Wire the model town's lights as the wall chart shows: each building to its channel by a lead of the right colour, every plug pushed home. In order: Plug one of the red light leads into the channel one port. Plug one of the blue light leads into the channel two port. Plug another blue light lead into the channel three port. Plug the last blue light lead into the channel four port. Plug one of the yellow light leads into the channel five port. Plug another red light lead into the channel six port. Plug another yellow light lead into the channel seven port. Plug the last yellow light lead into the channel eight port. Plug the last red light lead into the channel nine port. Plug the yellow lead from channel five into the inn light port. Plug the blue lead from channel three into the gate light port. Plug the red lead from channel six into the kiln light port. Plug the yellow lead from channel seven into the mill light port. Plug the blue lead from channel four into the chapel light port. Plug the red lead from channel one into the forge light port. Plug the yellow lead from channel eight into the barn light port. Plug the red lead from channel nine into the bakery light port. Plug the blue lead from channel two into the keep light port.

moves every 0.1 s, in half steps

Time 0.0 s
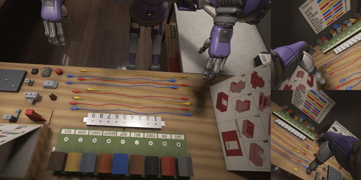C562 R436608367500600500496500400096t515488623i521606624m504606625r487607622e409582458 L568611337500600500504500600096t515512623i521394624m504394625r487393622e627597395

hold
Lm500502500
Li498500500m500519499r500511501
Li496500500m500544485r500542494
Li495500500m501555462r502563467
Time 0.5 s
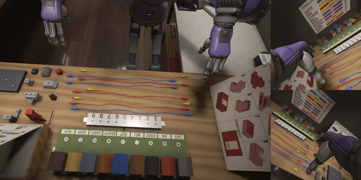C562 R436608367500600500496500400096t515488623i521606624m504606625r487607622e409582458 L568611337500600500504500600085t515512623i518395624m504429617r487424620e627597395

Lm502540457r503550448
Li498500500m502517470r502522457
Lr501502478
Lm500501494r500500492
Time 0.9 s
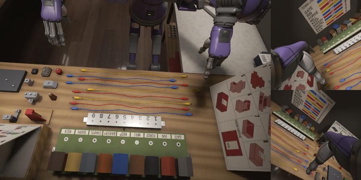C562 R436608367500600500496500400096t515488623i521606624m504606625r487607622e409582458 L568611337500600500504500600072t515512623i515395624m506457579r490460569e627597395

Lm500500495r500500496
Rm500498500 Lr500500498
Ri498500500m500481499r500489501
Ri496500500m500456485r500458494
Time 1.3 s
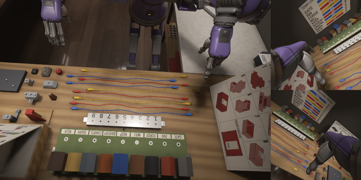C562 R436608367500600500496500400096t515488623i520606624m504593625r487599622e409582458 L568611337500600500504500600072t515512623i515394624m506457574r490460566e627597395

Ri495500500m502445462r502437467
Rm502460457r503450448
Ri498500500m502483470r502479458
Rr501497480
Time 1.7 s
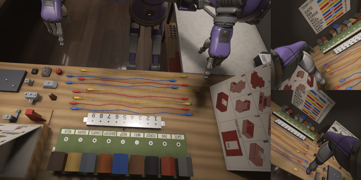C562 R436608367500600500496500400071t515488623i516605624m506543580r490540572e409582458 L568611337500600500504500600072t515512623i515394624m506457574r490460566e627597395

Rm500499494r500499493
Ri500499500m500500495r500500495
Rt500506501i500494501 L495518497501500508500t500494502i500505502
Rt500511501i500489501 L490548491501500520500t500489502i500511502
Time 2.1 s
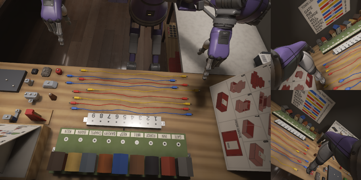C562 R436608367500600500496500400066t515491624i515601625m506543574r490540566e409582458 L567614336496600501504500600067t515509624i515398625m506457574r490460566e628598396

Rt500512501i500486501 L488574488501500530500t500489501i500511501
Rt500513500i500486500 L486582486500500536500t500489500i500512500
Rt500512500i500487500 L484582486502500536500t500491499i500510499
Rt500513500i500487500 L482584487502500536500t500490500i500512500e527554526
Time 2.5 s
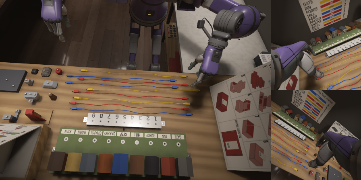C562 R436608367500600500496500400040t515508624i516583625m506543574r490540566e409582458 L563631333471596502504500600045t515495624i515414625m506457574r490460566e634611400

Rt500513500i500488500 L484582486500500536500t500488500i500512500e523550527
Rt500511500i500488500 L484584488500500535500t500488500i500512500e521552529
Rt500509500i500490500 L486574488501500532500t500490500i500512500
Rt500509500i500496500 L488564490503500528500t500491500i500510500
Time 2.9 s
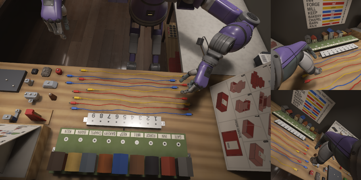C562 R436608367500600500496500400020t515521624i516569625m506543574r490540566e409582458 L559648331449586503505500600024t515481625i515429625m506457574r490460566e638621405

Rt500501500 L493542493501498518500t500491500i500505500
Rt501509498i501488497m500500499r500500499 L495520497499498508500t500500499
Rt500502500i500498500m500501500r500501500 Lt500490498i501513497m500500499r500500499
Rt500506499i500495499 Lt500498500i500502500m500499500r500500501
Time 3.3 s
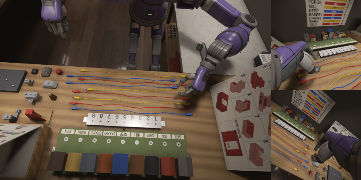C562 R436608367500600500496500400011t516527624i516563625m506544574r490540566e409582458 L558652330444583502504500600011t515473624i516439624m506457573r490460566e639625407

Rt501519495i502485495m500500498r500500498 Lt500497501m500500501r500500501
Rt500502500i500499500m500500501r500499500 Lt500494499i500504499m500500499r500500499
Rt501509498i501493498m500500499r500500498 Lt500499500i499498500m500500501r500500499
Rt499489503i498512504m500500502r500500501 Lt500501500
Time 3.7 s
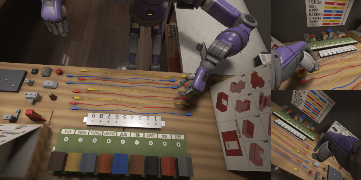C562 R436608367500600500496500400000t516537622i517556623m506544573r490540565e409582458 L558652330444583502504500600008t515470624i515437625m506457574r490460565e639625406

Ri498509502m500500501 Lm500500501r500500501
R498500500
R494502499500502498500
R486506498499504492500t500499500e495514505
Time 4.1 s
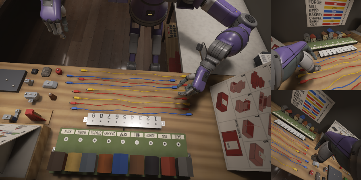C562 R435609367501600500495500400012t515527624i515565625m506544575r490540566e409583458 L558651330444583502504500600012t515472624i515434625m506456575r490460566e639625406

R475512498498504488500e493520509
R465518496497506484500e491526510 L500500500
R460526492499506480500e488536512
R458532491498508478500e487542506
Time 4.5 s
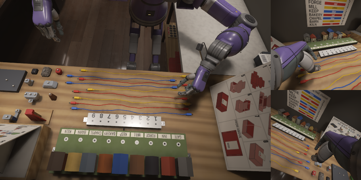C562 R428613366515599498491499400012t515527624i515566625m506544575r490540566e407588460 L558651330444583502504500600012t515472624i515434625m506456575r490460566e639625406

R457542487498508476500e487550504
R461548482496506474500e488556500
R468556477495504472500e490556489
R475562470497502472500e491558485
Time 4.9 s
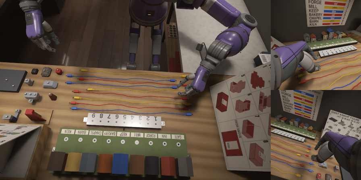C562 R421624362534594495486499401012t515527624i515566625m506544575r490540566e405600460 L558652330444583502504500600012t515472624i515434625m506456575r490460566e639625406

R486566462498502474500e494556475
R497566458498500476500e499552468
R507568454498498478500e499552460
R516560451497496482500e503544455
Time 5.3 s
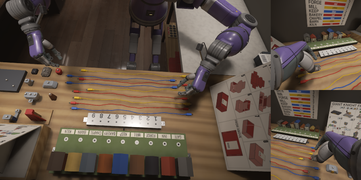C562 R422638352550586494488501401012t515527624i515566625m506544575r490540566e404612453 L558651330444583502504500600012t515472624i515434625m506456575r490460566e639625407

R524554447498494486500e505528457
R526546449498494490500e508520450
R527540455499494494500e509514454
R528538459499494496500e509510458
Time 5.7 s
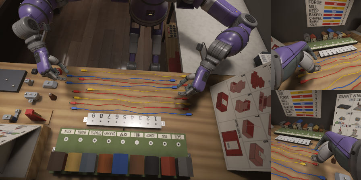C562 R428648342556582496493501400012t515527624i515566625m506544575r490540566e406618443 L558652330444583502504500600012t515472624i515434625m506456575r490460566e639625407

R526526463500496498500e509504466
R519518470500496500500e509502468
R515514477e507500481
R510510486498498502500
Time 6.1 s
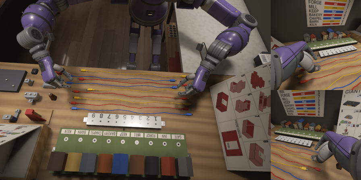C562 R432651336557582498495500400012t515527624i515566625m506544575r490540566e408618435 L558652330444583502504500600012t515472624i515434625m506456575r490460566e639625407

R505504495
hold
hold
hold
R501504504500500514500
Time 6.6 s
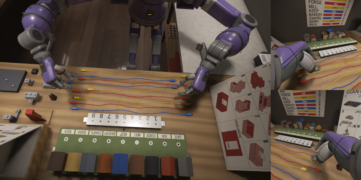C562 R432652335556583498496500400012t515527624i515566625m506544575r490540566e408618435 L558652330444583502504500600012t515472624i515434625m506456575r490460566e639625406

R502510510501500530500
R502512512502500538500
R503516508502500538500
R505518505502500538500
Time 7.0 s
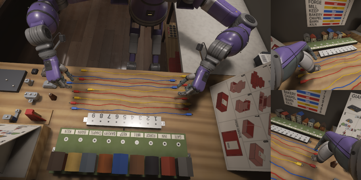C562 R432655337534594499496500400012t515527624i515566625m506544575r490540566e407617436 L558651330444583502504500600012t515472624i515434625m506456575r490460566e639625406

R505518505502500538500
R505520505502502538500
R505520503502502538500
R505520503502500538500
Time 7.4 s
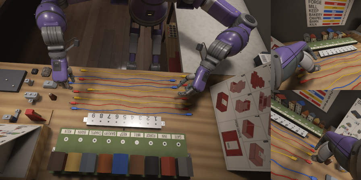C562 R431659339506600500495500400012t515527624i515566625m506544575r490540566e408617435 L558652330444583502504500600012t515472624i515434625m506456575r490460566e639625406

R507520503502500536500
R507522503502500538500
R506522501502500538500
R506522501502500538500e512504472
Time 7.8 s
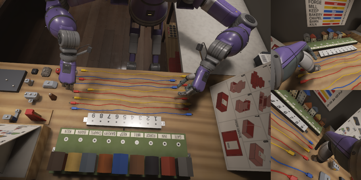C562 R431664339479598501495500400012t515527624i515566625m506544575r490540566e409619430 L558652330444583502504500600012t515472624i515434625m506456575r490460566e639625406

R505522503502500538500
R505522503502500536500
R506524501502500536500
R506526501502500538500
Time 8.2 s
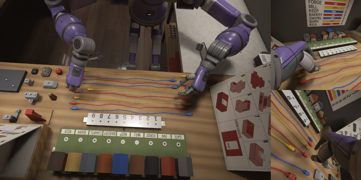C562 R432668340452588502495500400012t515527624i515566625m506544575r490540566e412621425 L558651330444583502504500600012t515472624i515434625m506456575r490460566e639625406

R504526501502500538500
R504526501504500538500
R504524501502500536500
R505528503502500534500
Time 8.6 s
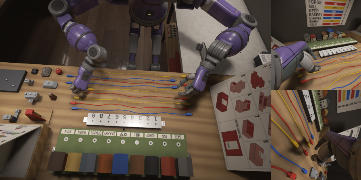C562 R432673340430571504495500400012t515527624i515566625m506544575r490540566e417625418 L558651330444583502504500600012t515472624i515434625m506456575r490460566e639625406

R502530502502500526500e520514474
R502522500501500516500
R500508500
hold
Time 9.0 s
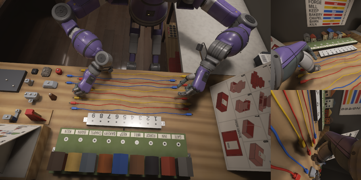C562 R432677340421562504495499400012t515527624i515566625m506544575r490540566e419627415 L558652330444583502504500600012t515472624i515434625m506456575r490460566e639625406

hold
R500502500
hold
hold
hold
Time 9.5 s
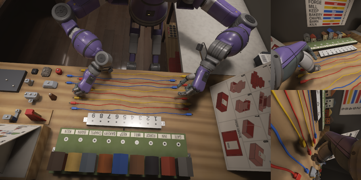C562 R432677340421562504495500400012t515527624i515566625m506544575r490540566e419627415 L558651330444583502504500600012t515472624i515434625m506456575r490460566e639625406

R502508500502500500500t500503500i500499500
R502516502502498500500t501507499i501494499m500500498r500500499
R500522502t500502500i500499500m500500499r501500500
R500522500t500501500i500500501m500499500r500500501
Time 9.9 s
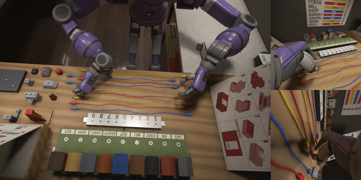C562 R432680340421562504495500400007t516531624i516563625m506544573r490540566e420628415 L558652330444583502504500600012t515472624i515434625m506456575r490460566e639625406

R500518500t499502501i500498501m500500501r500500501
R500510500i500496500
R500504500t500504500i501494500
Rt500506500i500494500
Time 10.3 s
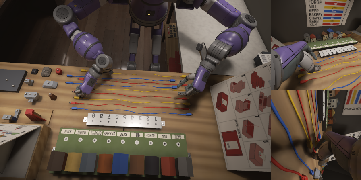C562 R432682340421562504495500400003t515534625i516560626m506544574r490540566e420630415 L558651330444583502504500600012t515472624i515434625m506456575r490460566e639625406

Rt500506500i501494500
Rt500503499i500496499
Rt501507497i501492497m500500498r500500498
Rt501510496i502490496m500500497r500500497
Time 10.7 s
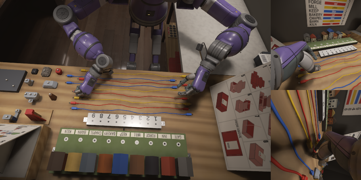C562 R432682340421562504496500400001t515535625i516558626m506544573r490540565e420630415 L558652330444583502504500600012t515472624i515434625m506456575r490460566e639625406

R502498500t501505498i501494498m500500497r500500497
R512478498i501494498m500500497r500500497
R527454494500500498500m500500497r500500497
R545446491500500488500t501506498m500500497r500500497
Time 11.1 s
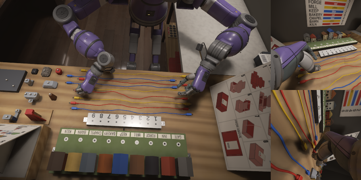C562 R436676340423563504496500400001t515535624i516558626m506544569r490540561e421628413 L558652330444583502504500600012t515472624i515434625m506456575r490460566e639625406

R557448487500498478500
R564454483501498469500i501495498m500500498r500501499e511478480
R564464483502498465500
R564470481502498463500
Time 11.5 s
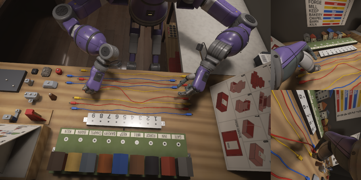C562 R450668336439579503498502400001t515535624i516558625m506544567r490541560e423625409 L558652330444583502504500600012t515472624i515434625m506456575r490460566e639625407

R565474479502498461500
R565478479500498462500
R565482479500496464500
R567482477500496464500
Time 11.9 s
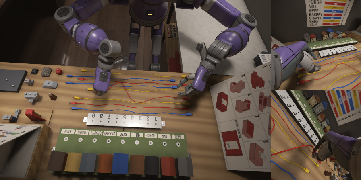C562 R465664332463593503501503400001t515535624i516558625m506544567r490541560e426625406 L558652330444583502504500600012t515472624i515434625m506456575r490460566e639625407

R567484477500498464500e517498481
R565488475502498461500e517500483
R565488475502498461500e518506485
R565490475500498464500i501494498m500500499r500501499e518512487
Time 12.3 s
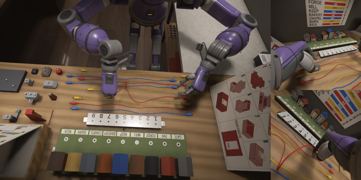C562 R480661326490599504503504400001t515535624i516558625m506544567r490541560e430625402 L558651330444583502504500600012t515472624i515434625m506456575r490460566e639625406

R567492475500496462500e522514484
R566494473500496462500e520514487
R564496471500498464500
R564498471500498464500i500495499
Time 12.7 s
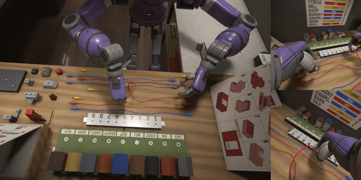C562 R496660321517598504506503400001t515535624i516558625m506544566r490542559e435628398 L558652330444583502504500600012t515472624i515434625m506456575r490460566e639625406

R562500472500498464500t501507498i501494498
R564502469500498462500
R562502468500498462500i501492497m500500499r500500499
R561504464500498462500t501509498m500500498
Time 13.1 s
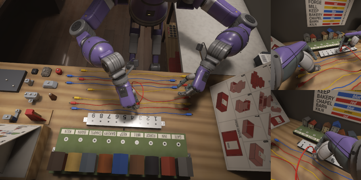C562 R510660314543590506509502400001t515535624i516558625m506544566r490542558e442633395 L558651330444583502504500600012t515472624i515434625m506456575r490460566e639625406

R563506461500498464500t501510497i501490497r500501498
R566510457501498469500t502511497m500501498
R567516451500498476500t502512496i502488496
R558524448r500500499
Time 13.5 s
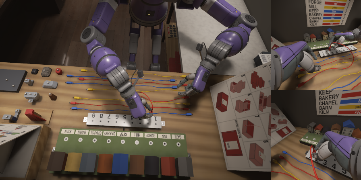C562 R525662304561579508511501401001t515536624i516558625m507545564r490543557e454638390 L558652330444583502504500600012t515472624i515434625m506456575r490460566e639625406

R547530450m500500499
R530532459498502500500
R514532471
R503522483
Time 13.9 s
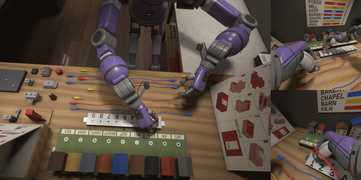C562 R530669296561579507511501401001t515536624i516558625m507545563r490543556e468637386 L558652330444583502504500600012t515472624i515434625m506456575r490460566e639625406

hold
Rt501510497i502490496
Rt500506498i501493498
Rt500505499i500495499m500499501r500500501
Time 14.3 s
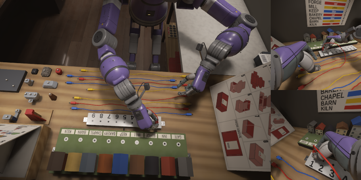C562 R530669296561579507510500401001t515535624i516558625m507545563r490543556e469637386 L558651330444583502504500600012t515472624i515434625m506456575r490460566e639625406

Rm500499502r500499502
Ri501494498m500499503
Rt501506499i501493498
R500502500t501507498i501492498r500500501
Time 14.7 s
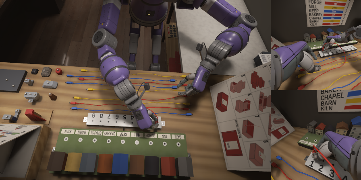C562 R530669296561579507510500401001t515535625i516558626m507544566r490542558e469637386 L558652330444583502504500600012t515472624i515434625m506456575r490460566e639625406

R500506502498500500500t501508498
R503510504498500502500i501491497m500501499
R500512502498500502500t501509498r500500499
R502512500
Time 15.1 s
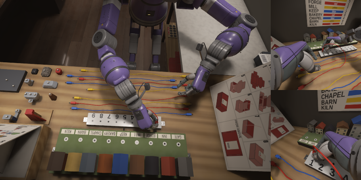C562 R530671296560580506510499401001t515535625i516557626m507545565r490542558e468638386 L558652330444583502504500600012t515472624i515434625m506456575r490460566e639625406

R500512500
R500512502
Rt501511497i502490497m500500499
Rt501512496i502488496r500501499
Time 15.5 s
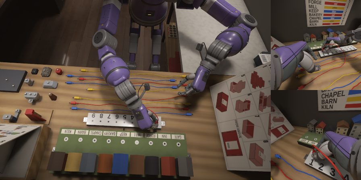C562 R531672297561579505510499401001t515535625i516557626m507545564r490542557e469639387 L558651330444583502504500600012t515472624i515434625m506456575r490460566e639625406

R500508500t501514495i502487495m500500498
Rt501515495i502485495
Rt501517494i503484494r500500499
R500506500501500504500
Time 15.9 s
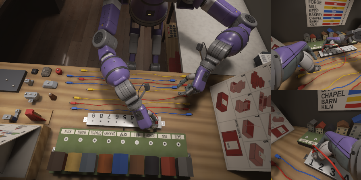C562 R531672296560579505510499401000t516536625i516557626m507545563r490543556e469639387 L558651330444583502504500600012t515472624i515434625m506456575r490460566e639625406

R502506502499500518500t501516495e503482491
R506504501497500531500t501515495i502485494
R506502501496500539500t501514495i502486495
R506504501498500539500
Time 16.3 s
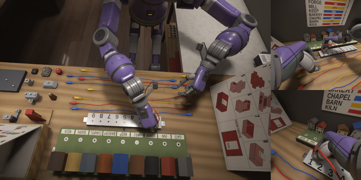C562 R531672297542591503511499401000t516536625i517557626m507545563r490543556e470634385 L558652330444583502504500600012t515472624i515434625m506456575r490460566e639625407

R504504501498500539500
R504504501496500537500
R502504500496500527500i501486495
R500504500500500512500t501513496
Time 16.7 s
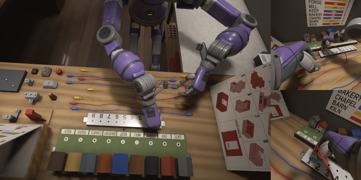C562 R531673296522598501511499401000t515536624i517557626m507545563r490543556e476629383 L558652330444583502504500600012t515472624i515434625m506456575r490460566e639625406

R498506500501500506500i501487495
R498508500
hold
R498508500
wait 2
Rt501515495i502485494
R498510500t501519494i502481493
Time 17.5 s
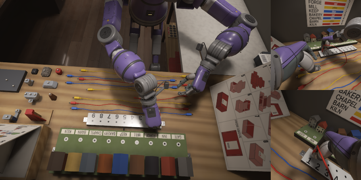C562 R531673296520598501511499401000t515536624i517557626m507545563r490543556e476629383 L558651330444583502504500600012t515472624i515434625m506456575r490460566e639625407

R498514500t502519493
R498516500i503481492
R496520501t502519493
R496522501
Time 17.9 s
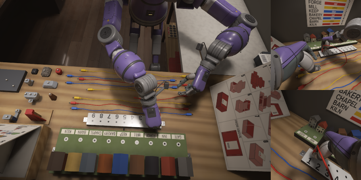C562 R531673296521598501511499401000t515536624i516557626m507545563r490543556e477629383 L558651330444583502504500600012t515472624i515434625m506456575r490460566e639625407

R496522501
R496524501
hold
R498516500
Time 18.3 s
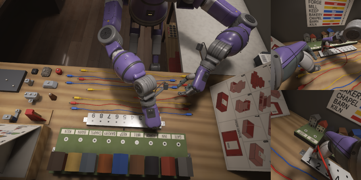C562 R531674296520598501511499401000t515536624i516557625m507545563r490543556e477630383 L558651330444583502504500600012t515472624i515434625m506456575r490460566e639625406

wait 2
R498510500
R498504500
R498500500
R498498500
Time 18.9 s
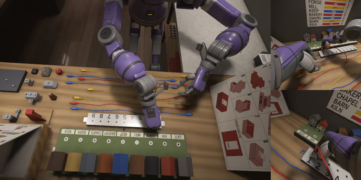C562 R531674296520598502511499401000t515536625i516557625m507545563r490543556e477630383 L558652330444583502504500600012t515472624i515434625m506456575r490460566e639625406

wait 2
R500504500t501517494i503483494m500500501r500500501
R500508500t500507497i501493497m500498503r500499504
Rt500496499i500505499m500500506r500500507
R498502500t500492500i499509500m500499506r500498508
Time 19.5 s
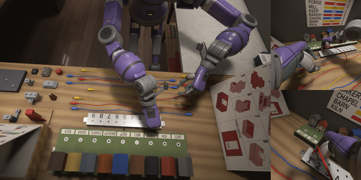C562 R531675296520598501511499401001t515535624i516558625m507544566r490542560e477630383 L558651330444583502504500600012t515472624i515434625m506456575r490460566e639625407

R496484501t500491500i499510500r500498506
R494462501i499506501m499500502
R485444505t500498500i500502500m499500502e475472496
R469436507i500499500m500500502
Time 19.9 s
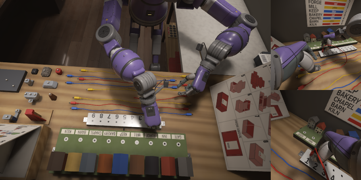C562 R529668297520598502511499401014t515526624i515567626m506544570r490540566e474627382 L558652330444583502504500600012t515472624i515434625m506456575r490460566e639625406

R443438509m500500502
R423446515500500502500m500500502
R414458518502502512500m500500502
R418472519502502522500m500500502
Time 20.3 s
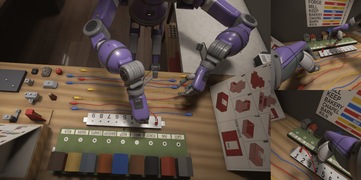C562 R514656300517599501510500401013t515527624i515566625m506543573r490540566e461623384 L557651330444583502504500600012t515472624i515434625m506456575r490460566e639625406

R416482520501504530500e453474512
R418490518500504535500
R416496518500504536500
R416500518500504536500
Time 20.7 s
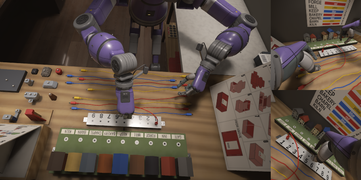C562 R496654304493600500507501400013t515527624i515566625m506543574r490540566e452618387 L558651330444583502504500600012t515472624i515434625m506456575r490460566e639625407

R416506518500504535500
R416510518500504535500
R416514520500504536500e468492515
R416516518500504536500e468492517
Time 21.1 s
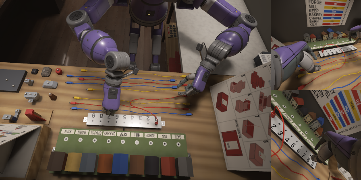C562 R476655308467594500504502400013t515527624i515566625m506543574r490540566e444617391 L558651330444583502504500600012t515472624i515434625m506456575r490460566e639625406

R418520518500504536500e469498519
R418526518500504536500
R420528517500506535500
R420532517500506536500
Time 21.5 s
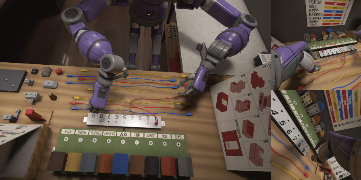C562 R458660312444583501500502400013t515527624i515566625m506543574r490540566e438618394 L558652330444583502504500600012t515472624i515434625m506456575r490460566e639625406

R422538519500504536500
R424542517500504535500
R428550516499504529500e483518517
R437552512500502522500e486516514
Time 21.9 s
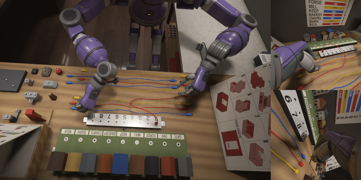C562 R441668315425567503497501400013t515527624i515566625m506543574r490540566e434622398 L558651330444583502504500600012t515472624i515434625m506456575r490460566e639625407

R451552510500502514500e490518512
R473544506
R488528502
R496512501
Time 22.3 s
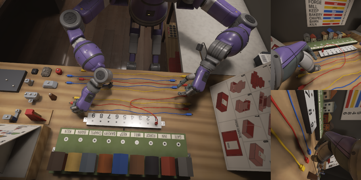C562 R433677317421562504496501400013t515527624i515566625m506543574r490540566e432625400 L558652330444583502504500600012t515472624i515434625m506456575r490460566e639625406

R500502500
hold
hold
R502508498498498500500t500502500i500498500
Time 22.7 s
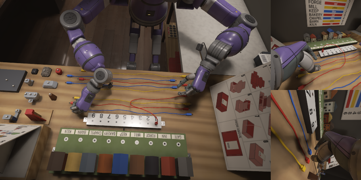C562 R433677317421562503496500400013t515527624i515566625m506543574r490540566e432625400 L558651330444583502504500600012t515472624i515434625m506456575r490460566e639625406

R502516498498496500500t500503499i500497499
R500522498t501507498i501493498m500500498r500500498
R500522500t500503500i500496500m500501500r500500501
R500518500i500499501m500500501r500500501
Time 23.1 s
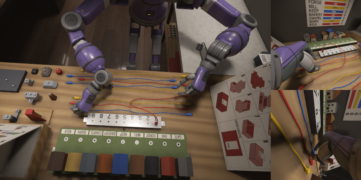C562 R433682316421562502497500400006t516532623i516561625m506544573r490540566e433627400 L558652330444583502504500600012t515472624i515434625m506456575r490460566e639625406

R500510500t499500501i499499501
Rt499502501i500497501
R500502502t500503500i500496500
Rt500504500i501494500
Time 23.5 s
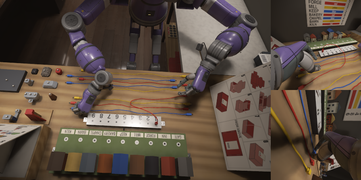C562 R433682316421562502498499400003t515533624i515560626m506543574r490540566e433628400 L558652330444583502504500600012t515472624i515434625m506456575r490460566e639625406

Rt500505500i501492499
Rt500502500
Rt501503499i501494498m500500499r500500499
Rt501508497i502490496m500500497r500500497
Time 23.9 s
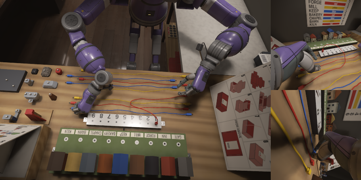C562 R433682316421562501498499400001t515534625i516558626m506543574r490540566e433628400 L558652330444583502504500600012t515472624i515434625m506456575r490460566e639625406

R501498504t501512496i502487495
R509482519t501512496i502487495m500500497r500500497
R521462531500500498500t501511497i502489496m500500497r500500497
R535450539500500488500t501509497i502490497m500500497r500500497
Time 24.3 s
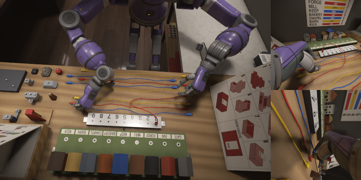C562 R437677321422563501498499400000t515535624i516557626m506543570r490540561e431626402 L558652330444583502504500600012t515472624i515434625m506456575r490460566e639625406

R545448539500500476500t501511497i502489497m500500497r500500497e473468519
R551454536501500467500t502512496i502488496m500500497r500501497
R555462529500502464500i502487495m500500497
R559468527500502462500t502512496m500500497r500501498
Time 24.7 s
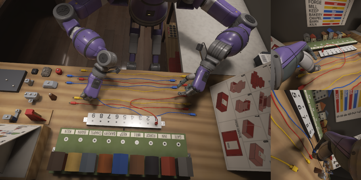C562 R449669328440580501498499400000t515535624i516557626m507544566r490541558e425621405 L558651330444583502504500600012t515472624i515434625m506456575r490460566e639625406

R562472522500500464500m500500497r500501498
R564474518500500464500m500501498
R567478513500502462500t501510497i501489496m500501498r500501499
R566480509500502462500t501509497i501491497e502496498
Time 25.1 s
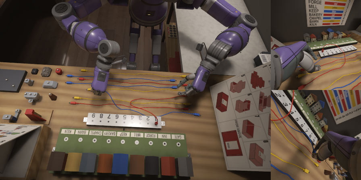C562 R463664332464593501497500400001t515535624i516557626m507545563r490542556e424621406 L558652330444583502504500600012t515472624i515434625m506456575r490460566e639625406

R568484507498500462500t501506498i500494498e502496498
R567486503498500462500m500500502r500500501
R567488499500500464500r500500502
R568490493500500464500m500500502
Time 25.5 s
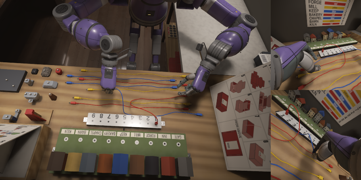C562 R479661332490600500497500400002t515534624i516557626m507545565r490543558e426621405 L558652330444583502504500600012t515472624i515434625m506456575r490460566e639625406

R567492489498500462500
R566494485498500462500
R564496479498500464500i501493498m500500501r500499501
R565498475498500464500i501494498e518516487
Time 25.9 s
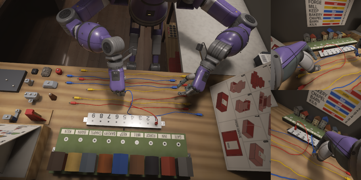C562 R494660329518598499497499400002t515534624i516557626m507545566r490542559e429625403 L558651330444583502504500600012t515472624i515434625m506456575r490460566e639625406

R564500469500500462500i501493498e520518487
R557502464498500462500e522522486
R554504461498500464500t501508498i501492498m500500499r500500499
R551506453498500464500t501509498i501491497m500500498r500501498
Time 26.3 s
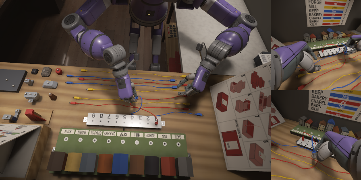C562 R508660321544590499497500400001t515535624i516557626m507545566r490542558e434629400 L558652330444583502504500600012t515472624i515434625m506456575r490460566e639625406

R550510447498500464500t502511497i502489496
R545514438497502468500t502512497i502488496m500500498r500501498
R542518432498502476500t502513496i502488496
R533524430t501513496i503486495
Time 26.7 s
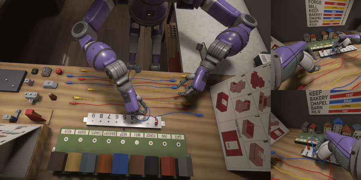C562 R518663307561579498496501400001t515535624i516557626m507545563r490543556e444635394 L558651330444583502504500600012t515472624i515434625m506456575r490460566e639625406

R524528435497500496500
R512528449
R505528467
R501518484
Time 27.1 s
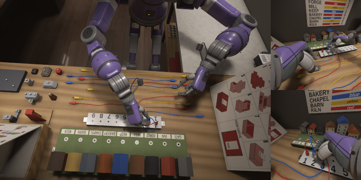C562 R521669298562578498497500400001t515535624i518557626m507545563r490543556e455636390 L558652330444583502504500600012t515472624i515434625m506456575r490460566e639625406

Rt501511497i500487496
R500502498t501507498i500491497
Rt501506498i500492497m500500501r500500501
Rm500500502r500499502
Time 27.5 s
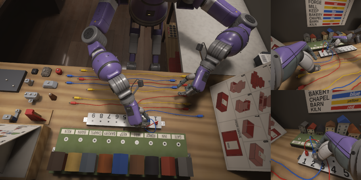C562 R521669297562579497496499400002t515534624i516556626m507545564r490543557e456637389 L558651330444583502504500600012t515472624i515434625m506456575r490460566e639625406

hold
Ri501492498m500500502
hold
Rt501508498r500500501
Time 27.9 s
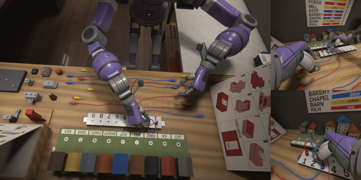C562 R521669297562579497496499400002t515534624i516556626m507545566r490542558e456637389 L558652330444583502504500600012t515472624i515434625m506456575r490460566e639625406

R499504496502500500500t501509498i502491497
R499510494504500499500m500500499r500501500
R501512496504500499500
R500512500i501491497r500500499
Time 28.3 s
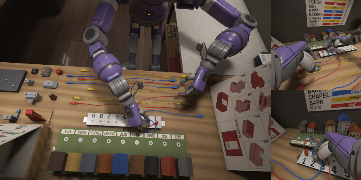C562 R521671297562578499496502400001t515534625i517556626m507545565r490543558e458637389 L558652330444583502504500600012t515472624i515434625m506456575r490460566e639625406

R500512500
R498512500
Rt501510497i501490496m500500499
Rt501511497i502488496r500501499
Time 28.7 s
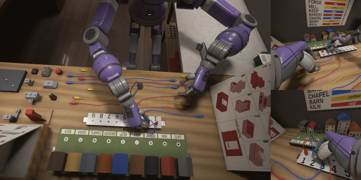C562 R521672297562578499496501400001t515534625i516556626m507545565r490542558e458638389 L558651330444583502504500600012t515472624i515434625m506456575r490460566e639625406

Rt501513496i502487495m500500498
Rt501515496i502486495r500501499
Rt501517495i502484494
Rt501518494i503483493r500500499
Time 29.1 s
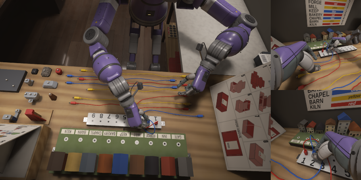C562 R521672297562578499496501400001t515535625i516556626m507545563r490543557e458638389 L558651330444583502504500600012t515472624i515434625m506456575r490460566e639625406

Ri503482493
R502506500501500504500t501517494i503483493
R502504500503500516500t501516495i503484494
R504504501502500526500t501515495e512472486
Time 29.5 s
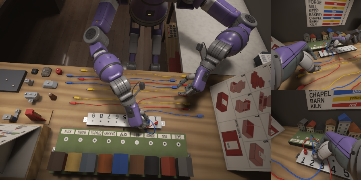C562 R521672297556583499496502400001t515535625i516556626m507545563r490543556e459636388 L558651330444583502504500600012t515472624i515434625m506456575r490460566e639625406

R506504501501500530500t501514495i503485494
R506504501501500530500i502485495
R504504499501500530500
R504504499503500532500t501514496
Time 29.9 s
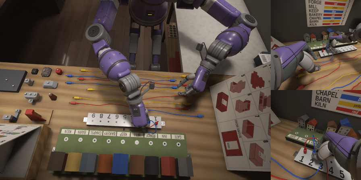C562 R522672297538593500496501400001t516535624i516556626m507545563r490543556e463630385 L558651330444583502504500600012t515472624i515434625m506456575r490460566e639625406

R504504499503500532500i502486495
R506500501501500528500
R502504502501500520500
R500506500500500512500
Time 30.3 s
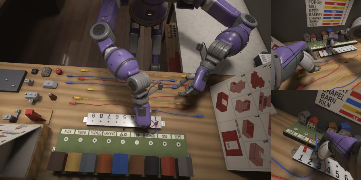C562 R522672297521598500496501400001t516535625i516556626m507545563r490543556e469626383 L558651330444583502504500600012t515472624i515434625m506456575r490460566e639625406

R500506500501500506500
R500508500
hold
hold
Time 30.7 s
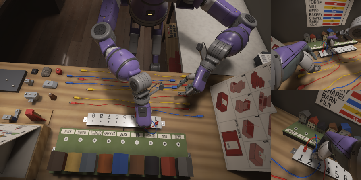C562 R522672296520598501496501400001t516535625i516556626m507545563r490543556e470626383 L558651330444583502504500600012t515472624i515434625m506456575r490460566e639625406

hold
R496508503498500500500t501516495i503483494
R496510503t501519493i503480492
R496512501t501520493
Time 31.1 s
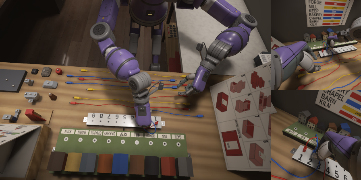C562 R522672297520598499496500400000t515535625i516556626m507545563r490543556e469626383 L558651330444583502504500600012t515472624i515434625m506456575r490460566e639625406

R498516500i504479491
R498520502
R498520502
R498522500
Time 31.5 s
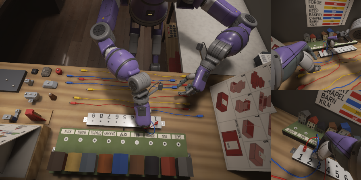C562 R521673297520598499496500400000t515535625i516556626m507545563r490543556e468627383 L558651330444583502504500600012t515472624i515434625m506456575r490460566e639625406

R500524500
R500522502
R502512502
hold
hold
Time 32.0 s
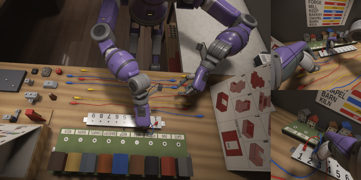C562 R521675296520598499496500400000t514535625i516555626m507545563r490543556e469628383 L558651330444583502504500600012t515472624i515434625m506456575r490460566e639625406

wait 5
R500506502t502518494i503482493
R498502500t502516495i503484494
R500500500500500500500t502510497i502490496m500500502r500499502
R500502500t501501499i500502499m500500504r500499505
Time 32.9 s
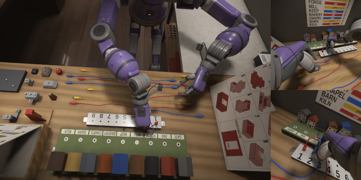C562 R521675297520598499496500400001t515534625i516556626m507544564r490543557e469628383 L558652330444583502504500600012t515472624i515434625m506456575r490460566e639625407

R500502500t501494499i499509499m499499509r500497507
Rt500493500i498510500r500498507
Rt500493500i499510500r500499505
Rt500497500i500504500m500500502r500500503
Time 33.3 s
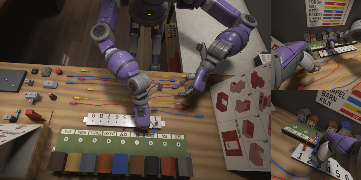C562 R521675296520598499496500400013t515527624i515567625m506544572r490540565e469628383 L558651330444583502504500600012t515472624i515434625m506456575r490460566e639625406

Ri500501500m500500502
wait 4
R502496500
R504490499500498500500
R504488501
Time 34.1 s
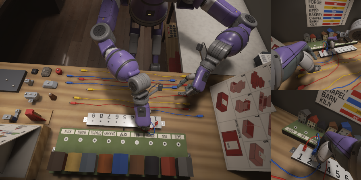C562 R521674296520598499496500400013t515527624i515567626m506543574r490540566e469627383 L558651330444583502504500600012t515472624i515434625m506456575r490460566e639625406

R504490501500498500500
hold
hold
R500500500
Rt500504500i500494500
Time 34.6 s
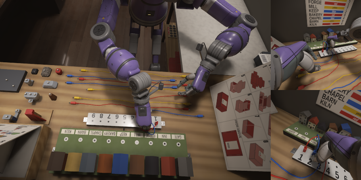C562 R522673297520598499497500400013t515527624i515567626m506543574r490540566e469627383 L558652330444583502504500600012t515472624i515434625m506456575r490460566e639625406

hold
Rt500504501i500494500
Rt500503501i501494500
Rt500504500i501494500
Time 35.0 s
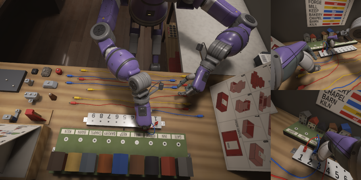C562 R522673297520598499497500400005t515531625i516560626m506544574r490540566e469627383 L558652330444583502504500600012t515472624i515434625m506456575r490460566e639625406

Rt500506500i501494500
hold
Rt500507498i501493498
Rt501512496i502487496m500500497r500500498
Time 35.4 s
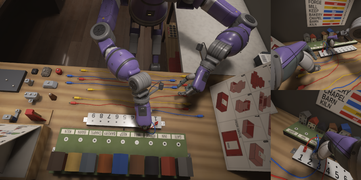C562 R522672297520598499497500400002t515534625i516557627m506544574r490540566e469627383 L558651330444583502504500600012t515472624i515434625m506456575r490460566e639625406

Rt501515495i502484494r500500497
Rm500500497r500500497
Rm500500497r500500497
Rm500500497r500500497
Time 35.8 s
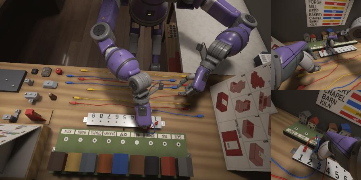C562 R522672297520598499497500400000t515534625i516556626m506544570r490540562e469627383 L558652330444583502504500600012t515472624i515434625m506456575r490460566e639625406

Rm500500497r500500497
hold
R500502500m500500497r500501497
R500504500
R500508500m500500497r500501498
hold
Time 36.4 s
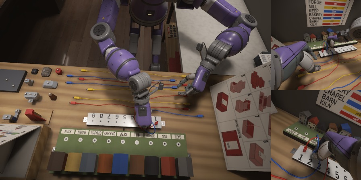C562 R522673296520598499497500400001t515534625i516556626m506544565r490541557e469627383 L558651330444583502504500600012t515472624i515434625m506456575r490460566e639625406

Rm500501498r500501499
hold
hold
R500508502498500500500t502520493i504480492r500501499
R502510502t502521493i504479492m500500499
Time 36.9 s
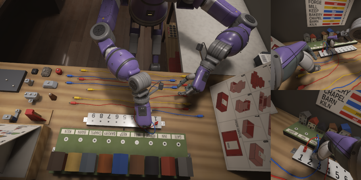C562 R522673297520598498497499400001t515535625i516556626m506545563r490543556e469627383 L558651330444583502504500600012t515472624i515434625m506456575r490460566e639625406

R502512502
R500516502
R498518500500500502500i504479491
R498520500t502521492
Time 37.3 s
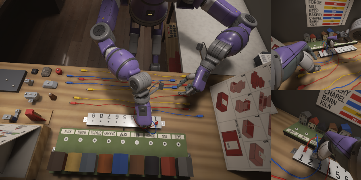C562 R522673297520598497497498400001t515535625i516555626m506545563r490543556e468627383 L558651330444583502504500600012t515472624i515434625m506456575r490460566e639625406

R498522500
R498524502e498502500
hold
R500516500
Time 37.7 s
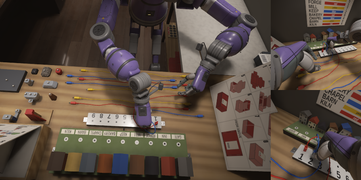C562 R522674297520598497497498400001t515535625i516555626m506545563r490543556e468627383 L558651330444583502504500600012t515472624i515434625m506456575r490460566e639625406

hold
hold
R500510500
R500504500
R500500500
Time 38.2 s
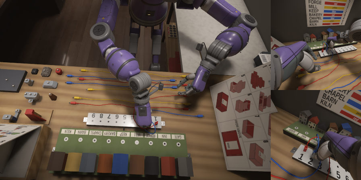C562 R522674297519598498497498400001t515535625i516555626m506545563r490543556e468627383 L558652330444583502504500600012t515472624i515434625m506456575r490460566e639625406

R500498500
R500498500
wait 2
R500502500t502519494i503482493m500500501r500500501
R498506500t501509497i501493497m500500502r500498504
Rt501497499i500506499m500499506r500498508
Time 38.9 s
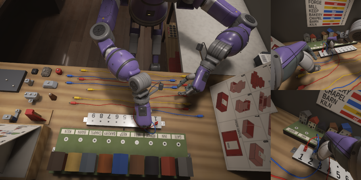C562 R522674297520598498497498400002t515534625i516556626m506545564r490542558e468627383 L558651330444583502504500600012t515472624i515434625m506456575r490460566e639625406

R498500500t500493499i499510499m500499510r500500507
R496484501500500500500t500492500i499511499r500499506
R494462503m500500505
R482446513t500498500i499503500
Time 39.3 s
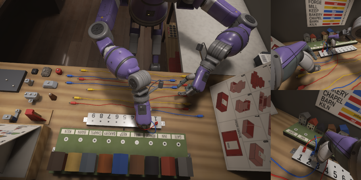C562 R521669297520598498497498400014t515526624i515567625m506544574r490540566e467626383 L558651330444583502504500600012t515472624i515434625m506456575r490460566e639625406

R465438522
R445440535t500501500i500499501
R430448546e417478526
R421460551501500506500i500499500e416478532
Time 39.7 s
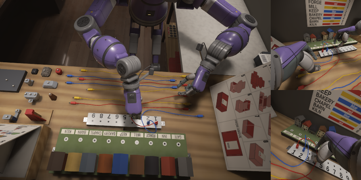C562 R509657305519598497497498400013t515527624i515567626m506544574r490540566e452621387 L558651330444583502504500600012t515472624i515434625m506456575r490460566e639625407

R420472554502498512500e425484535
R418482556504498522500e433482535
R418486556503500530500e443476534
R418492558504500534500
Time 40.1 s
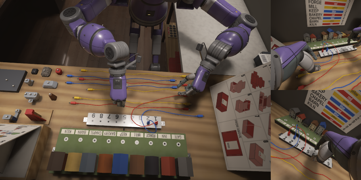C562 R490653317502600498497498400013t515527624i515566625m506544574r490540566e438617395 L558651330444583502504500600012t515472624i515434625m506456575r490460566e639625406

R418498556504500534500
R418502556504500534500
R420506556504500534500
R418510558502500536500
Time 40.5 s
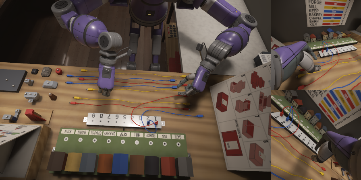C562 R472654329478597499498498400013t515527624i515566625m506544574r490540566e427615403 L558652330444583502504500600012t515472624i515434625m506456575r490460566e639625407

R418512558502500536500e457490546
R416516556504500536500e461490545
R416518556504500534500e461496549
R420522556504500534500e465504548
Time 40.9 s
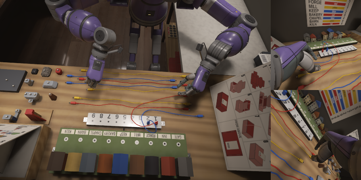C562 R453657342454589500498499400013t515527624i515566625m506544574r490540566e419614413 L558652330444583502504500600012t515472624i515434625m506456575r490460566e639625407

R420524556502502534500e468506550
R422528555502502534500e472506549
R420532556504500534500
R422536553504500534500
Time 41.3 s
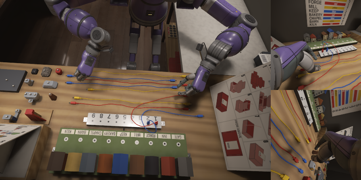C562 R436662354433574501498500400013t515527624i515566625m506544574r490540566e412615424 L558651330444583502504500600012t515472624i515434625m506456575r490460566e639625407

R425540551501502532500
R431544548500500526500
R438548543501500518500
R453550532502500510500
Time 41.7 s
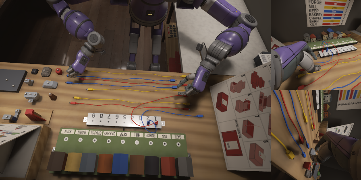C562 R421672363421562502498500400013t515527624i515566625m506544574r490540566e407618436 L558651330444583502504500600012t515472624i515434625m506456575r490460566e639625407

R473544519
R487530508
hold
R500502500
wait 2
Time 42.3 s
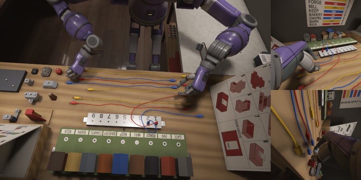C562 R418677365421561502498500400013t515527624i515566625m506544574r490540566e407619438 L558652330444583502504500600012t515472624i515434625m506456575r490460566e639625407

hold
R500510500t500502500i500498500
R500520500500498498500t501507499i501493499m500500498r500500499
R500524500t500502500i500498500m500499500r499500500
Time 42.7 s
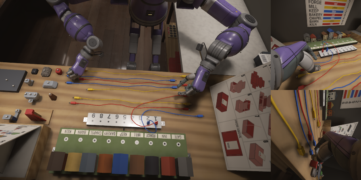C562 R418680365421562501499500400007t515531624i516562625m506544573r490540565e407620438 L558652330444583502504500600012t515472624i515434625m506456575r490460566e639625407

R500524500t500501500i500499500m500500501r500500501
R500518500t500502501i500497501r500500501
R500510500
Rt500504500i501495500
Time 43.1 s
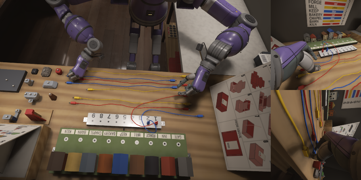C562 R418682365421562501499500400005t515532625i515561626m506544574r490540566e407621438 L558651330444583502504500600012t515472624i515434625m506456575r490460566e639625407

Rt500506500i501492500
Rt500506499
Rt500501500i501493499
Rt501505498i502491497m500500499r500500499
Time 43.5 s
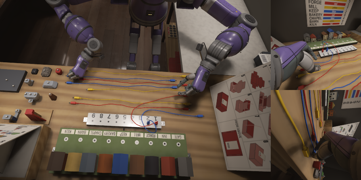C562 R418682365421562501499500400002t515534625i515558627m506544574r490540566e407621438 L558652330444583502504500600012t515472624i515434625m506456575r490460566e639625407

Rt501510496i502487495m500500497r500500497
R502500502t502514495i503485494
R512480498i503485494m500500497r500500497
R525458490500500498500m500500497r500500497
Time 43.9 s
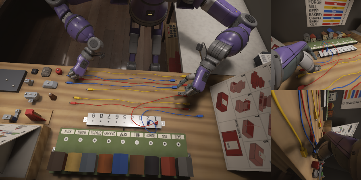C562 R420679364422562501499500400000t515535624i517557626m506544571r490540563e407621437 L558652330444583502504500600012t515472624i515434625m506456575r490460566e638625407

R541446479500500490500t501509498i501489497m500500497r500500497e504480477
R556448471500500478500t501506499i500492498m500500497r500500497
R561454464499500470500m500500497
R561464464498500466500t501508498m500500497r500501498
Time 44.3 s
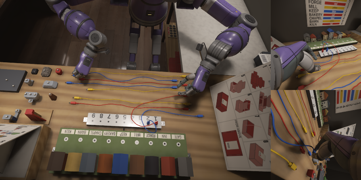C562 R432670358433574500499499400001t515534625i516557626m507544567r490540559e409617432 L558652330444583502504500600012t515472624i515434625m506456575r490460566e639625406

R559470462500502464500i501493498
R562474459500502462500
R564476457498500462500
R560480460498500462500
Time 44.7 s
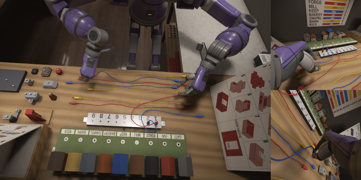C562 R446665349456590500498499400001t515535625i516557627m507544566r490541558e411616425 L558652330444583502504500600012t515472624i515434625m506456575r490460566e639625406

R560482460498500462500
R562486457498500462500e517494469
R560488458498500462500t502509497i501492497m500500501
R560488456498500462500
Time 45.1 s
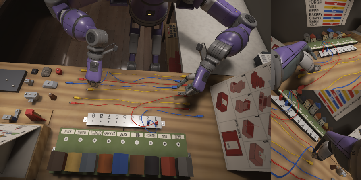C562 R461662340483599499498499400001t515535625i516557626m507544566r490541558e415615419 L558652330444583502504500600012t515472624i515434625m506456575r490460566e639625406

R562490455500500462500t502508498
R562492455500502462500t502509497i502491497m500500499r500501500
R560494456498502464500t501508498i501492498
R560496456498500464500t501510497i501491497
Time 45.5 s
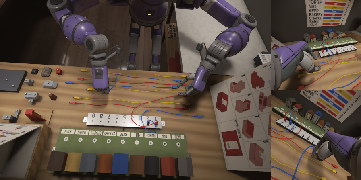C562 R475661330511599500497500400001t515535624i516558626m507544566r490542558e419617412 L558651330444583502504500600012t515472624i515434625m506456575r490460566e639625406

R559498454498500462500t501511497i501489496m500500499r500500499e522514474
R557498454498500462500t502512497i502488496m500501498r500501498e520510476
R557500454498502462500t502513496i502487496
R557502454498502464500t502514495i502486495
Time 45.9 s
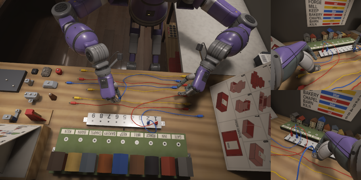C562 R489660320538592499496500400001t515536625i516557626m507545564r490543556e425620406 L558652330444583502504500600012t515472624i515434625m506456575r490460566e639625406

R557504452496500464500m500500499
R556506448496500464500
R558510444497502470500
R561514441498502478500
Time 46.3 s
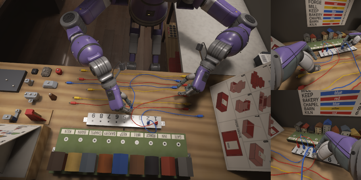C562 R502661309559581498496500400001t515535624i516557626m507545563r490543556e433626399 L558651330444583502504500600012t515472624i515434625m506456575r490460566e639625406

R557522442500500488500
R548530444
R528536459
R512534474
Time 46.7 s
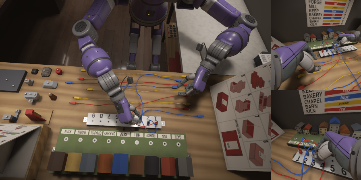C562 R511667299562578498496501400001t515535624i516557626m507545563r490543556e447630391 L558652330444583502504500600012t515472624i515434625m506456575r490460566e639625406

R502522486t502512497i502488496r500500499
R501508494t501508498i502490497
R500504498498502500500t500506498i501492497m500500501r500499501
Rm500499502r500499502
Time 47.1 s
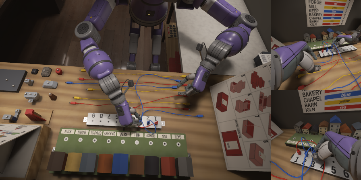C562 R511669297562578497495500400002t515534625i516557626m507545564r490543556e449632391 L558651330444583502504500600012t515472624i515434625m506456575r490460566e639625406

hold
Rt501508498i501492498m500499502r500500502
hold
hold
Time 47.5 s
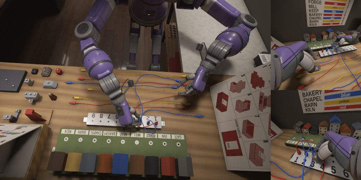C562 R511669297562578497495500400001t514534625i516557626m507544566r490542559e449632391 L558652330444583502504500600012t515472624i515434625m506456575r490460566e639625406

hold
R502504500504500501500i501491497
R504508497509500503500t501509498
R504512497507500503500i501490497m500501499r500500499
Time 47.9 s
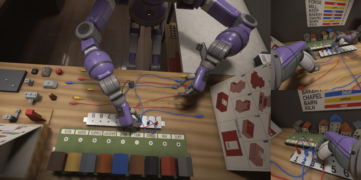C562 R512671297561579500495503400001t514534625i516556626m507544566r490542559e451632390 L558652330444583502504500600012t515472624i515434625m506456575r490460566e639625406

R502512500
R500512502
R500512500i502490497m500500499
R500510500t501511497i502489496
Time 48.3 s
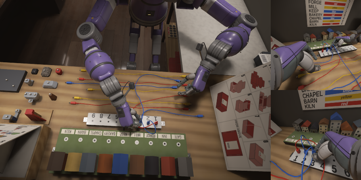C562 R512672297561579500495503400001t515534625i516556626m507545565r490542558e452632390 L558651330444583502504500600012t515472624i515434625m506456575r490460566e639625406

Rt501512497i502488496m500500499r500500499
Rt501514496i502486495m500500499
Rt501516495i502485494r500501498
R500506500503500504500t501517494i503483493m500500499
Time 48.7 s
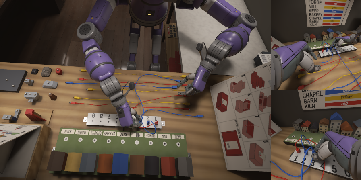C562 R512672297561579500495504400001t515534625i516556626m507545564r490543556e452632390 L558651330444583502504500600012t515472624i515434625m506456575r490460566e639625406

R502506502503500516500i503483494e507478491
R506504501501500530500t501516495i503484494
R506502501502500538500m500500499
R508502501503500540500
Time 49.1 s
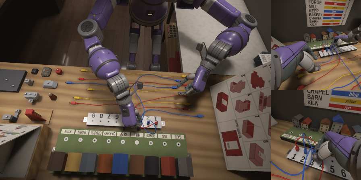C562 R512672297543590501494504400001t515534625i517556626m507545563r490543556e454627387 L558652330444583502504500600012t515472624i515434625m506456575r490460566e639625406

R506502499503500540500t501515495i502485494
R504504499502500538500
R502504500503500528500
R502506502503500516500i502486495
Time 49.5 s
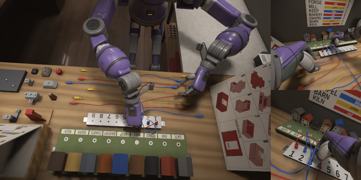C562 R512672297522598502494504400001t515534625i517556626m507545563r490543556e461621384 L558652330444583502504500600012t515472624i515434625m506456575r490460566e639625406

R500508500
R498510500t501514496
hold
hold
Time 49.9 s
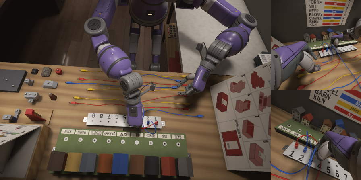C562 R513672297520598502494504400001t515534625i517556626m507545563r490543556e463621384 L558651330444583502504500600012t515472624i515434625m506456575r490460566e639625406

R496508503500500502500t502519493i502481492
R496510503498500502500t502520493i502480492
R496512501t502521493
R498516500500500500500
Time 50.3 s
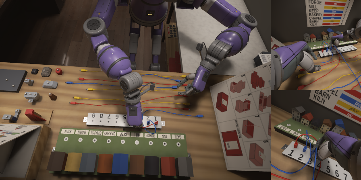C562 R512673297520598501494502400000t512537624i525554626m507545563r490543556e462621384 L558651330444583502504500600012t515472624i515434625m506456575r490460566e639625406

R500516500
R500516500
R500518502
R500518502
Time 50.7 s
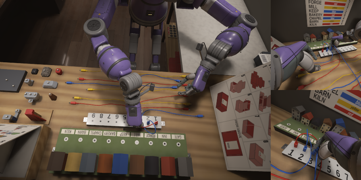C562 R512674297520598501494502400000t507543622i526551625m507545563r490543556e462622384 L558651330444583502504500600012t515472624i515434625m506456575r490460566e639625406

hold
R500516500
hold
hold
hold
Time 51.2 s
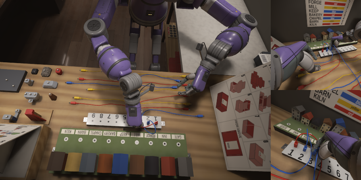C562 R512675297520598501494502400000t505543622i525550625m507545563r490543556e462622384 L558651330444583502504500600012t515472624i515434625m506456575r490460566e639625407

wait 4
R500506500
R500500500t511510497i494488495
Rt510504499i493493497m500500503r500499502
Rt509493501i493504499m500499506r500497506
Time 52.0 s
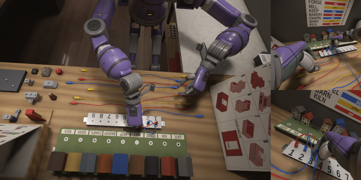C562 R513674297520598501494502400000t504540622i520553626m507545563r490543556e462622384 L558652330444583502504500600012t515472624i515434625m506456575r490460566e639625407

Rt509488502i496512500m499499510r500498506
Rt510490502i498514500m499499508r500499506
Rt507492501i497512499m500500505r500499505
Rt503497500i497508499m500500503
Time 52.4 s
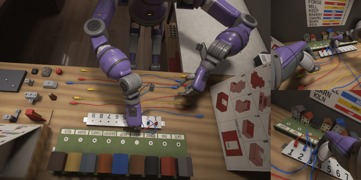C562 R512675297520598501494503400012t515528624i516566625m506544574r490540564e462622384 L558651330444583502504500600012t515472624i515434625m506456575r490460566e638625406

Rr500500502
Rt499501500
hold
Ri499500500
Rm500500499
Ri499499501
hold
Ri500498500
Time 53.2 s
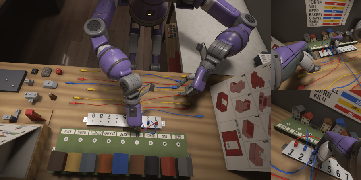C562 R512675297520598501494503400014t515527624i514569626m506544574r490540566e462622384 L558651330444583502504500600012t515472624i515434625m506456575r490460566e639625406

hold
R500498500500496500500i500498500
R500496500498484500500i500498500
R500494500498474500500
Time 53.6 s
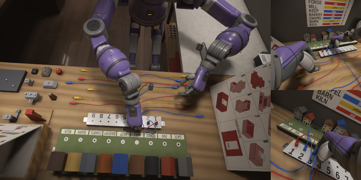C562 R512674297519598502502502400013t515527624i515567625m506544574r490540566e462622384 L558651330444583502504500600012t515472624i515434625m506456575r490460566e639625406

R500496500498470500500i500499500
R500494500498468500500
R500494500498468498500
R500494500498472498500
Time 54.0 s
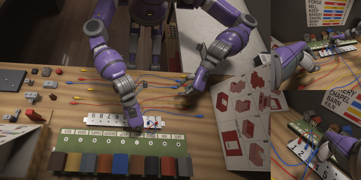C562 R512673297519598505524500403013t515527624i515566626m506544574r490540566e461623384 L558651330444583502504500600012t515472624i515434625m506456575r490460566e639625406

R500498502500482500500
hold
R500500500500500500500
Rt500503500i500496500
Rt500505500i501494500
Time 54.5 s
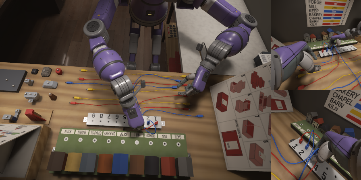C562 R512672297519598506529500404012t515528624i515566626m506544574r490540566e462624384 L558652330444583502504500600012t515472624i515434625m506456575r490460566e639625406

Rt500505500i501494500
Rt500504500i501494500
Rt500504500i500494500
Rt500504500i501494500
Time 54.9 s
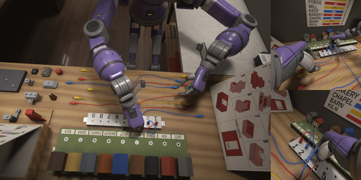C562 R512673297519598506529500404003t515533625i516558626m506544574r490540566e462624384 L558652330444583502504500600012t515472624i515434625m506456575r490460566e639625406

Rt500501499i500497499
Rt500507498i501492497m500500499r500500499
Rt501512497i502487496m500500497r500500497
Rt501514496i502486495
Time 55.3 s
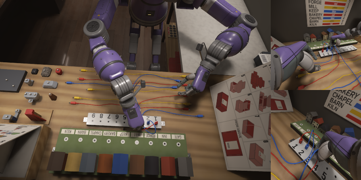C562 R512673297519598506529500404001t515534624i516556626m506544573r490540565e462624384 L558652330444583502504500600012t515472624i515434625m506456575r490460566e639625406

Rm500500497r500500497
Rm500500497r500500497
Rm500500497
Rm500500497r500500497
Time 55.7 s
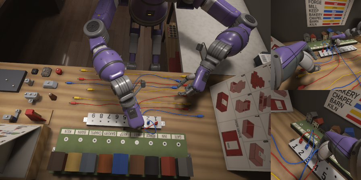C562 R512672297519598506529500404001t515534624i516556626m506544569r490540561e462624384 L558652330444583502504500600012t515472624i515434625m506456575r490460566e639625406

hold
R500502500m500500497r500501497
hold
R500506500m500500497r500501498
R500508500e500496500
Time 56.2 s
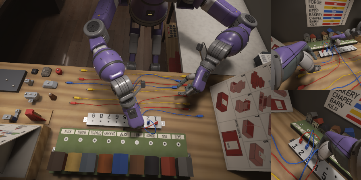C562 R512673297519598506529500404001t515534624i516556626m506544565r490542557e462624384 L558651330444583502504500600012t515472624i515434625m506456575r490460566e639625406

Rm500501497r500501499
hold
hold
hold
R502508500507500503500t502518494i503482493r500501500
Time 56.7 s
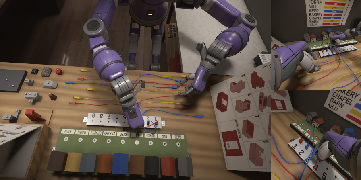C562 R512673297519598506529500404001t515534624i516556626m506545563r490542556e462623384 L558652330444583502504500600012t515472624i515434625m506456575r490460566e639625407

R506510499511500504500t502520493i503481492
R506512499
R502514500i504481492
R498518500
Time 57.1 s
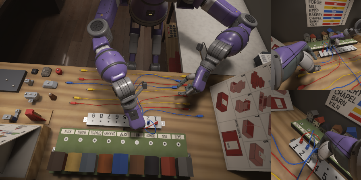C562 R513673297517598510529505404001t515535624i517556626m506545563r490543556e466622383 L558651330444583502504500600012t515472624i515434625m506456575r490460566e639625407

R500520502
R500516502
R500512500r500500499
hold
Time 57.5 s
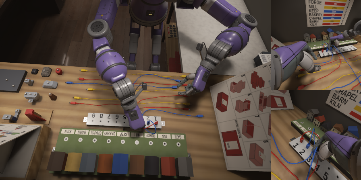C562 R513675297517598510529505404000t509538623i524553625m506545563r490543556e466623383 L558651330444583502504500600012t515472624i515434625m506456575r490460566e639625407

R500512500
hold
hold
hold
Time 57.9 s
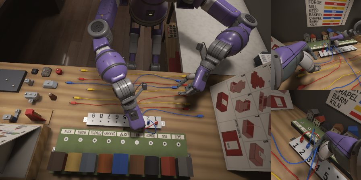C562 R513675297517598510529505404000t508538623i524552625m506545563r490543555e466623383 L558651330444583502504500600012t515472624i515434625m506456575r490460566e639625407

hold
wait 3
R500506500t508513496i495487494
R500500500t508511497i495489495
Rt508506499i496493497m500499503r500499503
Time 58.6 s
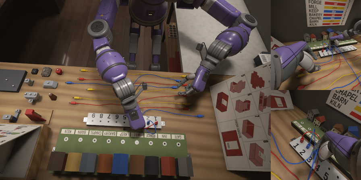C562 R514675297517598510529505405000t507537623i519554625m506545563r490543555e466623383 L558652330444583502504500600012t515472624i515434625m506456575r490460566e639625407

Rt508498500i498503499m500499506r500497506
Rt508493501i498511500m500498508r500499507
Rt506493500i497512500m500500506r500498507
Rt504493500i498510500m500500503r500499505
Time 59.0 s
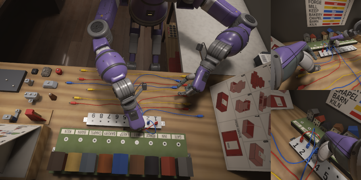C562 R513675297517598510529505404008t515530624i516563625m506543571r490541563e466623383 L558652330444583502504500600012t515472624i515434625m506456575r490460566e638625406

Rt501497500i499504500m500500502
Rm500500502
Rt499501500i500499500m500500502
Rm500500502
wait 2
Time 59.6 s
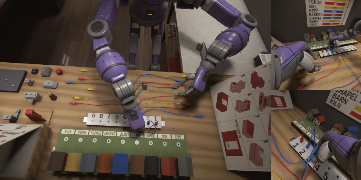C562 R513675297517598510529505404012t515527624i515566625m507543574r490540566e466623383 L558651330444583502504500600012t515472624i515434625m506456575r490460566e639625407

R500494500498488498500
R500490502496474499500
R498490502493470497500
R500492502493472497500
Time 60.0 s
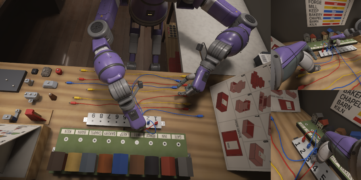C562 R513673298517598510545501411012t515527624i515566625m507543574r490540566e466624383 L558652330444583502504500600012t515472624i515434625m506456575r490460566e639625407

R500496502498482498500
R500498502
R498500500500500500500
Rt500501500i500499500
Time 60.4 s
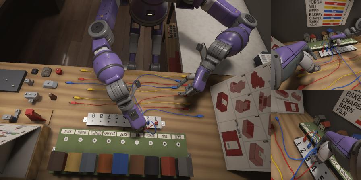C562 R513673298517598510550500413012t515527624i515566625m507543574r490540566e467624383 L558652330444583502504500600012t515472624i515434625m506456575r490460566e639625407

Rt500504500i500497500
hold
R500500500t500503500i500497500
Rt500503500i500497500
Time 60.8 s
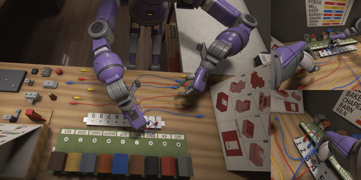C562 R513673298517598510550500413007t515531624i515563625m507543574r490540566e467624383 L558652330444583502504500600012t515472624i515434625m506456575r490460566e639625407

Rt500503500i500497500
Rt500503500i501496500
Rt500503500
Rt499503500i500496500
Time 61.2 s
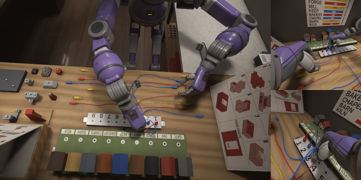C562 R513673298517598510550500413002t515534624i516560625m507543574r490540566e467624383 L558652330444583502504500600012t515472624i515434625m506456575r490460566e639625407

Rt500499500i500496500
Rt500503499i500497499
Rt501509497i502492497m500500497r500501498
Rt501513496i502489496r500500497
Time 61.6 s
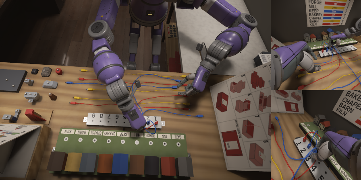C562 R513673298517598510550500413001t515535624i516558625m507543573r490541565e467624383 L558652330444583502504500600012t515472624i515434625m506456575r490460566e639625407

Rm500500497r500500497
Rm500500497r500500497
Rm500500497r500500497
Rm500500497r500500497
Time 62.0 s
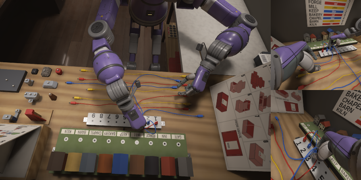C562 R513673298517598510550500413000t515536624i516558625m507543569r490540561e467624383 L558652330444583502504500600012t515472624i515434625m506456575r490460566e639625407

R500502500
R500504500m500500497r500501497
R500506500
Rm500500497r500501498
R500506500
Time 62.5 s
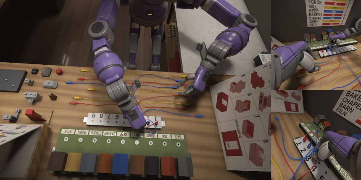C562 R513673298517598510550500413000t515536624i516558625m507544566r490541557e467624383 L558651330444583502504500600012t515472624i515434625m506456575r490460566e639625407

Rm500501498r500501499
hold
hold
R500508498502500502500t501516495i502485494m500501499r500501499
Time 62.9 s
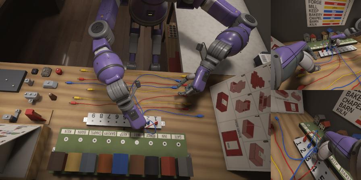C562 R513673298517598510550500413000t515536624i516558625m507545564r490542556e467624383 L558651330444583502504500600012t515472624i515434625m506456575r490460566e639625407

R500508498505500503500t502517494i503484494
R500512498
R500514500502500502500
R498516500t501517494
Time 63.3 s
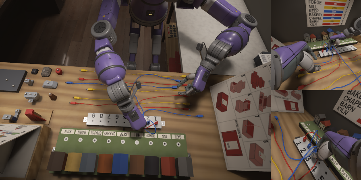C562 R513673297516598512550502413000t516537624i518558625m507545563r490543556e470623382 L558651330444583502504500600012t515472624i515434625m506456575r490460566e639625407

R498520500i501483493
R498522500
R500518500
hold
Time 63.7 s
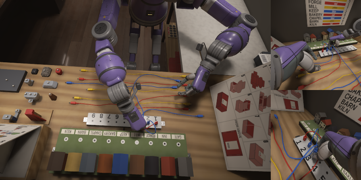C562 R513675297515598512550503413000t515536624i516557625m507545563r490543556e471624382 L558651330444583502504500600012t515472624i515434625m506456575r490460566e639625406

hold
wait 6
R500504500
R500500500t501514495i502486495
Rt501509497i502491497m500500502r500499502
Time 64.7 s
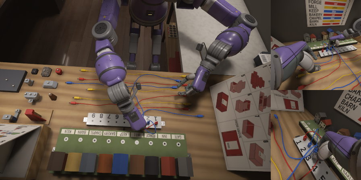C562 R513675297515598512550503413000t515536624i516558625m507545563r490543556e471624382 L558652330444583502504500600012t515472624i515434625m506456575r490460566e639625407

Rt500499499i500501499m500497505r500497506
Rt500492500i499508500m499499507r500499507
Rt500491501i499509501m499499509r500500507
Rt500492501r500499505
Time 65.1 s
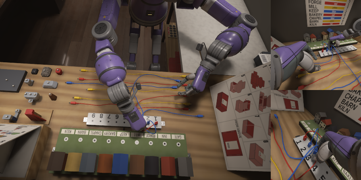C562 R513675297515598512550503413011t515528624i515566625m506543572r490541564e471624382 L558651330444583502504500600012t515472624i515434625m506456575r490460566e639625407

Rt500497500i499503500
Ri499500500
Rt500501500i500499500
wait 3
R500494500500496500500
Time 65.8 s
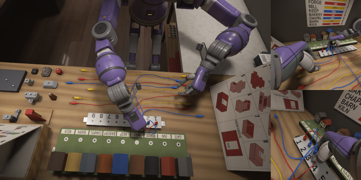C562 R513675297515598512550503413012t515528624i515566626m506543574r490540566e471624382 L558651330444583502504500600012t515472624i515434625m506456575r490460566e639625407

R500490500498494498500
R502488500496494499500
R500490500498494498500
R500492500
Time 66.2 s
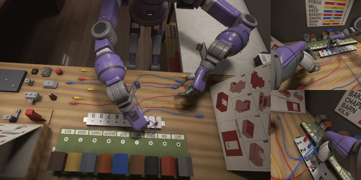C562 R513673297516598511553501415012t515528624i515566626m506543574r490540566e471623382 L558651330444583502504500600012t515472624i515434625m506456575r490460566e639625407

hold
hold
Rt500502500i500496500
Rt500504500i500494500
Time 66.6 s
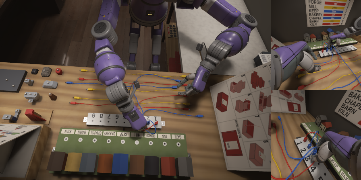C562 R513673297516598511554501416010t515529624i515565626m506543574r490540566e471623382 L558652330444583502504500600012t515472624i515434625m506456575r490460566e639625407

Rt500504500i500494500
Rt500504500i501493499
Rt500504500i501494500
Rt500504500i501494500
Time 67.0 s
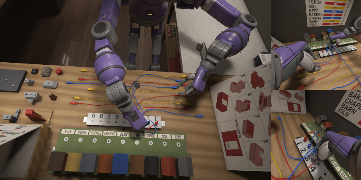C562 R513673297516598511554501416003t515533624i516558626m506543574r490540566e471623382 L558652330444583502504500600012t515472624i515434625m506456575r490460566e639625407

Rt500501500i500498500
Rt501507498i501492497m500500499r500500499
Rt501512497i502488496m500500497r500500497
Rt501514496i502486495
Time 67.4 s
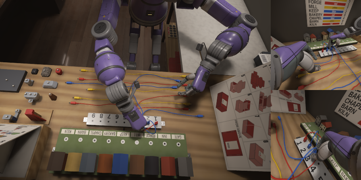C562 R513673297516598511554501416001t515534624i516556626m506543572r490540564e471623382 L558652330444583502504500600012t515472624i515434625m506456575r490460566e639625407

Rm500500497r500500497
Rm500500497r500500497
Rm500500497
Rm500500497r500500497
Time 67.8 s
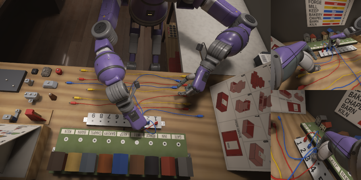C562 R513673297516598511554501416001t515534624i516556626m506544569r490540561e471623382 L558652330444583502504500600012t515472624i515434625m506456575r490460566e639625407

hold
R500502500m500500497r500501497
R500504500
R500506500m500500497
R500508500r500501499
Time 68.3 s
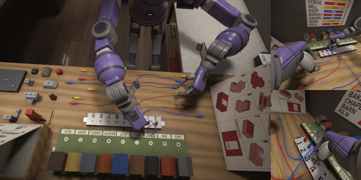C562 R513673297516598511554501416001t515534624i516556626m506544565r490541557e471623382 L558651330444583502504500600012t515472624i515434625m506456575r490460566e639625407

Rm500501498
R498506500500500500500
Rr500501499
hold
hold
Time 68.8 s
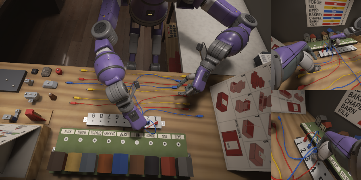C562 R513673297516598511554500416001t515534624i516556626m506545563r490542556e471623382 L558651330444583502504500600012t515472624i515434625m506456575r490460566e639625407

R500508500t502515495i503485494
Rt502518494i504482493
R500512500t502519493i503481492
R500514500
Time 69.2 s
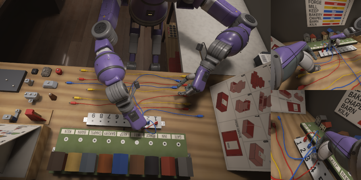C562 R513673297516598511554500416000t515535624i520555626m506545563r490543556e471624382 L558651330444583502504500600012t515472624i515434625m506456575r490460566e638625406

R500516500
R496520499502500502500
R496520501
R496522501
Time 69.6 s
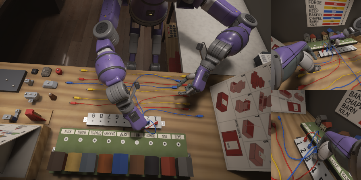C562 R514673297516598511554500416000t514535624i516555626m506545563r490543556e473623382 L558651330444583502504500600012t515472624i515434625m506456575r490460566e639625407

R496522501
R496522501
R496522501
hold
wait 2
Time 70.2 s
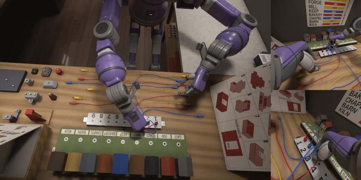C562 R514674297516598511554500416000t514535624i516555626m506545563r490543556e473624382 L558651330444583502504500600012t515472624i515434625m506456575r490460566e639625407

hold
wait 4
R496522501500500500500
hold
R494522501500500500500
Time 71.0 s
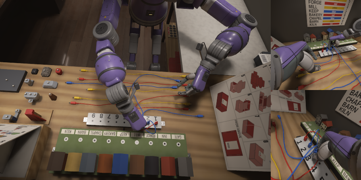C562 R513676297516598511554500416001t514535624i516555626m506545563r490543556e472624382 L558651330444583502504500600012t515472624i515434625m506456575r490460566e639625407

hold
R494508501498500500500
R494510501498500500500
hold
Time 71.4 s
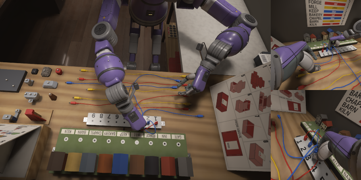C562 R513676297517598509554499416001t515535624i516555626m506545563r490543556e471625383 L558651330444583502504500600012t515472624i515434625m506456575r490460566e639625407

hold
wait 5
R498504500
R500500500t502516495i503484494
Rt501511497i501490496m500500502r500500502
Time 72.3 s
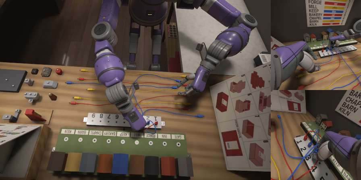C562 R513676297517598509554499416001t515535624i518556626m506545563r490543556e471625383 L558652330444583502504500600012t515472624i515434625m506456575r490460566e639625407

Rt501501499i499502498m500497504r500498506
Rt500494500i498510499m500500507r500499507
Rt501493500i499510500m500500505r500499506
Rt501493501i499509501m500500504r500499505
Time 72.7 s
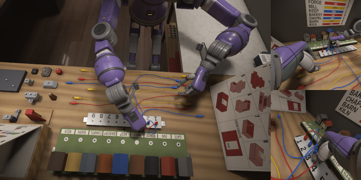C562 R513676297516598510554499416011t515529624i516565625m506544570r490541564e471625383 L558651330444583502504500600012t515472624i515434625m506456575r490460566e638625406

Rt500497500i499503500m500500502
Rm500500502
Rm500500502
Rm500500502
Rm500500502
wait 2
R500494500500496500500
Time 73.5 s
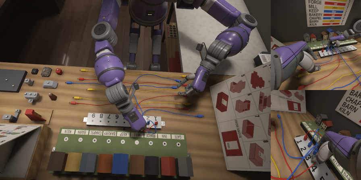C562 R513676297517598510554499416013t515527624i515567625m506543574r490540566e471625383 L558651330444583502504500600012t515472624i515434625m506456575r490460566e639625407

R500488500502492502500
R500484500502490502500
R502486502502490500500
R500492502500494500500
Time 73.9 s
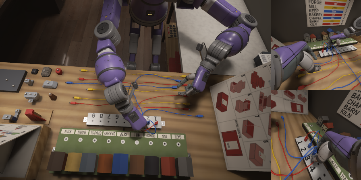C562 R513673297516598512560500420013t515527624i515567625m506543574r490540566e475623382 L558652330444583502504500600012t515472624i515434625m506456575r490460566e639625407

hold
hold
Rt500502500i500499500
Rt500504500i500496500
hold
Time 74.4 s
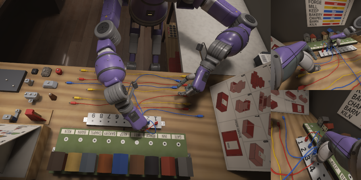C562 R513673297515598512560500420011t515529624i515566625m506543574r490540566e475622382 L558652330444583502504500600012t515472624i515434625m506456575r490460566e639625407

Rt500503500i500496500
Rt500503500i500496500
Rt500503500
Rt500503500i501496500
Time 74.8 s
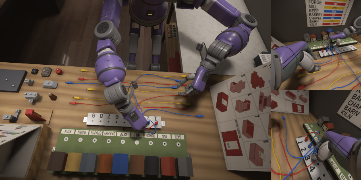C562 R513673297515598512560500420004t515533624i515561625m506543574r490540566e475622382 L558652330444583502504500600012t515472624i515434625m506456575r490460566e639625407

Rt500503500i501496500
Rt500503500i501496500
Rt500501500i500498500
Rt500506498i500493498m500500499r500500499
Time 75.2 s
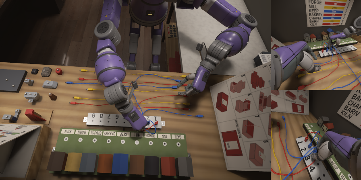C562 R513673297515598512560500420002t515534624i516559626m506544574r490540566e475622382 L558651330444583502504500600012t515472624i515434625m506456575r490460566e639625407

Rt501511497i502489496m500500497r500500497
Rt501512497i502488496
Rm500500497r500500497
Rm500500497r500500497
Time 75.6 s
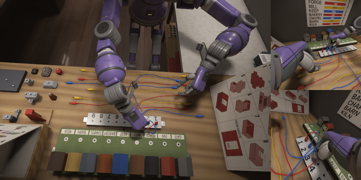C562 R513673297515598512560500420000t515535624i516557625m506544571r490540563e475622382 L558651330444583502504500600012t515472624i515434625m506456575r490460566e639625407

Rt501512496i502488496m500500497r500500497
Rm500500497r500500497
R500502500
R500504500m500500497r500501497
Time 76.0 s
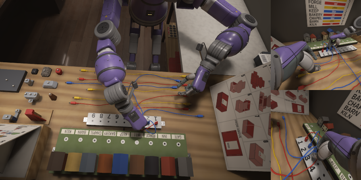C562 R513673297515598512560500420000t515536624i517558626m506544567r490540559e475622382 L558651330444583502504500600012t515472624i515434625m506456575r490460566e639625407

R500506500
R500508500m500500497
Rm500500497r500501499
hold
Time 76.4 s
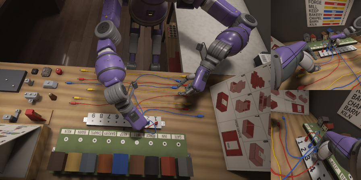C562 R513673297515598511560500420000t516536624i517558626m507544564r490542557e475623382 L558651330444583502504500600012t515472624i515434625m506456575r490460566e639625407

hold
Rm500501499r499501499
R500508500498500498500t501516494i502483493m500501500
R498508500t501518494i502482493
R496512501498500498500i503482493
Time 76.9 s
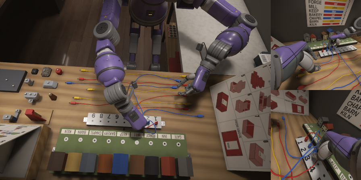C562 R513673297516598510560498420000t515536624i516557625m507545563r489543556e473623382 L558651330444583502504500600012t515472624i515434625m506456575r490460566e639625407

R500516500
R498518500
R498520500
R498522500
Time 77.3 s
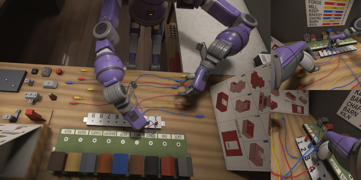C562 R513673297517598509560497420000t516536624i516557625m507545563r489543556e473624382 L558651330444583502504500600012t515472624i515434625m506456575r490460566e639625407

R498524502
hold
hold
R500508500
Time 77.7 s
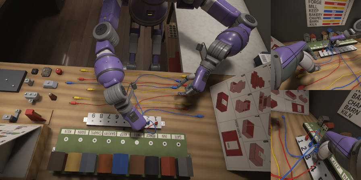C562 R513675297517598509560497420000t515536624i516557625m507545563r489543556e472625382 L558652330444583502504500600012t515472624i515434625m506456575r490460566e639625406

hold
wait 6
R500504500
R500500500t502516494i503484494
Rt501510496i502490496m500500502r501499502
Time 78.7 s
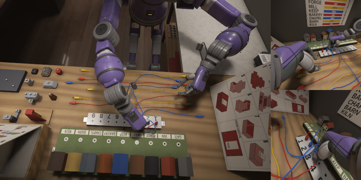C562 R513675297517598510560498420000t515536624i516557625m507545563r489543556e473625382 L558652330444583502504500600012t515472624i515434625m506456575r490460566e639625407

Rt500499499i500500499m500500504r501499505
Rt500492500i499508500m500497508r500500507
Rt500492500i499509500m500499508r500500507
Rt500493500i499508500r500499505
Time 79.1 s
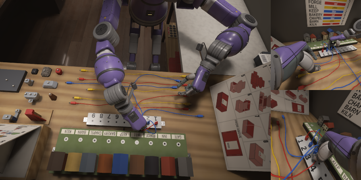C562 R513675297517598510560498420008t515530624i516564625m507543571r490542563e473625382 L558651330444583502504500600012t515472624i515434625m506456575r490460566e639625407

Rt500497500i499503500m500501503r500498503
hold
hold
Rm499500501
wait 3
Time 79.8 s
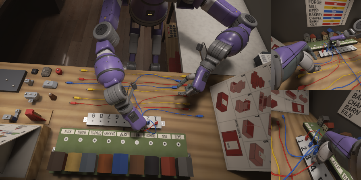C562 R513675297517598510560498420014t515527624i515567625m506543574r490540566e473625382 L558651330444583502504500600012t515472624i515434625m506456575r490460566e639625407

R500494500502498502500
R500490500502496502500
R502486500502496502500
R500490500502496502500
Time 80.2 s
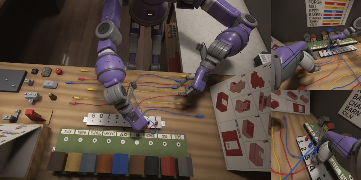C562 R513673297515598512562500422014t515527624i515567625m506543574r490540566e476623382 L558652330444583502504500600012t515472624i515434625m506456575r490460566e639625407

R502492500
hold
hold
Rt500502500i500498500
Rt500504500i500495500
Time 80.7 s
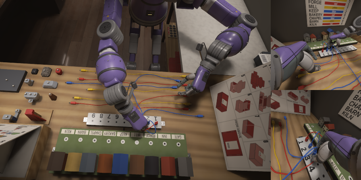C562 R513673297515598512563500422012t515528624i515566625m506543574r490540566e477622381 L558652330444583502504500600012t515472624i515434625m506456575r490460566e639625407

hold
Rt500504500i501495500
Ri501495500
Rt500503500i501495500
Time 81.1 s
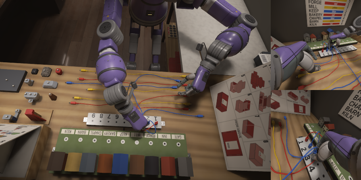C562 R513673297515598512563500422005t515532624i516560626m506544574r490540566e477622381 L558652330444583502504500600012t515472624i515434625m506456575r490460566e639625407

Rt500503500i500495500
Rt500503500i500495500
Rt500501500i500497499
Rt500507498i501492497m500500499r500500499
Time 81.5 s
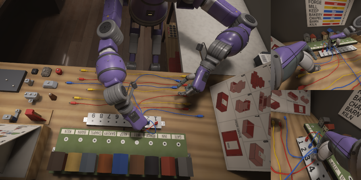C562 R513673297515598512563500422003t515533625i516557626m506544574r490540566e477622381 L558652330444583502504500600012t515472624i515434625m506456575r490460566e639625407

Rt501512497i502488496m501500497r500500497
Rt501513496i502487496
Ri502488496m500500497r500500497
Rm500500497r500500497
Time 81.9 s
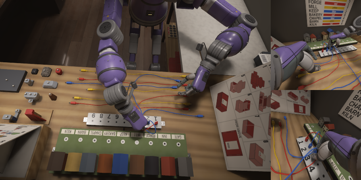C562 R513673297515598512563500422001t515534624i516556626m506544571r490540562e477622381 L558652330444583502504500600012t515472624i515434625m506456575r490460566e639625407

Rm500500497
Rm500500497r500501497
hold
R500502500m500500497r500501497
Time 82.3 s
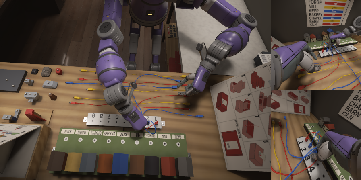C562 R513673297515598512563500422001t515534624i516556626m506544567r490541559e477622381 L558652330444583502504500600012t515472624i515434625m506456575r490460566e639625407

R500504500
R500506500m500500497r500501498
R498508500
hold
Rm500501498r500501499
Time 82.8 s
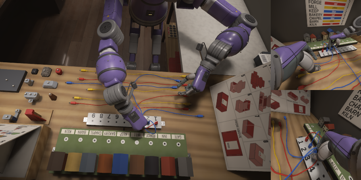C562 R513673297515598512563500422001t515534624i516556626m507545563r490543556e478622381 L558651330444583502504500600012t515472624i515434625m506456575r490460566e639625407

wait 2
Rt501517494i503483493
R500508500t501518494i503482493e502492498
Re501488496
Rt502519494
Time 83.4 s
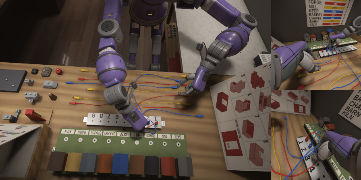C562 R514673297515598512563500422001t515534624i516555626m507545563r490543556e478620381 L558651330444583502504500600012t515472624i515434625m506456575r490460566e639625406

hold
Ri504482492e500492498
Ri504481492
hold
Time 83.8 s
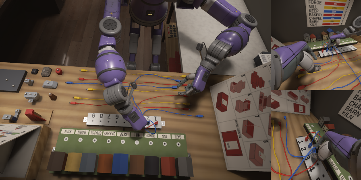C562 R513673297515598512563500422000t513536624i526553625m507545563r490543556e478618381 L558651330444583502504500600012t515472624i515434625m506456575r490460566e638625406

Re504490497
Ri491488495
hold
R502506500502500502500t509514495i494485493
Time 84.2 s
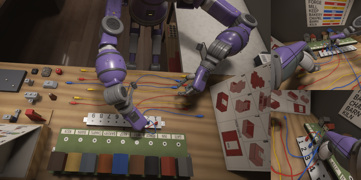C562 R514673297515598512563500422000t507539623i520555626m507545563r490543556e478617381 L558651330444583502504500600012t515472624i515434625m506456575r490460566e639625407

Ri500480492e549516500
R498508500502500502500e543518501
R498512502e510510498
R496516503e491504497
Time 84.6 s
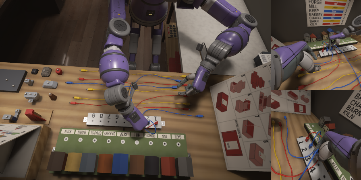C562 R514673297514598513563501422000t506535623i516553626m507545563r490543556e485619381 L558652330444583502504500600012t515472624i515434625m506456575r490460566e639625407

R496516501e494506499
R496518501e500510498
R496520501
R496516501
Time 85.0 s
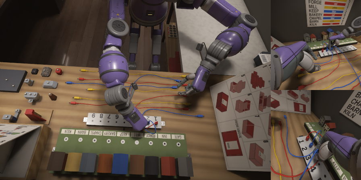C562 R514675297514598513563501422000t507535624i516553626m507545563r490543556e484619381 L558651330444583502504500600012t515472624i515434625m506456575r490460566e639625406

R498512502
R498514502
Re504508501
hold
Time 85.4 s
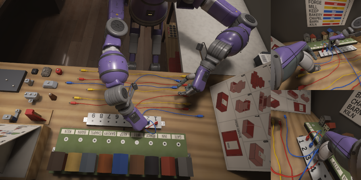C562 R514675297514598513562501422000t507535624i516553626m507545563r490543556e484619381 L558651330444583502504500600012t515472624i515434625m506456575r490460566e639625407

hold
hold
hold
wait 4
R498506502t509518495i503484493
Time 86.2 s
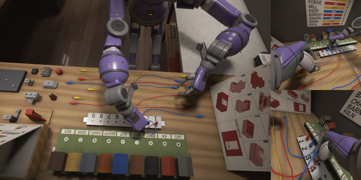C562 R514675298514598513562501422000t507535624i517553626m507545563r490543556e484619381 L558651330444583502504500600012t515472624i515434625m506456575r490460566e639625407

R500502500t508516496i502486494
R500500500t508510498i500492496m500499503r500499502
Rt507500500i498502499m500499506r500499505
Rt507494500i498511499m500499510r500498509
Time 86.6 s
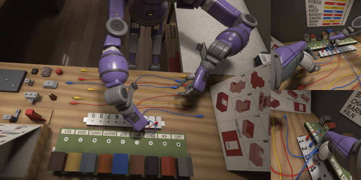C562 R514674298514598513563502422002t511533624i517556626m507544567r490542559e484619381 L558651330444583502504500600012t515472624i515434625m506456575r490460566e638625407

Rt506493500i498512499r500498508
Rt504493500i498511500m500500505r500499505
Rt501497500i499504500
hold
Ri500499500
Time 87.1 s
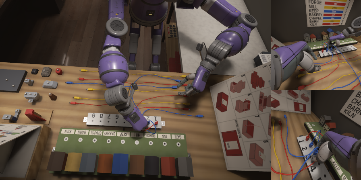C562 R514675298514598514563502422014t516527624i515567625m507544574r490540566e484619381 L558651330444583502504500600012t515472624i515434625m506456575r490460566e639625407

R500498500e486498500
R500496500e484496499
Re494496499
R500498500
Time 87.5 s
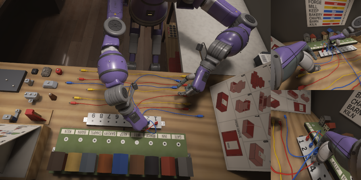C562 R514674298514598513563502422013t516527624i515567625m507544574r490540566e482619381 L558652330444583502504500600012t515472624i515434625m506456575r490460566e639625407

hold
R500500500
hold
hold
R500498498500512500500
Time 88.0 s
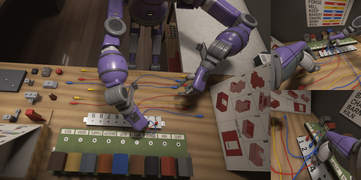C562 R514674298514598513563502422013t516527624i515567625m507544574r490540566e482618381 L558651330444583502504500600012t515472624i515434625m506456575r490460566e639625407

R498498500500524500500
R494498503500530498500
R498498502500532498500
R500498502500534500500
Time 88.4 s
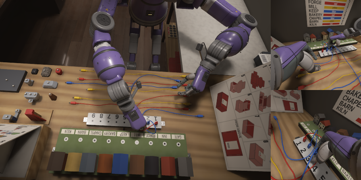C562 R513673298517598510545502411013t516527624i515567625m507544574r490540566e468612382 L558651330444583502504500600012t515472624i515434625m506456575r490460566e639625407

R498498502500536500500
R496498501500536498500
R498496500500536498500e498466502
R500498502500536500500e504470501
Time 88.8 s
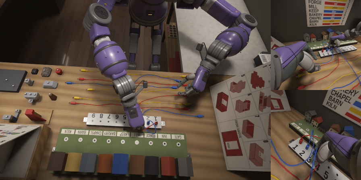C562 R513673298519598505521501402013t516527624i515567625m507544574r490540566e466604383 L558651330444583502504500600012t515472624i515434625m506456575r490460566e639625407

R500498502500536500500
R498500502500536500500e511476502
R500498500500536500500e510486498
R500500500500536500500e512492498
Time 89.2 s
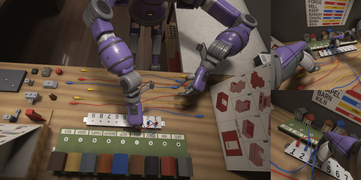C562 R513673298520598500494501400013t516527624i515566625m507544574r490540566e468599383 L558652330444583502504500600012t515472624i515434625m506456575r490460566e639625406

R500500500500536500500e514494498
R500500502498536500500e512500496
R500500502498536500500
R502500502500536500500e515510495 Le500500500
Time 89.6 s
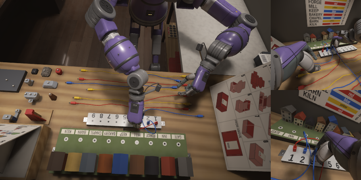C562 R513673298519598494468500405013t516527624i515566625m507544574r490540566e470599382 L558652330444583502504500600012t515472624i515434625m506456575r490460566e638625407

R502500502500536500500e515518495
R500502502500528500500
R500500500500514500500
hold
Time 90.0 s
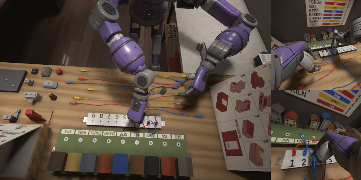C562 R513673298518598490450500413013t516527624i515566625m507544574r490540566e473601382 L558652330444583502504500600012t515472624i515434625m506456575r490460566e638624407

hold
Rt499504500i500496500
hold
Ri500496500
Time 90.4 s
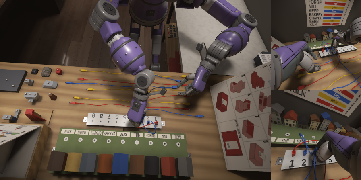C562 R513673298517598490450500413009t515530624i515564625m507544574r490540566e473601382 L558652330444583502504500600012t515472624i515434625m506456575r490460566e638624407

Rt500503500i500496500
Rt500503500i500496500
Rt500503500i500496500
Rt500503500i500496500
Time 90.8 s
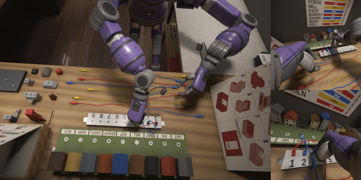C562 R513673298517598490450500413004t515533624i516560625m507544574r490540566e473601382 L558652330444583502504500600012t515472624i515434625m506456575r490460566e638624407

Rt500503500i500501500
Rt501500500i500499500
Rt501504499i501494498
Rt501508498i502489497m500500497r500500497
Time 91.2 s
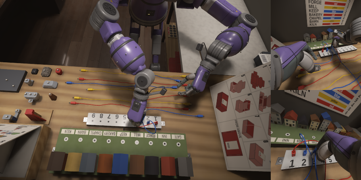C562 R513673298517598490450500413002t515534624i516559626m507544574r490540566e473601382 L558652330444583502504500600012t515472624i515434625m506456575r490460566e638624407

Rt501511497i502487496
Rm500500497r500500497
Rm500500497r500500497
Rt501511497i502488496m500500497
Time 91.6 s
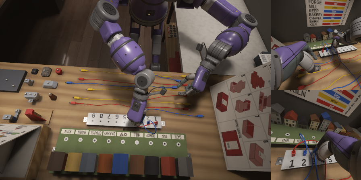C562 R513673298517598490450500413001t515535624i516557625m507544570r490540562e473601382 L558652330444583502504500600012t515472624i515434625m506456575r490460566e638624407

Rm500500497r500500497
R500502500m500500497r500501497
R500504500e494508501
R500506500t501512496m500500497r500501498e492516499
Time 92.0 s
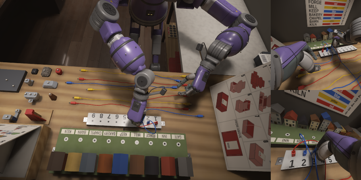C562 R513673298517598490450500413001t515535624i516557625m507544567r490541558e473602382 L558652330444583502504500600012t515472624i515434625m506456575r490460566e639625407

R500508502e492518499
Rm500500497r500501498
R500508500
hold
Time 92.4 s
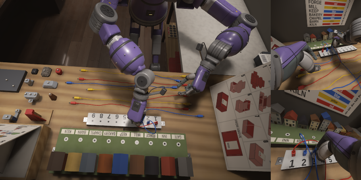C562 R513673298517598490450500413001t515535624i516557625m507544563r490542556e472604381 L558651330444583502504500600012t515472624i515434625m506456575r490460566e639625407

hold
R498508500506500497500t501513496i503486495m500501500r500501500
R496510499509500494500t501516494i503483493
R496514499509500494500i503482493
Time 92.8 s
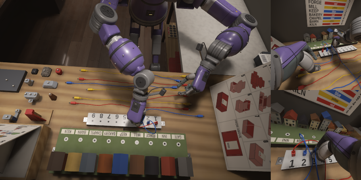C562 R513673298519598493450503413001t515535624i517557625m507545563r490543556e472604381 L558651330444583502504500600012t515472624i515434625m506456575r490460566e639625407

R498516500t501517494
R498516500
hold
hold
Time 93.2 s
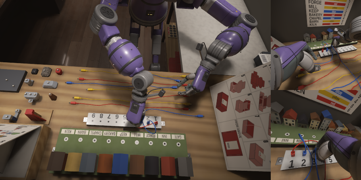C562 R512673297521598494451505413000t515535624i518556625m507545563r490543556e472605381 L558651330444583502504500600012t515472624i515434625m506456575r490460566e639625407

hold
R499514504
hold
hold
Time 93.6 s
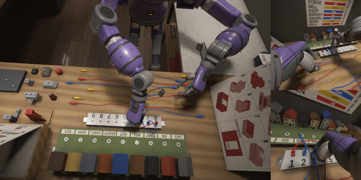C562 R512673298521598494451505413000t515535624i518556625m507545563r490543556e472605381 L558651330444583502504500600012t515472624i515434625m506456575r490460566e639625407

R498514502
hold
hold
R498514502
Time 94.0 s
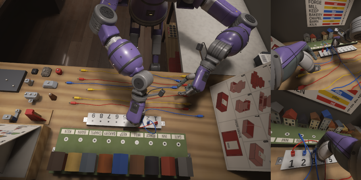C562 R512673298521598494451505413000t514535624i518556625m507545563r490543556e472605381 L558651330444583502504500600012t515472624i515434625m506456575r490460566e639625407

hold
hold
R500514502506500509500
R502514500511500518500
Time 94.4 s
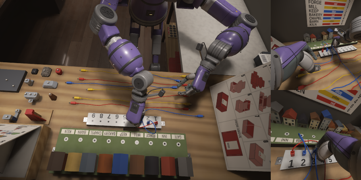C562 R512673298519598495451505413000t514535624i518556625m507545563r490543556e473605381 L558651330444583502504500600012t515472624i515434625m506456575r490460566e639625407

R502514500513500520500
R502512502510500514500
R500512502505500505500
R499512504500500498500
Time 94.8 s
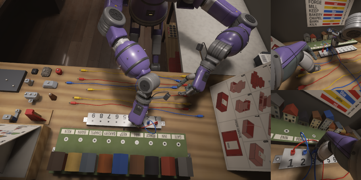C562 R513673297509600501450505413000t514535624i518556625m507545563r490543556e480607381 L558651330444583502504500600012t515472624i515434625m506456575r490460566e639625407

hold
hold
R498512502
hold
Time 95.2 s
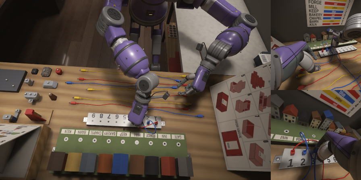C562 R512674298511599500450505413000t514535624i518556625m507545563r490543556e478606381 L558651330444583502504500600012t515472624i515434625m506456575r490460566e639625407

hold
R498514502
R498518502
R501520504502500500500
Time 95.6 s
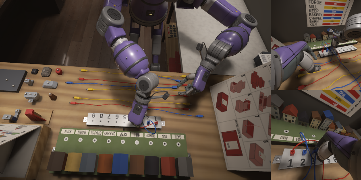C562 R512674298511599500450505413000t514535624i518556625m507545563r490543556e478607381 L558651330444583502504500600012t515472624i515434625m506456575r490460566e639625407

hold
R500512502
R500514502
hold
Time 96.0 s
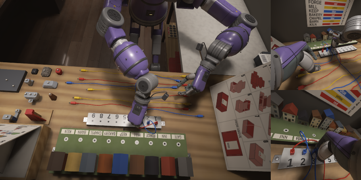C562 R512675298511599500450505413000t513536624i518556625m507545563r490543556e478607381 L558651330444583502504500600012t515472624i515434625m506456575r490460566e639625407

hold
hold
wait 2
R500508502t503513496i500486495
R500502500500500500500t503511497i500488496
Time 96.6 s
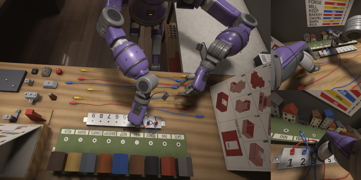C562 R512675297511599500450505413000t513535624i516557626m507545563r490543556e478607381 L558651330444583502504500600012t515472624i515434625m506456575r490460566e639625407

R500502500t503507498i500493497m500500502r500499502
Rt503500500i500501499m500497504r500497506
Rt502495501i499507500m499499509r500498506
Rt502494500i499508500r500499506
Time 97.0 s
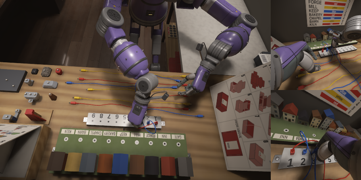C562 R512675298511599500450505413005t515532624i516561625m506543570r490541562e478607381 L558651330444583502504500600012t515472624i515434625m506456575r490460566e639625407

Rt501494500i499508500m500501505r500499505
Rt501497500i500503500m500500502
Rm500500502
R500498500t500501500
R500492500
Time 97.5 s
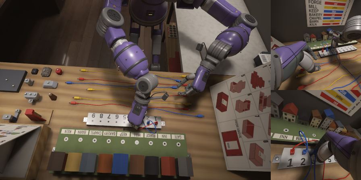C562 R512675298511599500450505413011t515528624i516565625m506544574r490540566e478607381 L558651330444583502504500600012t515472624i515434625m506456575r490460566e639625407

R500486500
R500478500
R500474500
R500478500
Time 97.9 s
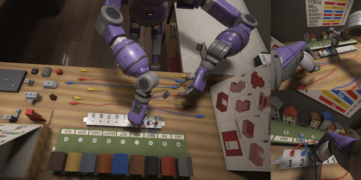C562 R512671298511599499450505413010t515529624i516565625m506544574r490540566e477605381 L558651330444583502504500600012t515472624i515434625m506456575r490460566e639625407

R500488500
R500494500
hold
hold
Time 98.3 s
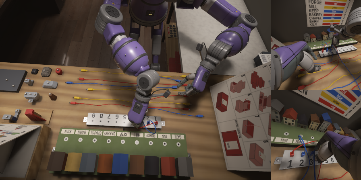C562 R512669298511599500450505413010t515529624i516565625m506544574r490540566e477604381 L558652330444583502504500600012t515472624i515434625m506456575r490460566e639625407

hold
R504500499
R508500499t500502500i500498500
Rt500505500i500496500
hold
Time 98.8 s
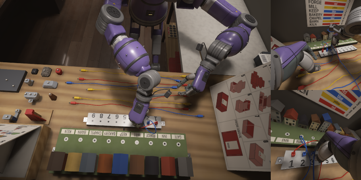C562 R513669297511599500450505413007t515531624i516563625m506544574r490540566e478604381 L558652330444583502504500600012t515472624i515434625m506456575r490460566e639625407

Rt500504500i500496500
Rt500504500i500496500
Rt499504500i500496500
Rt500501500i500499500
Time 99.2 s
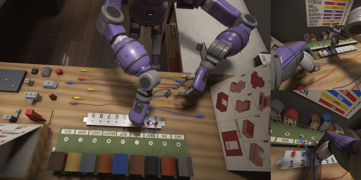C562 R513669297511599500450505413000t515536624i516558625m506544574r490540566e478604381 L558652330444583502504500600012t515472624i515434625m506456575r490460566e639625407

Rt501505498i501494498m500500499r500501499
Rt501507498i501493498m500500497r500500497
hold
Rt500507498i501493498m500500497r500500497
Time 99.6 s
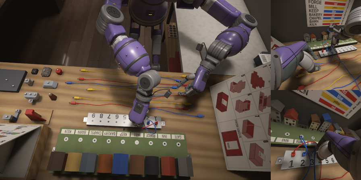C562 R513669297511599500450505413000t515539624i516556625m506544572r490540563e478604381 L558652330444583502504500600012t515472624i515434625m506456575r490460566e639625407

Rt500508497i501492497m500500497r500500497
Rt501509497i502491497m500500497
Rt501509497m500500497r500501497
Rt501508498i501492498m500500497
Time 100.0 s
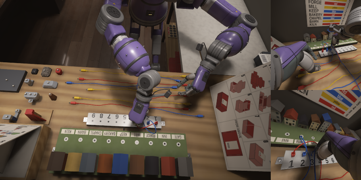C562 R513669297511599500450505413000t515539624i517555625m506544568r490540560e478604381 L558652330444583502504500600012t515472624i515434625m506456575r490460566e639625407

Rt500504499i500496499m500500497r500501497
Rt500503499r500501498
R498502500r500501500
R496504501i501497499m500500501r500500502e498494502
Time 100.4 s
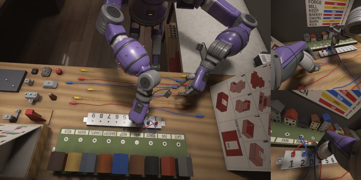C562 R513669297511599500450505413000t515538624i516555625m506544566r490542558e478604381 L558652330444583502504500600012t515472624i515434625m506456575r490460566e639625407

R496508501
R498510500t501505499i501496499
R500512500t501507498i501494498
R500514502t501508498i501493498m500500499r500501498
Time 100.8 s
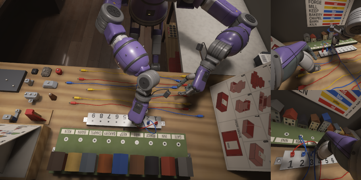C562 R512669297511599499450505413000t515538624i517555625m506544567r490542559e478604381 L558651330444583502504500600012t515472624i515434625m506456575r490460566e638625407

R500514502t501509497i501492497m500500497
R498514502502500500500t501510497r500501498
Rm500501498r500501498
Rt501509497m500501499
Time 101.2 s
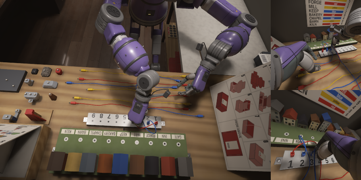C562 R512669297512599499450505414000t515539624i517554625m507545564r490543557e478604381 L558651330444583502504500600012t515472624i515434625m506456575r490460566e638625407

hold
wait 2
R498514502
R498516502
R498518502t501510497i501492497m500500499
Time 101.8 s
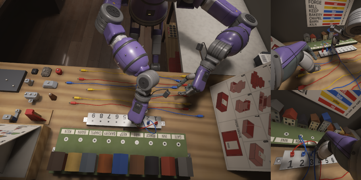C562 R512670297512599499450505414000t515539624i517554625m507545563r490543556e478604381 L558651330444583502504500600012t515472624i515434625m506456575r490460566e638625407

R498520502
R500522502
R500524502t501511497i501491497
R500518500
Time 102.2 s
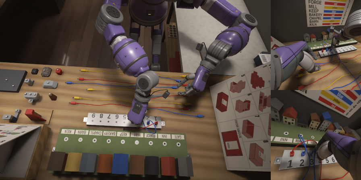C562 R512671297512599499450505414000t514538624i517554624m507545563r490543556e478604381 L558651330444583502504500600012t515472624i515434625m506456575r490460566e638625407

R500520502
Rt502510497i501493498
Rt502508497i501494498
Rt502507498i501495499m500500501
Rt501506499i500497499m500499502r500499501
Rr500499502
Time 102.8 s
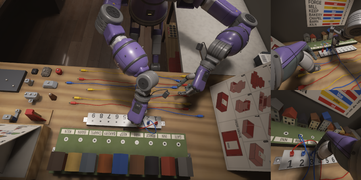C562 R512671298512599499450505414000t514538624i516554625m507545564r490543557e477605381 L558651330444583502504500600012t515472624i515434625m506456575r490460566e638625407

Rt501505499m500499502
Ri500498500m500500503r500499502
Rt501504499i500499500m500500502r500499502
R500510500t501500499i500502500m500500502r500499503
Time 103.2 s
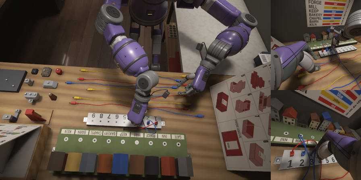C562 R512671298512599499450505414000t514538625i516554625m507544567r490541559e477605381 L558651330444583502504500600012t515472624i515434625m506456575r490460566e638625407

R500498500t501494500i499507500m500501504r500499505
R498484500t501490500i499511500m500499507r500499506
R492468503t501490500i499511500
R480450511t500494500i499506500
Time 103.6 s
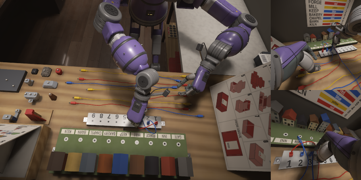C562 R511666298511599500450505414011t515528624i515566625m507543573r490540565e476603381 L558651330444583502504500600012t515472624i515434625m506456575r490460566e639625407

R463440522r500500501e448448515 Le500502500
R441444534e429442522
R426456545
R421470547504496510500
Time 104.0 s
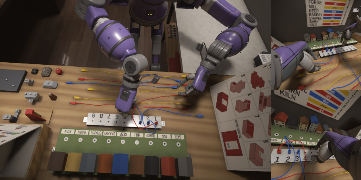C562 R498655306511599499450505413013t515527624i515566625m507543574r490540566e461592386 L558651330444583502504500600012t515472624i515434625m506456575r490460566e638625407

R421480549505490519500
R421488549508486527500
R419494552509486531500
R421500549509484533500e450494528
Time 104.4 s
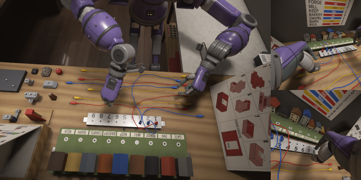C562 R480653317490599504459500409013t515527624i515566625m507543574r490540566e448586393 L558651330444583502504500600012t515472624i515434625m506456575r490460566e638625407

R421506549509484533500e444510529
R421510549509484533500e444512531
R423512549507486531500e448516531
R423516549507486531500e449520533
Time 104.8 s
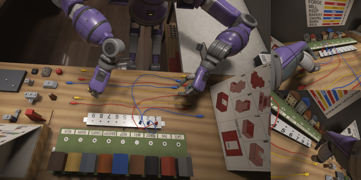C562 R462655328467594507470496405013t515527624i515566625m507543574r490540566e436588400 L558652330444583502504500600012t515472624i515434625m506456575r490460566e638625407

R423520549509484533500e449518537
R423522549509484533500e451526536
R425526549507486531500e454530538
R423530549507486533500e454538540
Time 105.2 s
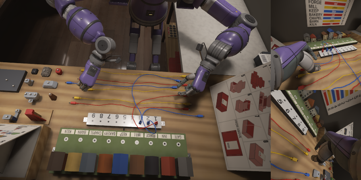C562 R445659338444583506482496402013t515527624i515566625m507543574r490540566e425594408 L558652330444583502504500600012t515472624i515434625m506456575r490460566e638625407

R423534549509484533500e453538546
R427536546509486531500e460542543
R430544546507486531500e459548547
R432548544507488527500e465548548 Le500502502
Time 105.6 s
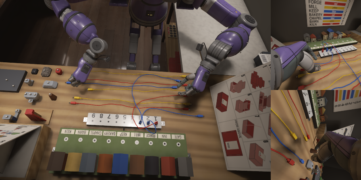C562 R428667348426567504494499400013t515527624i515566625m507543574r490540566e416603418 L558651330444583502504500600012t515472624i515434625m506456575r490460566e639625406

R441550538505490519500e471540545
R458550527502494510500e481538533 Le500496500
R472548517501498504500
R485530509
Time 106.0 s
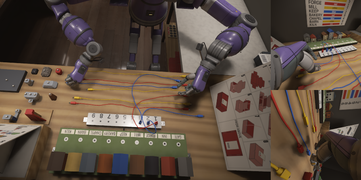C562 R420677354421562502498500400013t515527624i515566625m507543574r490540566e411611425 L558651330444583502504500600012t515472624i515434625m506456575r490460566e638625407

R496512503
hold
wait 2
R500508500
R502518500
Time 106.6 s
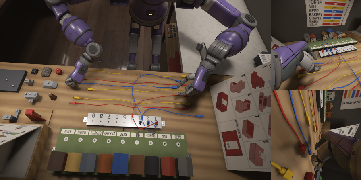C562 R420678354422562502498500400013t515527624i515566625m507543574r490540566e411612425 L558652330444583502504500600012t515472624i515434625m506456575r490460566e638625407

R502522502
R500522500t500504500i500499500
R498516500t500506500i500497500
R500510500i500497500
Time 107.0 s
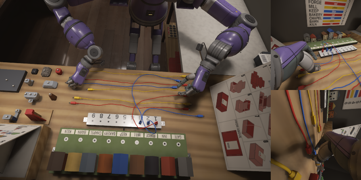C562 R420682354421562502497500400010t514530624i515565625m507543574r490540566e412614424 L558652330444583502504500600012t515472624i515434625m506456575r490460566e638625407

Rt500505500i500496500
R500504500500500500500t501505500
Rt501505500i501495500
Rt501505500i501495500
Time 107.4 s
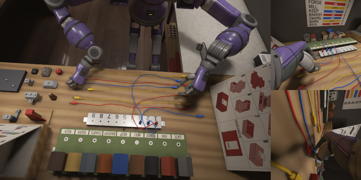C562 R420682353421562502497499400003t514535625i515563626m507543574r490540566e412614423 L558651330444583502504500600012t515472624i515434625m506456575r490460566e638625407

R500504502t501505500i501494500
Rt501505500i501493500
R500500502t501502499i501495499
R510480498t501506497i502491497m500500499r500500499
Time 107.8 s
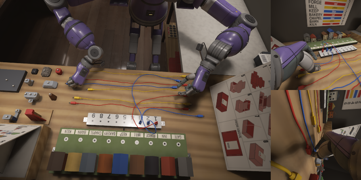C562 R420682353421562502498500400000t515538625i515562627m507543574r490540566e412614423 L558652330444583502504500600012t515472624i515434625m506456575r490460566e638625407

R521458492502500498500t501511496i502487495m500500497r500500497
R536446484498500488500t501510497i501491497
R547448478498502476500t501507498i501495498m500500497r500500497e503474493
R550456474497504468500m500500497r500500497e506474489
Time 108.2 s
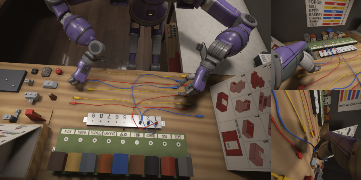C562 R427673351427568502497499400000t515537625i516560626m507543571r490540563e413610423 L558651330444583502504500600012t515472624i515434625m506456575r490460566e638625407

R554462471496504464500m500500497
R554470471496504464500m500500497r500501497
R554472469496504464500m500501498
R553476467496502462500
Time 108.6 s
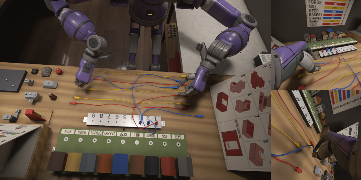C562 R439667344447585502494498400000t515538624i516561626m507544567r490541559e414607420 L558651330444583502504500600012t515472624i515434625m506456575r490460566e638625406

R553480467496502462500
R556484469496504462500
R554486469494504464500e510490484
R553488467494502464500e510494486
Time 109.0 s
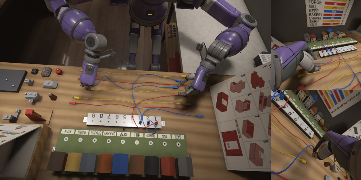C562 R452663337472596500491497401000t515538624i516561626m507544567r490541559e416605417 L558652330444583502504500600012t515472624i515434625m506456575r490460566e638625406

R553488465496502462500e513500482
R553492465496504462500
R553492465496504464500t501508498i500493498m500500499
R553494465496502464500t501509497i500492498r500501499
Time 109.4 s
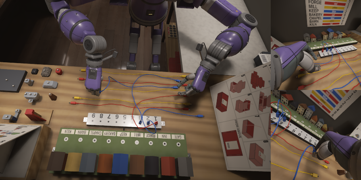C562 R465661330499600497487497401000t515538624i516561625m507544566r490541559e419606413 L558652330444583502504500600012t515472624i515434625m506456575r490460566e638624407

R551496463494502464500t501507498
R553496463494504462500t501506498i501494498m500500499
R553498463496504462500t501507498i501492498
R550500461496504462500t501508497i501491497r500500499e517514479
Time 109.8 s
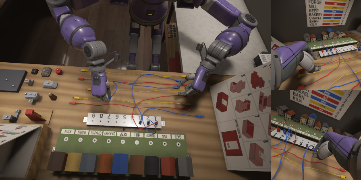C562 R477660322526596494484498401000t515538624i515561626m507545565r490542558e422610409 L558652330444583502504500600012t515472624i515434625m506456575r490460566e638624407

R550502459494504464500t502510497i502490497m500500499e519514479
R550502459494504464500t502511496i502489496m500500498r500501498
R550506459494502464500t502512496i502488496
R553510455495502466500t502513495
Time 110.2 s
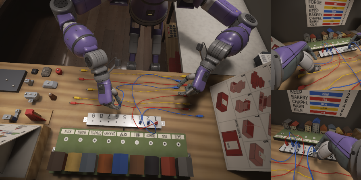C562 R489661313550586490482499402000t515538624i516560625m507545564r490543556e427614404 L558651330444583502504500600012t515472624i515434625m506456575r490460566e638624407

R554514449496502474500
R550522445497502484500
R540530449
R526534459
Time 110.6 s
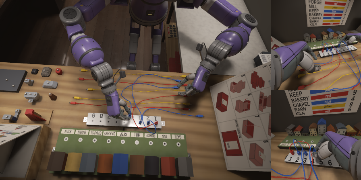C562 R500665302561579489481500402000t515539624i516560625m507545563r490543556e437620396 L558652330444583502504500600012t515472624i515434625m506456575r490460566e638624407

R514534471
R502522486e514504490
Rt501508498i501491498
Rt501505499i501494499
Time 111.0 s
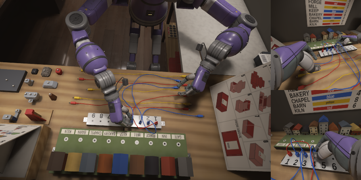C562 R502670298561579488481500402000t515538624i516561626m507545563r490543556e441621393 L558652330444583502504500600012t515472624i515434625m506456575r490460566e638625406

R500500500m499500501r500499502
Ri501494498m499500502
Rr500499502
hold
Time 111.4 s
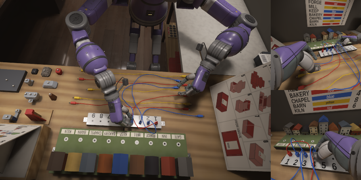C562 R502670298560579488481500402000t515538624i516560626m506544565r490542558e441621393 L558651330444583502504500600012t515472624i515434625m506456575r490460566e638625407

hold
R503502504t501508498i501493498m500500501
R503504508498500500500
R501510506
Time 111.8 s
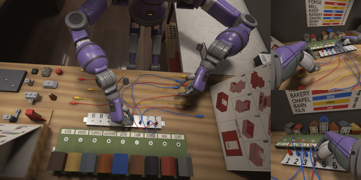C562 R502670299560579487481499402000t515538625i516561626m506544566r490542558e441622393 L558652330444583502504500600012t515472624i515434625m506456575r490460566e638625407

R500514502i501492498m500500499r500500499
R500514500
R500512500
Rt500509497i501491497
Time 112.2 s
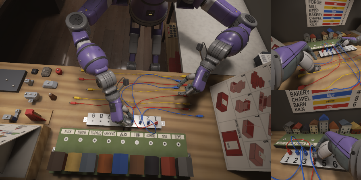C562 R502672299561579487481499402000t516538625i516561626m506544565r490542557e441623393 L558651330444583502504500600012t515472624i515434625m506456575r490460566e638625407

Rt500511496i501489496m500501499r500501499
Rt500512496i502488496
Rt500513495i502486495m500500499r500501499
R500506502502500502500t500515495i502485495m500500499
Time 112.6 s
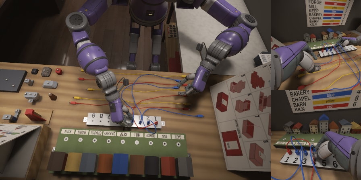C562 R502672299560579487481499402000t516539624i516560625m506545564r490543556e441623393 L558651330444583502504500600012t515472624i515434625m506456575r490460566e638625407

R502504500504500513500t500514495
R506502499506500527500t500513495i502486495
R508502499508500535500i502487496
R506502499508500537500t500512496
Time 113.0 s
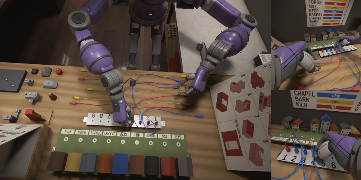C562 R503672298545589490481499402000t516539624i515560626m506545563r490543556e444619391 L558651330444583502504500600012t515472624i515434625m506456575r490460566e638625407

R506502499508500537500
R506502499508500537500t500511496i502487496
R506500499508500537500e547470478
R506502499506500536500
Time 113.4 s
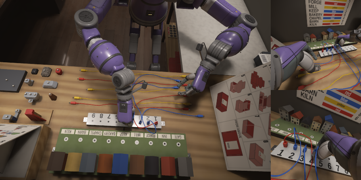C562 R503672298520598496481499402000t515539624i515560626m506545563r490543556e453614386 L558652330444583502504500600012t515472624i515434625m506456575r490460566e638625407

R504502499504500526500t501510497i502489497
Rt501511496i502488496
R498506500500500500500
R498508500499500492500
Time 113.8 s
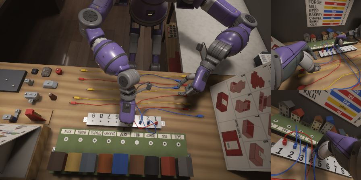C562 R503673298513599496481499402000t516538624i516560626m506545563r490543556e457612385 L558651330444583502504500600012t515472624i515434625m506456575r490460566e638625407

R498510500i502488496
R498512500
hold
hold
hold
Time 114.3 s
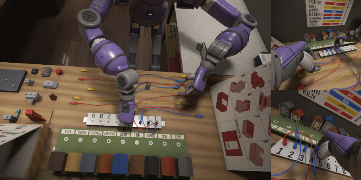C562 R503673298515599496481499402000t516538624i516560625m506545563r490543556e456613385 L558651330444583502504500600012t515472624i515434625m506456575r490460566e638625407

R500508502500500498500t501514495i502486495
R500510502498500498500i502485495
R500512502
R500516502
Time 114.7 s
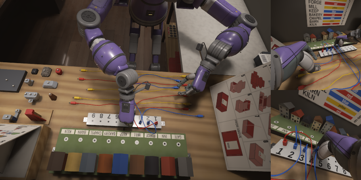C562 R503673298515599494481497402000t516538624i516560625m506545563r490543556e455613385 L558651330444583502504500600012t515472624i515434625m506456575r490460566e638625407

hold
R498516500
hold
hold
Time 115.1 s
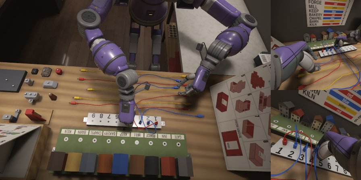C562 R503675299515599495481498402000t516539624i516560626m506545563r490543556e456614385 L558651330444583502504500600012t515472624i515434625m506456575r490460566e638625407

R502506500500500500500
hold
hold
R500504500t501509497i502489496m500500502r500499502
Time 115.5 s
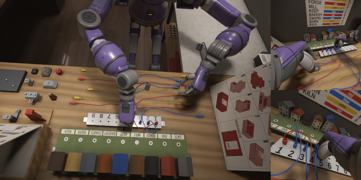C562 R503675298515599495481497402000t515539624i516560626m506545563r490543556e456614385 L558651330444583502504500600012t515472624i515434625m506456575r490460566e638625407

R498502500t500500499i500497498m500499503r500499505
R498496500t500493501i500502500m500499509r500497507
R500490500t499493500i499503500m500499508r500498507
R502478498t500494500r500499505
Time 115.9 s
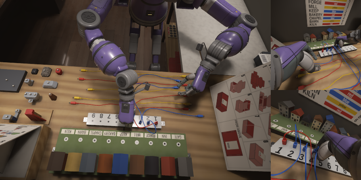C562 R503674299515599495481498402005t515533624i516562625m506544571r490540563e455613385 L558652330444583502504500600012t515472624i515434625m506456575r490460566e638625407

R503472495t500497500m500500502
R503476495t500499500m500500502
R504482497
R502490498t500501500
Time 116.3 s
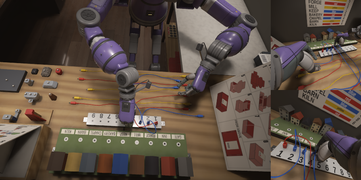C562 R503669298515599495481498402008t515530624i515563625m506543574r490540566e456611385 L558651330444583502504500600012t515472624i515434625m506456575r490460566e638625407

hold
hold
Rt500502500i500498500
Rt500505500i500496500
Ri500496500
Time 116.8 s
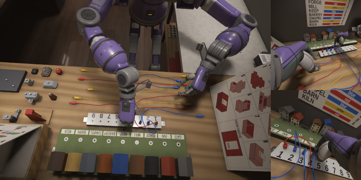C562 R503669298515599495481498402005t515533624i515562625m506543574r490540566e456611385 L558652330444583502504500600012t515472624i515434625m506456575r490460566e638625407

Rt500504500i501495500
Rt500503499i500496499
Rt500501500i500499500
Rt500502499i500498499
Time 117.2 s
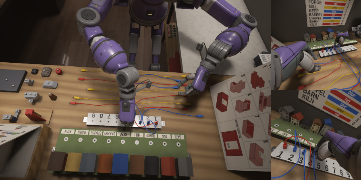C562 R503669298515599495481498402000t515537624i516557625m506544574r490540566e456611385 L558652330444583502504500600012t515472624i515434625m506456575r490460566e638625407

Rt501506498i501494498m500500498r500500498
Rt501510497i502490497m500500497r500500497
Rt501507498i501493498m500500497
Rm500500497r500500497
Rt501507498i501493498m500500497r500500497
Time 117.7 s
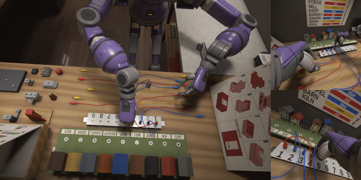C562 R503669298515599495481498402000t515539623i516555625m506544571r490541563e456611385 L558651330444583502504500600012t515472624i515434625m506456575r490460566e638625407

Rm500500497
Rm500500497r500501497
R502504500
R504506499t500506498i500495498m500500497r500501497
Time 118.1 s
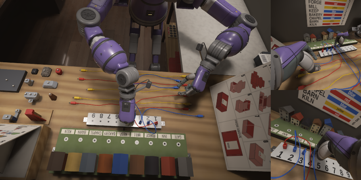C562 R503669298515599495481498402000t515539624i517554625m507544567r490541559e456611385 L558651330444583502504500600012t515472624i515434625m506456575r490460566e638625407

R502508500t500504499i500497499r500501498
R500510500r500501500
R496514501t500503499m500500501r500500501
R496516501i500497499r500500502
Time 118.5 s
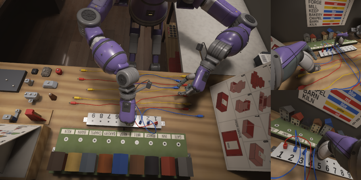C562 R504669297515599494481497402000t515539624i516555625m507544565r490542558e456612385 L558651330444583502504500600012t515472624i515434625m506456575r490460566e638625407

R496520503i500498499m500500502r500499502
R496524503
R496528503t500505499i501495498
R498530502t500507498i501491497m500500498r500501498
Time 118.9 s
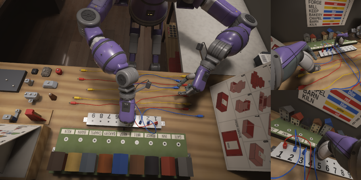C562 R503670298516599493481496402000t516540623i516556625m507544567r490541560e456612385 L558651330444583502504500600012t515472624i515434625m506456575r490460566e638625407

R498532502t500508498m500500497
Ri502490497r500501497e506506497
R496534503m500501498
Rm500501498
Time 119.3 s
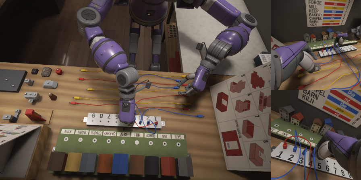C562 R504670297516598493481496402000t516541623i517555625m507544564r490543557e456612385 L558651331444583502504500600012t515472624i515434625m506456575r490460566e638625407

Rt500507498i501491497
Rt500505498i501492497
Rt499504499i500493498
Ri500494498
R495534505t500506498i501492497
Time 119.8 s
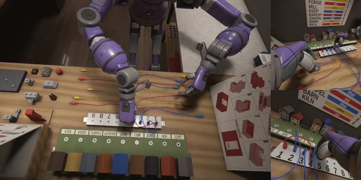C562 R504670297516598493481496402000t516540623i516555625m507545563r490543556e456612385 L558651331444583502504500600012t515472624i515434625m506456575r490460566e638625407

R493536505
hold
R497538505t500507498i502490497
hold
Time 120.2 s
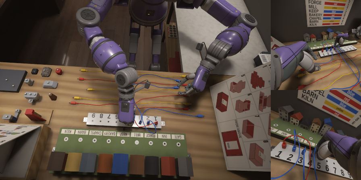C562 R503670297516598493481496402000t516541622i516556625m507545563r490543556e455612385 L558651331444583502504500600012t515472624i515434625m506456575r490460566e638625407

hold
R499536506
R497538509r500501499
hold
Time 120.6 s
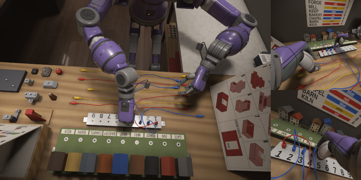C562 R502670298516598493481496402000t517542622i517557625m507545563r490543556e455612385 L558651331444583502504500600012t515472624i515434625m506456575r490460566e638625407

R499540506
R501534504
Rt500506498i501492497
R501536504
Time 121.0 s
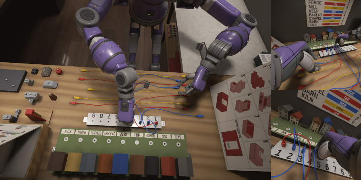C562 R502671298516598493481496402000t516540623i517555625m507545563r490544555e454612385 L558651331444583502504500600012t515472624i515434625m506456575r490460566e638625407

Rt500506499
Rt500507498i501492497
Rt500508497i501491497
R501532504t500508497
R500516502t500503499i500496499m500500502r500499503
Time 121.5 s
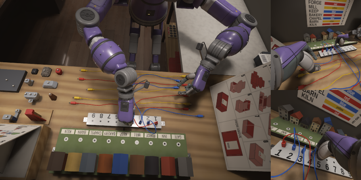C562 R502671298516598493481496402000t516540623i517555624m507545563r490544555e454612386 L558651331444583502504500600012t515472624i515434625m506456575r490460566e638625407

R500500500t500494500i499505500m500499505r500499505
R498484500t499488502i498510501m500497508r500497508
R495466505t500488501i499511501m499499508r500499506
R483446519i499508501r500499505
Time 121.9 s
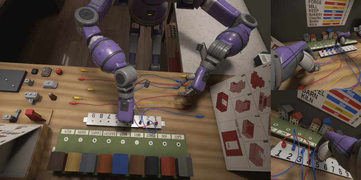C562 R502667299515599495481497402008t515530624i515563625m507543571r490541563e454610386 L558651330444583502504500600012t515472624i515434625m506456575r490460566e638625407

R469438535t500497500i500503500m500501503r500499503e453458522
R454442554m500500502r500499502
R442454568502500502500
R435470573505498515500
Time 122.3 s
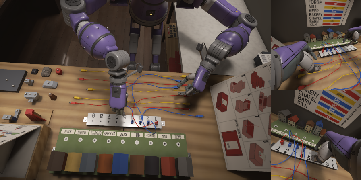C562 R492655309514599494481497402013t515527624i515566625m506543574r490540566e440603393 L558651330444583502504500600012t515472624i515434625m506456575r490460566e638625407

R439482575505496528500
R441492574506496536500e461468537
R441498574508496537500
R439504575508496539500
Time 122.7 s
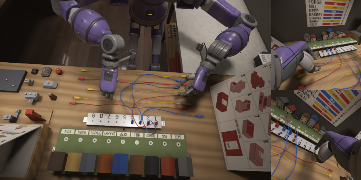C562 R479653325491600497484496401013t515527624i515566625m506543574r490540566e430597402 L558652330444583502504500600012t515472624i515434625m506456575r490460566e639625407

R439508575508496539500
R438514577506496539500
R439518575506496538500
R440524577508496539500e473500531
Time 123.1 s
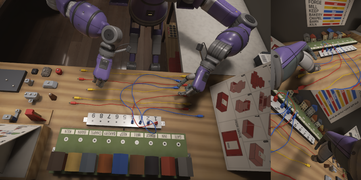C562 R465655341465594500488496401013t515527624i516566625m506543574r490540566e423597409 L558651330444583502504500600012t515472624i515434625m506456575r490460566e638625407

R439526575508496539500e478498528
R439530575506496539500
R441534573506496537500
R443538570506496538500
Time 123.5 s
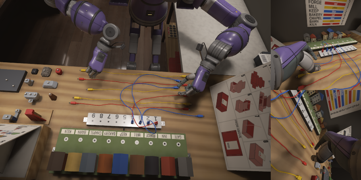C562 R451660357440580502493497400013t515527624i516566625m506543574r490540566e418598416 L558651330444583502504500600012t515472624i515434625m506456575r490460566e639625407

R445544570506496538500
R450550563507496533500
R453556558506498527500e483550523
R466556540502500514500e480554526
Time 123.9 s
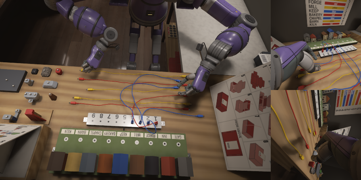C562 R439670371423563503496500400013t515527624i516566625m506543574r490540566e414606420 L558651330444583502504500600012t515472624i515434625m506456575r490460566e638625407

R478550526e487546522
R490530512500500502500e494532513
R496512503
hold
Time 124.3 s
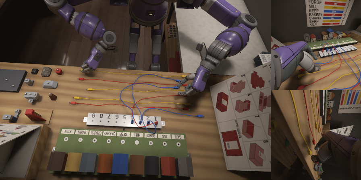C562 R436677375421561503496500400013t515527624i516566625m506543574r490540566e412613423 L558652330444583502504500600012t515472624i515434625m506456575r490460566e638625407

R500500500
hold
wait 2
R500510500
R500520500
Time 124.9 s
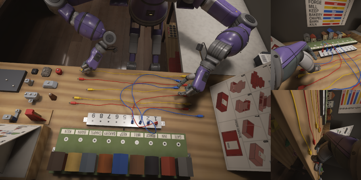C562 R436678375421561503496500400013t515527624i515566625m506543574r490540566e412614423 L558651330444583502504500600012t515472624i515434625m506456575r490460566e638625407

R500524500500498500500
R500522500t500503500i500498500
R500516502t500505500i500495500
R500510500t500505500
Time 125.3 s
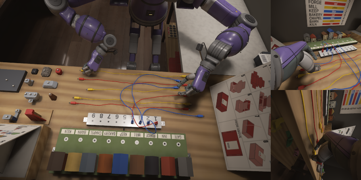C562 R436682375421561503497500400010t515529624i516565625m506543574r490540566e413616422 L558652330444583502504500600012t515472624i515434625m506456575r490460566e638625407

Rt500504500i500495500
R500504500t501504500i501494500
Rt501504500i501494500
Rt500504500i501492499
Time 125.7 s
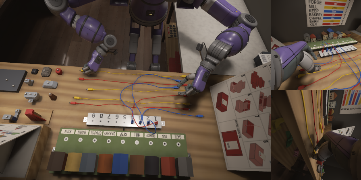C562 R436682374421561502497500400004t515534624i515562626m506543574r490540566e413616422 L558651330444583502504500600012t515472624i515434625m506456575r490460566e638625407

Rt500505500i501491499
Rt500505500i501490499
R500500502t500503499i501492498
R506480497t501508497i502489496m500500498r500500498
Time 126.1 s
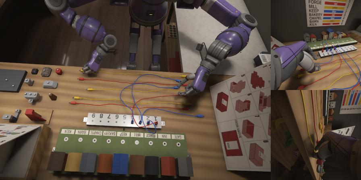C562 R436682374421561502497500400001t514535625i516558627m506543574r490540566e413616422 L558652330444583502504500600012t515472624i515434625m506456575r490460566e638625407

R514458490500502498500t502513495i503486494m500500497r500500497
R525446478500502486500t502513496i501494497m500500497r500500497
R533446466498502476500t502509497i501496497m500500497r500500497
R536454462497502468500i500495498m500500497r500500497
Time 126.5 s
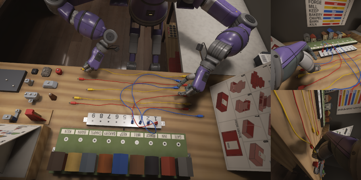C562 R441673370427568503495500400000t515535624i516558626m506543571r490540563e413612422 L558651330444583502504500600012t515472624i515434625m506456575r490460566e638625407

R538464457496502464500m500500497r500500497e502476500
R537470455496504464500t501506498i501493498m500500497r500501498e500478498
R539472453494504464500e501484496
R539476453494502463500e502488498
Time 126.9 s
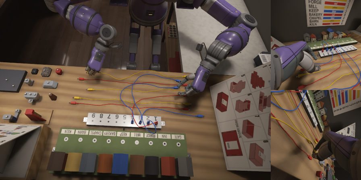C562 R450666361448585502493498400000t515535624i516558626m506544567r490541560e413607421 L558652330444583502504500600012t515472624i515434625m506456575r490460566e638625407

R537482453496502464500t501507498r500501499
R537484451496502464500
R536486449496502462500t501506499m500501499
R535488452494502462500t501507498i501492497
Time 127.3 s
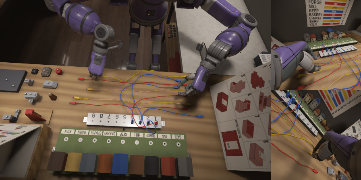C562 R459663350473596500490498400001t515535624i516558626m506544567r490542559e414606420 L558652330444583502504500600012t515472624i515434625m506456575r490460566e638625407

R535490452494504464500t501509498i501491497m500501498r500500499
R536490449494504464500t502511497i502490497m500500498r500501498
R536492449494502464500t502512496i502489496m500500498
R534494450496502462500t502512496i502487496m500500498e506502489
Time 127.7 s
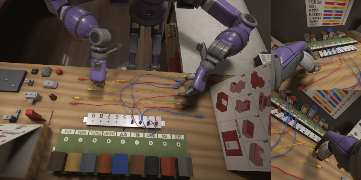C562 R468661339499600497487497401000t515536624i516558626m506545565r490543557e416607417 L558652330444583502504500600012t515472624i515434625m506456575r490460566e638625407

R532496450496502464500t502513496i502486495r500500499
R534496448494504464500
R534498448494504464500t502512496
R534502448494502462500
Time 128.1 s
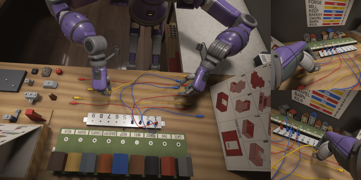C562 R477660328525597494484498401000t515536624i517558626m506545563r490543556e419609413 L558651330444583502504500600012t515472624i515434625m506456575r490460566e638625407

R532504448494502462500
R530504446494504464500
R531506444496504464500
R533512442497502468500e529520469
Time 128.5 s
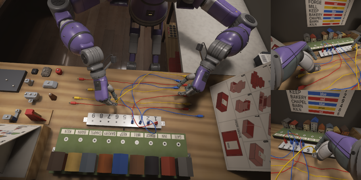C562 R485661316550586491482500402000t515536624i517558626m506545563r490543556e423614408 L558651330444583502504500600012t515472624i515434625m506456575r490460566e638625407

R532516438495502472500e537520464
R530524436
R526530439
R517536455
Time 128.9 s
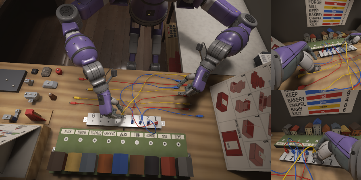C562 R492665302560579489481500402000t515536624i517558626m506545563r490543556e433619399 L558652330444583502504500600012t515472624i515434625m506456575r490460566e638625407

R507534470
R502522486
Rt502509497i500491497m500500499
R498502500t502506498i500494498m500500501
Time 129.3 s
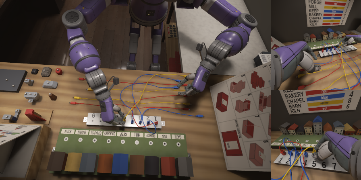C562 R493670299560579489481500402001t515536624i516558626m506545563r490543556e437622396 L558652330444583502504500600012t515472624i515434625m506456575r490460566e638625407

R498502500r500500501
R500502500500500498500m500499502r500499502
R500500500m500499502
hold
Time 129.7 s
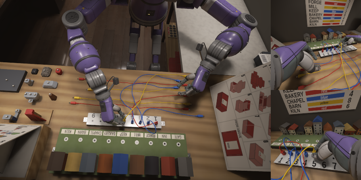C562 R493670299561579488481500402001t516535624i516558626m506544565r490542558e437622396 L558652330444583502504500600012t515472624i515434625m506456575r490460566e638625407

hold
hold
R500504500496500503500t501507498i501493498r500500501
R500508500493500505500t501508498i501492498
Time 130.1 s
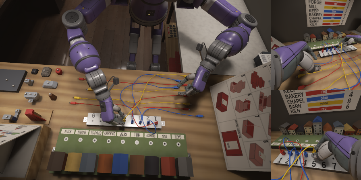C562 R492670298560579487481498402001t516536624i516558626m506544566r490542558e437622396 L558652330444583502504500600012t515472624i515434625m506456575r490460566e638625407

R500510500r500501500
R500510500m500501499
R500512500r500500499
R500512502r500500499
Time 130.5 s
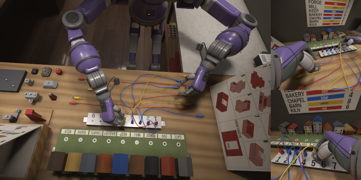C562 R492672298559579486481496402001t517536624i516558626m506545565r490542558e437623396 L558651330444583502504500600012t515472624i515434625m506456575r490460566e638625407

Rt500508497i501491497
Rt500510497i502489496m500500499r500500499
Rt500511496i502487495
Rt500513496i502486495m500500499r500501499
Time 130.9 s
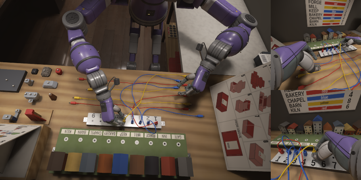C562 R492672298559579486481496402000t517536624i516558626m506545564r490542557e436623396 L558652330444583502504500600012t515472624i515434625m506456575r490460566e638625407

R502506500500500502500t500514495i503485495m500500499
R504504499505500515500
R506502499507500531500i502486495m500500499e521468478
R508500499508500537500t499512496
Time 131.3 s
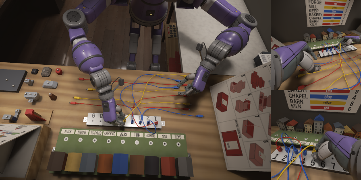C562 R493672298547587488482496402000t517537624i516558626m506545563r490543556e438620394 L558652330444583502504500600012t515472624i515434625m506456575r490460566e638625407

R506500499508500539500
R506502499508500539500
R506502499508502539500
R508500499506502538500t500510497i502488496r500500499
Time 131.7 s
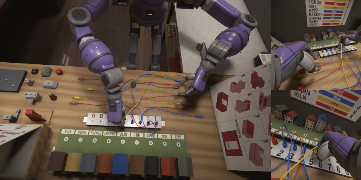C562 R493672298521598493482497402000t516536624i516558626m506545563r490543556e446614389 L558651330444583502504500600012t515472624i515434625m506456575r490460566e638625406

R508500499506500537500t500509498i502490497
R504502499506500525500t500510497i502489496
R502504500504500512500t501513496i502488496
R498506500500500500500t501511496i501489496
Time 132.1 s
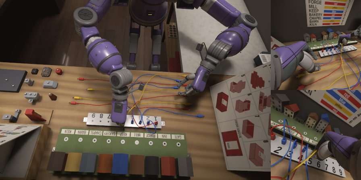C562 R493673298506600496483497402000t515536624i516557626m506545563r490543555e452612386 L558651330444583502504500600012t515472624i515434625m506456575r490460566e638625406

R498508500499500492500t501512496i501488496
R498510502499500492500i502488496
R500510500
R502510500
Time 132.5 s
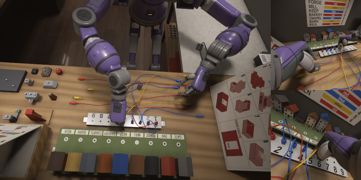C562 R493674298509599495482497402000t515536624i516558626m506545563r490543555e451613387 L558651330444583502504500600012t515472624i515434625m506456575r490460566e638625407

R502506500
hold
hold
hold
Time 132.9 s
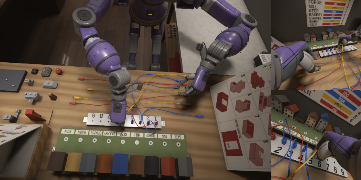C562 R493674298509599495482497402000t514536624i516558626m506545563r490543555e451613387 L558651330444583502504500600012t515472624i515434625m506456575r490460566e638625407

hold
hold
Rt504511497
Rt502511497i502487496
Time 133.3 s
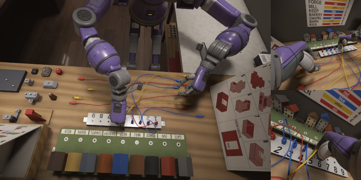C562 R493674298509599495482497402000t515536624i516558626m506545563r490543555e451613387 L558651330444583502504500600012t515472624i515434625m506456575r490460566e638625407

hold
hold
R502506502498500498500
R504508501t502513495i502484494e500494500
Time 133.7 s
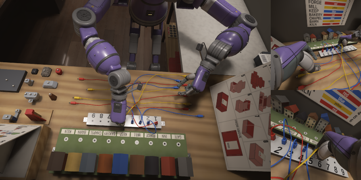C562 R493674298510599494482496402000t514536624i516558626m506545563r490543555e451613387 L558651330444583502504500600012t515472624i515434625m506456575r490460566e638625407

R502510502498500500500t502514495e500498500
R502512500i503484494
hold
hold
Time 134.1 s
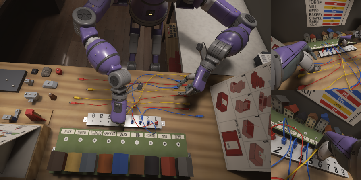C562 R493674298509599493482495402000t514536624i516557626m506545563r490543555e451613387 L558651330444583502504500600012t515472624i515434625m506456575r490460566e638625407

hold
R504508501
hold
R504510501
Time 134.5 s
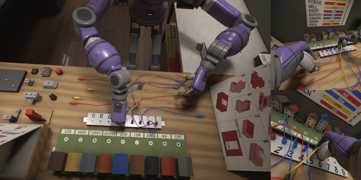C562 R493674298509599493482495402000t514536624i516557626m506545563r490543555e451613387 L558651330444583502504500600012t515472624i515434625m506456575r490460566e638625407

R504512501
R504512501
R502514502
hold
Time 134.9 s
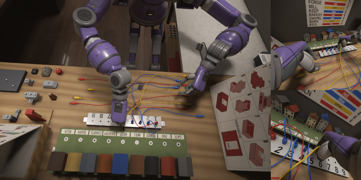C562 R494675298509599493482494402000t513536624i516557626m506545563r490543555e451613387 L558651330444583502504500600012t515472624i515434625m506456575r490460566e638625407

Rt504514496
hold
hold
R500508500t502507498i501492497
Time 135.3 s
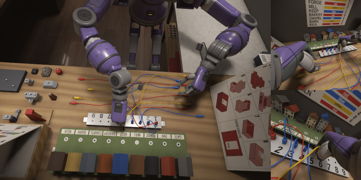C562 R494675298509599493482495402000t514536624i516557626m506545563r490543555e451613387 L558651330444583502504500600012t515472624i515434625m506456575r490460566e638625407

R500502500t499500500i500500501
R500498500t500499500i500501500
R500490500t500499500i500501500
R500480498t500498500i500501499
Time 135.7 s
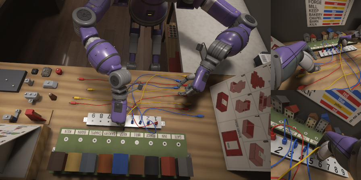C562 R494673298509599493482495402003t513534624i516559627m506545563r490543555e451613387 L558652330444583502504500600012t515472624i515434625m506456575r490460566e638625407

R500474500t500498499i500502499
R500476500t500496499i499504499
R500482500t500498500m500500501r500499501
R500490498t501499500m500499505r500498505
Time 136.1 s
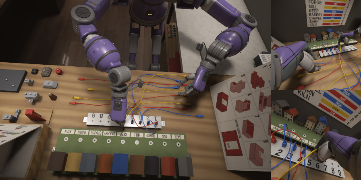C562 R494669298509599493482495402008t513531624i516563625m506545563r490543556e450610387 L558651330444583502504500600012t515472624i515434625m506456575r490460566e638625407

Rm500499504r500497506
Rt502500500m500499507r500498507
Rt501501501i500497500m500500508r500499506
Rt501503501i500495500
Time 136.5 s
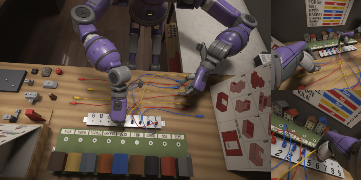C562 R493669298509599493482495402007t515531624i515562626m507543573r490540565e450610387 L558651330444583502504500600012t515472624i515434625m506456575r490460566e638625407

Ri500495500
Rt500505500i500495500r500500501
Rt500504499i500496499
Rt500508497i501492497m500500498r500501498
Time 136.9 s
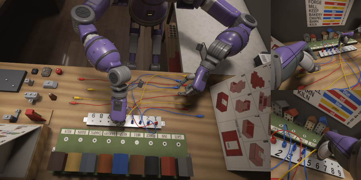C562 R494669298509599493482495402000t515536624i516556625m507544574r490540566e450610387 L558652330444583502504500600012t515472624i515434625m506456575r490460566e638625407

Rt500501500i500498500m499500500r500501500
R500504502t501504499i501496499m500500499r500500499
R500506502t501509497i502491497m500500497r500500497
R500510502t501510497i502490496r500500497
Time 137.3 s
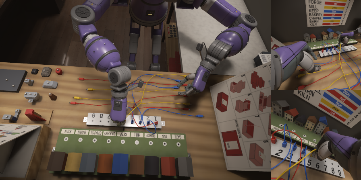C562 R494669298509599493482495402000t515538624i517555625m506544572r490541563e450610387 L558651330444583502504500600012t515472624i515434625m506456575r490460566e638625407

R500514500m500500497r500500497
Rt501510497m500500497r500500497
Ri501491497m500500497
Rm500500497r500501497
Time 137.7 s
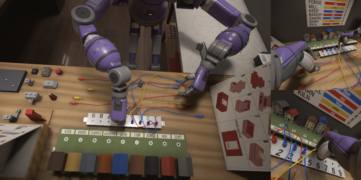C562 R494669298510599493482495402000t515538624i517555625m506544568r490541560e450611387 L558651330444583502504500600012t515472624i515434625m506456575r490460566e638625407

hold
Rm500500497r500501497
hold
R496512501t500508497i501492497m500500497r500501498
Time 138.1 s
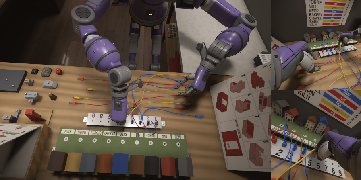C562 R494669298510599493482495402000t515538624i516555625m506544565r490542557e450611387 L558651330444583502504500600012t515472624i515434625m506456575r490460566e638625407

Rm500501498r500501499
R496514503t501507498m500501498
R498516502t501509498i502491497
R498520502t501509497
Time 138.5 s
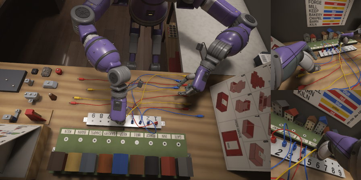C562 R493670298510599493482494402000t515538624i517555625m506545563r490543556e450611387 L558651330444583502504500600012t515472624i515434625m506456575r490460566e638625407

R498522502t501510497i501490497
R498524502t501509497i501491497
R498524502
R500520500t501507498i502492497
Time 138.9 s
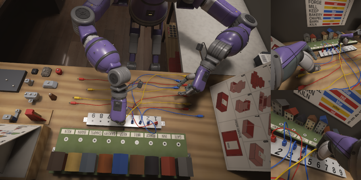C562 R493671298510599492482494402000t515538624i517555625m506545562r490543556e450612387 L558651330444583502504500600012t515472624i515434625m506456575r490460566e638625407

Rt501506498i501493497
R498520502i501493498m500500501
hold
Rt501509498i502490497
Rt501509497
R500518502i501490496
R500510500t500504499i500495498m500500502r500499502e504494499
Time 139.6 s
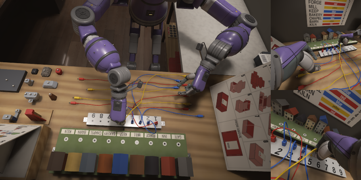C562 R493671299510599492482494402000t516539623i517555625m507545563r490543556e450612387 L558651330444583502504500600012t515472624i515434625m506456575r490460566e638625407

R500498500t500495500i499504499m500500504r500499505
R498484500t499489501i498510500m500499505r500497507
R496470503t499489501i498511501m500499508r500498507
R488450514t500493501i499508501r500499505
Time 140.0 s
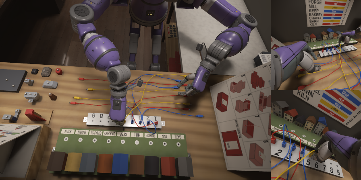C562 R493666299509599493482495402011t514529624i515565626m507544571r490540564e449609388 L558652330444583502504500600012t515472624i515434625m506456575r490460566e638625407

R476440526i500503500m500499504r500500503
R458440541m500500502
R446450555501498504500e434466543
R443466562503498516500e446468539
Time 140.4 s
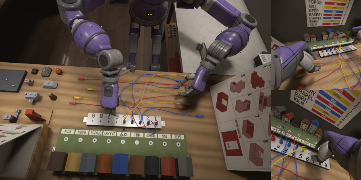C562 R483655309507600493483494402013t515527625i515567625m507544574r490540566e438603394 L558652330444583502504500600012t515472624i515434625m506456575r490460566e638625407

R445480562507498527500e461470535
R447490561507496533500
R447500561508496535500
R445504562506496538500
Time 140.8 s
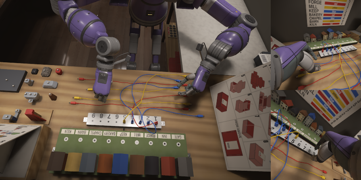C562 R471653322483599497487494401013t515527625i515567625m507544574r490540566e430598402 L558651330444583502504500600012t515472624i515434625m506456575r490460566e639625407

R444510564508498537500
R447512561508498535500e478486526
R447518561508496535500
R447522559506496536500
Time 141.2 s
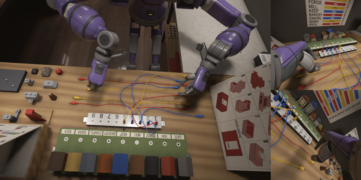C562 R459655336458591500491496401013t515527625i515567625m507544574r490540566e425596408 L558651330444583502504500600012t515472624i515434625m506456575r490460566e638625407

R447526559506498536500
R449530557506498536500
R451534557508498535500
R451540557508498535500e488510512
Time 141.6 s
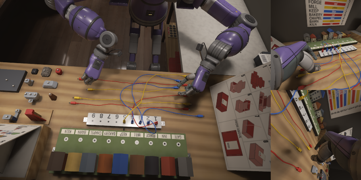C562 R447662348436577502493498400013t515527625i515567625m507544574r490540566e420598412 L558652330444583502504500600012t515472624i515434625m506456575r490460566e638625407

R452542552506496536500e489516510
R455548550505496532500e487536508
R461554545504498526500e487544510
R471556533502500514500e489544510
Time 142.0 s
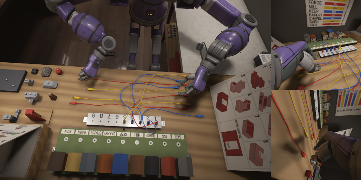C562 R437672359422562503496499400013t515527625i515567625m507544574r490540566e418605415 L558651330444583502504500600012t515472624i515434625m506456575r490460566e639625407

R483548519e491538510
R493528507e495528507
R498512502e502512500
hold
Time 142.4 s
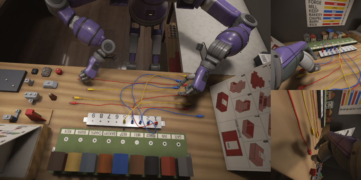C562 R435677360421562503496500400013t515527625i515567625m507544574r490540566e417610416 L558651330444583502504500600012t515472624i515434625m506456575r490460566e638625407

hold
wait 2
R498510500t500501500i500499500
R498518498502500502500t500505499i500496499m500500499
R498524498t500501500i500499500m499500500
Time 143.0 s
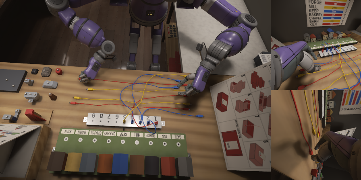C562 R435679360421561504496500400011t515529625i515566625m507544574r490540566e417611415 L558652330444583502504500600012t515472624i515434625m506456575r490460566e638625407

R500522500500500500500t500503500i500499500
R500516502t500504500i500497501m500500501
R500510500t500505500
Rt500505500i500495500
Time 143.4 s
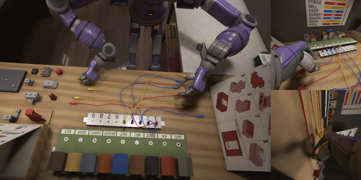C562 R435682360421561504496500400005t515533624i515563626m506544574r490540566e418613414 L558651330444583502504500600012t515472624i515434625m506456575r490460566e638625407

Rt500504500i501494500
Rt500505500i501493500
Rt500505500i501492500
Rt500503499i501494498
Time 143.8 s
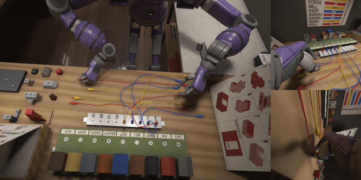C562 R435682360421561503496500400001t515536625i515560627m506544575r490540566e418613414 L558652330444583502504500600012t515472624i515434625m506456575r490460566e638625407

Rt501507497i502490496m500500498r500500499
Rt502511495i503487494m500500497r500500497
Rt502512496i503486495m500500497
Rm500500497r500500497
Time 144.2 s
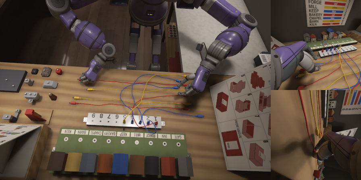C562 R435682360421561503496500400000t515537624i516559626m507544572r490540563e418613414 L558652330444583502504500600012t515472624i515434625m506456575r490460566e638625407

R502498502m500500497r500500497
R510476496i502485495m500500497
R516452489501500496500m500500497r500500497
R523444482499500482500t501508498i501490497m500500497
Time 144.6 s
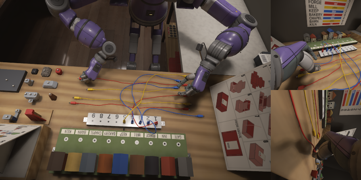C562 R437677359422562504496500400000t515537624i516559626m507544568r490540560e418611414 L558652330444583502504500600012t515472624i515434625m506456575r490460566e638625407

R527450477497502468500t501505498i501494498m500500497r500501498e489468518
R530458471496504464500t501506498e492476513
R533462464494504462500i500494498r500502499e495482509
R532468462494502463500r500501500
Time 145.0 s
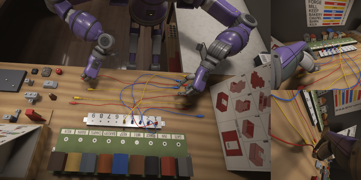C562 R444669353439579503494499400000t515536624i516559626m507544565r490541558e416606417 L558652330444583502504500600012t515472624i515434625m506456575r490460566e638625407

R534472462496502460500
R534478462496504460500
R534482460496504462500
R534484460496502462500t501508498i501492498
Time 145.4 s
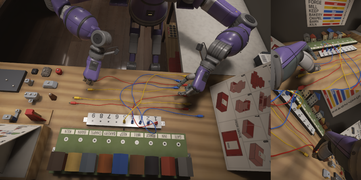C562 R452664344464593501491498400000t515536624i516559626m507544565r490542558e416605418 L558651330444583502504500600012t515472624i515434625m506456575r490460566e638625407

R534486460494502462500t501507498i501494498m500500501
R534488458494502462500t501508498i501492498
R532490458496504462500t501509497i501491497m500500499r500500499e503498493
R531492456496504462500t502510497i502489497m500501498r500501499
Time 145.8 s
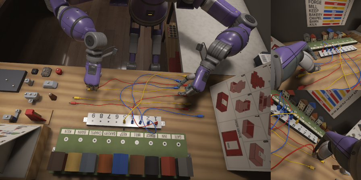C562 R461662335492600499488498401000t515537624i516559626m507544566r490542558e417605416 L558652330444583502504500600012t515472624i515434625m506456575r490460566e638625407

R533494454494502461500t502511496i502488496r500501498
R531498456494502462500t502512496i502487496m500501498
R529498455494504462500t502513496i502487495
R529498457494504462500
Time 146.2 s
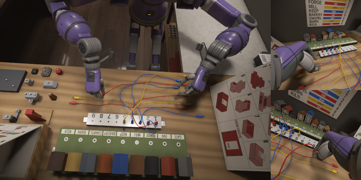C562 R469660325520598495485498401000t515537624i516559626m507545563r490543556e418607413 L558651330444583502504500600012t515472624i515434625m506456575r490460566e638625406

R529502455496502462500
R527504453496502462500
R527506453494504462500e514520484
R526510451494504461500e517524481
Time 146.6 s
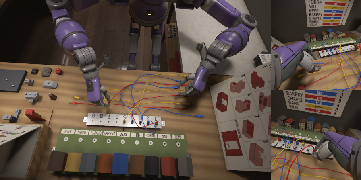C562 R476661315546588492482500402000t515537624i516558626m507545563r490543556e421612409 L558651330444583502504500600012t515472624i515434625m506456575r490460566e638625407

R526514449494504464500e524528474
R525526441496502478500
R523532442
R517536453
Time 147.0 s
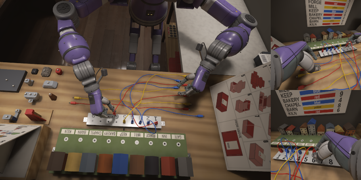C562 R482665303560579489482501402000t515537624i516558626m507545563r490543556e429618402 L558652330444583502504500600012t515472624i515434625m506456575r490460566e638625407

R507534470
R502522486t501511497i502489497
R499508494t501507498i501493498
R500502498t501506498i501494498m500499501r500500501
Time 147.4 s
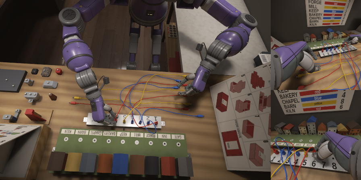C562 R483670299560579489481500402001t515537624i516559626m507545563r490543556e433621398 L558652330444583502504500600012t515472624i515434625m506456575r490460566e638625407

Rm500499502r500499502
Rm500499502
Rm500500502
hold
hold
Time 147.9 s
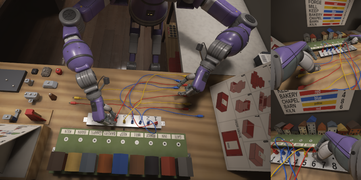C562 R483670299560579489481500402001t515536624i516559626m507544566r490542558e433621398 L558652330444583502504500600012t515472624i515434625m506456575r490460566e638625407

R500502502502500498500t501507498i501493498r500500501
R500506502503500495500t501508498i501492498
R500510500m500500499r500500499
R502512500
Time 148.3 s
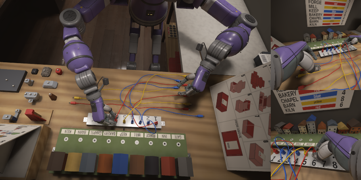C562 R483671299561578490481502402000t515536624i516559626m507545565r490542558e434622398 L558652330444583502504500600012t515472624i515434625m506456575r490460566e638625407

R502512500
R500512500
Rt501509497i501491497r500501500
Rt501510497i502489497m500500499r500501499
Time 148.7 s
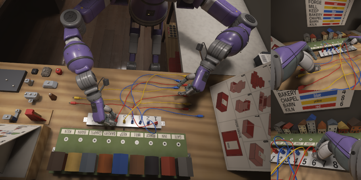C562 R483672299562578489481502402000t516537624i516559626m507545565r490542557e434623398 L558651330444583502504500600012t515472624i515434625m506456575r490460566e638625407

Rt501512496i502488496m500500498
Rt501513495i502486495
R500506502503500504500t501515495i502485495
R502506502504500513500r500500499
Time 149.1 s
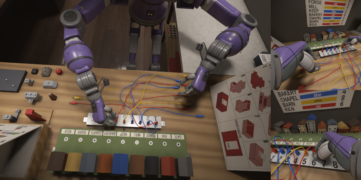C562 R483673299560579490481502402000t516537624i516559626m507545563r490543556e434623398 L558652330444583502504500600012t515472624i515434625m506456575r490460566e638625407

R504504501506500525500t500513495i502486495
R506502501507500533500t500512496e519462481
R506504501508500535500
R506504499508500535500i502487496
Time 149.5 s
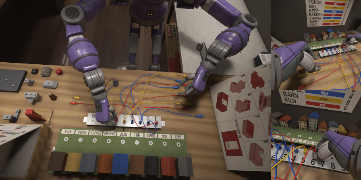C562 R484673299541591494481502402000t516537624i516558626m507545563r490543556e438616395 L558651330444583502504500600012t515472624i515434625m506456575r490460566e638625407

R504504499508500535500
R504500499508500535500t501512496i502488496
R504502499507500533500
R504504499504500524500
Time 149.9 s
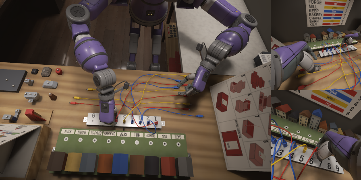C562 R484673299518598498480502402000t516537624i516558626m507545563r490543556e444612390 L558652330444583502504500600012t515472624i515434625m506456575r490460566e638625407

R502504500502500512500t501511496i502489496
R500506502t501512496i502488496
R498508500500500498500
R498512500e498500500
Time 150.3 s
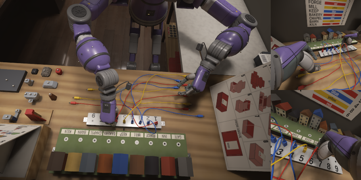C562 R484673299516599498480501402000t516537624i516559626m507545563r490543556e446611389 L558651330444583502504500600012t515472624i515434625m506456575r490460566e638625407

hold
R500510502
R502504500
hold
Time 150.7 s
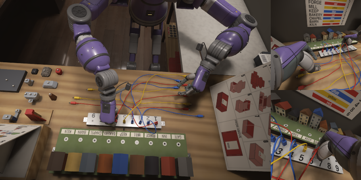C562 R484674299516599498480501402000t515537624i516559626m507545563r490543556e446611389 L558651330444583502504500600012t515472624i515434625m506456575r490460566e638625406

hold
hold
Rt501514496i502485495
R502506502t501514495
R502508502
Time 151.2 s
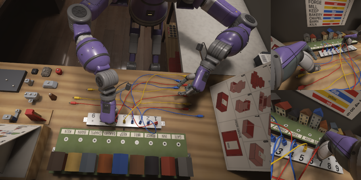C562 R484674299516599498480501402000t515537624i516559626m507545563r490543556e446611389 L558651330444583502504500600012t515472624i515434625m506456575r490460566e638625406

R502512502
Ri503484494
R500514500
hold
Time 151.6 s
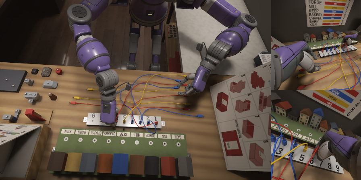C562 R484675299516599498480501402000t515537624i516558626m507545563r490543556e446611389 L558651330444583502504500600012t515472624i515434625m506456575r490460566e638625406

hold
hold
R500506502t501507498i501492498
R500502500t500501500i500499500
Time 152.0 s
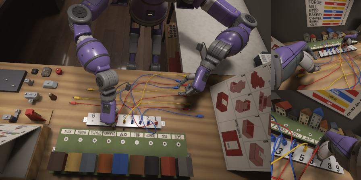C562 R484675299516599498480501402000t515537624i516559626m507545563r490543556e446611389 L558651330444583502504500600012t515472624i515434625m506456575r490460566e638625407

R500498500t500499500i500501500
R500490500502500502500t500498500i500501500
R502480498501500506500t500498500i500502500
R504472497501500508500t500498500
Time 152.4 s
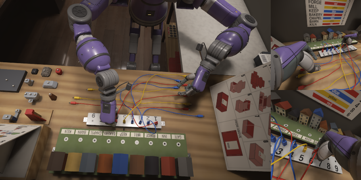C562 R484673299514599499480502402003t515534624i516561626m507545563r490543556e447610389 L558652330444583502504500600012t515472624i515434625m506456575r490460566e638625406

R502474498501500506500t500497499i499503499
R500482498501500504500t500498500m500500502r500499503
R500490500m500500504r500498506
Ri499500500m500497506r500497507
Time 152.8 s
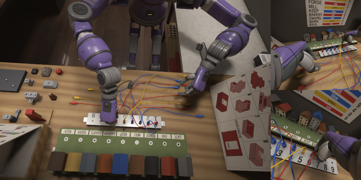C562 R484669299511599500480502402007t515532624i515564625m507544565r490542559e447608389 L558651330444583502504500600012t515472624i515434625m506456575r490460566e638625406

Rt500499500i500499500m499499507r500499506
Rt500503500i500497500m499500507r500500505
Rt501505500i501495500
Ri501495500
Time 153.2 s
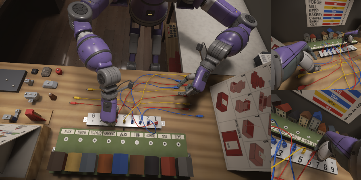C562 R484668299511599500480502402003t515534624i515561626m506543573r490540566e447608389 L558652330444583502504500600012t515472624i515434625m506456575r490460566e638625406

Rt500501500i500498500
Rt500505498i500494498m500500499r500500499
Rt500501500i500498500m500500501r500499500
Rt500502500i500497500m500500501r500499500
Rt501505499i501494498m500500498r500500498
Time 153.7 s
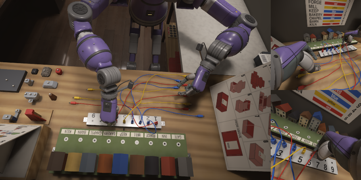C562 R484668299511599499480502402000t515537624i516557625m506543574r490540566e447608389 L558652330444583502504500600012t515472624i515434625m506456575r490460566e638625406

Ri501494498r500500497
R500504500t500504499i500496499m500500497r500500497
R500506502m500500497r500500497
R500510502t500504499m500500497
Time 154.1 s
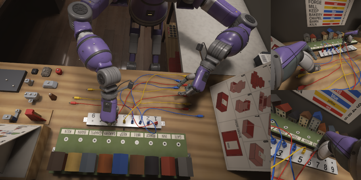C562 R484669299511599499480501402000t515538624i516555625m506544571r490540562e447608389 L558651330444583502504500600012t515472624i515434625m506456575r490460566e638625406

R500514500t501505499i501495499m500500497r500501498
R500512500m500500497
Rt501504499i501496499r500501499
Rt500504499m500500499
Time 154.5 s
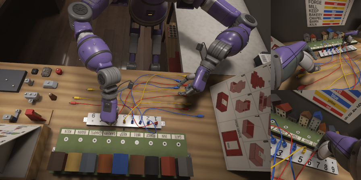C562 R484669299511599499480501402000t515538624i516555626m506544567r490541560e447608389 L558651330444583502504500600012t515472624i515434625m506456575r490460566e638625406

Ri500497499m500500501
Rt500503499i500498499m500500502r500500501
R500510502t500502499m500500503r500500502
R502512502t500502500i500498500
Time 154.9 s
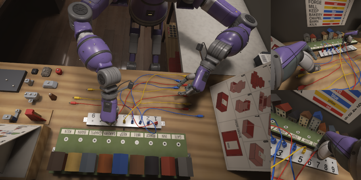C562 R484669299511599499480501402000t515538624i516555625m506544569r490541561e447608389 L558651330444583502504500600012t515472624i515434625m506456575r490460566e638625406

R502514502i500499500m500500502r500499502
R502516502i500498500
R500520502m500500501
R500522502m500500501r500500501
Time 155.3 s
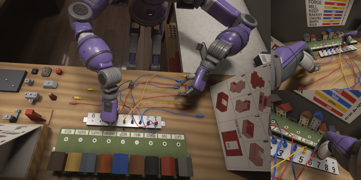C562 R485670299511599499480501402000t515537625i516555626m506544571r490540563e448609388 L558651330444583502504500600012t515472624i515434625m506456575r490460566e638625407

R499524504
R499526504m500500501r500500501
hold
R499520504m500500501r500500501
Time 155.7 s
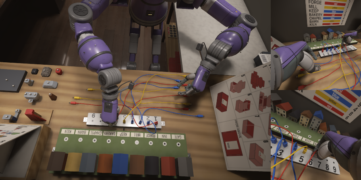C562 R485671299511599498480501402000t515537625i516555626m506544572r490540564e448609388 L558651330444583502504500600012t515472624i515434625m506456575r490460566e638625406

hold
hold
R500510502t500501499i500499499
R500498500t500497500i500504500m500500501r500500501e506490497
R498484500t500492500i499509500
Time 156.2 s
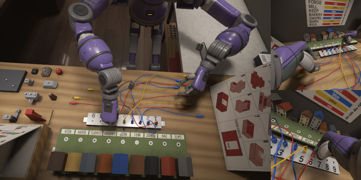C562 R485670299511599499480501402000t515537624i516556626m506544573r490540565e448608388 L558652330444583502504500600012t515472624i515434625m506456575r490460566e638625407

R497466505t500491500i499510500m500500501r500500501
R490446514t500493500m500500501r500500501
R482436523500500502500
R471440535502498510500
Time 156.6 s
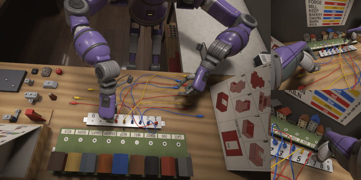C562 R482660301510599499480501402012t515528624i515566626m506544574r490540566e444603391 L558651330444583502504500600012t515472624i515434625m506456575r490460566e638625407

R465452546503496518500
R464470553503494528500e470460527
R464486553504494534500
R464496553504492536500
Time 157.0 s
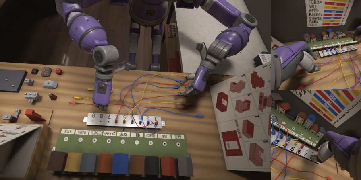C562 R474653312492600500484499401012t515528625i515566626m506544574r490540566e437595397 L558651330444583502504500600012t515472624i515434625m506456575r490460566e638624407

R464506553504492536500
R464512553504492536500
R466516552504494536500
R466522550504494536500
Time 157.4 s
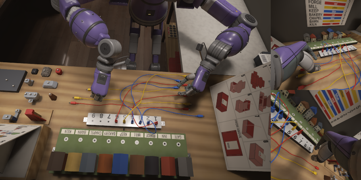C562 R465655323466594501490497401012t515528625i515566626m506544574r490540566e433593401 L558652330444583502504500600012t515472624i515434625m506456575r490460566e638625407

R467524548504492536500e493490509
R467530548504492536500
R469536548504494536500
R471542545504494536500e495526497
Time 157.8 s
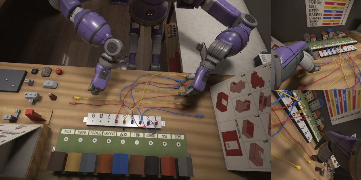C562 R457660334442582500496497400012t515528625i515566626m506544574r490540566e431593402 L558651330444583502504500600012t515472624i515434625m506456575r490460566e638625407

R472544541504492534500e491538497
R474550539504492536500e495548493
R479554534503494532500e504546487 Le500498500
R486556525503496520500
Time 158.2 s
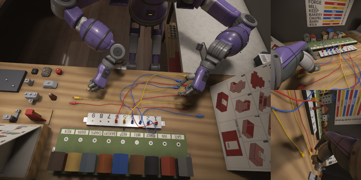C562 R451670342424565498502499400012t515528625i515566626m506544574r490540566e430602401 L558652330444583502504500600012t515472624i515434625m506456575r490460566e638625407

R488550514
R493532507500500502500
R498514502e498514500
R502502500e496516503
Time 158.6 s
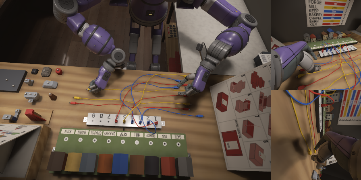C562 R450677344422562498503500400012t515528625i515566626m506544574r490540566e430607400 L558651330444583502504500600012t515472624i515434625m506456575r490460566e639625407

Re493512505
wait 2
R500500500
hold
R500502500
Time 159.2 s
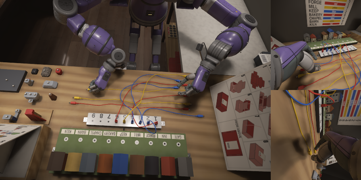C562 R450677344422562498503500400012t515528625i515566626m506544574r490540566e429608401 L558651330444583502504500600012t515472624i515434625m506456575r490460566e639625407

R500510500
R498518500
R498522500
R500522500t500504500i500496500
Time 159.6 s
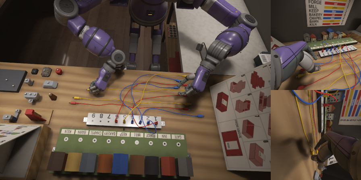C562 R450680344422562498503500400012t515528625i515566626m506544574r490540566e430610400 L558652330444583502504500600012t515472624i515434625m506456575r490460566e639625407

R500516500t500506500i500494500
R500508500t500506500i500494500
Rt500505500i501494500
Rt500505500i501493500
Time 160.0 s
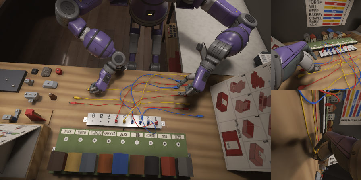C562 R450682344421562498503500400004t515534625i515561626m506544574r490540566e430611400 L558651330444583502504500600012t515472624i515434625m506456575r490460566e639625407

R500504500t500505500i501492499
Rt500502500i501492499
Rt501505498i502491497m500500499r500500499
Rt501510496i502487495m500500497r500500497
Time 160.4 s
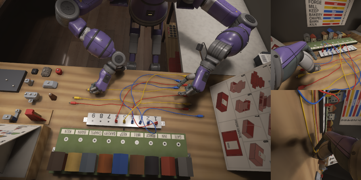C562 R450682344421562498503499400001t515535625i515559627m506544574r490540566e430611400 L558652330444583502504500600012t515472624i515434625m506456575r490460566e639625407

R500500502t502514495i503485494
R502480500502500498500m500500497r500500497
R506458497501500494500m500500497r500500497
R507450491499502482500t501509497i501489496m500500497
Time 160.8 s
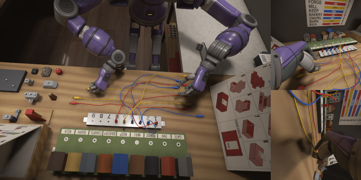C562 R450678343423563498503500400000t515536624i517558626m506544570r490540562e429609401 L558652330444583502504500600012t515472624i515434625m506456575r490460566e639625407

R508454489497504470500t501506499i500492498m500500497r500500497
R510460484496504464500t501507498m500500497e474476529
R513462482496504462500i501493498m500500497r500501498
R515466477498504464500
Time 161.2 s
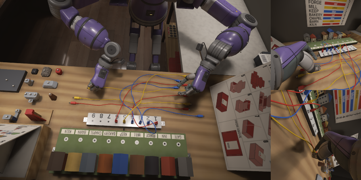C562 R453670340440580498500497400001t515535625i516558626m506544566r490541559e424605407 L558651330444583502504500600012t515472624i515434625m506456575r490460566e639625407

R516470475498504464500
R516474473496504462500
R516476471496504462500
R516480471496504464500
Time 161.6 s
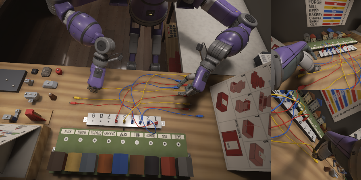C562 R458665335464593498496496400001t515535625i516558626m506544566r490541559e421604410 L558652330444583502504500600012t515472624i515434625m506456575r490460566e639625407

R517484469496504464500
R517488469496504464500e498500502
R517488467498504462500
R517490465496504462500i501492498m500500501
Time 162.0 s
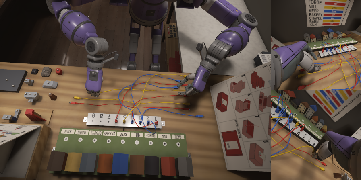C562 R463661328491600497491496400001t515535625i516558626m506544566r490541559e420604411 L558651330444583502504500600012t515472624i515434625m506456575r490460566e638624407

R515494467496504464500t502509497i502491497m500501500r500501500
R513494466496504464500t501508498i501492498r500501499
R514496463496504462500t501507498m500500499r500501500
R515500465496504462500t501508498m500499500
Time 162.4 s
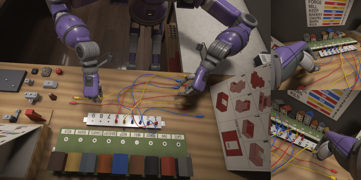C562 R467660320518598494487497401001t515535625i516558627m506545566r490542558e420607411 L558652330444583502504500600012t515472624i515434625m506456575r490460566e638624407

R513502466496504464500r500500501
R510504464496506464500i502491497
R512508462496506464500i501493498e509518490
R510510462496504464500i501492497e510522488
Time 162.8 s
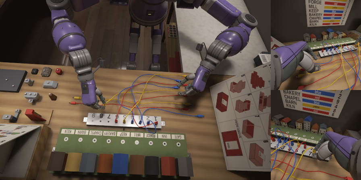C562 R471661312543590491483498401001t515535625i516558626m506544566r490542559e422612409 L558652330444583502504500600012t515472624i515434625m506456575r490460566e638624407

R508514462496504464500t502508498i501493498e514530484
R507522458497504472500t502509497i501492497
R507528454497502484500t502508498i501493498
R506534463499500492500i501492498
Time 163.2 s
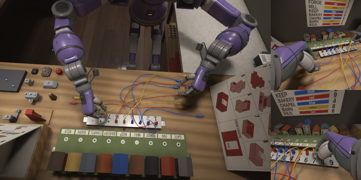C562 R473665303560579489481500402000t515536625i516558626m506544566r490542559e427619404 L558651330444583502504500600012t515472624i515434625m506456575r490460566e639625407

R504534473t501509497i501491497r500500499
R500522486t501508497i501491497m500501499
R499508494t501507498i501492498
R500502500498502502500m500500501
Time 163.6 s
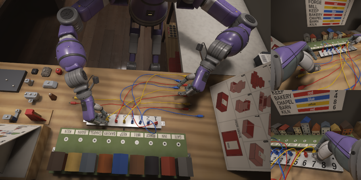C562 R473670299561578489481501402001t515535624i516558626m506545565r490542558e431622401 L558651330444583502504500600012t515472624i515434625m506456575r490460566e639625407

Rr500500501
hold
hold
R500504500497500496500t501508498i501492497
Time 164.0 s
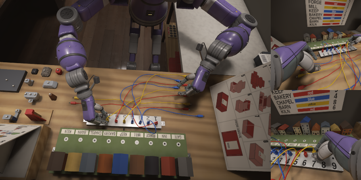C562 R473670299560579488480500402001t515535625i516558627m507544566r490542559e430622401 L558652330444583502504500600012t515472624i515434625m506456575r490460566e639625407

R500508500495500495500t501509497i502491497m500500499r500500499
R500512502495500497500
R500512502
R500512500m500500499
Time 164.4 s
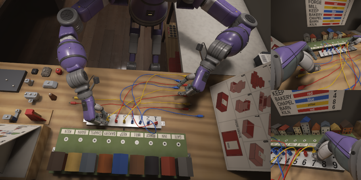C562 R473672299562577486480497402000t515536624i516558626m507544566r490542558e430624402 L558652330444583502504500600012t515472624i515434625m506456575r490460566e639625407

R500512500
Rt501509498i501490497r500500499
Rt500511497i501489496m500501499
Rt500513496i501487495m500501498r500501499
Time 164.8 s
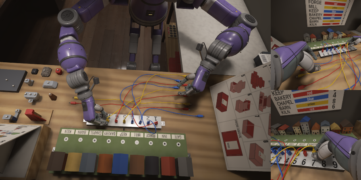C562 R473673299562577485480497402000t516536624i516558626m507545565r490542557e430625402 L558651330444583502504500600012t515472624i515434625m506456575r490460566e639625407

Rt501514495i502486495r500501499
R502506500503500504500t501515495i503484495
R504504501505500515500
R508502501506498527500t500514495i502484494r500500499
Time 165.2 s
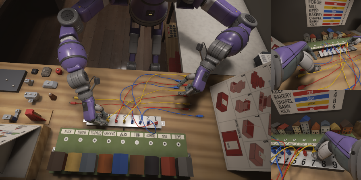C562 R473673299559580486480498402000t516536624i517558627m507545563r490543556e430623401 L558652330444583502504500600012t515472624i515434625m506456575r490460566e639625407

R508502499507498533500t500513495i502485494e517458479
R506502499508500535500
R504502501508500537500t500513496i502486495
R504502499508500537500
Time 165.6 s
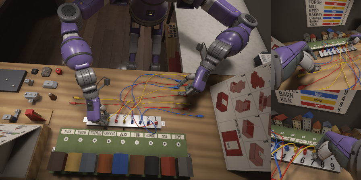C562 R474672299538592491482498402000t516536624i516557626m507545563r490543556e434615397 L558652330444583502504500600012t515472624i515434625m506456575r490460566e639625407

R506502499508500535500i502487495
R506502499507502533500t501513496i502487496
R502502500504502524500
R500502500502500512500
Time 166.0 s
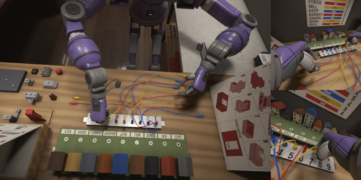C562 R474672299516599494481498402000t515536624i516558626m507545563r490543556e439611393 L558652330444583502504500600012t515472624i515434625m506456575r490460566e639625407

hold
R500504500
hold
hold
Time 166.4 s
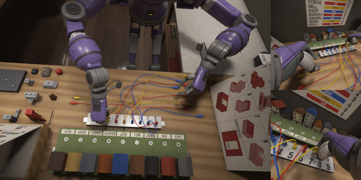C562 R474673299515599495482498402000t515536624i516558626m507545563r490543556e440611393 L558651330444583502504500600012t515472624i515434625m506456575r490460566e638625407

hold
R500504500t502515495i503484494
R502506500
R502508502
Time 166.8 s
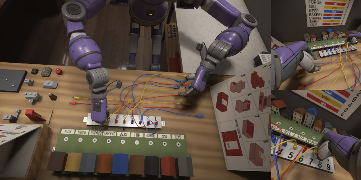C562 R475673299515599495482498402000t515536624i516557626m507545563r490543556e440611393 L558651330444583502504500600012t515472624i515434625m506456575r490460566e639625407

R500510502
R498512500
R500512500
hold
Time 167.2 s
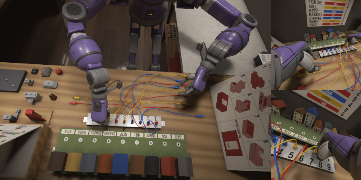C562 R475673299515599495482497402000t516536624i516557626m507545563r490543556e440611393 L558651330444583502504500600012t515472624i515434625m506456575r490460566e639625407

hold
hold
R498506500t501508498i501492498
R500502500t499500500i500499500
R500498498502500502500t500499500i500501500
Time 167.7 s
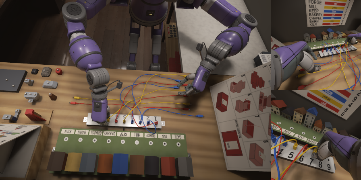C562 R475673299515599495482498402001t515535624i516558627m507545563r490543556e440611393 L558652330444583502504500600012t515472624i515434625m506456575r490460566e639625407

R500492498t500498500i500501500
R502484500501500504500t500498500i500502500
R502478500501500506500t501498500i500502500e506482497
R502480500501500506500t500496500i499505499m500498503r500498504e506478499
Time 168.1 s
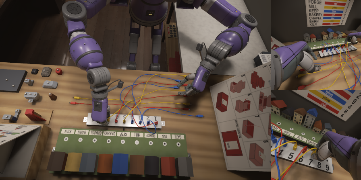C562 R475670299512599496482498402005t515533625i516560627m507545563r490543556e441609392 L558651330444583502504500600012t515472624i515434625m506456575r490460566e639625407

R500484498501500504500t500498500i499503499m500499503r500499505e504486499
Rm500499507r500499505
R500498500r500499506
Rm500500503
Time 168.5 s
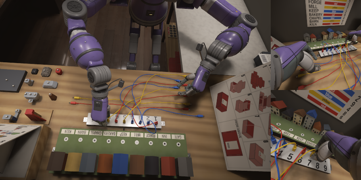C562 R475668299510599497482498402008t515531625i515563626m507543570r490541562e442607392 L558652330444583502504500600012t515472624i515434625m506456575r490460566e639625407

Rt499506500i500494500m500500505r500499504
hold
Rt500506500i501494500
Rt501504499i501495499m499500500
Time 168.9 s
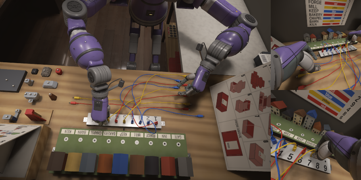C562 R475668299510599497482498402000t515536625i516558626m507543574r490540566e442607392 L558651330444583502504500600012t515472624i515434625m506456575r490460566e639625407

R500502500t501508497i502491497m500500497r500500498
R498504502t500501500i500499500m499500500r500500501
R498508502m500500501r500500501
R498512502t500502499i500497499r500500501
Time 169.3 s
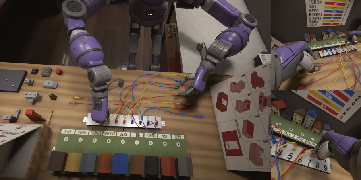C562 R475669299510599496482498402000t515538624i516556626m506543574r490540566e441608392 L558651330444583502504500600012t515472624i515434625m506456575r490460566e639625407

R500510500t501506498i501492497m500500498r500500498
Rm500500497r500500497
R500508500i501494498m500500497r500500497
Rt500507498i501493498m500500497r500500497
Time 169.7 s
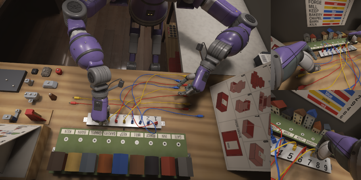C562 R475669299510599496482498402000t515538624i516555625m506543571r490540563e441608392 L558651330444583502504500600012t515472624i515434625m506456575r490460566e639625407

Rm500500497r500500497
Rm500500497r500500497
R496510501m500500497r500500497
R496510503t501505498i501495498m500500497r500501498
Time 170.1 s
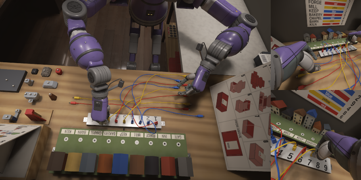C562 R474669299510599496482498402000t515538624i516554625m506544568r490540560e441608392 L558651330444583502504500600012t515472624i515434625m506456575r490460566e639625407

R496514503t501504499i501496499m500501498
R498516502i500497499r500501500
R500518502t501506498i501495498m500500501
R500522502m500500501
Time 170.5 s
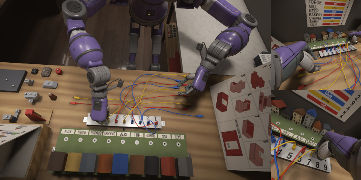C562 R474670299510599496482498402000t515538624i516555625m506544566r490541559e441608392 L558651330444583502504500600012t515472624i515434625m506456575r490460566e638625407

R500524502
R501524504t501507498i501494498m500500499
R500522502i501493498
R500518502t500506499
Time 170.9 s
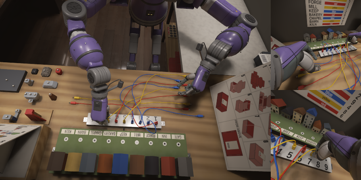C562 R474671299510599496482497402000t515538624i517555625m506544566r490542559e441609392 L558651330444583502504500600012t515472624i515434625m506456575r490460566e638625407

Rt501507498
Rt501509498i501491497r500501499
hold
Rm500500498r500501498
R500514502t501504499i501495499m500500499r500500499
R500504500t500499500i501500500m500500501r500499501
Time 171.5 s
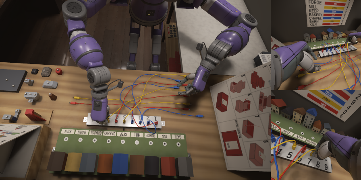C562 R474671299510599496482498402000t515538624i516555626m506544565r490543557e441609392 L558651330444583502504500600012t515472624i515434625m506456575r490460566e639625407

R500490498i500501500m500500501
R500478500t500498500i500502500
R495458505t500498500i499502500
R486438510t500496500i499504500m500500501r500500501
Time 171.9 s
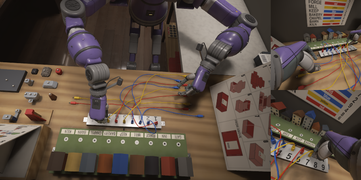C562 R473664300510599496482498402000t515536624i516557626m506544566r490542559e440607393 L558651330444583502504500600012t515472624i515434625m506456575r490460566e639625407

R475434520501500506500t500492500i499509500m500500502r500499504e475460520 Le500500500
R464444530502498514500m500500502r500499505e472460525
R459460535504496524500t500495500m500500502r500499505e476468524
R457476535505496530500m500500502e481470521
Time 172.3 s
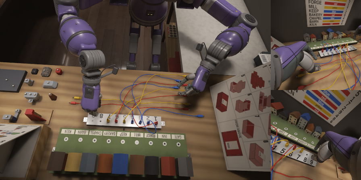C562 R465654306497600498484497401011t515529624i516565626m506544569r490540564e435599398 L558652330444583502504500600012t515472624i515434625m506456575r490460566e639625407

R457492537505496534500m500500502r500500502
R457498537504496536500t500499500m500500502
R457508537506496536500m500500502r500500501
R457514537506496536500m500500502
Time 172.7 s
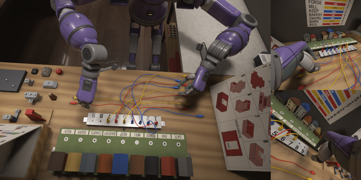C562 R454654315472596500487497401012t515528624i516566626m506544571r490540566e431596401 L558651330444583502504500600012t515472624i515434625m506456575r490460566e639625407

R459518535506496536500m500500502
R459524535506496536500m500500502
R461530535506496536500
R463534534506496536500m500500502e495502505
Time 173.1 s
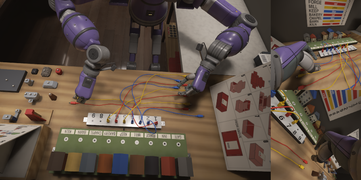C562 R445659322448585502491498400012t515528624i516566626m506544573r490540566e429596404 L558652330444583502504500600012t515472624i515434625m506456575r490460566e639625407

R465538532505496534500e500508498
R466542530506496536500e497524496
R470546527504496536500e499536492
R474552525504496534500e501546492
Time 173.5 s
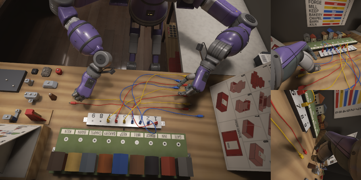C562 R437667328428569503495499400012t515528624i516566626m506544574r490540566e428600403 L558651330444583502504500600012t515472624i515434625m506456575r490460566e639625407

R479554520504498526500e503544491
R484554513502500514500
R491538506
R497524505
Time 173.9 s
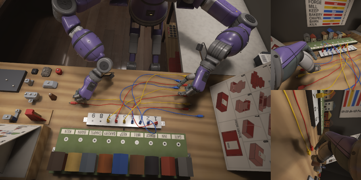C562 R434677331422562504495500400012t515528624i516566626m506544574r490540566e428608402 L558652330444583502504500600012t515472624i515434625m506456575r490460566e639625407

hold
R500502500
hold
hold
hold
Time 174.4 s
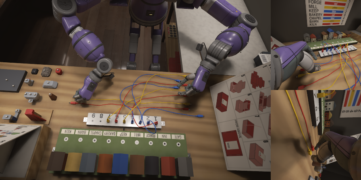C562 R434677331422562504495500400012t515528624i516566626m506544574r490540566e428608402 L558652330444583502504500600012t515472624i515434625m506456575r490460566e639625407

R500508502500498502500t500501500i500498500
R501516504t500505499i500494499m500499499r500500499
R501522504500498502500t500502500i500498500m500499500r500500501
R500524502t500502500i500497499r499500500
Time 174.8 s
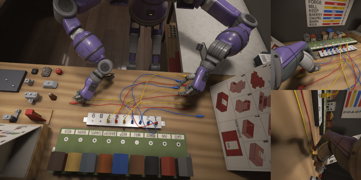C562 R434681332421561503497500400007t515530624i516562625m507543574r490540566e429610402 L558651330444583502504500600012t515472624i515434625m506456575r490460566e639625407

R500518500t501505499i501494498m500500498r500500498
R502510498t500503500i500496500m500501500r501500500
Rt500503501i500499501r500500501
Rt500498501i499503501
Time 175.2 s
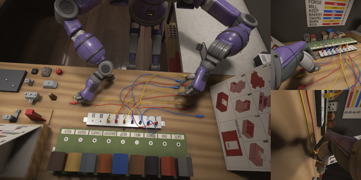C562 R434682331421561503497500400003t515533624i516559625m507544574r490540566e429611401 L558651330444583502504500600012t515472624i515434625m506456575r490460566e639625407

Rt500503499i500499499m500500499r500500499
Rt501511497i501491497m500500497r500500497
Rt501509498i501492498
Rt501504499i501496499m500500497r500500497
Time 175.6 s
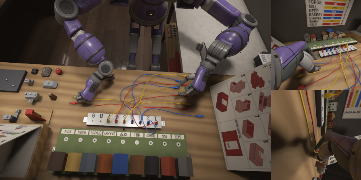C562 R434682331421561502497500400001t515535624i516558625m507544571r490540563e429611401 L558652330444583502504500600012t515472624i515434625m506456575r490460566e639625407

R500498500m500500497r500500497
R502478500501500496500m500500497
R506458497500500490500t500504499m500500497r500501498
R510450496497502480500i500496499r500501498
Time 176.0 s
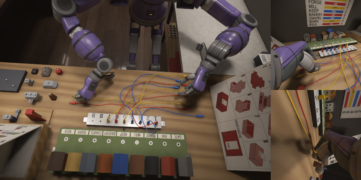C562 R435677331424565503497500400002t515535624i516558625m507544568r490541560e428609402 L558652330444583502504500600012t515472624i515434625m506456575r490460566e639625407

R510456496497504470500e476472526
R511460494496502466500e478472526
R515462491496502464500
R519468491496504464500
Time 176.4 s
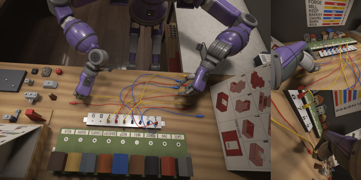C562 R439669330443582502494499400002t515535624i516558625m507544567r490541559e423604408 L558651330444583502504500600012t515472624i515434625m506456575r490460566e639624407

R518470489496504462500
R520472487496504462500
R522476486496502464500
R524480484496502464500
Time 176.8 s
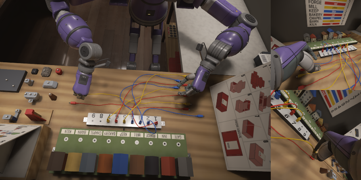C562 R445664327467594501492498400002t515535624i516558625m507544567r490541559e420603412 L558652330444583502504500600012t515472624i515434625m506456575r490460566e639624407

R524482484496504464500
R523486482496504464500
R525488480494502464500
R523490478494502464500e496500503
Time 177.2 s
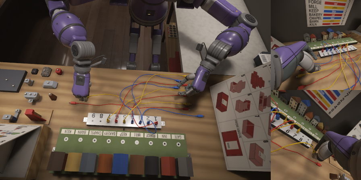C562 R451661323493600498489497401002t515535624i516558625m507544567r490541559e419604413 L558652330444583502504500600012t515472624i515434625m506456575r490460566e639624407

R522492476496504464500
R522494474496504462500
R520498474496502464500
R518500473496502464500
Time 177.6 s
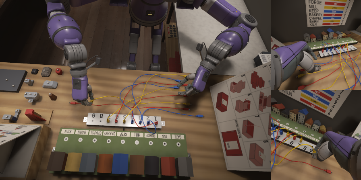C562 R457660317520598495486498401002t515535624i516558625m507544567r490541559e419606412 L558651330444583502504500600012t515472624i515434625m506456575r490460566e639625406

R520502472494504464500t501504499m500500499
R518506471494504464500
R515508469496504464500
R513510469496504464500
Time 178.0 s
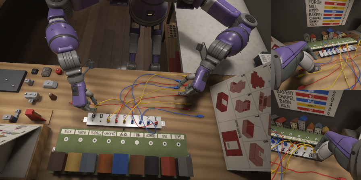C562 R461661310545589492482500402002t515535624i516558625m507544566r490541559e421611410 L558652330444583502504500600012t515472624i515434625m506456575r490460566e639625407

R511514468494502464500
R508522462495502472500
R507530458497502482500t501506499i501494499
R506534465t501504499i501496499r500501499
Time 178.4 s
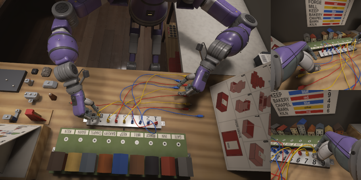C562 R464666302560579489482501402001t515535624i516558625m507544566r490541559e425619405 L558652330444583502504500600012t515472624i515434625m506456575r490460566e639625407

R504534475
R502522486t500504499
hold
Rr500500501
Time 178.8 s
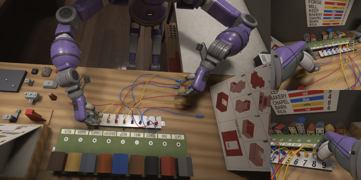C562 R464670300560579489481500402002t515535624i516558625m507544566r490542558e429622402 L558652330444583502504500600012t515472624i515434625m506456575r490460566e639625406

Rt501505499i500495499
hold
hold
hold
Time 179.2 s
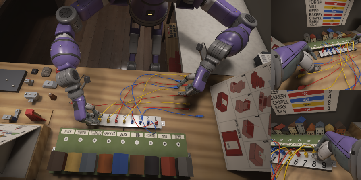C562 R464670300560579489481500402002t515535624i516558625m507544566r490542559e429622402 L558652330444583502504500600012t515472624i515434625m506456575r490460566e639625407

R498504500500500498500t501506498i501494498
R498506500502500498500r500500499
R498510500t501508498i501493498m500500499e504498497
R500510498
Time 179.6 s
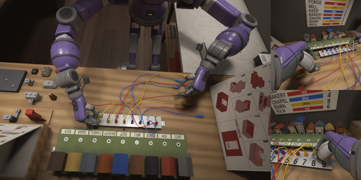C562 R464671300561579489481501402001t515535624i516558625m507544566r490542558e429623402 L558651330444583502504500600012t515472624i515434625m506456575r490460566e639625407

R500510498r500500499
R500512500
Rt500508498i501491497m500500499
R502508502t500510497i502489496m500501498r500501499
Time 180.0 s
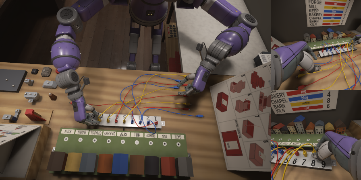C562 R464672299561579489481501402001t516536624i516558625m507544565r490542557e430623402 L558652330444583502504500600012t515472624i515434625m506456575r490460566e639625407

Rt500511496i502488495
Rt500513496i502487495r500501499
Rt500515495i502486495r500500499
Ri502485495
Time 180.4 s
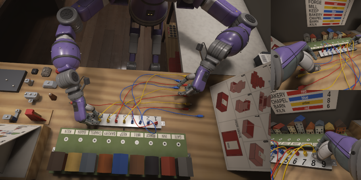C562 R464672299561579489481501402001t516536624i516557625m507545563r490543556e430623402 L558651330444583502504500600012t515472624i515434625m506456575r490460566e639625407

R502506502500500502500
R504504501504500513500t500513496i503486495
R506504499506500527500m500500499
R508504499507500533500t500512496i502487495
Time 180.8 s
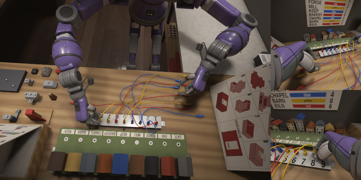C562 R464672299551586491481501402001t516536624i517557625m507545563r490543556e430620401 L558651330444583502504500600012t515472624i515434625m506456575r490460566e638625407

R506504501507500533500i501488495
R504504501507500533500
R504506499508500535500t500512496
R504506499508500535500i502489496e527468477
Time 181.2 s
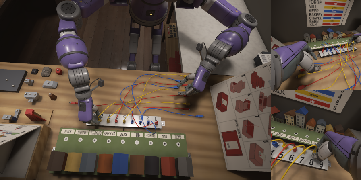C562 R464672299529596495480501402001t515535624i516557625m507545562r490543556e434613397 L558651330444583502504500600012t515472624i515434625m506456575r490460566e639625407

R506504499507500533500
R502506500504500524500
R500506500502500514500
hold
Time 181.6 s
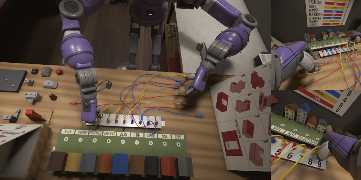C562 R464673299515599498480500402001t515535624i516557625m507545562r490543556e438609394 L558651330444583502504500600012t515472624i515434625m506456575r490460566e639625406

hold
R500506500
hold
hold
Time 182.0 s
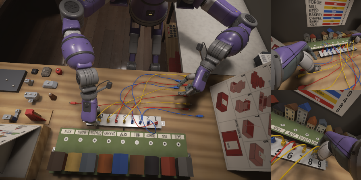C562 R464673299515599497480500402001t515535624i516557625m507545562r490543556e438609394 L558651330444583502504500600012t515472624i515434625m506456575r490460566e639625407

R502506502t501513496i501488496
R504508501i502486495
R504510501t502514496
R502512502
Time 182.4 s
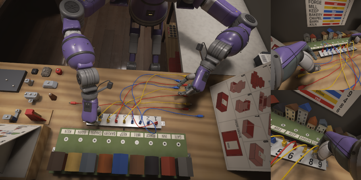C562 R465673299515599497480500402001t515536624i516557625m507545562r490543556e438609394 L558651330444583502504500600012t515472624i515434625m506456575r490460566e639625407

R500514502
R500514502t502514495
hold
hold
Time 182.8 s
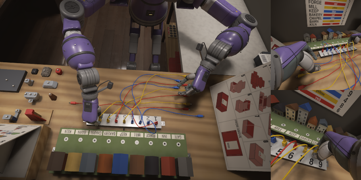C562 R465673299515599497480500402000t515536624i516557625m507545562r490543556e438609394 L558651330444583502504500600012t515472624i515434625m506456575r490460566e639625407

hold
R500508500t501507498i501493498
R500504500t500500501i500499500
R500498500502500502500t500499500i500501500
R500492500t500499500i500501500
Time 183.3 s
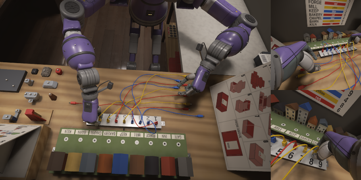C562 R465673299514599498480501402003t514534625i516558626m507545562r490543556e438609394 L558652330444583502504500600012t515472624i515434625m506456575r490460566e639625407

R500484500501500504500t500499499i500502499
R500480500501500506500t500498500i499502500
R500482500t500498500
R500486500500500502500i500502500m500500502r500499502
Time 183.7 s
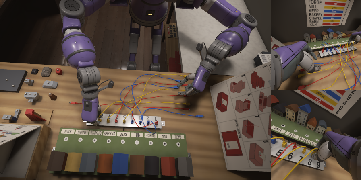C562 R465669299511599499480501402006t514532624i515561625m507545562r490543556e439607394 L558651330444583502504500600012t515472624i515434625m506456575r490460566e639625407

R500492500500500502500i500501500r500499505
Ri500501500m500499507r500497506
Rt501499500m499499508r500498506
Rt501503500i500498500m499499509r500499506
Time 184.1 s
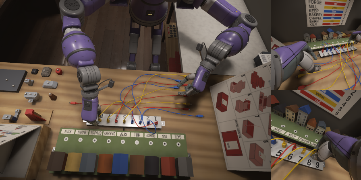C562 R465668299510599499480501402007t515531624i516562625m507544569r490540562e439607394 L558651330444583502504500600012t515472624i515434625m506456575r490460566e639625407

Rt500505500i500495500r500500504
Rt500505500
Rt500501500i500499500
Rt501505499i501495499m500500499r500500499
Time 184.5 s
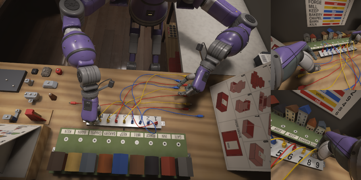C562 R465668299510599499480501402000t515536624i516558625m506544574r490540566e439607394 L558652330444583502504500600012t515472624i515434625m506456575r490460566e639625407

Rt500502500i500498500m501500500r500500499
Rt500503499i500497499m500500499
Rt500506498i501494498m500500498r500500498
R500502500t501510496i502490496m500500497r500500497
R500504500t501510497m500500497r500500497
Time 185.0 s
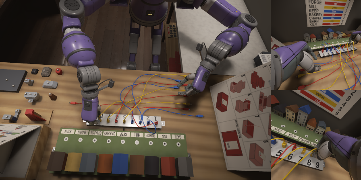C562 R465669299510599499480501402000t515538624i516555625m506544572r490540564e439607394 L558652330444583502504500600012t515472624i515434625m506456575r490460566e639625407

R500506502m500500497r500500497
R500510502i501491497m500500497r500500497
R498514502m500500497
Rm500500497r500501497
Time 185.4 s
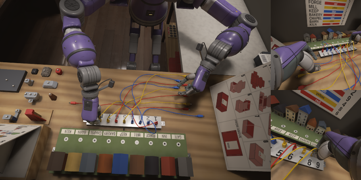C562 R465669299510599498480500402000t515539624i516555625m506544568r490540560e439607394 L558651330444583502504500600012t515472624i515434625m506456575r490460566e639625407

hold
Rt501510497m500500497r500501498
hold
Rm500500497r500501498
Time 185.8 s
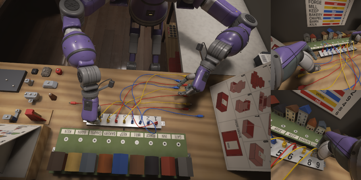C562 R465669299510599498480500402000t515539624i516555625m507544565r490542557e439607394 L558651330444583502504500600012t515472624i515434625m506456575r490460566e639625407

R498516502
R498518502
R498520502
R499522504
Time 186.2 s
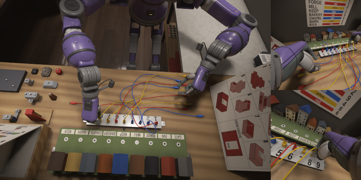C562 R465670299510599498480500402000t515539624i516555625m507544563r490542556e439607394 L558651330444583502504500600012t515472624i515434625m506456575r490460566e639625407

R499524504
R497526505
hold
R498520502
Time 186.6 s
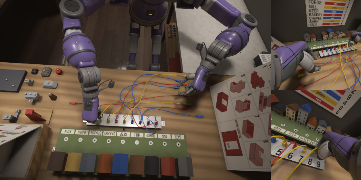C562 R465671300511599498480500402000t515539624i516555625m507544563r490542556e438608394 L558651330444583502504500600012t515472624i515434625m506456575r490460566e639625407

hold
hold
R500510502t501508497i501492497m500501500r500501501
R498498500t500500499i500500499m500499503r500499504e504490497
R498484500t500492500i499508500m500499507r500497507
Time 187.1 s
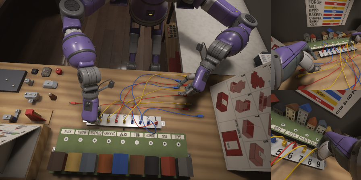C562 R465670300510599499480501402000t515537624i516556625m507544565r490542558e439607394 L558651330444583502504500600012t515472624i515434625m506456575r490460566e639625407

R496464503t500489501i499511501m500499509r500498507
R487442508t500490501i499510501r500499506
R476426516500500502500m499500504
R469438523502498514500t500498500i500501500
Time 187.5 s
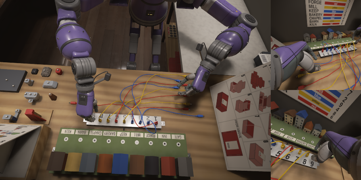C562 R461657302509600499480500402013t515527624i515566625m506543573r490540566e436602396 L558651330444583502504500600012t515472624i515434625m506456575r490460566e639625407

R464458528505496530500m500500501
R462478530506494537500e492464515
R458490531504494538500
R457502531504496538500
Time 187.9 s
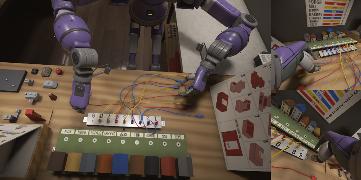C562 R452653309482598501485498401013t515527624i515566625m506543574r490540566e433595400 L558652330444583502504500600012t515472624i515434625m506456575r490460566e639625407

R459510533506496536500
R459520533506494538500
R460526531504494538500
R464532530504496538500
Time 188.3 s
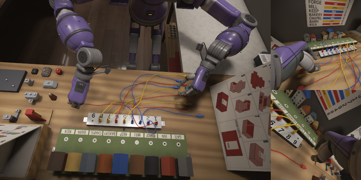C562 R442657316456590503489498401013t515527624i515566625m506543574r490540566e430594402 L558651330444583502504500600012t515472624i515434625m506456575r490460566e639625407

R464538530506496539500
R468542526506494538500e496522499
R469546523504494538500e493538497
R473552523504494538500e499544492 Le500500500
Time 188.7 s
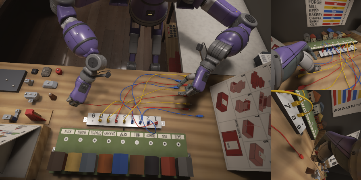C562 R434666321432573504493499400013t515527624i515566625m506543574r490540566e429599402 L558652330444583502504500600012t515472624i515434625m506456575r490460566e639625407

R479554520504496536500e504548489
R484556515504496526500e505546491
R489554508502498512500e501540496
R495536505501500504500e503524495
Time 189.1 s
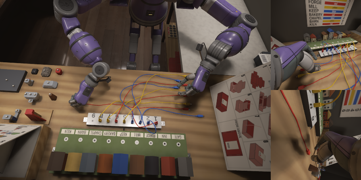C562 R431677324422562504495500400013t515527624i515566625m506543574r490540566e430609400 L558652330444583502504500600012t515472624i515434625m506456575r490460566e639625407

R498514502
hold
R500502500
hold
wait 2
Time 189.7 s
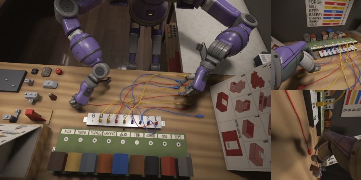C562 R430677324422562504495500400013t515527624i515566625m506543574r490540566e430610400 L558652330444583502504500600012t515472624i515434625m506456575r490460566e639625407

R500508500500498500500t500503499i500497499
R502516500498496502500t501508498i501493498m500500498r500501498
R500522500t500502500i500498500m499500500r500501500
R500522500t500504499i500497499m500500499r500500499
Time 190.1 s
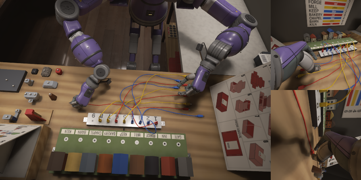C562 R430681324421561502497499400007t515531623i516562625m506543573r490541565e431611400 L558652330444583502504500600012t515472624i515434625m506456575r490460566e639625407

R500518500t499500501i499500501m500500501r500500501
R500510500t500501501i500499501
Rt500501501i500499501r500500501
Rt500503500i500496500
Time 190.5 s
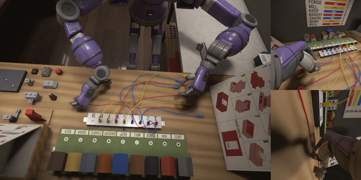C562 R431682324421561502497499400005t515533624i516561625m506543574r490541566e431613399 L558651330444583502504500600012t515472624i515434625m506456575r490460566e639625407

Rt500504500i500495500
Rt500504500
Rt500499500
Rt501503499i501495498
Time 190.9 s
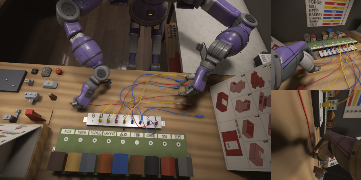C562 R431682324421561502497499400002t515534624i515559626m506543574r490540566e431613399 L558652330444583502504500600012t515472624i515434625m506456575r490460566e639625407

R500500500502500498500t501508497i502490496m500500498r500500498
R502482502501500496500t501513496i502487495m500500497r500500497
R504462501500502490500i502489496m500500497
R504454499499502480500t501508498i501493498m500500497r500500497e479472520
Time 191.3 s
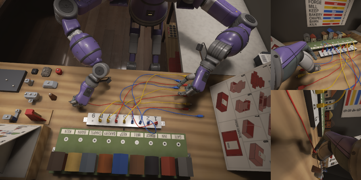C562 R431678324424565503496500400000t515535624i516558625m506543571r490541563e429611401 L558652330444583502504500600012t515472624i515434625m506456575r490460566e639625407

R504458499497502470500t501505499i501496499m500500497r500500497e476472524
R506464499496504464500m500500497
R510466496496504462500m500500497r500501498
R512468496496502464500
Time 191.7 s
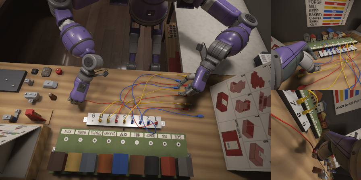C562 R434670324444583502494498400001t515535624i516558625m507544567r490541560e424606407 L558652330444583502504500600012t515472624i515434625m506456575r490460566e639624407

R513468496494502464500
R513472496496504464500
R517474495496504464500
R519476493496502464500
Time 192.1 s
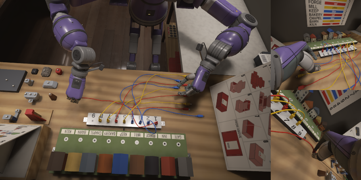C562 R438665323467594500491497400001t515535624i516558625m507544567r490542559e420605411 L558652330444583502504500600012t515472624i515434625m506456575r490460566e639624407

R519480491496502464500e490492512
R518482487496502464500
R520486487496504466500
R520488485496504464500
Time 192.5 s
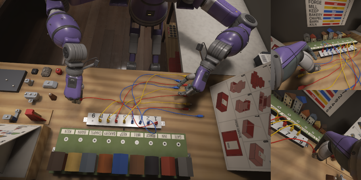C562 R444662320493600498488497401001t515535624i516558625m507544567r490542559e419604413 L558651330444583502504500600012t515472624i515434625m506456575r490460566e639625406

R522492484496502464500
R519494483494502464500
R519496479494504464500
R517500477496504464500
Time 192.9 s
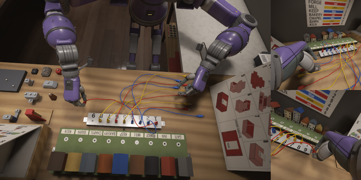C562 R449660316519598494485497401001t515535624i516558625m507544567r490542559e418607414 L558651330444583502504500600012t515472624i515434625m506456575r490460566e639625407

R516502475496502464500
R514506473496502464500
R512508474496502464500
R508512472494504464500
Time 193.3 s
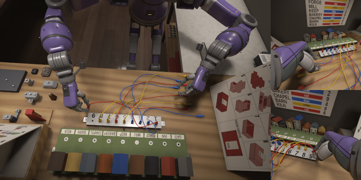C562 R453661310544589492483499401001t515535624i516558625m507544567r490542559e420612411 L558652330444583502504500600012t515472624i515434625m506456575r490460566e639625407

R505516471495504466500
R505522469495502472500t502506498e519530481
R504528465497502480500i500496499m500501499r500500499
R505534469498502488500
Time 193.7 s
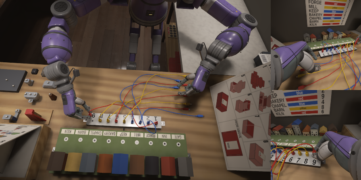C562 R454666303560579488481500402001t516536624i516559626m507544566r490542559e424619407 L558651330444583502504500600012t515472624i515434625m506456575r490460566e639625407

R502534475t501505499
R500520486i501494498
R499508496m500500501
R500502500
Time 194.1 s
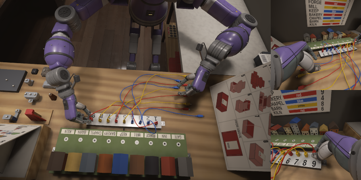C562 R455670300561579488481500402001t516535624i516558625m507545566r490542558e428623404 L558652330444583502504500600012t515472624i515434625m506456575r490460566e639625407

Ri500496499
hold
hold
hold
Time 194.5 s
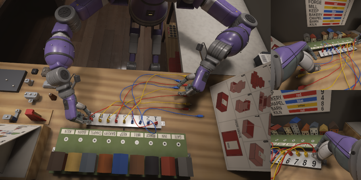C562 R455670300560579488481500402001t516536624i516559626m507545567r490542558e427623404 L558652330444583502504500600012t515472624i515434625m506456575r490460566e639625407

R500504498t500505498i501493498m500500499
R500508498498500500500t500507498i501492498
R500512500r500501499
R500512502m500500499
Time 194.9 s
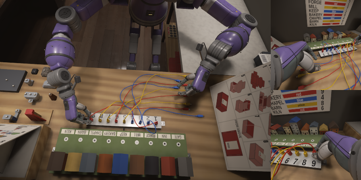C562 R454672300560579487481499402001t515536624i516558626m507545566r490542558e428624404 L558652330444583502504500600012t515472624i515434625m506456575r490460566e639625407

R500512500
R500510500
R502510500t501509497i502491497m500500499
Rt500507498i501493498r500500499
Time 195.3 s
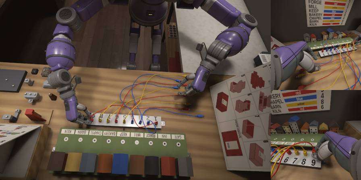C562 R455673300560579487481499402000t516536624i516558626m507545565r490542558e428625404 L558652330444583502504500600012t515472624i515434625m506456575r490460566e639625407

Rt500509497i501491497m500500499
Rt500510497i501490497m500500499
R500502500500500502500t500512496i502488496
R502502502502500514500i502487496m500500499r500501499
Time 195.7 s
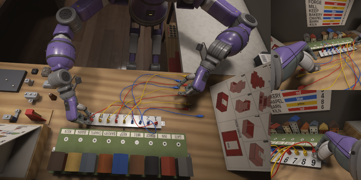C562 R454673300559580487481498402000t516536624i516558626m507545564r490543557e428625404 L558652330444583502504500600012t515472624i515434625m506456575r490460566e639625407

R504500501506500527500t500513495i502487495
R506498499507500533500t500512496
R508498499507500533500
R506500499505500534500t500508498i501492498e513458482
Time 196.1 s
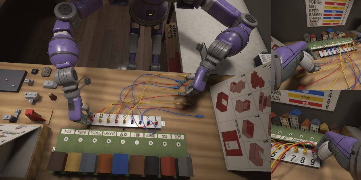C562 R455673300539592491481499402000t515536624i516558625m507545563r490543556e429617402 L558652330444583502504500600012t515472624i515434625m506456575r490460566e639625407

R504500499505500534500t500505499i501495499r500499501
R506500499507500533500i501494498m500500502r500499502
R506500499507500531500i501494498
R504500497504500524500m500500503r500499502
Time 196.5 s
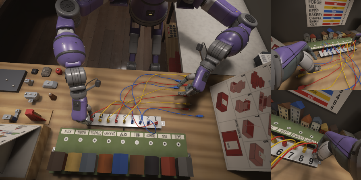C562 R455673300517599495482498402001t515535624i516558626m507545565r490542558e433610398 L558652330444583502504500600012t515472624i515434625m506456575r490460566e639625407

R502500498502500512500
R502502500
hold
hold
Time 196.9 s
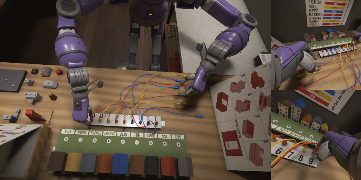C562 R455673300514599496482498402001t515535624i516558626m507545566r490542559e434610397 L558652330444583502504500600012t515472624i515434625m506456575r490460566e639625407

hold
hold
hold
R500504500500500502500t501506498
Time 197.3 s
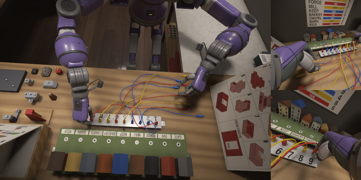C562 R455673300514599496482498402001t515535624i516558626m507545566r490542559e434610397 L558651330444583502504500600012t515472624i515434625m506456575r490460566e639625407

R500506500t501507498
R500508500t501508498i501493498m500500499
Rt501509497i501491497m500500498r500501499
R500510500t501510497i501490497r500501498
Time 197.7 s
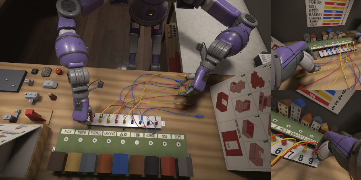C562 R455674300513599496482498402000t515536624i516558626m507545565r490542558e434610397 L558651330444583502504500600012t515472624i515434625m506456575r490460566e639625407

R500510500t502512496i502489496m500500498
R500510500t502513496i502487496
Rt502514495i503486495r500501499
Rm500500499
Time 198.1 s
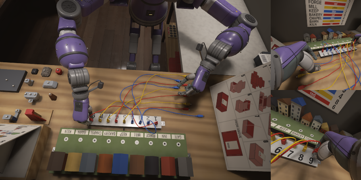C562 R455675300513599496482498402000t515537624i517558626m507545564r490543556e434610397 L558651330444583502504500600012t515472624i515434625m506456575r490460566e639625407

Ri502486495
hold
hold
hold
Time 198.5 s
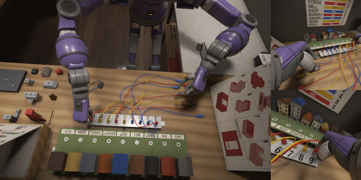C562 R455675300513599496482498402000t515537624i516557626m507545563r490544556e434610397 L558651330444583502504500600012t515472624i515434625m506456575r490460566e639625407

hold
hold
hold
hold
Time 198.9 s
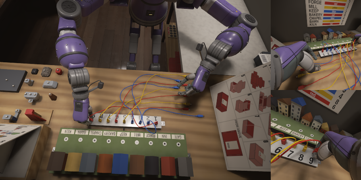C562 R455675300513599496482498402000t515537624i516557626m507545563r490544556e434610397 L558651330444583502504500600012t515472624i515434625m506456575r490460566e639625407

hold
R502504502
R503506504
R502508502
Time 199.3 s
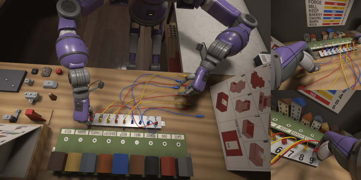C562 R455675300513599496481498402000t515537624i516558626m507545563r490544556e434610397 L558651330444583502504500600012t515472624i515434625m506456575r490460566e639625407

R502510502
R502512502
R500512502
hold
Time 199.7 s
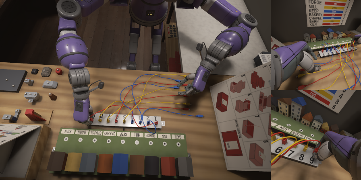C562 R455675300513599495481498402000t515537624i516558626m507545563r490544556e434611397 L558651330444583502504500600012t515472624i515434625m506456575r490460566e639625407

hold
hold
R500506500t501506498i501492498
R500502498t500499500i500499500
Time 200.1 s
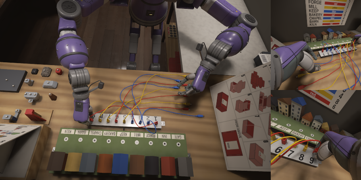C562 R455675300513599496481498402000t515536624i516559626m507545563r490544556e434611397 L558651330444583502504500600012t515472624i515434625m506456575r490460566e639625407

R500496500i500501500
R500488500t500499500i500502500
R502476498501500504500t500498500
R502466498501500506500t500498500i499502500
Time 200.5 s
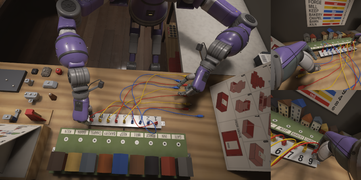C562 R455672300511599496482499402004t514534624i516561626m507545563r490544556e434610397 L558651330444583502504500600012t515472624i515434625m506456575r490460566e639625407

R502470498t500498500
R502480498500500502500i500503499m500500501r500499501
R502488498500500502500i500502499m500499505r500498504
Rt501499500i500501499m500499504r500497506
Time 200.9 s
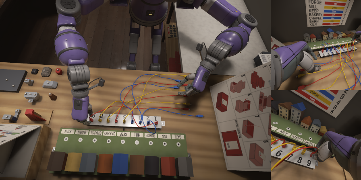C562 R456668299509600497482498402006t514532624i515563625m507544566r490542559e435607396 L558651330444583502504500600012t515472624i515434625m506456575r490460566e639625407

R500500500m499499507r500498507
Rt500501500i500498500m499500508r500499506
Rt500503500i500496500
hold
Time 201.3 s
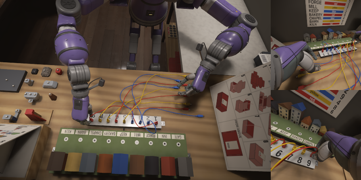C562 R456668299509600497482498402004t515534624i515561625m506543574r490540566e435607396 L558652330444583502504500600012t515472624i515434625m506456575r490460566e639625407

Rt500503500i500496500
Rt500503500i500496500
hold
Ri500497499m500500499
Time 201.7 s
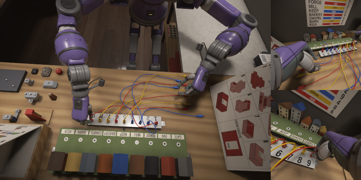C562 R456668299509600497482498402000t515537624i516557625m506544575r490540566e435607396 L558652330444583502504500600012t515472624i515434625m506456575r490460566e639625407

Rt500506498i501493498m500500497r500500498
Rt500499500i500501500m501500500r500500501
Rt500503499i500497499m500499500r500500499
Rt501507498i501493498m500500497r500500498
Rt501508497i501492497m500500497r500500497
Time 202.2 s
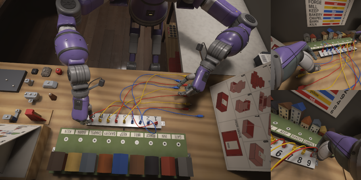C562 R456668299509600497482498402000t515538623i516555625m506543573r490540564e435607396 L558652330444583502504500600012t515472624i515434625m506456575r490460566e639625407

Ri501492497m500500497r500500497
R500502502t501508497m500500497r500500497
R501506504m500500497r500500497
R500510502m500500497r500500497
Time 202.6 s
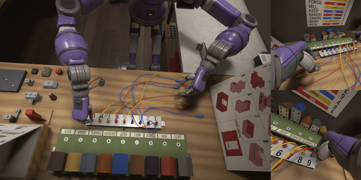C562 R456668300509600496482498402000t515538623i516554624m506544568r490540560e435607397 L558651330444583502504500600012t515472624i515434625m506456575r490460566e639625407

R500514500t501509498i501492497m500500497r500501497
Rm500500497
Rm500500497r500501498
R498510502r500501498
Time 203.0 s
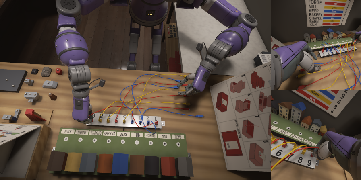C562 R456669300509599496482498402000t515541623i517553624m507544565r490541557e435608396 L558651330444583502504500600012t515472624i515434625m506456575r490460566e639625407

Rm500501498
hold
R502510502
R504512501
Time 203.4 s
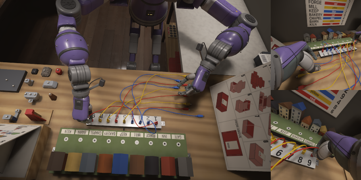C562 R456669300509599496482498402000t515541623i517553624m507545563r490542556e435608397 L558651330444583502504500600012t515472624i515434625m506456575r490460566e639625407

R504514501
R503516504
R503520504e503502495
R501522504e503502495
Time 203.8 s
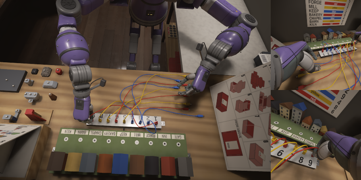C562 R457669300509599496482497402000t516541623i517553624m507545563r490542556e435607396 L558651330444583502504500600012t515472624i515434625m506456575r490460566e639625407

R499524504e502504498
R497526505
R496526503
hold
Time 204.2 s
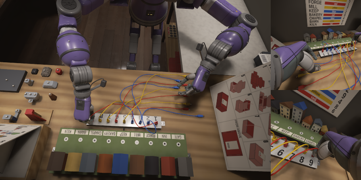C562 R457671300510599495482497402000t517541623i517553624m507545563r490542556e435607396 L558651330444583502504500600012t515472624i515434625m506456575r490460566e639625407

R497522505
hold
hold
R498510500t499505498i501494498r500501501 L500500498
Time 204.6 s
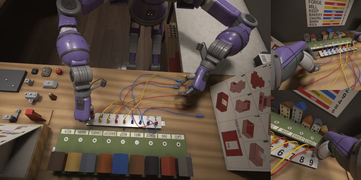C562 R457671300510599495482497402000t517541623i517553624m507545563r490542556e435607396 L558651330444583502504500600012t515472624i515434625m506456575r490460566e639625407

R500498500t499497500i500502500m500499505r500499504 L502500500500502500500
R500484500t499489501i499510501m500499509r500499505
R502468502t498487501i498513501m500499506r500499505 L502498500
R510448511t499489501i499511501r500499506
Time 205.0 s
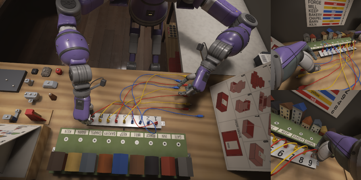C562 R457667300509600497482498402005t515532624i516561625m507544571r490541561e435606396 L558651330444583503505500600012t515472624i515434625m506456575r490460566e639624407

R518436523t499495501i499505501m500500502r500499505
R527434542501496492500e470464529 Le500500500
R540442558501492482500e458470543 L500500502
R546460570500488476500m499500502e452486551 L500500502
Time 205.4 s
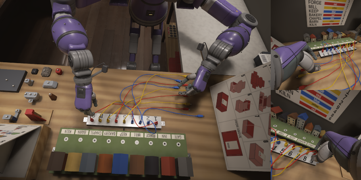C562 R463654308515599497484499401013t515527625i515566626m507544572r490540566e429599403 L558651330444583503505500600012t515472624i515434625m506456575r490460566e639624407

R551474577499486472500e450502553
R554488580501486469500e454510552
R554496582501486469500m500500501e458514552
R556500582499486470500e462516551
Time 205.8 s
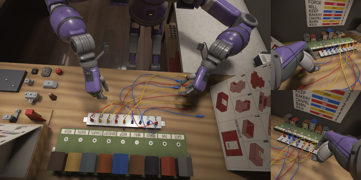C562 R475650325535594498494501400013t514527625i515566626m506543574r490540566e419600414 L558651330444583503505500600012t515472624i515434625m506456575r490460566e639624407

R556504580499486470500
R553506576501488469500
R548506569502488473500
R540496556501492484500
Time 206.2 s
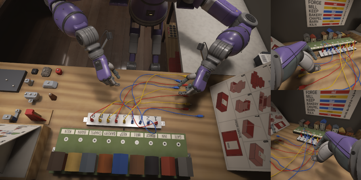C562 R487651341553585502503500400013t514527625i515566626m506543574r490540566e413605423 L558651330444583503505500600012t515472624i515434625m506456575r490460566e639624407

R529488542
R516488524
R505496507
R502498500500500498500
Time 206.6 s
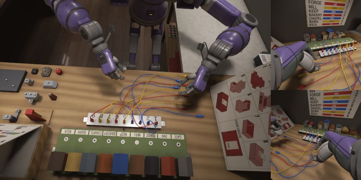C562 R491649347556583503504500400013t514527625i515566626m506543574r490540566e411605426 L558651330444583503505500600012t515472624i515434625m506456575r490460566e639624407

hold
R500500500
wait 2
B500499500
B501497498
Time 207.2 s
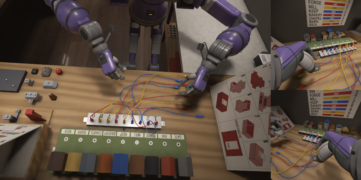C562 R491648347556583502504500400013t514527625i515566626m506543574r490540566e411605426 L558651330444583503505500600012t515472624i515434625m506456575r490460566e639624407

B502493497
B504488495
B505484493
B506481491
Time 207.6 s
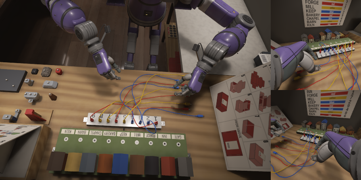C562 R485648347556583502503500400013t514527625i515566626m506543574r490540566e406605426 L552651329444583504506500600012t515472624i515434625m506456575r490460566e633624404

B506478490
B507475489
B508471487
B509469486
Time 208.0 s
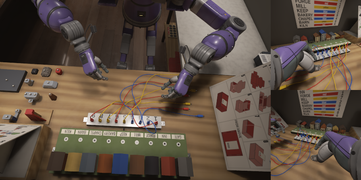C562 R470648346556583500499500400013t514527625i515566626m506543574r490540566e394605428 L536651326444583505509500600012t515472624i515434625m506456575r490460566e620624398

B510466485
B510465485
B511463484
B511462483
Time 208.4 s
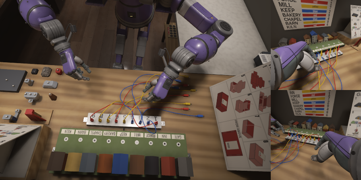C562 R448648345556583497495500400013t514527625i515566626m506543574r490540566e376605431 L514651322444583508514500599012t515472624i515434625m506456575r490460566e601624391

B511461482
B511461482
B511461482
B511461483
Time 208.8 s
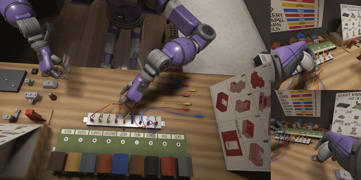C562 R424648346556583494489500401013t514527625i515566626m506543574r490540566e357605435 L488651319445583511519500598012t515472624i515434625m506456575r490460566e579624383

B511462483
B511463484
B510466485
B509468486
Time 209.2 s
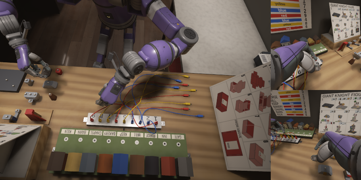C562 R402649347556583491485500401013t514527625i515566626m506543574r490540566e339605440 L464651318445583514524500597012t515472624i515434625m506456575r490460566e558624377

B509470486
B508473487
B507476489
B506479491
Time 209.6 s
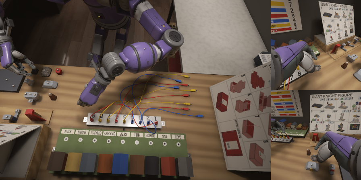C562 R385649349555583489481500402013t514527625i515566626m506543574r490540566e325605444 L446651317446583516528500596012t515472624i515434625m506456575r490460566e542624373

B505483492
B504486493
B503490496
B502494498
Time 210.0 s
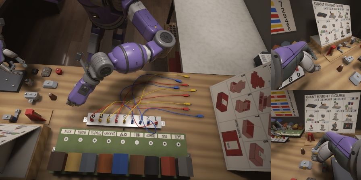C562 R376649351555583488479500402013t514527625i515566626m506543574r490540566e319605447 L437651318446583517530500596012t515472624i515434625m506456575r490460566e534624372

hold
hold
hold
hold
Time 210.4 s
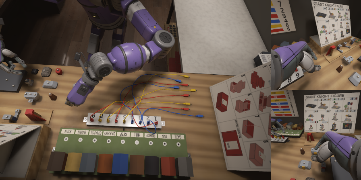C562 R376648351555583488479500402013t514527625i515566626m506543574r490540566e318605447 L436651318446583517530500595012t515472624i515434625m506456575r490460566e534624371

hold
E503500
E520502
E549505
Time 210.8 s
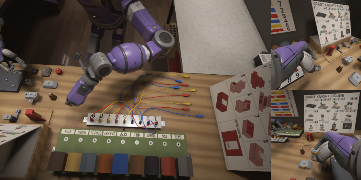C562 R376648351555583488479500402013t514527625i515566626m506543574r490540566e318605447 L436651318446583517530500595012t515472624i515434625m506456575r490460566e534624371

E583508
E612510
E627511
E626511
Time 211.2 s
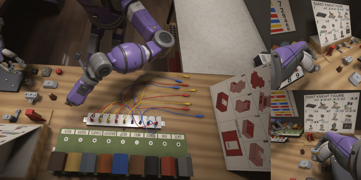C562 R375648351555583488479500402013t514527625i515566626m506543574r490540566e318605447 L436651318446583517530500595012t515472624i515434625m506456575r490460566e534624371

E608510
E575507
hold
hold
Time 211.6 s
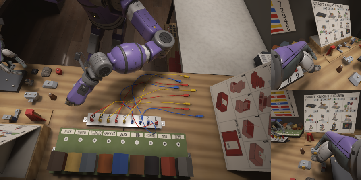C562 R376648351555583488479500402013t514527625i515566626m506543574r490540566e318605447 L436651318446583517530500595012t515472624i515434625m506456575r490460566e534624371

hold
hold
hold
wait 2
R535500491500496500500 L532500512498500490500
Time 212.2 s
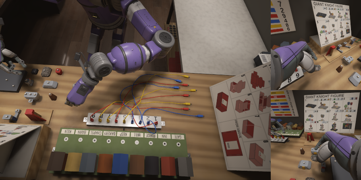C562 R375648351555583488479500402013t514527625i515566626m506543574r490540566e318605447 L436651318446583517530500595012t515472624i515434625m506456575r490460566e534624371

R569500482500494500500 L566498525494500480500
R594500476500492500500 L587498532492500473500
R597502473500492500500e526490422 L589500535493500471500
R600504472500490500500e534488419 L589502535491500470500
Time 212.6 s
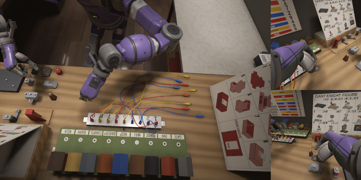C562 R393649346556583491484500401013t514527625i515566626m506543574r490540566e322604433 L453651324462592512529500596012t515472624i515434625m506456575r490460566e543620379

R599502474500490500500e541492418 L590502533491500470500
R601504475500492500500e544500421 L592502534491498470500
R599504474498492499500e549500423 L592504534493500471500
R596504475498492499500 L591506532493500471500
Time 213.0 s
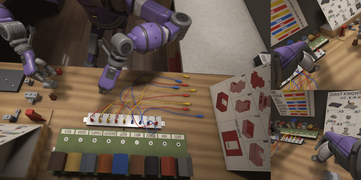C562 R415649341556583495491500400013t514527625i515566626m506543574r490540566e332602416 L473652331482598505529500596012t515472624i515434625m506456575r490460566e553614391

R591508477500492500500 L593508528494500469500
R574508480500494500500 L593508526494500469500
R555504485 L592508525491498470500
R532504492e522498479 L594510524491498470500
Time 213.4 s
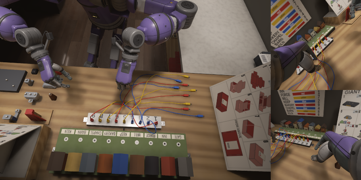C562 R431651336556583498496501400013t514527625i515566626m506543574r490540566e342604404 L495654336505600499528500596012t515472624i515434625m506456575r490460566e560609405

R511500496 L595512522493500471500
R501500498 L597514523491500470500e518478573
L595516527491500470500e514480576
L599518529491498470500
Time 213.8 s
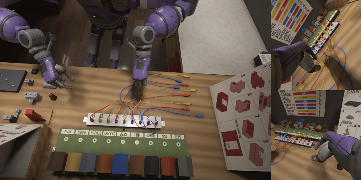C562 R433651336556583498496500400013t514527625i515566626m506543574r490540566e343604403 L516657341526596493527500596012t515472624i515434625m506456575r490460566e564604421

L602518528491498470500
L596520530493500471500
L597522532491500470500
L597526537491500470500e491480564
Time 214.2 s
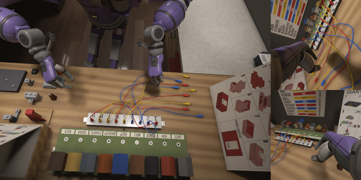C562 R433651336556583498496500400013t514527625i515566626m506543574r490540566e343604403 L538661348547587487527500596012t515472624i515434625m506456575r490460566e564597436

R502500501 L594528540491498470500e493490560
L591530541491498470500e492496553
L591532542491498470500e492500553
L586534543491500470500e492512549
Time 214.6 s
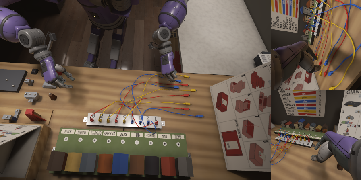C562 R433651336556583498496500400013t514527625i515566626m506543574r490540566e343604403 L559667356565574483526500597012t515472624i515434625m506456575r490460566e562596449

L580534542492500473500
L574536541494498480500
L568536539497500488500
L551530529
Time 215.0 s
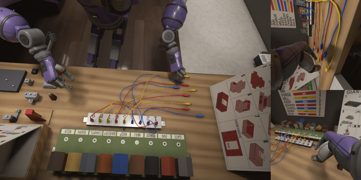C562 R433651336556583498496500400013t514527625i515566626m506543574r490540566e343604403 L576674365576562480526500597012t515472624i515434625m506456575r490460566e560600458

L538524523501500498500
L517514516
L499504508
hold
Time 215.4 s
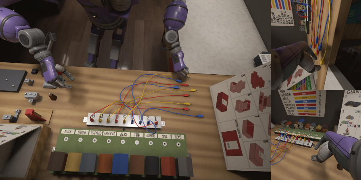C562 R433651336556583498496500400013t514527625i515566626m506543574r490540566e343604403 L580677369576562480526500597012t515472624i515434625m506456575r490460566e559602461

L497500501
hold
hold
hold
L500508500498498499500
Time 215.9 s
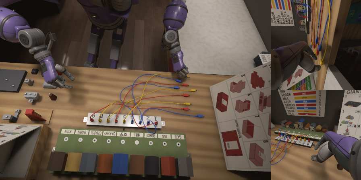C562 R433651336556583498496500400013t514527625i515566626m506543574r490540566e343604403 L580677369576562480525500597012t515472624i515434625m506456575r490460566e559602461

L500518500
L501522498
L501522498t500497500i500501500
L500516500t500495500i500504500
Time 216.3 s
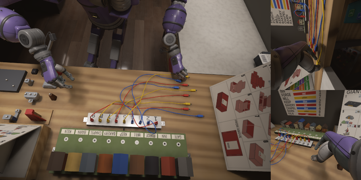C562 R433651336556583498496500400013t514527625i515566626m506543574r490540566e343604403 L580682369576561480525501597010t515471624i515435625m506456575r490460566e560605460

L500510500
Lt500496500i501504500
Lt501496500i501504500
Lt501496500
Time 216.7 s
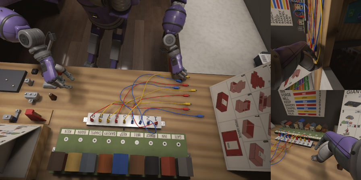C562 R433651336556583498496500400013t514527625i515566626m506543574r490540566e343604403 L580682369577561480525501597004t515466624i515438626m506457574r490460566e560606460

Lt500496500i500505500
Lt500496500i500506500
Lt501495500i501506500
L502498501t501497499i501505498r500500499
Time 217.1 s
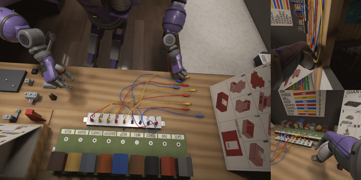C562 R433651336556583498496500400013t514527625i515566626m506543574r490540566e343604403 L580682369576561480525501597001t515464625i515440627m506457574r490460566e560606460

L498476499t501492497i502509496m500500497r500500498
L492450494502498501500t501489496i502511496r500500497
L485432485500496509500t501493497i501506498m500500497r500500497
L479426473497494521500t500495498i500505498m500500497r500500497
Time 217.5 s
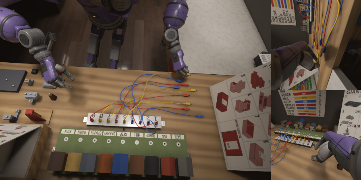C562 R433651336556583498496500400013t514527625i515566626m506543574r490540566e343604403 L577671366574565482523502597000t515464624i516441626m506456571r490460563e559599460

L475432463498490530500m500500497r500500497e496448481
L473440457499490532500m500500497e497454472
L471448452496490533500t501494499i501505499m500500497r500499498e498458466
L469454447495488535500e500464461
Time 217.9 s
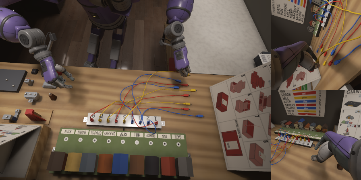C562 R433651336556583498496500400013t514527625i515566626m506543574r490540566e343604402 L571659357557581485514508599001t515464624i516441625m507456567r490459560e559588454

L469458442495488535500
L470464441495490535500
L470468439497490536500
L471470437497488536500
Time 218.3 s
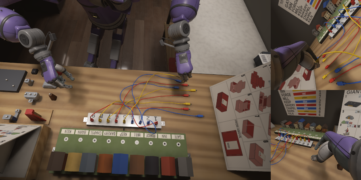C562 R433651336556583498496500400013t514527625i515566626m506543574r490540566e343604402 L563652344536593487503512599000t515464624i516441626m507456567r490459560e559583444

L472474435497488536500
L475478434495490535500e512522453
L475482432495490535500r500499499
L477484433495488535500
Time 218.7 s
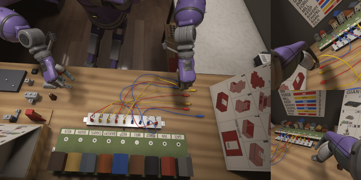C562 R433651336556583498496500400013t514527625i515566626m506543574r490540566e343604403 L557648330511599487491514599000t515464624i516441626m507456567r490458559e561586434

L476488430497488536500
L478492431496490533500i501506498
L479494429495490535500
L481496428495488535500
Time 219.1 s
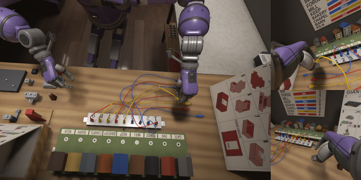C562 R433651336556583498496500400013t514527625i515566626m506543574r490540566e343604403 L551646314486598485479512597000t515464624i516441625m507456567r490458559e563595421

L483500429496488533500
L483506429496488533500t502494498
L483510429496488533500
L485514430495490535500t502492497i501507498m500499499
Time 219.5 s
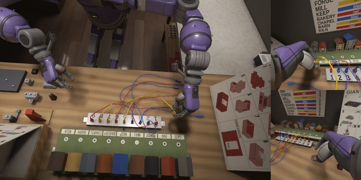C562 R433651336556583498496500400013t514527625i515566626m506543574r490540566e343604403 L546647299463591481469507595000t515464624i516441625m507456567r490458559e561607408

L487520431495490535500t501491497i500508497m500499498r500500499
L489526432496488533500t501490497i501509497m500500497r500499498
L490536430498490525500t501489497i501511497m500500497
L490548428497494516500t502488496i502512496
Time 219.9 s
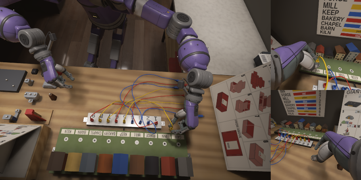C562 R433651336556583498496500400013t514527625i515566626m506543574r490540566e343604403 L543654284445580476462501592000t515463624i516441626m507455563r490457557e554618394

L490556439499496508500r500500499
L493560456
L499552473
L500542485
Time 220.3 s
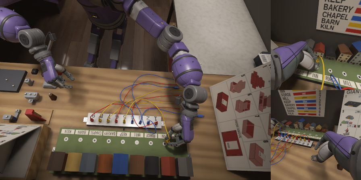C562 R433651336556583498496500400013t514527625i515566626m506543574r490540566e343604403 L542665275443579476461500592000t515463624i516442625m507455563r490457556e545627383

L501524494t501490497i501509497
L499510497t501494498i501506498
Lt501495499i501505499m500500501r500500501
L502502501m500500502r500501502
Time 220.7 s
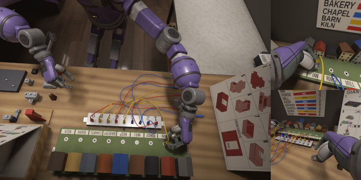C562 R433651336556583498496500400013t514527625i515566626m506543574r490540566e343604403 L542667274443579475460500592001t515464624i516441626m507455564r490457557e543628381

hold
Lm500500502
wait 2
L498504499501500498500t501494498i501507498
L496510498503500499500t501493498
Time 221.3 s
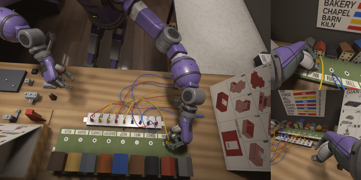C562 R433651336556583498496500400013t514527625i515566626m506543574r490540566e343604403 L542668275444579475460500592001t515464624i516441626m507455566r490458558e543628381

L496512498m500500499
L500514500
L500512500
L499510502
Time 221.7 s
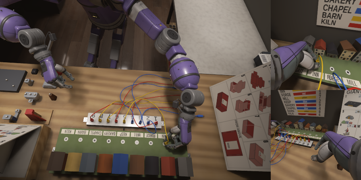C562 R433651336556583498496500400013t514527625i515566626m506543574r490540566e343604403 L542670274444579476460500592000t516464624i516441626m507455565r490458558e542629381

Li501508497r500500499
L500506500t500491497i501509497m500500499r500499499
Lt500489496i501511496m500500498
Lt500488496i501512496r500499499
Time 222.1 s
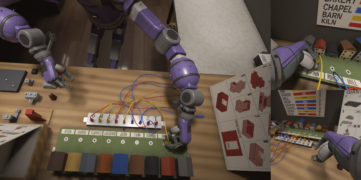C562 R433651336556583498496500400013t514527625i515566626m506543574r490540566e343604403 L542671275444579476460500592000t516463624i516441626m507455564r490457557e542629381

L498504499501500498500t500486495i502514495
L496504498506500487500t500487495
L495502498511500474500t500488496i502513496
L493500497516500470500i502512496
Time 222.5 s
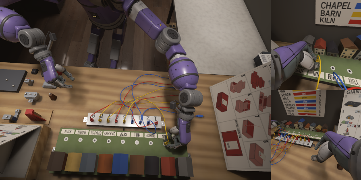C562 R433651336556583498496500400013t514527625i515566626m506543574r490540566e343604403 L542671274451585479460500592000t516463624i516441626m507455563r490457556e542628380

L495500498516500470500e492478488
L495502498514500469500
L496502498514500469500t500489497
L494500499514500469500
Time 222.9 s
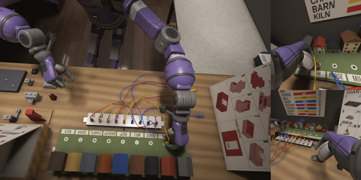C562 R433651336556583498496500400013t514527625i515566626m506543574r490540566e343604402 L541671274471595488460499592000t515463624i516441626m507455563r490457556e540624377

L495500498513500471500
L496502498510500478500
L498502499506500487500t501489496i502511496r500500499
Lt501488496i502512496
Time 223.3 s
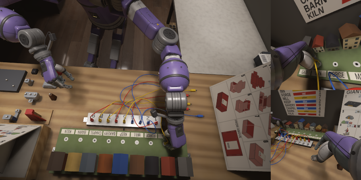C562 R433651336556583498496500400013t514527625i515566626m506543574r490540566e343604403 L541671274487599495460499592000t515463624i516441625m507455563r490457556e538623374

hold
hold
L500504500t501486495i502515495
hold
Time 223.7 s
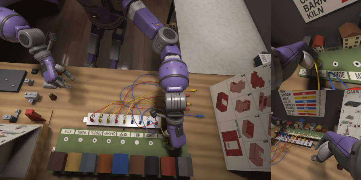C562 R433651336556583498496500400013t514527625i515566626m506543574r490540566e343604403 L541671274487599495460499592000t516463624i516441626m507455563r490457555e537623374

L498506499
L498508499
L500508500
L502510501
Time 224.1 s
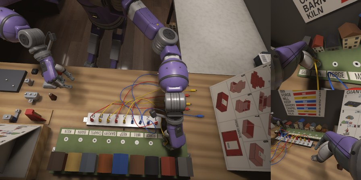C562 R433651336556583498496500400013t514527625i515566626m506543574r490540566e343604403 L541671274487599495460500592000t516463624i516441626m507455563r490457555e537623374

hold
hold
hold
L499506502
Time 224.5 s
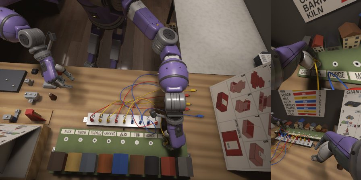C562 R433651336556583498496500400013t514527625i515566626m506543574r490540566e343604403 L541671274487599495460500592000t516463624i516441626m507455563r490457555e537623374

L499504502
L502506501
L502508501
L499510502
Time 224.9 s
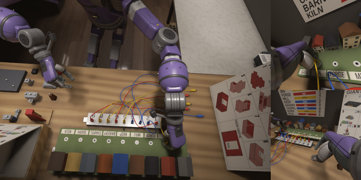C562 R433651336556583498496500400013t514527625i515566626m506543574r490540566e343604403 L541671274487599495460500592000t516463624i516441626m507455563r490457555e537623374

hold
hold
L502510501
hold
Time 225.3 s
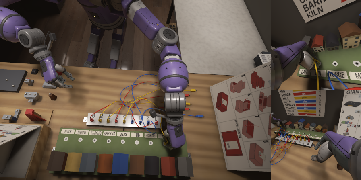C562 R433651336556583498496500400013t514527625i515566626m506543574r490540566e343604403 L541671274487599495460500592000t516463624i516441626m507455563r490457555e538623374

hold
L500506500
L500502500t501491497i502511496m500500502r500501503
L500498500t500500499i501502498m499500504r500503506
L498492499501500498500t500506500i500497499m499500507r500501507
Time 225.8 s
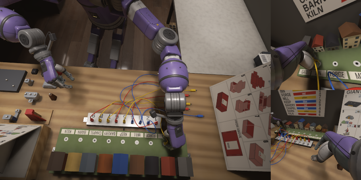C562 R433651336556583498496500400013t514527625i515566626m506543574r490540566e343604403 L541671274487599495460499592001t516464624i516441625m507456565r490458558e537623374

L499484497502500496500t499506500i499496500m500501505r500502507
L499476497502500496500i499496501m500500503r500501505
L498480499502500496500m500500502
L499486497i499500500m500500502
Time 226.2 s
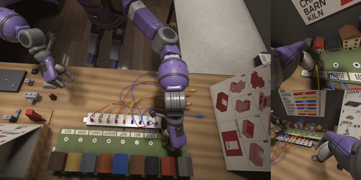C562 R433651336556583498496500400013t514527625i515566626m506543574r490540566e343604403 L541667274490599496460499592008t515469624i515437626m506456570r490460566e537622373

L501492498501500498500i500501500m500500502
Lm500500502
Lm500500502
Lt500498500i500504500m500500502
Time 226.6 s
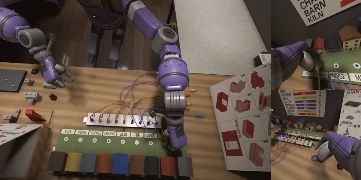C562 R433651336556583498496500400013t514527625i515566626m506543574r490540566e343604403 L541666274491600497460499592008t515470624i515437626m506456573r490460566e536621373

Lt500496500i500506500
Li501506500
Lt500496500
Lt500496500
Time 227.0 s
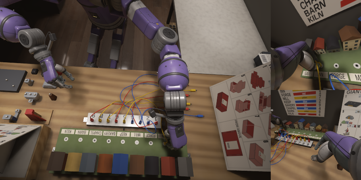C562 R433651336556583498496500400013t514527625i515566626m506543574r490540566e343604403 L541666274491600497460499592000t515465624i516444626m506456574r490460566e536621373

Lt501500500i500502499
Lt501497499i501507498m500500499r500500499
L499504502t501492498i502511497m500500497r500500497
L499506502t501489497i502512496
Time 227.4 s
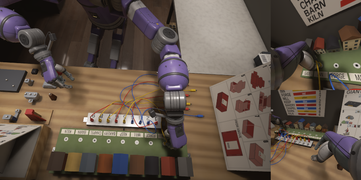C562 R433651336556583498496500400013t514527625i515566626m506543574r490540566e343604403 L541667274491600496460500592000t515464624i517447625m506456572r490460564e537621373

L500510500m500500497r500500497
L500514500t500491497i501509497m500500497r500500497
L500514500t500493498i501507498m500500497
Lt500494498i501505498m500500497r500500497
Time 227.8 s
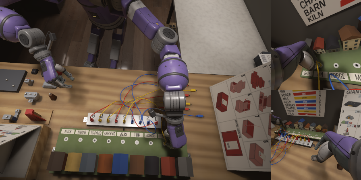C562 R433651336556583498496500400013t514527625i515566626m506543574r490540566e343604403 L541667274491599496460500592000t515464624i517448625m506456568r490460561e537622373

Lt501495499i501504499m500500497r500499498
Lt500496499i500502499
Lt500497499m500500501r500499501
L502510501i500501500m500500502r500500502
L504510500t501498500m500500503r500500503
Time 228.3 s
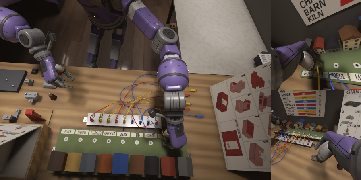C562 R433651336556583498496500400013t514527625i515566626m506543574r490540566e343604403 L541667274491599496460500592000t515465624i517448625m506456567r490459560e536622373

L504512500t501496499i501503499
L502514501r500500501
L502516501t500496499i500502499
L502516501t500497500m500500501
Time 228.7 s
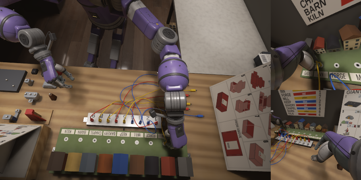C562 R433651336556583498496500400013t514527625i515566626m506543574r490540566e343604403 L541668274491599496460500592000t515465624i517448625m506456569r490459562e536622373

L500518500t501495499i500503499
Lm500500499
L500518500t501496499i500502500m500500499
hold
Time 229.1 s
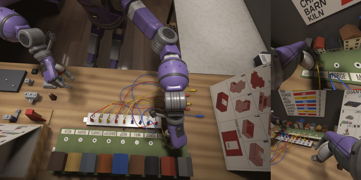C562 R433651336556583498496500400013t514527625i515566626m506543574r490540566e343604403 L541668274491599496460500592000t515465624i517448625m507456569r490459562e536622373

L501518503t501497500i500501500m500500501
Lr500500501
Lm500500502
L500512500r500500502
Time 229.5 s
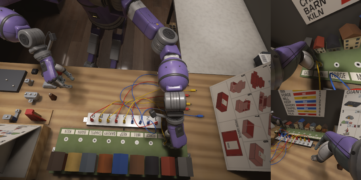C562 R433651336556583498496500400013t514527625i515566626m506543574r490540566e343604403 L542669274491599496460500592000t515464625i516448626m507456571r490459563e537622373

Lm500500502
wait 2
L500506500t501500499i500498500m500500501r500500501
L500496500t500505500i499491501m500500502r500501502
L499482502t500508500i498487500
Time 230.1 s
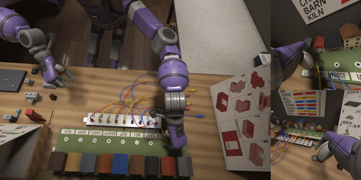C562 R433651336556583498496500400013t514527625i515566626m506543574r490540566e343604403 L542668274491600497460499592000t515466624i516445626m506456573r490459565e536622373

L501466507i499489500
L507450525
L513442545
R500500500 L523446567501502498500e563470565
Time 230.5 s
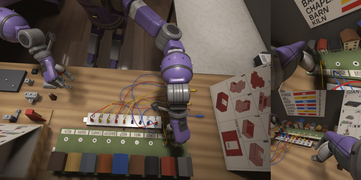C562 R433651336556583498496500400013t514527625i515566626m506543574r490540566e343604403 L543659279491600496460500592012t515472625i515434626m507456574r490460566e542619378

L524460583502504496500
L525474588502510486500
L520488579502518477500
L519496576502520470500
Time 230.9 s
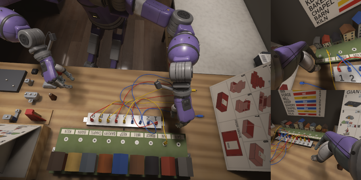C562 R433651336556583498496500400013t514527625i515566626m506543574r490540566e343604403 L548652296502600496467504594012t515472625i515434626m507456574r490460566e555613394

L518500578503522469500
L518504578503522469500
L519508576502520470500
L518512573502520470500
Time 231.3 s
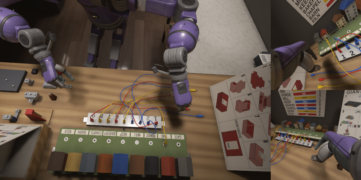C562 R433651336556583498496500400013t514527625i515566626m506543574r490540566e343604403 L553653312524597495483509598012t515472625i515434626m507456574r490460566e562608410

L519514576503522469500
L519516576502522470500e510474570
L518520573502520470500e507476569
L518524573502520470500
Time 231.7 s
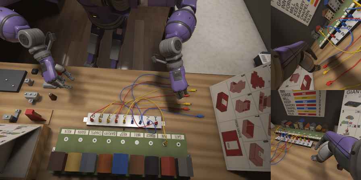C562 R433651336556583498496500400013t514527625i515566626m506543574r490540566e343603403 L558656329545589491501510599012t515472625i515434626m507456574r490460566e564601426

L518526573502520470500
L519528572502520470500
L519532572503520469500
L519536570503520469500
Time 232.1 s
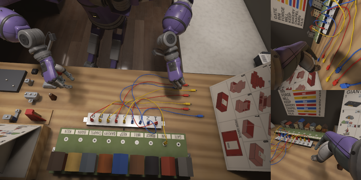C562 R433651336556583498496500400013t514527625i515566626m506543574r490540566e343603403 L562661344562576483518507598012t515472625i515434626m507456574r490460566e563595439

L518538569502520470500
L516546566501518472500e493508550
L516550557501514478500e496520540
L512552542501510487500
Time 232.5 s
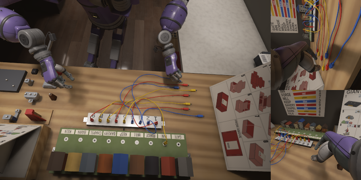C562 R433651336556583498496500400013t514527625i515566626m506543574r490540566e343604403 L566670358574563475532501595012t515472625i515434626m507456574r490460566e562596450

L508548527
L505530513
L503512503
L500502500
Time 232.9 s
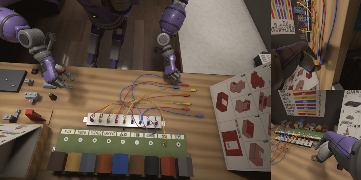C562 R433651336556583498496500400013t514527625i515566626m506543574r490540566e343604403 L567677361574561474533500594012t515472625i515434626m507456574r490460566e562599451

hold
L500500500
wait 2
L501510498500498500500
L499520497
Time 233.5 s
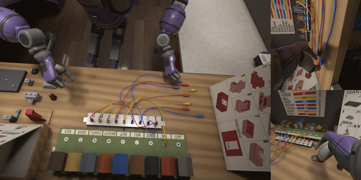C562 R433651336556583498496500400013t514527625i515566626m506543574r490540566e343604403 L567678361575562474533500595012t515472625i515434626m507456574r490460566e562599450

L499524497
L500522500t500496500i500504500
L499516502t500493500i500506500
L500508500i500506500
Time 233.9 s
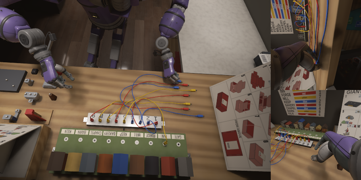C562 R433651336556583498496500400013t514527625i515566626m506543574r490540566e343604403 L567682361575562474533500595006t515468625i515438626m507456574r490460566e563602448

L502504501t500494500i500507500
Lt500494500i501507500
Lt500494499i501509499
L502504501500498500500t500497499i501507498
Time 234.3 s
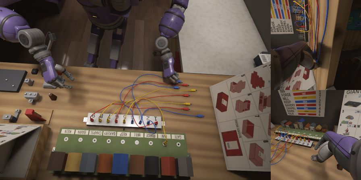C562 R433651336556583498496500400013t514527625i515566626m506543574r490540566e343604403 L567682361575561474533500595001t514464625i515440627m507456574r490460566e563602448

Lt501493497i502511496m500500499r500499499
Lt502489496i503515495m500500497r500500497
L502500501t502487495i503516494
L500476500m500500497r500500497
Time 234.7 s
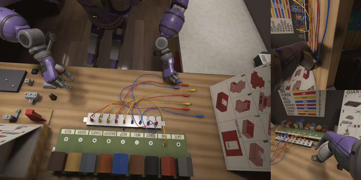C562 R433651336556583498496500400013t514527625i515566626m506543574r490540566e343604403 L567682361575561475532500595000t515464624i516442626m507456571r490460563e563602447

L500450496501500503500m500500497r500500497
L498432486500496511500t501491498i501510497m500500497
L497430477497490523500t501494499i500507498m500500497r500500497
L497434468496486529500t501493498m500500497r500499498
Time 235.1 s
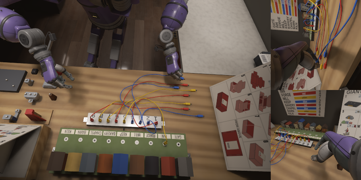C562 R433651336556583498496500400013t514527625i515566626m506543574r490540566e343604403 L567668357568569477527505596001t515465625i516442626m507456567r490460559e561595451

L496440461496486533500i501507498
L495448456496486533500r500499499
L496452450495486535500e499482478
L496458446495486535500
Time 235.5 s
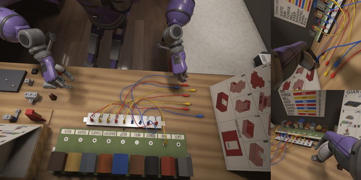C562 R433651336556583498496500400013t514527625i515566626m506543574r490540566e343604403 L565658348551584482514513598001t515465624i516442626m507456566r490459558e560588447

L495462443494486534500
L495466441494484534500
L494470440495486535500
L495476441496486533500
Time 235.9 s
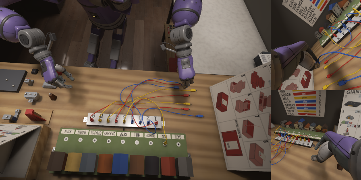C562 R433651336556583498496500400013t514527625i515566626m506543574r490540566e343604403 L563651335530594483499518598001t515465624i516442626m507456566r490459558e561587438

L496478439496486533500
L497482437495486535500
L497486437494486534500
L498488436494484532500
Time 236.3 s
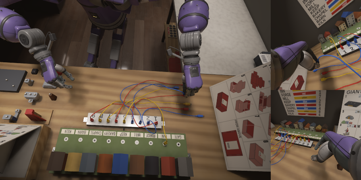C562 R433651336556583498496500400013t514527625i515566626m506543574r490540566e343604403 L561647321507598482484519597001t515465624i516442626m507456566r490459558e562591428

L499490434496484533500
L499496434496486533500
L499498434495486535500
L500502436494486532500t502492498i501508497r500500501
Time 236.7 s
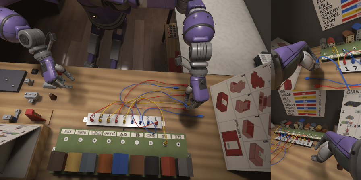C562 R433651336556583498496500400013t514527625i515566626m506543574r490540566e343604403 L560646307483596479469515594001t515465624i516442626m507456566r490459558e563600416

L498504436494484532500t502493498i501507498
L497508437494484532500t502492498i501508498
L500514436495484535500t501491497i501509497r500499499
L500520436496484533500t501490497i502510496m500500499r500499498
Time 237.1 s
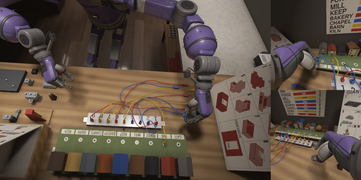C562 R433651336556583498496500400013t514527625i515566626m506543574r490540566e343604403 L559648293462589474456508589000t515465624i516442626m507456566r490458558e560610404

L499526438494486532500t501491498i501509497
L499536438494488528500t502490497i502510497m500499498
L500544436497488523500t502488496i502511496r500500499
L497556444499492513500t502487496i502513496m500499498
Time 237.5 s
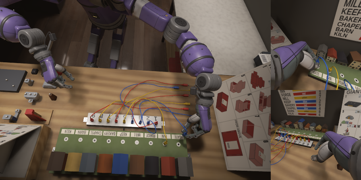C562 R433651336556583498496500400013t514527625i515566626m506543574r490540566e343604403 L558656280448579468448500585001t515464624i516442626m507455564r490458557e552620390

L496562455t501487496i502514495r500499499
L500556471
L501544483
L501526494t502489496i502512496
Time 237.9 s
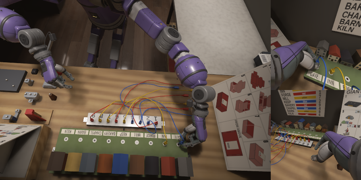C562 R433651336556583498496500400013t514527625i515566626m506543574r490540566e343604402 L558667274447579467447500585001t515464624i516442626m507455563r490457556e542626380

L501510498t502488496i502513496
Li502512496
Lt501492498i501508498
Lt501493498i501507498m500501501r500501501
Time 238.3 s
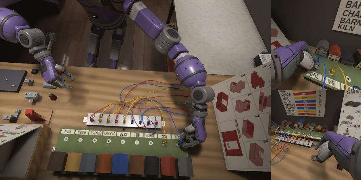C562 R433651336556583498496500400013t514527625i515566626m506543574r490540566e343604403 L558668274448579467447500585001t515464624i516442626m507455563r490457556e542627379

Lm500501502r500501502
hold
Lm500500502
Li501508497
L498504499t501492498i501509497
L498508499
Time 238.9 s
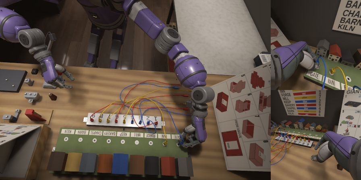C562 R433651336556583498496500400013t514527625i515566626m506543574r490540566e343604403 L558668274448579467447500585001t515464624i516442626m507455566r490458558e542627379

L498512499m500500499
L500512500
L500512500
L500510500
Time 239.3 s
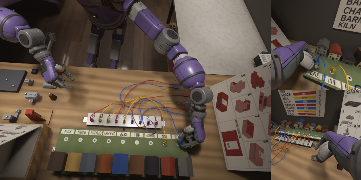C562 R433651336556583498496500400013t514527625i515566626m506543574r490540566e343604403 L558670274448579467447500585001t515465625i516442626m507455565r490458558e541628379

L498510499t501490497i502510497m500500499r500500499
Lt501488496i502512496
L498506499t501486496i502513496m500500498r500499498
Lt500485495i502515495
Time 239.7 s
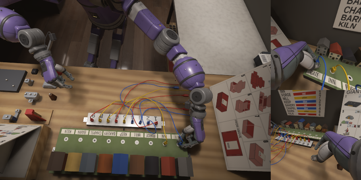C562 R433651336556583498496500400013t514527625i515566626m506543574r490540566e343604403 L558671274448579467447501585000t516464624i516442626m507455564r490457557e541628379

L498504499503500497500t501484495i503517494
L496504498508500488500t501486495i503516494e502486495
L495502498514502478500i502515494
L495502498519502471500t500487496i502514495
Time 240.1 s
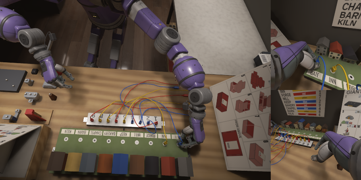C562 R433651336556583498496500400013t514527625i515566626m506543574r490540566e343603403 L557670274454584471447501585000t516464625i516443626m507455563r490457556e541626378

L495502498519500471500
L495502498519500471500t500487496
L495504496519500471500
L493502495518500469500
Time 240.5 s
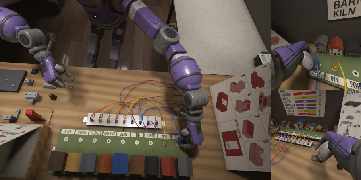C562 R433651336556583498496500400013t514527625i515566626m506543574r490540566e343603403 L557671274473595483447500585000t515464625i517442626m507455563r490457556e538622375

L495502498517500471500i501513496
L496502498513500480500i501514495
L500502500507500490500
L500504500
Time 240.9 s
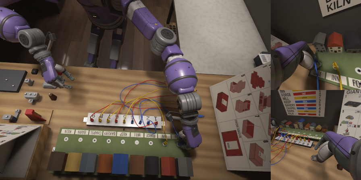C562 R433651336556583498496500400013t514527625i515566626m506543574r490540566e343603403 L557671273487599492447500585000t515464625i516443626m507455563r490457556e535621372

L502504501501500498500
hold
hold
L500506500t502485495i503516494
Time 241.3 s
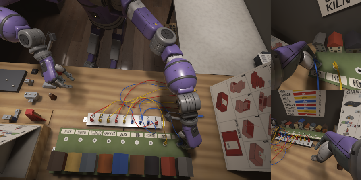C562 R433651336556583498496500400013t514527625i515566626m506543574r490540566e343603403 L557671273488599492447501585000t515464625i516443626m507455563r490457556e535621372

Lt502484495i503517494
L500508500
L500510500
hold
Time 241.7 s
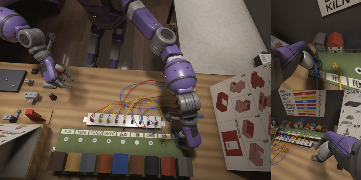C562 R433651336556583498496500400013t514527625i515566626m506543574r490540566e343603403 L556671273488599492447501585000t515464625i516443626m507455563r490457556e534621371

L502512501
hold
hold
hold
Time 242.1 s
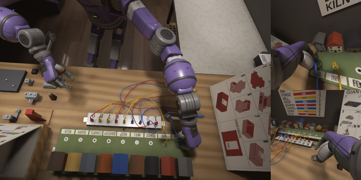C562 R433651336556583498496500400013t514527625i515566626m506543574r490540566e343603403 L557671273488599492447501585000t515464625i516443626m507455563r490457556e534621371

L500506500t501486495i502515494m500500501r500501501
L500504500t501493498i501507497m500502503r500502504
L500498500503500499500t500502499i500498499m500501506r500501505
L500492500t500505500i499495500m499500509r500502507
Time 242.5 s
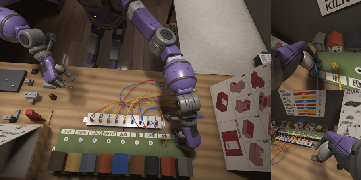C562 R433651336556583498496500400013t514527625i515566626m506543574r490540566e343603403 L557671273489599493447500585002t515466624i516441626m507457568r490458560e534621371

L501484498502500496500t500505500i499494500m499500507r500502507
L499478497502500496500m500500505r500501505
L497480497502500496500t500501500i500499500m500500502
L499486497502500496500
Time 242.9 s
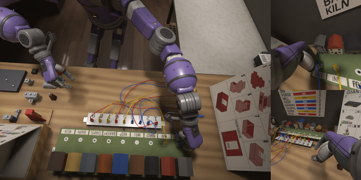C562 R433651336556583498496500400013t514527625i515566626m506543574r490540566e343603403 L557667273491599494447500585008t515470624i515437626m506457574r490460566e533619370

hold
hold
hold
Lt500494500i500506500
hold
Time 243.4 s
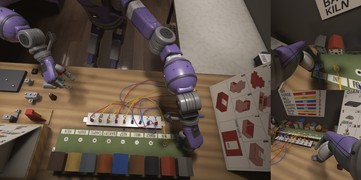C562 R433651336556583498496500400013t514527625i515566626m506543574r490540566e343603403 L557667273492600494447500585004t515467625i515440626m506457574r490460566e533618370

Lt500495500i500506500
Lt501497499i501505499
Lt501493498i502509497m500500498r500500498
Lt500498500i500501500m500500501r500500499
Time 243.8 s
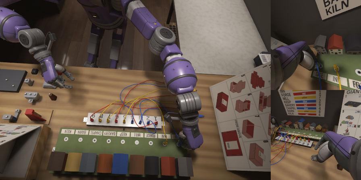C562 R433651336556583498496500400013t514527625i515566626m506543574r490540566e343603403 L557667273492600494447500585000t515463624i517445625m506457573r490460565e533619370

Lt499500500i500501500m500500501
L501504503t500495498i500506498m500499500
L503508503t501491497i502511496m500500497r500500497
L502512501t501493498i501508497
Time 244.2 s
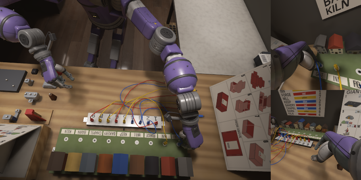C562 R433651336556583498496500400013t514527625i515566626m506543574r490540566e343603403 L557667273492599494447501585000t515463624i516446625m506456572r490460564e533619370

L500512500i501507498m500500497r500500497
Lt501493498i501508498m500500497r500500497
Lt501492498m500500497
Lt501493498i501507497m500500497r500500497
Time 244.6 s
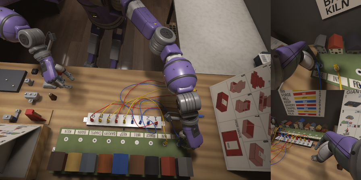C562 R433651336556583498496500400013t514527625i515566626m506543574r490540566e343603403 L557667273492599494447501585000t515463624i516446626m506456568r490460560e533619370

Lt501495499i501505498m500500497r500499498
L500512500t500497499i500504499r500499499
L499512502i500503499m500500501r500499501
L499514502r500500502
L501516503m500500502r500500503
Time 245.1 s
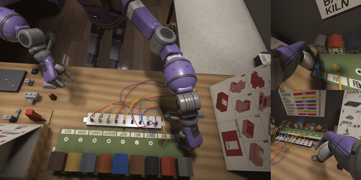C562 R433651336556583498496500400013t514527625i515566626m506543574r490540566e343603403 L557667273492599494447501585000t515463624i516446625m506456568r490459560e533619371

L502518501i501504499m500500502
L502518501t501493498i501507498m500500501r500500501
L499518502m500500498r500500498
L499520502
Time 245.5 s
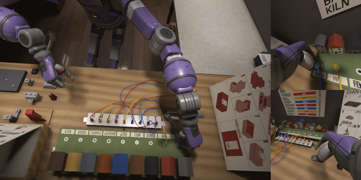C562 R433651336556583498496500400013t514527625i515566626m506543574r490540566e343603403 L557668273492599493447501585000t515463624i516446625m506456569r490459561e534619371

Lm500500497r500499497
hold
Lt501494499i501506498
hold
Lt501495499i501505498r500500501
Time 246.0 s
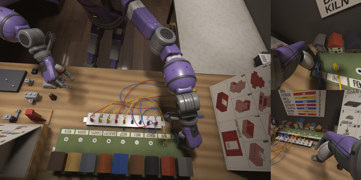C562 R433651336556583498496500400013t514527625i515566626m506543574r490540566e343603403 L557669273492599494447501585000t515463624i516446625m506456566r490458558e533620371

R486500498 L500508500t500496499i500504499m500500501r500501501
R459500495 L500502500t500502500i500498500m500501503r500501504
R433500492 L500490500t500507500i499491500m500502505r500502506
R418500492 L501476503t500509500i499489500m500500507r500501506
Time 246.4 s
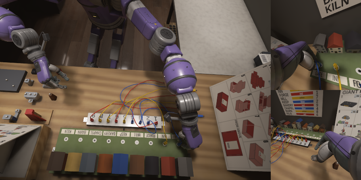C562 R425651335556583498496500400013t514527625i515566626m506543574r490540566e339604407 L557668273492600494447500585000t515466624i516443625m506457569r490459562e533619371

R417498494e460492546 L503458517i499490500
R420496493 L511442535m500500502
R431494493 L516440557501500498500i500498500m500500501
R445496495 L519450576502504495500
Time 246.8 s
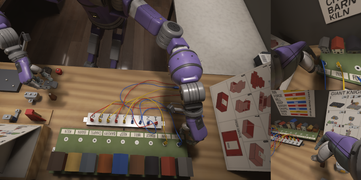C562 R408650334556583498496500400013t514527625i515566626m506543574r490540566e332603415 L559657280493600494447501585012t515472624i515434625m506457574r490460566e543616379

R462496496 L517468584506508487500
R481498498 L517482584508514477500
L515494579509518471500
R500502500500500500500 L514502576509518469500
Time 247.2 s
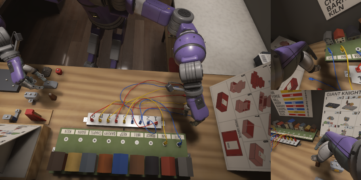C562 R403650333556583498496500400013t514527625i515566626m506543574r490540566e330603418 L563652298508600498455506589012t515473624i515434625m506457574r490460566e556612396

L514506576512518468500
L514508576512518468500
L512514576509518469500e524484565
Re500496500 L513518578509518469500e521488566
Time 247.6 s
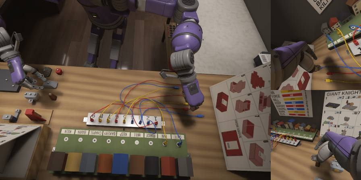C562 R403650333556583498496500400013t514527625i515566626m506543574r490540566e330604418 L567654314532595502469508595012t515473624i515434625m506457574r490460566e562608410

L514520576509518469500
R500498500 L515522575509518469500
L515530575512518468500
L514530572510518467500
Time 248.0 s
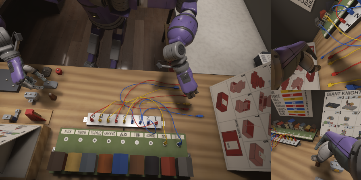C562 R403650333556583498496500400013t514527625i515566626m506543574r490540566e330603418 L571658331554584502485507599012t515473624i515434625m506457574r490460566e564604424

L514534572510518467500
L513540569509516469500
L513544565509516471500
L514552563509516471500e498492523
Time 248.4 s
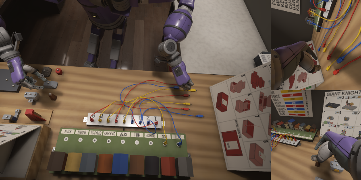C562 R403650333556583498496500400013t514527625i515566626m506543574r490540566e330603418 L574666346573569499499503600012t515473624i515434625m506457574r490460566e564599433

L510554552507512479500e500500515
L506554536
L504542521
L501522507500500500500
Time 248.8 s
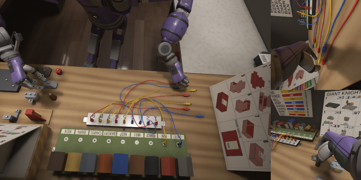C562 R403650333556583498496500400013t514527625i515566626m506543574r490540566e330603418 L576676354579562497504500600012t515473624i515434625m506457574r490460566e564600434

hold
hold
L502500501
hold
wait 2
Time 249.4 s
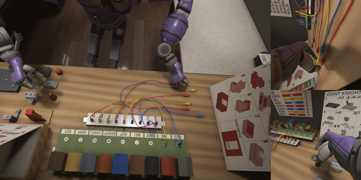C562 R403650333556583498496500400013t514527625i515566626m506543574r490540566e330603418 L576677354579562496505500600012t515473624i515434625m506457574r490460566e564600434

L500510500t500499500i500501500
L498518499
L498522499
L500522500t500497500i500503500
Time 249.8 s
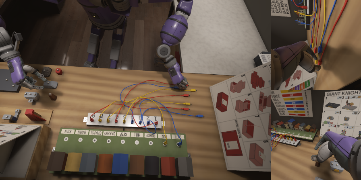C562 R403650333556583498496500400013t514527625i515566626m506543574r490540566e330603418 L576680354579562496504500600011t515472624i516434625m506457574r490460566e565601432

L500518500t500495500i500505500
L500510500i500505500
Lt500496500i500505500
Lt501495500i501506500
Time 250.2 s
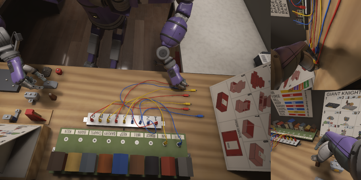C562 R403650333556583498496500400013t514527625i515566626m506543574r490540566e330603418 L576682354579562496505500600005t515467624i515438626m506457574r490460566e565602431

Li501507500
Lt500495500i501509499
Lt500499500
Lt501495498i502509497m500500499
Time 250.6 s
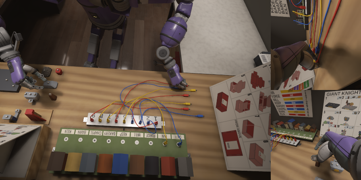C562 R403650333556583498496500400013t514527625i515566626m506543574r490540566e330603418 L576682354579561496505501600001t515465625i515441627m506457574r490460566e565602431

L499500502t501490496i502513495m500500497r500500497
L488480501t502486495i503515494
L473456497m500500497r500500497
L449440491501500503500t501491497i502510497m500500497r500500497
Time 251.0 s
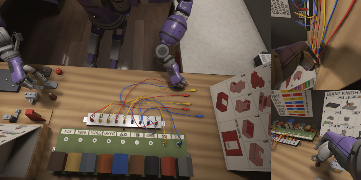C562 R403650333556583498496500400013t514527625i515566626m506543574r490540566e330603418 L573678354579562496504500600000t515464624i516443626m507457571r490460563e564600432

L431438487500500509500t500494498i500506498m500500497
L420442482499498517500t501493498i500507498m500500497r500500497e504504502
L415448480499498526500t501491497i501509497m500500497e501516492
L410454475499498532500t501492498i501507498m500500497r500499498
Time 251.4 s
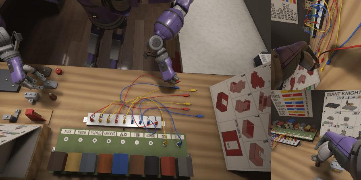C562 R403650333556583498496500400013t514527625i515566626m506543574r490540566e330603418 L556666350570571497504501600000t515465624i516442626m507457567r490460559e565601432

L410462475499498532500t501491498i501509498m500499498
L409464473499496532500t501493498i501508498m500499498r500499499
L410468471501496533500t501494498i501507497r500499499
L411470469499498532500i501507497m500500501r500499500
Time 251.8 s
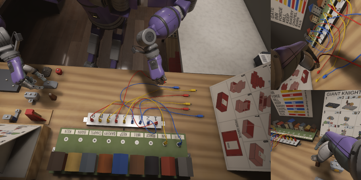C562 R403650333556583498496500400013t514527625i515566626m506543574r490540566e330603418 L536659345551586498501502600001t515465624i516442626m507456565r490458558e564605423

L410472467498498534500t501493498
L410476467499498532500r500500501
L408476466499498532500
L409478464499496532500
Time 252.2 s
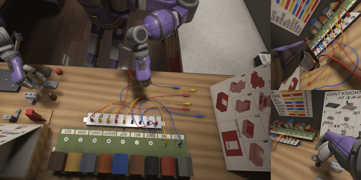C562 R403650333556583498496500400013t514527625i515566626m506543574r490540566e330603418 L515653337529596497499503600001t515465624i516442626m507456566r490458559e562609409

L412480461499496532500
L410482460498498534500
L413486459498498534500t501492498i501508498
L412486457498498534500t502490497i502509497m500500499r500500499
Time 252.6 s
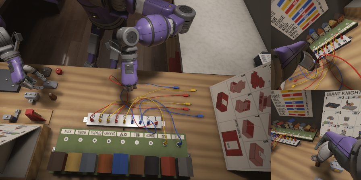C562 R403650333556583498496500400013t514527625i515566626m506543574r490540566e330603418 L496650329505600497496503600001t515465624i516442626m507456566r490458559e556612396

L411488454499498532500t502489497i502511497m500500498r500500498e468506444
L412490452499498532500t502489496i502512496r500499498
L412490452498498534500t502487496i502513496m500499498
L415494449498498534500i502514495r500499499
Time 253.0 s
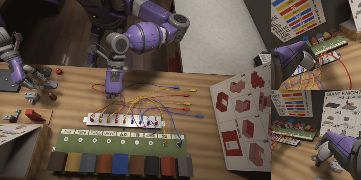C562 R403650333556583498496500400013t514527625i515566626m506543574r490540566e330603418 L475647319481598497493502600000t515464624i516442626m507455564r490457557e548614384

L417498446498498534500
L418502444498496534500m500500499
L421504441497496531500
L423508437497498531500e452520461
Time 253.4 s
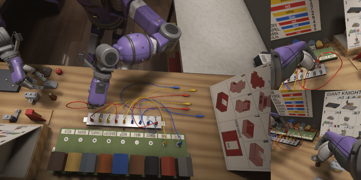C562 R403650333556583498496500400013t514527625i515566626m506543574r490540566e330603418 L457647307458590496491501600001t515464624i516442626m507455563r490457556e538618374

L428512435497498531500e452522466
L430520432496496529500e446524465
L435528430497498523500e440530467
L442540428499498513500e431530467
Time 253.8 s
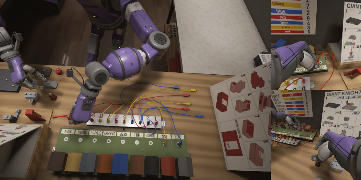C562 R403650333556583498496500400013t514527625i515566626m506543574r490540566e330603418 L440650292440580494490500599001t515464624i516442626m507455563r490457556e526623366

L452552431e428526470
L468560444e442524479
R500500500 L483562460e459524488
L493556475
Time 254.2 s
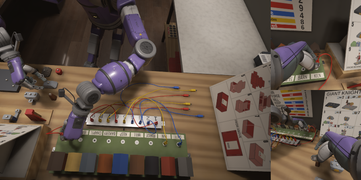C562 R403650333556583498496500400013t514527625i515566626m506543574r490540566e330603418 L432662280439579494489499599001t515464624i516442626m507455563r490457556e513628361

L498544486
L501526494t502489497i502511496
L501510498t502493498i501508498
Li500506498m500501501r500501501
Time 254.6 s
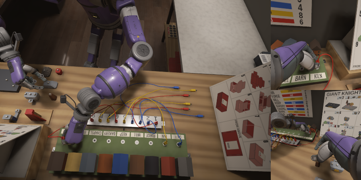C562 R403650333556583498496500400013t514527625i515566626m506543574r490540566e330603418 L432668278439579493489500599001t516464624i516442626m507455563r490457556e511631361

Lt501493498m500501502r500501502
Li501507498m500501503
hold
hold
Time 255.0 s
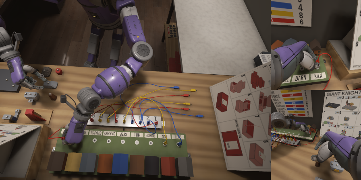C562 R403650333556583498496500400013t514527625i515566626m506543574r490540566e330603418 L432668278439579493489500599001t516464624i516442626m507456565r490458558e511631361

L499506502495500502500i501509497
L498510504491500505500t500492498
L500512504m500500499
L499512502
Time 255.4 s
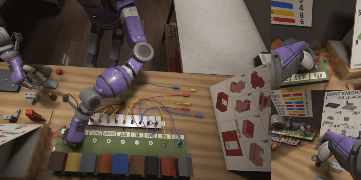C562 R403650333556583498496500400013t514527625i515566626m506543574r490540566e330603418 L432670279437577490489503599000t516465624i516442626m507456566r490458558e512633362

L500512500
L500512500
L500510500500500500500t501490497i502510497m500499499r500500499
Lt501488496i502511496
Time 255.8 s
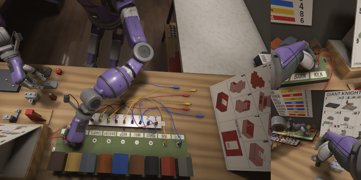C562 R403650333556583498496500400013t514527625i515566626m506543574r490540566e330603418 L432671279437577490489504599001t516465625i516442626m507456565r490458558e512634362

Lt500487496i502513496m500499498r500499498
Lt500486495i502514495
L500506500502500496500t500485494i502516494
L497506501502500486500t500486495i503515495
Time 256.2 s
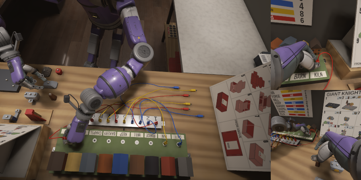C562 R403650333556583498496500400013t514527625i515566626m506543574r490540566e330603418 L432671279437577490489504599000t517464624i516442626m507455563r490457556e512634362

L494504499503500473500
L494502499505500465500t499487496i502514495
L494502499505500463500t499488496
L496502500504500462500
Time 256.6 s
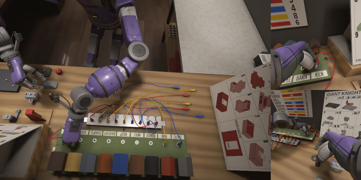C562 R403650333556583498496500400013t514527625i515566626m506543574r490540566e330603418 L431671279455589492490504599000t516464624i516442626m507455563r490457556e505629359

L496504500504500460500t500488496i502513495
L494502499505500463500i502513496e449470486
L494502499505500465500
L494500499502500475500
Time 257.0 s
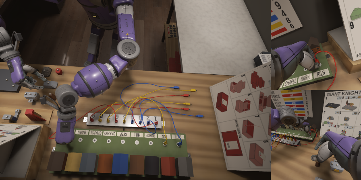C562 R403650333556583498496500400013t514527625i515566626m506543574r490540566e330603418 L431671279480598495491503600000t516464624i516442626m507455563r490457556e495624356

L497502501502500486500t500490497i502512496
Lt500488496i502513495
hold
L500504500
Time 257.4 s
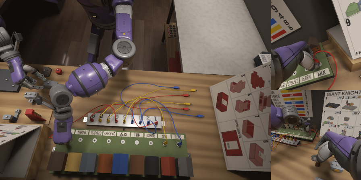C562 R403650333556583498496500400013t514527625i515566626m506543574r490540566e330603418 L431671279486599496491503600000t516464624i516442626m507455563r490457556e492623356

hold
hold
L500506500t501487495i503514495
L500508500t501486495i503515495
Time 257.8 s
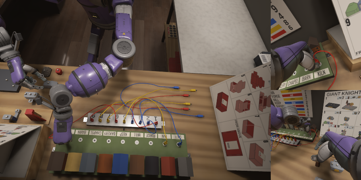C562 R403650333556583498496500400013t514527625i515566626m506543574r490540566e330603418 L431671279486599496491503600000t516464624i516442626m507455563r490457556e492623356

L499510502i503516494
L499512502
L500512500
L500514500
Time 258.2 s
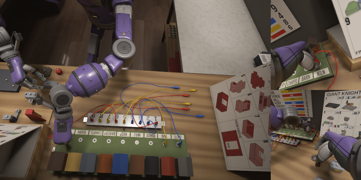C562 R403650333556583498496500400013t514527625i515566626m506543574r490540566e330603418 L431672279486599495491503600000t516463624i517442626m507455563r490457556e492623356

hold
hold
L500508500t501490497i501512496
L500504500t500496499i500504499
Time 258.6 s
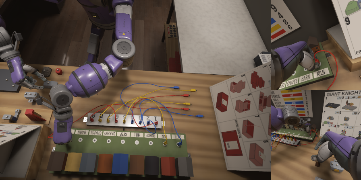C562 R403650333556583498496500400013t514527625i515566626m506543574r490540566e330603418 L431672279486599495491503600000t516464624i517442626m507455563r490457556e492623356

L500500500t500501500i500499500
L500494500501500498500t500501500i500499500
L499484497500500496500t500502500i500499500
L497474497500500496500t500502500i500498500
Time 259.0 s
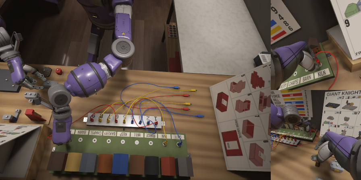C562 R403650333556583498496500400013t514527625i515566626m506543574r490540566e330603418 L431670278489599496491503600004t515466624i517440626m507455563r490457556e491622356

L497476497500500496500t500503500i500497500
L497482497m500500501
Lt500501500i499498499m500501505r500502504
L500496500m500501506r500501505
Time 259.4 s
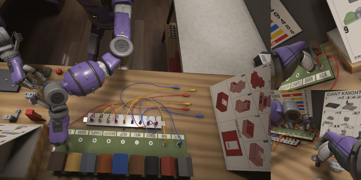C562 R403650333556583498496500400013t514527625i515566626m506543574r490540566e330603418 L430667278490599496491503600007t515468624i516437626m507456566r490458558e490620355

Lt500501500i499500499r500501505
Lt500496500i500505500m499501507r500502507
Li500504500
Li500505500
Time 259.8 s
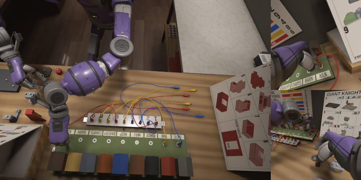C562 R403650333556583498496500400013t514527625i515566626m506543574r490540566e330603418 L430666278490599496491503600002t515465624i516441626m506457573r490460566e490620355

Lt500497500i500504500
Lt500498499i500504499
Lt499500500i500502500
Lt500499500i500502500
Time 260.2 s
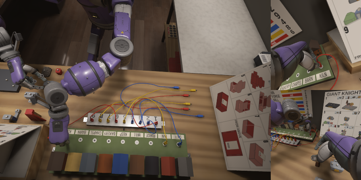C562 R403650333556583498496500400013t514527625i515566626m506543574r490540566e330603418 L430666278490599496491503600000t515464624i516444625m506457574r490460566e490620355

Lt500495499i501506498m500500499r500499498
Lt501491497i502510496m500500497r500500497
Lt501493498i501507498r500500497
L500502500t501499500i500500501m500500497r500500497
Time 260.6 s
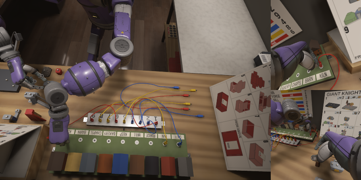C562 R403650333556583498496500400013t514527625i515566626m506543574r490540566e330603418 L431666278490599496491503600000t515459623i517449624m506457571r490460563e490620355

L502506501i500499500m500500497r500500497
L502508501t500499500i500501499m500500497
L502512501i500500499r500499498
L502514501t500499500i500501500m500499499
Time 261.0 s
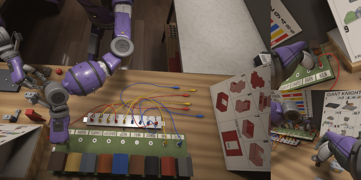C562 R403650334556583498496500400013t514527625i515566626m506543574r490540566e330603418 L431667278490599495491504600000t515458623i517448624m506457568r490459560e490621355

L502514501t500497499i500503499m500499498
Lt501496499i501505498m500500497r500499498
Li501506498m500500497
Lt501497499i501504499m500500497r500499498
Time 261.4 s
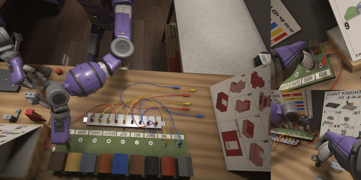C562 R403650333556583498496500400013t514527625i515566626m506543574r490540566e330603418 L431669278490599496491503600000t515459623i517448624m506456565r490458558e491622355

Lt500503501i499496501m500499505r500501506
Li499496501m500500506r500501507
hold
Lm500499503r500501503
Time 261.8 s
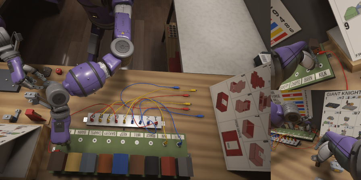C562 R403650333556583498496500400013t514527625i515566626m506543574r490540566e330603418 L431669278490599496491503600000t515462624i516444625m506455571r490459565e491622355

Lm500500502r500501502
L497500501500502500500t500504500i500497500m500500502
L487498501493512495500t500506500i499494500
L473498501488524492500i499495500m500500501
L467498501484530491500m500501501
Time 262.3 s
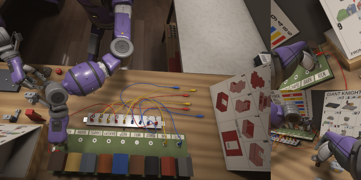C562 R403650333556583498496500400013t514527625i515566626m506543574r490540566e330603418 L428668278492599492500508600004t515467624i516440625m506455573r490460566e490622355

L470500500484532491500i500499500e497496497
L470500500484530491500m500501501
L469500497484530491500
L470504493484532491500
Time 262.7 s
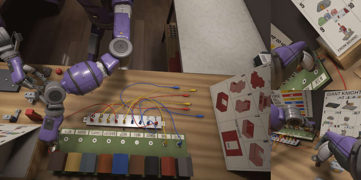C562 R403650333556583498496500400013t514527625i515566626m506543574r490540566e330603418 L422668278497598482523518596005t515468624i516439625m506456574r490460566e489622355

L474506490484532491500
L474510489484530491500
L476512485484528491500
L479516478490522493500
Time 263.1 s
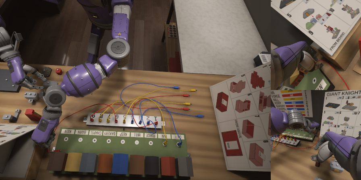C562 R403650333556583498496500400013t514527625i515566626m506543574r490540566e330603418 L416670275499596471545526585005t515468624i516439625m506456574r490460566e487623356

L484522471493516497500
L489524471
L494522473498502499500
L499512482
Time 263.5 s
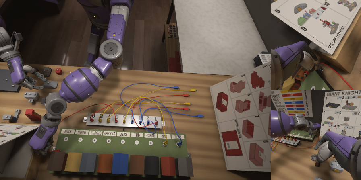C562 R403650333556583498496500400013t514527625i515566626m506543574r490540566e330603418 L414674269498595469552528581005t515468624i516439625m506456574r490460566e479625356

hold
L501500498
hold
hold
L499510497
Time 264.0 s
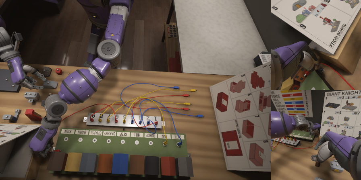C562 R403650333556583498496500400013t514527625i515566626m506543574r490540566e330603418 L414675268498595468552528581005t515468624i516439625m506456574r490460566e478626356

L498518495
L499520493
L498514495499500502500
L501508498
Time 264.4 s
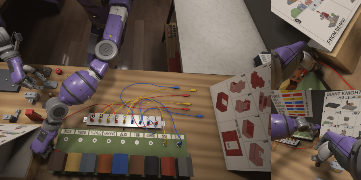C562 R403650333556583498496500400013t514527625i515566626m506543574r490540566e330603418 L413679266498595468552528581005t515468624i516439625m506456574r490460566e475627357

hold
hold
Lt500498500i500502500
Lt500496500i500504500
Li500504500
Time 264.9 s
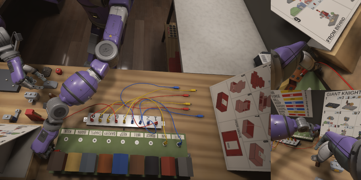C562 R403650333556583498496500400013t514527625i515566626m506543574r490540566e330603418 L413679266498595468552528581002t515466624i516441625m506457574r490460566e475628357

Lt500496500i501505500
Lt500497500i501505500
Lt500497500i501505500
Lt500496500i501505499
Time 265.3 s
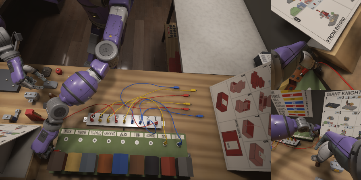C562 R403650333556583498496500400013t514527625i515566626m506543574r490540566e330603418 L413679266498595468552528581000t515463624i517446626m506457574r490460566e475628357

Li501505499
Lt499495500i500506499
Lt499494500
Lt500492499i501506498
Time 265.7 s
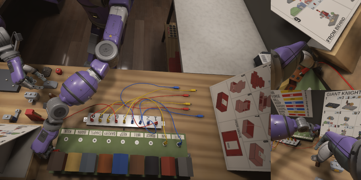C562 R403650333556583498496500400013t514527625i515566626m506543574r490540566e330603418 L413679266498595468552528581000t515462626i516447626m506457574r490460566e475628357

Lt500494498
Lt501490496i502510497m500500498r500500498
Lt501485494i502514495m500500497r500500497
Li502514495m500500497r500500497
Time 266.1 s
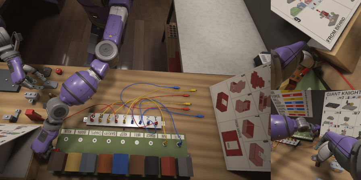C562 R403650333556583498496500400013t514527625i515566626m506543574r490540566e330603418 L413679266498595468552528581000t516462625i517448626m506456572r490460564e475628357

Lt501484495m500500497r500500497
Lt501484495m500500497r500500497
Lm500500497r500500497
Lm500500497r500500497
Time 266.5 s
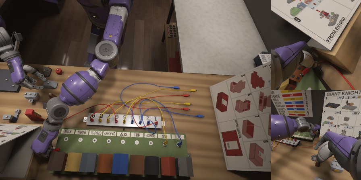C562 R403650333556583498496500400013t514527625i515566626m506543574r490540566e330603418 L413679266498595468552528581000t516461625i517448626m506456569r490460560e475628357

Lm500500497r500499497
Lm500500497
Lm500500497r500499498
L501492503r500499498
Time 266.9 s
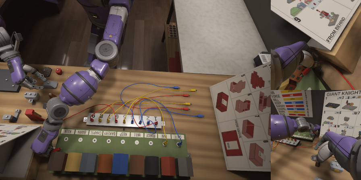C562 R403650333556583498496500400013t514527625i515566626m506543574r490540566e330603418 L413679266498595468552528581000t516461625i517448626m506456565r490459557e475628357

L500480509m500499498
L503470517r500499499
L507466525500498500500m500499499e543480493
L509466528503494499500e540476494
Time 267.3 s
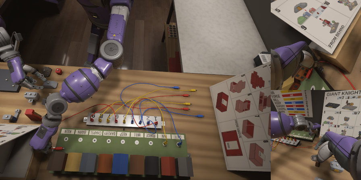C562 R403650333556583498496500400013t514527625i515566626m506543574r490540566e330603418 L414673270498595468551529581000t516461625i517448626m506455563r490457556e482625356

L513470530505490498500
L517472531505486498500
L521474531506484496500
L526478529506484496500
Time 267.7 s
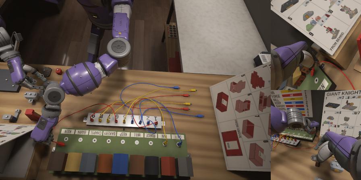C562 R403650333556583498496500400013t514527625i515566626m506543574r490540566e330603418 L418667276502596471544525586000t516461625i517448626m506455563r490457556e489621355

L532482527507484499500
L534486522507484499500
L532490516506486496500
L520494509
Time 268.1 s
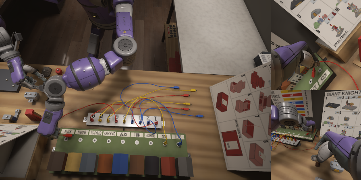C562 R403650333556583498496500400013t514527625i515566626m506543574r490540566e330603418 L425664282506597476534521592000t516461625i517448626m506455563r490457556e495619355

hold
L502500501
hold
hold
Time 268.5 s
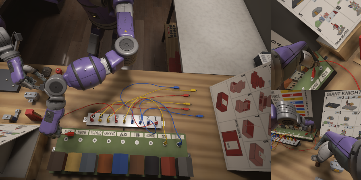C562 R403650333556583498496500400013t514527625i515566626m506543574r490540566e330603418 L426664282507597476533520592000t516461625i517448626m506455563r490457556e496619355

hold
L522500499502498496500
L545500498502496495500e527490503
L561500496503494493500e537488505
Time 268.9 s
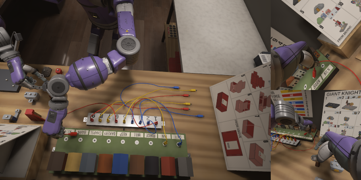C562 R403650333556583498496500400013t514527625i515566626m506543574r490540566e330603418 L431664282510597477532519593000t516461625i517448626m506455563r490457556e498618356

L563502495504494491500e533488504
L563508495504494491500
L563514495504494491500
L556518497504496491500
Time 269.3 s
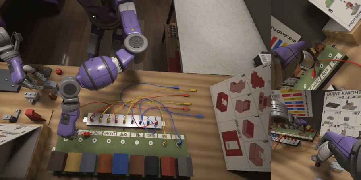C562 R403650333556583498496500400013t514527625i515566626m506543574r490540566e330603418 L445665281517597480529514595000t516461625i517448626m506455563r490457556e506617357

L543520497503496493500
L520524500
L497524503
L483522503
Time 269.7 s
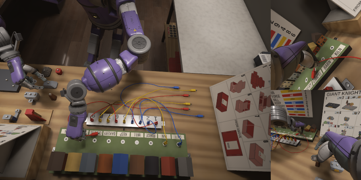C562 R403650333556583498496500400013t514527625i515566626m506543574r490540566e330603418 L450670281520596482528512595000t516461625i517448626m506455563r490457556e508619358

L479518504
L481514504
L483510503
L490504502
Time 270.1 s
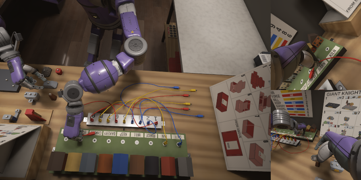C562 R403650333556583498496500400013t514527625i515566626m506543574r490540566e330603418 L446673282520596482528512595000t516461625i517448626m506455563r490457556e505621357

hold
hold
L500500500
hold
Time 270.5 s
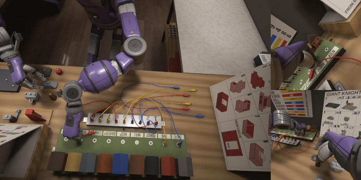C562 R403650333556583498496500400013t514527625i515566626m506543574r490540566e330603418 L446674282520596482528512595000t516461625i517448626m506455563r490457556e504621357

L503494497500506500500
L510486493500514500500
L516486489500514500500
L516494488500508500500
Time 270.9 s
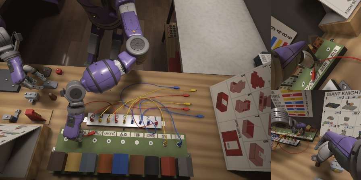C562 R403650333556583498496500400013t514527625i515566626m506543574r490540566e330603418 L447671281519596480535512593000t516461625i517448626m506455563r490457556e507620358

L510506491
L502514496
L493514501
L491508505
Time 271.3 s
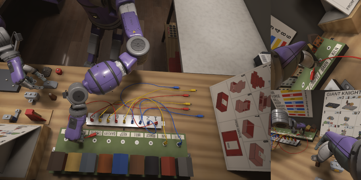C562 R403650333556583498496500400013t514527625i515566626m506543574r490540566e330603418 L448673280519596480536512593000t516461625i517448626m506455563r490457556e507621358

L494504504t500487495i501511496m500500501r500500501
Lt500498498i500500499m500501505r500501505e498494499
Lt500508499i499488500m500500506r500502508
Lt499510499i498484500m500502508r500500507
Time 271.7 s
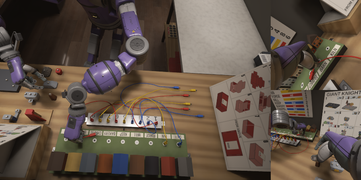C562 R403650333556583498496500400013t514527625i515566626m506543574r490540566e330603418 L447674280519596480536512593000t515464625i516447626m506456567r490459560e507620358

Lt499511499i498483498m500501507r500501505
Lt500510500i499492499m500501504r500501503
Lt501508500i500498500m500500502
Lt501506501m500499501
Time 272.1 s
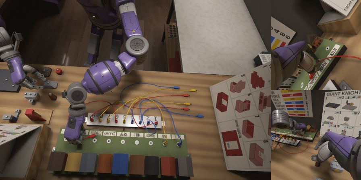C562 R403650333556583498496500400013t514527625i515566626m506543574r490540566e330603418 L447674280519596480536512593013t514473623i515432625m506457573r490460566e506620358

L502500501t501505501i500502501
L501496503
L503486503i500501500
L507470503t501500501
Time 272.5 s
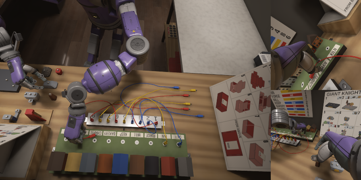C562 R403650333556583498496500400013t514527625i515566626m506543574r490540566e330603418 L447672281519596481536512593017t515477624i515434626m506456574r490460566e507620358

L510466502t500497500
L510472502t500496500
L506484501
L502492501t500498500
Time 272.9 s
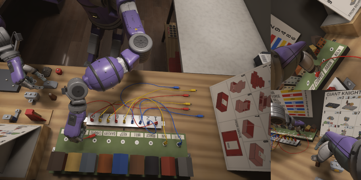C562 R403650333556583498496500400013t514527625i515566626m506543574r490540566e330603418 L449667281519596480536512593014t515474624i515434625m506456574r490460566e510618358

hold
hold
hold
L503502499502486495500
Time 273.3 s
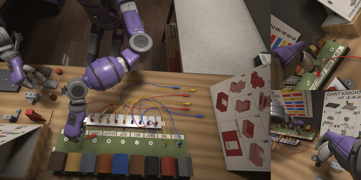C562 R403650333556583498496500400013t514527625i515566626m506543574r490540566e330603418 L450667281520596481535512593013t516473625i515434625m506456574r490460566e510617358

L507504499505472489500
L508506497506468487500
L508506497505466485500
L508504497505466485500
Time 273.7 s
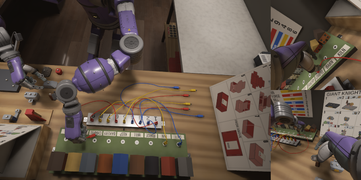C562 R403650333556583498496500400013t514527625i515566626m506543574r490540566e330603418 L452668281533594491512505599013t515473625i515434625m506456574r490460566e501617356

L508502497505466485500e442490494
L508504497506468485500
L508504497506468485500
L510506498505466485500
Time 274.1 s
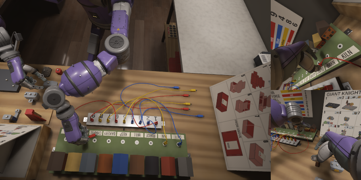C562 R403650333556583498496500400013t514527625i515566626m506543574r490540566e330603418 L454668281543590505487501599013t515473625i515434625m506456574r490460566e487616355

L511504496504466486500
L511506496504468486500
L510506498504472486500
L507502499502482490500
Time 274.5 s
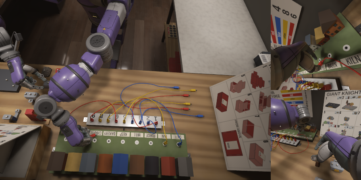C562 R403650333556583498496500400013t514527625i515566626m506543574r490540566e330603418 L457669281548586518466500594013t515473625i515434625m506456574r490460566e469618357

L504500500
hold
L503502499
hold
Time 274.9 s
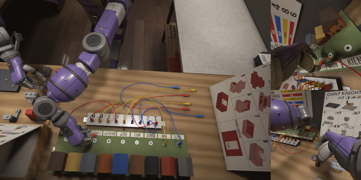C562 R403650333556583498496500400013t514527625i515566626m506543574r490540566e330603418 L457669281549585519464500593013t515473625i515434625m506456574r490460566e466618358

hold
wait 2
L499508502t500497499i500503499
L501516503502502501500t500492498i501507498m500500498r500500498
L502522501t500498500i500502500m500501500r499500500
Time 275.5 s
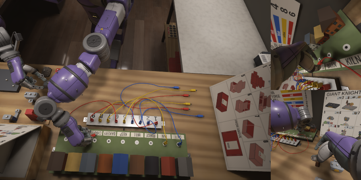C562 R403650333556583498496500400013t514527625i515566626m506543574r490540566e330603418 L457671281549585519465500594008t516470624i516437624m506456574r490460566e466619358

L500522500t500496499i500503499m500500498r500500499
L497518501t499500501i499500501m500500501r500500501
L500510500t500498501i500501501
Lt500498501i500501501
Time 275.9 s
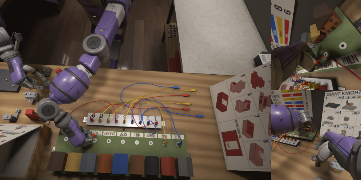C562 R403650333556583498496500400013t514527625i515566626m506543574r490540566e330603418 L457674281549585519465500594005t515468624i515439625m506456574r490460566e465621358

Lt500496500i500503500
Lt500495500i500504500
Lt500495500i500505500
Lt500497499i500503499
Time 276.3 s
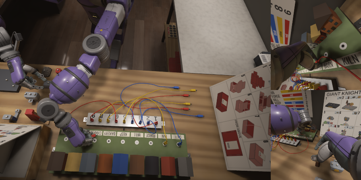C562 R403650333556583498496500400013t514527625i515566626m506543574r490540566e330603418 L457674281549585518465500594002t515465625i515440626m506456574r490460566e465621358

Lt501493497i501506497m500500498r500500498
L500502500499500502500t501489496i502511496m500500497r500500497
L499488502499500508500t501489496i502512496m500500497r500500497
L500474504497502516500m500500497r500500497
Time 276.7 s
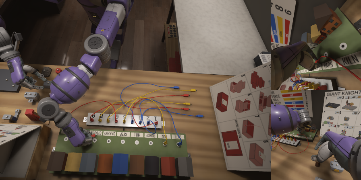C562 R403650333556583498496500400013t514527625i515566626m506543574r490540566e330603418 L457674281547586518465500594000t515464624i516441625m507456572r490460563e468620357

L500470504495504526500t501490497i502510497m500500497r500500497
L498472504493504532500t501491497i501508497m500500497r500500497
L496474505493504536500t501490497i501509497m500500497r500499497e582482493
L492476503493504536500t501489496i501511496m500500497r500499497
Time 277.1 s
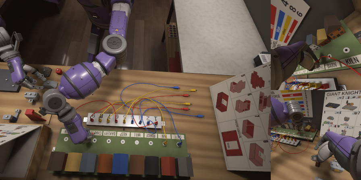C562 R403650333556583498496500400013t514527625i515566626m506543574r490540566e330603418 L456668282528595512469497595000t515464624i516441625m507456568r490460559e487616355

L490478502493504536500m500500497
L488482501493504536500t501490497i502509497m500500497r500499498
L488484501493504536500t501492498i501507498m500500497
L486486502494504534500t501491497i502509497m500499498r500499499
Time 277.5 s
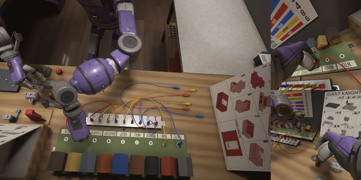C562 R403650333556583498496500400013t514527625i515566626m506543574r490540566e330603418 L452664282502600506473495596000t515464624i516441625m507456564r490458557e499617356

L484488502493504536500t501492498i501507498m500499498r500499499
L484492502491504535500t501493498i501506498
L482494501491504535500t500494498i500505498m500500501r500499500
L483494499493504536500t500495499r500500502
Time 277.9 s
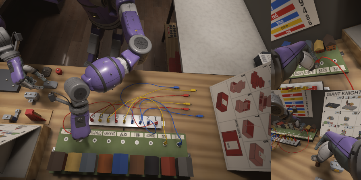C562 R403650333556583498496500400013t514527625i515566626m506543574r490540566e330603418 L448662282477597500477495597001t515464624i516441625m507455563r490457556e509620358

L481496498493506536500m500501502r500501502
L481498498491506535500i501505499m500501502r500501502e533516515
L481502498492504534500i501504499
L480504500494504534500t501493498i501505499
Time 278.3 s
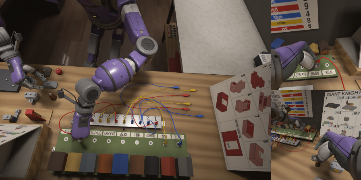C562 R403650333556583498496500400013t514527625i515566626m506543574r490540566e330603418 L442661282452588495482495598001t515464625i516441625m507456565r490458558e515624361

L481506498493504536500t500495498i500504499
L482508496490504537500
L482512496491504535500i501506498
L482514496493504536500t501494498i501507498
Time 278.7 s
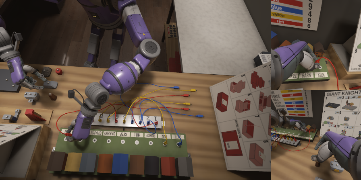C562 R403650333556583498496500400013t514527625i515566626m506543574r490540566e330603418 L438662281431572492486497599001t515464624i516441625m507456565r490458558e519631364

L482516496493504536500t501495499i501505499
L485520495492504534500t501493498i501506498m500499499r500500499
L486526492494502524500t501495499i501505499
L489530491496502514500
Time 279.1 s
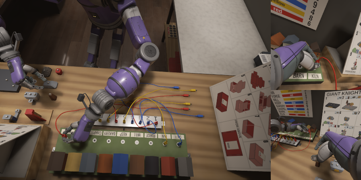C562 R403650333556583498496500400013t514527625i515566626m506543574r490540566e330603418 L434665280416554491489499599001t515464624i516441625m507455565r490458558e518638366

L492520494i500504499m500500501r500500501
L496508498
hold
hold
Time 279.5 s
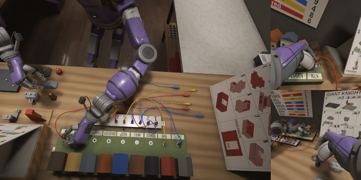C562 R403650333556583498496500400013t514527625i515566626m506543574r490540566e330603418 L432668279415552491490500599001t515464624i516441625m507455565r490458558e517639366

hold
L498508499502500501500t500494498i501506498
L498514499t500493498i501507498
L498516499r500500499
L500514500t501493498m500500499
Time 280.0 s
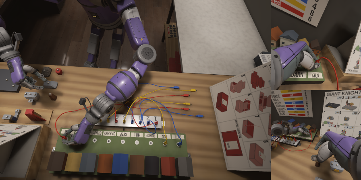C562 R403650333556583498496500400013t514527625i515566626m506543574r490540566e330603418 L432670279415552492490499599001t515464624i516441625m507455565r490458558e516640366

L500512500
L500512500t500492498i501507498
Lt500490497i502509497r500499499
L498506499t500489497i502510497m500500499
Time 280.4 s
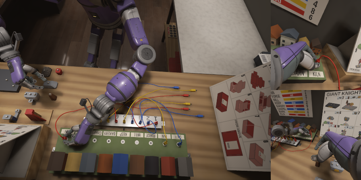C562 R403650333556583498496500400013t514527625i515566626m506543574r490540566e330603418 L432672279415552492490499599000t516464624i516441625m507455565r490458557e516641367

Lt500494498i501507498
Lt500492497i501508497
L500502500501500498500t499490497i501510497
L497498501503500484500i501511496m500500499r500500499e498482490
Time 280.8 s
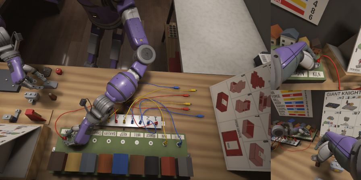C562 R403650333556583498496500400013t514527625i515566626m506543574r490540566e330603418 L432672279415552492490499599000t516464624i516442625m507455564r490457557e515641366

L496496500505500469500t500488496
L496496498504500462500t500490497i501510497
L496496498504500460500t500494498i501505498
L496496498504500460500t500495499i501505499m499500501r500501501
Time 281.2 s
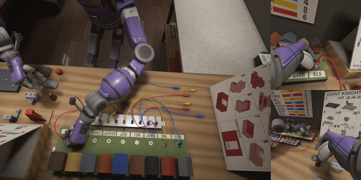C562 R403650333556583498496500400013t514527625i515566626m506543574r490540566e330603418 L432672279430571494490498599000t515464624i516441625m507455563r490457556e512635363

L494494499504500460500m499500502r500501502
L494496499504500462500m500501503r500501503
L494496499504500460500
L494498499503500460500
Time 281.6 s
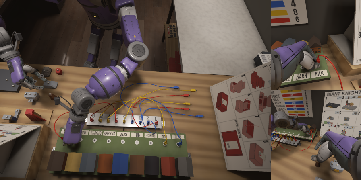C562 R403650333556583498496500400013t514527625i515566626m506543574r490540566e330603418 L432672279454589496489498599000t515464625i516441626m507456566r490458559e505629359

L494498499504500462500
L494498499504500462500
L492500499504500462500
L494500499503500473500
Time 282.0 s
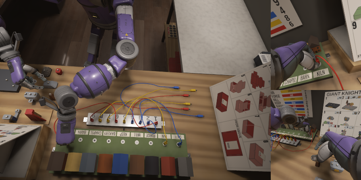C562 R403650333556583498496500400013t514527625i515566626m506543574r490540566e330603418 L431672279480598499489499599000t515464625i516441626m507456566r490458559e494624356

L497500501502500486500e479486497
L500502500
hold
L500502500
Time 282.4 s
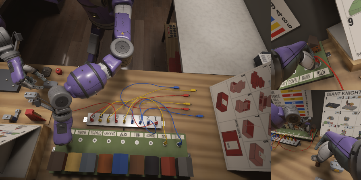C562 R403650333556583498496500400013t514527625i515566626m506543574r490540566e330603418 L431672279486599500489499599000t515464625i516441626m507456566r490458559e490622355

hold
hold
hold
L502504501
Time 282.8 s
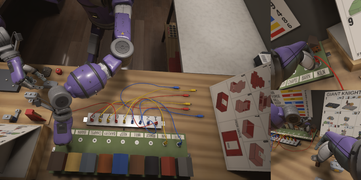C562 R403650333556583498496500400013t514527625i515566626m506543574r490540566e330603418 L431672279486599500489499599000t515464625i516441626m507456566r490458559e491622355

L503508503t501494498i501506498
L501510503t501493498i501507498r500500499
L502510501t501492497i501509497m500499499
L500508500t501493498i501507498m500499498r500499498
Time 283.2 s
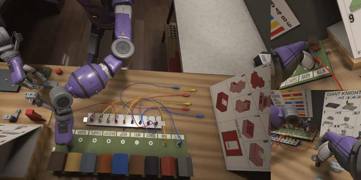C562 R403650333556583498496500400013t514527625i515566626m506543574r490540566e330603418 L432673279486599500489499599000t515463624i516441626m507456566r490458558e491623356

L500506500t501495498r500499499
hold
Lt501493498i501508497
L497502501t500494499i500506498
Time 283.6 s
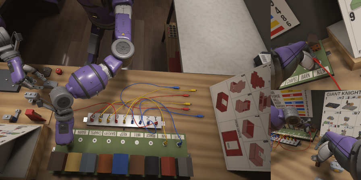C562 R403650333556583498496500400013t514527625i515566626m506543574r490540566e330603418 L432674279486599500489499599000t515463624i516442625m507455564r490457557e491623356

Lt501493498i501507497
Lt501494498i501506498
L500502500t501492498i501507498
Lt501490497i501510497m500500499r500500499
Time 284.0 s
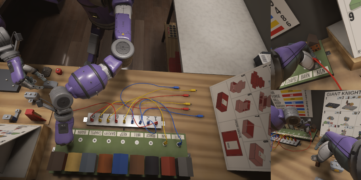C562 R403650333556583498496500400013t514527625i515566626m506543574r490540566e330603418 L432674279486599500489499599000t515463624i516441625m507455564r490457557e491623356

L498498499
L500494500t502489496i502512496
L505488502t502491497i502510497
L514482502t501495498i501507498
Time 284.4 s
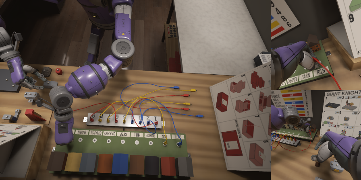C562 R403650333556583498496500400013t514527625i515566626m506543574r490540566e330603418 L432673279486599500489499599000t515463624i516441625m507455563r490457556e492623356

L527480503500500491500t501496499i501505499m500500501r500500501
L538484504502502481500m500500502r500501502
L543490506502502475500
L543496506503502469500i500505498m500501502
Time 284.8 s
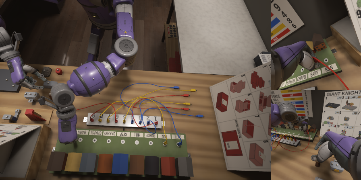C562 R403650333556583498496500400013t514527625i515566626m506543574r490540566e330603418 L440670280498600500490499599001t515464624i516441626m507455565r490458558e495620356

L544500504502502466500
L542502503502504466500e495484498
L542506503502502466500e496486500
L543506502502502466500
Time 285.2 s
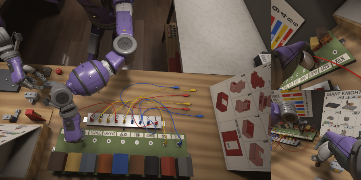C562 R403650333556583498496500400013t514527625i515566626m506543574r490540566e330603418 L450670281522597501492501600001t515465624i516441625m507456566r490458558e494617355

L543508502504502467500
L543508502504502467500
L539510500503504469500
L534510498501502472500
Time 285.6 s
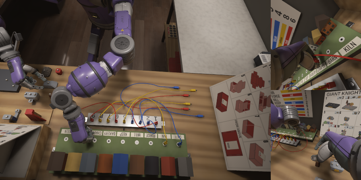C562 R403650333556583498496500400013t514527625i515566626m506543574r490540566e330603418 L460671281545589503494500600001t515465624i516441625m507456566r490458558e492617355

L516512498501502483500
L498516504
L489514504
L490512502
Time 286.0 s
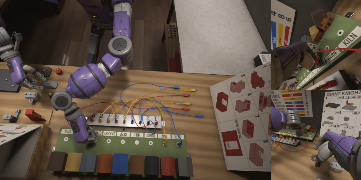C562 R403650333556583498496500400013t514527625i515566626m506543574r490540566e330603418 L461674282552585503495500600001t515465624i516441625m507456566r490458558e490619355

hold
L497504501
L499504502500500500500t501493498i501506498
Lt501491498i501507498m500499499
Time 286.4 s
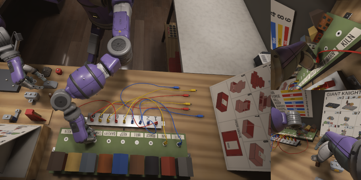C562 R403650333556583498496500400013t514527625i515566626m506543574r490540566e330603418 L461674282552585503495500600001t515464624i516441625m507456566r490458558e490619355

Lt501491497i501509497m500499498r500499499
L500504500t502490497i502510497r500499498
Lt502489496i502511496m500500498
hold
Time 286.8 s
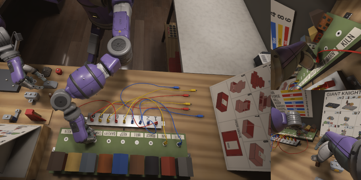C562 R403650333556583498496500400013t514527625i515566626m506543574r490540566e330603418 L461674282552585503494500600000t515463624i516441625m507455564r490457556e490619355

Lt501492498i501508498
Lt500497499i500503499m500500501
Lt500501500i500499500
Lt500501500i500498500
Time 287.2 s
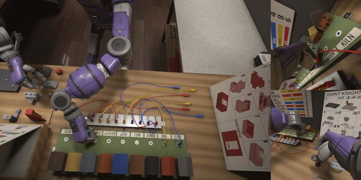C562 R403650333556583498496500400013t514527625i515566626m506543574r490540566e330603418 L461674282552585503494500600001t515465624i516441625m507455564r490457556e490619355

Lt500502500i500498500
Lt501502500i500497500
Lt501507500i500493500m500500501r500501502
Lt501508500i499491501m499499503r500501505
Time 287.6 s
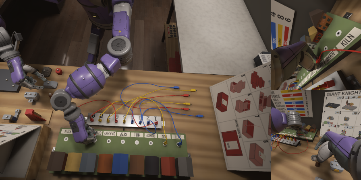C562 R403650333556583498496500400013t514527625i515566626m506543574r490540566e330603418 L461674282552585503495500600005t514467624i516439624m507455565r490458557e490619355

Lt501509500i499492501m499501507r500502506
Li500499500r500501506
L500502500t502505500i500499500m500500503r500501505
Lt502504501m500500502
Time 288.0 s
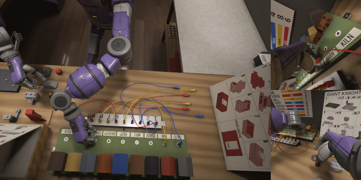C562 R403650333556583498496500400013t514527625i515566626m506543574r490540566e330603418 L461675282552585503495500600014t514474624i516433625m506456571r490460564e490619355

L497498501t502503501i499500501m500500502
L492490499m500500503
L487480499t502500501m500500502
L483476499t500497500
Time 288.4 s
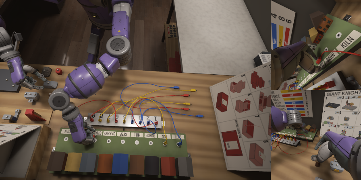C562 R403650333556583498496500400013t514527625i515566626m506543574r490540566e330603418 L459673282552585503495500600017t516477625i515433626m506456574r490460566e488618355

L483478499t499496500
L490486498i500501499
L496494498
hold
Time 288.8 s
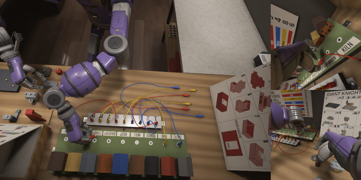C562 R403650333556583498496500400013t514527625i515566626m506543574r490540566e330603418 L457670281552585503495500600013t515473625i515434625m506456574r490460566e486617355

hold
hold
L499500497500492500500
L498498495500484500500
L498498495500480500500
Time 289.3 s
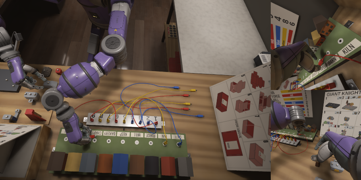C562 R403650333556583498496500400013t514527625i515566626m506543574r490540566e330603418 L457669281552585506489500599013t515473625i515434625m506456574r490460566e483617355

L500498496501482498500
L500500496501488498500
L499500497
hold
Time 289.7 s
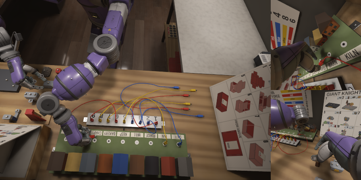C562 R403650333556583498496500400013t514527625i515566626m506543574r490540566e330603418 L457669280551585511479499598013t515473625i515434625m506456574r490460566e476618356

hold
hold
L501508498497502501500
L501518498497504501500
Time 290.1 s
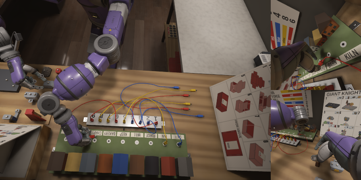C562 R403650333556583498496500400013t514527625i515566626m506543574r490540566e330603418 L457670280551585510481501598013t515473625i515434625m506456574r490460566e477618356

L501524498
L500524500t500497500i500502501
L500516500t500495500i500504501
L500508500t500495500i500505500
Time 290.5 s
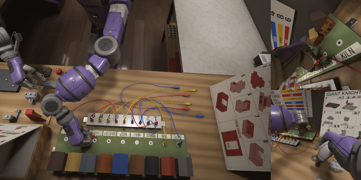C562 R403650333556583498496500400013t514527625i515566626m506543574r490540566e330603418 L457674280551585509481501598008t515469625i515436626m506456574r490460566e477620356

L500504500t500495500i501508500
Lt500495500i501507500
Lt501494500i501507500
Lt500498499i501506499
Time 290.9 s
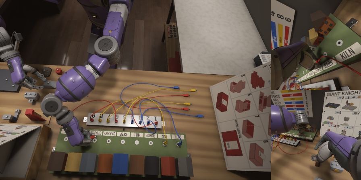C562 R403650333556583498496500400013t514527625i515566626m506543574r490540566e330603418 L457674280551585509481501598002t515466625i515441627m506456574r490460566e477620356

Lt501494498i502509497
Lt501490496i502513495m500500497r500500497
Lt501487496i502514495
Lm500500497r500500497
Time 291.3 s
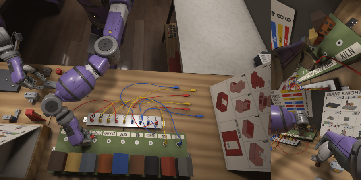C562 R403650333556583498496500400013t514527625i515566626m506543574r490540566e330603418 L457674280551585509481501598001t515466624i516443626m506456571r490460563e477621356

L499500502501500503500t501487496m500500497r500500497
L498488504500500509500m500500497e521484496
L500474504497502516500m500500497r500500497
L500470504495502526500
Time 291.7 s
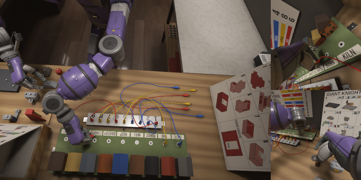C562 R403650333556583498496500400013t514527625i515566626m506543574r490540566e330603418 L456671281544590507482501598001t515465624i516443626m506456568r490460560e482618355

L498474504496500533500t501489496i502510496m500500497r500499497
L495476502497500536500t501488496i502512496m500500497
L492480503495502535500t500492497i501508497m500500497r500499498
L489482504495502535500t501494498i501506498r500499499
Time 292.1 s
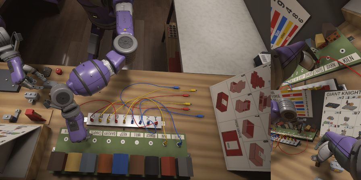C562 R403650333556583498496500400013t514527625i515566626m506543574r490540566e330603418 L454667281519598504483500599001t515466624i516443626m506456565r490458557e495616355

L490484502495502535500t501493498i501507498m500499500r500499501
L488486501495502535500i501506498m500500501
L486488502495502537500e544504509
L484488502495502537500m500500501
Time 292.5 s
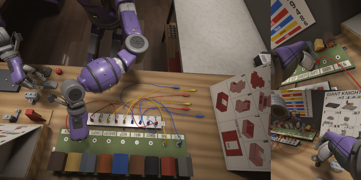C562 R403650333556583498496500400013t514527625i515566626m506543574r490540566e330603418 L450664281493600500485499599002t515466624i516443626m506456565r490458558e505618357

L484492502495502535500i501507498
L484496502495502535500i501506498
L483496499495500537500i501507498
L483496499495500537500
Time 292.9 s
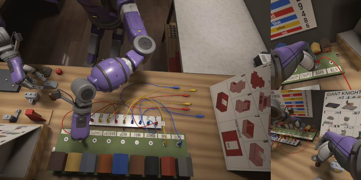C562 R403650333556583498496500400013t514527625i515566626m506543574r490540566e330603418 L445662281467594496485499599002t515466624i516443626m507456566r490458558e512621359

L483498499495502535500r500501501
L483500499495502535500m500500501
L483504499495502535500
L481506498495502537500
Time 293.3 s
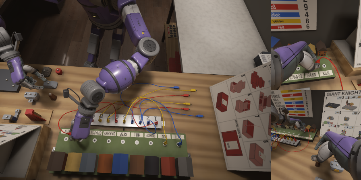C562 R403650333556583498496500400013t514527625i515566626m506543574r490540566e330603418 L440662281444582494487499599002t515466624i516443626m507456566r490459559e517626362

L482508496493502536500t500492498i501508498e518524514
L482510496494502534500t501491498i502509497m500500499r500499499
L482512496495502535500t501490497i502510496m500500497r500499498
L485514495495500535500t501491497i501509497
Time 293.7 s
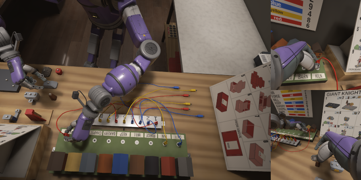C562 R403650333556583498496500400013t514527625i515566626m506543574r490540566e330603418 L436663280424565491489500599001t515466624i516444626m507455565r490458558e519632365

L485520495495500535500t501492498i501507498m500500499
L485524494496500524500t501490497i501508497
L487526490499500513500t501493498i501506498
L492518494m500500501r500500501
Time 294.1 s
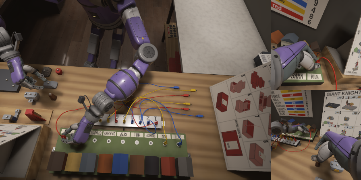C562 R403650333556583498496500400013t514527625i515566626m506543574r490540566e330603418 L432667279415553490489500599002t515466624i516443626m507455564r490458557e517638366

L496510498499500502500
Lm500500501
hold
hold
L500506500i501507498r500501501
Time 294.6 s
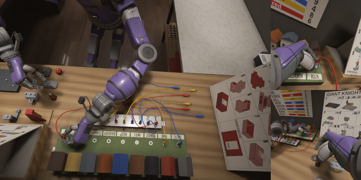C562 R403650333556583498496500400013t514527625i515566626m506543574r490540566e330603418 L432668279415552490489501599002t515466624i516443626m507455565r490458558e517639366

L498512499t501492498i501508498
L498516499503500499500r500500499
L501512498r500499499
L501510498500500500500m500500499
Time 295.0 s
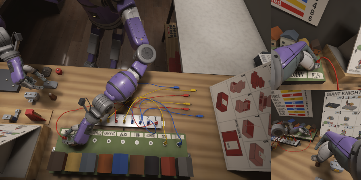C562 R403650333556583498496500400013t514527625i515566626m506543574r490540566e330603418 L432671278415552491489500599002t516466624i516443626m507455565r490458558e516639366

L500510500
L500510500t500491497
Lt500489497i502510497m500500499r500500499
Lt499488496i502512496
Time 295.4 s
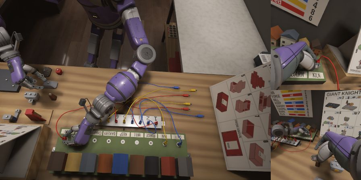C562 R403650333556583498496500400013t514527625i515566626m506543574r490540566e330603418 L432671278415552490489500599001t517465624i516443626m507455564r490457557e516640366

L499506502t499487496i502514495m500500499
Lt499485495i502515494m500500499r500499499
Lt500484494i503516493
L499506502502500496500t500485495i503515494
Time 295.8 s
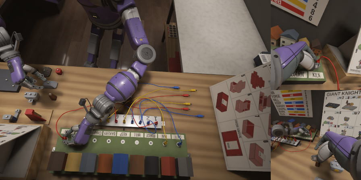C562 R403650333556583498496500400013t514527625i515566626m506543574r490540566e330603418 L432672278415552490489500599001t516465624i516444626m507455563r490457556e516640366

L497502501503500484500i502514495
L495500502505500469500t499487496
L495498502504500462500i502513495
L495496502504500460500t499489497i502512496e480466480
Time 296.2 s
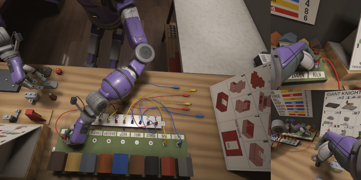C562 R403650333556583498496500400013t514527625i515566626m506543574r490540566e330603418 L432671279428569492489500599001t516465624i516444626m507455563r490457556e514637364

L496498500504500460500t499488496i502513495
L496498498504500460500t500489497i502510497
L494496499504500460500t500493498i501506498
L494496499504500460500t501494498i501505498m500500501r500501501
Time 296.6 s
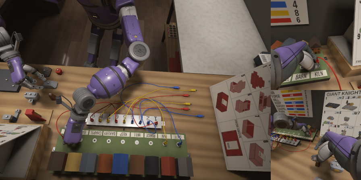C562 R403650333556583498496500400013t514527625i515566626m506543574r490540566e330603418 L432671279451587494489500599001t514465624i516443626m507455563r490457556e507630360

L494498499504500460500t501493498i500506498m500500502r500501502
L494498499504500462500t501494498r500501502
L492496499504500460500m500501502r500501502
L492498499505500463500
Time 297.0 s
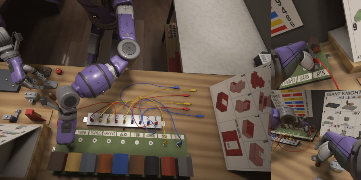C562 R403650333556583498496500400013t514527625i515566626m506543574r490540566e330603418 L431671279478597498489500599001t514465624i516443626m507456566r490458559e497624356

L494500499502500475500
L497500501501500487500
L502502501
hold
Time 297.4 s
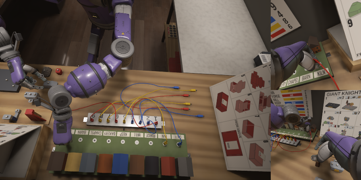C562 R403650333556583498496500400013t514527625i515566626m506543574r490540566e330603418 L431671279486599499489500599001t515465624i516443626m507456566r490458559e491622356

hold
L500502500
hold
hold
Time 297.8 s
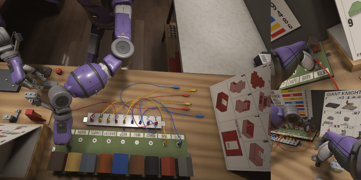C562 R403650333556583498496500400013t514527625i515566626m506543574r490540566e330603418 L431671279486599499489500599001t515465624i516443626m507456566r490458559e491623356

L497504501t501493499i501507498
L497506501
L498508499t501492498i501508498r500500499
L500510500t502491497i502510497m500499499r500499498
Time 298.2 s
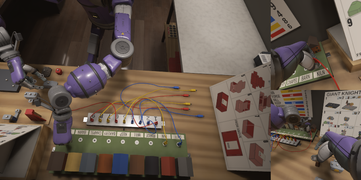C562 R403650333556583498496500400013t514527625i515566626m506543574r490540566e330603418 L431672278486599498489500599000t515465624i516443626m507456566r490458558e491623356

L500510500t502489496i502511496m500499498
L500512500t502488496i502513495m500499498r500499498
Lt501487496i502514495m500500498e500496500
Lt501485495i502515494
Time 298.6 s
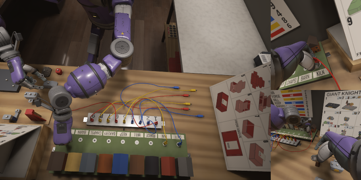C562 R403650333556583498496500400013t514527625i515566626m506543574r490540566e330603418 L431672278486599498489500599001t515465624i516443626m507455564r490457556e490623356

Lm500500499
Li503515495
Lt502484494i503516494
Lt502483494i503517493
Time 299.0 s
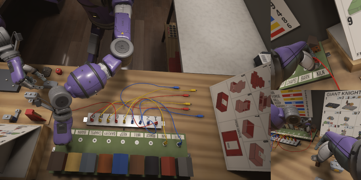C562 R403650333556583498496500400013t514527625i515566626m506543574r490540566e330603418 L431672278486599498489500599000t515464624i517443626m507455563r490457556e491622356

L499510502i502518493
L501512503
L501514503
L500516500
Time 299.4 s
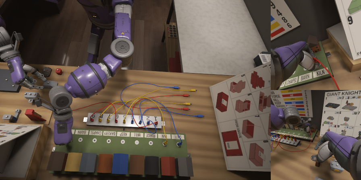C562 R403650334556583498496500400013t514527625i515566626m506543574r490540566e330603418 L431673279486599498489500599000t515464624i516443626m507455563r490457556e491622356

L499518502
hold
L501520503
hold
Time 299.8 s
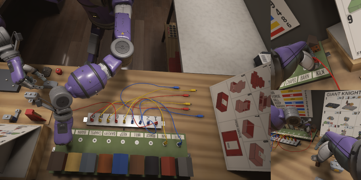C562 R403650334556583498496500400013t514527625i515566626m506543574r490540566e330603418 L431674279486599498489500599000t515464624i516443626m507455563r490457556e491623356

hold
hold
L499506502
L499502502
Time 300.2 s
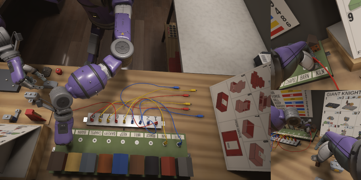C562 R403650333556583498496500400013t514527625i515566626m506543574r490540566e330603418 L431674279486599498489500599000t515464624i516443626m507455563r490457556e491623356

L499498502
L499496502
hold
hold
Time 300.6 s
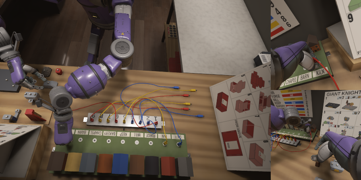C562 R403650333556583498496500400013t514527625i515566626m506543574r490540566e330603418 L431674279486599499489500599000t515464624i516443626m507455563r490457556e491623356

hold
L500500500t501492498i501510497
Lt499500500i500501500
L500496500501500498500t500501500i500499500
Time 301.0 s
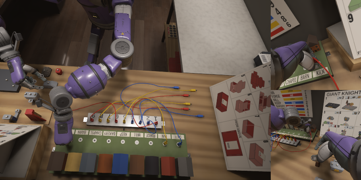C562 R403650333556583498496500400013t514527625i515566626m506543574r490540566e330603418 L431673279486599499489500599002t515465624i516441626m507455563r490457556e491623356

L500488500t500501500i500499500
L499478497499500497500t500502499i500498499
L499468497500500496500t500502499i499497499
L501472498t500503500i499497500
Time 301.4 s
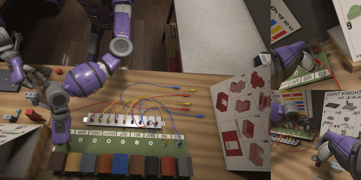C562 R403650333556583498496500400013t514527625i515566626m506543574r490540566e330603418 L431669278489599499489500599006t515468623i515439625m507455563r490457556e490621355

L501480498502500496500i499496500m500500502r500501502
L501490498t501501501i500498500m500500504r500501505
Lm500501504r500501505
Li500501500m499501507r500501506
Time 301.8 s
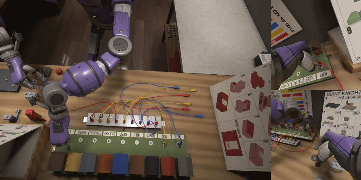C562 R403650333556583498496500400013t514527625i515566626m506543574r490540566e330603418 L431667278490599499489500599008t515469624i515436626m507456567r490458561e489619355

Lt500497500i500504500m499501508r500502506
Lt500495500i501506500r500501504
Lt500495500i501506500
Lt500495500
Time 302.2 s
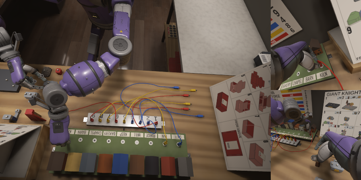C562 R403650333556583498496500400013t514527625i515566626m506543574r490540566e330603418 L431667278490600499489500599000t515465625i516442626m506457574r490460566e489619355

Lt500496499i500505499m500500499
Lt500498500i500501500m501500500
Lm501500500
L500504500i500499500m500500501
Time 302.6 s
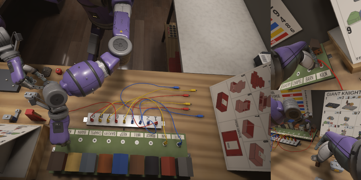C562 R403650333556583498496500400013t514527625i515566626m506543574r490540566e330603418 L431667278490600499489500599000t515462624i516444626m507457574r490460566e489619355

L497508501
L497510501
L500512500
L500514500t500501500
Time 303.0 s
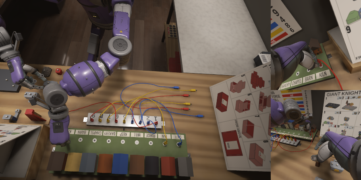C562 R403650334556583498496500400013t514527625i515566626m506543574r490540566e330603418 L431667278490599499489500599000t515462624i516444625m506457575r490460566e489620355

hold
L500512500
hold
L500510500t499505500i499497500
L500504500t499507500i499495500
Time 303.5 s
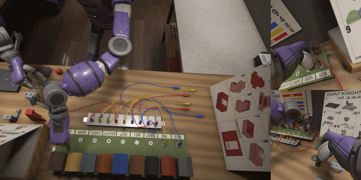C562 R403650334556583498496500400013t514527625i515566626m506543574r490540566e330603418 L431667278490599499489500599000t515463624i516442625m506457575r490460566e489620355

L500498500t499507501i499495500
L496494498t500505501i500498500
L495494498
L492496499t501499500
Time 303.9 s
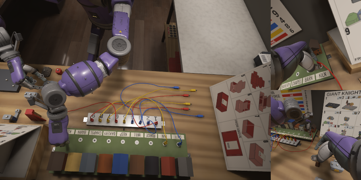C562 R403650333556583498496500400013t514527625i515566626m506543574r490540566e330603418 L430666278490600499489499599006t515469625i516440625m506457575r490460566e488619355

L494500499t501495500i500502500
Lt500494500i500504500
L498502499t500498500i500501500
L500504500t501494498i501506498m500500498r500500499
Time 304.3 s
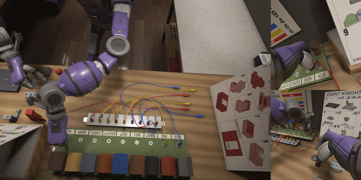C562 R403650333556583498496500400013t514527625i515566626m506543574r490540566e330603418 L429667278490600499489500599000t515465625i516442625m506457575r490460566e487619355

L500506500t501490497i502510497m500500497r500500497
L502508501t501488496i502510496m500500497
L502508501i501509497m500500497r500500497
L502508501m500500497r500500497
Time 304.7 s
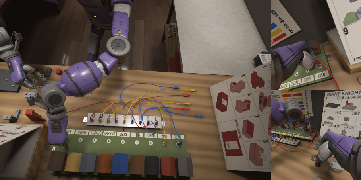C562 R403650333556583498496500400013t514527625i515566626m506543574r490540566e330603418 L429667278490599499489500599000t515462624i516445624m506456571r490460562e487620355

L504510500m500500497
Lm500500497r500500497
Lm500500497
Lm500500497r500499497
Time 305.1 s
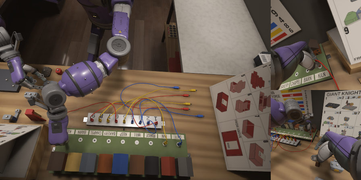C562 R403650333556583498496500400013t514527625i515566626m506543574r490540566e330603418 L430667278490599499489500599000t515461623i516445625m506456567r490460559e487620355

hold
Lm500500497r500499498
L504510502
L505510504
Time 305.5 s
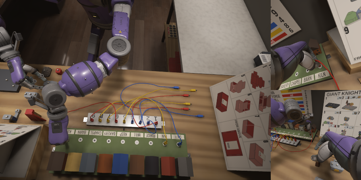C562 R403650333556583498496500400013t514527625i515566626m506543574r490540566e330603418 L430667278490599499489500599000t515461623i516445625m507456564r490458557e487620355

L505512504m500499498r500499499
L503516503
L504520502
L504522502
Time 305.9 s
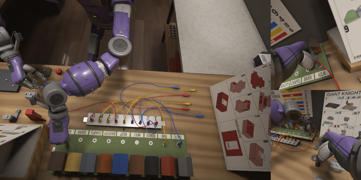C562 R403650334556583498496500400013t514527625i515566626m506543574r490540566e330603418 L430668279490599498489500599000t515461623i516445625m507455562r490457556e488620355

L504524502
L503526503
L501520503
L501522503
hold
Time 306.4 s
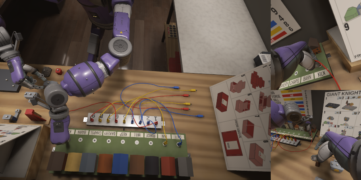C562 R403650334556583498496500400013t514527625i515566626m506543574r490540566e330603418 L430669279489599498489501599000t515461623i516445625m507455562r490457556e489621355

hold
R527502499 L502510501t501493498i501507498m500500501r500500501
R556502501 L502498501t500500499i500500499m500499503r500501504
R579502504 L504484500t500508501i499492501m500500506r500501505e503482497
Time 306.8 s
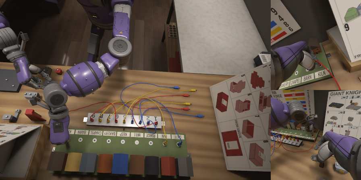C562 R411650334556583498496500400013t514527625i515566626m506543574r490540566e332603415 L430668279490600499489500599000t515462623i516443625m507455564r490458558e489621355

R584502507 L511468505t500511501i499490501m500501506r500501505
R582502508e536496459 L531452514t500510501i499491501m500501505r500501506
R577504508 L555448524t500505500r500501505
R561504505 L576456531m500500502
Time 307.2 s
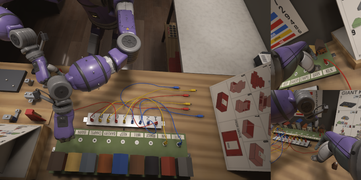C562 R428651335556583498496500400013t514527625i515566626m506543574r490540566e340602406 L439659282490599499489500599013t515473624i515434626m507456571r490460565e497616355

R549506504 L589464537m500500502
R528502501 L596472540
R511502500 L598480541501500498500m499500502
R502500501 L598486541501502492500
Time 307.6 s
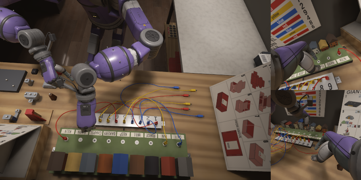C562 R433651336556583498496500400013t514527625i515566626m506543574r490540566e343604403 L459653291491600498489501599013t515473624i515433626m506456573r490460566e518614361

L595490542503502484500
L595494542503502479500m500501501
L596498540503502477500e561486540
L600500542504502476500e559486544
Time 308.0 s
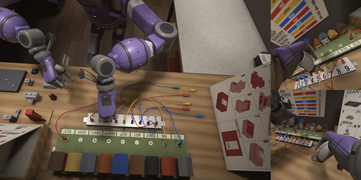C562 R433651336556583498496500400013t514527625i515566626m506543574r490540566e343604403 L480652300506600499491501600013t515473624i515433626m506457574r490460566e533612370

L597500543503502473500e553490543
L597504543503502473500
L595506542502502475500
L595508542502502475500
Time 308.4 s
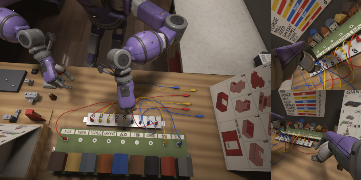C562 R433651336556583498496500400013t514527625i515566626m506543574r490540566e343604403 L502653309525597500492502600013t515473624i515433626m506457574r490460566e545611380

L595510542502502475500
L593512541502502475500
L591512541504502476500
L595514542504502476500
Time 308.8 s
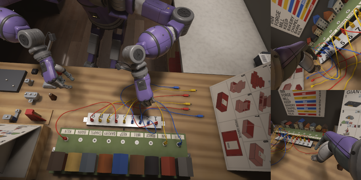C562 R433651336556583498496500400013t514527625i515566626m506543574r490540566e343604403 L523655318542591502494501600013t515473624i515433626m506457574r490460566e554612393

L594516540502502477500
L593518541501500474500
L593518541502500475500
L595522542502502475500
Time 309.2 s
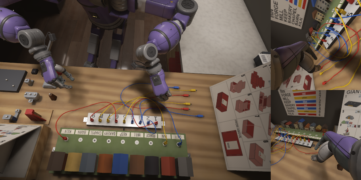C562 R433651336556583498496500400013t514527625i515566626m506543574r490540566e343604403 L544659327558581502495501600013t515473624i515433626m506457574r490460566e561611408

L593522541502502477500e520496568
Re500494500 L595526542502502475500e518500567
L591528541502502477500e512494562
L590530538500502476500
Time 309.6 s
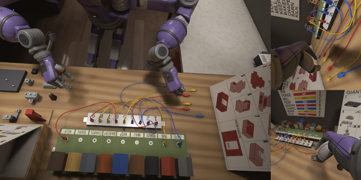C562 R433651336556583498496500400013t514527625i515566626m506543574r490540566e343603403 L565664336572570502497500600013t515473624i515433626m506457574r490460566e564610422

L591536541502502477500
L586538538501502483500
L579542535500500491500
L559544526
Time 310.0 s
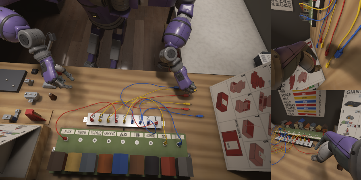C562 R433651336556583498496500400013t514527625i515566626m506543574r490540566e343603403 L582672344579562502498500600013t515473624i515433626m506457574r490460566e565607430

L538542517
L518526508
L505510502
L500502500
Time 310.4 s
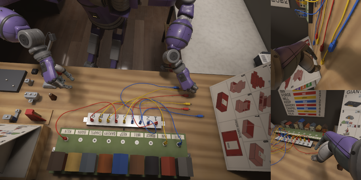C562 R433651336556583498496500400013t514527625i515566626m506543574r490540566e343603403 L586677345579562501498500600013t515473624i515433626m506457574r490460566e565607431

hold
hold
L498512499501502498500
L497522501503504499500
L499526502
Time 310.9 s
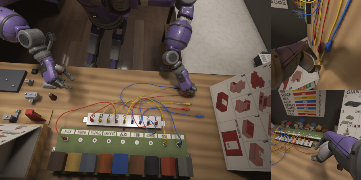C562 R433651336556583498496500400013t514527625i515566626m506543574r490540566e343603403 L586680346579561501499499600013t515473624i515433626m506457574r490460566e565607430

L500522500t500498501i500504500e500510491
L499516497t499496500i500506500e501510498
L500510500t500495500i501506500e500506496
Lt500495500i501507500
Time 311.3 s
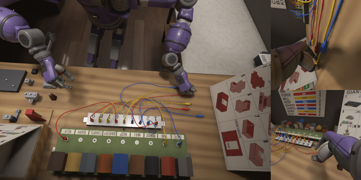C562 R433651336556583497496500400013t514527625i515566626m506543574r490540566e343603403 L586682345579561501500499600007t515469624i515437626m506457574r490460566e565609428

Lt500496500i501507500
Lt500496500i501509499
Lt500495500i501510499
Lt500497500
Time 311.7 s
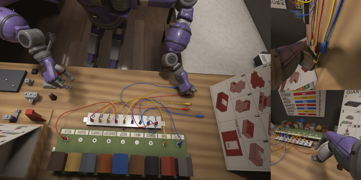C562 R433651336556583498496500400013t514527625i515566626m506543574r490540566e343603403 L586682345579561500500500600001t515465625i515441627m506457574r490460566e565608428

Lt500496498i501509497
L499500502t501491496i502513495m500500498r500500498
L492478499t502487495i503516494m500500497r500500497
L482450496499500502500t502486496i503514495m500500497
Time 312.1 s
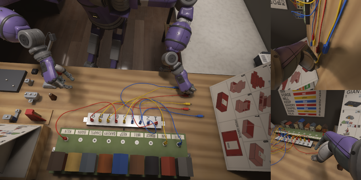C562 R433651336556583498496500400013t514527625i515566626m506543574r490540566e343603403 L584679345579561501500499600000t515466624i516444626m506457572r490460563e565608429

L469430491498498510500t501490497i501509497m500500497r500500497
L457428483497498523500t501494499i501506498m500500497r500500497
L449436477497496531500t501493498i500506498m500500497
L444442473495496535500i501507498m500500497r500499498e499506497
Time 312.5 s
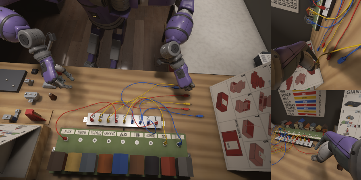C562 R433651336556583498496500400013t514527625i515566626m506543574r490540566e343603403 L574665341567574501497502600001t515466624i516443626m506457568r490460560e565606433

L443450470495496535500e499512487
L440454467496496538500m500499498
L439460464496494538500m500499499
L438464462495494537500
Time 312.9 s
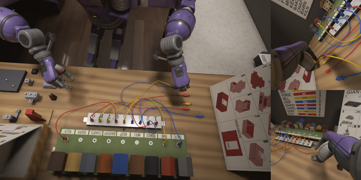C562 R433651336556583498496500400013t514527625i515566626m506543574r490540566e343603403 L560656334544590500493504600001t515466624i516443626m506456566r490459559e565608429

L440468458495494537500
L441472456495496537500
L440474454494496539500
L440478452495494537500
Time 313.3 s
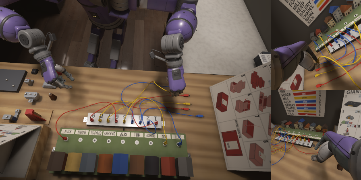C562 R433651336556583498496500400013t514527625i515566626m506543574r490540566e343603403 L546651324517598497488505599001t515466624i516443626m506456566r490459559e564609421

L444480449495494537500
L445484447495496537500
L446488445495496537500
L446490443495496537500t502493498
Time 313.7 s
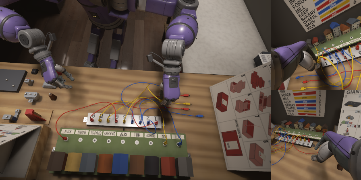C562 R433651336556583498496500400013t514527625i515566626m506543574r490540566e343603403 L533647312490599494483504598001t515466624i516443626m506456566r490459559e562609410

L449496442495496537500
L452500441495494537500
L455504438495494537500t501491498i501509497r500499499
L457510435495494537500t501490497i502511496m500500499r500499498
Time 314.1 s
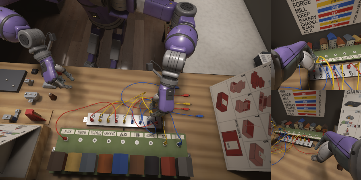C562 R433651336556583498496500400013t514527625i515566626m506543574r490540566e343603403 L522647299463592490479502598001t516466624i516443626m506455566r490458559e558610401

L458518431495494537500t501489497i502512496m500500498
L463526431493496536500t501487496i502512496m500500497r500499498
L467540431493496530500t502486495i502513495
L474552431496496520500e462518444
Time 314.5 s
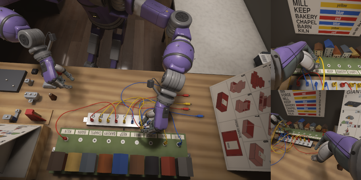C562 R433651336556583497496500400013t514527625i515566626m506543574r490540566e343603403 L513654284442581486475500597001t515465624i516443626m506455563r490457556e552614390

L479562443498498510500t502487496
L487564455t502488496
L494560473
L498546486
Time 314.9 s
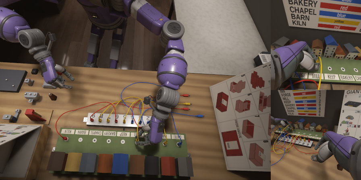C562 R433651336556583498496500400013t514527625i515566626m506543574r490540566e343603403 L510666276440579485475499597001t516465624i516443626m506455563r490457556e544619380

L502524496t501489497i502512496
L501510498t501493498i501508498
Lt501494498i501507498m500500501r500501501
Li501507498m500500502
Lt501493498r500501502
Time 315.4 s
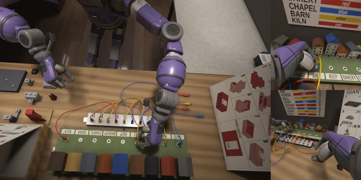C562 R433651336556583498496500400013t514527625i515566626m506543574r490540566e343603403 L510668275441579485475500597002t515466624i516443626m506455564r490458557e544620380

Lm500500502
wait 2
L500502500501500498500t501492498i501508498
L500504500500500496500t501491498
L500506500i501509497m500500499r500500499
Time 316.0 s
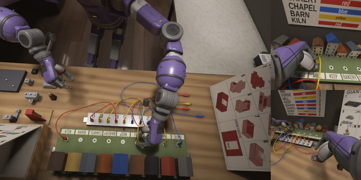C562 R433651336556583498496500400013t514527625i515566626m506543574r490540566e343603403 L510669275442580485475500597001t516465624i516443627m506455566r490458558e543620380

L500510500
L500512500
L500512500
Lt501490497i501510497m500500499
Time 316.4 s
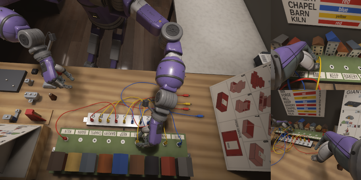C562 R433651336556583498496500400013t514527625i515566626m506543574r490540566e343603403 L510670275442580484475501597001t516466624i516443626m506455565r490458557e543620379

Lt501488496i502511496m500500498r500499499
Lt501487496i502513496
Lt501486495i503515495
Lt501484495i503516494
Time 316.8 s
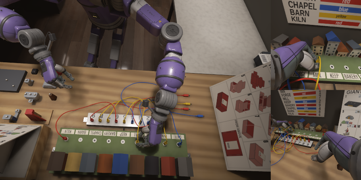C562 R433651336556583498496500400013t514527625i515566626m506543574r490540566e343603403 L510670275442580484475501597001t516465624i516443626m506455563r490457557e543621379

Lt501484494i503517493r500500499
L498506499502500496500t501485495
L496504500505500485500t501486495i502515494
L494502499507500475500
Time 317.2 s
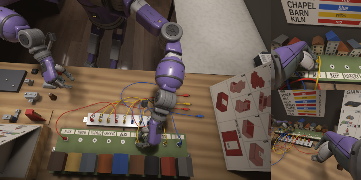C562 R433651336556583498496500400013t514527625i515566626m506543574r490540566e343603403 L510671275446583485475501597000t516465624i517443626m506455563r490457556e543620379

L496502500509500469500t500487496i501514495
L496502500509500469500
L495502498508500466500t500488496i501513495e482480481
L496502498508500466500t501488496
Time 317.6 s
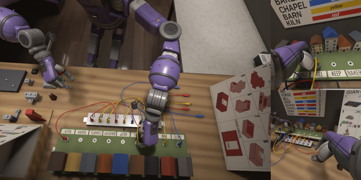C562 R433651336556583498496500400013t514527625i515566626m506543574r490540566e343603403 L510671275465593490475501597001t516465624i516443626m506455563r490457556e540616376

L494500499510500467500i502515495
L496502498509500471500t500490497i502513496
L498502499505500478500t500489496i502514495
L500502500503500488500
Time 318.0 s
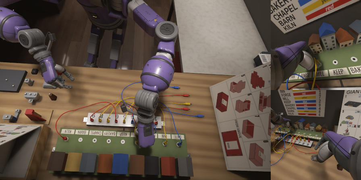C562 R433651336556583498496500400013t514527625i515566626m506543574r490540566e343603403 L510671275485599495475501597001t516465624i516444626m506455563r490457556e536614372

hold
L500504500
hold
hold
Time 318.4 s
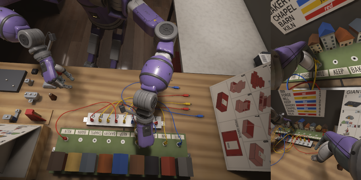C562 R433651336556583498496500400013t514527625i515566626m506543574r490540566e343603403 L510671275486599496475501597001t516466624i516444626m506455563r490457556e535614371

L500504500t501486496i503515495
L500506500t501485496i503516494
L500508500
L500510500t501485495
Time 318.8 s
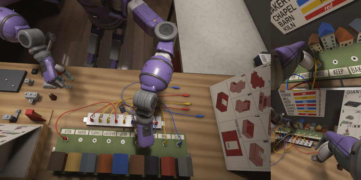C562 R433651336556583498496500400013t514527625i515566626m506543574r490540566e343603403 L510671275486599496475501597001t516466624i517444626m506455563r490457556e535614371

L500512500
L500512500
hold
hold
hold
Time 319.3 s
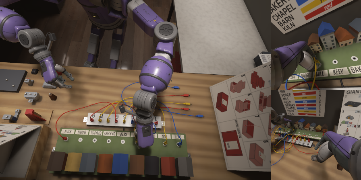C562 R433651336556583498496500400013t514527625i515566626m506543574r490540566e343603403 L510671275486599496475501597001t516466624i517444626m506455563r490457556e535614371

L502508501
hold
L502510501
L500512500
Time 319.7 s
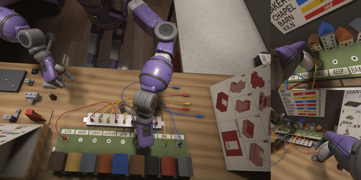C562 R433651336556583498496500400013t514527625i515566626m506543574r490540566e343603403 L510671275486599496475501597001t516465624i517444626m506455563r490457556e535614371

L500514500
hold
hold
L500508500
L500504500t500489497i501511496m500500502r500501502
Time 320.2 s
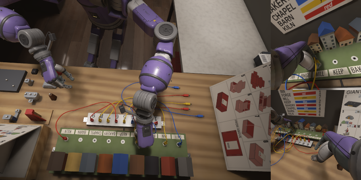C562 R433651336556583498496500400013t514527625i515566626m506543574r490540566e343603403 L510671275486599496475501597001t516466624i517444626m506455563r490457556e535614371

L500498500501500498500t500497499i500501498m500503504r500501505
L500492500t500503500i499494499m500501509r500502509
L498484499502500496500t500504500i499493499m500500508r500502508
L498476499500500496500i499494500
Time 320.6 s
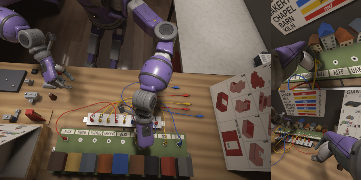C562 R433651336556583498496500400013t514527625i515566626m506543574r490540566e343603403 L510669275489599497475500597006t515469624i516438625m506457572r490460565e535613371

L498478499500500496500t499502500i499497500m500500502
L498486499502500496500t499500500m500500501
L498492499m500500501
Lt500499500
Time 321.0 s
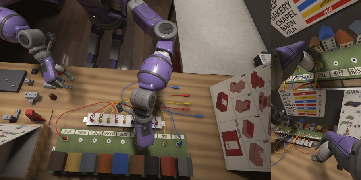C562 R433651336556583498496500400013t514527625i515566626m506543574r490540566e343603403 L509666275491600497475500597008t515469624i515437625m506456574r490460566e534612371

hold
Lt500497500i500501500
Lt500495500i500503500
hold
Lt500496500i500504500
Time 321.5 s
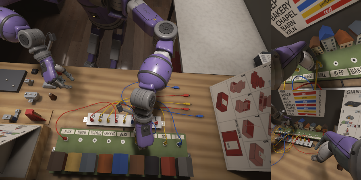C562 R433651336556583498496500400013t514527625i515566626m506543574r490540566e343603403 L509666275491600497475500597002t515465624i515439625m506456574r490460566e534612371

Lt500497500i500504500
hold
Lt500498499
Lt501493498i501505498m500500498r500500499
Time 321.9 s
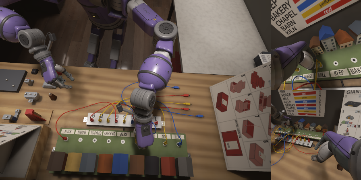C562 R433651336556583498496500400013t514527625i515566626m506543574r490540566e343603403 L509666275491600497475500597000t515462624i516443625m506456574r490460566e534612371

Lt501489497i501509497m500500497r500500497
L500504500t501490497i501509497m500500497
L502506501t501497499i501503499m500500497r500500497
L502510501t501500500i500499500m500500497r500500497
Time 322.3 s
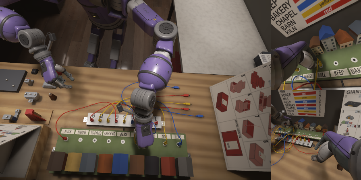C562 R433651336556583498496500400013t514527625i515566626m506543574r490540566e343603403 L510667275490599497475501597000t515457623i517448623m507456570r490460562e534612371

L500514500t500504501i499495501m500500504r500500503
Lt501499500i500500501m500500503r500500503
L500512500t501496499i501505499m500500499r500499500
Lr500500497
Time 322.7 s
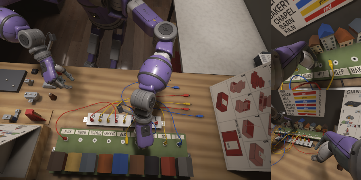C562 R433651336556583498496500400013t514527625i515566626m506543574r490540566e343603403 L510669275491600497475500597000t515458623i517446625m507456571r490459563e534613371

Lt499504501i499498501m500500502r500500502
Lt500505501i499498501m500500502
Lt500504501m500500502
L499498502498502499500t500505500i499497500m500500502
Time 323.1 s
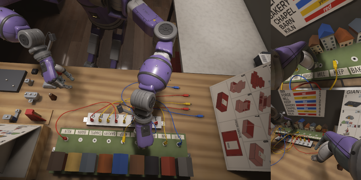C562 R433651336556583498496500400013t514527625i515566626m506543574r490540566e343603403 L510669275491600497475501597000t515462624i516444625m507456573r490460566e534613371

L496496505495514496500t500509500i499492500
L495494507493526490500t500510500i499490500e513492510
L494494508490532489500
L492494508490532489500
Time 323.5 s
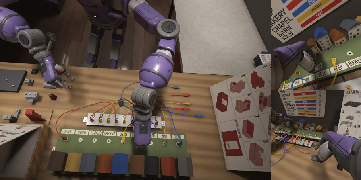C562 R433651336556583498496500400013t514527625i515566626m506543574r490540566e343603403 L508667276496600492494508600011t515472624i515434625m507456574r490460566e537612373

L491498509490532489500
L490496509490534489500
L491496509490534489500
L492496508491532490500
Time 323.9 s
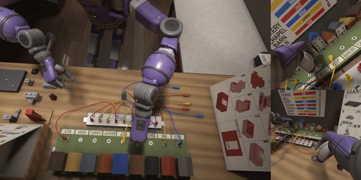C562 R433651336556583498496500400013t514527625i515566626m506543574r490540566e343603403 L507667278502599485520515597012t515472624i515434625m507456574r490460566e541612376

L491498509491532490500
L490498509490532489500
L490498509490534489500
L490500509490534489500
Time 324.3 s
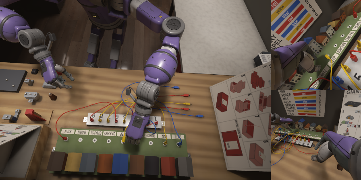C562 R433651336556583498496500400013t514527625i515566626m506543574r490540566e343603403 L505666279506597476544519588012t515472624i515434625m507456574r490460566e543613378

L492500508490532489500
L490500507490534489500
L490500509491534490500
L490500509490534489500
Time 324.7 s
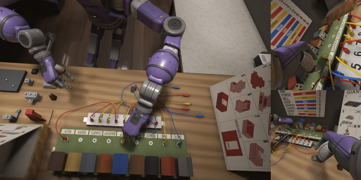C562 R433651336556583498496500400013t514527625i515566626m506543574r490540566e343603403 L503666281507594468566520573012t515472624i515434625m507456574r490460566e544614380

L490502507490532489500
L490502507490532489500
L490502507490534489500e500500500
L490502507490534489500
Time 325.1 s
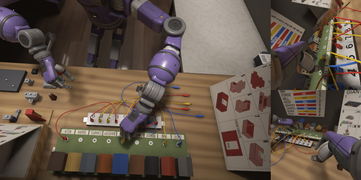C562 R433651336556583498496500400013t514527625i515566626m506543574r490540566e343603403 L501666282506591458583519553012t515472624i515434625m507456574r490460566e545615381

L490502507490532489500
L490504507490534487500
L490502507490534487500
L490502507490534489500
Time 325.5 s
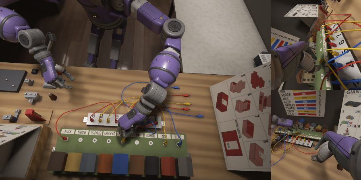C562 R433651336556583498496500400013t514527625i515566626m506543574r490540566e343603403 L498666283503587451595514530012t515472624i515434625m507456574r490460566e544616380

L491504505490534489500
L491504505490534489500
L489504506490532489500
L491502505490532489500
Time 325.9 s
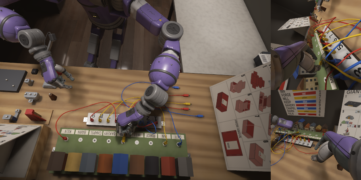C562 R433651336556583498496500400013t514527625i515566626m506543574r490540566e343603403 L496667284496583444600507504012t515472624i515434625m507456574r490460566e543619379

L493504506490532487500
L492504503492530488500
L495504502494520493500
L497502501
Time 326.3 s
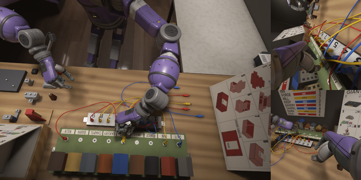C562 R433651336556583498496500400013t514527625i515566626m506543574r490540566e343603403 L495668284491580441599500486012t515472624i515434625m507456574r490460566e541620377

hold
L500500500500500500500
L500500500
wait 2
L501508498503500499500i500501500
L502516495505498498500t501495499i501505499m500500499r500500499
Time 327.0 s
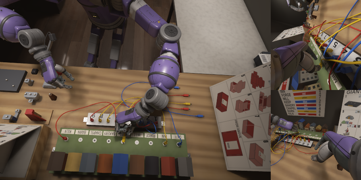C562 R433651336556583498496500400013t514527625i515566626m506543574r490540566e343603403 L495668284492580441599500486012t515472624i515434625m507456574r490460566e540620376

L500520496t500498500i500502500m499500500r500500501
L501518498i500502500r500500501e497498497
L500512500t500496499i500505499m500500499r500500499
Lt500501500i499500500m501500500r500500499
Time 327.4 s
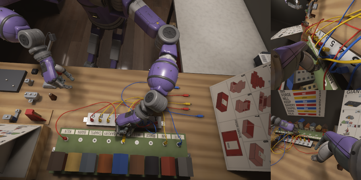C562 R433651336556583498496500400013t514527625i515566626m506543574r490540566e343603403 L495672284492581442599500487007t515469624i516438625m506457574r490460566e539620375

L500502500t500497499i500503499m500500499
Lt500501501i500500501m500500501r500500501
Lt499498501i500503501
Li500503501
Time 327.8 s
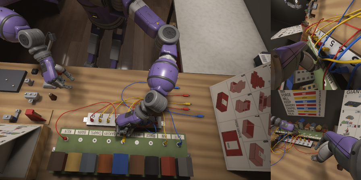C562 R433651336556583498496500400013t514527625i515566626m506543574r490540566e343603403 L495672284492581442599500487005t515468624i515440626m506457574r490460566e539621375

Lt500496500i501506500
Lt500495500i501507500
Lt500495500i501506500
Lt500496500i500505499
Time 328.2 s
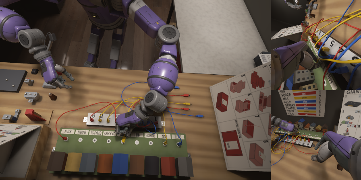C562 R433651336556583498496500400013t514527625i515566626m506543574r490540566e343603403 L495672284492581442599500487000t515464625i516446626m506457574r490460566e539621375

Lt501497499i501506498
Lt501492497i502511496m500500498r500500498
Lt501487496i502515495m500500497r500500497
Li502514495m500500497r500500497
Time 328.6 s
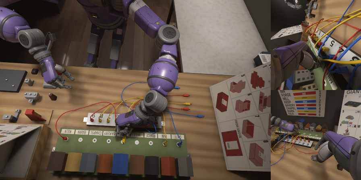C562 R433651336556583498496500400013t514527625i515566626m506543574r490540566e343603403 L495672284492581442599500487000t515464625i516448626m506456572r490460564e539621375

Lm500500497r500500497
Lm500500497r500500497
Lm500500497r500500497
hold
Lm500500497r500499497
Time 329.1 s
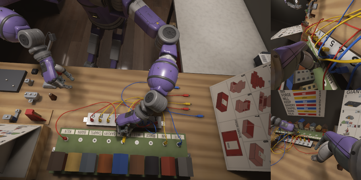C562 R433651336556583498496500400013t514527625i515566626m506543574r490540566e343603403 L495672284492581442599500487000t515464625i516448626m507456568r490459559e539621375

hold
L500498500m500500497r500499498
L502488501503496503500
L503478499506490507500m500499497r500499498
L503476497510482511500
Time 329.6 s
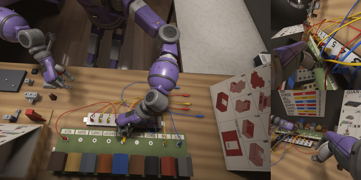C562 R433651336556583498496500400013t514527625i515566626m506543574r490540566e343603403 L495670284492582444599502490000t515464625i516448626m507456564r490458557e540620376

L503482497513476515500
L503486497514472517500
L503488497514472517500
L506488496514472517500
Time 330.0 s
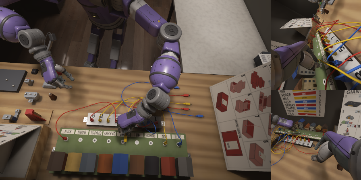C562 R433651336556583498496500400013t514527625i515566626m506543574r490540566e343603403 L496666283493587451598514511000t515464625i516448626m507455563r490458556e541619377

L506488496514472517500
L506488496516472518500
L506488496516472518500
L509490495514472517500
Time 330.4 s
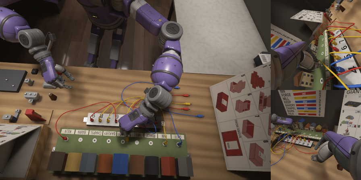C562 R433651336556583498496500400013t514527625i515566626m506543574r490540566e343603403 L497664283490591460591524533000t515464625i516448626m507455563r490458556e542618378

L509490495515472515500
L509490495515472515500
L509490495514472517500
L510490493514472517500e505486504
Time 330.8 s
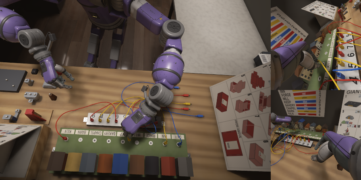C562 R433651336556583498496500400013t514527625i515566626m506543574r490540566e343603403 L499662282486594468578530554000t515464625i516448626m507455563r490458556e544617379

L510492493514472517500
L511492494514472517500
L511494494514472517500
L511494494515472515500
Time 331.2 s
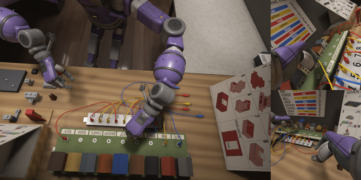C562 R433651336556583498496500400013t514527625i515566626m506543574r490540566e343603403 L501660281480595475561532573000t515464625i516448626m507455563r490458556e544615380

L511494494517472516500
L512496492516472518500
L514498493514472517500
L514498493514472517500
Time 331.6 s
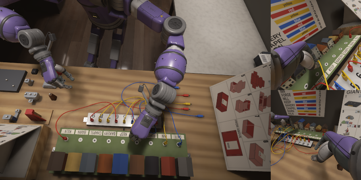C562 R433651336556583498496500400013t514527625i515566626m506543574r490540566e343603403 L503660280473594481540529587000t515464625i516448626m507455563r490458556e545614380

L512498492514472517500
L512500492515470515500
L512502492515472515500
L512502492514472517500
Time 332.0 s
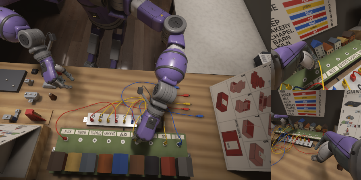C562 R433651336556583498496500400013t514527625i515566626m506543574r490540566e343603403 L506659278464592485517522596000t515464625i516448626m507455563r490458556e545612380

L511504494514472517500
L511506494515472515500e498488499
L511508494517472516500
L510506491516472518500
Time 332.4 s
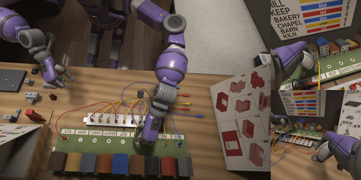C562 R433651336556583498496500400013t514527625i515566626m506543574r490540566e343603403 L508660277456589487495512599000t515464625i516448626m507455563r490458556e544611380

L510510493514472517500
L510514493513474515500
L508516492509482510500
L504512495505490504500
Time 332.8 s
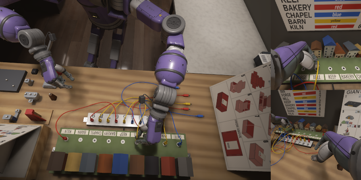C562 R433651336556583498496500400013t514527625i515566626m506543574r490540566e343603403 L509663276448585486476501597000t515464625i516448626m507455563r490458556e543611378

L501506498502496501500
hold
hold
hold
L503506497505500504500
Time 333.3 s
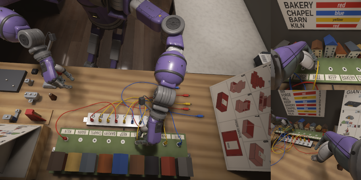C562 R433651336556583498496500400013t514527625i515566626m506543574r490540566e343603403 L510664275448584486475500597000t515464625i516448626m507455563r490458556e543611378

L505512493508500508500
L504514495507500505500
L501512498
L500512500
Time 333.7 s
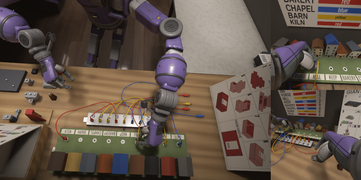C562 R433651336556583498496500400013t514527625i515566626m506543574r490540566e343603403 L510666275445583490475495597000t515464625i516448626m507455563r490458556e541613376

L500514500
L500512500
hold
hold
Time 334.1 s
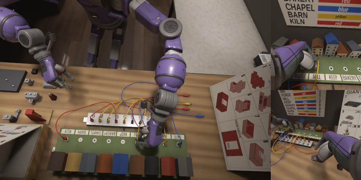C562 R433651336556583498496500400013t514527625i515566626m506543574r490540566e343603403 L510667274445583489475496597000t515464625i516448626m507455563r490458556e541613376

L501512503
L501514503
L501516503
L501516503
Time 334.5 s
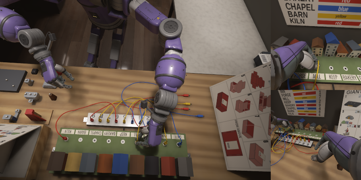C562 R433651336556583498496500400013t514527625i515566626m506543574r490540566e343603403 L510667275445583489475496597000t515464625i517448626m507455563r490458556e541613376

L501518503
L501520503
hold
hold
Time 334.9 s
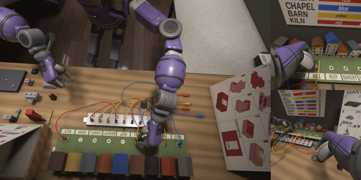C562 R433651336556583497496500400013t514527625i515566626m506543574r490540566e343603403 L510668275445583489474496597000t516465625i517448626m507455563r490458556e541614376

hold
L502518501
L504520502
L503522503
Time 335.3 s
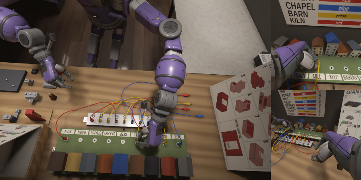C562 R433651336556583497496500400013t514527625i515566626m506543574r490540566e343603403 L510668275445583489474496597000t516465625i517448626m507455563r490458556e541614376

L503522503
L502518501
L501518503
hold
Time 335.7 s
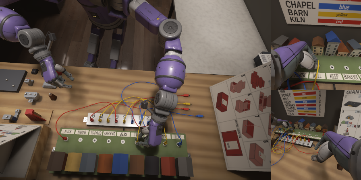C562 R433651336556583497496500400013t514527625i515566626m506543574r490540566e343603403 L511669275445583489474496597000t516465625i517449626m507455563r490458556e541614376

hold
R471502496 L500508500t500488496i502511496m500500501r500500501
R442500492 L502498501t499496498i500501499m500501505r500501504
R423500492 L509486504t499505499i499489500m500499507r500502508
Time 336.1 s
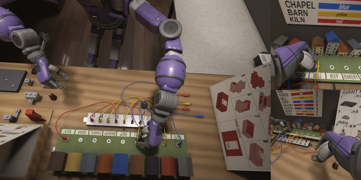C562 R425651335556583498496500400013t514527625i515566626m506543574r490540566e340603406 L511669275445583490475495597000t515465625i516447626m507456566r490458558e541614376

R417498494e462494542 L520472509t499508500i498486500m500501509r500501507
R419496495e465492544 L534458522t500509500i499486499m500501507r500501506e526482525
R426496494e470496537 L545450537t500505500i499493500e538476543
R439496495e479498528 L551454553501502498500
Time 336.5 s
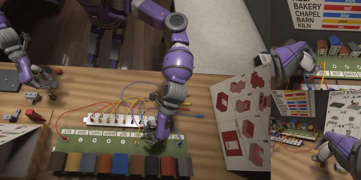C562 R408650334556583497496500400013t514527625i515566626m506543574r490540566e332602415 L519659281446583489474496597013t515473624i515433625m507457574r490460566e546611382

R451498496 L554464566501502492500
R472498499 L547474562502504481500
R489498500 L536482553502508470500
R496500498 L529490548503510464500
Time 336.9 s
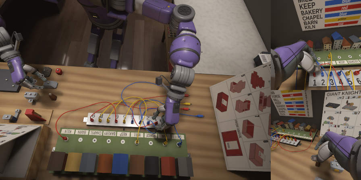C562 R403650334556583498496500400013t514527625i515566626m506543574r490540566e330603418 L528655294460591492478499597013t515473624i515433625m507457574r490460566e555610394

L528494550503510464500
L527496552501508463500
L527498552501508463500
L525502553503508464500
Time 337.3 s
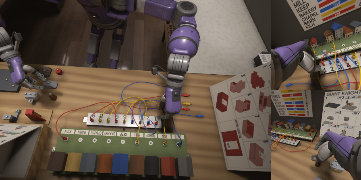C562 R403650333556583498496500400013t514527625i515566626m506543574r490540566e330603418 L535654305486599494484503599013t515473624i515433625m507457574r490460566e559611403

L525504553504508462500
L525506553504508462500
L523510552503508464500
L525512553503510464500
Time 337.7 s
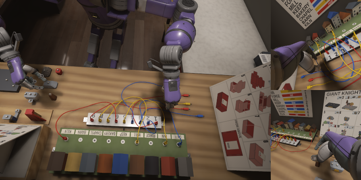C562 R403650333556583498496500400013t514527625i515566626m506543574r490540566e330603418 L542656316513599496491506599013t515473624i515433625m507457574r490460566e562612411

L524512550503508464500e508514536
L523514552503508464500e507516538
L523516552503508464500e505512537
L523518552503508464500e506508540
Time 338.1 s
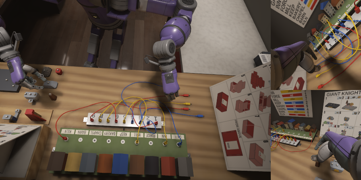C562 R403650333556583498496500400013t514527625i515566626m506543574r490540566e330603418 L548659327539592495499506600013t515473624i515433626m507457574r490460566e564615419

L522524554503508464500
L522526554503508464500
L520526548503508464500
L520532548504508462500
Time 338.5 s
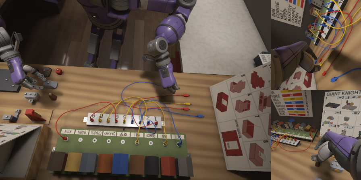C562 R403650333556583498496500400013t514527625i515566626m506543574r490540566e330603418 L553664338562578494506503600013t515473624i515433625m507457574r490460566e565616428

L520534548503508464500
L521538546503506469500
L520544544501506472500e502500521
L515550535501504483500e501502513
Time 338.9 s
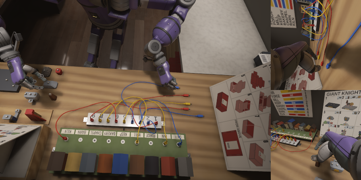C562 R403650333556583498496500400013t514527625i515566626m506543574r490540566e330603418 L558672348577563491512500599013t515473624i515433625m507457574r490460566e565615434

L511548525e502502505
L506532511e501500498
L501512503e501502498
L500504500
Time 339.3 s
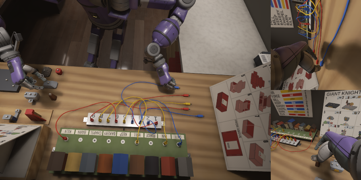C562 R403650333556583498496500400013t514527625i515566626m506543574r490540566e330603418 L559677350578562491512500599013t515473624i515433625m507457574r490460566e565615434

hold
R500500500
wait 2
L498508499t500497500i500503500
L498516499499498497500t500493499i501507499m500500498r500500498
L498522499t500498500i500503500m499500500r499500500
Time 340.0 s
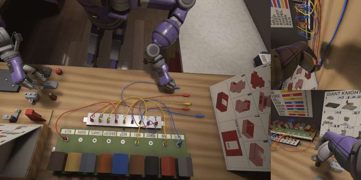C562 R403650333556583498496500400013t514527625i515566626m506543574r490540566e330603418 L559679350578562492511500599009t515470624i515436625m507457574r490460565e565615433

L498522499t500499500i500502500r500500501
L499518502t500498501i500504501
L500510500
Lt500496500i501506500
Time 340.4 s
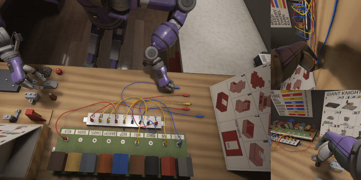C562 R403650333556583498496500400013t514527625i515566626m506543574r490540566e330603418 L559682350579561491511500599004t515468625i515440626m506457574r490460566e565615430

Lt500494500i501508500
Li501508499
Lt500495500i501508499
Lt500498500i501505499
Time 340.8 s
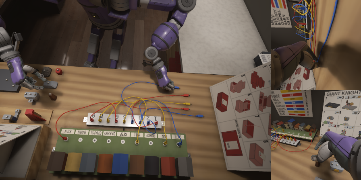C562 R403650333556583498496500400013t514527625i515566626m506543574r490540566e330603418 L559682350579561491511500599000t515463625i516445627m506457574r490460566e565615430

Lt500495498i501508497m501500499r500500499
Lt501489496i502513495m501500497r500500497
L499498502t502486495i503516494
L492478499m500500497r500500497
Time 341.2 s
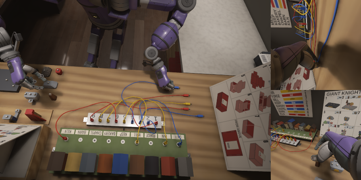C562 R403650333556583498496500400013t514527625i515566626m506543574r490540566e330603418 L559682350579561491511500599000t515462624i516447626m507457572r490460564e565615430

L483452495501500503500t501489497i502513496m500500497r500500497
L466434487500500509500t501492498i501509497m500500497r500500497
L451428483499498517500t501493498i501508497m500500497r500500497e499508497
L440434478498494525500t501491497i501508497m500500497r500499498
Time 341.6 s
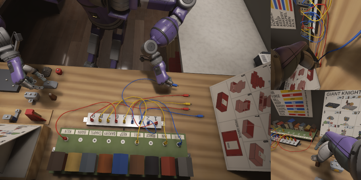C562 R403650333556583498496500400013t514527625i515566626m506543574r490540566e330603418 L552670348574566492510501599000t515464625i517449625m507457568r490460560e565615431

L433438474497494531500t501490498m500499498
L432448472498494534500i501507498r500499499
L431452469497492536500t501488497
L431458469497492536500t501489497i501505498
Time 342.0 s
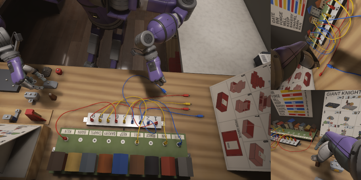C562 R403650333556583498496500400013t514527625i515566626m506543574r490540566e330603418 L537659342556582494504505600000t515463625i517452625m507456566r490459559e564615422

L428460466497494536500t501488497i501507498
L427464463497494536500t501488497i501509497m500500499r500499499
L429470462497494536500t501496499i500497501m500500501r500500501
L429472462497494536500t501495499i500501500m500501504r500501503
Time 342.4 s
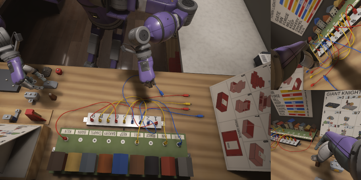C562 R403650333556583498496500400013t514527625i515566626m506543574r490540566e330603418 L520652334533594494498507600000t514461625i517451625m507456566r490458558e562612410

L428474459497494536500t501496499i500498500m500501506r500501505
L430476456497494536500t501489497i501507498m500500502r500500502
L432478452497494536500t501492498i501505499m500499499r500500499
L434482451497494536500
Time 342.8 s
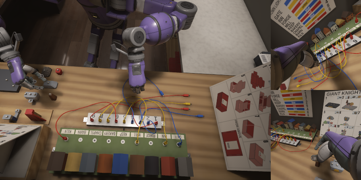C562 R403650333556583498496500400013t514527625i515566626m506543574r490540566e330603418 L504646325507600493491507599000t514459625i517448626m507456570r490459562e558609399

L435486449496494538500t502495498m500500499
Re498500499 L436488447496492538500t501497499i500501500m500500501r500500501e478482462
L435492445495492535500t501498499i500499500m500501503r500500503e475482463
L438494442495494535500t501497499i500499500m500500503r500500504
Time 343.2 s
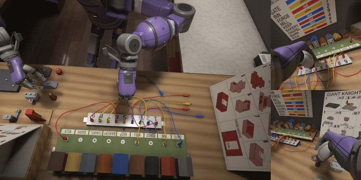C562 R403650333556583497496500400013t514527625i515566626m506543574r490540566e330603418 L488644313480598491484506599000t514461625i517449625m507456570r490459562e552605390

L442500439497494536500t501496498i500501499
L445504436495494535500t501497499i500498500m500500502
L445510432495494537500r500500501
L449518432495494537500t501496499i500499500
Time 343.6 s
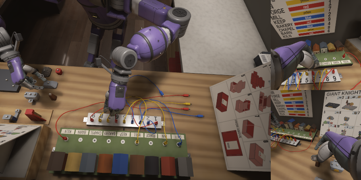C562 R403650333556583498496500400013t514527625i515566626m506543574r490540566e330603418 L475644299456589488479503598000t514462625i517451625m507457573r490459565e546605382

L455528430495492535500e463510460
L458542427498494525500
L464554427i500498500
L475562443
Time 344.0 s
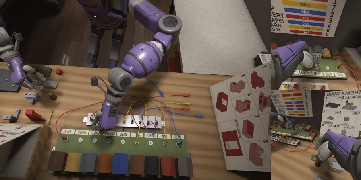C562 R403650333556583498496500400013t514527625i515566626m506543574r490540566e330603418 L465652284441579486475499597000t514462625i517451625m507457573r490459565e536608372

L487562459497500501500
L496556474
L499546487m500500501
L501526494
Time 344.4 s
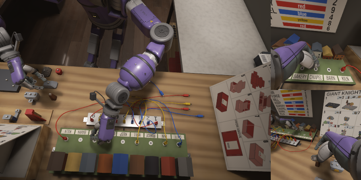C562 R403650333556583498496500400013t514527625i515566626m506543574r490540566e330603418 L463663278440579485475500597000t514462625i518451625m507457573r490459565e531613368

L501510498
Lt501497499e500494500
hold
hold
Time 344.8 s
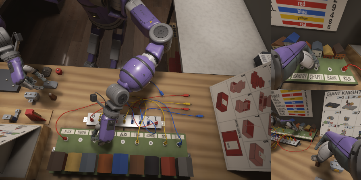C562 R403650333556583498496500400013t514527625i515566626m506543574r490540566e330603418 L463665278440579485475500597000t514462625i518451625m507457574r490459565e530613368

Lt501496499
Lm500500499
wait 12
Lt500496498
hold
hold
Lt501495499i500499500m500500499r500500499
Lt501494499i500500499m500500498r500500498
Lm500500497r500500497
Lt501496499i500498500m500500498r500500498
Lm499500500r499500500
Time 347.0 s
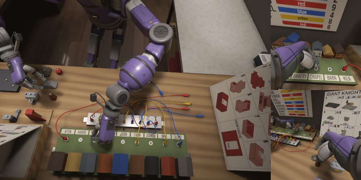C562 R403650333556583498496500400013t514527625i515566626m506543574r490540566e330603418 L463665278440579485475500597000t514462625i518451625m507457570r490459562e530613368

Li500497501m500500501r500500501
Li500497500m500500502r500500502
Li500498500
Lt500495498i500501499m500500499r500500499
Lt500497499i500499500m500500499r500500499
hold
Lt501496499
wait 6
Li500498500
Li500498500
Li500498500
Li500498500
Li500498500
Li500498500
Li500498500
Li500498500
Li500498500
Lt501497498i500498500
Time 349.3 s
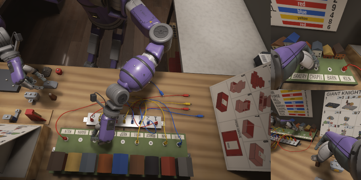C562 R403650333556583498496500400013t514527625i515566626m506543574r490540566e330603418 L463665278440579485475500597000t514462624i518451625m506457571r490459563e530613368

Li500498500
Lt500496499i500498500
L507500505500502496500t500496499i500498500
L523496521494510484500t500501500i499493501m500500501r500500501
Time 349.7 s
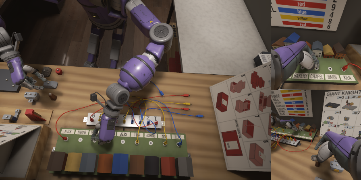C562 R403650333556583498496500400013t514527625i515566626m506543574r490540566e330603418 L464664278442580485476501597000t514462624i518451625m506457571r490459563e531613368

L539492535489516475500t500510500i498482503m500500502r500500502
L547492543487518470500t500514500i498478502m500500503r500501503
L546492544487520470500t500511500i497481501
L546494544489522471500t501505500i499492498r500500501
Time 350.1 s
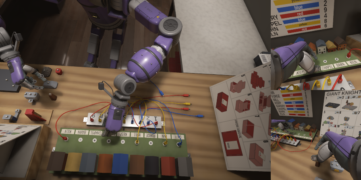C562 R403650333556583498496500400013t514527625i515566626m506543574r490540566e330603418 L474663288458589483492515599016t514475624i516430627m506457574r490460566e540611375

L545496542489520471500i499499498
L547496543487520470500t501499500
L546498544489520471500
L546498544489520471500
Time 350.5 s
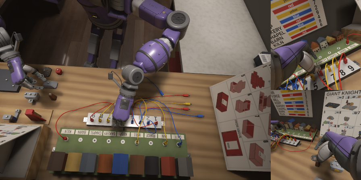C562 R403650333556583498496500400013t514527625i515566626m506543574r490540566e330603418 L485662297476595480511524597015t515474624i515431626m506457574r490460566e548610384

L544500544489520471500t500499500i500501500
L544500544489520471500
L546502544489520471500
L547502543487520470500
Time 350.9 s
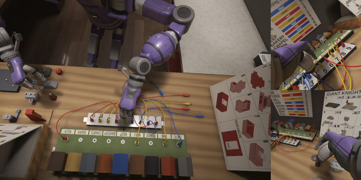C562 R403650333556583498496500400013t514527625i515566626m506543574r490540566e330603418 L496663306494596473531528591014t515473624i515432626m506457574r490460566e555611395

L544504544487520470500i500501500
L544506544489520471500
L546508544490520469500i500502499
L546508544489520471500t500498500i500504499m500500498r500500498
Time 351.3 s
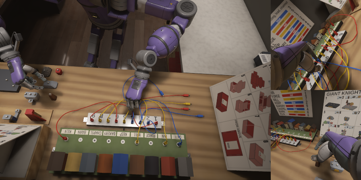C562 R403650333556583498496500400013t514527625i515566626m506543574r490540566e330603418 L506664315511592463550527582013t515473624i516434625m506457574r490460566e561613407

L546508544489520471500t500501500i499500500m499500500r500501500e516514566
L546510544489520471500t500499500i500501500m499500500r500501500e513516565
L546512544487520470500t500499500i500501500m500500499r500500499
L546516544487520470500t500498500m501500498r500499498
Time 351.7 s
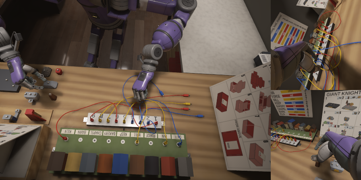C562 R403650333556583498496500400013t514527625i515566626m506543574r490540566e330603418 L517665324524584452567521571011t515472624i516435625m506457573r490460565e564615422

L546518544489520471500t500501500i500499500m500500501r500499501
L546518544489518471500t500501500m500500502r500500502
L546520544487518470500
L545522542487520470500i499500500
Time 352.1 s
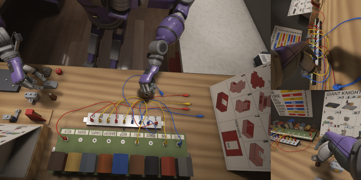C562 R403650333556583498496500400013t514527625i515566626m506543574r490540566e330603418 L527669334534573440580511559013t515473624i516434625m506457574r490460566e565614436

L545524542489520471500
L547528543490518474500
L547530543492514479500
L544528539
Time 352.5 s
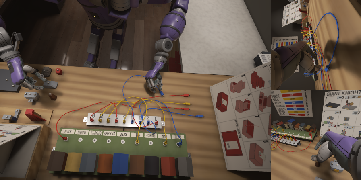C562 R403650333556583498496500400013t514527625i515566626m506543574r490540566e330603418 L537674342538562431588500548013t515473624i515434625m506457574r490460566e564612448

L536524531
L521514518500500500500
L508506506
hold
hold
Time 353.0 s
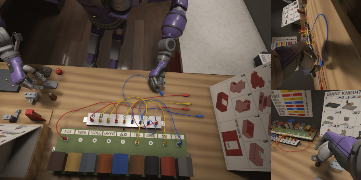C562 R403650333556583498496500400013t514527625i515566626m506543574r490540566e330603418 L541677346538561431588500548013t515473624i515434625m506457574r490460566e563612452

hold
L499510497
L499520497502502501500t500496499i501504499m500500499r500500499
L501524498t500499500i500501500m500499500r500500499
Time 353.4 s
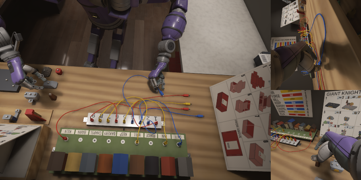C562 R403650333556583498496500400013t514527625i515566626m506543574r490540566e330603418 L540680345537562431588500547010t515471624i515436625m506457574r490460566e563613451

L500522500t500498500i500502500
L500516500t500501501i500499501m500500501r500500501
L500510500t500497501i500504501r500500501
Li500504500
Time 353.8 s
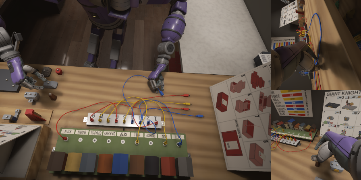C562 R403650333556583498496500400013t514527625i515566626m506543574r490540566e330603418 L540682345537562431588500547009t514470625i515437626m506456574r490460566e563616451

Lt500495500i500506500
Lt500494500i501508500
Lt501494500
Lt500495500i501510499
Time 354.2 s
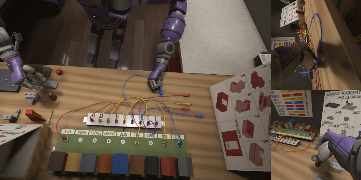C562 R403650333556583498496500400013t514527625i515566626m506543574r490540566e330603418 L540682345537562430588500547000t515464625i515440627m506457574r490460566e563616451

Lt500495499i501510498
Lt500495500
Lt500498499i501507498
Lt501494498i502511497m500500499r500500499
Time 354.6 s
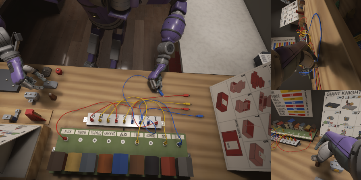C562 R403650333556583498496500400013t514527625i515566626m506543574r490540566e330603418 L540682345537562430588500547000t515462625i516444627m506457574r490460566e563616451

Lt501490496i502515495m500500497r500500497
L504502502t501488496i503517494
Li503517494m500500497r500500497
Lm500500497r500500497
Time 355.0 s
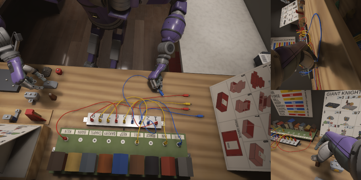C562 R403650333556583498496500400013t514527625i515566626m506543574r490540566e330603418 L540682345537562431588500547000t515462624i516445626m506456571r490460563e563616451

Lm500500497r500500497
Lm500500497r500500497
L500498500
L496482498m500500497r500499497
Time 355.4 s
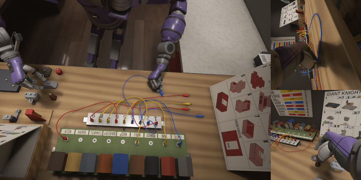C562 R403650333556583498496500400013t514527625i515566626m506543574r490540566e330603418 L540682345537562431588500547000t515462625i516446626m506456567r490460559e563615451

L488460497t501490496i502514495m500500497
L476442494502496505500t501493498i502510497m500500497
L466436487506492511500t501494498i502509497m500499499r500499500e502466490
L460440482509486519500m500499501r500499501e504474482
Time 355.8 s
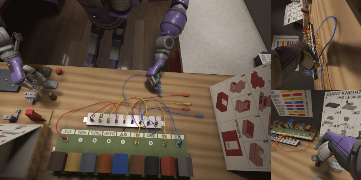C562 R403650333556583498496500400013t514527625i515566626m506543574r490540566e330603418 L535670343536566434586504551000t515463625i517446626m506456565r490458557e563608450

L456446481510482526500m500500502
L452452479511480529500r500500501
L451456476511480529500
L452460474511480529500
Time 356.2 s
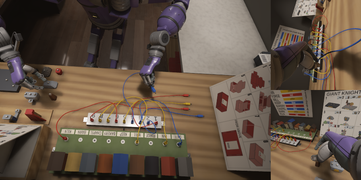C562 R403650333556583498496500400013t514527625i515566626m506543574r490540566e330603418 L524660339530579446575516564000t515463625i517447626m506456566r490458559e564606443

L451462472511482529500
L448464470513482530500
L448468468513480530500
L447470466513480530500
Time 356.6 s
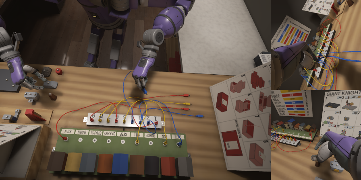C562 R403650333556583498496500400013t514527625i515566626m506543574r490540566e330603418 L513653333518589458560524576000t515463625i517447626m506456566r490458559e565609431

L450474465511480529500
L448474464511480529500
L449476462511480529500
L450480460511480529500
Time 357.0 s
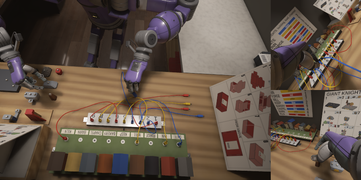C562 R403650333556583498496500400013t514527625i515566626m506543574r490540566e330603418 L501648325503595468542528586000t515463625i517447626m506456566r490458559e564610417

L450482460511480529500
L451482458513480530500
L451484457513480530500
L452488455513480530500
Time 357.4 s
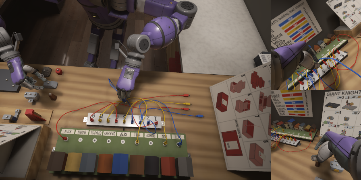C562 R403650333556583498496500400013t514527625i515566626m506543574r490540566e330603418 L490645317486596477523526594000t515463625i517447626m506456566r490458559e559610403

L455490454511480529500
L456492452511480529500
L457496450511480529500r500500501
L457500450511480529500e468494449
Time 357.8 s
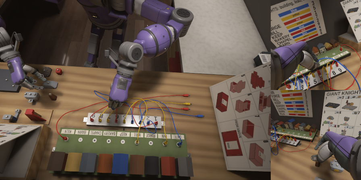C562 R403650333556583498496500400013t514527625i515566626m506543574r490540566e330603418 L480644306469593482503520598000t515463625i517447626m506456566r490458559e553611391

L459502449513480530500e465496451
L463504446511480529500t501491498i501510497r500500499e464500453
L465512445511480529500t501490497i501511496m500500499
L468516444511480529500t501489497i501513496m500499498r500499498
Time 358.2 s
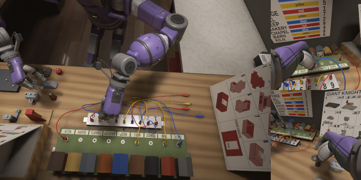C562 R403650333556583498496500400013t514527625i515566626m506543574r490540566e330603418 L471645295451586485485509599000t515463625i516447626m506456566r490458558e545611381

L469522442511480529500t501487496i502513495r500499498
L471536441508484521500t501486496i502514495m500499498
L474550440505490513500r500500499
L481560448501496507500
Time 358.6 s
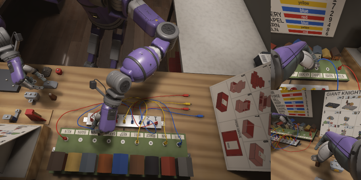C562 R403650333556583498496500400013t514527625i515566626m506543574r490540566e330603418 L464653282441579485475500597000t515463625i516447626m506455564r490457557e536615372

L489564460t502486495i503515494m500500499r500500499
L495556476
L499544488
L500522496t501488496i501513495
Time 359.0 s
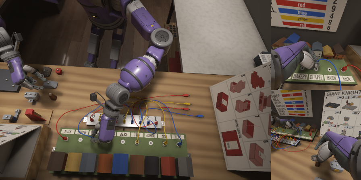C562 R403650333556583498496500400013t514527625i515566626m506543574r490540566e330603418 L463664278441579485475500597000t515463625i518447626m506455563r490457556e531620369

L501508498500498500500t501491498i500510497
Lt501493498i501508497m500501502r500500502
Lm500501503r500501502
L500500500r500501503
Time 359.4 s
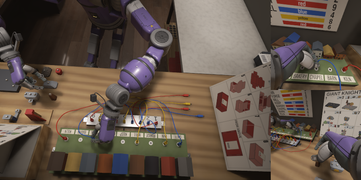C562 R403650333556583498496500400013t514527625i515566626m506543574r490540566e330603418 L463665277441579484474500597000t514463625i517447626m506456565r490458558e531620369

Lt501492498m500500502
hold
hold
hold
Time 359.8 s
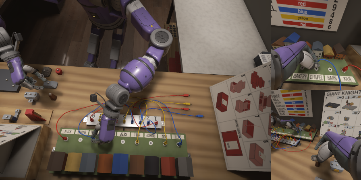C562 R403650333556583498496500400013t514527625i515566626m506543574r490540566e330603418 L463665277441579484474500597000t514463625i517446626m506456566r490458559e531620369

L501504498510500507500
L500506496520500513500e487490490
L499508497515500511500
L500512500
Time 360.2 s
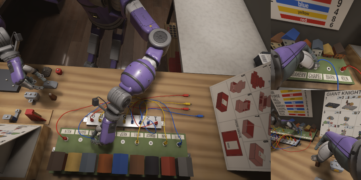C562 R403650333556583498496500400013t514527625i515566626m506543574r490540566e330603418 L463666277435576492475489596000t514463625i517446626m506456566r490458559e529619368

L502516501
L500514500
L500512500t501491497i501510497
Lt501489497i501511497m500500499r500500499
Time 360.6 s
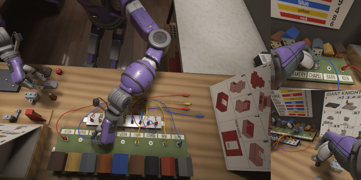C562 R403650333556583498496500400013t514527625i515566626m506543574r490540566e330603418 L463667277435576491475489596000t515463625i517447626m506456566r490458559e529620368

Lt501488496i501512496m500500498r500499498
Lt501487496i502513495
Lt501485495i502513495m500499498r500499498
Lt501482495i502514495
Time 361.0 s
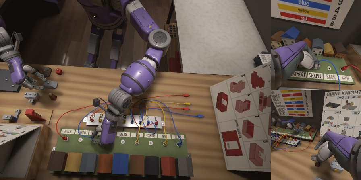C562 R403650333556583498496500400013t514527625i515566626m506543574r490540566e330603418 L463667277435576491475489596000t515466626i518450625m506455564r490457557e529620368

hold
Li501513495m500500499
L503510499
L503512499
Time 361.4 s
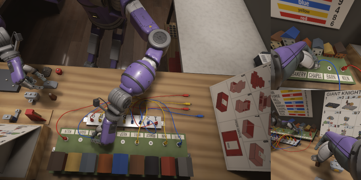C562 R403650333556583498496500400013t514527625i515566626m506543574r490540566e330603418 L463667277435575491475489596000t515465626i519450625m506455563r490457556e529620368

L503516499
L503518499
L502518501
L502520501
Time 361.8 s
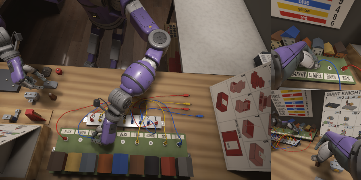C562 R403650334556583498496500400013t514527625i515566626m506543574r490540566e330603418 L463668277435575491475489596000t516466626i519450625m506455563r490457556e529621368

hold
hold
L504518500
L504520500
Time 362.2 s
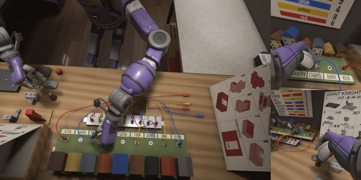C562 R403650334556583498496500400013t514527625i515566626m506543574r490540566e330603418 L463668277435575491475489596000t516466626i519450625m506455563r490457556e529621368

L505522498
L505522498
L504524500
L503520499
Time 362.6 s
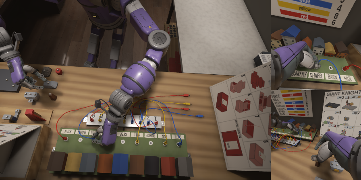C562 R403650333556583498496500400013t514527625i515566626m506543574r490540566e330603418 L464669277434575491475489596000t517466626i519450625m506455563r490457556e529621368

L504522502
hold
hold
R529500500 L500510500t499482494i500512495m500500501
R558502502e521488472 L502498501t499492497i499502499m500501505r500502504
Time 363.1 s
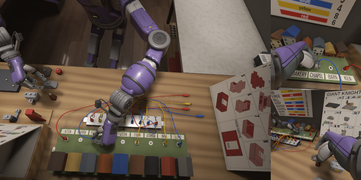C562 R405650334556582498496500400013t514527625i515566626m506543574r490540566e331603417 L464669277435575491475489596000t517466626i519450625m506455563r490457556e529621368

R577502504 L510488502t499503498i498490500m500502508r500501506
R584502507 L524478506t499507499i498483501m500500506r500502508
R582502508 L544464513t499509499i498484499m500500506
R577502508 L559458524t499506500i497492500m500500504r500501504
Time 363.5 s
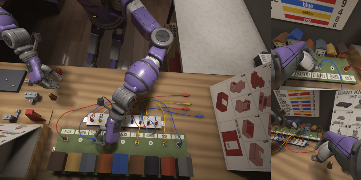C562 R422650335556583498496500400013t514527625i515566626m506543574r490540566e338602408 L469665278435576491475489596011t515471625i517435626m506456571r490459564e533619370

R564504504e535500465 L575460533t500502500
R549504504 L581466538i499501500
R528502501 L581474540501502492500
R510502502501500498500 L576482540503504484500
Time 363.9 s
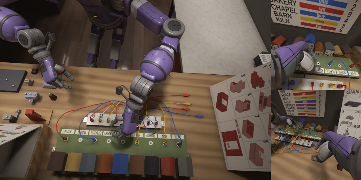C562 R433651336556583498496500400013t514527625i515566626m506543574r490540566e344602403 L486658286437577492474490596013t515473625i515434625m507457574r490460566e545615380

R500500500 L566484538502506475500
L561490536504508467500
L559494535503508464500
L558494532503506464500
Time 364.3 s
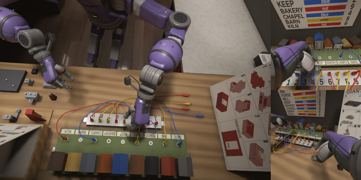C562 R433651336557582498496500400013t514527625i515566626m506543574r490540566e343603403 L500655294455589495477494597013t515473625i515434625m507457574r490460566e551612388

L555496533503506464500
L556498536503508464500
L556502536503508464500
L556502536503506464500
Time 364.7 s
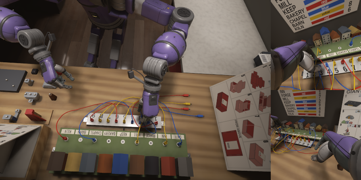C562 R433651336557582498496500400013t514527625i515566626m506543574r490540566e343603403 L513655302481598498481498598013t515473625i515434625m507457574r490460566e554611393

L556504536505506465500
L556506536505506463500
L556508536504506462500
L554508535503506464500
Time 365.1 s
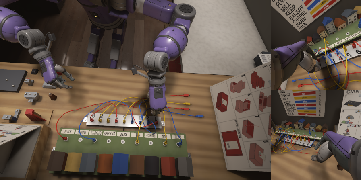C562 R433651336557582498496500400013t514527625i515566626m506543574r490540566e343603403 L527656310507600501485500599013t515473625i515434625m507457574r490460566e557611399

L555510538503508464500
L555512538503508464500
L555514538503506464500
L554518537505506465500e510504531
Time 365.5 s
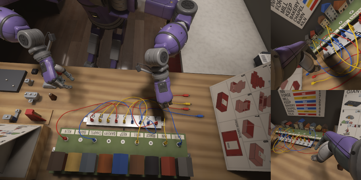C562 R433651336557582498496500400013t514527625i515566626m506543574r490540566e343603403 L540659318534594502490502600013t515473625i515434625m507457574r490460566e560610406

L554518537505506465500e511504529
Re502502501 L554518537503506464500e510504533
L555522538503506464500e510498533
L554526537503506464500e510500531
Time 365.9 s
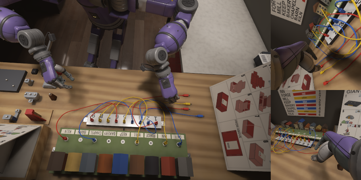C562 R433651336557582498496500400013t514527625i515566626m506543574r490540566e343603403 L552662326557582501495501600013t515473625i515434625m507457574r490460566e563611413

L554530537503506464500
L552532536502506466500
L552536536501506472500
L549542533503504479500
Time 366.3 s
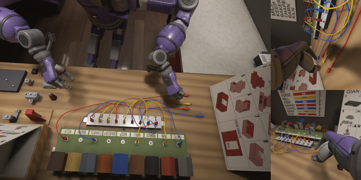C562 R433651336557582498496500400013t514527625i515566626m506543574r490540566e343603403 L565669334576566499500500600013t515473625i515434625m507457574r490460566e564610419

L541546527
L526544516
L514528508500500500500
L504512502
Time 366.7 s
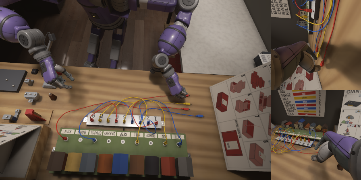C562 R433651336557582498496500400013t514527625i515566626m506543574r490540566e343603403 L571677337579562500501500600013t515473625i515434625m507457574r490460566e564609421

hold
hold
L500500500
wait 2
L500508500t500499500i500501500
L498518499498502499500
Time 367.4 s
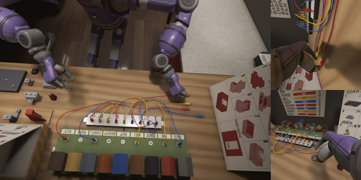C562 R433651336557582498496500400013t514527625i515566626m506543574r490540566e343603403 L571678338579562500501500600013t515473625i515434625m507457574r490460566e564609420

L498522499t500499500
L500522500t500497500i500503500
L500516500t500495500i500505500
L500508500t500495500i501505500
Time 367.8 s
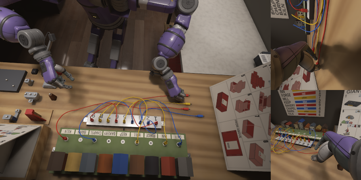C562 R433651336557582498496500400013t514527625i515566626m506543574r490540566e343603403 L571682337579562498502500600008t515470625i515437626m507457574r490460566e564610418

Lt500495500i501506500
Lt500495500i501505500
Lt500495500i500506500
Lt500495500i501506500
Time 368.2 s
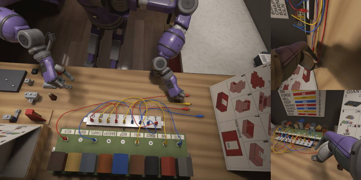C562 R433651336557582498496500400013t514527625i515566626m506543574r490540566e343603403 L571682337579562498502500600000t515464625i516442626m507456574r490460566e564610418

Lt500495500i501507500
Lt500499499i501504499
Lt500495498i501507497r500500499
Lt501488496i502512496m500500497r500500497
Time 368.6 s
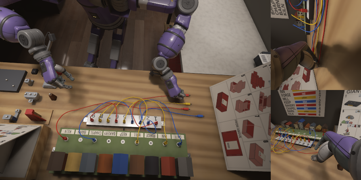C562 R433651336557582498496500400013t514527625i515566626m506543574r490540566e343603403 L571682337579562498502500600000t515464625i517448626m507456574r490460566e564610418

Lt501489498i501507498
L500500500m500500497r500500497
Li501507498m500500497r500500497
Lt501489497m500500497
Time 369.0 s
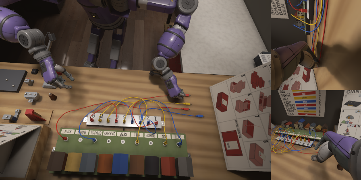C562 R433651336557582498496500400013t514527625i515566626m506543574r490540566e343603403 L571682338579562498502500600000t515463626i517448626m507456570r490460562e564610418

hold
L500500500m500500498r500499499
L500496500
L498480499
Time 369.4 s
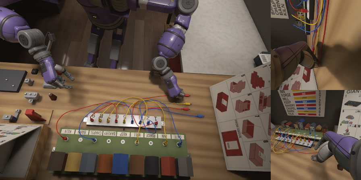C562 R433651336557582498496500400013t514527625i515566626m506543574r490540566e343603403 L571682337579562498502500600000t515462625i517449626m507456567r490459560e564610418

L495460498499498502500
L489444495497496507500t501493498r500500499e505498524
L481436489495494515500t501491498i501506498
L478436486492492523500t501490497i501508497m500499499r500499498
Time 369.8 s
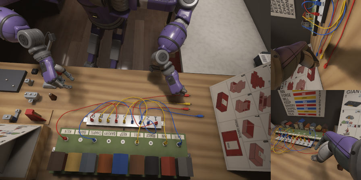C562 R433651336557582498496500400013t514527625i515566626m506543574r490540566e343603403 L567670336573568499498503600000t514460625i517450625m507456567r490459559e564609422

L474440484489488530500t501494498i500503499m500499500r500499500
L471446481488488532500t502493498i501505499m500500502r500500502
L469450475487488534500t502489496i501509496m500501501r500501501
L468454473488488532500m500500499r500500499
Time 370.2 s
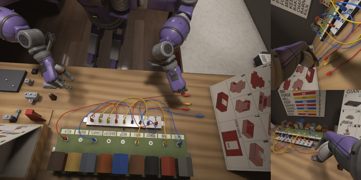C562 R433651336557582498496500400013t514527625i515566626m506543574r490540566e343603403 L560659331555583498488511599000t513460625i517451625m507456568r490459560e565609423

L467456470490488533500t501498499i500499500m500500499r499500500
L464460467489488535500i500497501m500500503r500501503
L465464465488488532500m500501505r500501505
L464466462488488532500m500500505r500501504
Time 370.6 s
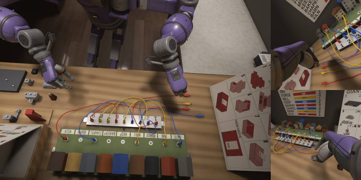C562 R433651336557582498496500400013t514527625i515566626m506543574r490540566e343603403 L552651324534594495476514596000t513461625i517449625m507457571r490459563e564610419

L465470460488488532500t502494498i501502499
L464474458487488534500t502493498i501503499m499500500r500500499
L467478457488488532500t501495499i500501500m500500499
L466482454487488534500t501497499i499499500m500500499r501500500
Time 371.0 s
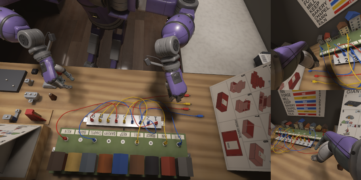C562 R433651336557582498496500400013t514527625i515566626m506543574r490540566e343603403 L543646315511599488464515592000t514460625i518450625m506456571r490460563e562610412

L466484452487488534500t501496499i500499500m500500501r500500501
L471486452488488532500t501495498i500501499m500500501
L472490450488488532500t501497499i500499500m500500501r500500501
L473496448488488532500i500498500m500500501r500500501
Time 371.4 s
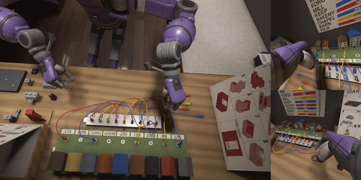C562 R433651336557582498496500400013t514527625i515566626m506543574r490540566e343603403 L536643303487597480452512587000t513461625i517450625m506456572r490460564e560610405

L472502446488488532500t501496499i500499500
L475508447486488531500
L478512446485488533500
L482518446487488534500t501496499i500498500
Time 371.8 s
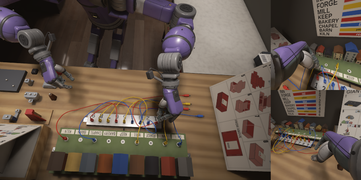C562 R433651336557582498496500400013t514527625i515566626m506543574r490540566e343603403 L530645291467589469442507581000t513461625i518450625m506456573r490460565e557611398

L482526446488488532500
L484538447490488528500e485504469
L487550450490490522500e480506465
L491558457
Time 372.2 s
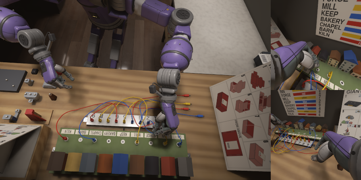C562 R433651336557582498496500400013t514527625i515566626m506543574r490540566e343603403 L526653280454579460435500576000t513461625i518450625m506456573r490460565e553612392

L493566466498498504500t501497499
L497556477
L499542487
L502524496t502492498i501503498m500500499
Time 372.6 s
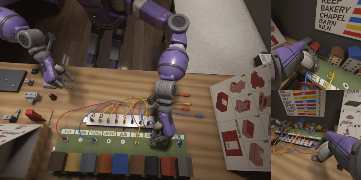C562 R433651336557582498496500400013t514527625i515566626m506543574r490540566e343603403 L526664276453579460435500576000t513461625i518451625m506456573r490460565e550615386

L500510500t502488497i501508497m500500497r500500498
Lt502484495i501511495r500500497
Lm500500497r500500497
Lm500500497r500500497
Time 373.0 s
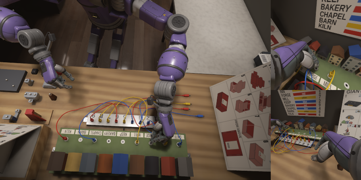C562 R433651336557582498496500400013t514527625i515566626m506543574r490540566e343603403 L526664276453579460435500576000t512460624i517452625m506456569r490460562e550615386

Lm500500497r500500497
Li502512495m500500497
Lt504485496m500500497r500499497
Lm500500497
L502494501t504486496i502512495
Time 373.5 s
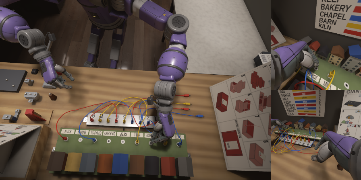C562 R433651336557582498496500400013t514527625i515566626m506543574r490540566e343603403 L526664276453579460435500576000t512459625i517450625m506456565r490459558e550615386

L505476509t504495498i501504498m500500502r500501502
L512458518t503507499i499491500m500500506r500501506
L526448536502502496500t503514499i498484500m500501508
L536446547502504490500t502513500m500500503r500500506
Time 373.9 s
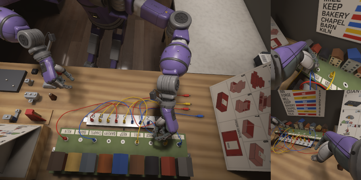C562 R433651336557582498496500400013t514527625i515566626m506543574r490540566e343603403 L529656280454579460435501576000t514464624i516443625m506457570r490460562e553613391

L536460547504506480500m500500502
L532472541509510471500m500500502
L529482539510510467500m500500502
L530486540510510467500m500500502
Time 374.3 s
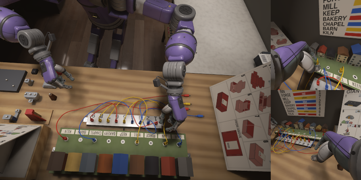C562 R433651336557582498496500400013t514527625i515566626m506543574r490540566e343603403 L536650289468589466441509580012t515473624i515434625m506457573r490460566e557611398

L532488541509510465500
L532492542509512465500
L530498542511512465500
L532500542511510465500
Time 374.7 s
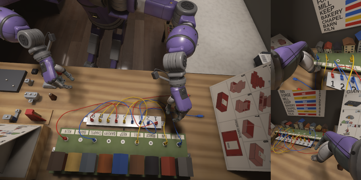C562 R433651336557582498496500400013t514527625i515566626m506543574r490540566e343603403 L544649299489596474451517585013t515473624i515433625m506457574r490460566e560611404

L532502542508510466500
L530506542508510466500
L530510542510510467500
L530512542511510465500e509504528
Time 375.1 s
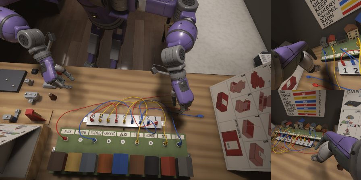C562 R433651336557582498496500400013t514527625i515566626m506543574r490540566e343603403 L552650308512597481462523590013t515473624i515433625m506457574r490460566e562610411

L528516541511510465500e509504528
L528518541510510467500e509504528
L528520541508510466500
L528526541508510466500
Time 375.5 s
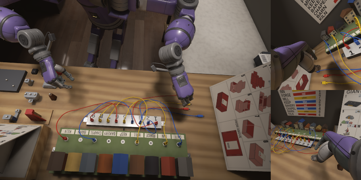C562 R433651336557582498496500400013t514527625i515566626m506543574r490540566e343603403 L559653317536592485476524594013t515473624i515433625m506457574r490460566e564611418

L524530539510510467500
L524532539511510465500
L525534537509510465500
L523538537508510466500
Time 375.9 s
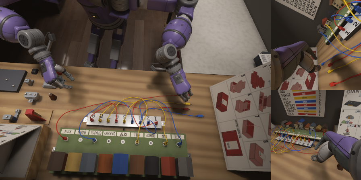C562 R433651336557582498496500400013t514527625i515566626m506543574r490540566e343603403 L565659326557581488489522597013t515473624i515433625m506457574r490460566e565610423

L520540535510510467500
L518544534509510469500
L518550534508508473500
L515554531504506480500
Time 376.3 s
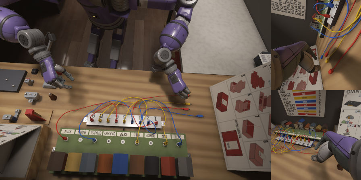C562 R433651336557582498496500400013t514527625i515566626m506543574r490540566e343603403 L570668333573567488500517598013t515473624i515433625m506457574r490460566e565608425

L512552527503504488500
L509544519e501506498
L504526511e500508500
hold
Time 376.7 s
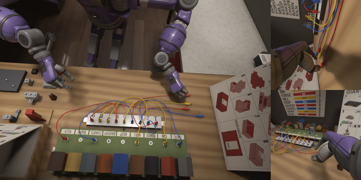C562 R433651336557582498496500400013t514527625i515566626m506543574r490540566e343603403 L572677337577563487503516599013t515473624i515433625m506457574r490460566e565609425

hold
hold
hold
L500510500500498500500t500499500i500501500
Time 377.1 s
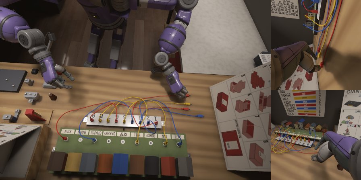C562 R433651336557582498496500400013t514527625i515566626m506543574r490540566e343603403 L572677338576563487503516599013t515473624i515433625m506457574r490460566e565609425

L500520500501496503500t501494499i501505499m500500499r500500499
L501524498t500499500i500501500m500499500r500500501
L500522500t500497499i500503499r500500499
L500516500t500500501i500500501m500500501r500500501
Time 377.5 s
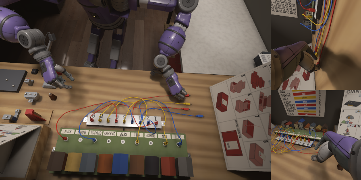C562 R433651336557582498496500400013t514527625i515566626m506543574r490540566e343603403 L572682337576564489501516599009t515470624i515436625m507456574r490460566e564610422

L500508500t500497501i500503501
Li500503501
Lt503495500i501506500
Lt503498499i500503499
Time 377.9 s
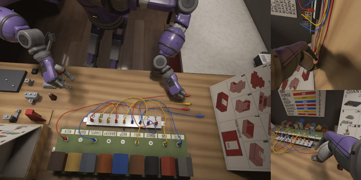C562 R433651336557582498496500400013t514527625i515566626m506543574r490540566e343603403 L571682338576564489501516599004t512467625i516439626m507457574r490460566e564610421

Lt504493498i501507498m500500499r500500499
Lt504489497i501510497m500500497r500500497
L501500498t504488497i502511497
L500496500m500500497r500500497
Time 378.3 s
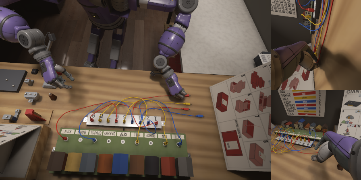C562 R433651336557582498496500400013t514527625i515566626m506543574r490540566e343603403 L572683338576564489501515599000t513462623i516446625m507457572r490460564e564610421

L500492500m500500497r500500497
L500488500t502494498i500505498m500500497r500500497
L500486500t502497499i500502499m500500497r500500497
Lm500500497r500499498
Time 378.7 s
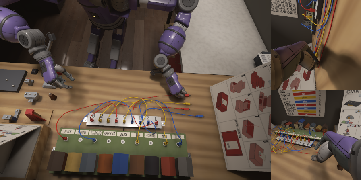C562 R433651336557582498496500400013t514527625i515566626m506543574r490540566e343603403 L572680338576564489501516599000t515460623i517448624m507456568r490460560e565610423

Lm500499498
Lt500497499i500502499m500499498r500499499
Lt500504501i499496501m500500508r500501507
L500500500503500499500t500502501i499498501m500501504r500501506
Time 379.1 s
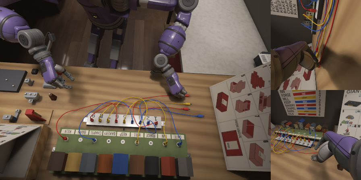C562 R433651336557582498496500400013t514527625i515566626m506543574r490540566e343603403 L572680338576564489501515599000t515461623i516445624m507456570r490460563e565610423

L501496498514500498500t500504501i499497501r500501505
L502494496523500497500t500506501i499494501m499500502r500500502
L499496497518500499500t500508501i499492501
Li499493500m500500502
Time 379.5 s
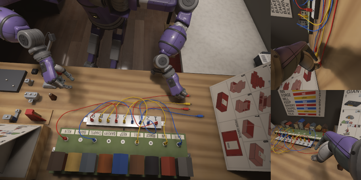C562 R433651336557582498496500400013t514527625i515566626m506543574r490540566e343603403 L572679337577564497501503600006t515468624i515439626m506456573r490460566e564610421

Lt500504500m500500501
Lm500500501
hold
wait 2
L500510500
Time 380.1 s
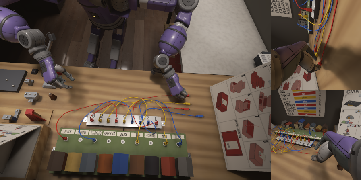C562 R433651336557582498496500400013t514527625i515566626m506543574r490540566e343603403 L572679337577564497501504600009t515471624i515436625m506456574r490460566e564610421

L498518499
L498518499
L498512499
L500506500
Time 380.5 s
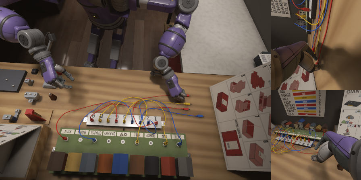C562 R433651336557582498496500400013t514527625i515566626m506543574r490540566e343603403 L571682337577564497501504600010t514471624i515436625m506456574r490460566e564610419

L500504500
hold
Lt502500500
hold
Lt503500500
L502502501502500501500
L503502499506500501500t504500501i500499500
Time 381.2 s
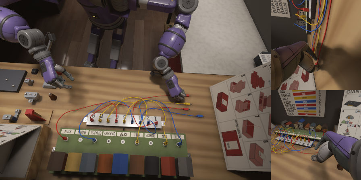C562 R433651336557582498496500400013t514527625i515566626m506543574r490540566e343603403 L571683337577564497501503600010t513471624i515436625m506456574r490460566e564610419

L501502498509500500500
Lt504500501
hold
hold
Lt502496500i500501501
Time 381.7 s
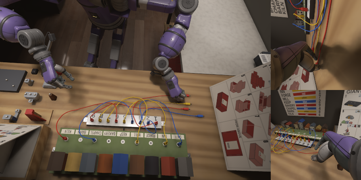C562 R433651336557582498496500400013t514527625i515566626m506543574r490540566e343603403 L571682337577564500501499600009t515471625i515436625m506456574r490460566e564610418

Lt501493500i500503501
Li500504500
L502504501502500501500t500493499i501507499
Lt500494499i501508499
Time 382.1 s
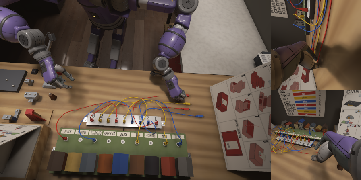C562 R433651336557582498496500400013t514527625i515566626m506543574r490540566e343603403 L571682337577564500501499600001t515463625i515439626m506456574r490460566e564610418

Lt500495500
Lt500496500i501507499
Lt500496500i501508499
Lt500498499i501505499
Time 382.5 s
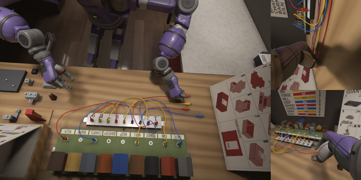C562 R433651336557582498496500400013t514527625i515566626m506543574r490540566e343603403 L571682337577564499502499600000t515460625i516442627m506456574r490460566e564610418

Lt501494498i502508497m500500499r500500499
Lt501490497i502511496m500500497r500500497
hold
Lm500500497r500500497
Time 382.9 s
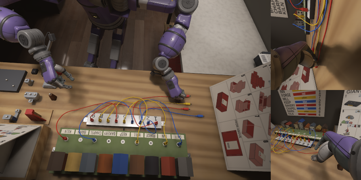C562 R433651336557582498496500400013t514527625i515566626m506543574r490540566e343603403 L571682337577564499501499600000t515458624i516442626m506456572r490460563e564610418

Lm500500497r500500497
Lm500500497r500500497
hold
Lm500500497r500499497
hold
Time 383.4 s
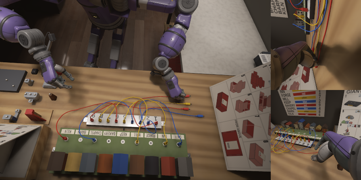C562 R433651336557582498496500400013t514527625i515566626m506543574r490540566e343603403 L571682337577564499501499600000t515458624i516442626m506456568r490459559e564610418

L501502503
Lm500500497r500499499
L502500501
L502498501
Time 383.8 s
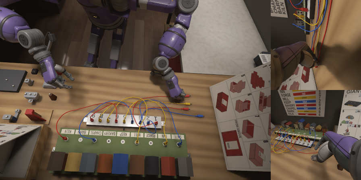C562 R433651336557582498496500400013t514527625i515566626m506543574r490540566e343603403 L571682337577564500501499600000t515458624i516442626m506456565r490458558e564610419

L502496501t501493498i502510497
L502492501t500495498i501508498m500500501r500500501
L500488500m500500502r500500502
L500486500m500500503
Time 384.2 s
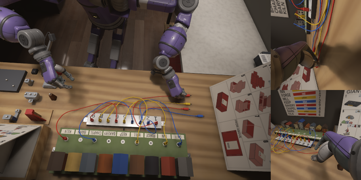C562 R433651336557582498496500400013t514527625i515566626m506543574r490540566e343603403 L572680337577564500501498600000t515459625i516443626m506456566r490458559e564610420

L500488500
L500488500
hold
hold
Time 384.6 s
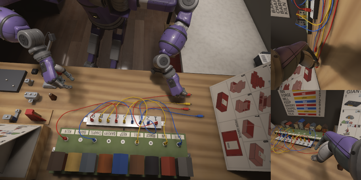C562 R433651336557582498496500400013t514527625i515566626m506543574r490540566e343603403 L572678337577564500501498600000t515459625i516444626m506456567r490458559e564609421

hold
L496482498
L493462497
L485446494497496507500e504500519
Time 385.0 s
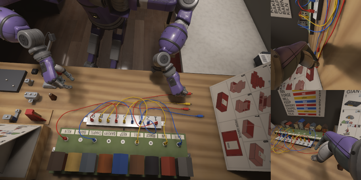C562 R433651336557582498496500400013t514527625i515566626m506543574r490540566e343603403 L570673337576564500501499600000t515459625i516444626m506456567r490458559e564609422

L478438490494494515500
L476442485492492523500
L473448482489490530500
L469450477488488532500
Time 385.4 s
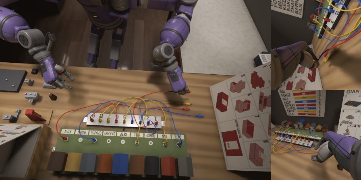C562 R433651336557582498496500400013t514527625i515566626m506543574r490540566e343603403 L564661333563578500494506600000t515459625i516444626m506456567r490458559e565609424

L467454475488486532500
L465458471487486534500
L465462469487488534500
L464464467488488532500
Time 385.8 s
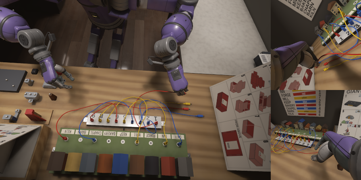C562 R433651336557582498496500400013t514527625i515566626m506543574r490540566e343603403 L556653327542591497482512598000t515459625i516444626m506456567r490458559e564610421

L465468465488488532500
L465470460488488532500
L465474460487488534500
L464476458487488534500
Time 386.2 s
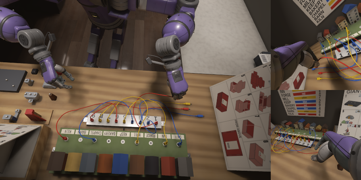C562 R433651336557582498496500400013t514527625i515566626m506543574r490540566e343603403 L547647319519598492470514594000t515459625i516444626m506456567r490458559e563610415

L467480457488488532500
L467484455488488532500
L470488454486488531500
L469490451485486533500
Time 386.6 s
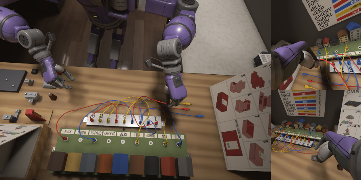C562 R433651336557582498496500400013t514527625i515566626m506543574r490540566e343603403 L540644308497599483458514590000t515459625i516444626m506456567r490458559e561609408

L471492452487488534500
L474498451488488532500
L475502447488488532500
L476508446485488533500
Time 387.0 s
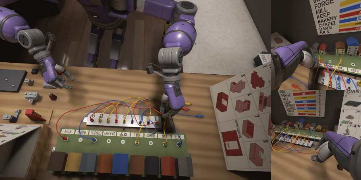C562 R433651336557582498496500400013t514527625i515566626m506543574r490540566e343603403 L533643297475593474447510584000t515459625i516444626m506456567r490458559e559610402

L479512449486488531500
L481518450488486532500
L483526449488486532500t501493498r500501501
L487538450488490527500t501494498
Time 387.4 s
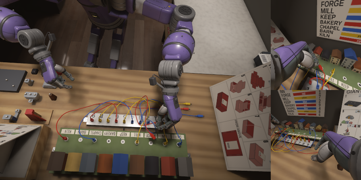C562 R433651336557582498496500400013t514527625i515566626m506543574r490540566e343603403 L528648285457582462438503578000t515457624i516446626m506456567r490459560e556611396

L488548449489492524500t501495499i501505498
L491556457494494515500t501494498i501506498
L494562464i501506498m500500499r500499499
L497556477t501493498i501507498m500500498r500499498e484510477
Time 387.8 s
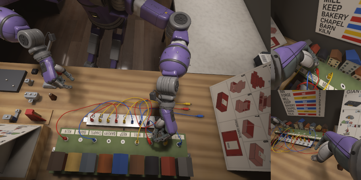C562 R433651336557582498496500400013t514527625i515566626m506543574r490540566e343603403 L526660276451577458435500576000t515457624i516446626m506456567r490458560e552615389

L499544488e489504484
L500522496m500500498r500500498
L501510498t501496499i501504499m500500499r500500499
Lt501493497i501507497m500500501r500500501
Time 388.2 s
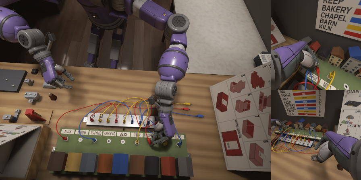C562 R433651336557582498496500400013t514527625i515566626m506543574r490540566e343603403 L526664275451577458435500576000t515457624i516446626m506456565r490458558e550615387

Lm500500501r500500501
Lm500500499r500499500
Lt501493498r500500499
Li501507498r500500499
hold
L500500500501502498500
L498496499501512492500t501498499i501503499m500500502r500500502
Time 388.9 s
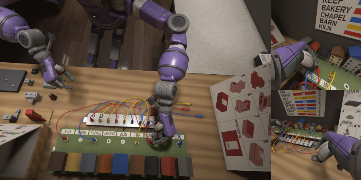C562 R433651336557582498496500400013t514527625i515566626m506543574r490540566e343603403 L526664275452577459436501577000t515457624i516446626m506456564r490458557e550615387

L496494498501524483500t501506500i500496500m500502504r500501505
L496492500500530480500t501511500i499492500m500501507r500501505
L496492500502532481500t500511500i498492500m500500504r500501506
L496492500503530479500i499494500m500500503r500501505
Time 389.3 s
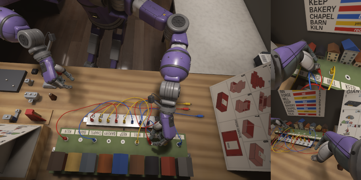C562 R433651336557582498496500400013t514527625i515566626m506543574r490540566e343603403 L525663276455584470455508589005t515467624i515439625m506457571r490459564e549615386

L496494500501530478500m500500502r500501503
L495494502501532478500m500500502
L493494501503532479500m500500502
L493494501503530479500m500500502
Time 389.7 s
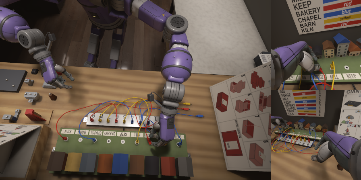C562 R433651336557582498496500400013t514527625i515566626m506543574r490540566e343603403 L524662276464591480478512597007t515469624i515437625m507457573r490460566e548614383

L493496501503530479500
L493498501501530478500
L492498503501532478500
L492498503503532479500
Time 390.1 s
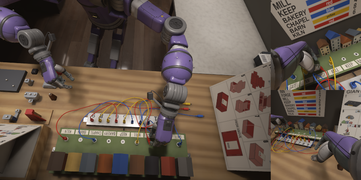C562 R433651336557582498496500400013t514527625i515566626m506543574r490540566e343603403 L523661277475596488502513599007t515469624i515437625m507457574r490460566e545614381

L492498503503530479500
L492500503501530478500
L492500503501530478500
L490502502503530479500
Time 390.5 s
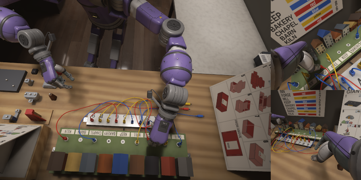C562 R433651336557582498496500400013t514527625i515566626m506543574r490540566e343603403 L522662278488599494526509596007t515469624i515437625m507457574r490460566e542614378

L492502503503532479500e482490481
L492502503503530479500
L494502504503530479500
L492504503503530479500
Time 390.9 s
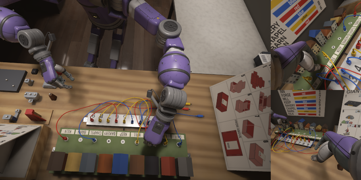C562 R433651336557582498496500400013t514527625i515566626m506543574r490540566e343603403 L521662279503600497548502587007t515469624i515437625m507457574r490460566e538613374

L492504503501530478500
L489504504501530478500
L491504505503530479500
L492504503503530479500
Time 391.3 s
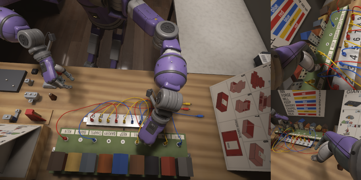C562 R433651336557582498496500400013t514527625i515566626m506543574r490540566e343603403 L519663280518598496567491574007t515469624i515437625m507457574r490460566e535612371

L494504504503530479500
L494506504503530479500
L493506506503530479500
L493506506502530481500
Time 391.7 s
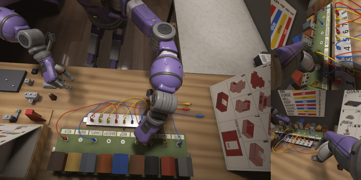C562 R433651336557582498496500400013t514527625i515566626m506543574r490540566e343603403 L519664280531595492579479558007t515469624i515437625m507457574r490460566e532612369

L491506505501532478500
L494506504501530478500
L494504504503530479500
L493506506503530479500
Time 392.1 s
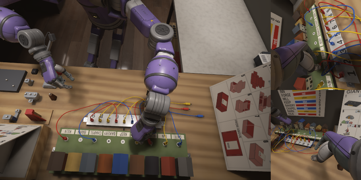C562 R433651336557582498496500400013t514527625i515566626m506543574r490540566e343603403 L518665281543589484586466538007t515469624i515437625m507457574r490460566e530612367

L493506506503530479500e492492494
L493508506502528481500e495492498
L493508506501524483500
L494506504500516489500
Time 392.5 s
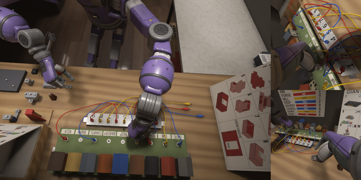C562 R433651336557582498496500400013t514527625i515566626m506543574r490540566e343603403 L516666282550583476586454520007t515469624i515437625m507457574r490460566e528611367

L497504503502506496500
hold
hold
hold
L505506498m499499500
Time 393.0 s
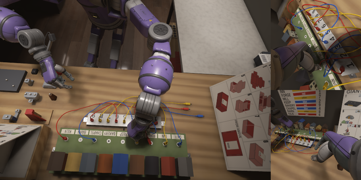C562 R433651336557582498496500400013t514527625i515566626m506543574r490540566e343603403 L516667282550583476586453519007t515469624i515437625m507457574r490460566e528611366

L509514495
L511516494
L511518494
L511518494
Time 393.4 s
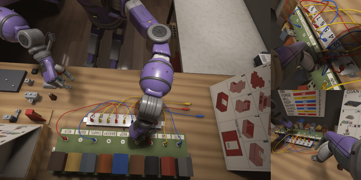C562 R433651336557582498496500400013t514527625i515566626m506543574r490540566e343603403 L518670281550583475586453519008t515469624i516437625m506456574r490460566e527612366

L510518493
L509512495
hold
Lm501500501
Lt500498500i500503500
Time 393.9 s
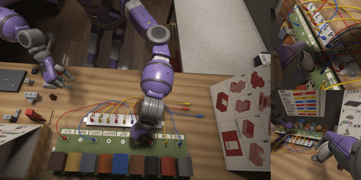C562 R433651336557582498496500400013t514527625i515566626m506543574r490540566e343603403 L520671280550583475587454519008t515469624i516437625m506456574r490460566e527613365

Lt500496500i500505500
Li500505500
Lt500496500i501505500
Lt500496500i501505500
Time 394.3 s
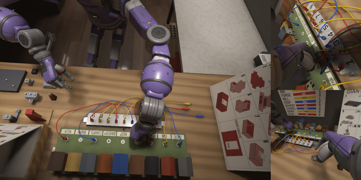C562 R433651336557582498496500400013t514527625i515566626m506543574r490540566e343603403 L520671280550583475586453519001t515465624i516442626m507457574r490460566e527613365

Li501505500
Lt500496500i501506499
Lt500496500i501506499
Lt500499499i500503499m499500500
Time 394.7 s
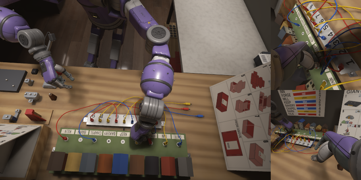C562 R433651336557582498496500400013t514527625i515566626m506543574r490540566e343603403 L520671280550583475586453519000t515461624i517448625m507457574r490460566e527613365

Lt501494498i501506498m499500499r500500498
Lt501492497i501508497m500500497r500500497
Lt501491498i501509497m500500497r500500497
Lt501491497m500500497r500500497
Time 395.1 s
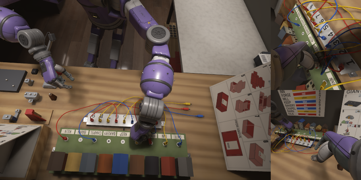C562 R433651336557582498496500400013t514527625i515566626m506543574r490540566e343603403 L520671280550583475586453519000t515460624i517450625m506457571r490460563e527613365

Lm500500497r500500497
Li502510496m500500497r500500497
Lt501491497m500500497r500500497
Lm500500497r500499497
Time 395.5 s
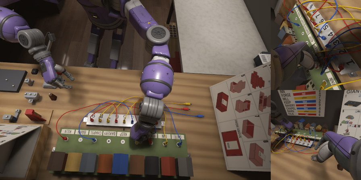C562 R433651336557582498496500400013t514527625i515566626m506543574r490540566e343603403 L520672280550583475586453519000t515460624i517450625m506457568r490460560e526613365

Lm500500497
Lm500500497r500499498
Lm500499498r500499498
Lm500499498
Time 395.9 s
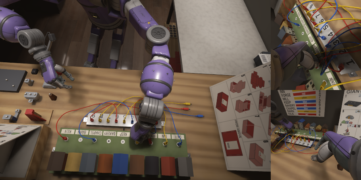C562 R433651336557582498496500400013t514527625i515566626m506543574r490540566e343603403 L520672280550583475586453519000t515460624i517450625m506456564r490458556e526613365

Lr500499499
Lm500499499r500499500
Lt501494498i500505498m500500501r500500501
Lt501503500i499494500m500501506r500501505
Lt501511500i498484501m500502508r500501505
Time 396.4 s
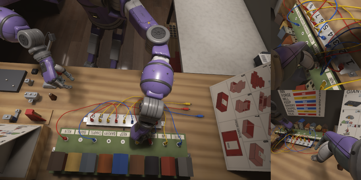C562 R433651336557582498496500400013t514527625i515566626m506543574r490540566e343603403 L520672280550583476586453519000t515462624i517447625m506456567r490458559e526613365

Lt500512500i498485500m500500506r500501506
Lm500500504r500501506
Lm500500504
Lm500499505
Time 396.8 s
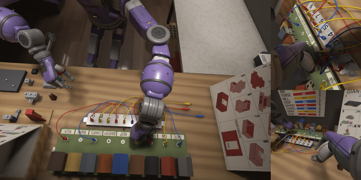C562 R433651336557582498496500400013t514527625i515566626m506543574r490540566e343603403 L520672280550583475586453519012t515472624i515434625m506457573r490460566e527613365

Lm500499505
hold
Lm500499502
L498498499495496507500
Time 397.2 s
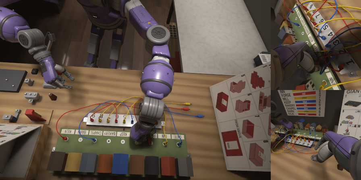C562 R433651336557582498496500400013t514527625i515566626m506543574r490540566e343603403 L520672280550583475587454519013t515473624i515434625m506457577r490460566e527613365

L497496501492490514500
L501494503489488519500m500499500
L499492502488488521500m500500499
L499494502493492516500
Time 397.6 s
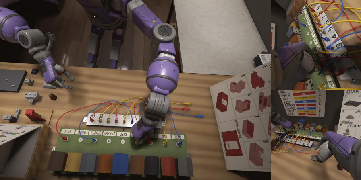C562 R433651336557582498496500400013t514527625i515566626m506543574r490540566e343603403 L519670281541587472590468530013t515473624i515434625m506456576r490460566e533614370

L500498500m499500498
Lm500500498
hold
Lm500501499
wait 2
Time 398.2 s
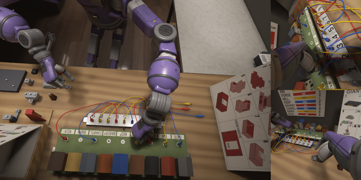C562 R433651336557582498496500400013t514527625i515566626m506543574r490540566e343603403 L519670281539588472590469530013t515473624i515434625m506456574r490460566e534614370

L503502499494500504500
L508502497486502507500
L511502496483502510500
L511504496483502510500
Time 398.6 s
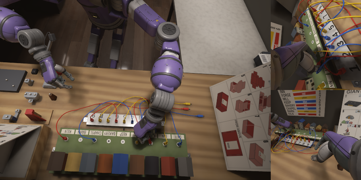C562 R433651336557582498496500400013t514527625i515566626m506543574r490540566e343603403 L520671280534587464592477532013t515473624i515434625m506456574r490460566e538616373

L510504498483502510500
L510504498483502510500
L507508499488500508500
L503512499i500501500
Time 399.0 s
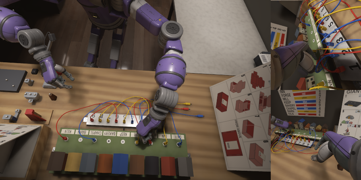C562 R433651336557582498496500400013t514527625i515566626m506543574r490540566e343603403 L522672279529584455593486533013t515473624i515434625m506456574r490460566e542618378

L498512499t500497500i500504500
L498508499
L500504500t500497500i500504500
L500502500t500497500i500504500
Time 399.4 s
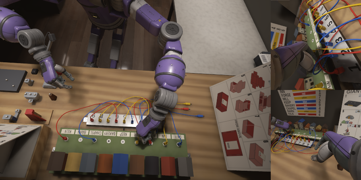C562 R433651336557582498496500400013t514527625i515566626m506543574r490540566e343603403 L522673279529584455593486533007t515470624i515438625m506457574r490460566e542618378

Li500504500
Lt500497500i501505500
Li501505500
Lt500497500i500503500
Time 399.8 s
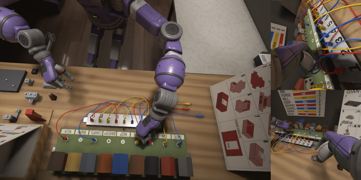C562 R433651336557582498496500400013t514527625i515566626m506543574r490540566e343603403 L522673279529584455593486533003t515468624i516443626m506457574r490460566e542618378

Li500504499
Lt501492498i501509497m500500498r500500498
Lt501488496i502513495m500500497r500500497
Lm500500497
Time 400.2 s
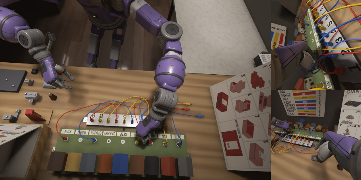C562 R433651336557582498496500400013t514527625i515566626m506543574r490540566e343603403 L522673279529584455593486533001t515466624i516444625m506457572r490460564e542618378

Lt501489497m500500497r500500497
L500494500501498503500m500500497r500500497
L501488498501492507500m500500497
L503486499501482513500m500500497r500500497
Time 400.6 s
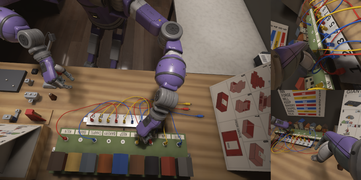C562 R433651336557582498496500400013t514527625i515566626m506543574r490540566e343603403 L522672279528586456592489537001t515467624i516445625m506456568r490460560e542618378

L503490499502476521500
L503494499500474524500m500500497r500499497e509494509
L503494497500472524500
L503492499502472525500m500500497r500499498
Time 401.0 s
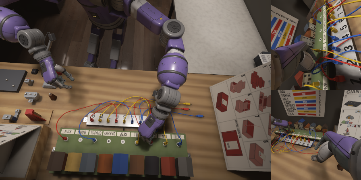C562 R433651336557582498496500400013t514527625i515566626m506543574r490540566e343603403 L522670279521590462583504555001t514467624i516445625m506456565r490459557e544617380

L503494499502472525500
L503494497502472525500
L503494497503472523500m500499499r499499499
L503494499503472523500
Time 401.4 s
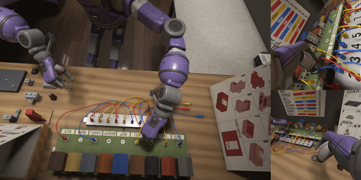C562 R433651336557582498496500400013t514527625i515566626m506543574r490540566e343603403 L522669278512594467568516571002t514467624i516445625m506455563r490458556e546617381

L503494499501472522500
L503494499500472524500
L503494499502472525500
L503496499502474525500
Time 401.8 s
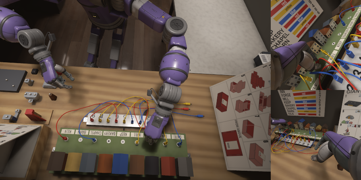C562 R433651336557582498496500400013t514527625i515566626m506543574r490540566e343603403 L522668278501595470548526584002t514467624i516445625m506455563r489457556e547617384

L503494497502472525500
L505494498501472522500
L503494499501472522500
L503496499502472525500
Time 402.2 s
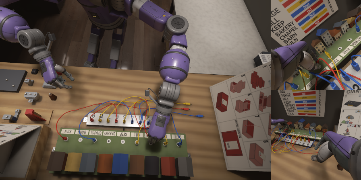C562 R433651336557582498496500400013t514527625i515566626m506543574r490540566e343603403 L523667278490595470525531592002t514467624i516445625m506455563r489457556e549616385

L503496497502472525500
L505496498502472525500
L505496498503472523500
L505496498503472523500
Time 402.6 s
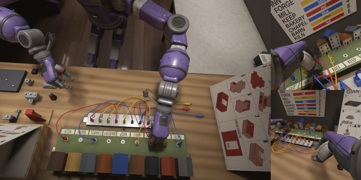C562 R433651336557582498496500400013t514527625i515566626m506543574r490540566e343603403 L523666277480593469499532595002t514467624i516445625m506455563r489457556e550616387

L503496497502472525500e504494506
L503496497502472525500
L505496498502472525500
L508500497503470523500
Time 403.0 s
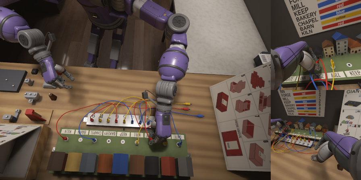C562 R433651336557582498496500400013t514527625i515566626m506543574r490540566e343603403 L524665277470589465474528593002t514467624i516445625m506455563r489457556e551616388

L506500496503470523500
L503502497502472525500
L503502497500472524500
L505504498501472522500
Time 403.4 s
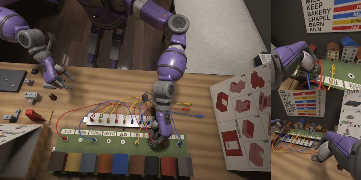C562 R433651336557582498496500400013t514527625i515566626m506543574r490540566e343603403 L525665276463583459451520585002t514467624i516445625m506455563r489457556e551617388

L505506498502472525500
L503506499502472525500
L503506499502472525500
L503506499501474522500
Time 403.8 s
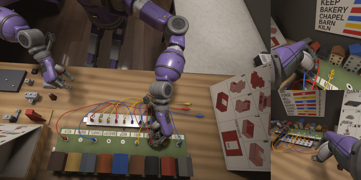C562 R433651336557582498496500400013t514527625i515566626m506543574r490540566e343603403 L525666275457577452432508573002t514467624i516445625m506455563r489457556e550618388

L503510499502476521500
L502508501502484514500
hold
L500500500500498500500
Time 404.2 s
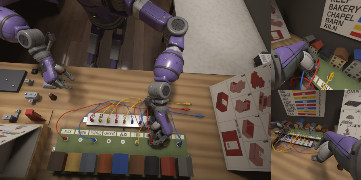C562 R433651336557582498496500400013t514527625i515566626m506543574r490540566e343603403 L526667275456574448425501566002t514467624i516445625m506455563r489457556e550619387

hold
hold
hold
L503504499508500508500t502487496i502513495
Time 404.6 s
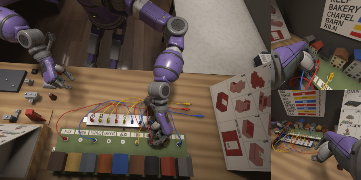C562 R433651336557582498496500400013t514527625i515566626m506543574r490540566e343603403 L526668275456574449425501566002t514467624i516445625m506455563r489457556e550619387

L503508497511500514500t502486496i502514495
L502510496509500510500
L500512500
L500512500t503485495
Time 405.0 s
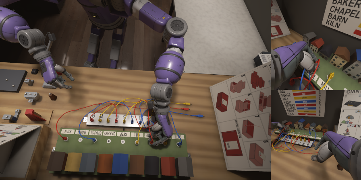C562 R433651336557582498496500400013t514527625i515566626m506543574r490540566e343603403 L526670275452573452425493565001t514466624i516445625m506455563r489457556e549619386

L500512500i503515494
hold
L500508500
hold
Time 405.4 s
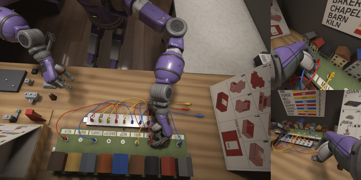C562 R433651336557582498496500400013t514527625i515566626m506543574r490540566e343603403 L526670275452573452425493565001t515466624i517445626m506455563r489457556e549620386

hold
L499504497510500491500
L499504497521500483500t501486496i501514495e483488475
L497502497524500480500
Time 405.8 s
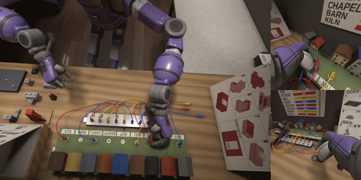C562 R433651336557582498496500400013t514527625i515566626m506543574r490540566e343603403 L526670275457581459424493565001t515466624i517445626m506455563r489457556e547619384

L497502497525500478500
L497504497525500478500
L497504497525500478500
L497504497525500478500
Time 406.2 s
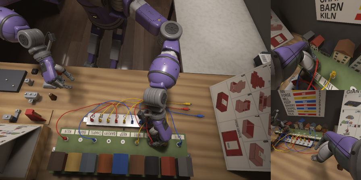C562 R433651336557582498496500400013t514527625i515566626m506543574r490540566e343603403 L526670275470592474423493564001t514466624i516445626m506455563r489457556e541617377

L497504497525500478500
L495504496525500478500
L495504496525500478500
L496504498518500484500
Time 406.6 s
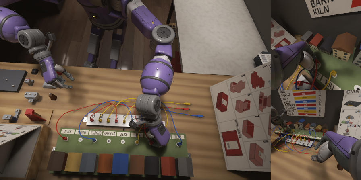C562 R433651336557582498496500400013t514527625i515566626m506543574r490540566e343603403 L525670274484598490422494563001t514466624i516445626m506455563r489457556e532616369

L500506500510500491500
hold
hold
hold
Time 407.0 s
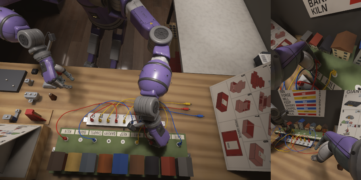C562 R433651336557582498496500400013t514527625i515566626m506543574r490540566e343603403 L525670274486599493422494563001t514466624i516445626m506455563r489457556e530616367

L499508502499500497500t502484495i503516494
L501510503
L501512503499500497500i503517493
L501514503501500498500t502483495
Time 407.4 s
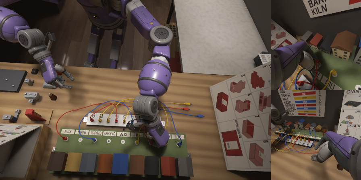C562 R433651336557582498496500400013t514527625i515566626m506543574r490540566e343603403 L525671274488599491422496563001t514466624i517445626m506455563r489457556e530616368

L501516503
L501518503
hold
L502518501
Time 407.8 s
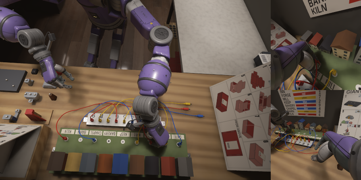C562 R433651336557582498496500400013t514527625i515566626m506543574r490540566e343603403 L525671274488599491422496563001t514467625i517446625m506455563r489457556e530616368

hold
L499518502
hold
L499508502
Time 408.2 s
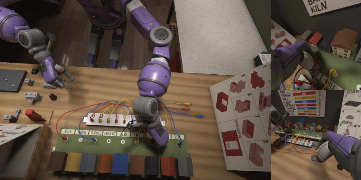C562 R433651336557582498496500400013t514527625i515566626m506543574r490540566e343603403 L526673275488599492422496563001t513467625i517446625m506455563r489457556e530617368

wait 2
L500506500t503487496i501512496
L500502500t503488496i501511496
L500498500t503490497i501507497m500500502r501500502
L500494500t502495499i500501499m500501507r501501505
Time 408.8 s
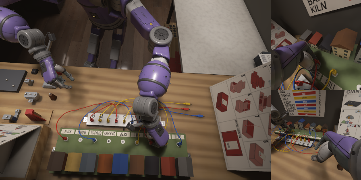C562 R433651336557582498496500400013t514527625i515566626m506543574r490540566e343603403 L526673274488599492422495563002t513467624i517445626m506455563r490457556e530617368

L498488499t502497500i499497500m500501506r500501507
L498484499m500501508
L498482499i499499500r500501505
L498484499r500501504
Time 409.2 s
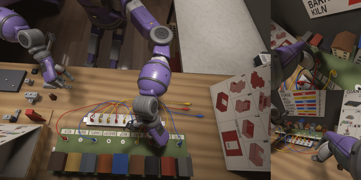C562 R433651336557582498496500400013t514527625i515566626m506543574r490540566e343603403 L525670274488599492422495563002t514466625i516441626m506457573r490459563e530616368

L498484499t502497499
L498486499m500500501
L498492499i500501499
Lt501497499
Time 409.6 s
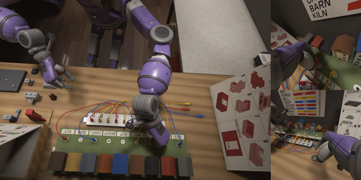C562 R433651336557582498496500400013t514527625i515566626m506543574r490540566e343603403 L525667274488599492422495563002t516465624i516441626m506457574r490459566e530615367

hold
Lt500497499i500502499
hold
Lt499499500m500500499r500500499
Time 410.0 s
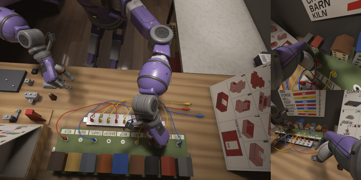C562 R433651336557582498496500400013t514527625i515566626m506543574r490540566e343603403 L525667274488599492422495563001t516465624i516440625m506457574r490459566e530615367

hold
Lm500500498
Lr500500499
hold
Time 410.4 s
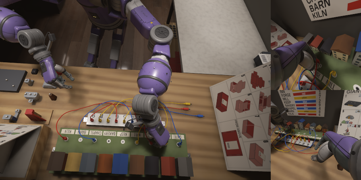C562 R433651336557582498496500400013t514527625i515566626m506543574r490540566e343603403 L525667274488599492422495563002t515466625i516441625m506456573r490459565e530615367

Lt501496499i501503500
Lt501491497i501508498m500500498r500500498
L501502503499500502500t501488496i502511496m500500497r500500497
L503504503495500507500t501488496i502512496m500500497
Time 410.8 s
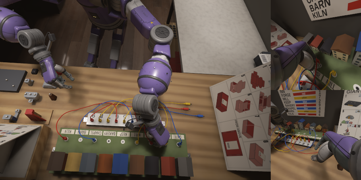C562 R433651336557582498496500400013t514527625i515566626m506543574r490540566e343603403 L525667274487599492422495563000t515464624i516442625m506456570r490459562e530615368

L505508504489500510500m500500497r500500497
L504510506488500512500m500500497
L504510506487500514500m500500497r500499497
L504510506487500514500
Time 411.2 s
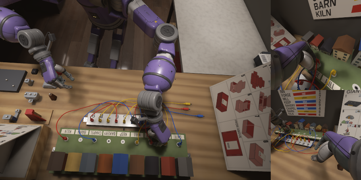C562 R433651336557582498496500400013t514527625i515566626m506543574r490540566e343603403 L525669275478596483423494563000t515464624i516442625m507456567r490459559e536616372

L506510507488500512500m500500497r500499497
L503510503
L500508500498500504500e503496503
L500510500m500499498r500499499
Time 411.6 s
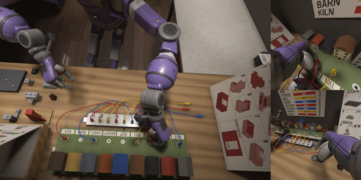C562 R433651336557582498496500400013t514527625i515566626m506543574r490540566e343603403 L526671276474594479423493564000t515464624i516442625m507456564r490458557e539617375

L502508501
L502510501
L500508500
hold
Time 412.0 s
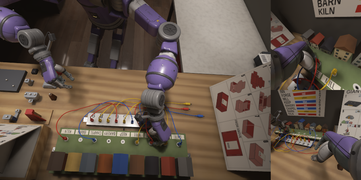C562 R433651336557582498496500400013t514527625i515566626m506543574r490540566e343603403 L526672276473594479423493564000t515464624i516442625m507455563r490457556e539617375

hold
L500508500
L500510500t502487496i502513496
L500512500i502513495
L500514500
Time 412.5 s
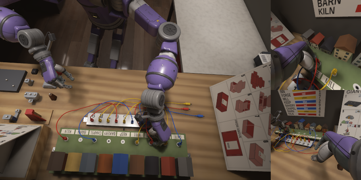C562 R433651336557582498496500400013t514527625i515566626m506543574r490540566e343603403 L526672276473594478423493564000t515464624i517442625m507455563r490457556e539617375

L498518499
hold
hold
hold
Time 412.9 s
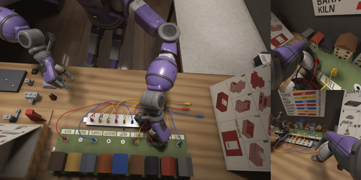C562 R433651336557582498496500400013t514527625i515566626m506543574r490540566e343603403 L526673276473594479423493563000t515464624i517443625m507455563r490457556e539618375

hold
Lt502488496i501511496m500500501
Lt501496498i500504498m500502503r500501504
L500506500t501504500i499496500m500500506r500501505
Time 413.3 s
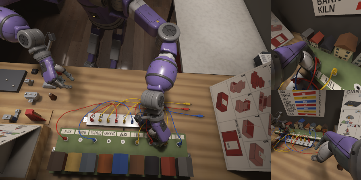C562 R433651336557582498496500400013t514527625i515566626m506543574r490540566e343603403 L526674276473594479423493564001t515465624i516442625m507456565r490458558e539618375

Lt501507500i499493500m500501506r500503507
Lt500507501i498493501r500502507
L500500500i499495501m500500502
Lt500501500i499496501m500500502
L500500500
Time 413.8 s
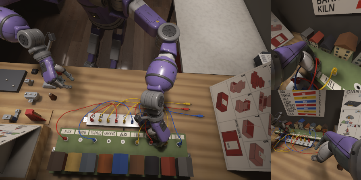C562 R433651336557582498496500400013t514527625i515566626m506543574r490540566e343603403 L526674276474594479423493564011t515472625i515436625m507456570r490460566e539618375

L502494501i499497501m499500502
L502486501m499500502
L502478501i500499500m500500502
L500476500i501502499m500500502
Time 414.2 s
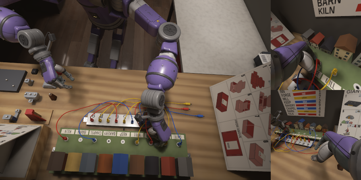C562 R433651336557582498496500400013t514527625i515566626m506543574r490540566e343603403 L526671276474594479423493564011t515471624i515433626m506457573r490460566e539617375

L497476497
L496478494
L496484494
hold
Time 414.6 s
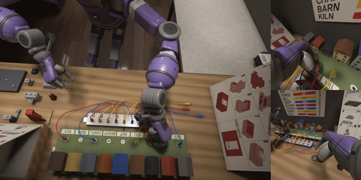C562 R433651336557582498496500400013t514527625i515566626m506543574r490540566e343603403 L525667275474594479423493564010t515471624i516435625m506457574r490460566e539616374

hold
hold
hold
hold
Li499500500
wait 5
Lt499501501
hold
hold
L501500498
L499500497t501494499i500502500
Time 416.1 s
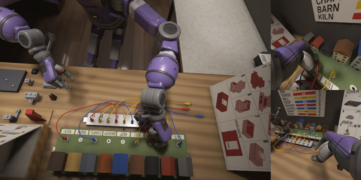C562 R433651336557582498496500400013t514527625i515566626m506543574r490540566e343603403 L525667275474594479423493564011t514472625i515435625m506457574r490460566e539616374

Lt501492499i501504500
Li501504500
Lt500497500i500505500
Lt500501500i500501500
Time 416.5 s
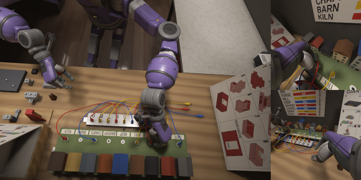C562 R433651336557582498496500400013t514527625i515566626m506543574r490540566e343603403 L525667275474594479423493564002t515465624i516439625m506457574r490460566e538616374

Lt500496499i500504499m500500499r500500499
Lt500499500i500502500m500499500r500499500
L500502500t500497499i500503499m500499500
L500504500t501494498i501506498m500500498r500500498
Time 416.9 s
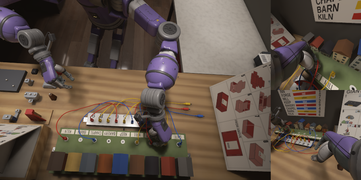C562 R433651336557582498496500400013t514527625i515566626m506543574r490540566e343603403 L525667275474594479423493564000t515463624i516442625m506456574r490459566e538616374

L500506500t500501500i500500501m500501500r500501500
L500508500t500503501i500496501
L500508500t500498500i500501500m500500501r500500501
L502510501t501493498i501505498m500500498r500499498
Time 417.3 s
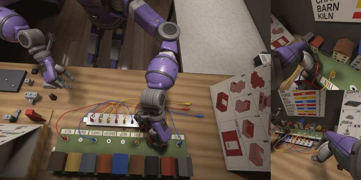C562 R433651336557582498496500400013t514527625i515566626m506543574r490540566e343603403 L525668275473594479423493564000t515464624i516442625m506457574r490460566e538616374

L502510501m500500497r500500497
L502512501m500500497r500500497
L502514501m500500497r500500497
L502516501m500500497
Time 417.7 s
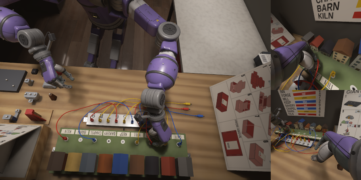C562 R433651336557582498496500400013t514527625i515566626m506543574r490540566e343603403 L525668275473594478423493564000t516463624i517443625m506457570r490460562e539616374

L501518503m500500497r500499498
L501518503
L502518501
hold
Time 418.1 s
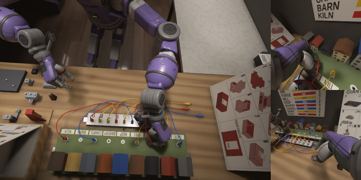C562 R433651336557582498496500400013t514527625i515566626m506543574r490540566e343603403 L525668275473594478423493564000t517463624i517442625m506456568r490459560e539617374

hold
L504516502t499492498i501507498m500499499r500499499
L505516504t499490497i501509497r500499498
L505518504t499489497i501510497m500500498
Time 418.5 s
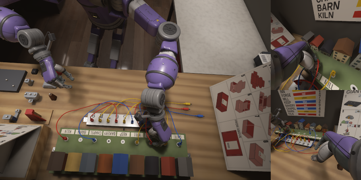C562 R433651336557582498496500400013t514527625i515566626m506543574r490540566e343603403 L525669275473594478423493564000t517463624i517442625m506456567r490458559e539617375

L505518504t499488496i501511496
L505518502t499487496i501512496m500500498r500500499
Lt499488496i501511496
L504520502t499493498i501505498
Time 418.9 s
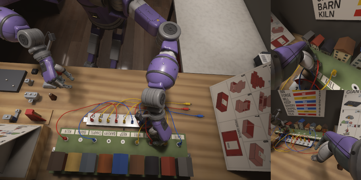C562 R433651336557582498496500400013t514527625i515566626m506543574r490540566e343603403 L526670276473594478423493564000t517463624i516443625m506456565r490458558e539617375

L502516501m500500502r500500501
hold
Lm500500502r500501502
hold
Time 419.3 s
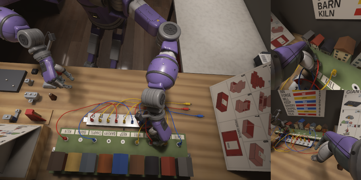C562 R433651336557582498496500400013t514527625i515566626m506543574r490540566e343603403 L526670276473594478423493564000t517463624i516442625m507456567r490458559e540617375

hold
R473502497 L502506501t499494498m500501501r500500501
R443500495e469494530 L501498503t498500500i500501500m500501503r500500503
R424498493e463490538 L505486504t498507500i499494500m500501504r500501505
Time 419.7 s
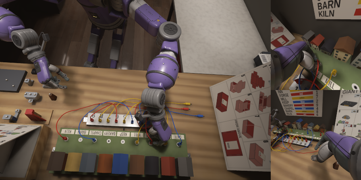C562 R425651335557582498496500400013t514527625i515566626m506543574r490540566e340603406 L526669276473594479423493564000t517463624i516441625m507457569r490459562e540617375

R416498493499500502500e462490542 L511472509t498510501i499492501m500501504r500501505
R417498494 L520454520m500501503
R425496495 L530442531501500498500m500500502
R436496496 L541446540502504495500i500499500m500499502e536476538
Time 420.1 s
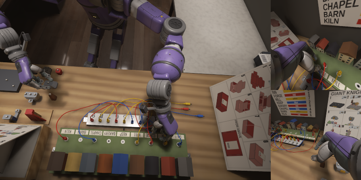C562 R408650334556583497496500400013t514527625i515566626m506543574r490540566e332602415 L531659281475594479423493564012t515472625i515434626m507457573r490460566e544614379

R453496497 L546460544505508489500e535478540
R475498498 L541474540507512484500
R490500498 L535484535511518476500
R496500498 L530490531512520473500
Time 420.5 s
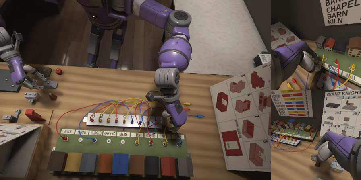C562 R403650333556583498496500400013t514527625i515566626m506543574r490540566e330602418 L540654290487598487430500571013t515473625i515434626m507457574r490460566e550611387

L530492531510520472500
L531496533510520472500
L531500533512520473500
L531504533511520474500
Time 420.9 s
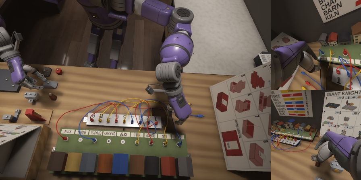C562 R403650333556583498496500400013t514527625i515566626m506543574r490540566e330602418 L547653297506600495443507581013t515473625i515434626m507457574r490460566e553611391

L531506533512520473500
L529508533510520472500
L528510535510520472500
L528512535512520473500
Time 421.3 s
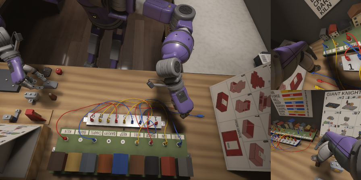C562 R403650333556583498496500400013t514527625i515566626m506543574r490540566e330602418 L554655305526596500457511590013t515473625i515434626m507457574r490460566e557611397

L529514533511520474500
L529518533510520474500
L529520533510520474500
L528522535512520473500
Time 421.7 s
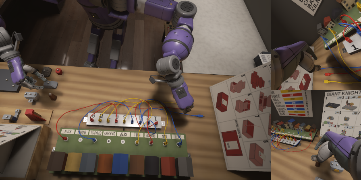C562 R403650333556583498496500400013t514527625i515566626m506543574r490540566e330602418 L562658312545589502474511596013t515473625i515434626m507457574r490460566e560612404

L527522534512520473500
L526524531510520472500
L526528531510520472500
L525532528510518474500
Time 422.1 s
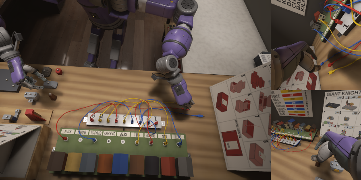C562 R403650333556583498496500400013t514527625i515566626m506543574r490540566e330602418 L568663319563577501490507599013t515473625i515434626m507457574r490460566e562612411

L525534528510520474500
L523538528511518474500
L519542526511516476500
L517548521506510485500
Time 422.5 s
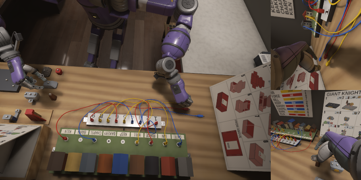C562 R403650333556583498496500400013t514527625i515566626m506543574r490540566e330602418 L573672324576565497504500600013t515473625i515434626m507457574r490460566e563611415

L513546515
L507530505
L502514501
hold
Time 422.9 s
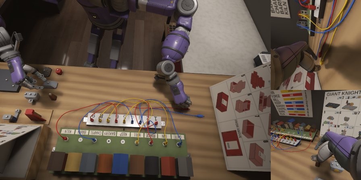C562 R403650333556583498496500400013t514527625i515566626m506543574r490540566e330602418 L574677326576564497504500600013t515473625i515434626m507457574r490460566e563612414

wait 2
L500508500498502499500t500496499i500504499
L500516500t501491498i501508498m500500499r500500499
L500522500t500497499i500502499m499500500r501500500
L500522500t500495499i500503499m500500499r500500499
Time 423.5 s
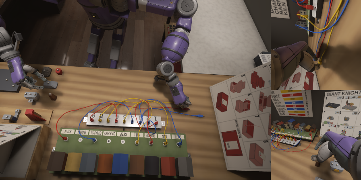C562 R403650333556583498496500400013t514527625i515566626m506543574r490540566e330602418 L574680326577564496505500600004t516467623i516439624m506457573r490460565e563612413

L500516500t499499501i499500501m500500501r500500501
L498508499
L499504497t500498501i500501501
Lt500496500i500503500
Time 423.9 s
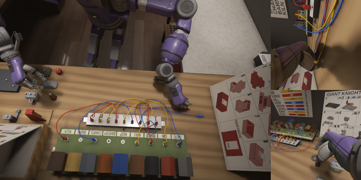C562 R403650333556583498496500400013t514527625i515566626m506543574r490540566e330602418 L574682325577564496505501600003t515466624i516440625m506457574r490460566e562612412

Lt500495500i500504500
Lt500497499i500502499
Lt501493498i501506498m500500498r500500498
Lt502489496i502509496m500500497r500500497
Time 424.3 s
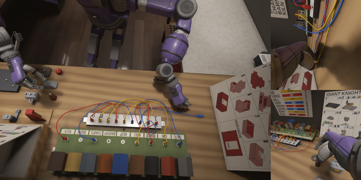C562 R403650333556583498496500400013t514527625i515566626m506543574r490540566e330602418 L574682325577564496505501600001t515464625i516441625m506457574r490460566e562612412

Li502510497m500500497r500500497
Lt502488496m500500497r500500497
Lt501489496m500500497r500500497
Li501510497m500500497r500500497
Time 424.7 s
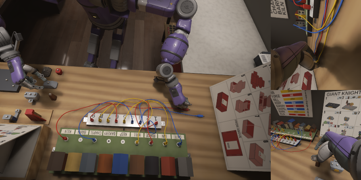C562 R403650333556583498496500400013t514527625i515566626m506543574r490540566e330602418 L574682325577564496505501600000t515463624i516441625m507456570r490460562e562612412

L498500499m500500497r500500497
L494484499
L483464499t502491498i501509497m500500497r500499497
L465444500501500503500t502495499i501506498m500500497
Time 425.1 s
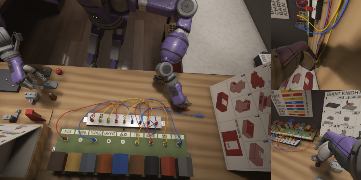C562 R403650333556583498496500400013t514527625i515566626m506543574r490540566e330602418 L573678325577564496505501600000t515463624i516441625m507456567r490459558e563612413

L445436500501500507500t502496499i501505498m500499498r500498499
L429434497501500518500t501495498r500499501
L418438492501500531500t501493498i501506498m500500501
L415444491503500537500t501492498i501507498m499500500
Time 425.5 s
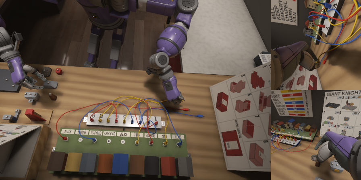C562 R403650333556583498496500400013t514527625i515566626m506543574r490540566e330602418 L558665324567574496505501600001t516464624i516441625m507455565r490458558e563611414

L408450490503500538500t501491498i501508498m500500499r500499499
L407456487503500538500t500490497i501510497r500499498
L408460485503500538500t501489496i502511496m500500498
L406464485503500538500t501493498i501507498
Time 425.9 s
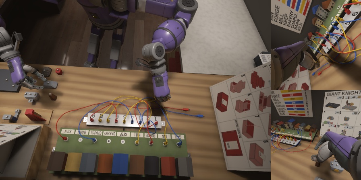C562 R403650333556583498496500400013t514527625i515566626m506543574r490540566e330602418 L537656322544590497505500600000t515463624i516441625m507455564r490457556e561611409

L407468483501500538500t501494498i501506498
L408470481501498538500t501495499i501504499m500500501r500501501
L405472478503500538500m500500502r500501502e481494454
L406476476503500538500m500500503
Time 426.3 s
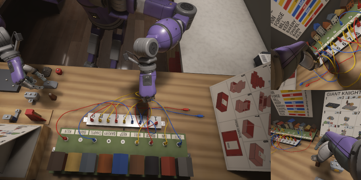C562 R403650333556583498496500400013t514527625i515566626m506543574r490540566e330602418 L516650318518598499505500600001t515464625i516441625m506455564r490458557e558610400

L405478473501500538500r500500502
L407482472501500538500i500505498
L409484468501500538500t501493498i500507498
L408486466503500538500t501492497i501508497m500500499r500500499e475488458
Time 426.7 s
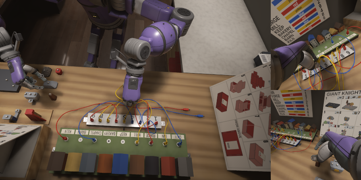C562 R403650333556583498496500400013t514527625i515566626m506543574r490540566e330602418 L494645312489599500505500600001t515464625i516441625m506455566r490458559e552611390

L410490462503500538500t501493498i501506498e472486459
L409492458501500538500t501493498i501508498
L410500456501500538500t501491497i501509497m500500499r500500498
L413502450500500539500t501490497i501510497m500500498r500499498
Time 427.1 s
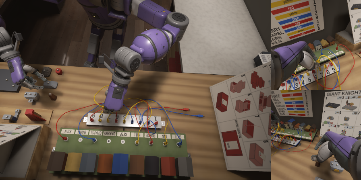C562 R403650333556583498496500400013t514527625i515566626m506543574r490540566e330602418 L473644303462593502505499600000t515464624i516441625m506455565r490458558e545610380

L420512445501500538500t502489496i502511496
L422522439501500538500
L430534436500498535500
L438552433498498523500t501489497e442532459
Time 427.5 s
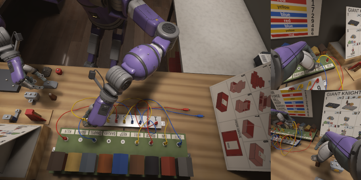C562 R403650333556583498496500400013t514527625i515566626m506543574r490540566e330602418 L455647290439579504505499600000t516464624i516442625m507455563r490457556e535615371

L451562437e435526458
L465572450e444528469
L484572467
L496562479
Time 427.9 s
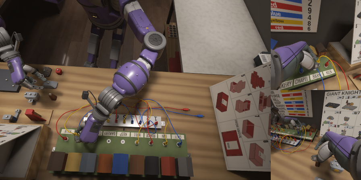C562 R403650333556583498496500400013t514527625i515566626m506543574r490540566e330602418 L447661280436577503505500600000t515464624i516442625m507455563r490457556e523621364

L499548487
L500526496t500490497i501509498
L503512499t500493498i500505499
Lt500495499i500505499m500500501r500501501
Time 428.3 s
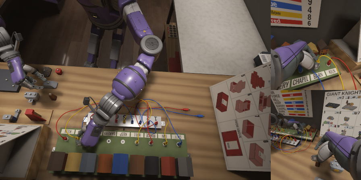C562 R403650333556583498496500400013t514527625i515566626m506543574r490540566e330602418 L447667278436577503505500600000t515463624i516441626m507455563r490457556e521624364

Lt501494498i501506498m500500502r500501502
L500502500m500500503r500501502
Lr500501502
hold
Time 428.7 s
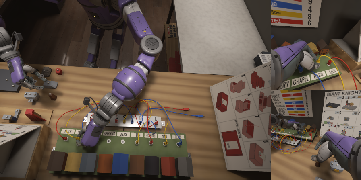C562 R403650333556583498496500400013t514527625i515566626m506543574r490540566e330602418 L447668278436577503505500600000t515464624i516441626m507456566r490458559e521624364

hold
L504504500500500509500
L507508499500500515500
L507512499t501493498i501507498
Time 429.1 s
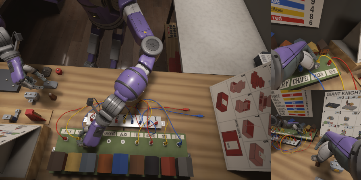C562 R403650333556583498496500400013t514527625i515566626m506543574r490540566e330602418 L448668278431573503505501600000t515464624i516441626m507456566r490458559e521626364

L504512500t501491498i501508498
L500512500t501490497i501509497m500500499r500499499
L500512500t501489497i502511497m500500498r500499498
L499510502t501488496i502512496r500499498
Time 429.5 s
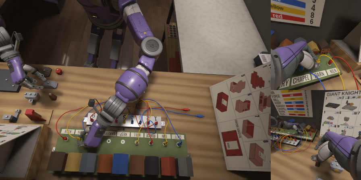C562 R403650334556583498496500400013t514527625i515566626m506543574r490540566e330602418 L448670278431572502504501600000t515463624i516441626m507455565r490457558e521628365

L499508502t501487496i502513496m500500498r500499498
hold
hold
L497504501499500487500i502514495
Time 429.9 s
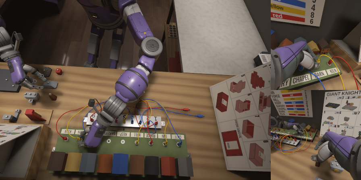C562 R403650333556583498496500400013t514527625i515566626m506543574r490540566e330602418 L448670278432573502504501600000t516463624i516441626m507455563r490457556e521628365

L495502502501500474500t501486495
L493500501499500467500
L495500502499500467500e480466485
L495500502499500467500
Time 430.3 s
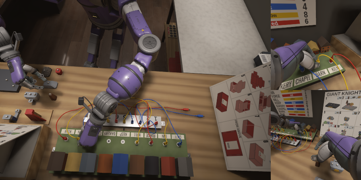C562 R403650333556583498496500400013t514527625i515566626m506543574r490540566e330602418 L448670278450586502505501600000t515463624i516441626m507455563r490457556e519622362

L496500500499500467500
L494498499499500467500
L494500499499500467500
L493500501498500466500t501488496i502512496
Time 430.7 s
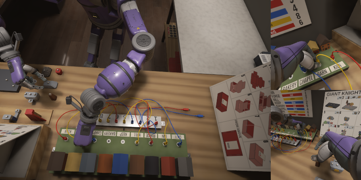C562 R403650333556583498496500400013t514527625i515566626m506543574r490540566e330602418 L447670278472596501505500600000t516463624i516441626m507455563r490457556e513617359

L496500500499500469500t501490497i502511497m500499499
L496502500499500478500t501488496i502512496
L498504499499500488500t500487496i502514495
L500508500500500496500t500489496i502512495
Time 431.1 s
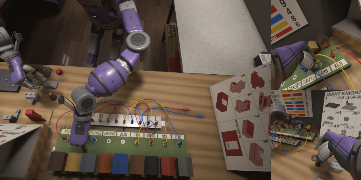C562 R403650333556583498496500400013t514527625i515566626m506543574r490540566e330602418 L447670278485599500505501600000t516463624i516441626m507454562r490457556e508615357

L502512501t500487495i502513495
L500514500t501486495i502514495
L500516500
hold
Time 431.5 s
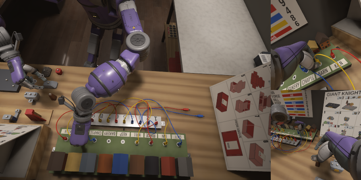C562 R403650334556583498496500400013t514527625i515566626m506543574r490540566e330602418 L447671278486599500505501600000t515463624i516441625m507454562r490457556e507615357

hold
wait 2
Lt501493498i501507498
Lt500501500i500501500
Li500499500
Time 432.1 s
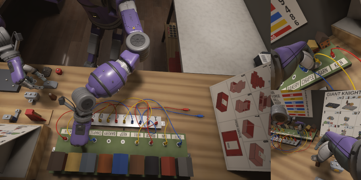C562 R403650333556583498496500400013t514527625i515566626m506543574r490540566e330602418 L447672278486599500505501600001t515463624i516440626m507454562r490457556e507616357

Lt500501500i500499500
Lt500501500i500498500
Lt500502500i499497500
Lt500507500i499495500m500501504r500502504
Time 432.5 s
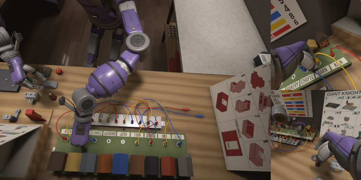C562 R403650333556583498496500400013t514527625i515566626m506543574r490540566e330602418 L447672278486599500505501600004t515465624i515438626m507454562r490457556e507616357

Lt500506500i500497500m500500505r500501505
Lm500501504r500501505
Lm500501506r500501505
Lm499500504r500501504
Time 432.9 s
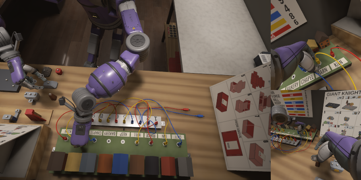C562 R403650333556583498496500400013t514527625i515566626m506543574r490540566e330602418 L447672278486599500505501600011t515471624i515435626m507456568r490459562e507616357

L500498500m499499504r500501504
L501492498m500500502
L501486498m500500502
L500482500
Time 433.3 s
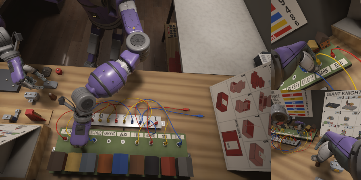C562 R403650333556583498496500400013t514527625i515566626m506543574r490540566e330602418 L447671278486599500505501600011t515471624i515435626m506456572r490460566e507615357

L498480499m500500502
L496482498e498484499
L494486499m500501501
L494492499
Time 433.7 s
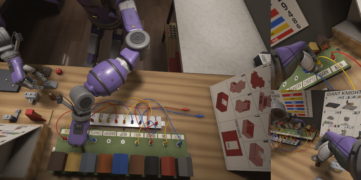C562 R403650333556583498496500400013t514527625i515566626m506543574r490540566e330602418 L447667278486599500505501600011t515471624i515435626m506456574r490460566e507613357

L496496498
hold
hold
L497500501
L493500501t500497500i500504500
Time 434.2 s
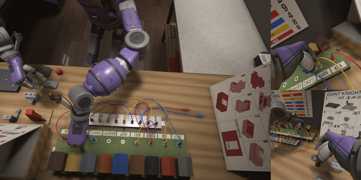C562 R403650333556583498496500400013t514527625i515566626m506543574r490540566e330602418 L446667278486599500505501600011t515471624i515435626m506457574r490460566e506612357

Lt500495500i500506500
L498500499i500506500
Lt500496500
Lt501496499i501506498r500500499
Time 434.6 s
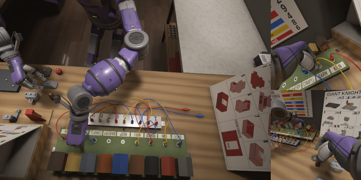C562 R403650333556583498496500400013t514527625i515566626m506543574r490540566e330602418 L445667278486599500505501600003t515466624i516441626m506457574r490460566e506612357

Lt500499500i500501500r500501500
Lt500499500r500501500
L500502500t500501500i500499500
L500504500t500499500i500502500r500499500
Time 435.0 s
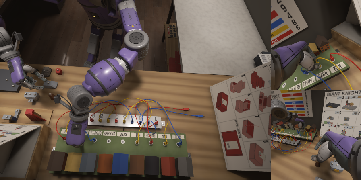C562 R403650333556583498496500400013t514527625i515566626m506543574r490540566e330602418 L445667278486599500505501600000t515465624i516442626m506457574r490460566e506613357

Lt500498499i501504499
Lt500493498i501507498m500500498r500499498
Lt500501500i500501500m500500501r500500501
Lt500497499i500504499m500499500r500501500
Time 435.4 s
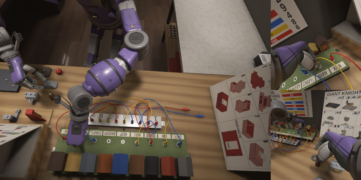C562 R403650333556583498496500400013t514527625i515566626m506543574r490540566e330602418 L445667278486599500505501600000t515463624i516445625m506457573r490459565e506613357

Lt501493498i502508497m500500497r500500498
Lt501490497i502511496
L502502501t501490497m500500497r500500497
L504504502m500500497r500500497
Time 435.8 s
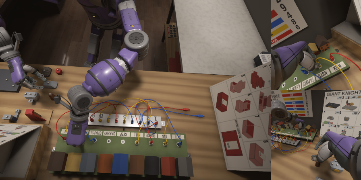C562 R403650333556583498496500400013t514527625i515566626m506543574r490540566e330602418 L445667278486599500505501600000t515463624i517446625m506456570r490460563e506613357

L504508502m500500497
L504512502m500500497r500500497
L504516502m500500497r500499497
L504520502
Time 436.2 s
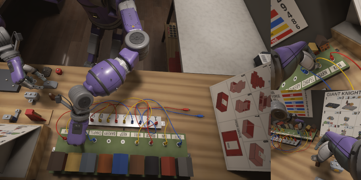C562 R403650334556583498496500400013t514527625i515566626m506543574r490540566e330602418 L446668278485599499505501600000t515463624i517447625m506456567r490459559e506613357

L504522502m500500497r500499497
L504524502
L506526501
L506528501m500499498r500499499
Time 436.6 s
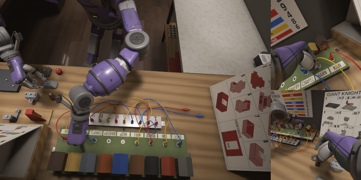C562 R403650334556583497496500400013t514527625i515566626m506543574r490540566e330602418 L445668278485599499505502600000t516463624i517447625m506456564r490458556e506614357

hold
hold
hold
hold
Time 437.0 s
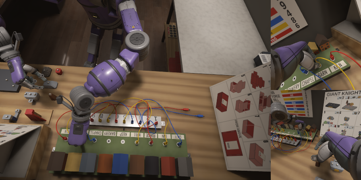C562 R403650334556583498496500400013t514527625i515566626m506543574r490540566e330602418 L446669278485599499505502600000t515463624i517447625m506455562r490457556e507614357

R528500501 L501510503t501492497i501507497m500500501r500500501
R557502504 L502498501t500499499i500499499m500500504r500501504
R579502504e530490461 L504484500t500507500i499491500m500501508r500501505
R583502506 L513468501t500510501i499488501m500501509r500503507
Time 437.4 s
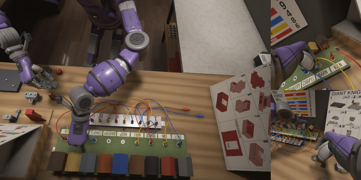C562 R413650334556583498496500400013t514527625i515566626m506543574r490540566e334601413 L446668278486599500505501600000t515465623i516444624m506456567r490458559e507613357

R580502507 L534452508t500509501r500502507
R576506507 L554448515m500501504r500501505
R561504505 L574454522t500501500m500500502
R549504504e524500476 L588462528501500498500i499500500e577476534
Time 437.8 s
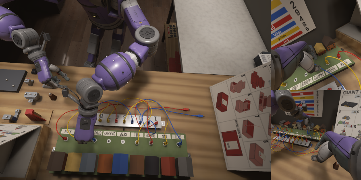C562 R429651335556583498496500400013t514527625i515566626m506543574r490540566e341602405 L457657281486599500505501600013t515473624i516434626m507457574r490460566e517609361

R528502501 L595472531501500494500
R513502501 L599480533500500489500
L595488531500500480500
L595494531501500472500
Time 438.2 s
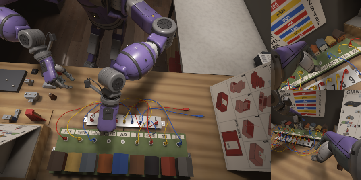C562 R433651336556583498496500400013t514527625i515566626m506543574r490540566e344602402 L478653288494600499505501600013t515473624i515434626m507456574r490460566e533606370

L595498531500500470500
L595502531500500470500
L595506533500500470500
L595508533500500470500
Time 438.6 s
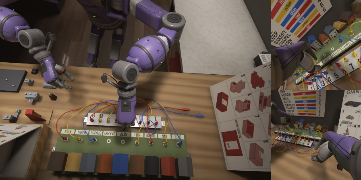C562 R433651336556583498496500400013t514527625i515566626m506543574r490540566e344602403 L500653295516599498505501600013t515473624i515434626m507456574r490460566e542607378

L595510531500500470500e539500541
L595514531499500469500
L593516532499500469500
L595522533501498468500
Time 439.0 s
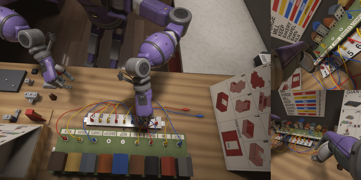C562 R433651336556583498496500400013t514527625i515566626m506543574r490540566e344602403 L521655302538592497505501600013t515473624i515434626m507456574r490460566e550608387

L593522532500498470500
L595524533499500469500
L593526532499500469500
L595530531499500469500
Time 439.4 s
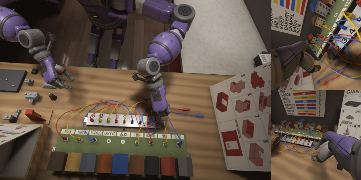C562 R433651336556583498496500400013t514527625i515566626m506543574r490540566e344602403 L542660309559581497505500600013t515473624i515434626m507456574r490460566e556611397

L592536530500500470500
L589540531500500471500
L586546529500498476500
L576548527498500484500
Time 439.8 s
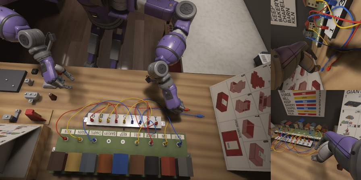C562 R433651336556583498496500400013t514527625i515566626m506543574r490540566e344602403 L562668315574567497504499600013t515473624i515434626m507456574r490460566e560612405

L555550520500500491500e506508520
L534546513e500508509
L515528505e499504502
L506510501e500500500
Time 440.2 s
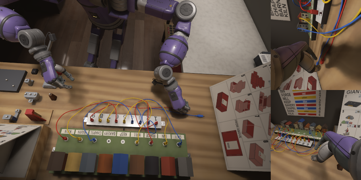C562 R433651336556583497496500400013t514527625i515566626m506543574r490540566e344602403 L571677318577564497504499600013t515473624i515434626m507456574r490460566e561614408

Le500500500
hold
hold
L497508497498504499500t500501500i500501500
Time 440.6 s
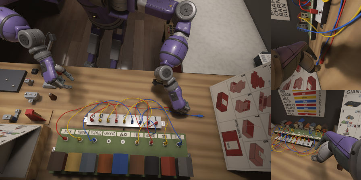C562 R433651336556583498496500400013t514527625i515566626m506543574r490540566e344602403 L571677318576564497505500600013t515473624i515434626m507456574r490460566e561614408

L497518497498506499500t500499501
L496524498
L498522499499502502500t500498500i500504500
L498516499t500494500i501506500
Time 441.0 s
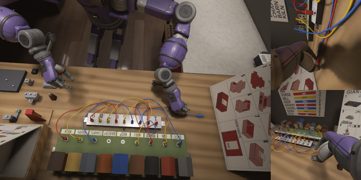C562 R433651336556583498496500400013t514527625i515566626m506543574r490540566e344602403 L571682318576565494507500600010t515471625i515436626m507456574r490460566e561614406

L500510500t500494500i501506500
Lt500495500i501506500
Lt500494500i500506500
Lt500494500i501507500
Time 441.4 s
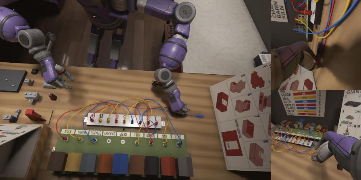C562 R433651336556583498496500400013t514527625i515566626m506543574r490540566e344602403 L570682317576565494508501600002t515466625i516442627m507456574r490460566e560614406

Lt501497499i501505499
Lt501493497i501508496m500500499r500499499
Lt501488496i502512495m500500497r500500497
Lt501489496i502511496
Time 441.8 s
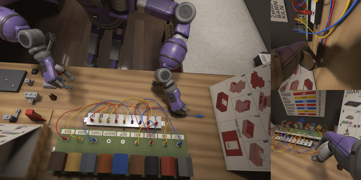C562 R433651336556583498496500400013t514527625i515566626m506543574r490540566e344602403 L571682317576565494508501600000t515465625i516443626m507456572r490460564e560614406

Lt501489496i502512496m500500497r500500497
Lt501488496i502513495m500500497r500500497
Lm500500497r500500497
L500498500m500500497r500500497
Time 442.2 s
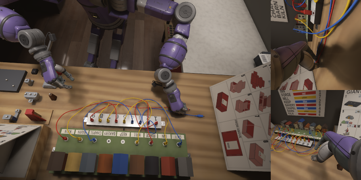C562 R433651336556583498496500400013t514527625i515566626m506543574r490540566e344602403 L571682317576565494508501600000t515464624i516443626m507456569r490460561e560614406

L496484500
L489464500t502490497i502511496m500500497r500499497
L474446499500500504500t501494498i501507498m500500497
L462436501500498511500t501495499i501506499r500499499
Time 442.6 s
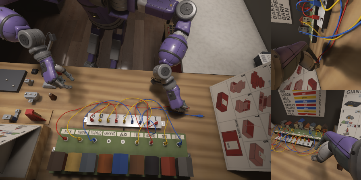C562 R433651336556583498496500400013t514527625i515566626m506543574r490540566e344602403 L567674318574566494507501600001t515465624i516443626m507456565r490459557e561613408

L450434500499498522500i501506498
L444438497501498531500t501493498i501508497m500500501r500499501
L443446496500496535500t501491497i501508497
L437450494500496535500t501492498i501506498m500499500r500499500
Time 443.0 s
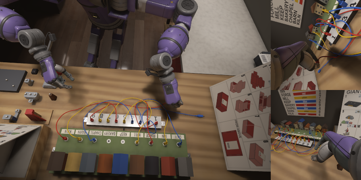C562 R433651336556583498496500400013t514527625i515566626m506543574r490540566e344602403 L554662317558582495505503600001t515465624i516443626m507456566r490458558e562612410

L435456493500498535500t501494498
L434460490499498537500m499500500
L431462489499496537500m500501501r500501501
L430464486501496538500
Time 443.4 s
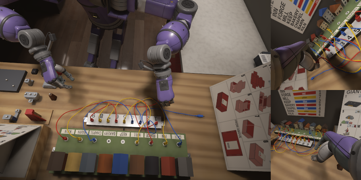C562 R433651336556583498496500400013t514527625i515566626m506543574r490540566e344602403 L538654315534594496502504600001t515466624i516443626m506456566r490458558e561611407

L430468484501496538500
L429470482499496537500
L430474480499498537500
L431476478499498537500
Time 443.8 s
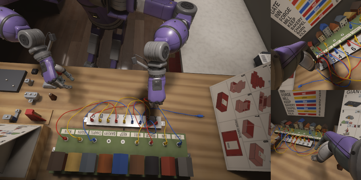C562 R433651336556583498496500400013t514527625i515566626m506543574r490540566e344602403 L522648311508600496499504600001t515466624i516443626m507456566r490458559e559610402

L430480475499496537500
L430482471499496537500
L431488469499498537500
L432492466499498537500
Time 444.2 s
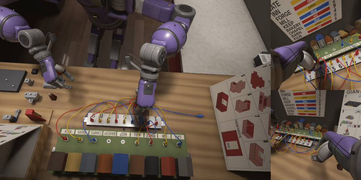C562 R433651336556583498496500400013t514527625i515566626m506543574r490540566e344602403 L506644305481598496495503600001t515466624i516443626m507456566r490458559e555609395

L436496463500496535500
L434498456499496537500t502494499
L440506454499496537500t502493498
Re498500499 L442512448499496537500t502492498i501507498e475484467
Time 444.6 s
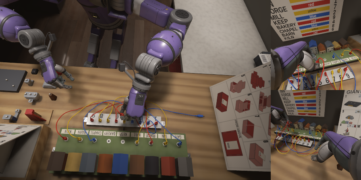C562 R433651336556583498496500400013t514527625i515566626m506543574r490540566e344602403 L491644296456589495492501600001t515466624i516443626m507456566r490458559e551610388

L447524446497496536500t501491497i501508497m500500499r500499499e471486461
L455530443497496536500t501490497i501510497m500499498r500499498e472504465
L462554442499498526500t502489497i502511497e462522457
L471562443498498514500t502488496i502512496m500499498r500499498
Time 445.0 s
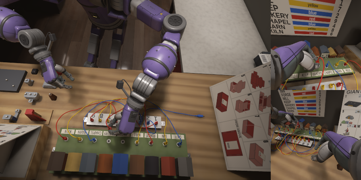C562 R433651336556583497496500400013t514527625i515566626m506543574r490540566e344602403 L481652283437578494490500599001t515465624i516443626m507455564r490457557e544610379

L480570456
L490568469499500502500
L496558481m500500499
L498544490t502490497i502510496
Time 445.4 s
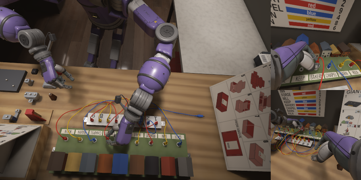C562 R433651336556583498496500400013t514527625i515566626m506543574r490540566e344602403 L479665277436576494490500599001t515465624i516443626m507455563r490457556e537616373

L500526496t501491498i501509497
Lt501494499i501505499m500501501
Lm500501502r500501502
Li501506498m500501503
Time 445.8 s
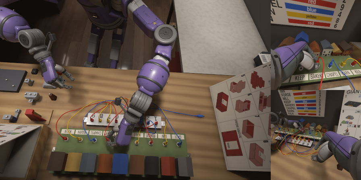C562 R433651336556583498496500400013t514527625i515566626m506543574r490540566e344602403 L479667277436576493490500599001t515465625i516442626m507456564r490457557e536618372

Lr500501502
hold
hold
L502504501497500501500
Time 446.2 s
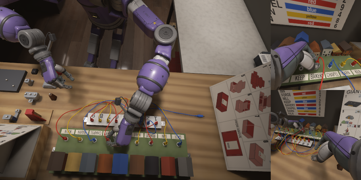C562 R433651336556583498496500400013t514527625i515566626m506543574r490540566e344602403 L479667277436576493490500599001t515465625i516442626m507456566r490458558e536618372

L502510501
L502512501
L500512500
L500512500
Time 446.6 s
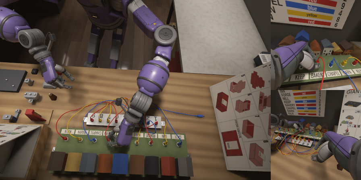C562 R433651336556583498496500400013t514527625i515566626m506543574r490540566e344602403 L479670277435576492490501599001t516465625i516442626m507456566r490458558e536619372

L500510500
L500510500500500500500t500493498i501508498
Lt500491497i501509497m500500499
Lt500490497i502510497m500499498r500500499
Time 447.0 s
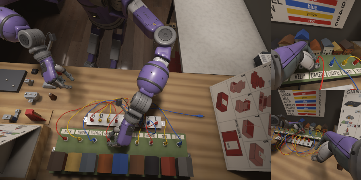C562 R433651336556583498496500400013t514527625i515566626m506543574r490540566e344602403 L479671277435576492490502599001t516465624i516443626m507456565r490458558e536620372

Lt500492497i502509497r500499498
L499502502501500498500t500489496i502511496
L497500501502500486500t500488496i501512495m500500499
L496500500504500471500t501486496i502513495e485464485
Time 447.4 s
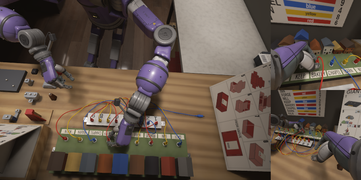C562 R433651336556583498496500400013t514527625i515566626m506543574r490540566e344602403 L479671277441580493490501599001t516465624i516443625m507455564r490457556e535618372

L492500499505500465500
R500500500 L494500499504500462500t501488496i502512496
L496500500504500462500t500487496i501513496m500500499
L495500498504500462500i501513495
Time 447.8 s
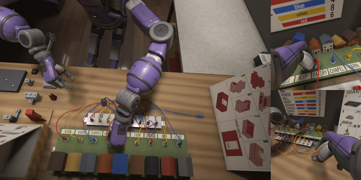C562 R433651336556583498496500400013t514527625i515566626m506543574r490540566e344602403 L479671277465593495490501600001t515464624i516443626m507455563r490457556e531611368

L493498497503498464500i502514495r500500499
L494500499505498465500
L496502500502500475500
L498504499501500487500t501490497i502510497
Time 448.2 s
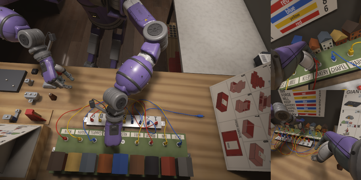C562 R433651336556583498496500400013t514527625i515566626m506543574r490540566e344602403 L478671277485599497490502599001t515465624i516443626m507455563r490457555e524608364

L500506500t501489497i502511496
L500510500t501488496i502513495
L500512500t501486496i502514495
L500512500
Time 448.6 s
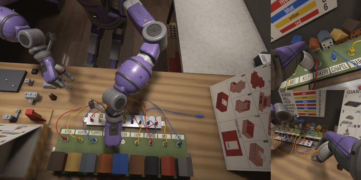C562 R433651336556583498496500400013t514527625i515566626m506543574r490540566e344602403 L478671276486599497490502599001t515465624i516444625m507455563r490457555e524608364

hold
hold
hold
L497508501t502485495i503515495
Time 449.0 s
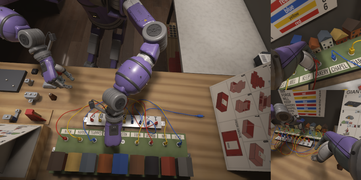C562 R433651336556583498496500400013t514527625i515566626m506543574r490540566e344602403 L478672276486599497490502599001t515465625i516443626m507455563r490457555e524608364

L496508500i503515494
Li502516494
L496510498
L498512499e496498498
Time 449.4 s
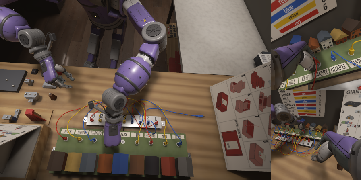C562 R433651336556583498496500400013t514527625i515566626m506543574r490540566e344602403 L478672276486599497490502599001t514465624i516444626m507455563r490457555e523608364

L499514502
L499514502
hold
hold
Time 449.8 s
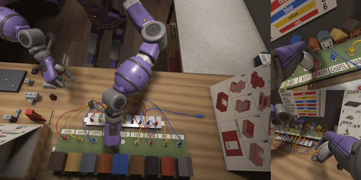C562 R433651336556583497496500400013t514527625i515566626m506543574r490540566e344602403 L478672276486599497490502599001t514465624i516444626m507455563r490457555e523608364

L500510500
L498508499
L498510499
L497512501
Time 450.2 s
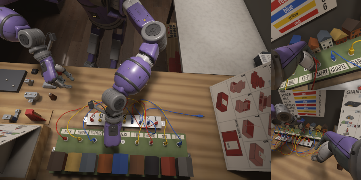C562 R433651336556583497496500400013t514527625i515566626m506543574r490540566e344602403 L478672276486599497490502599001t514465624i516444626m507455563r490457555e523608363

L499514502
L499516502
hold
hold
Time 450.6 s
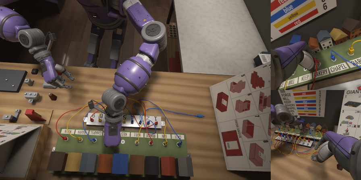C562 R433651336556583497496500400013t514527625i515566626m506543574r490540566e344602403 L478672276486599497490502599001t514465624i516444626m507455563r490457555e523608363

L500510500i503515494
L500506500t502490496i502510496m499500502r500501503
L500504500t501499499i500499499m499501507r500501505
L500502500t500505500i498492500m500500507r500503507
L500494500t500506500i498491500m500501508r500502507
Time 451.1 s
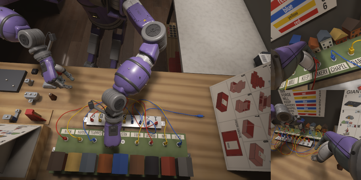C562 R433651336556583498496500400013t514527625i515566626m506543574r490540566e344602403 L478672276486599497490501599003t515467624i516441625m506456568r490459560e523608364

L500484500t501506500i499493500r500501505
L499476502t501503500i500497500m500501504r500500503
L499476502
L498482499t500499500i500501500
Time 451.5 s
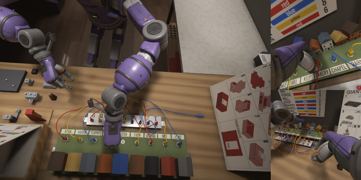C562 R433651336556583498496500400013t514527625i515566626m506543574r490540566e344602403 L478668277486599497490501599011t515472624i515435625m507457574r490460566e524606364

L498488499
L498494499
hold
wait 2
L497500501
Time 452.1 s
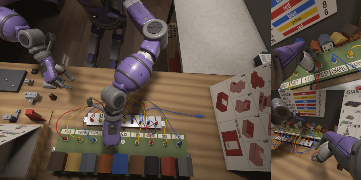C562 R433651336556583498496500400013t514527625i515566626m506543574r490540566e344602403 L478667276486599497490501599010t515471624i515435625m507457574r490460566e524606364

L497500503t500498500i500502500
L497500503t499496500i500504500
hold
Lt500496500i500504500
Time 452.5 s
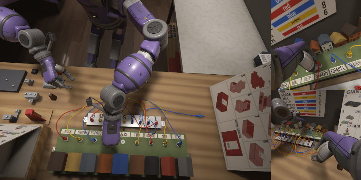C562 R433651336556583498496500400013t514527625i515566626m506543574r490540566e344602403 L477667277486599497490501599005t515468624i515439625m507457574r490460566e524606364

Lt501500500i500501500
Lt501496499i501505499m500500499r500500499
Lt500499500i500502500m500499500r500500501
Lt500499500i500502500r500500501
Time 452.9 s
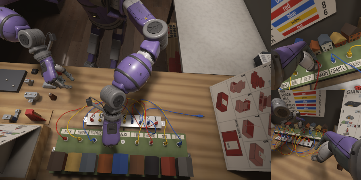C562 R433651336556583498496500400013t514527625i515566626m506543574r490540566e344602403 L477667277486599497490501599000t515465624i516443625m507457574r490460565e524606364

Lt500495499i501505499m500500498r500500499
Lt500501500i500501500m499500500r500499500
Lt500497499i500503499m500500499r500500499
L500502500t501493498i501507498m500500497r500500497
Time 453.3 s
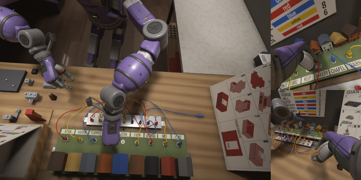C562 R433651336556583498496500400013t514527625i515566626m506543574r490540566e344602403 L477667277486599497490501599000t515464624i516444625m506456573r490460566e524606364

Lt501490497i502509497
L500502500m500500497r500500497
L500504500i501508497m500500497r500500497
L501504498m500500497
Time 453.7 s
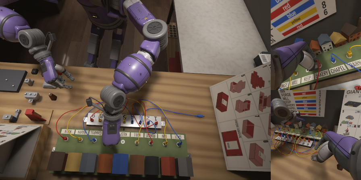C562 R433651336556583498496500400013t514527625i515566626m506543574r490540566e344602403 L477667277486599497490501599000t516462623i517446625m506456569r490460562e524606364

L501506498m500500497r500500497
L503510499m500500497r500499497
L503514499
L503516499m500500497r500499498
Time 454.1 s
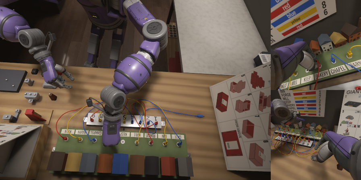C562 R433651336556583497496500400013t514527625i515566626m506543574r490540566e344602403 L477667276485599497490502599000t516462623i516446624m506456566r490459558e524606364

L502520501
L504522502
L504520502m500499499r500499499
L505522504
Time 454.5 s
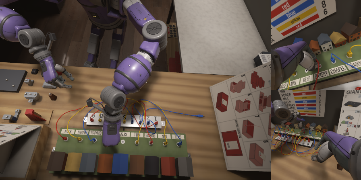C562 R433651336556583497496500400013t514527625i515566626m506543574r490540566e344602403 L477668276485599496490502599000t516463623i516446624m507456563r490458557e523607364

L505524502
hold
L504524502503500497500
hold
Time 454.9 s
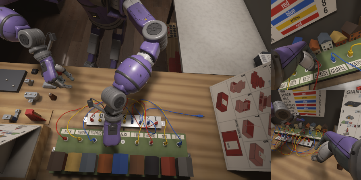C562 R433651336556583498496500400013t514527625i515566626m506543574r490540566e344602402 L477669276486599497490502599000t516463623i516446624m507455563r490457556e524607364

hold
L502508501r500499500
L502498501t500496499i500503499m500500502r500500502e498490499
L504486502t500504500i500495500m500501503r500502506
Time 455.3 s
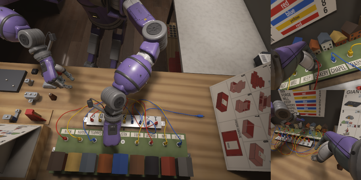C562 R433651336556583498496500400013t514527625i515566626m506543574r490540566e344602403 L478669276486599497490501599000t516463623i516446625m507455563r490457556e523606364

L510470502t500509501i499489501m500501509r500502506
L529452509t500510501i499489501m500501505r500501506
L550446516r500501505
L570450520m500500502
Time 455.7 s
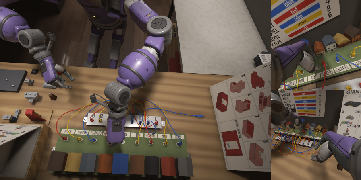C562 R433651336556583498496500400013t514527625i515566626m506543574r490540566e344602403 L484660278486599497490501599012t515472624i515434626m507456570r490459564e529603367

L583460524t500501500
L595472527501502492500
L597480528501502483500m499500502e544490539
L594490529501502474500
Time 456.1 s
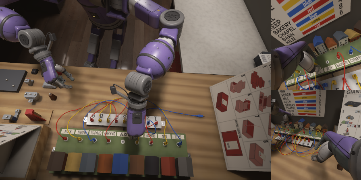C562 R433651336556583498496500400013t514527625i515566626m506543574r490540566e344602403 L503653284492600497491502600013t515473624i515433626m506456572r490460566e540602376

L594494529501504468500m500500502
L596502530504504467500
L592504530504504467500
L594508531502504466500
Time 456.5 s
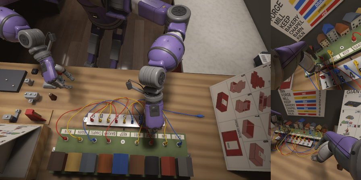C562 R433651336556583498496500400013t514527625i515566626m506543574r490540566e344602403 L524653290516599499494502600013t515473624i515433626m506456574r490460566e547603384

L591510527502504466500
L593514528502504466500
L592520530502504466500
L594524529502502466500
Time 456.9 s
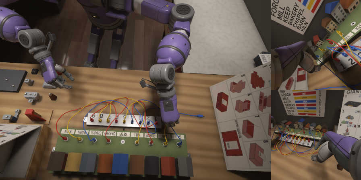C562 R433651336556583498496500400013t514527625i515566626m506543574r490540566e344602403 L545656297540592499498502600013t515473624i515433626m507456574r490460566e553607391

L593524528501502468500
L590528529501504468500
L592534530502504466500
L590540529502504466500
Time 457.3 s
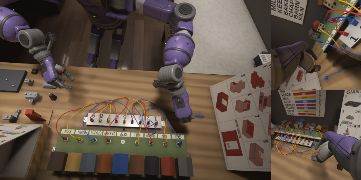C562 R433651336556583498496500400013t514527625i515566626m506543574r490540566e344602403 L566661303561579498501501600013t515473624i515433626m507456574r490460566e557611399

L586542527501504468500
L581546525500504471500
L570550520500502480500
L554552517500500489500
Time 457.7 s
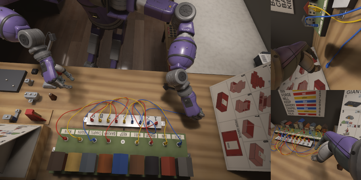C562 R433651336556583498496500400013t514527625i515566626m506543574r490540566e344602403 L584671308576565497503500600013t515473624i515433626m507456574r490460566e559613403

L533546510
L514528504
L504510502
hold
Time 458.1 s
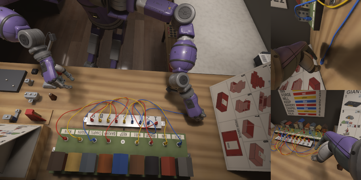C562 R433651336556583498496500400013t514527625i515566626m506543574r490540566e344602403 L588677309577564497503500600013t515473624i515433626m507456574r490460566e559614403

L500502500
hold
hold
hold
L498506499500504500500t500498500i500503499
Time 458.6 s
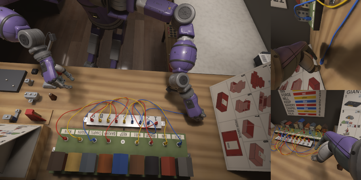C562 R433651336556583498496500400013t514527625i515566626m506543574r490540566e344602403 L588677309577564497503500600013t515473624i515433626m507456574r490460566e559614403

L499514497500506500500t500493499i501508498m500500498r500500498
L501520498t500499500i500502500m499500500r500499500
L501522498500502500500t500496499i500504499m500500499r500500499
L500516500t499498501i499501501m500500501r500500501
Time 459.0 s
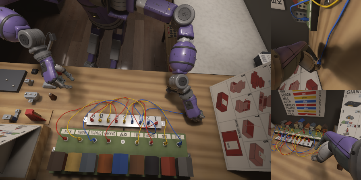C562 R433651336556583498496500400013t514527625i515566626m506543574r490540566e344602403 L588681309577564495506500600007t515469624i516438625m506456574r490460565e559614402

L500510500i500502501
Lt500497501i500502501
L500502500t500495500i500505500
Lt500494500i500506500
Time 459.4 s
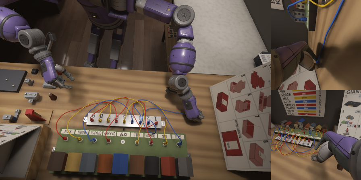C562 R433651336556583498496500400013t514527625i515566626m506543574r490540566e344602403 L588682309576564495506500600002t515466625i516441626m506456574r490460566e558614401

Lt500498499i500502499
L500500500t501494498i501506498m500500499r500500499
Lt502490496i502510496m500500497r500500497
Lt501487496i502512496
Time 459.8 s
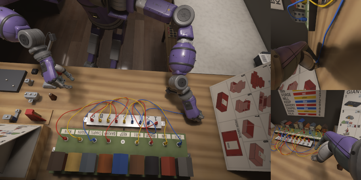C562 R433651336556583498496500400013t514527625i515566626m506543574r490540566e344602403 L588682309576564495506500600000t515464624i516442626m506456573r490460565e558614401

Lt501488496m500500497r500500497
Lm500500497r500500497
Lm500500497
L500496500m500500497r500500497
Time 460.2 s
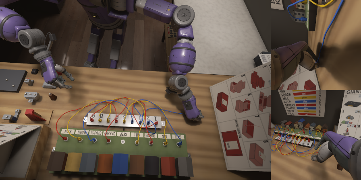C562 R433651336556583498496500400013t514527625i515566626m506543574r490540566e344602403 L588682309576564495506500600000t515464624i516442626m506456569r490460561e558614401

L496482500
L488464501m500500497r500499497
L472446503500500504500
L461438504501500512500m500500497r500499498
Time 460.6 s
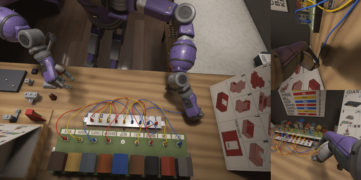C562 R433651336556583498496500400013t514527625i515566626m506543574r490540566e344602403 L585675309576565495506500600000t515464624i516442626m507456566r490459557e560614404

L451436502501500522500
L446440502501500531500m500499498r500499499
L440444502502500536500
L437452503503498537500
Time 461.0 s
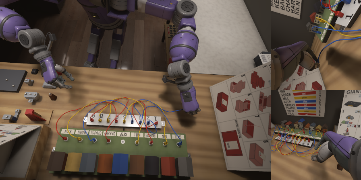C562 R433651336556583498496500400013t514527625i515566626m506543574r490540566e344602403 L573663310561579495507501600000t515464624i516442626m507455564r490458556e561613409

L435456499503498537500
L431458498503500537500
L430462495502500536500
L433466494502500536500
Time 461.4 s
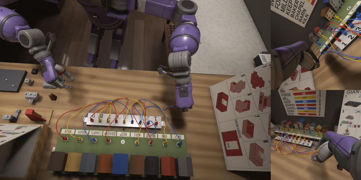C562 R433651336556583498496500400013t514527625i515566626m506543574r490540566e344602403 L557654310537593497506501600000t515464624i516442626m507455563r490458556e561612407

L432470492502500536500
L428472490503500537500
L429474488503500537500
L430476484502498536500
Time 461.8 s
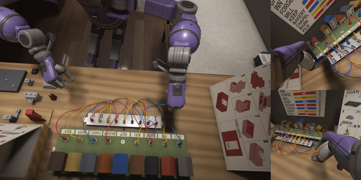C562 R433651336556583498496500400013t514527625i515566626m506543574r490540566e344602403 L541648308511599499506500600000t515464624i516442626m507455563r490458556e559610403

L427480481501498538500
L428484479503500537500
L430486475502500536500
Re498500499 L430488471501500538500e486486472
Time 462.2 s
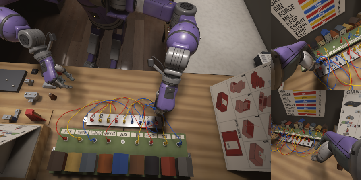C562 R433651336556583498496500400013t514527625i515566626m506543574r490540566e344602403 L525644303485599501505500600000t515464624i516442626m507455563r490458556e557608397

L431494467501500538500t503489497i502512496m500500499r500499500e483486470
L434498462502500536500e478492466
L438510457502500536500e474500460
L440514452502500536500e473502457
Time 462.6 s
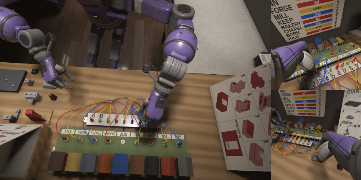C562 R433651336556583498496500400013t514527625i515566626m506543574r490540566e344602403 L509644295458591502505500600001t516464625i516442626m507455563r490457556e552606390

L448522450502498536500e469506456
L453534448501498533500
L459552445499500526500
L468564444499500517500
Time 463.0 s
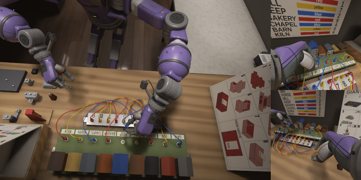C562 R433651336556583497496500400013t514527625i515566626m506543574r490540566e344602403 L498651284438579503505500600001t516464625i516442626m507455563r490457556e544610379

L478570455
L487566470
L495554482
L498542490
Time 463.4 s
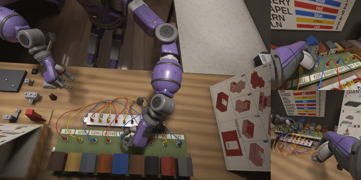C562 R433651336556583498496500400013t514527625i515566626m506543574r490540566e344602403 L494664277436576503505500600001t516464625i516442626m507455563r490457556e536617372

L500526496
hold
hold
L500500500
hold
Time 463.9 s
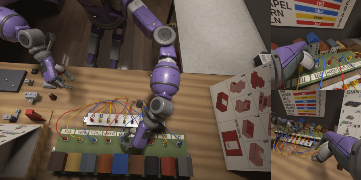C562 R433651336556583498496500400013t514527625i515566626m506543574r490540566e344602403 L495668276436577503505500600001t516464625i516442626m507455563r490457556e535619371

hold
hold
hold
hold
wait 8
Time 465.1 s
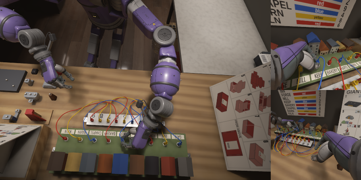C562 R433651336556583498496500400013t514527625i515566626m506543574r490540566e344602403 L494667276436577503505500600001t516464625i516442625m507455563r490457556e535619371

hold
hold
Lt501488496
hold
hold
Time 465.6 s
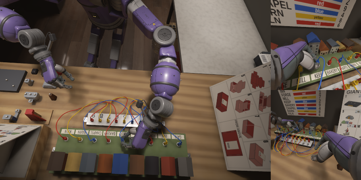C562 R433651336556583498496500400013t514527625i515566626m506543574r490540566e344602403 L495667276436577503505500600001t515464624i516442626m507455563r490457556e535619371

hold
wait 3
L501506498t502487496i502513495
L501510498499500502500t502486495i503514495
L501514498
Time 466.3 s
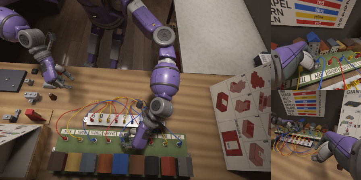C562 R433651336556583498496500400013t514527625i515566626m506543574r490540566e344602403 L494669276435576503505501600001t515464624i516442625m507455563r490457556e534620371

L503512499t502485495i502514495
L500512500t502486495
L500510500
L500510500
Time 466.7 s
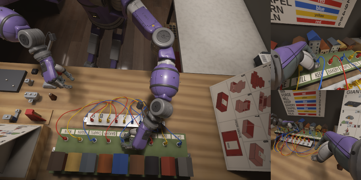C562 R433651336556583498496500400013t514527625i515566626m506543574r490540566e344602403 L495670276435576502505501600000t516464624i516442626m507455562r490457556e534621371

hold
hold
hold
L497504501498500484500e504478500
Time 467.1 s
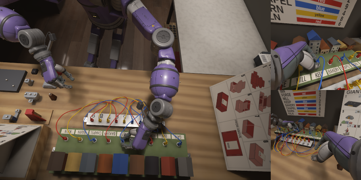C562 R433651336556583498496500400013t514527625i515566626m506543574r490540566e344602403 L495671276436577502505501600000t516464624i516442626m507455562r490457556e534621371

L495502502499500469500
L494500504498500464500
L495500502499500462500
L495500502499500462500
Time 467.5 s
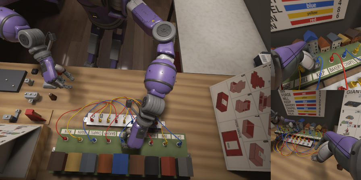C562 R433651336556583498496500400013t514527625i515566626m506543574r490540566e344602403 L494670276458591501505501600000t516464624i516442626m507455562r490457556e534613370

L495500502499500462500
L496500500499500462500
L496500500498500464500e478462486
L496502500498500475500
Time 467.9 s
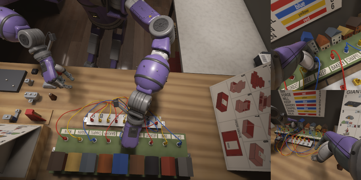C562 R433651336556583498496500400013t514527625i515566626m506543574r490540566e344602403 L494670276482598499506502600000t516464624i516442626m507455562r490457556e531605368

L498504499499500487500
L500508500e497510497
L500512500t499487496i502515494
L502512501
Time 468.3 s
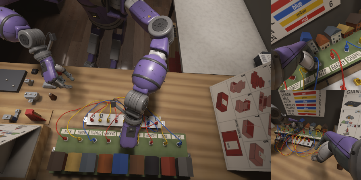C562 R433651336556583498496500400013t514527625i515566626m506543574r490540566e344602403 L494671276486599499505502600000t516464624i516443625m507455562r490457556e530605368

L502514501
hold
hold
hold
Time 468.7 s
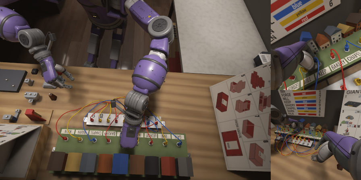C562 R433651336556583497496500400013t514527625i515566626m506543574r490540566e344602403 L494671276486599499505502600001t516465624i516443625m507455562r490457556e530605368

L502508501
hold
hold
L502510501
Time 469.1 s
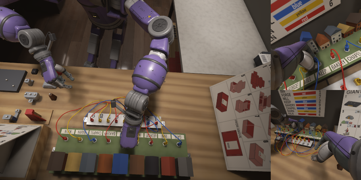C562 R433651336556583498496500400013t514527625i515566626m506543574r490540566e344602403 L494671276486599499505502600001t515465625i516443625m507455562r490457556e530605368

L502512501
L502514501
hold
hold
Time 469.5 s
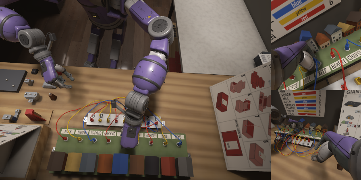C562 R433651336556583498496500400013t514527625i515566626m506543574r490540566e344602403 L494672276486599499505502600001t514465624i516443625m507455562r490457556e530605368

Lt502485495i502513495
hold
hold
L496506498
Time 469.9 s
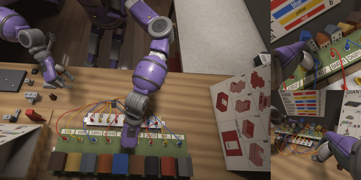C562 R433651336556583498496500400013t514527625i515566626m506543574r490540566e344602403 L494672276486599499505502600001t514465624i516443625m507455562r490457556e530605368

hold
L496508500
L496510500
L496512498
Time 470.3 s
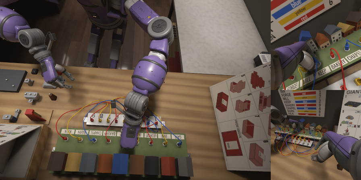C562 R433651336556583497496500400013t514527625i515566626m506543574r490540566e344602403 L494672276486599499505502600000t514465624i516443625m507455562r490457556e529606367

L498514499
hold
hold
L497508501
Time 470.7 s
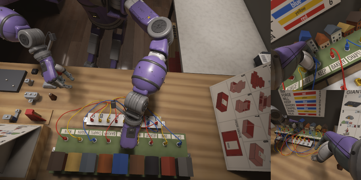C562 R433651336556583497496500400013t514527625i515566626m506543574r490540566e344602403 L494673276486599499505502600000t513465624i516443625m507455562r490457556e529606367

L497506501t503490497i502508497m500500502r500501502
L500504500t502499499i500499499m500502506r500501505
L500502500t502506500i499493500m500501507r500504507
L500494500t501507500i498492501r500502507
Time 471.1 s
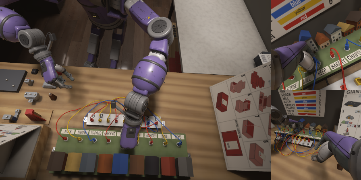C562 R433651336556583498496500400013t514527625i515566626m506543574r490540566e344602403 L494673276486599500505501600005t515468624i516439625m507456569r490460562e529606367

L498482499t501507500i499493501m500500503r500501505
L498474499t500503500i499498500m500500502
L498474499m499500502
L497480501t500499500i500501500m499500502
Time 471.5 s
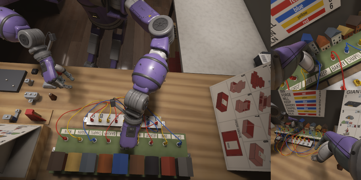C562 R433651336556583498496500400013t514527625i515566626m506543574r490540566e344602403 L494668276486599499505501600012t515472624i515435625m506456572r490460566e530604368

L497486501m500500502
Lm500500502
L500498500m500500502
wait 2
L499500502
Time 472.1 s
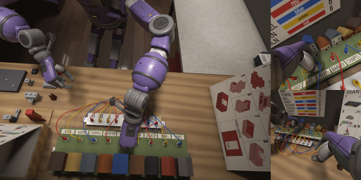C562 R433651336556583498496500400013t514527625i515566626m506543574r490540566e344602403 L493667276486599500505501600010t515471624i515435625m506457574r490460566e530604368

Lt500498500i500503500
L501500503t500496500i500505500
Lt500496500i501505500
Lt500496500i501504500
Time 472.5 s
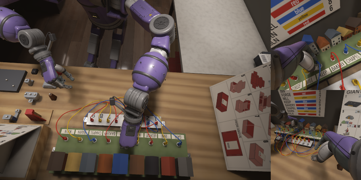C562 R433651336556583498496500400013t514527625i515566626m506543574r490540566e344602403 L493666276486599499505501600005t515468624i515439626m506456574r490460566e531603368

Lt500496500
Lt500497499i500505499m500500499
Lt500499500i500501500m500500501
L498504499t500499499i500502499m500500499
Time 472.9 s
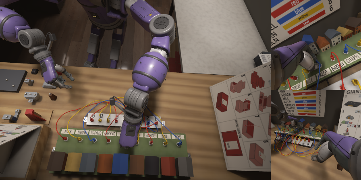C562 R433651336556583498496500400013t514527625i515566626m506543574r490540566e344602403 L493666276486599500505501600000t515464624i516444625m506456574r490460566e530603368

Lt500495499i501505498m500500498r500500498
L500502500t500498501i500501501m499500500r500500501
Lt500499500i500501500m500500501r500500501
Lt501494498i501507498m500500498r500500498
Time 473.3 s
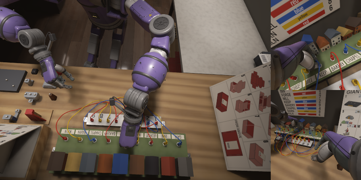C562 R433651336556583498496500400013t514527625i515566626m506543574r490540566e344602403 L493667276486599500505501600000t515463624i516444626m506457574r490460566e530604368

L500502500t501489497i502511496
L501504498m500500497r500500497
L499504497t501490497i502510497m500500497r500500497
L499508497t501492497i501508497m500500497r500500497
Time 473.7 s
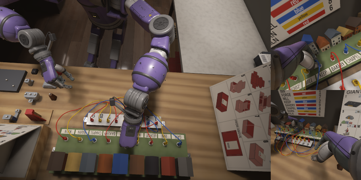C562 R433651336556583498496500400013t514527625i515566626m506543574r490540566e344602403 L493667276486599499505501600000t515462624i517447625m506456570r490460562e530604368

L501512498m500500497r500500497
L502516501t501495498i500505498m500500497r500499497
L501518503t501495499m500500497
L503520503t501492498i501508498m500500497r500499498
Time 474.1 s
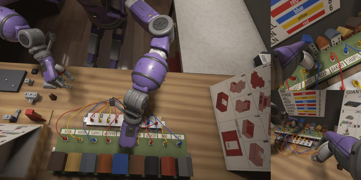C562 R433651336556583497496500400013t514527625i515566626m506543574r490540566e344602403 L493668276485599499505502600000t515462624i517447625m506456566r490459558e530604368

L504522502t501490497i501509497r500499498
L504524502m500499498
Lt501493498i501506498r500499499
L504518502t501495499i501504499
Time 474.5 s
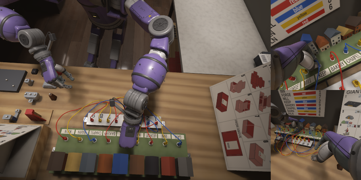C562 R433651336556583498496500400013t514527625i515566626m506543574r490540566e344602403 L493669276485599499506502600000t515462624i517448625m506455564r490458557e530605368

Lt501496499i501502499m500500501r500500501
Lt500497499i500502499m500501503r500501503
Lt500498500i500501500m500501504r500501504
L504516502m500500502
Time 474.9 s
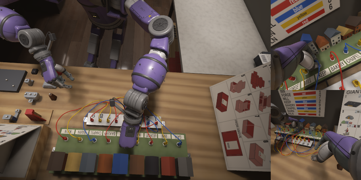C562 R433651336556583497496500400013t514527625i515566626m506543574r490540566e344602403 L493669276485599499505502600000t515463624i517447625m506456566r490458559e530605368

L502508501t500501500i499497500m500500502r500501503
L500498500t500506500i499491500m500501505r500501504
L502484501t500509500i498488500m500500503r500501505
L507468503t500509500i499490500m500500502
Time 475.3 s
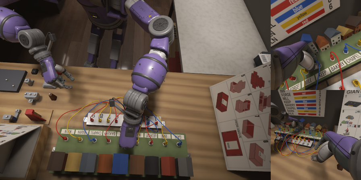C562 R433651336556583498496500400013t514527625i515566626m506543574r490540566e344602403 L493668276486599500505501600005t515467624i516440625m506456571r490460564e530604368

L520452513m500500502e519476517
L535444524t500502500m500501503
L552446541501500503500m500500502
L565454551502500505500m500500502
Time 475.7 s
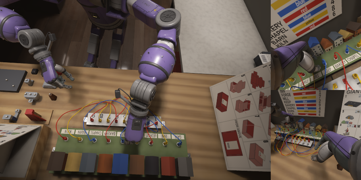C562 R433651336556583498496500400013t514527625i515566626m506543574r490540566e343602403 L500657281485599499505501600012t515473624i515434625m506457573r490460566e538600374

L576466560501500512500
L579478564503500519500
L581488564502500521500
L581492564502500521500
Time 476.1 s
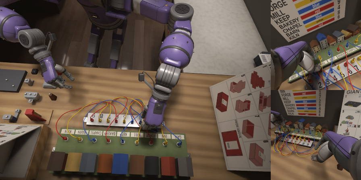C562 R433651336556583498496500400013t514527625i515566626m506543574r490540566e343602403 L516651294474597500505501600012t515473624i515434625m506457575r490460566e552605390

L578498565504500521500
L579502568504500521500
L580504566502500521500
L580506566502500521500
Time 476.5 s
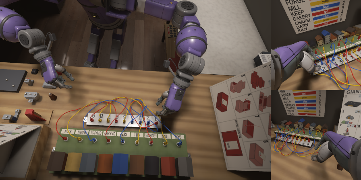C562 R433651336556583498496500400013t514527625i515566626m506543574r490540566e343603403 L533651308460592501504501600012t515473624i515434625m506457575r490460566e560612406

L580508566504500521500
L578508565503500519500
L576508565503500519500e508526545
L568506559502500516500e505524537
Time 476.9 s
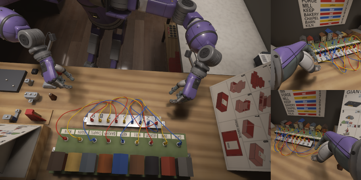C562 R433651336556583498496500400013t514527625i515566626m506543574r490540566e343602403 L549652323447585502504500600012t515473624i515434625m506457575r490460566e564617418

L555500548502500510500e502518529
L543496537
L522494519
L508496508
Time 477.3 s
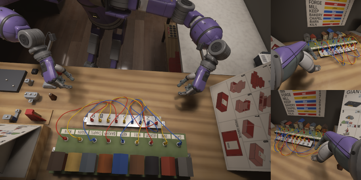C562 R433651336556583498496500400013t514527625i515566626m506543574r490540566e344602403 L558651331443582502504500600012t515473624i515434625m506457575r490460566e564620423

L502498501
hold
hold
hold
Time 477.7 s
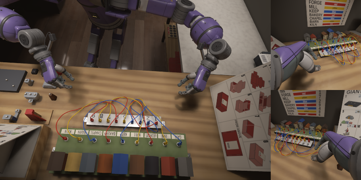C562 R433651336556583498496500400013t514527625i515566626m506543574r490540566e344602403 L558651331443582502504500600012t515473624i515434625m506457575r490460566e564620423

hold
hold
hold
hold
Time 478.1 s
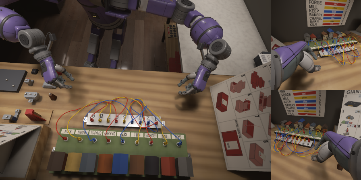C562 R433651336556583498496500400013t514527625i515566626m506543574r490540566e344602403 L558651331443582503504500600012t515473624i515434625m506457575r490460566e564620423

done
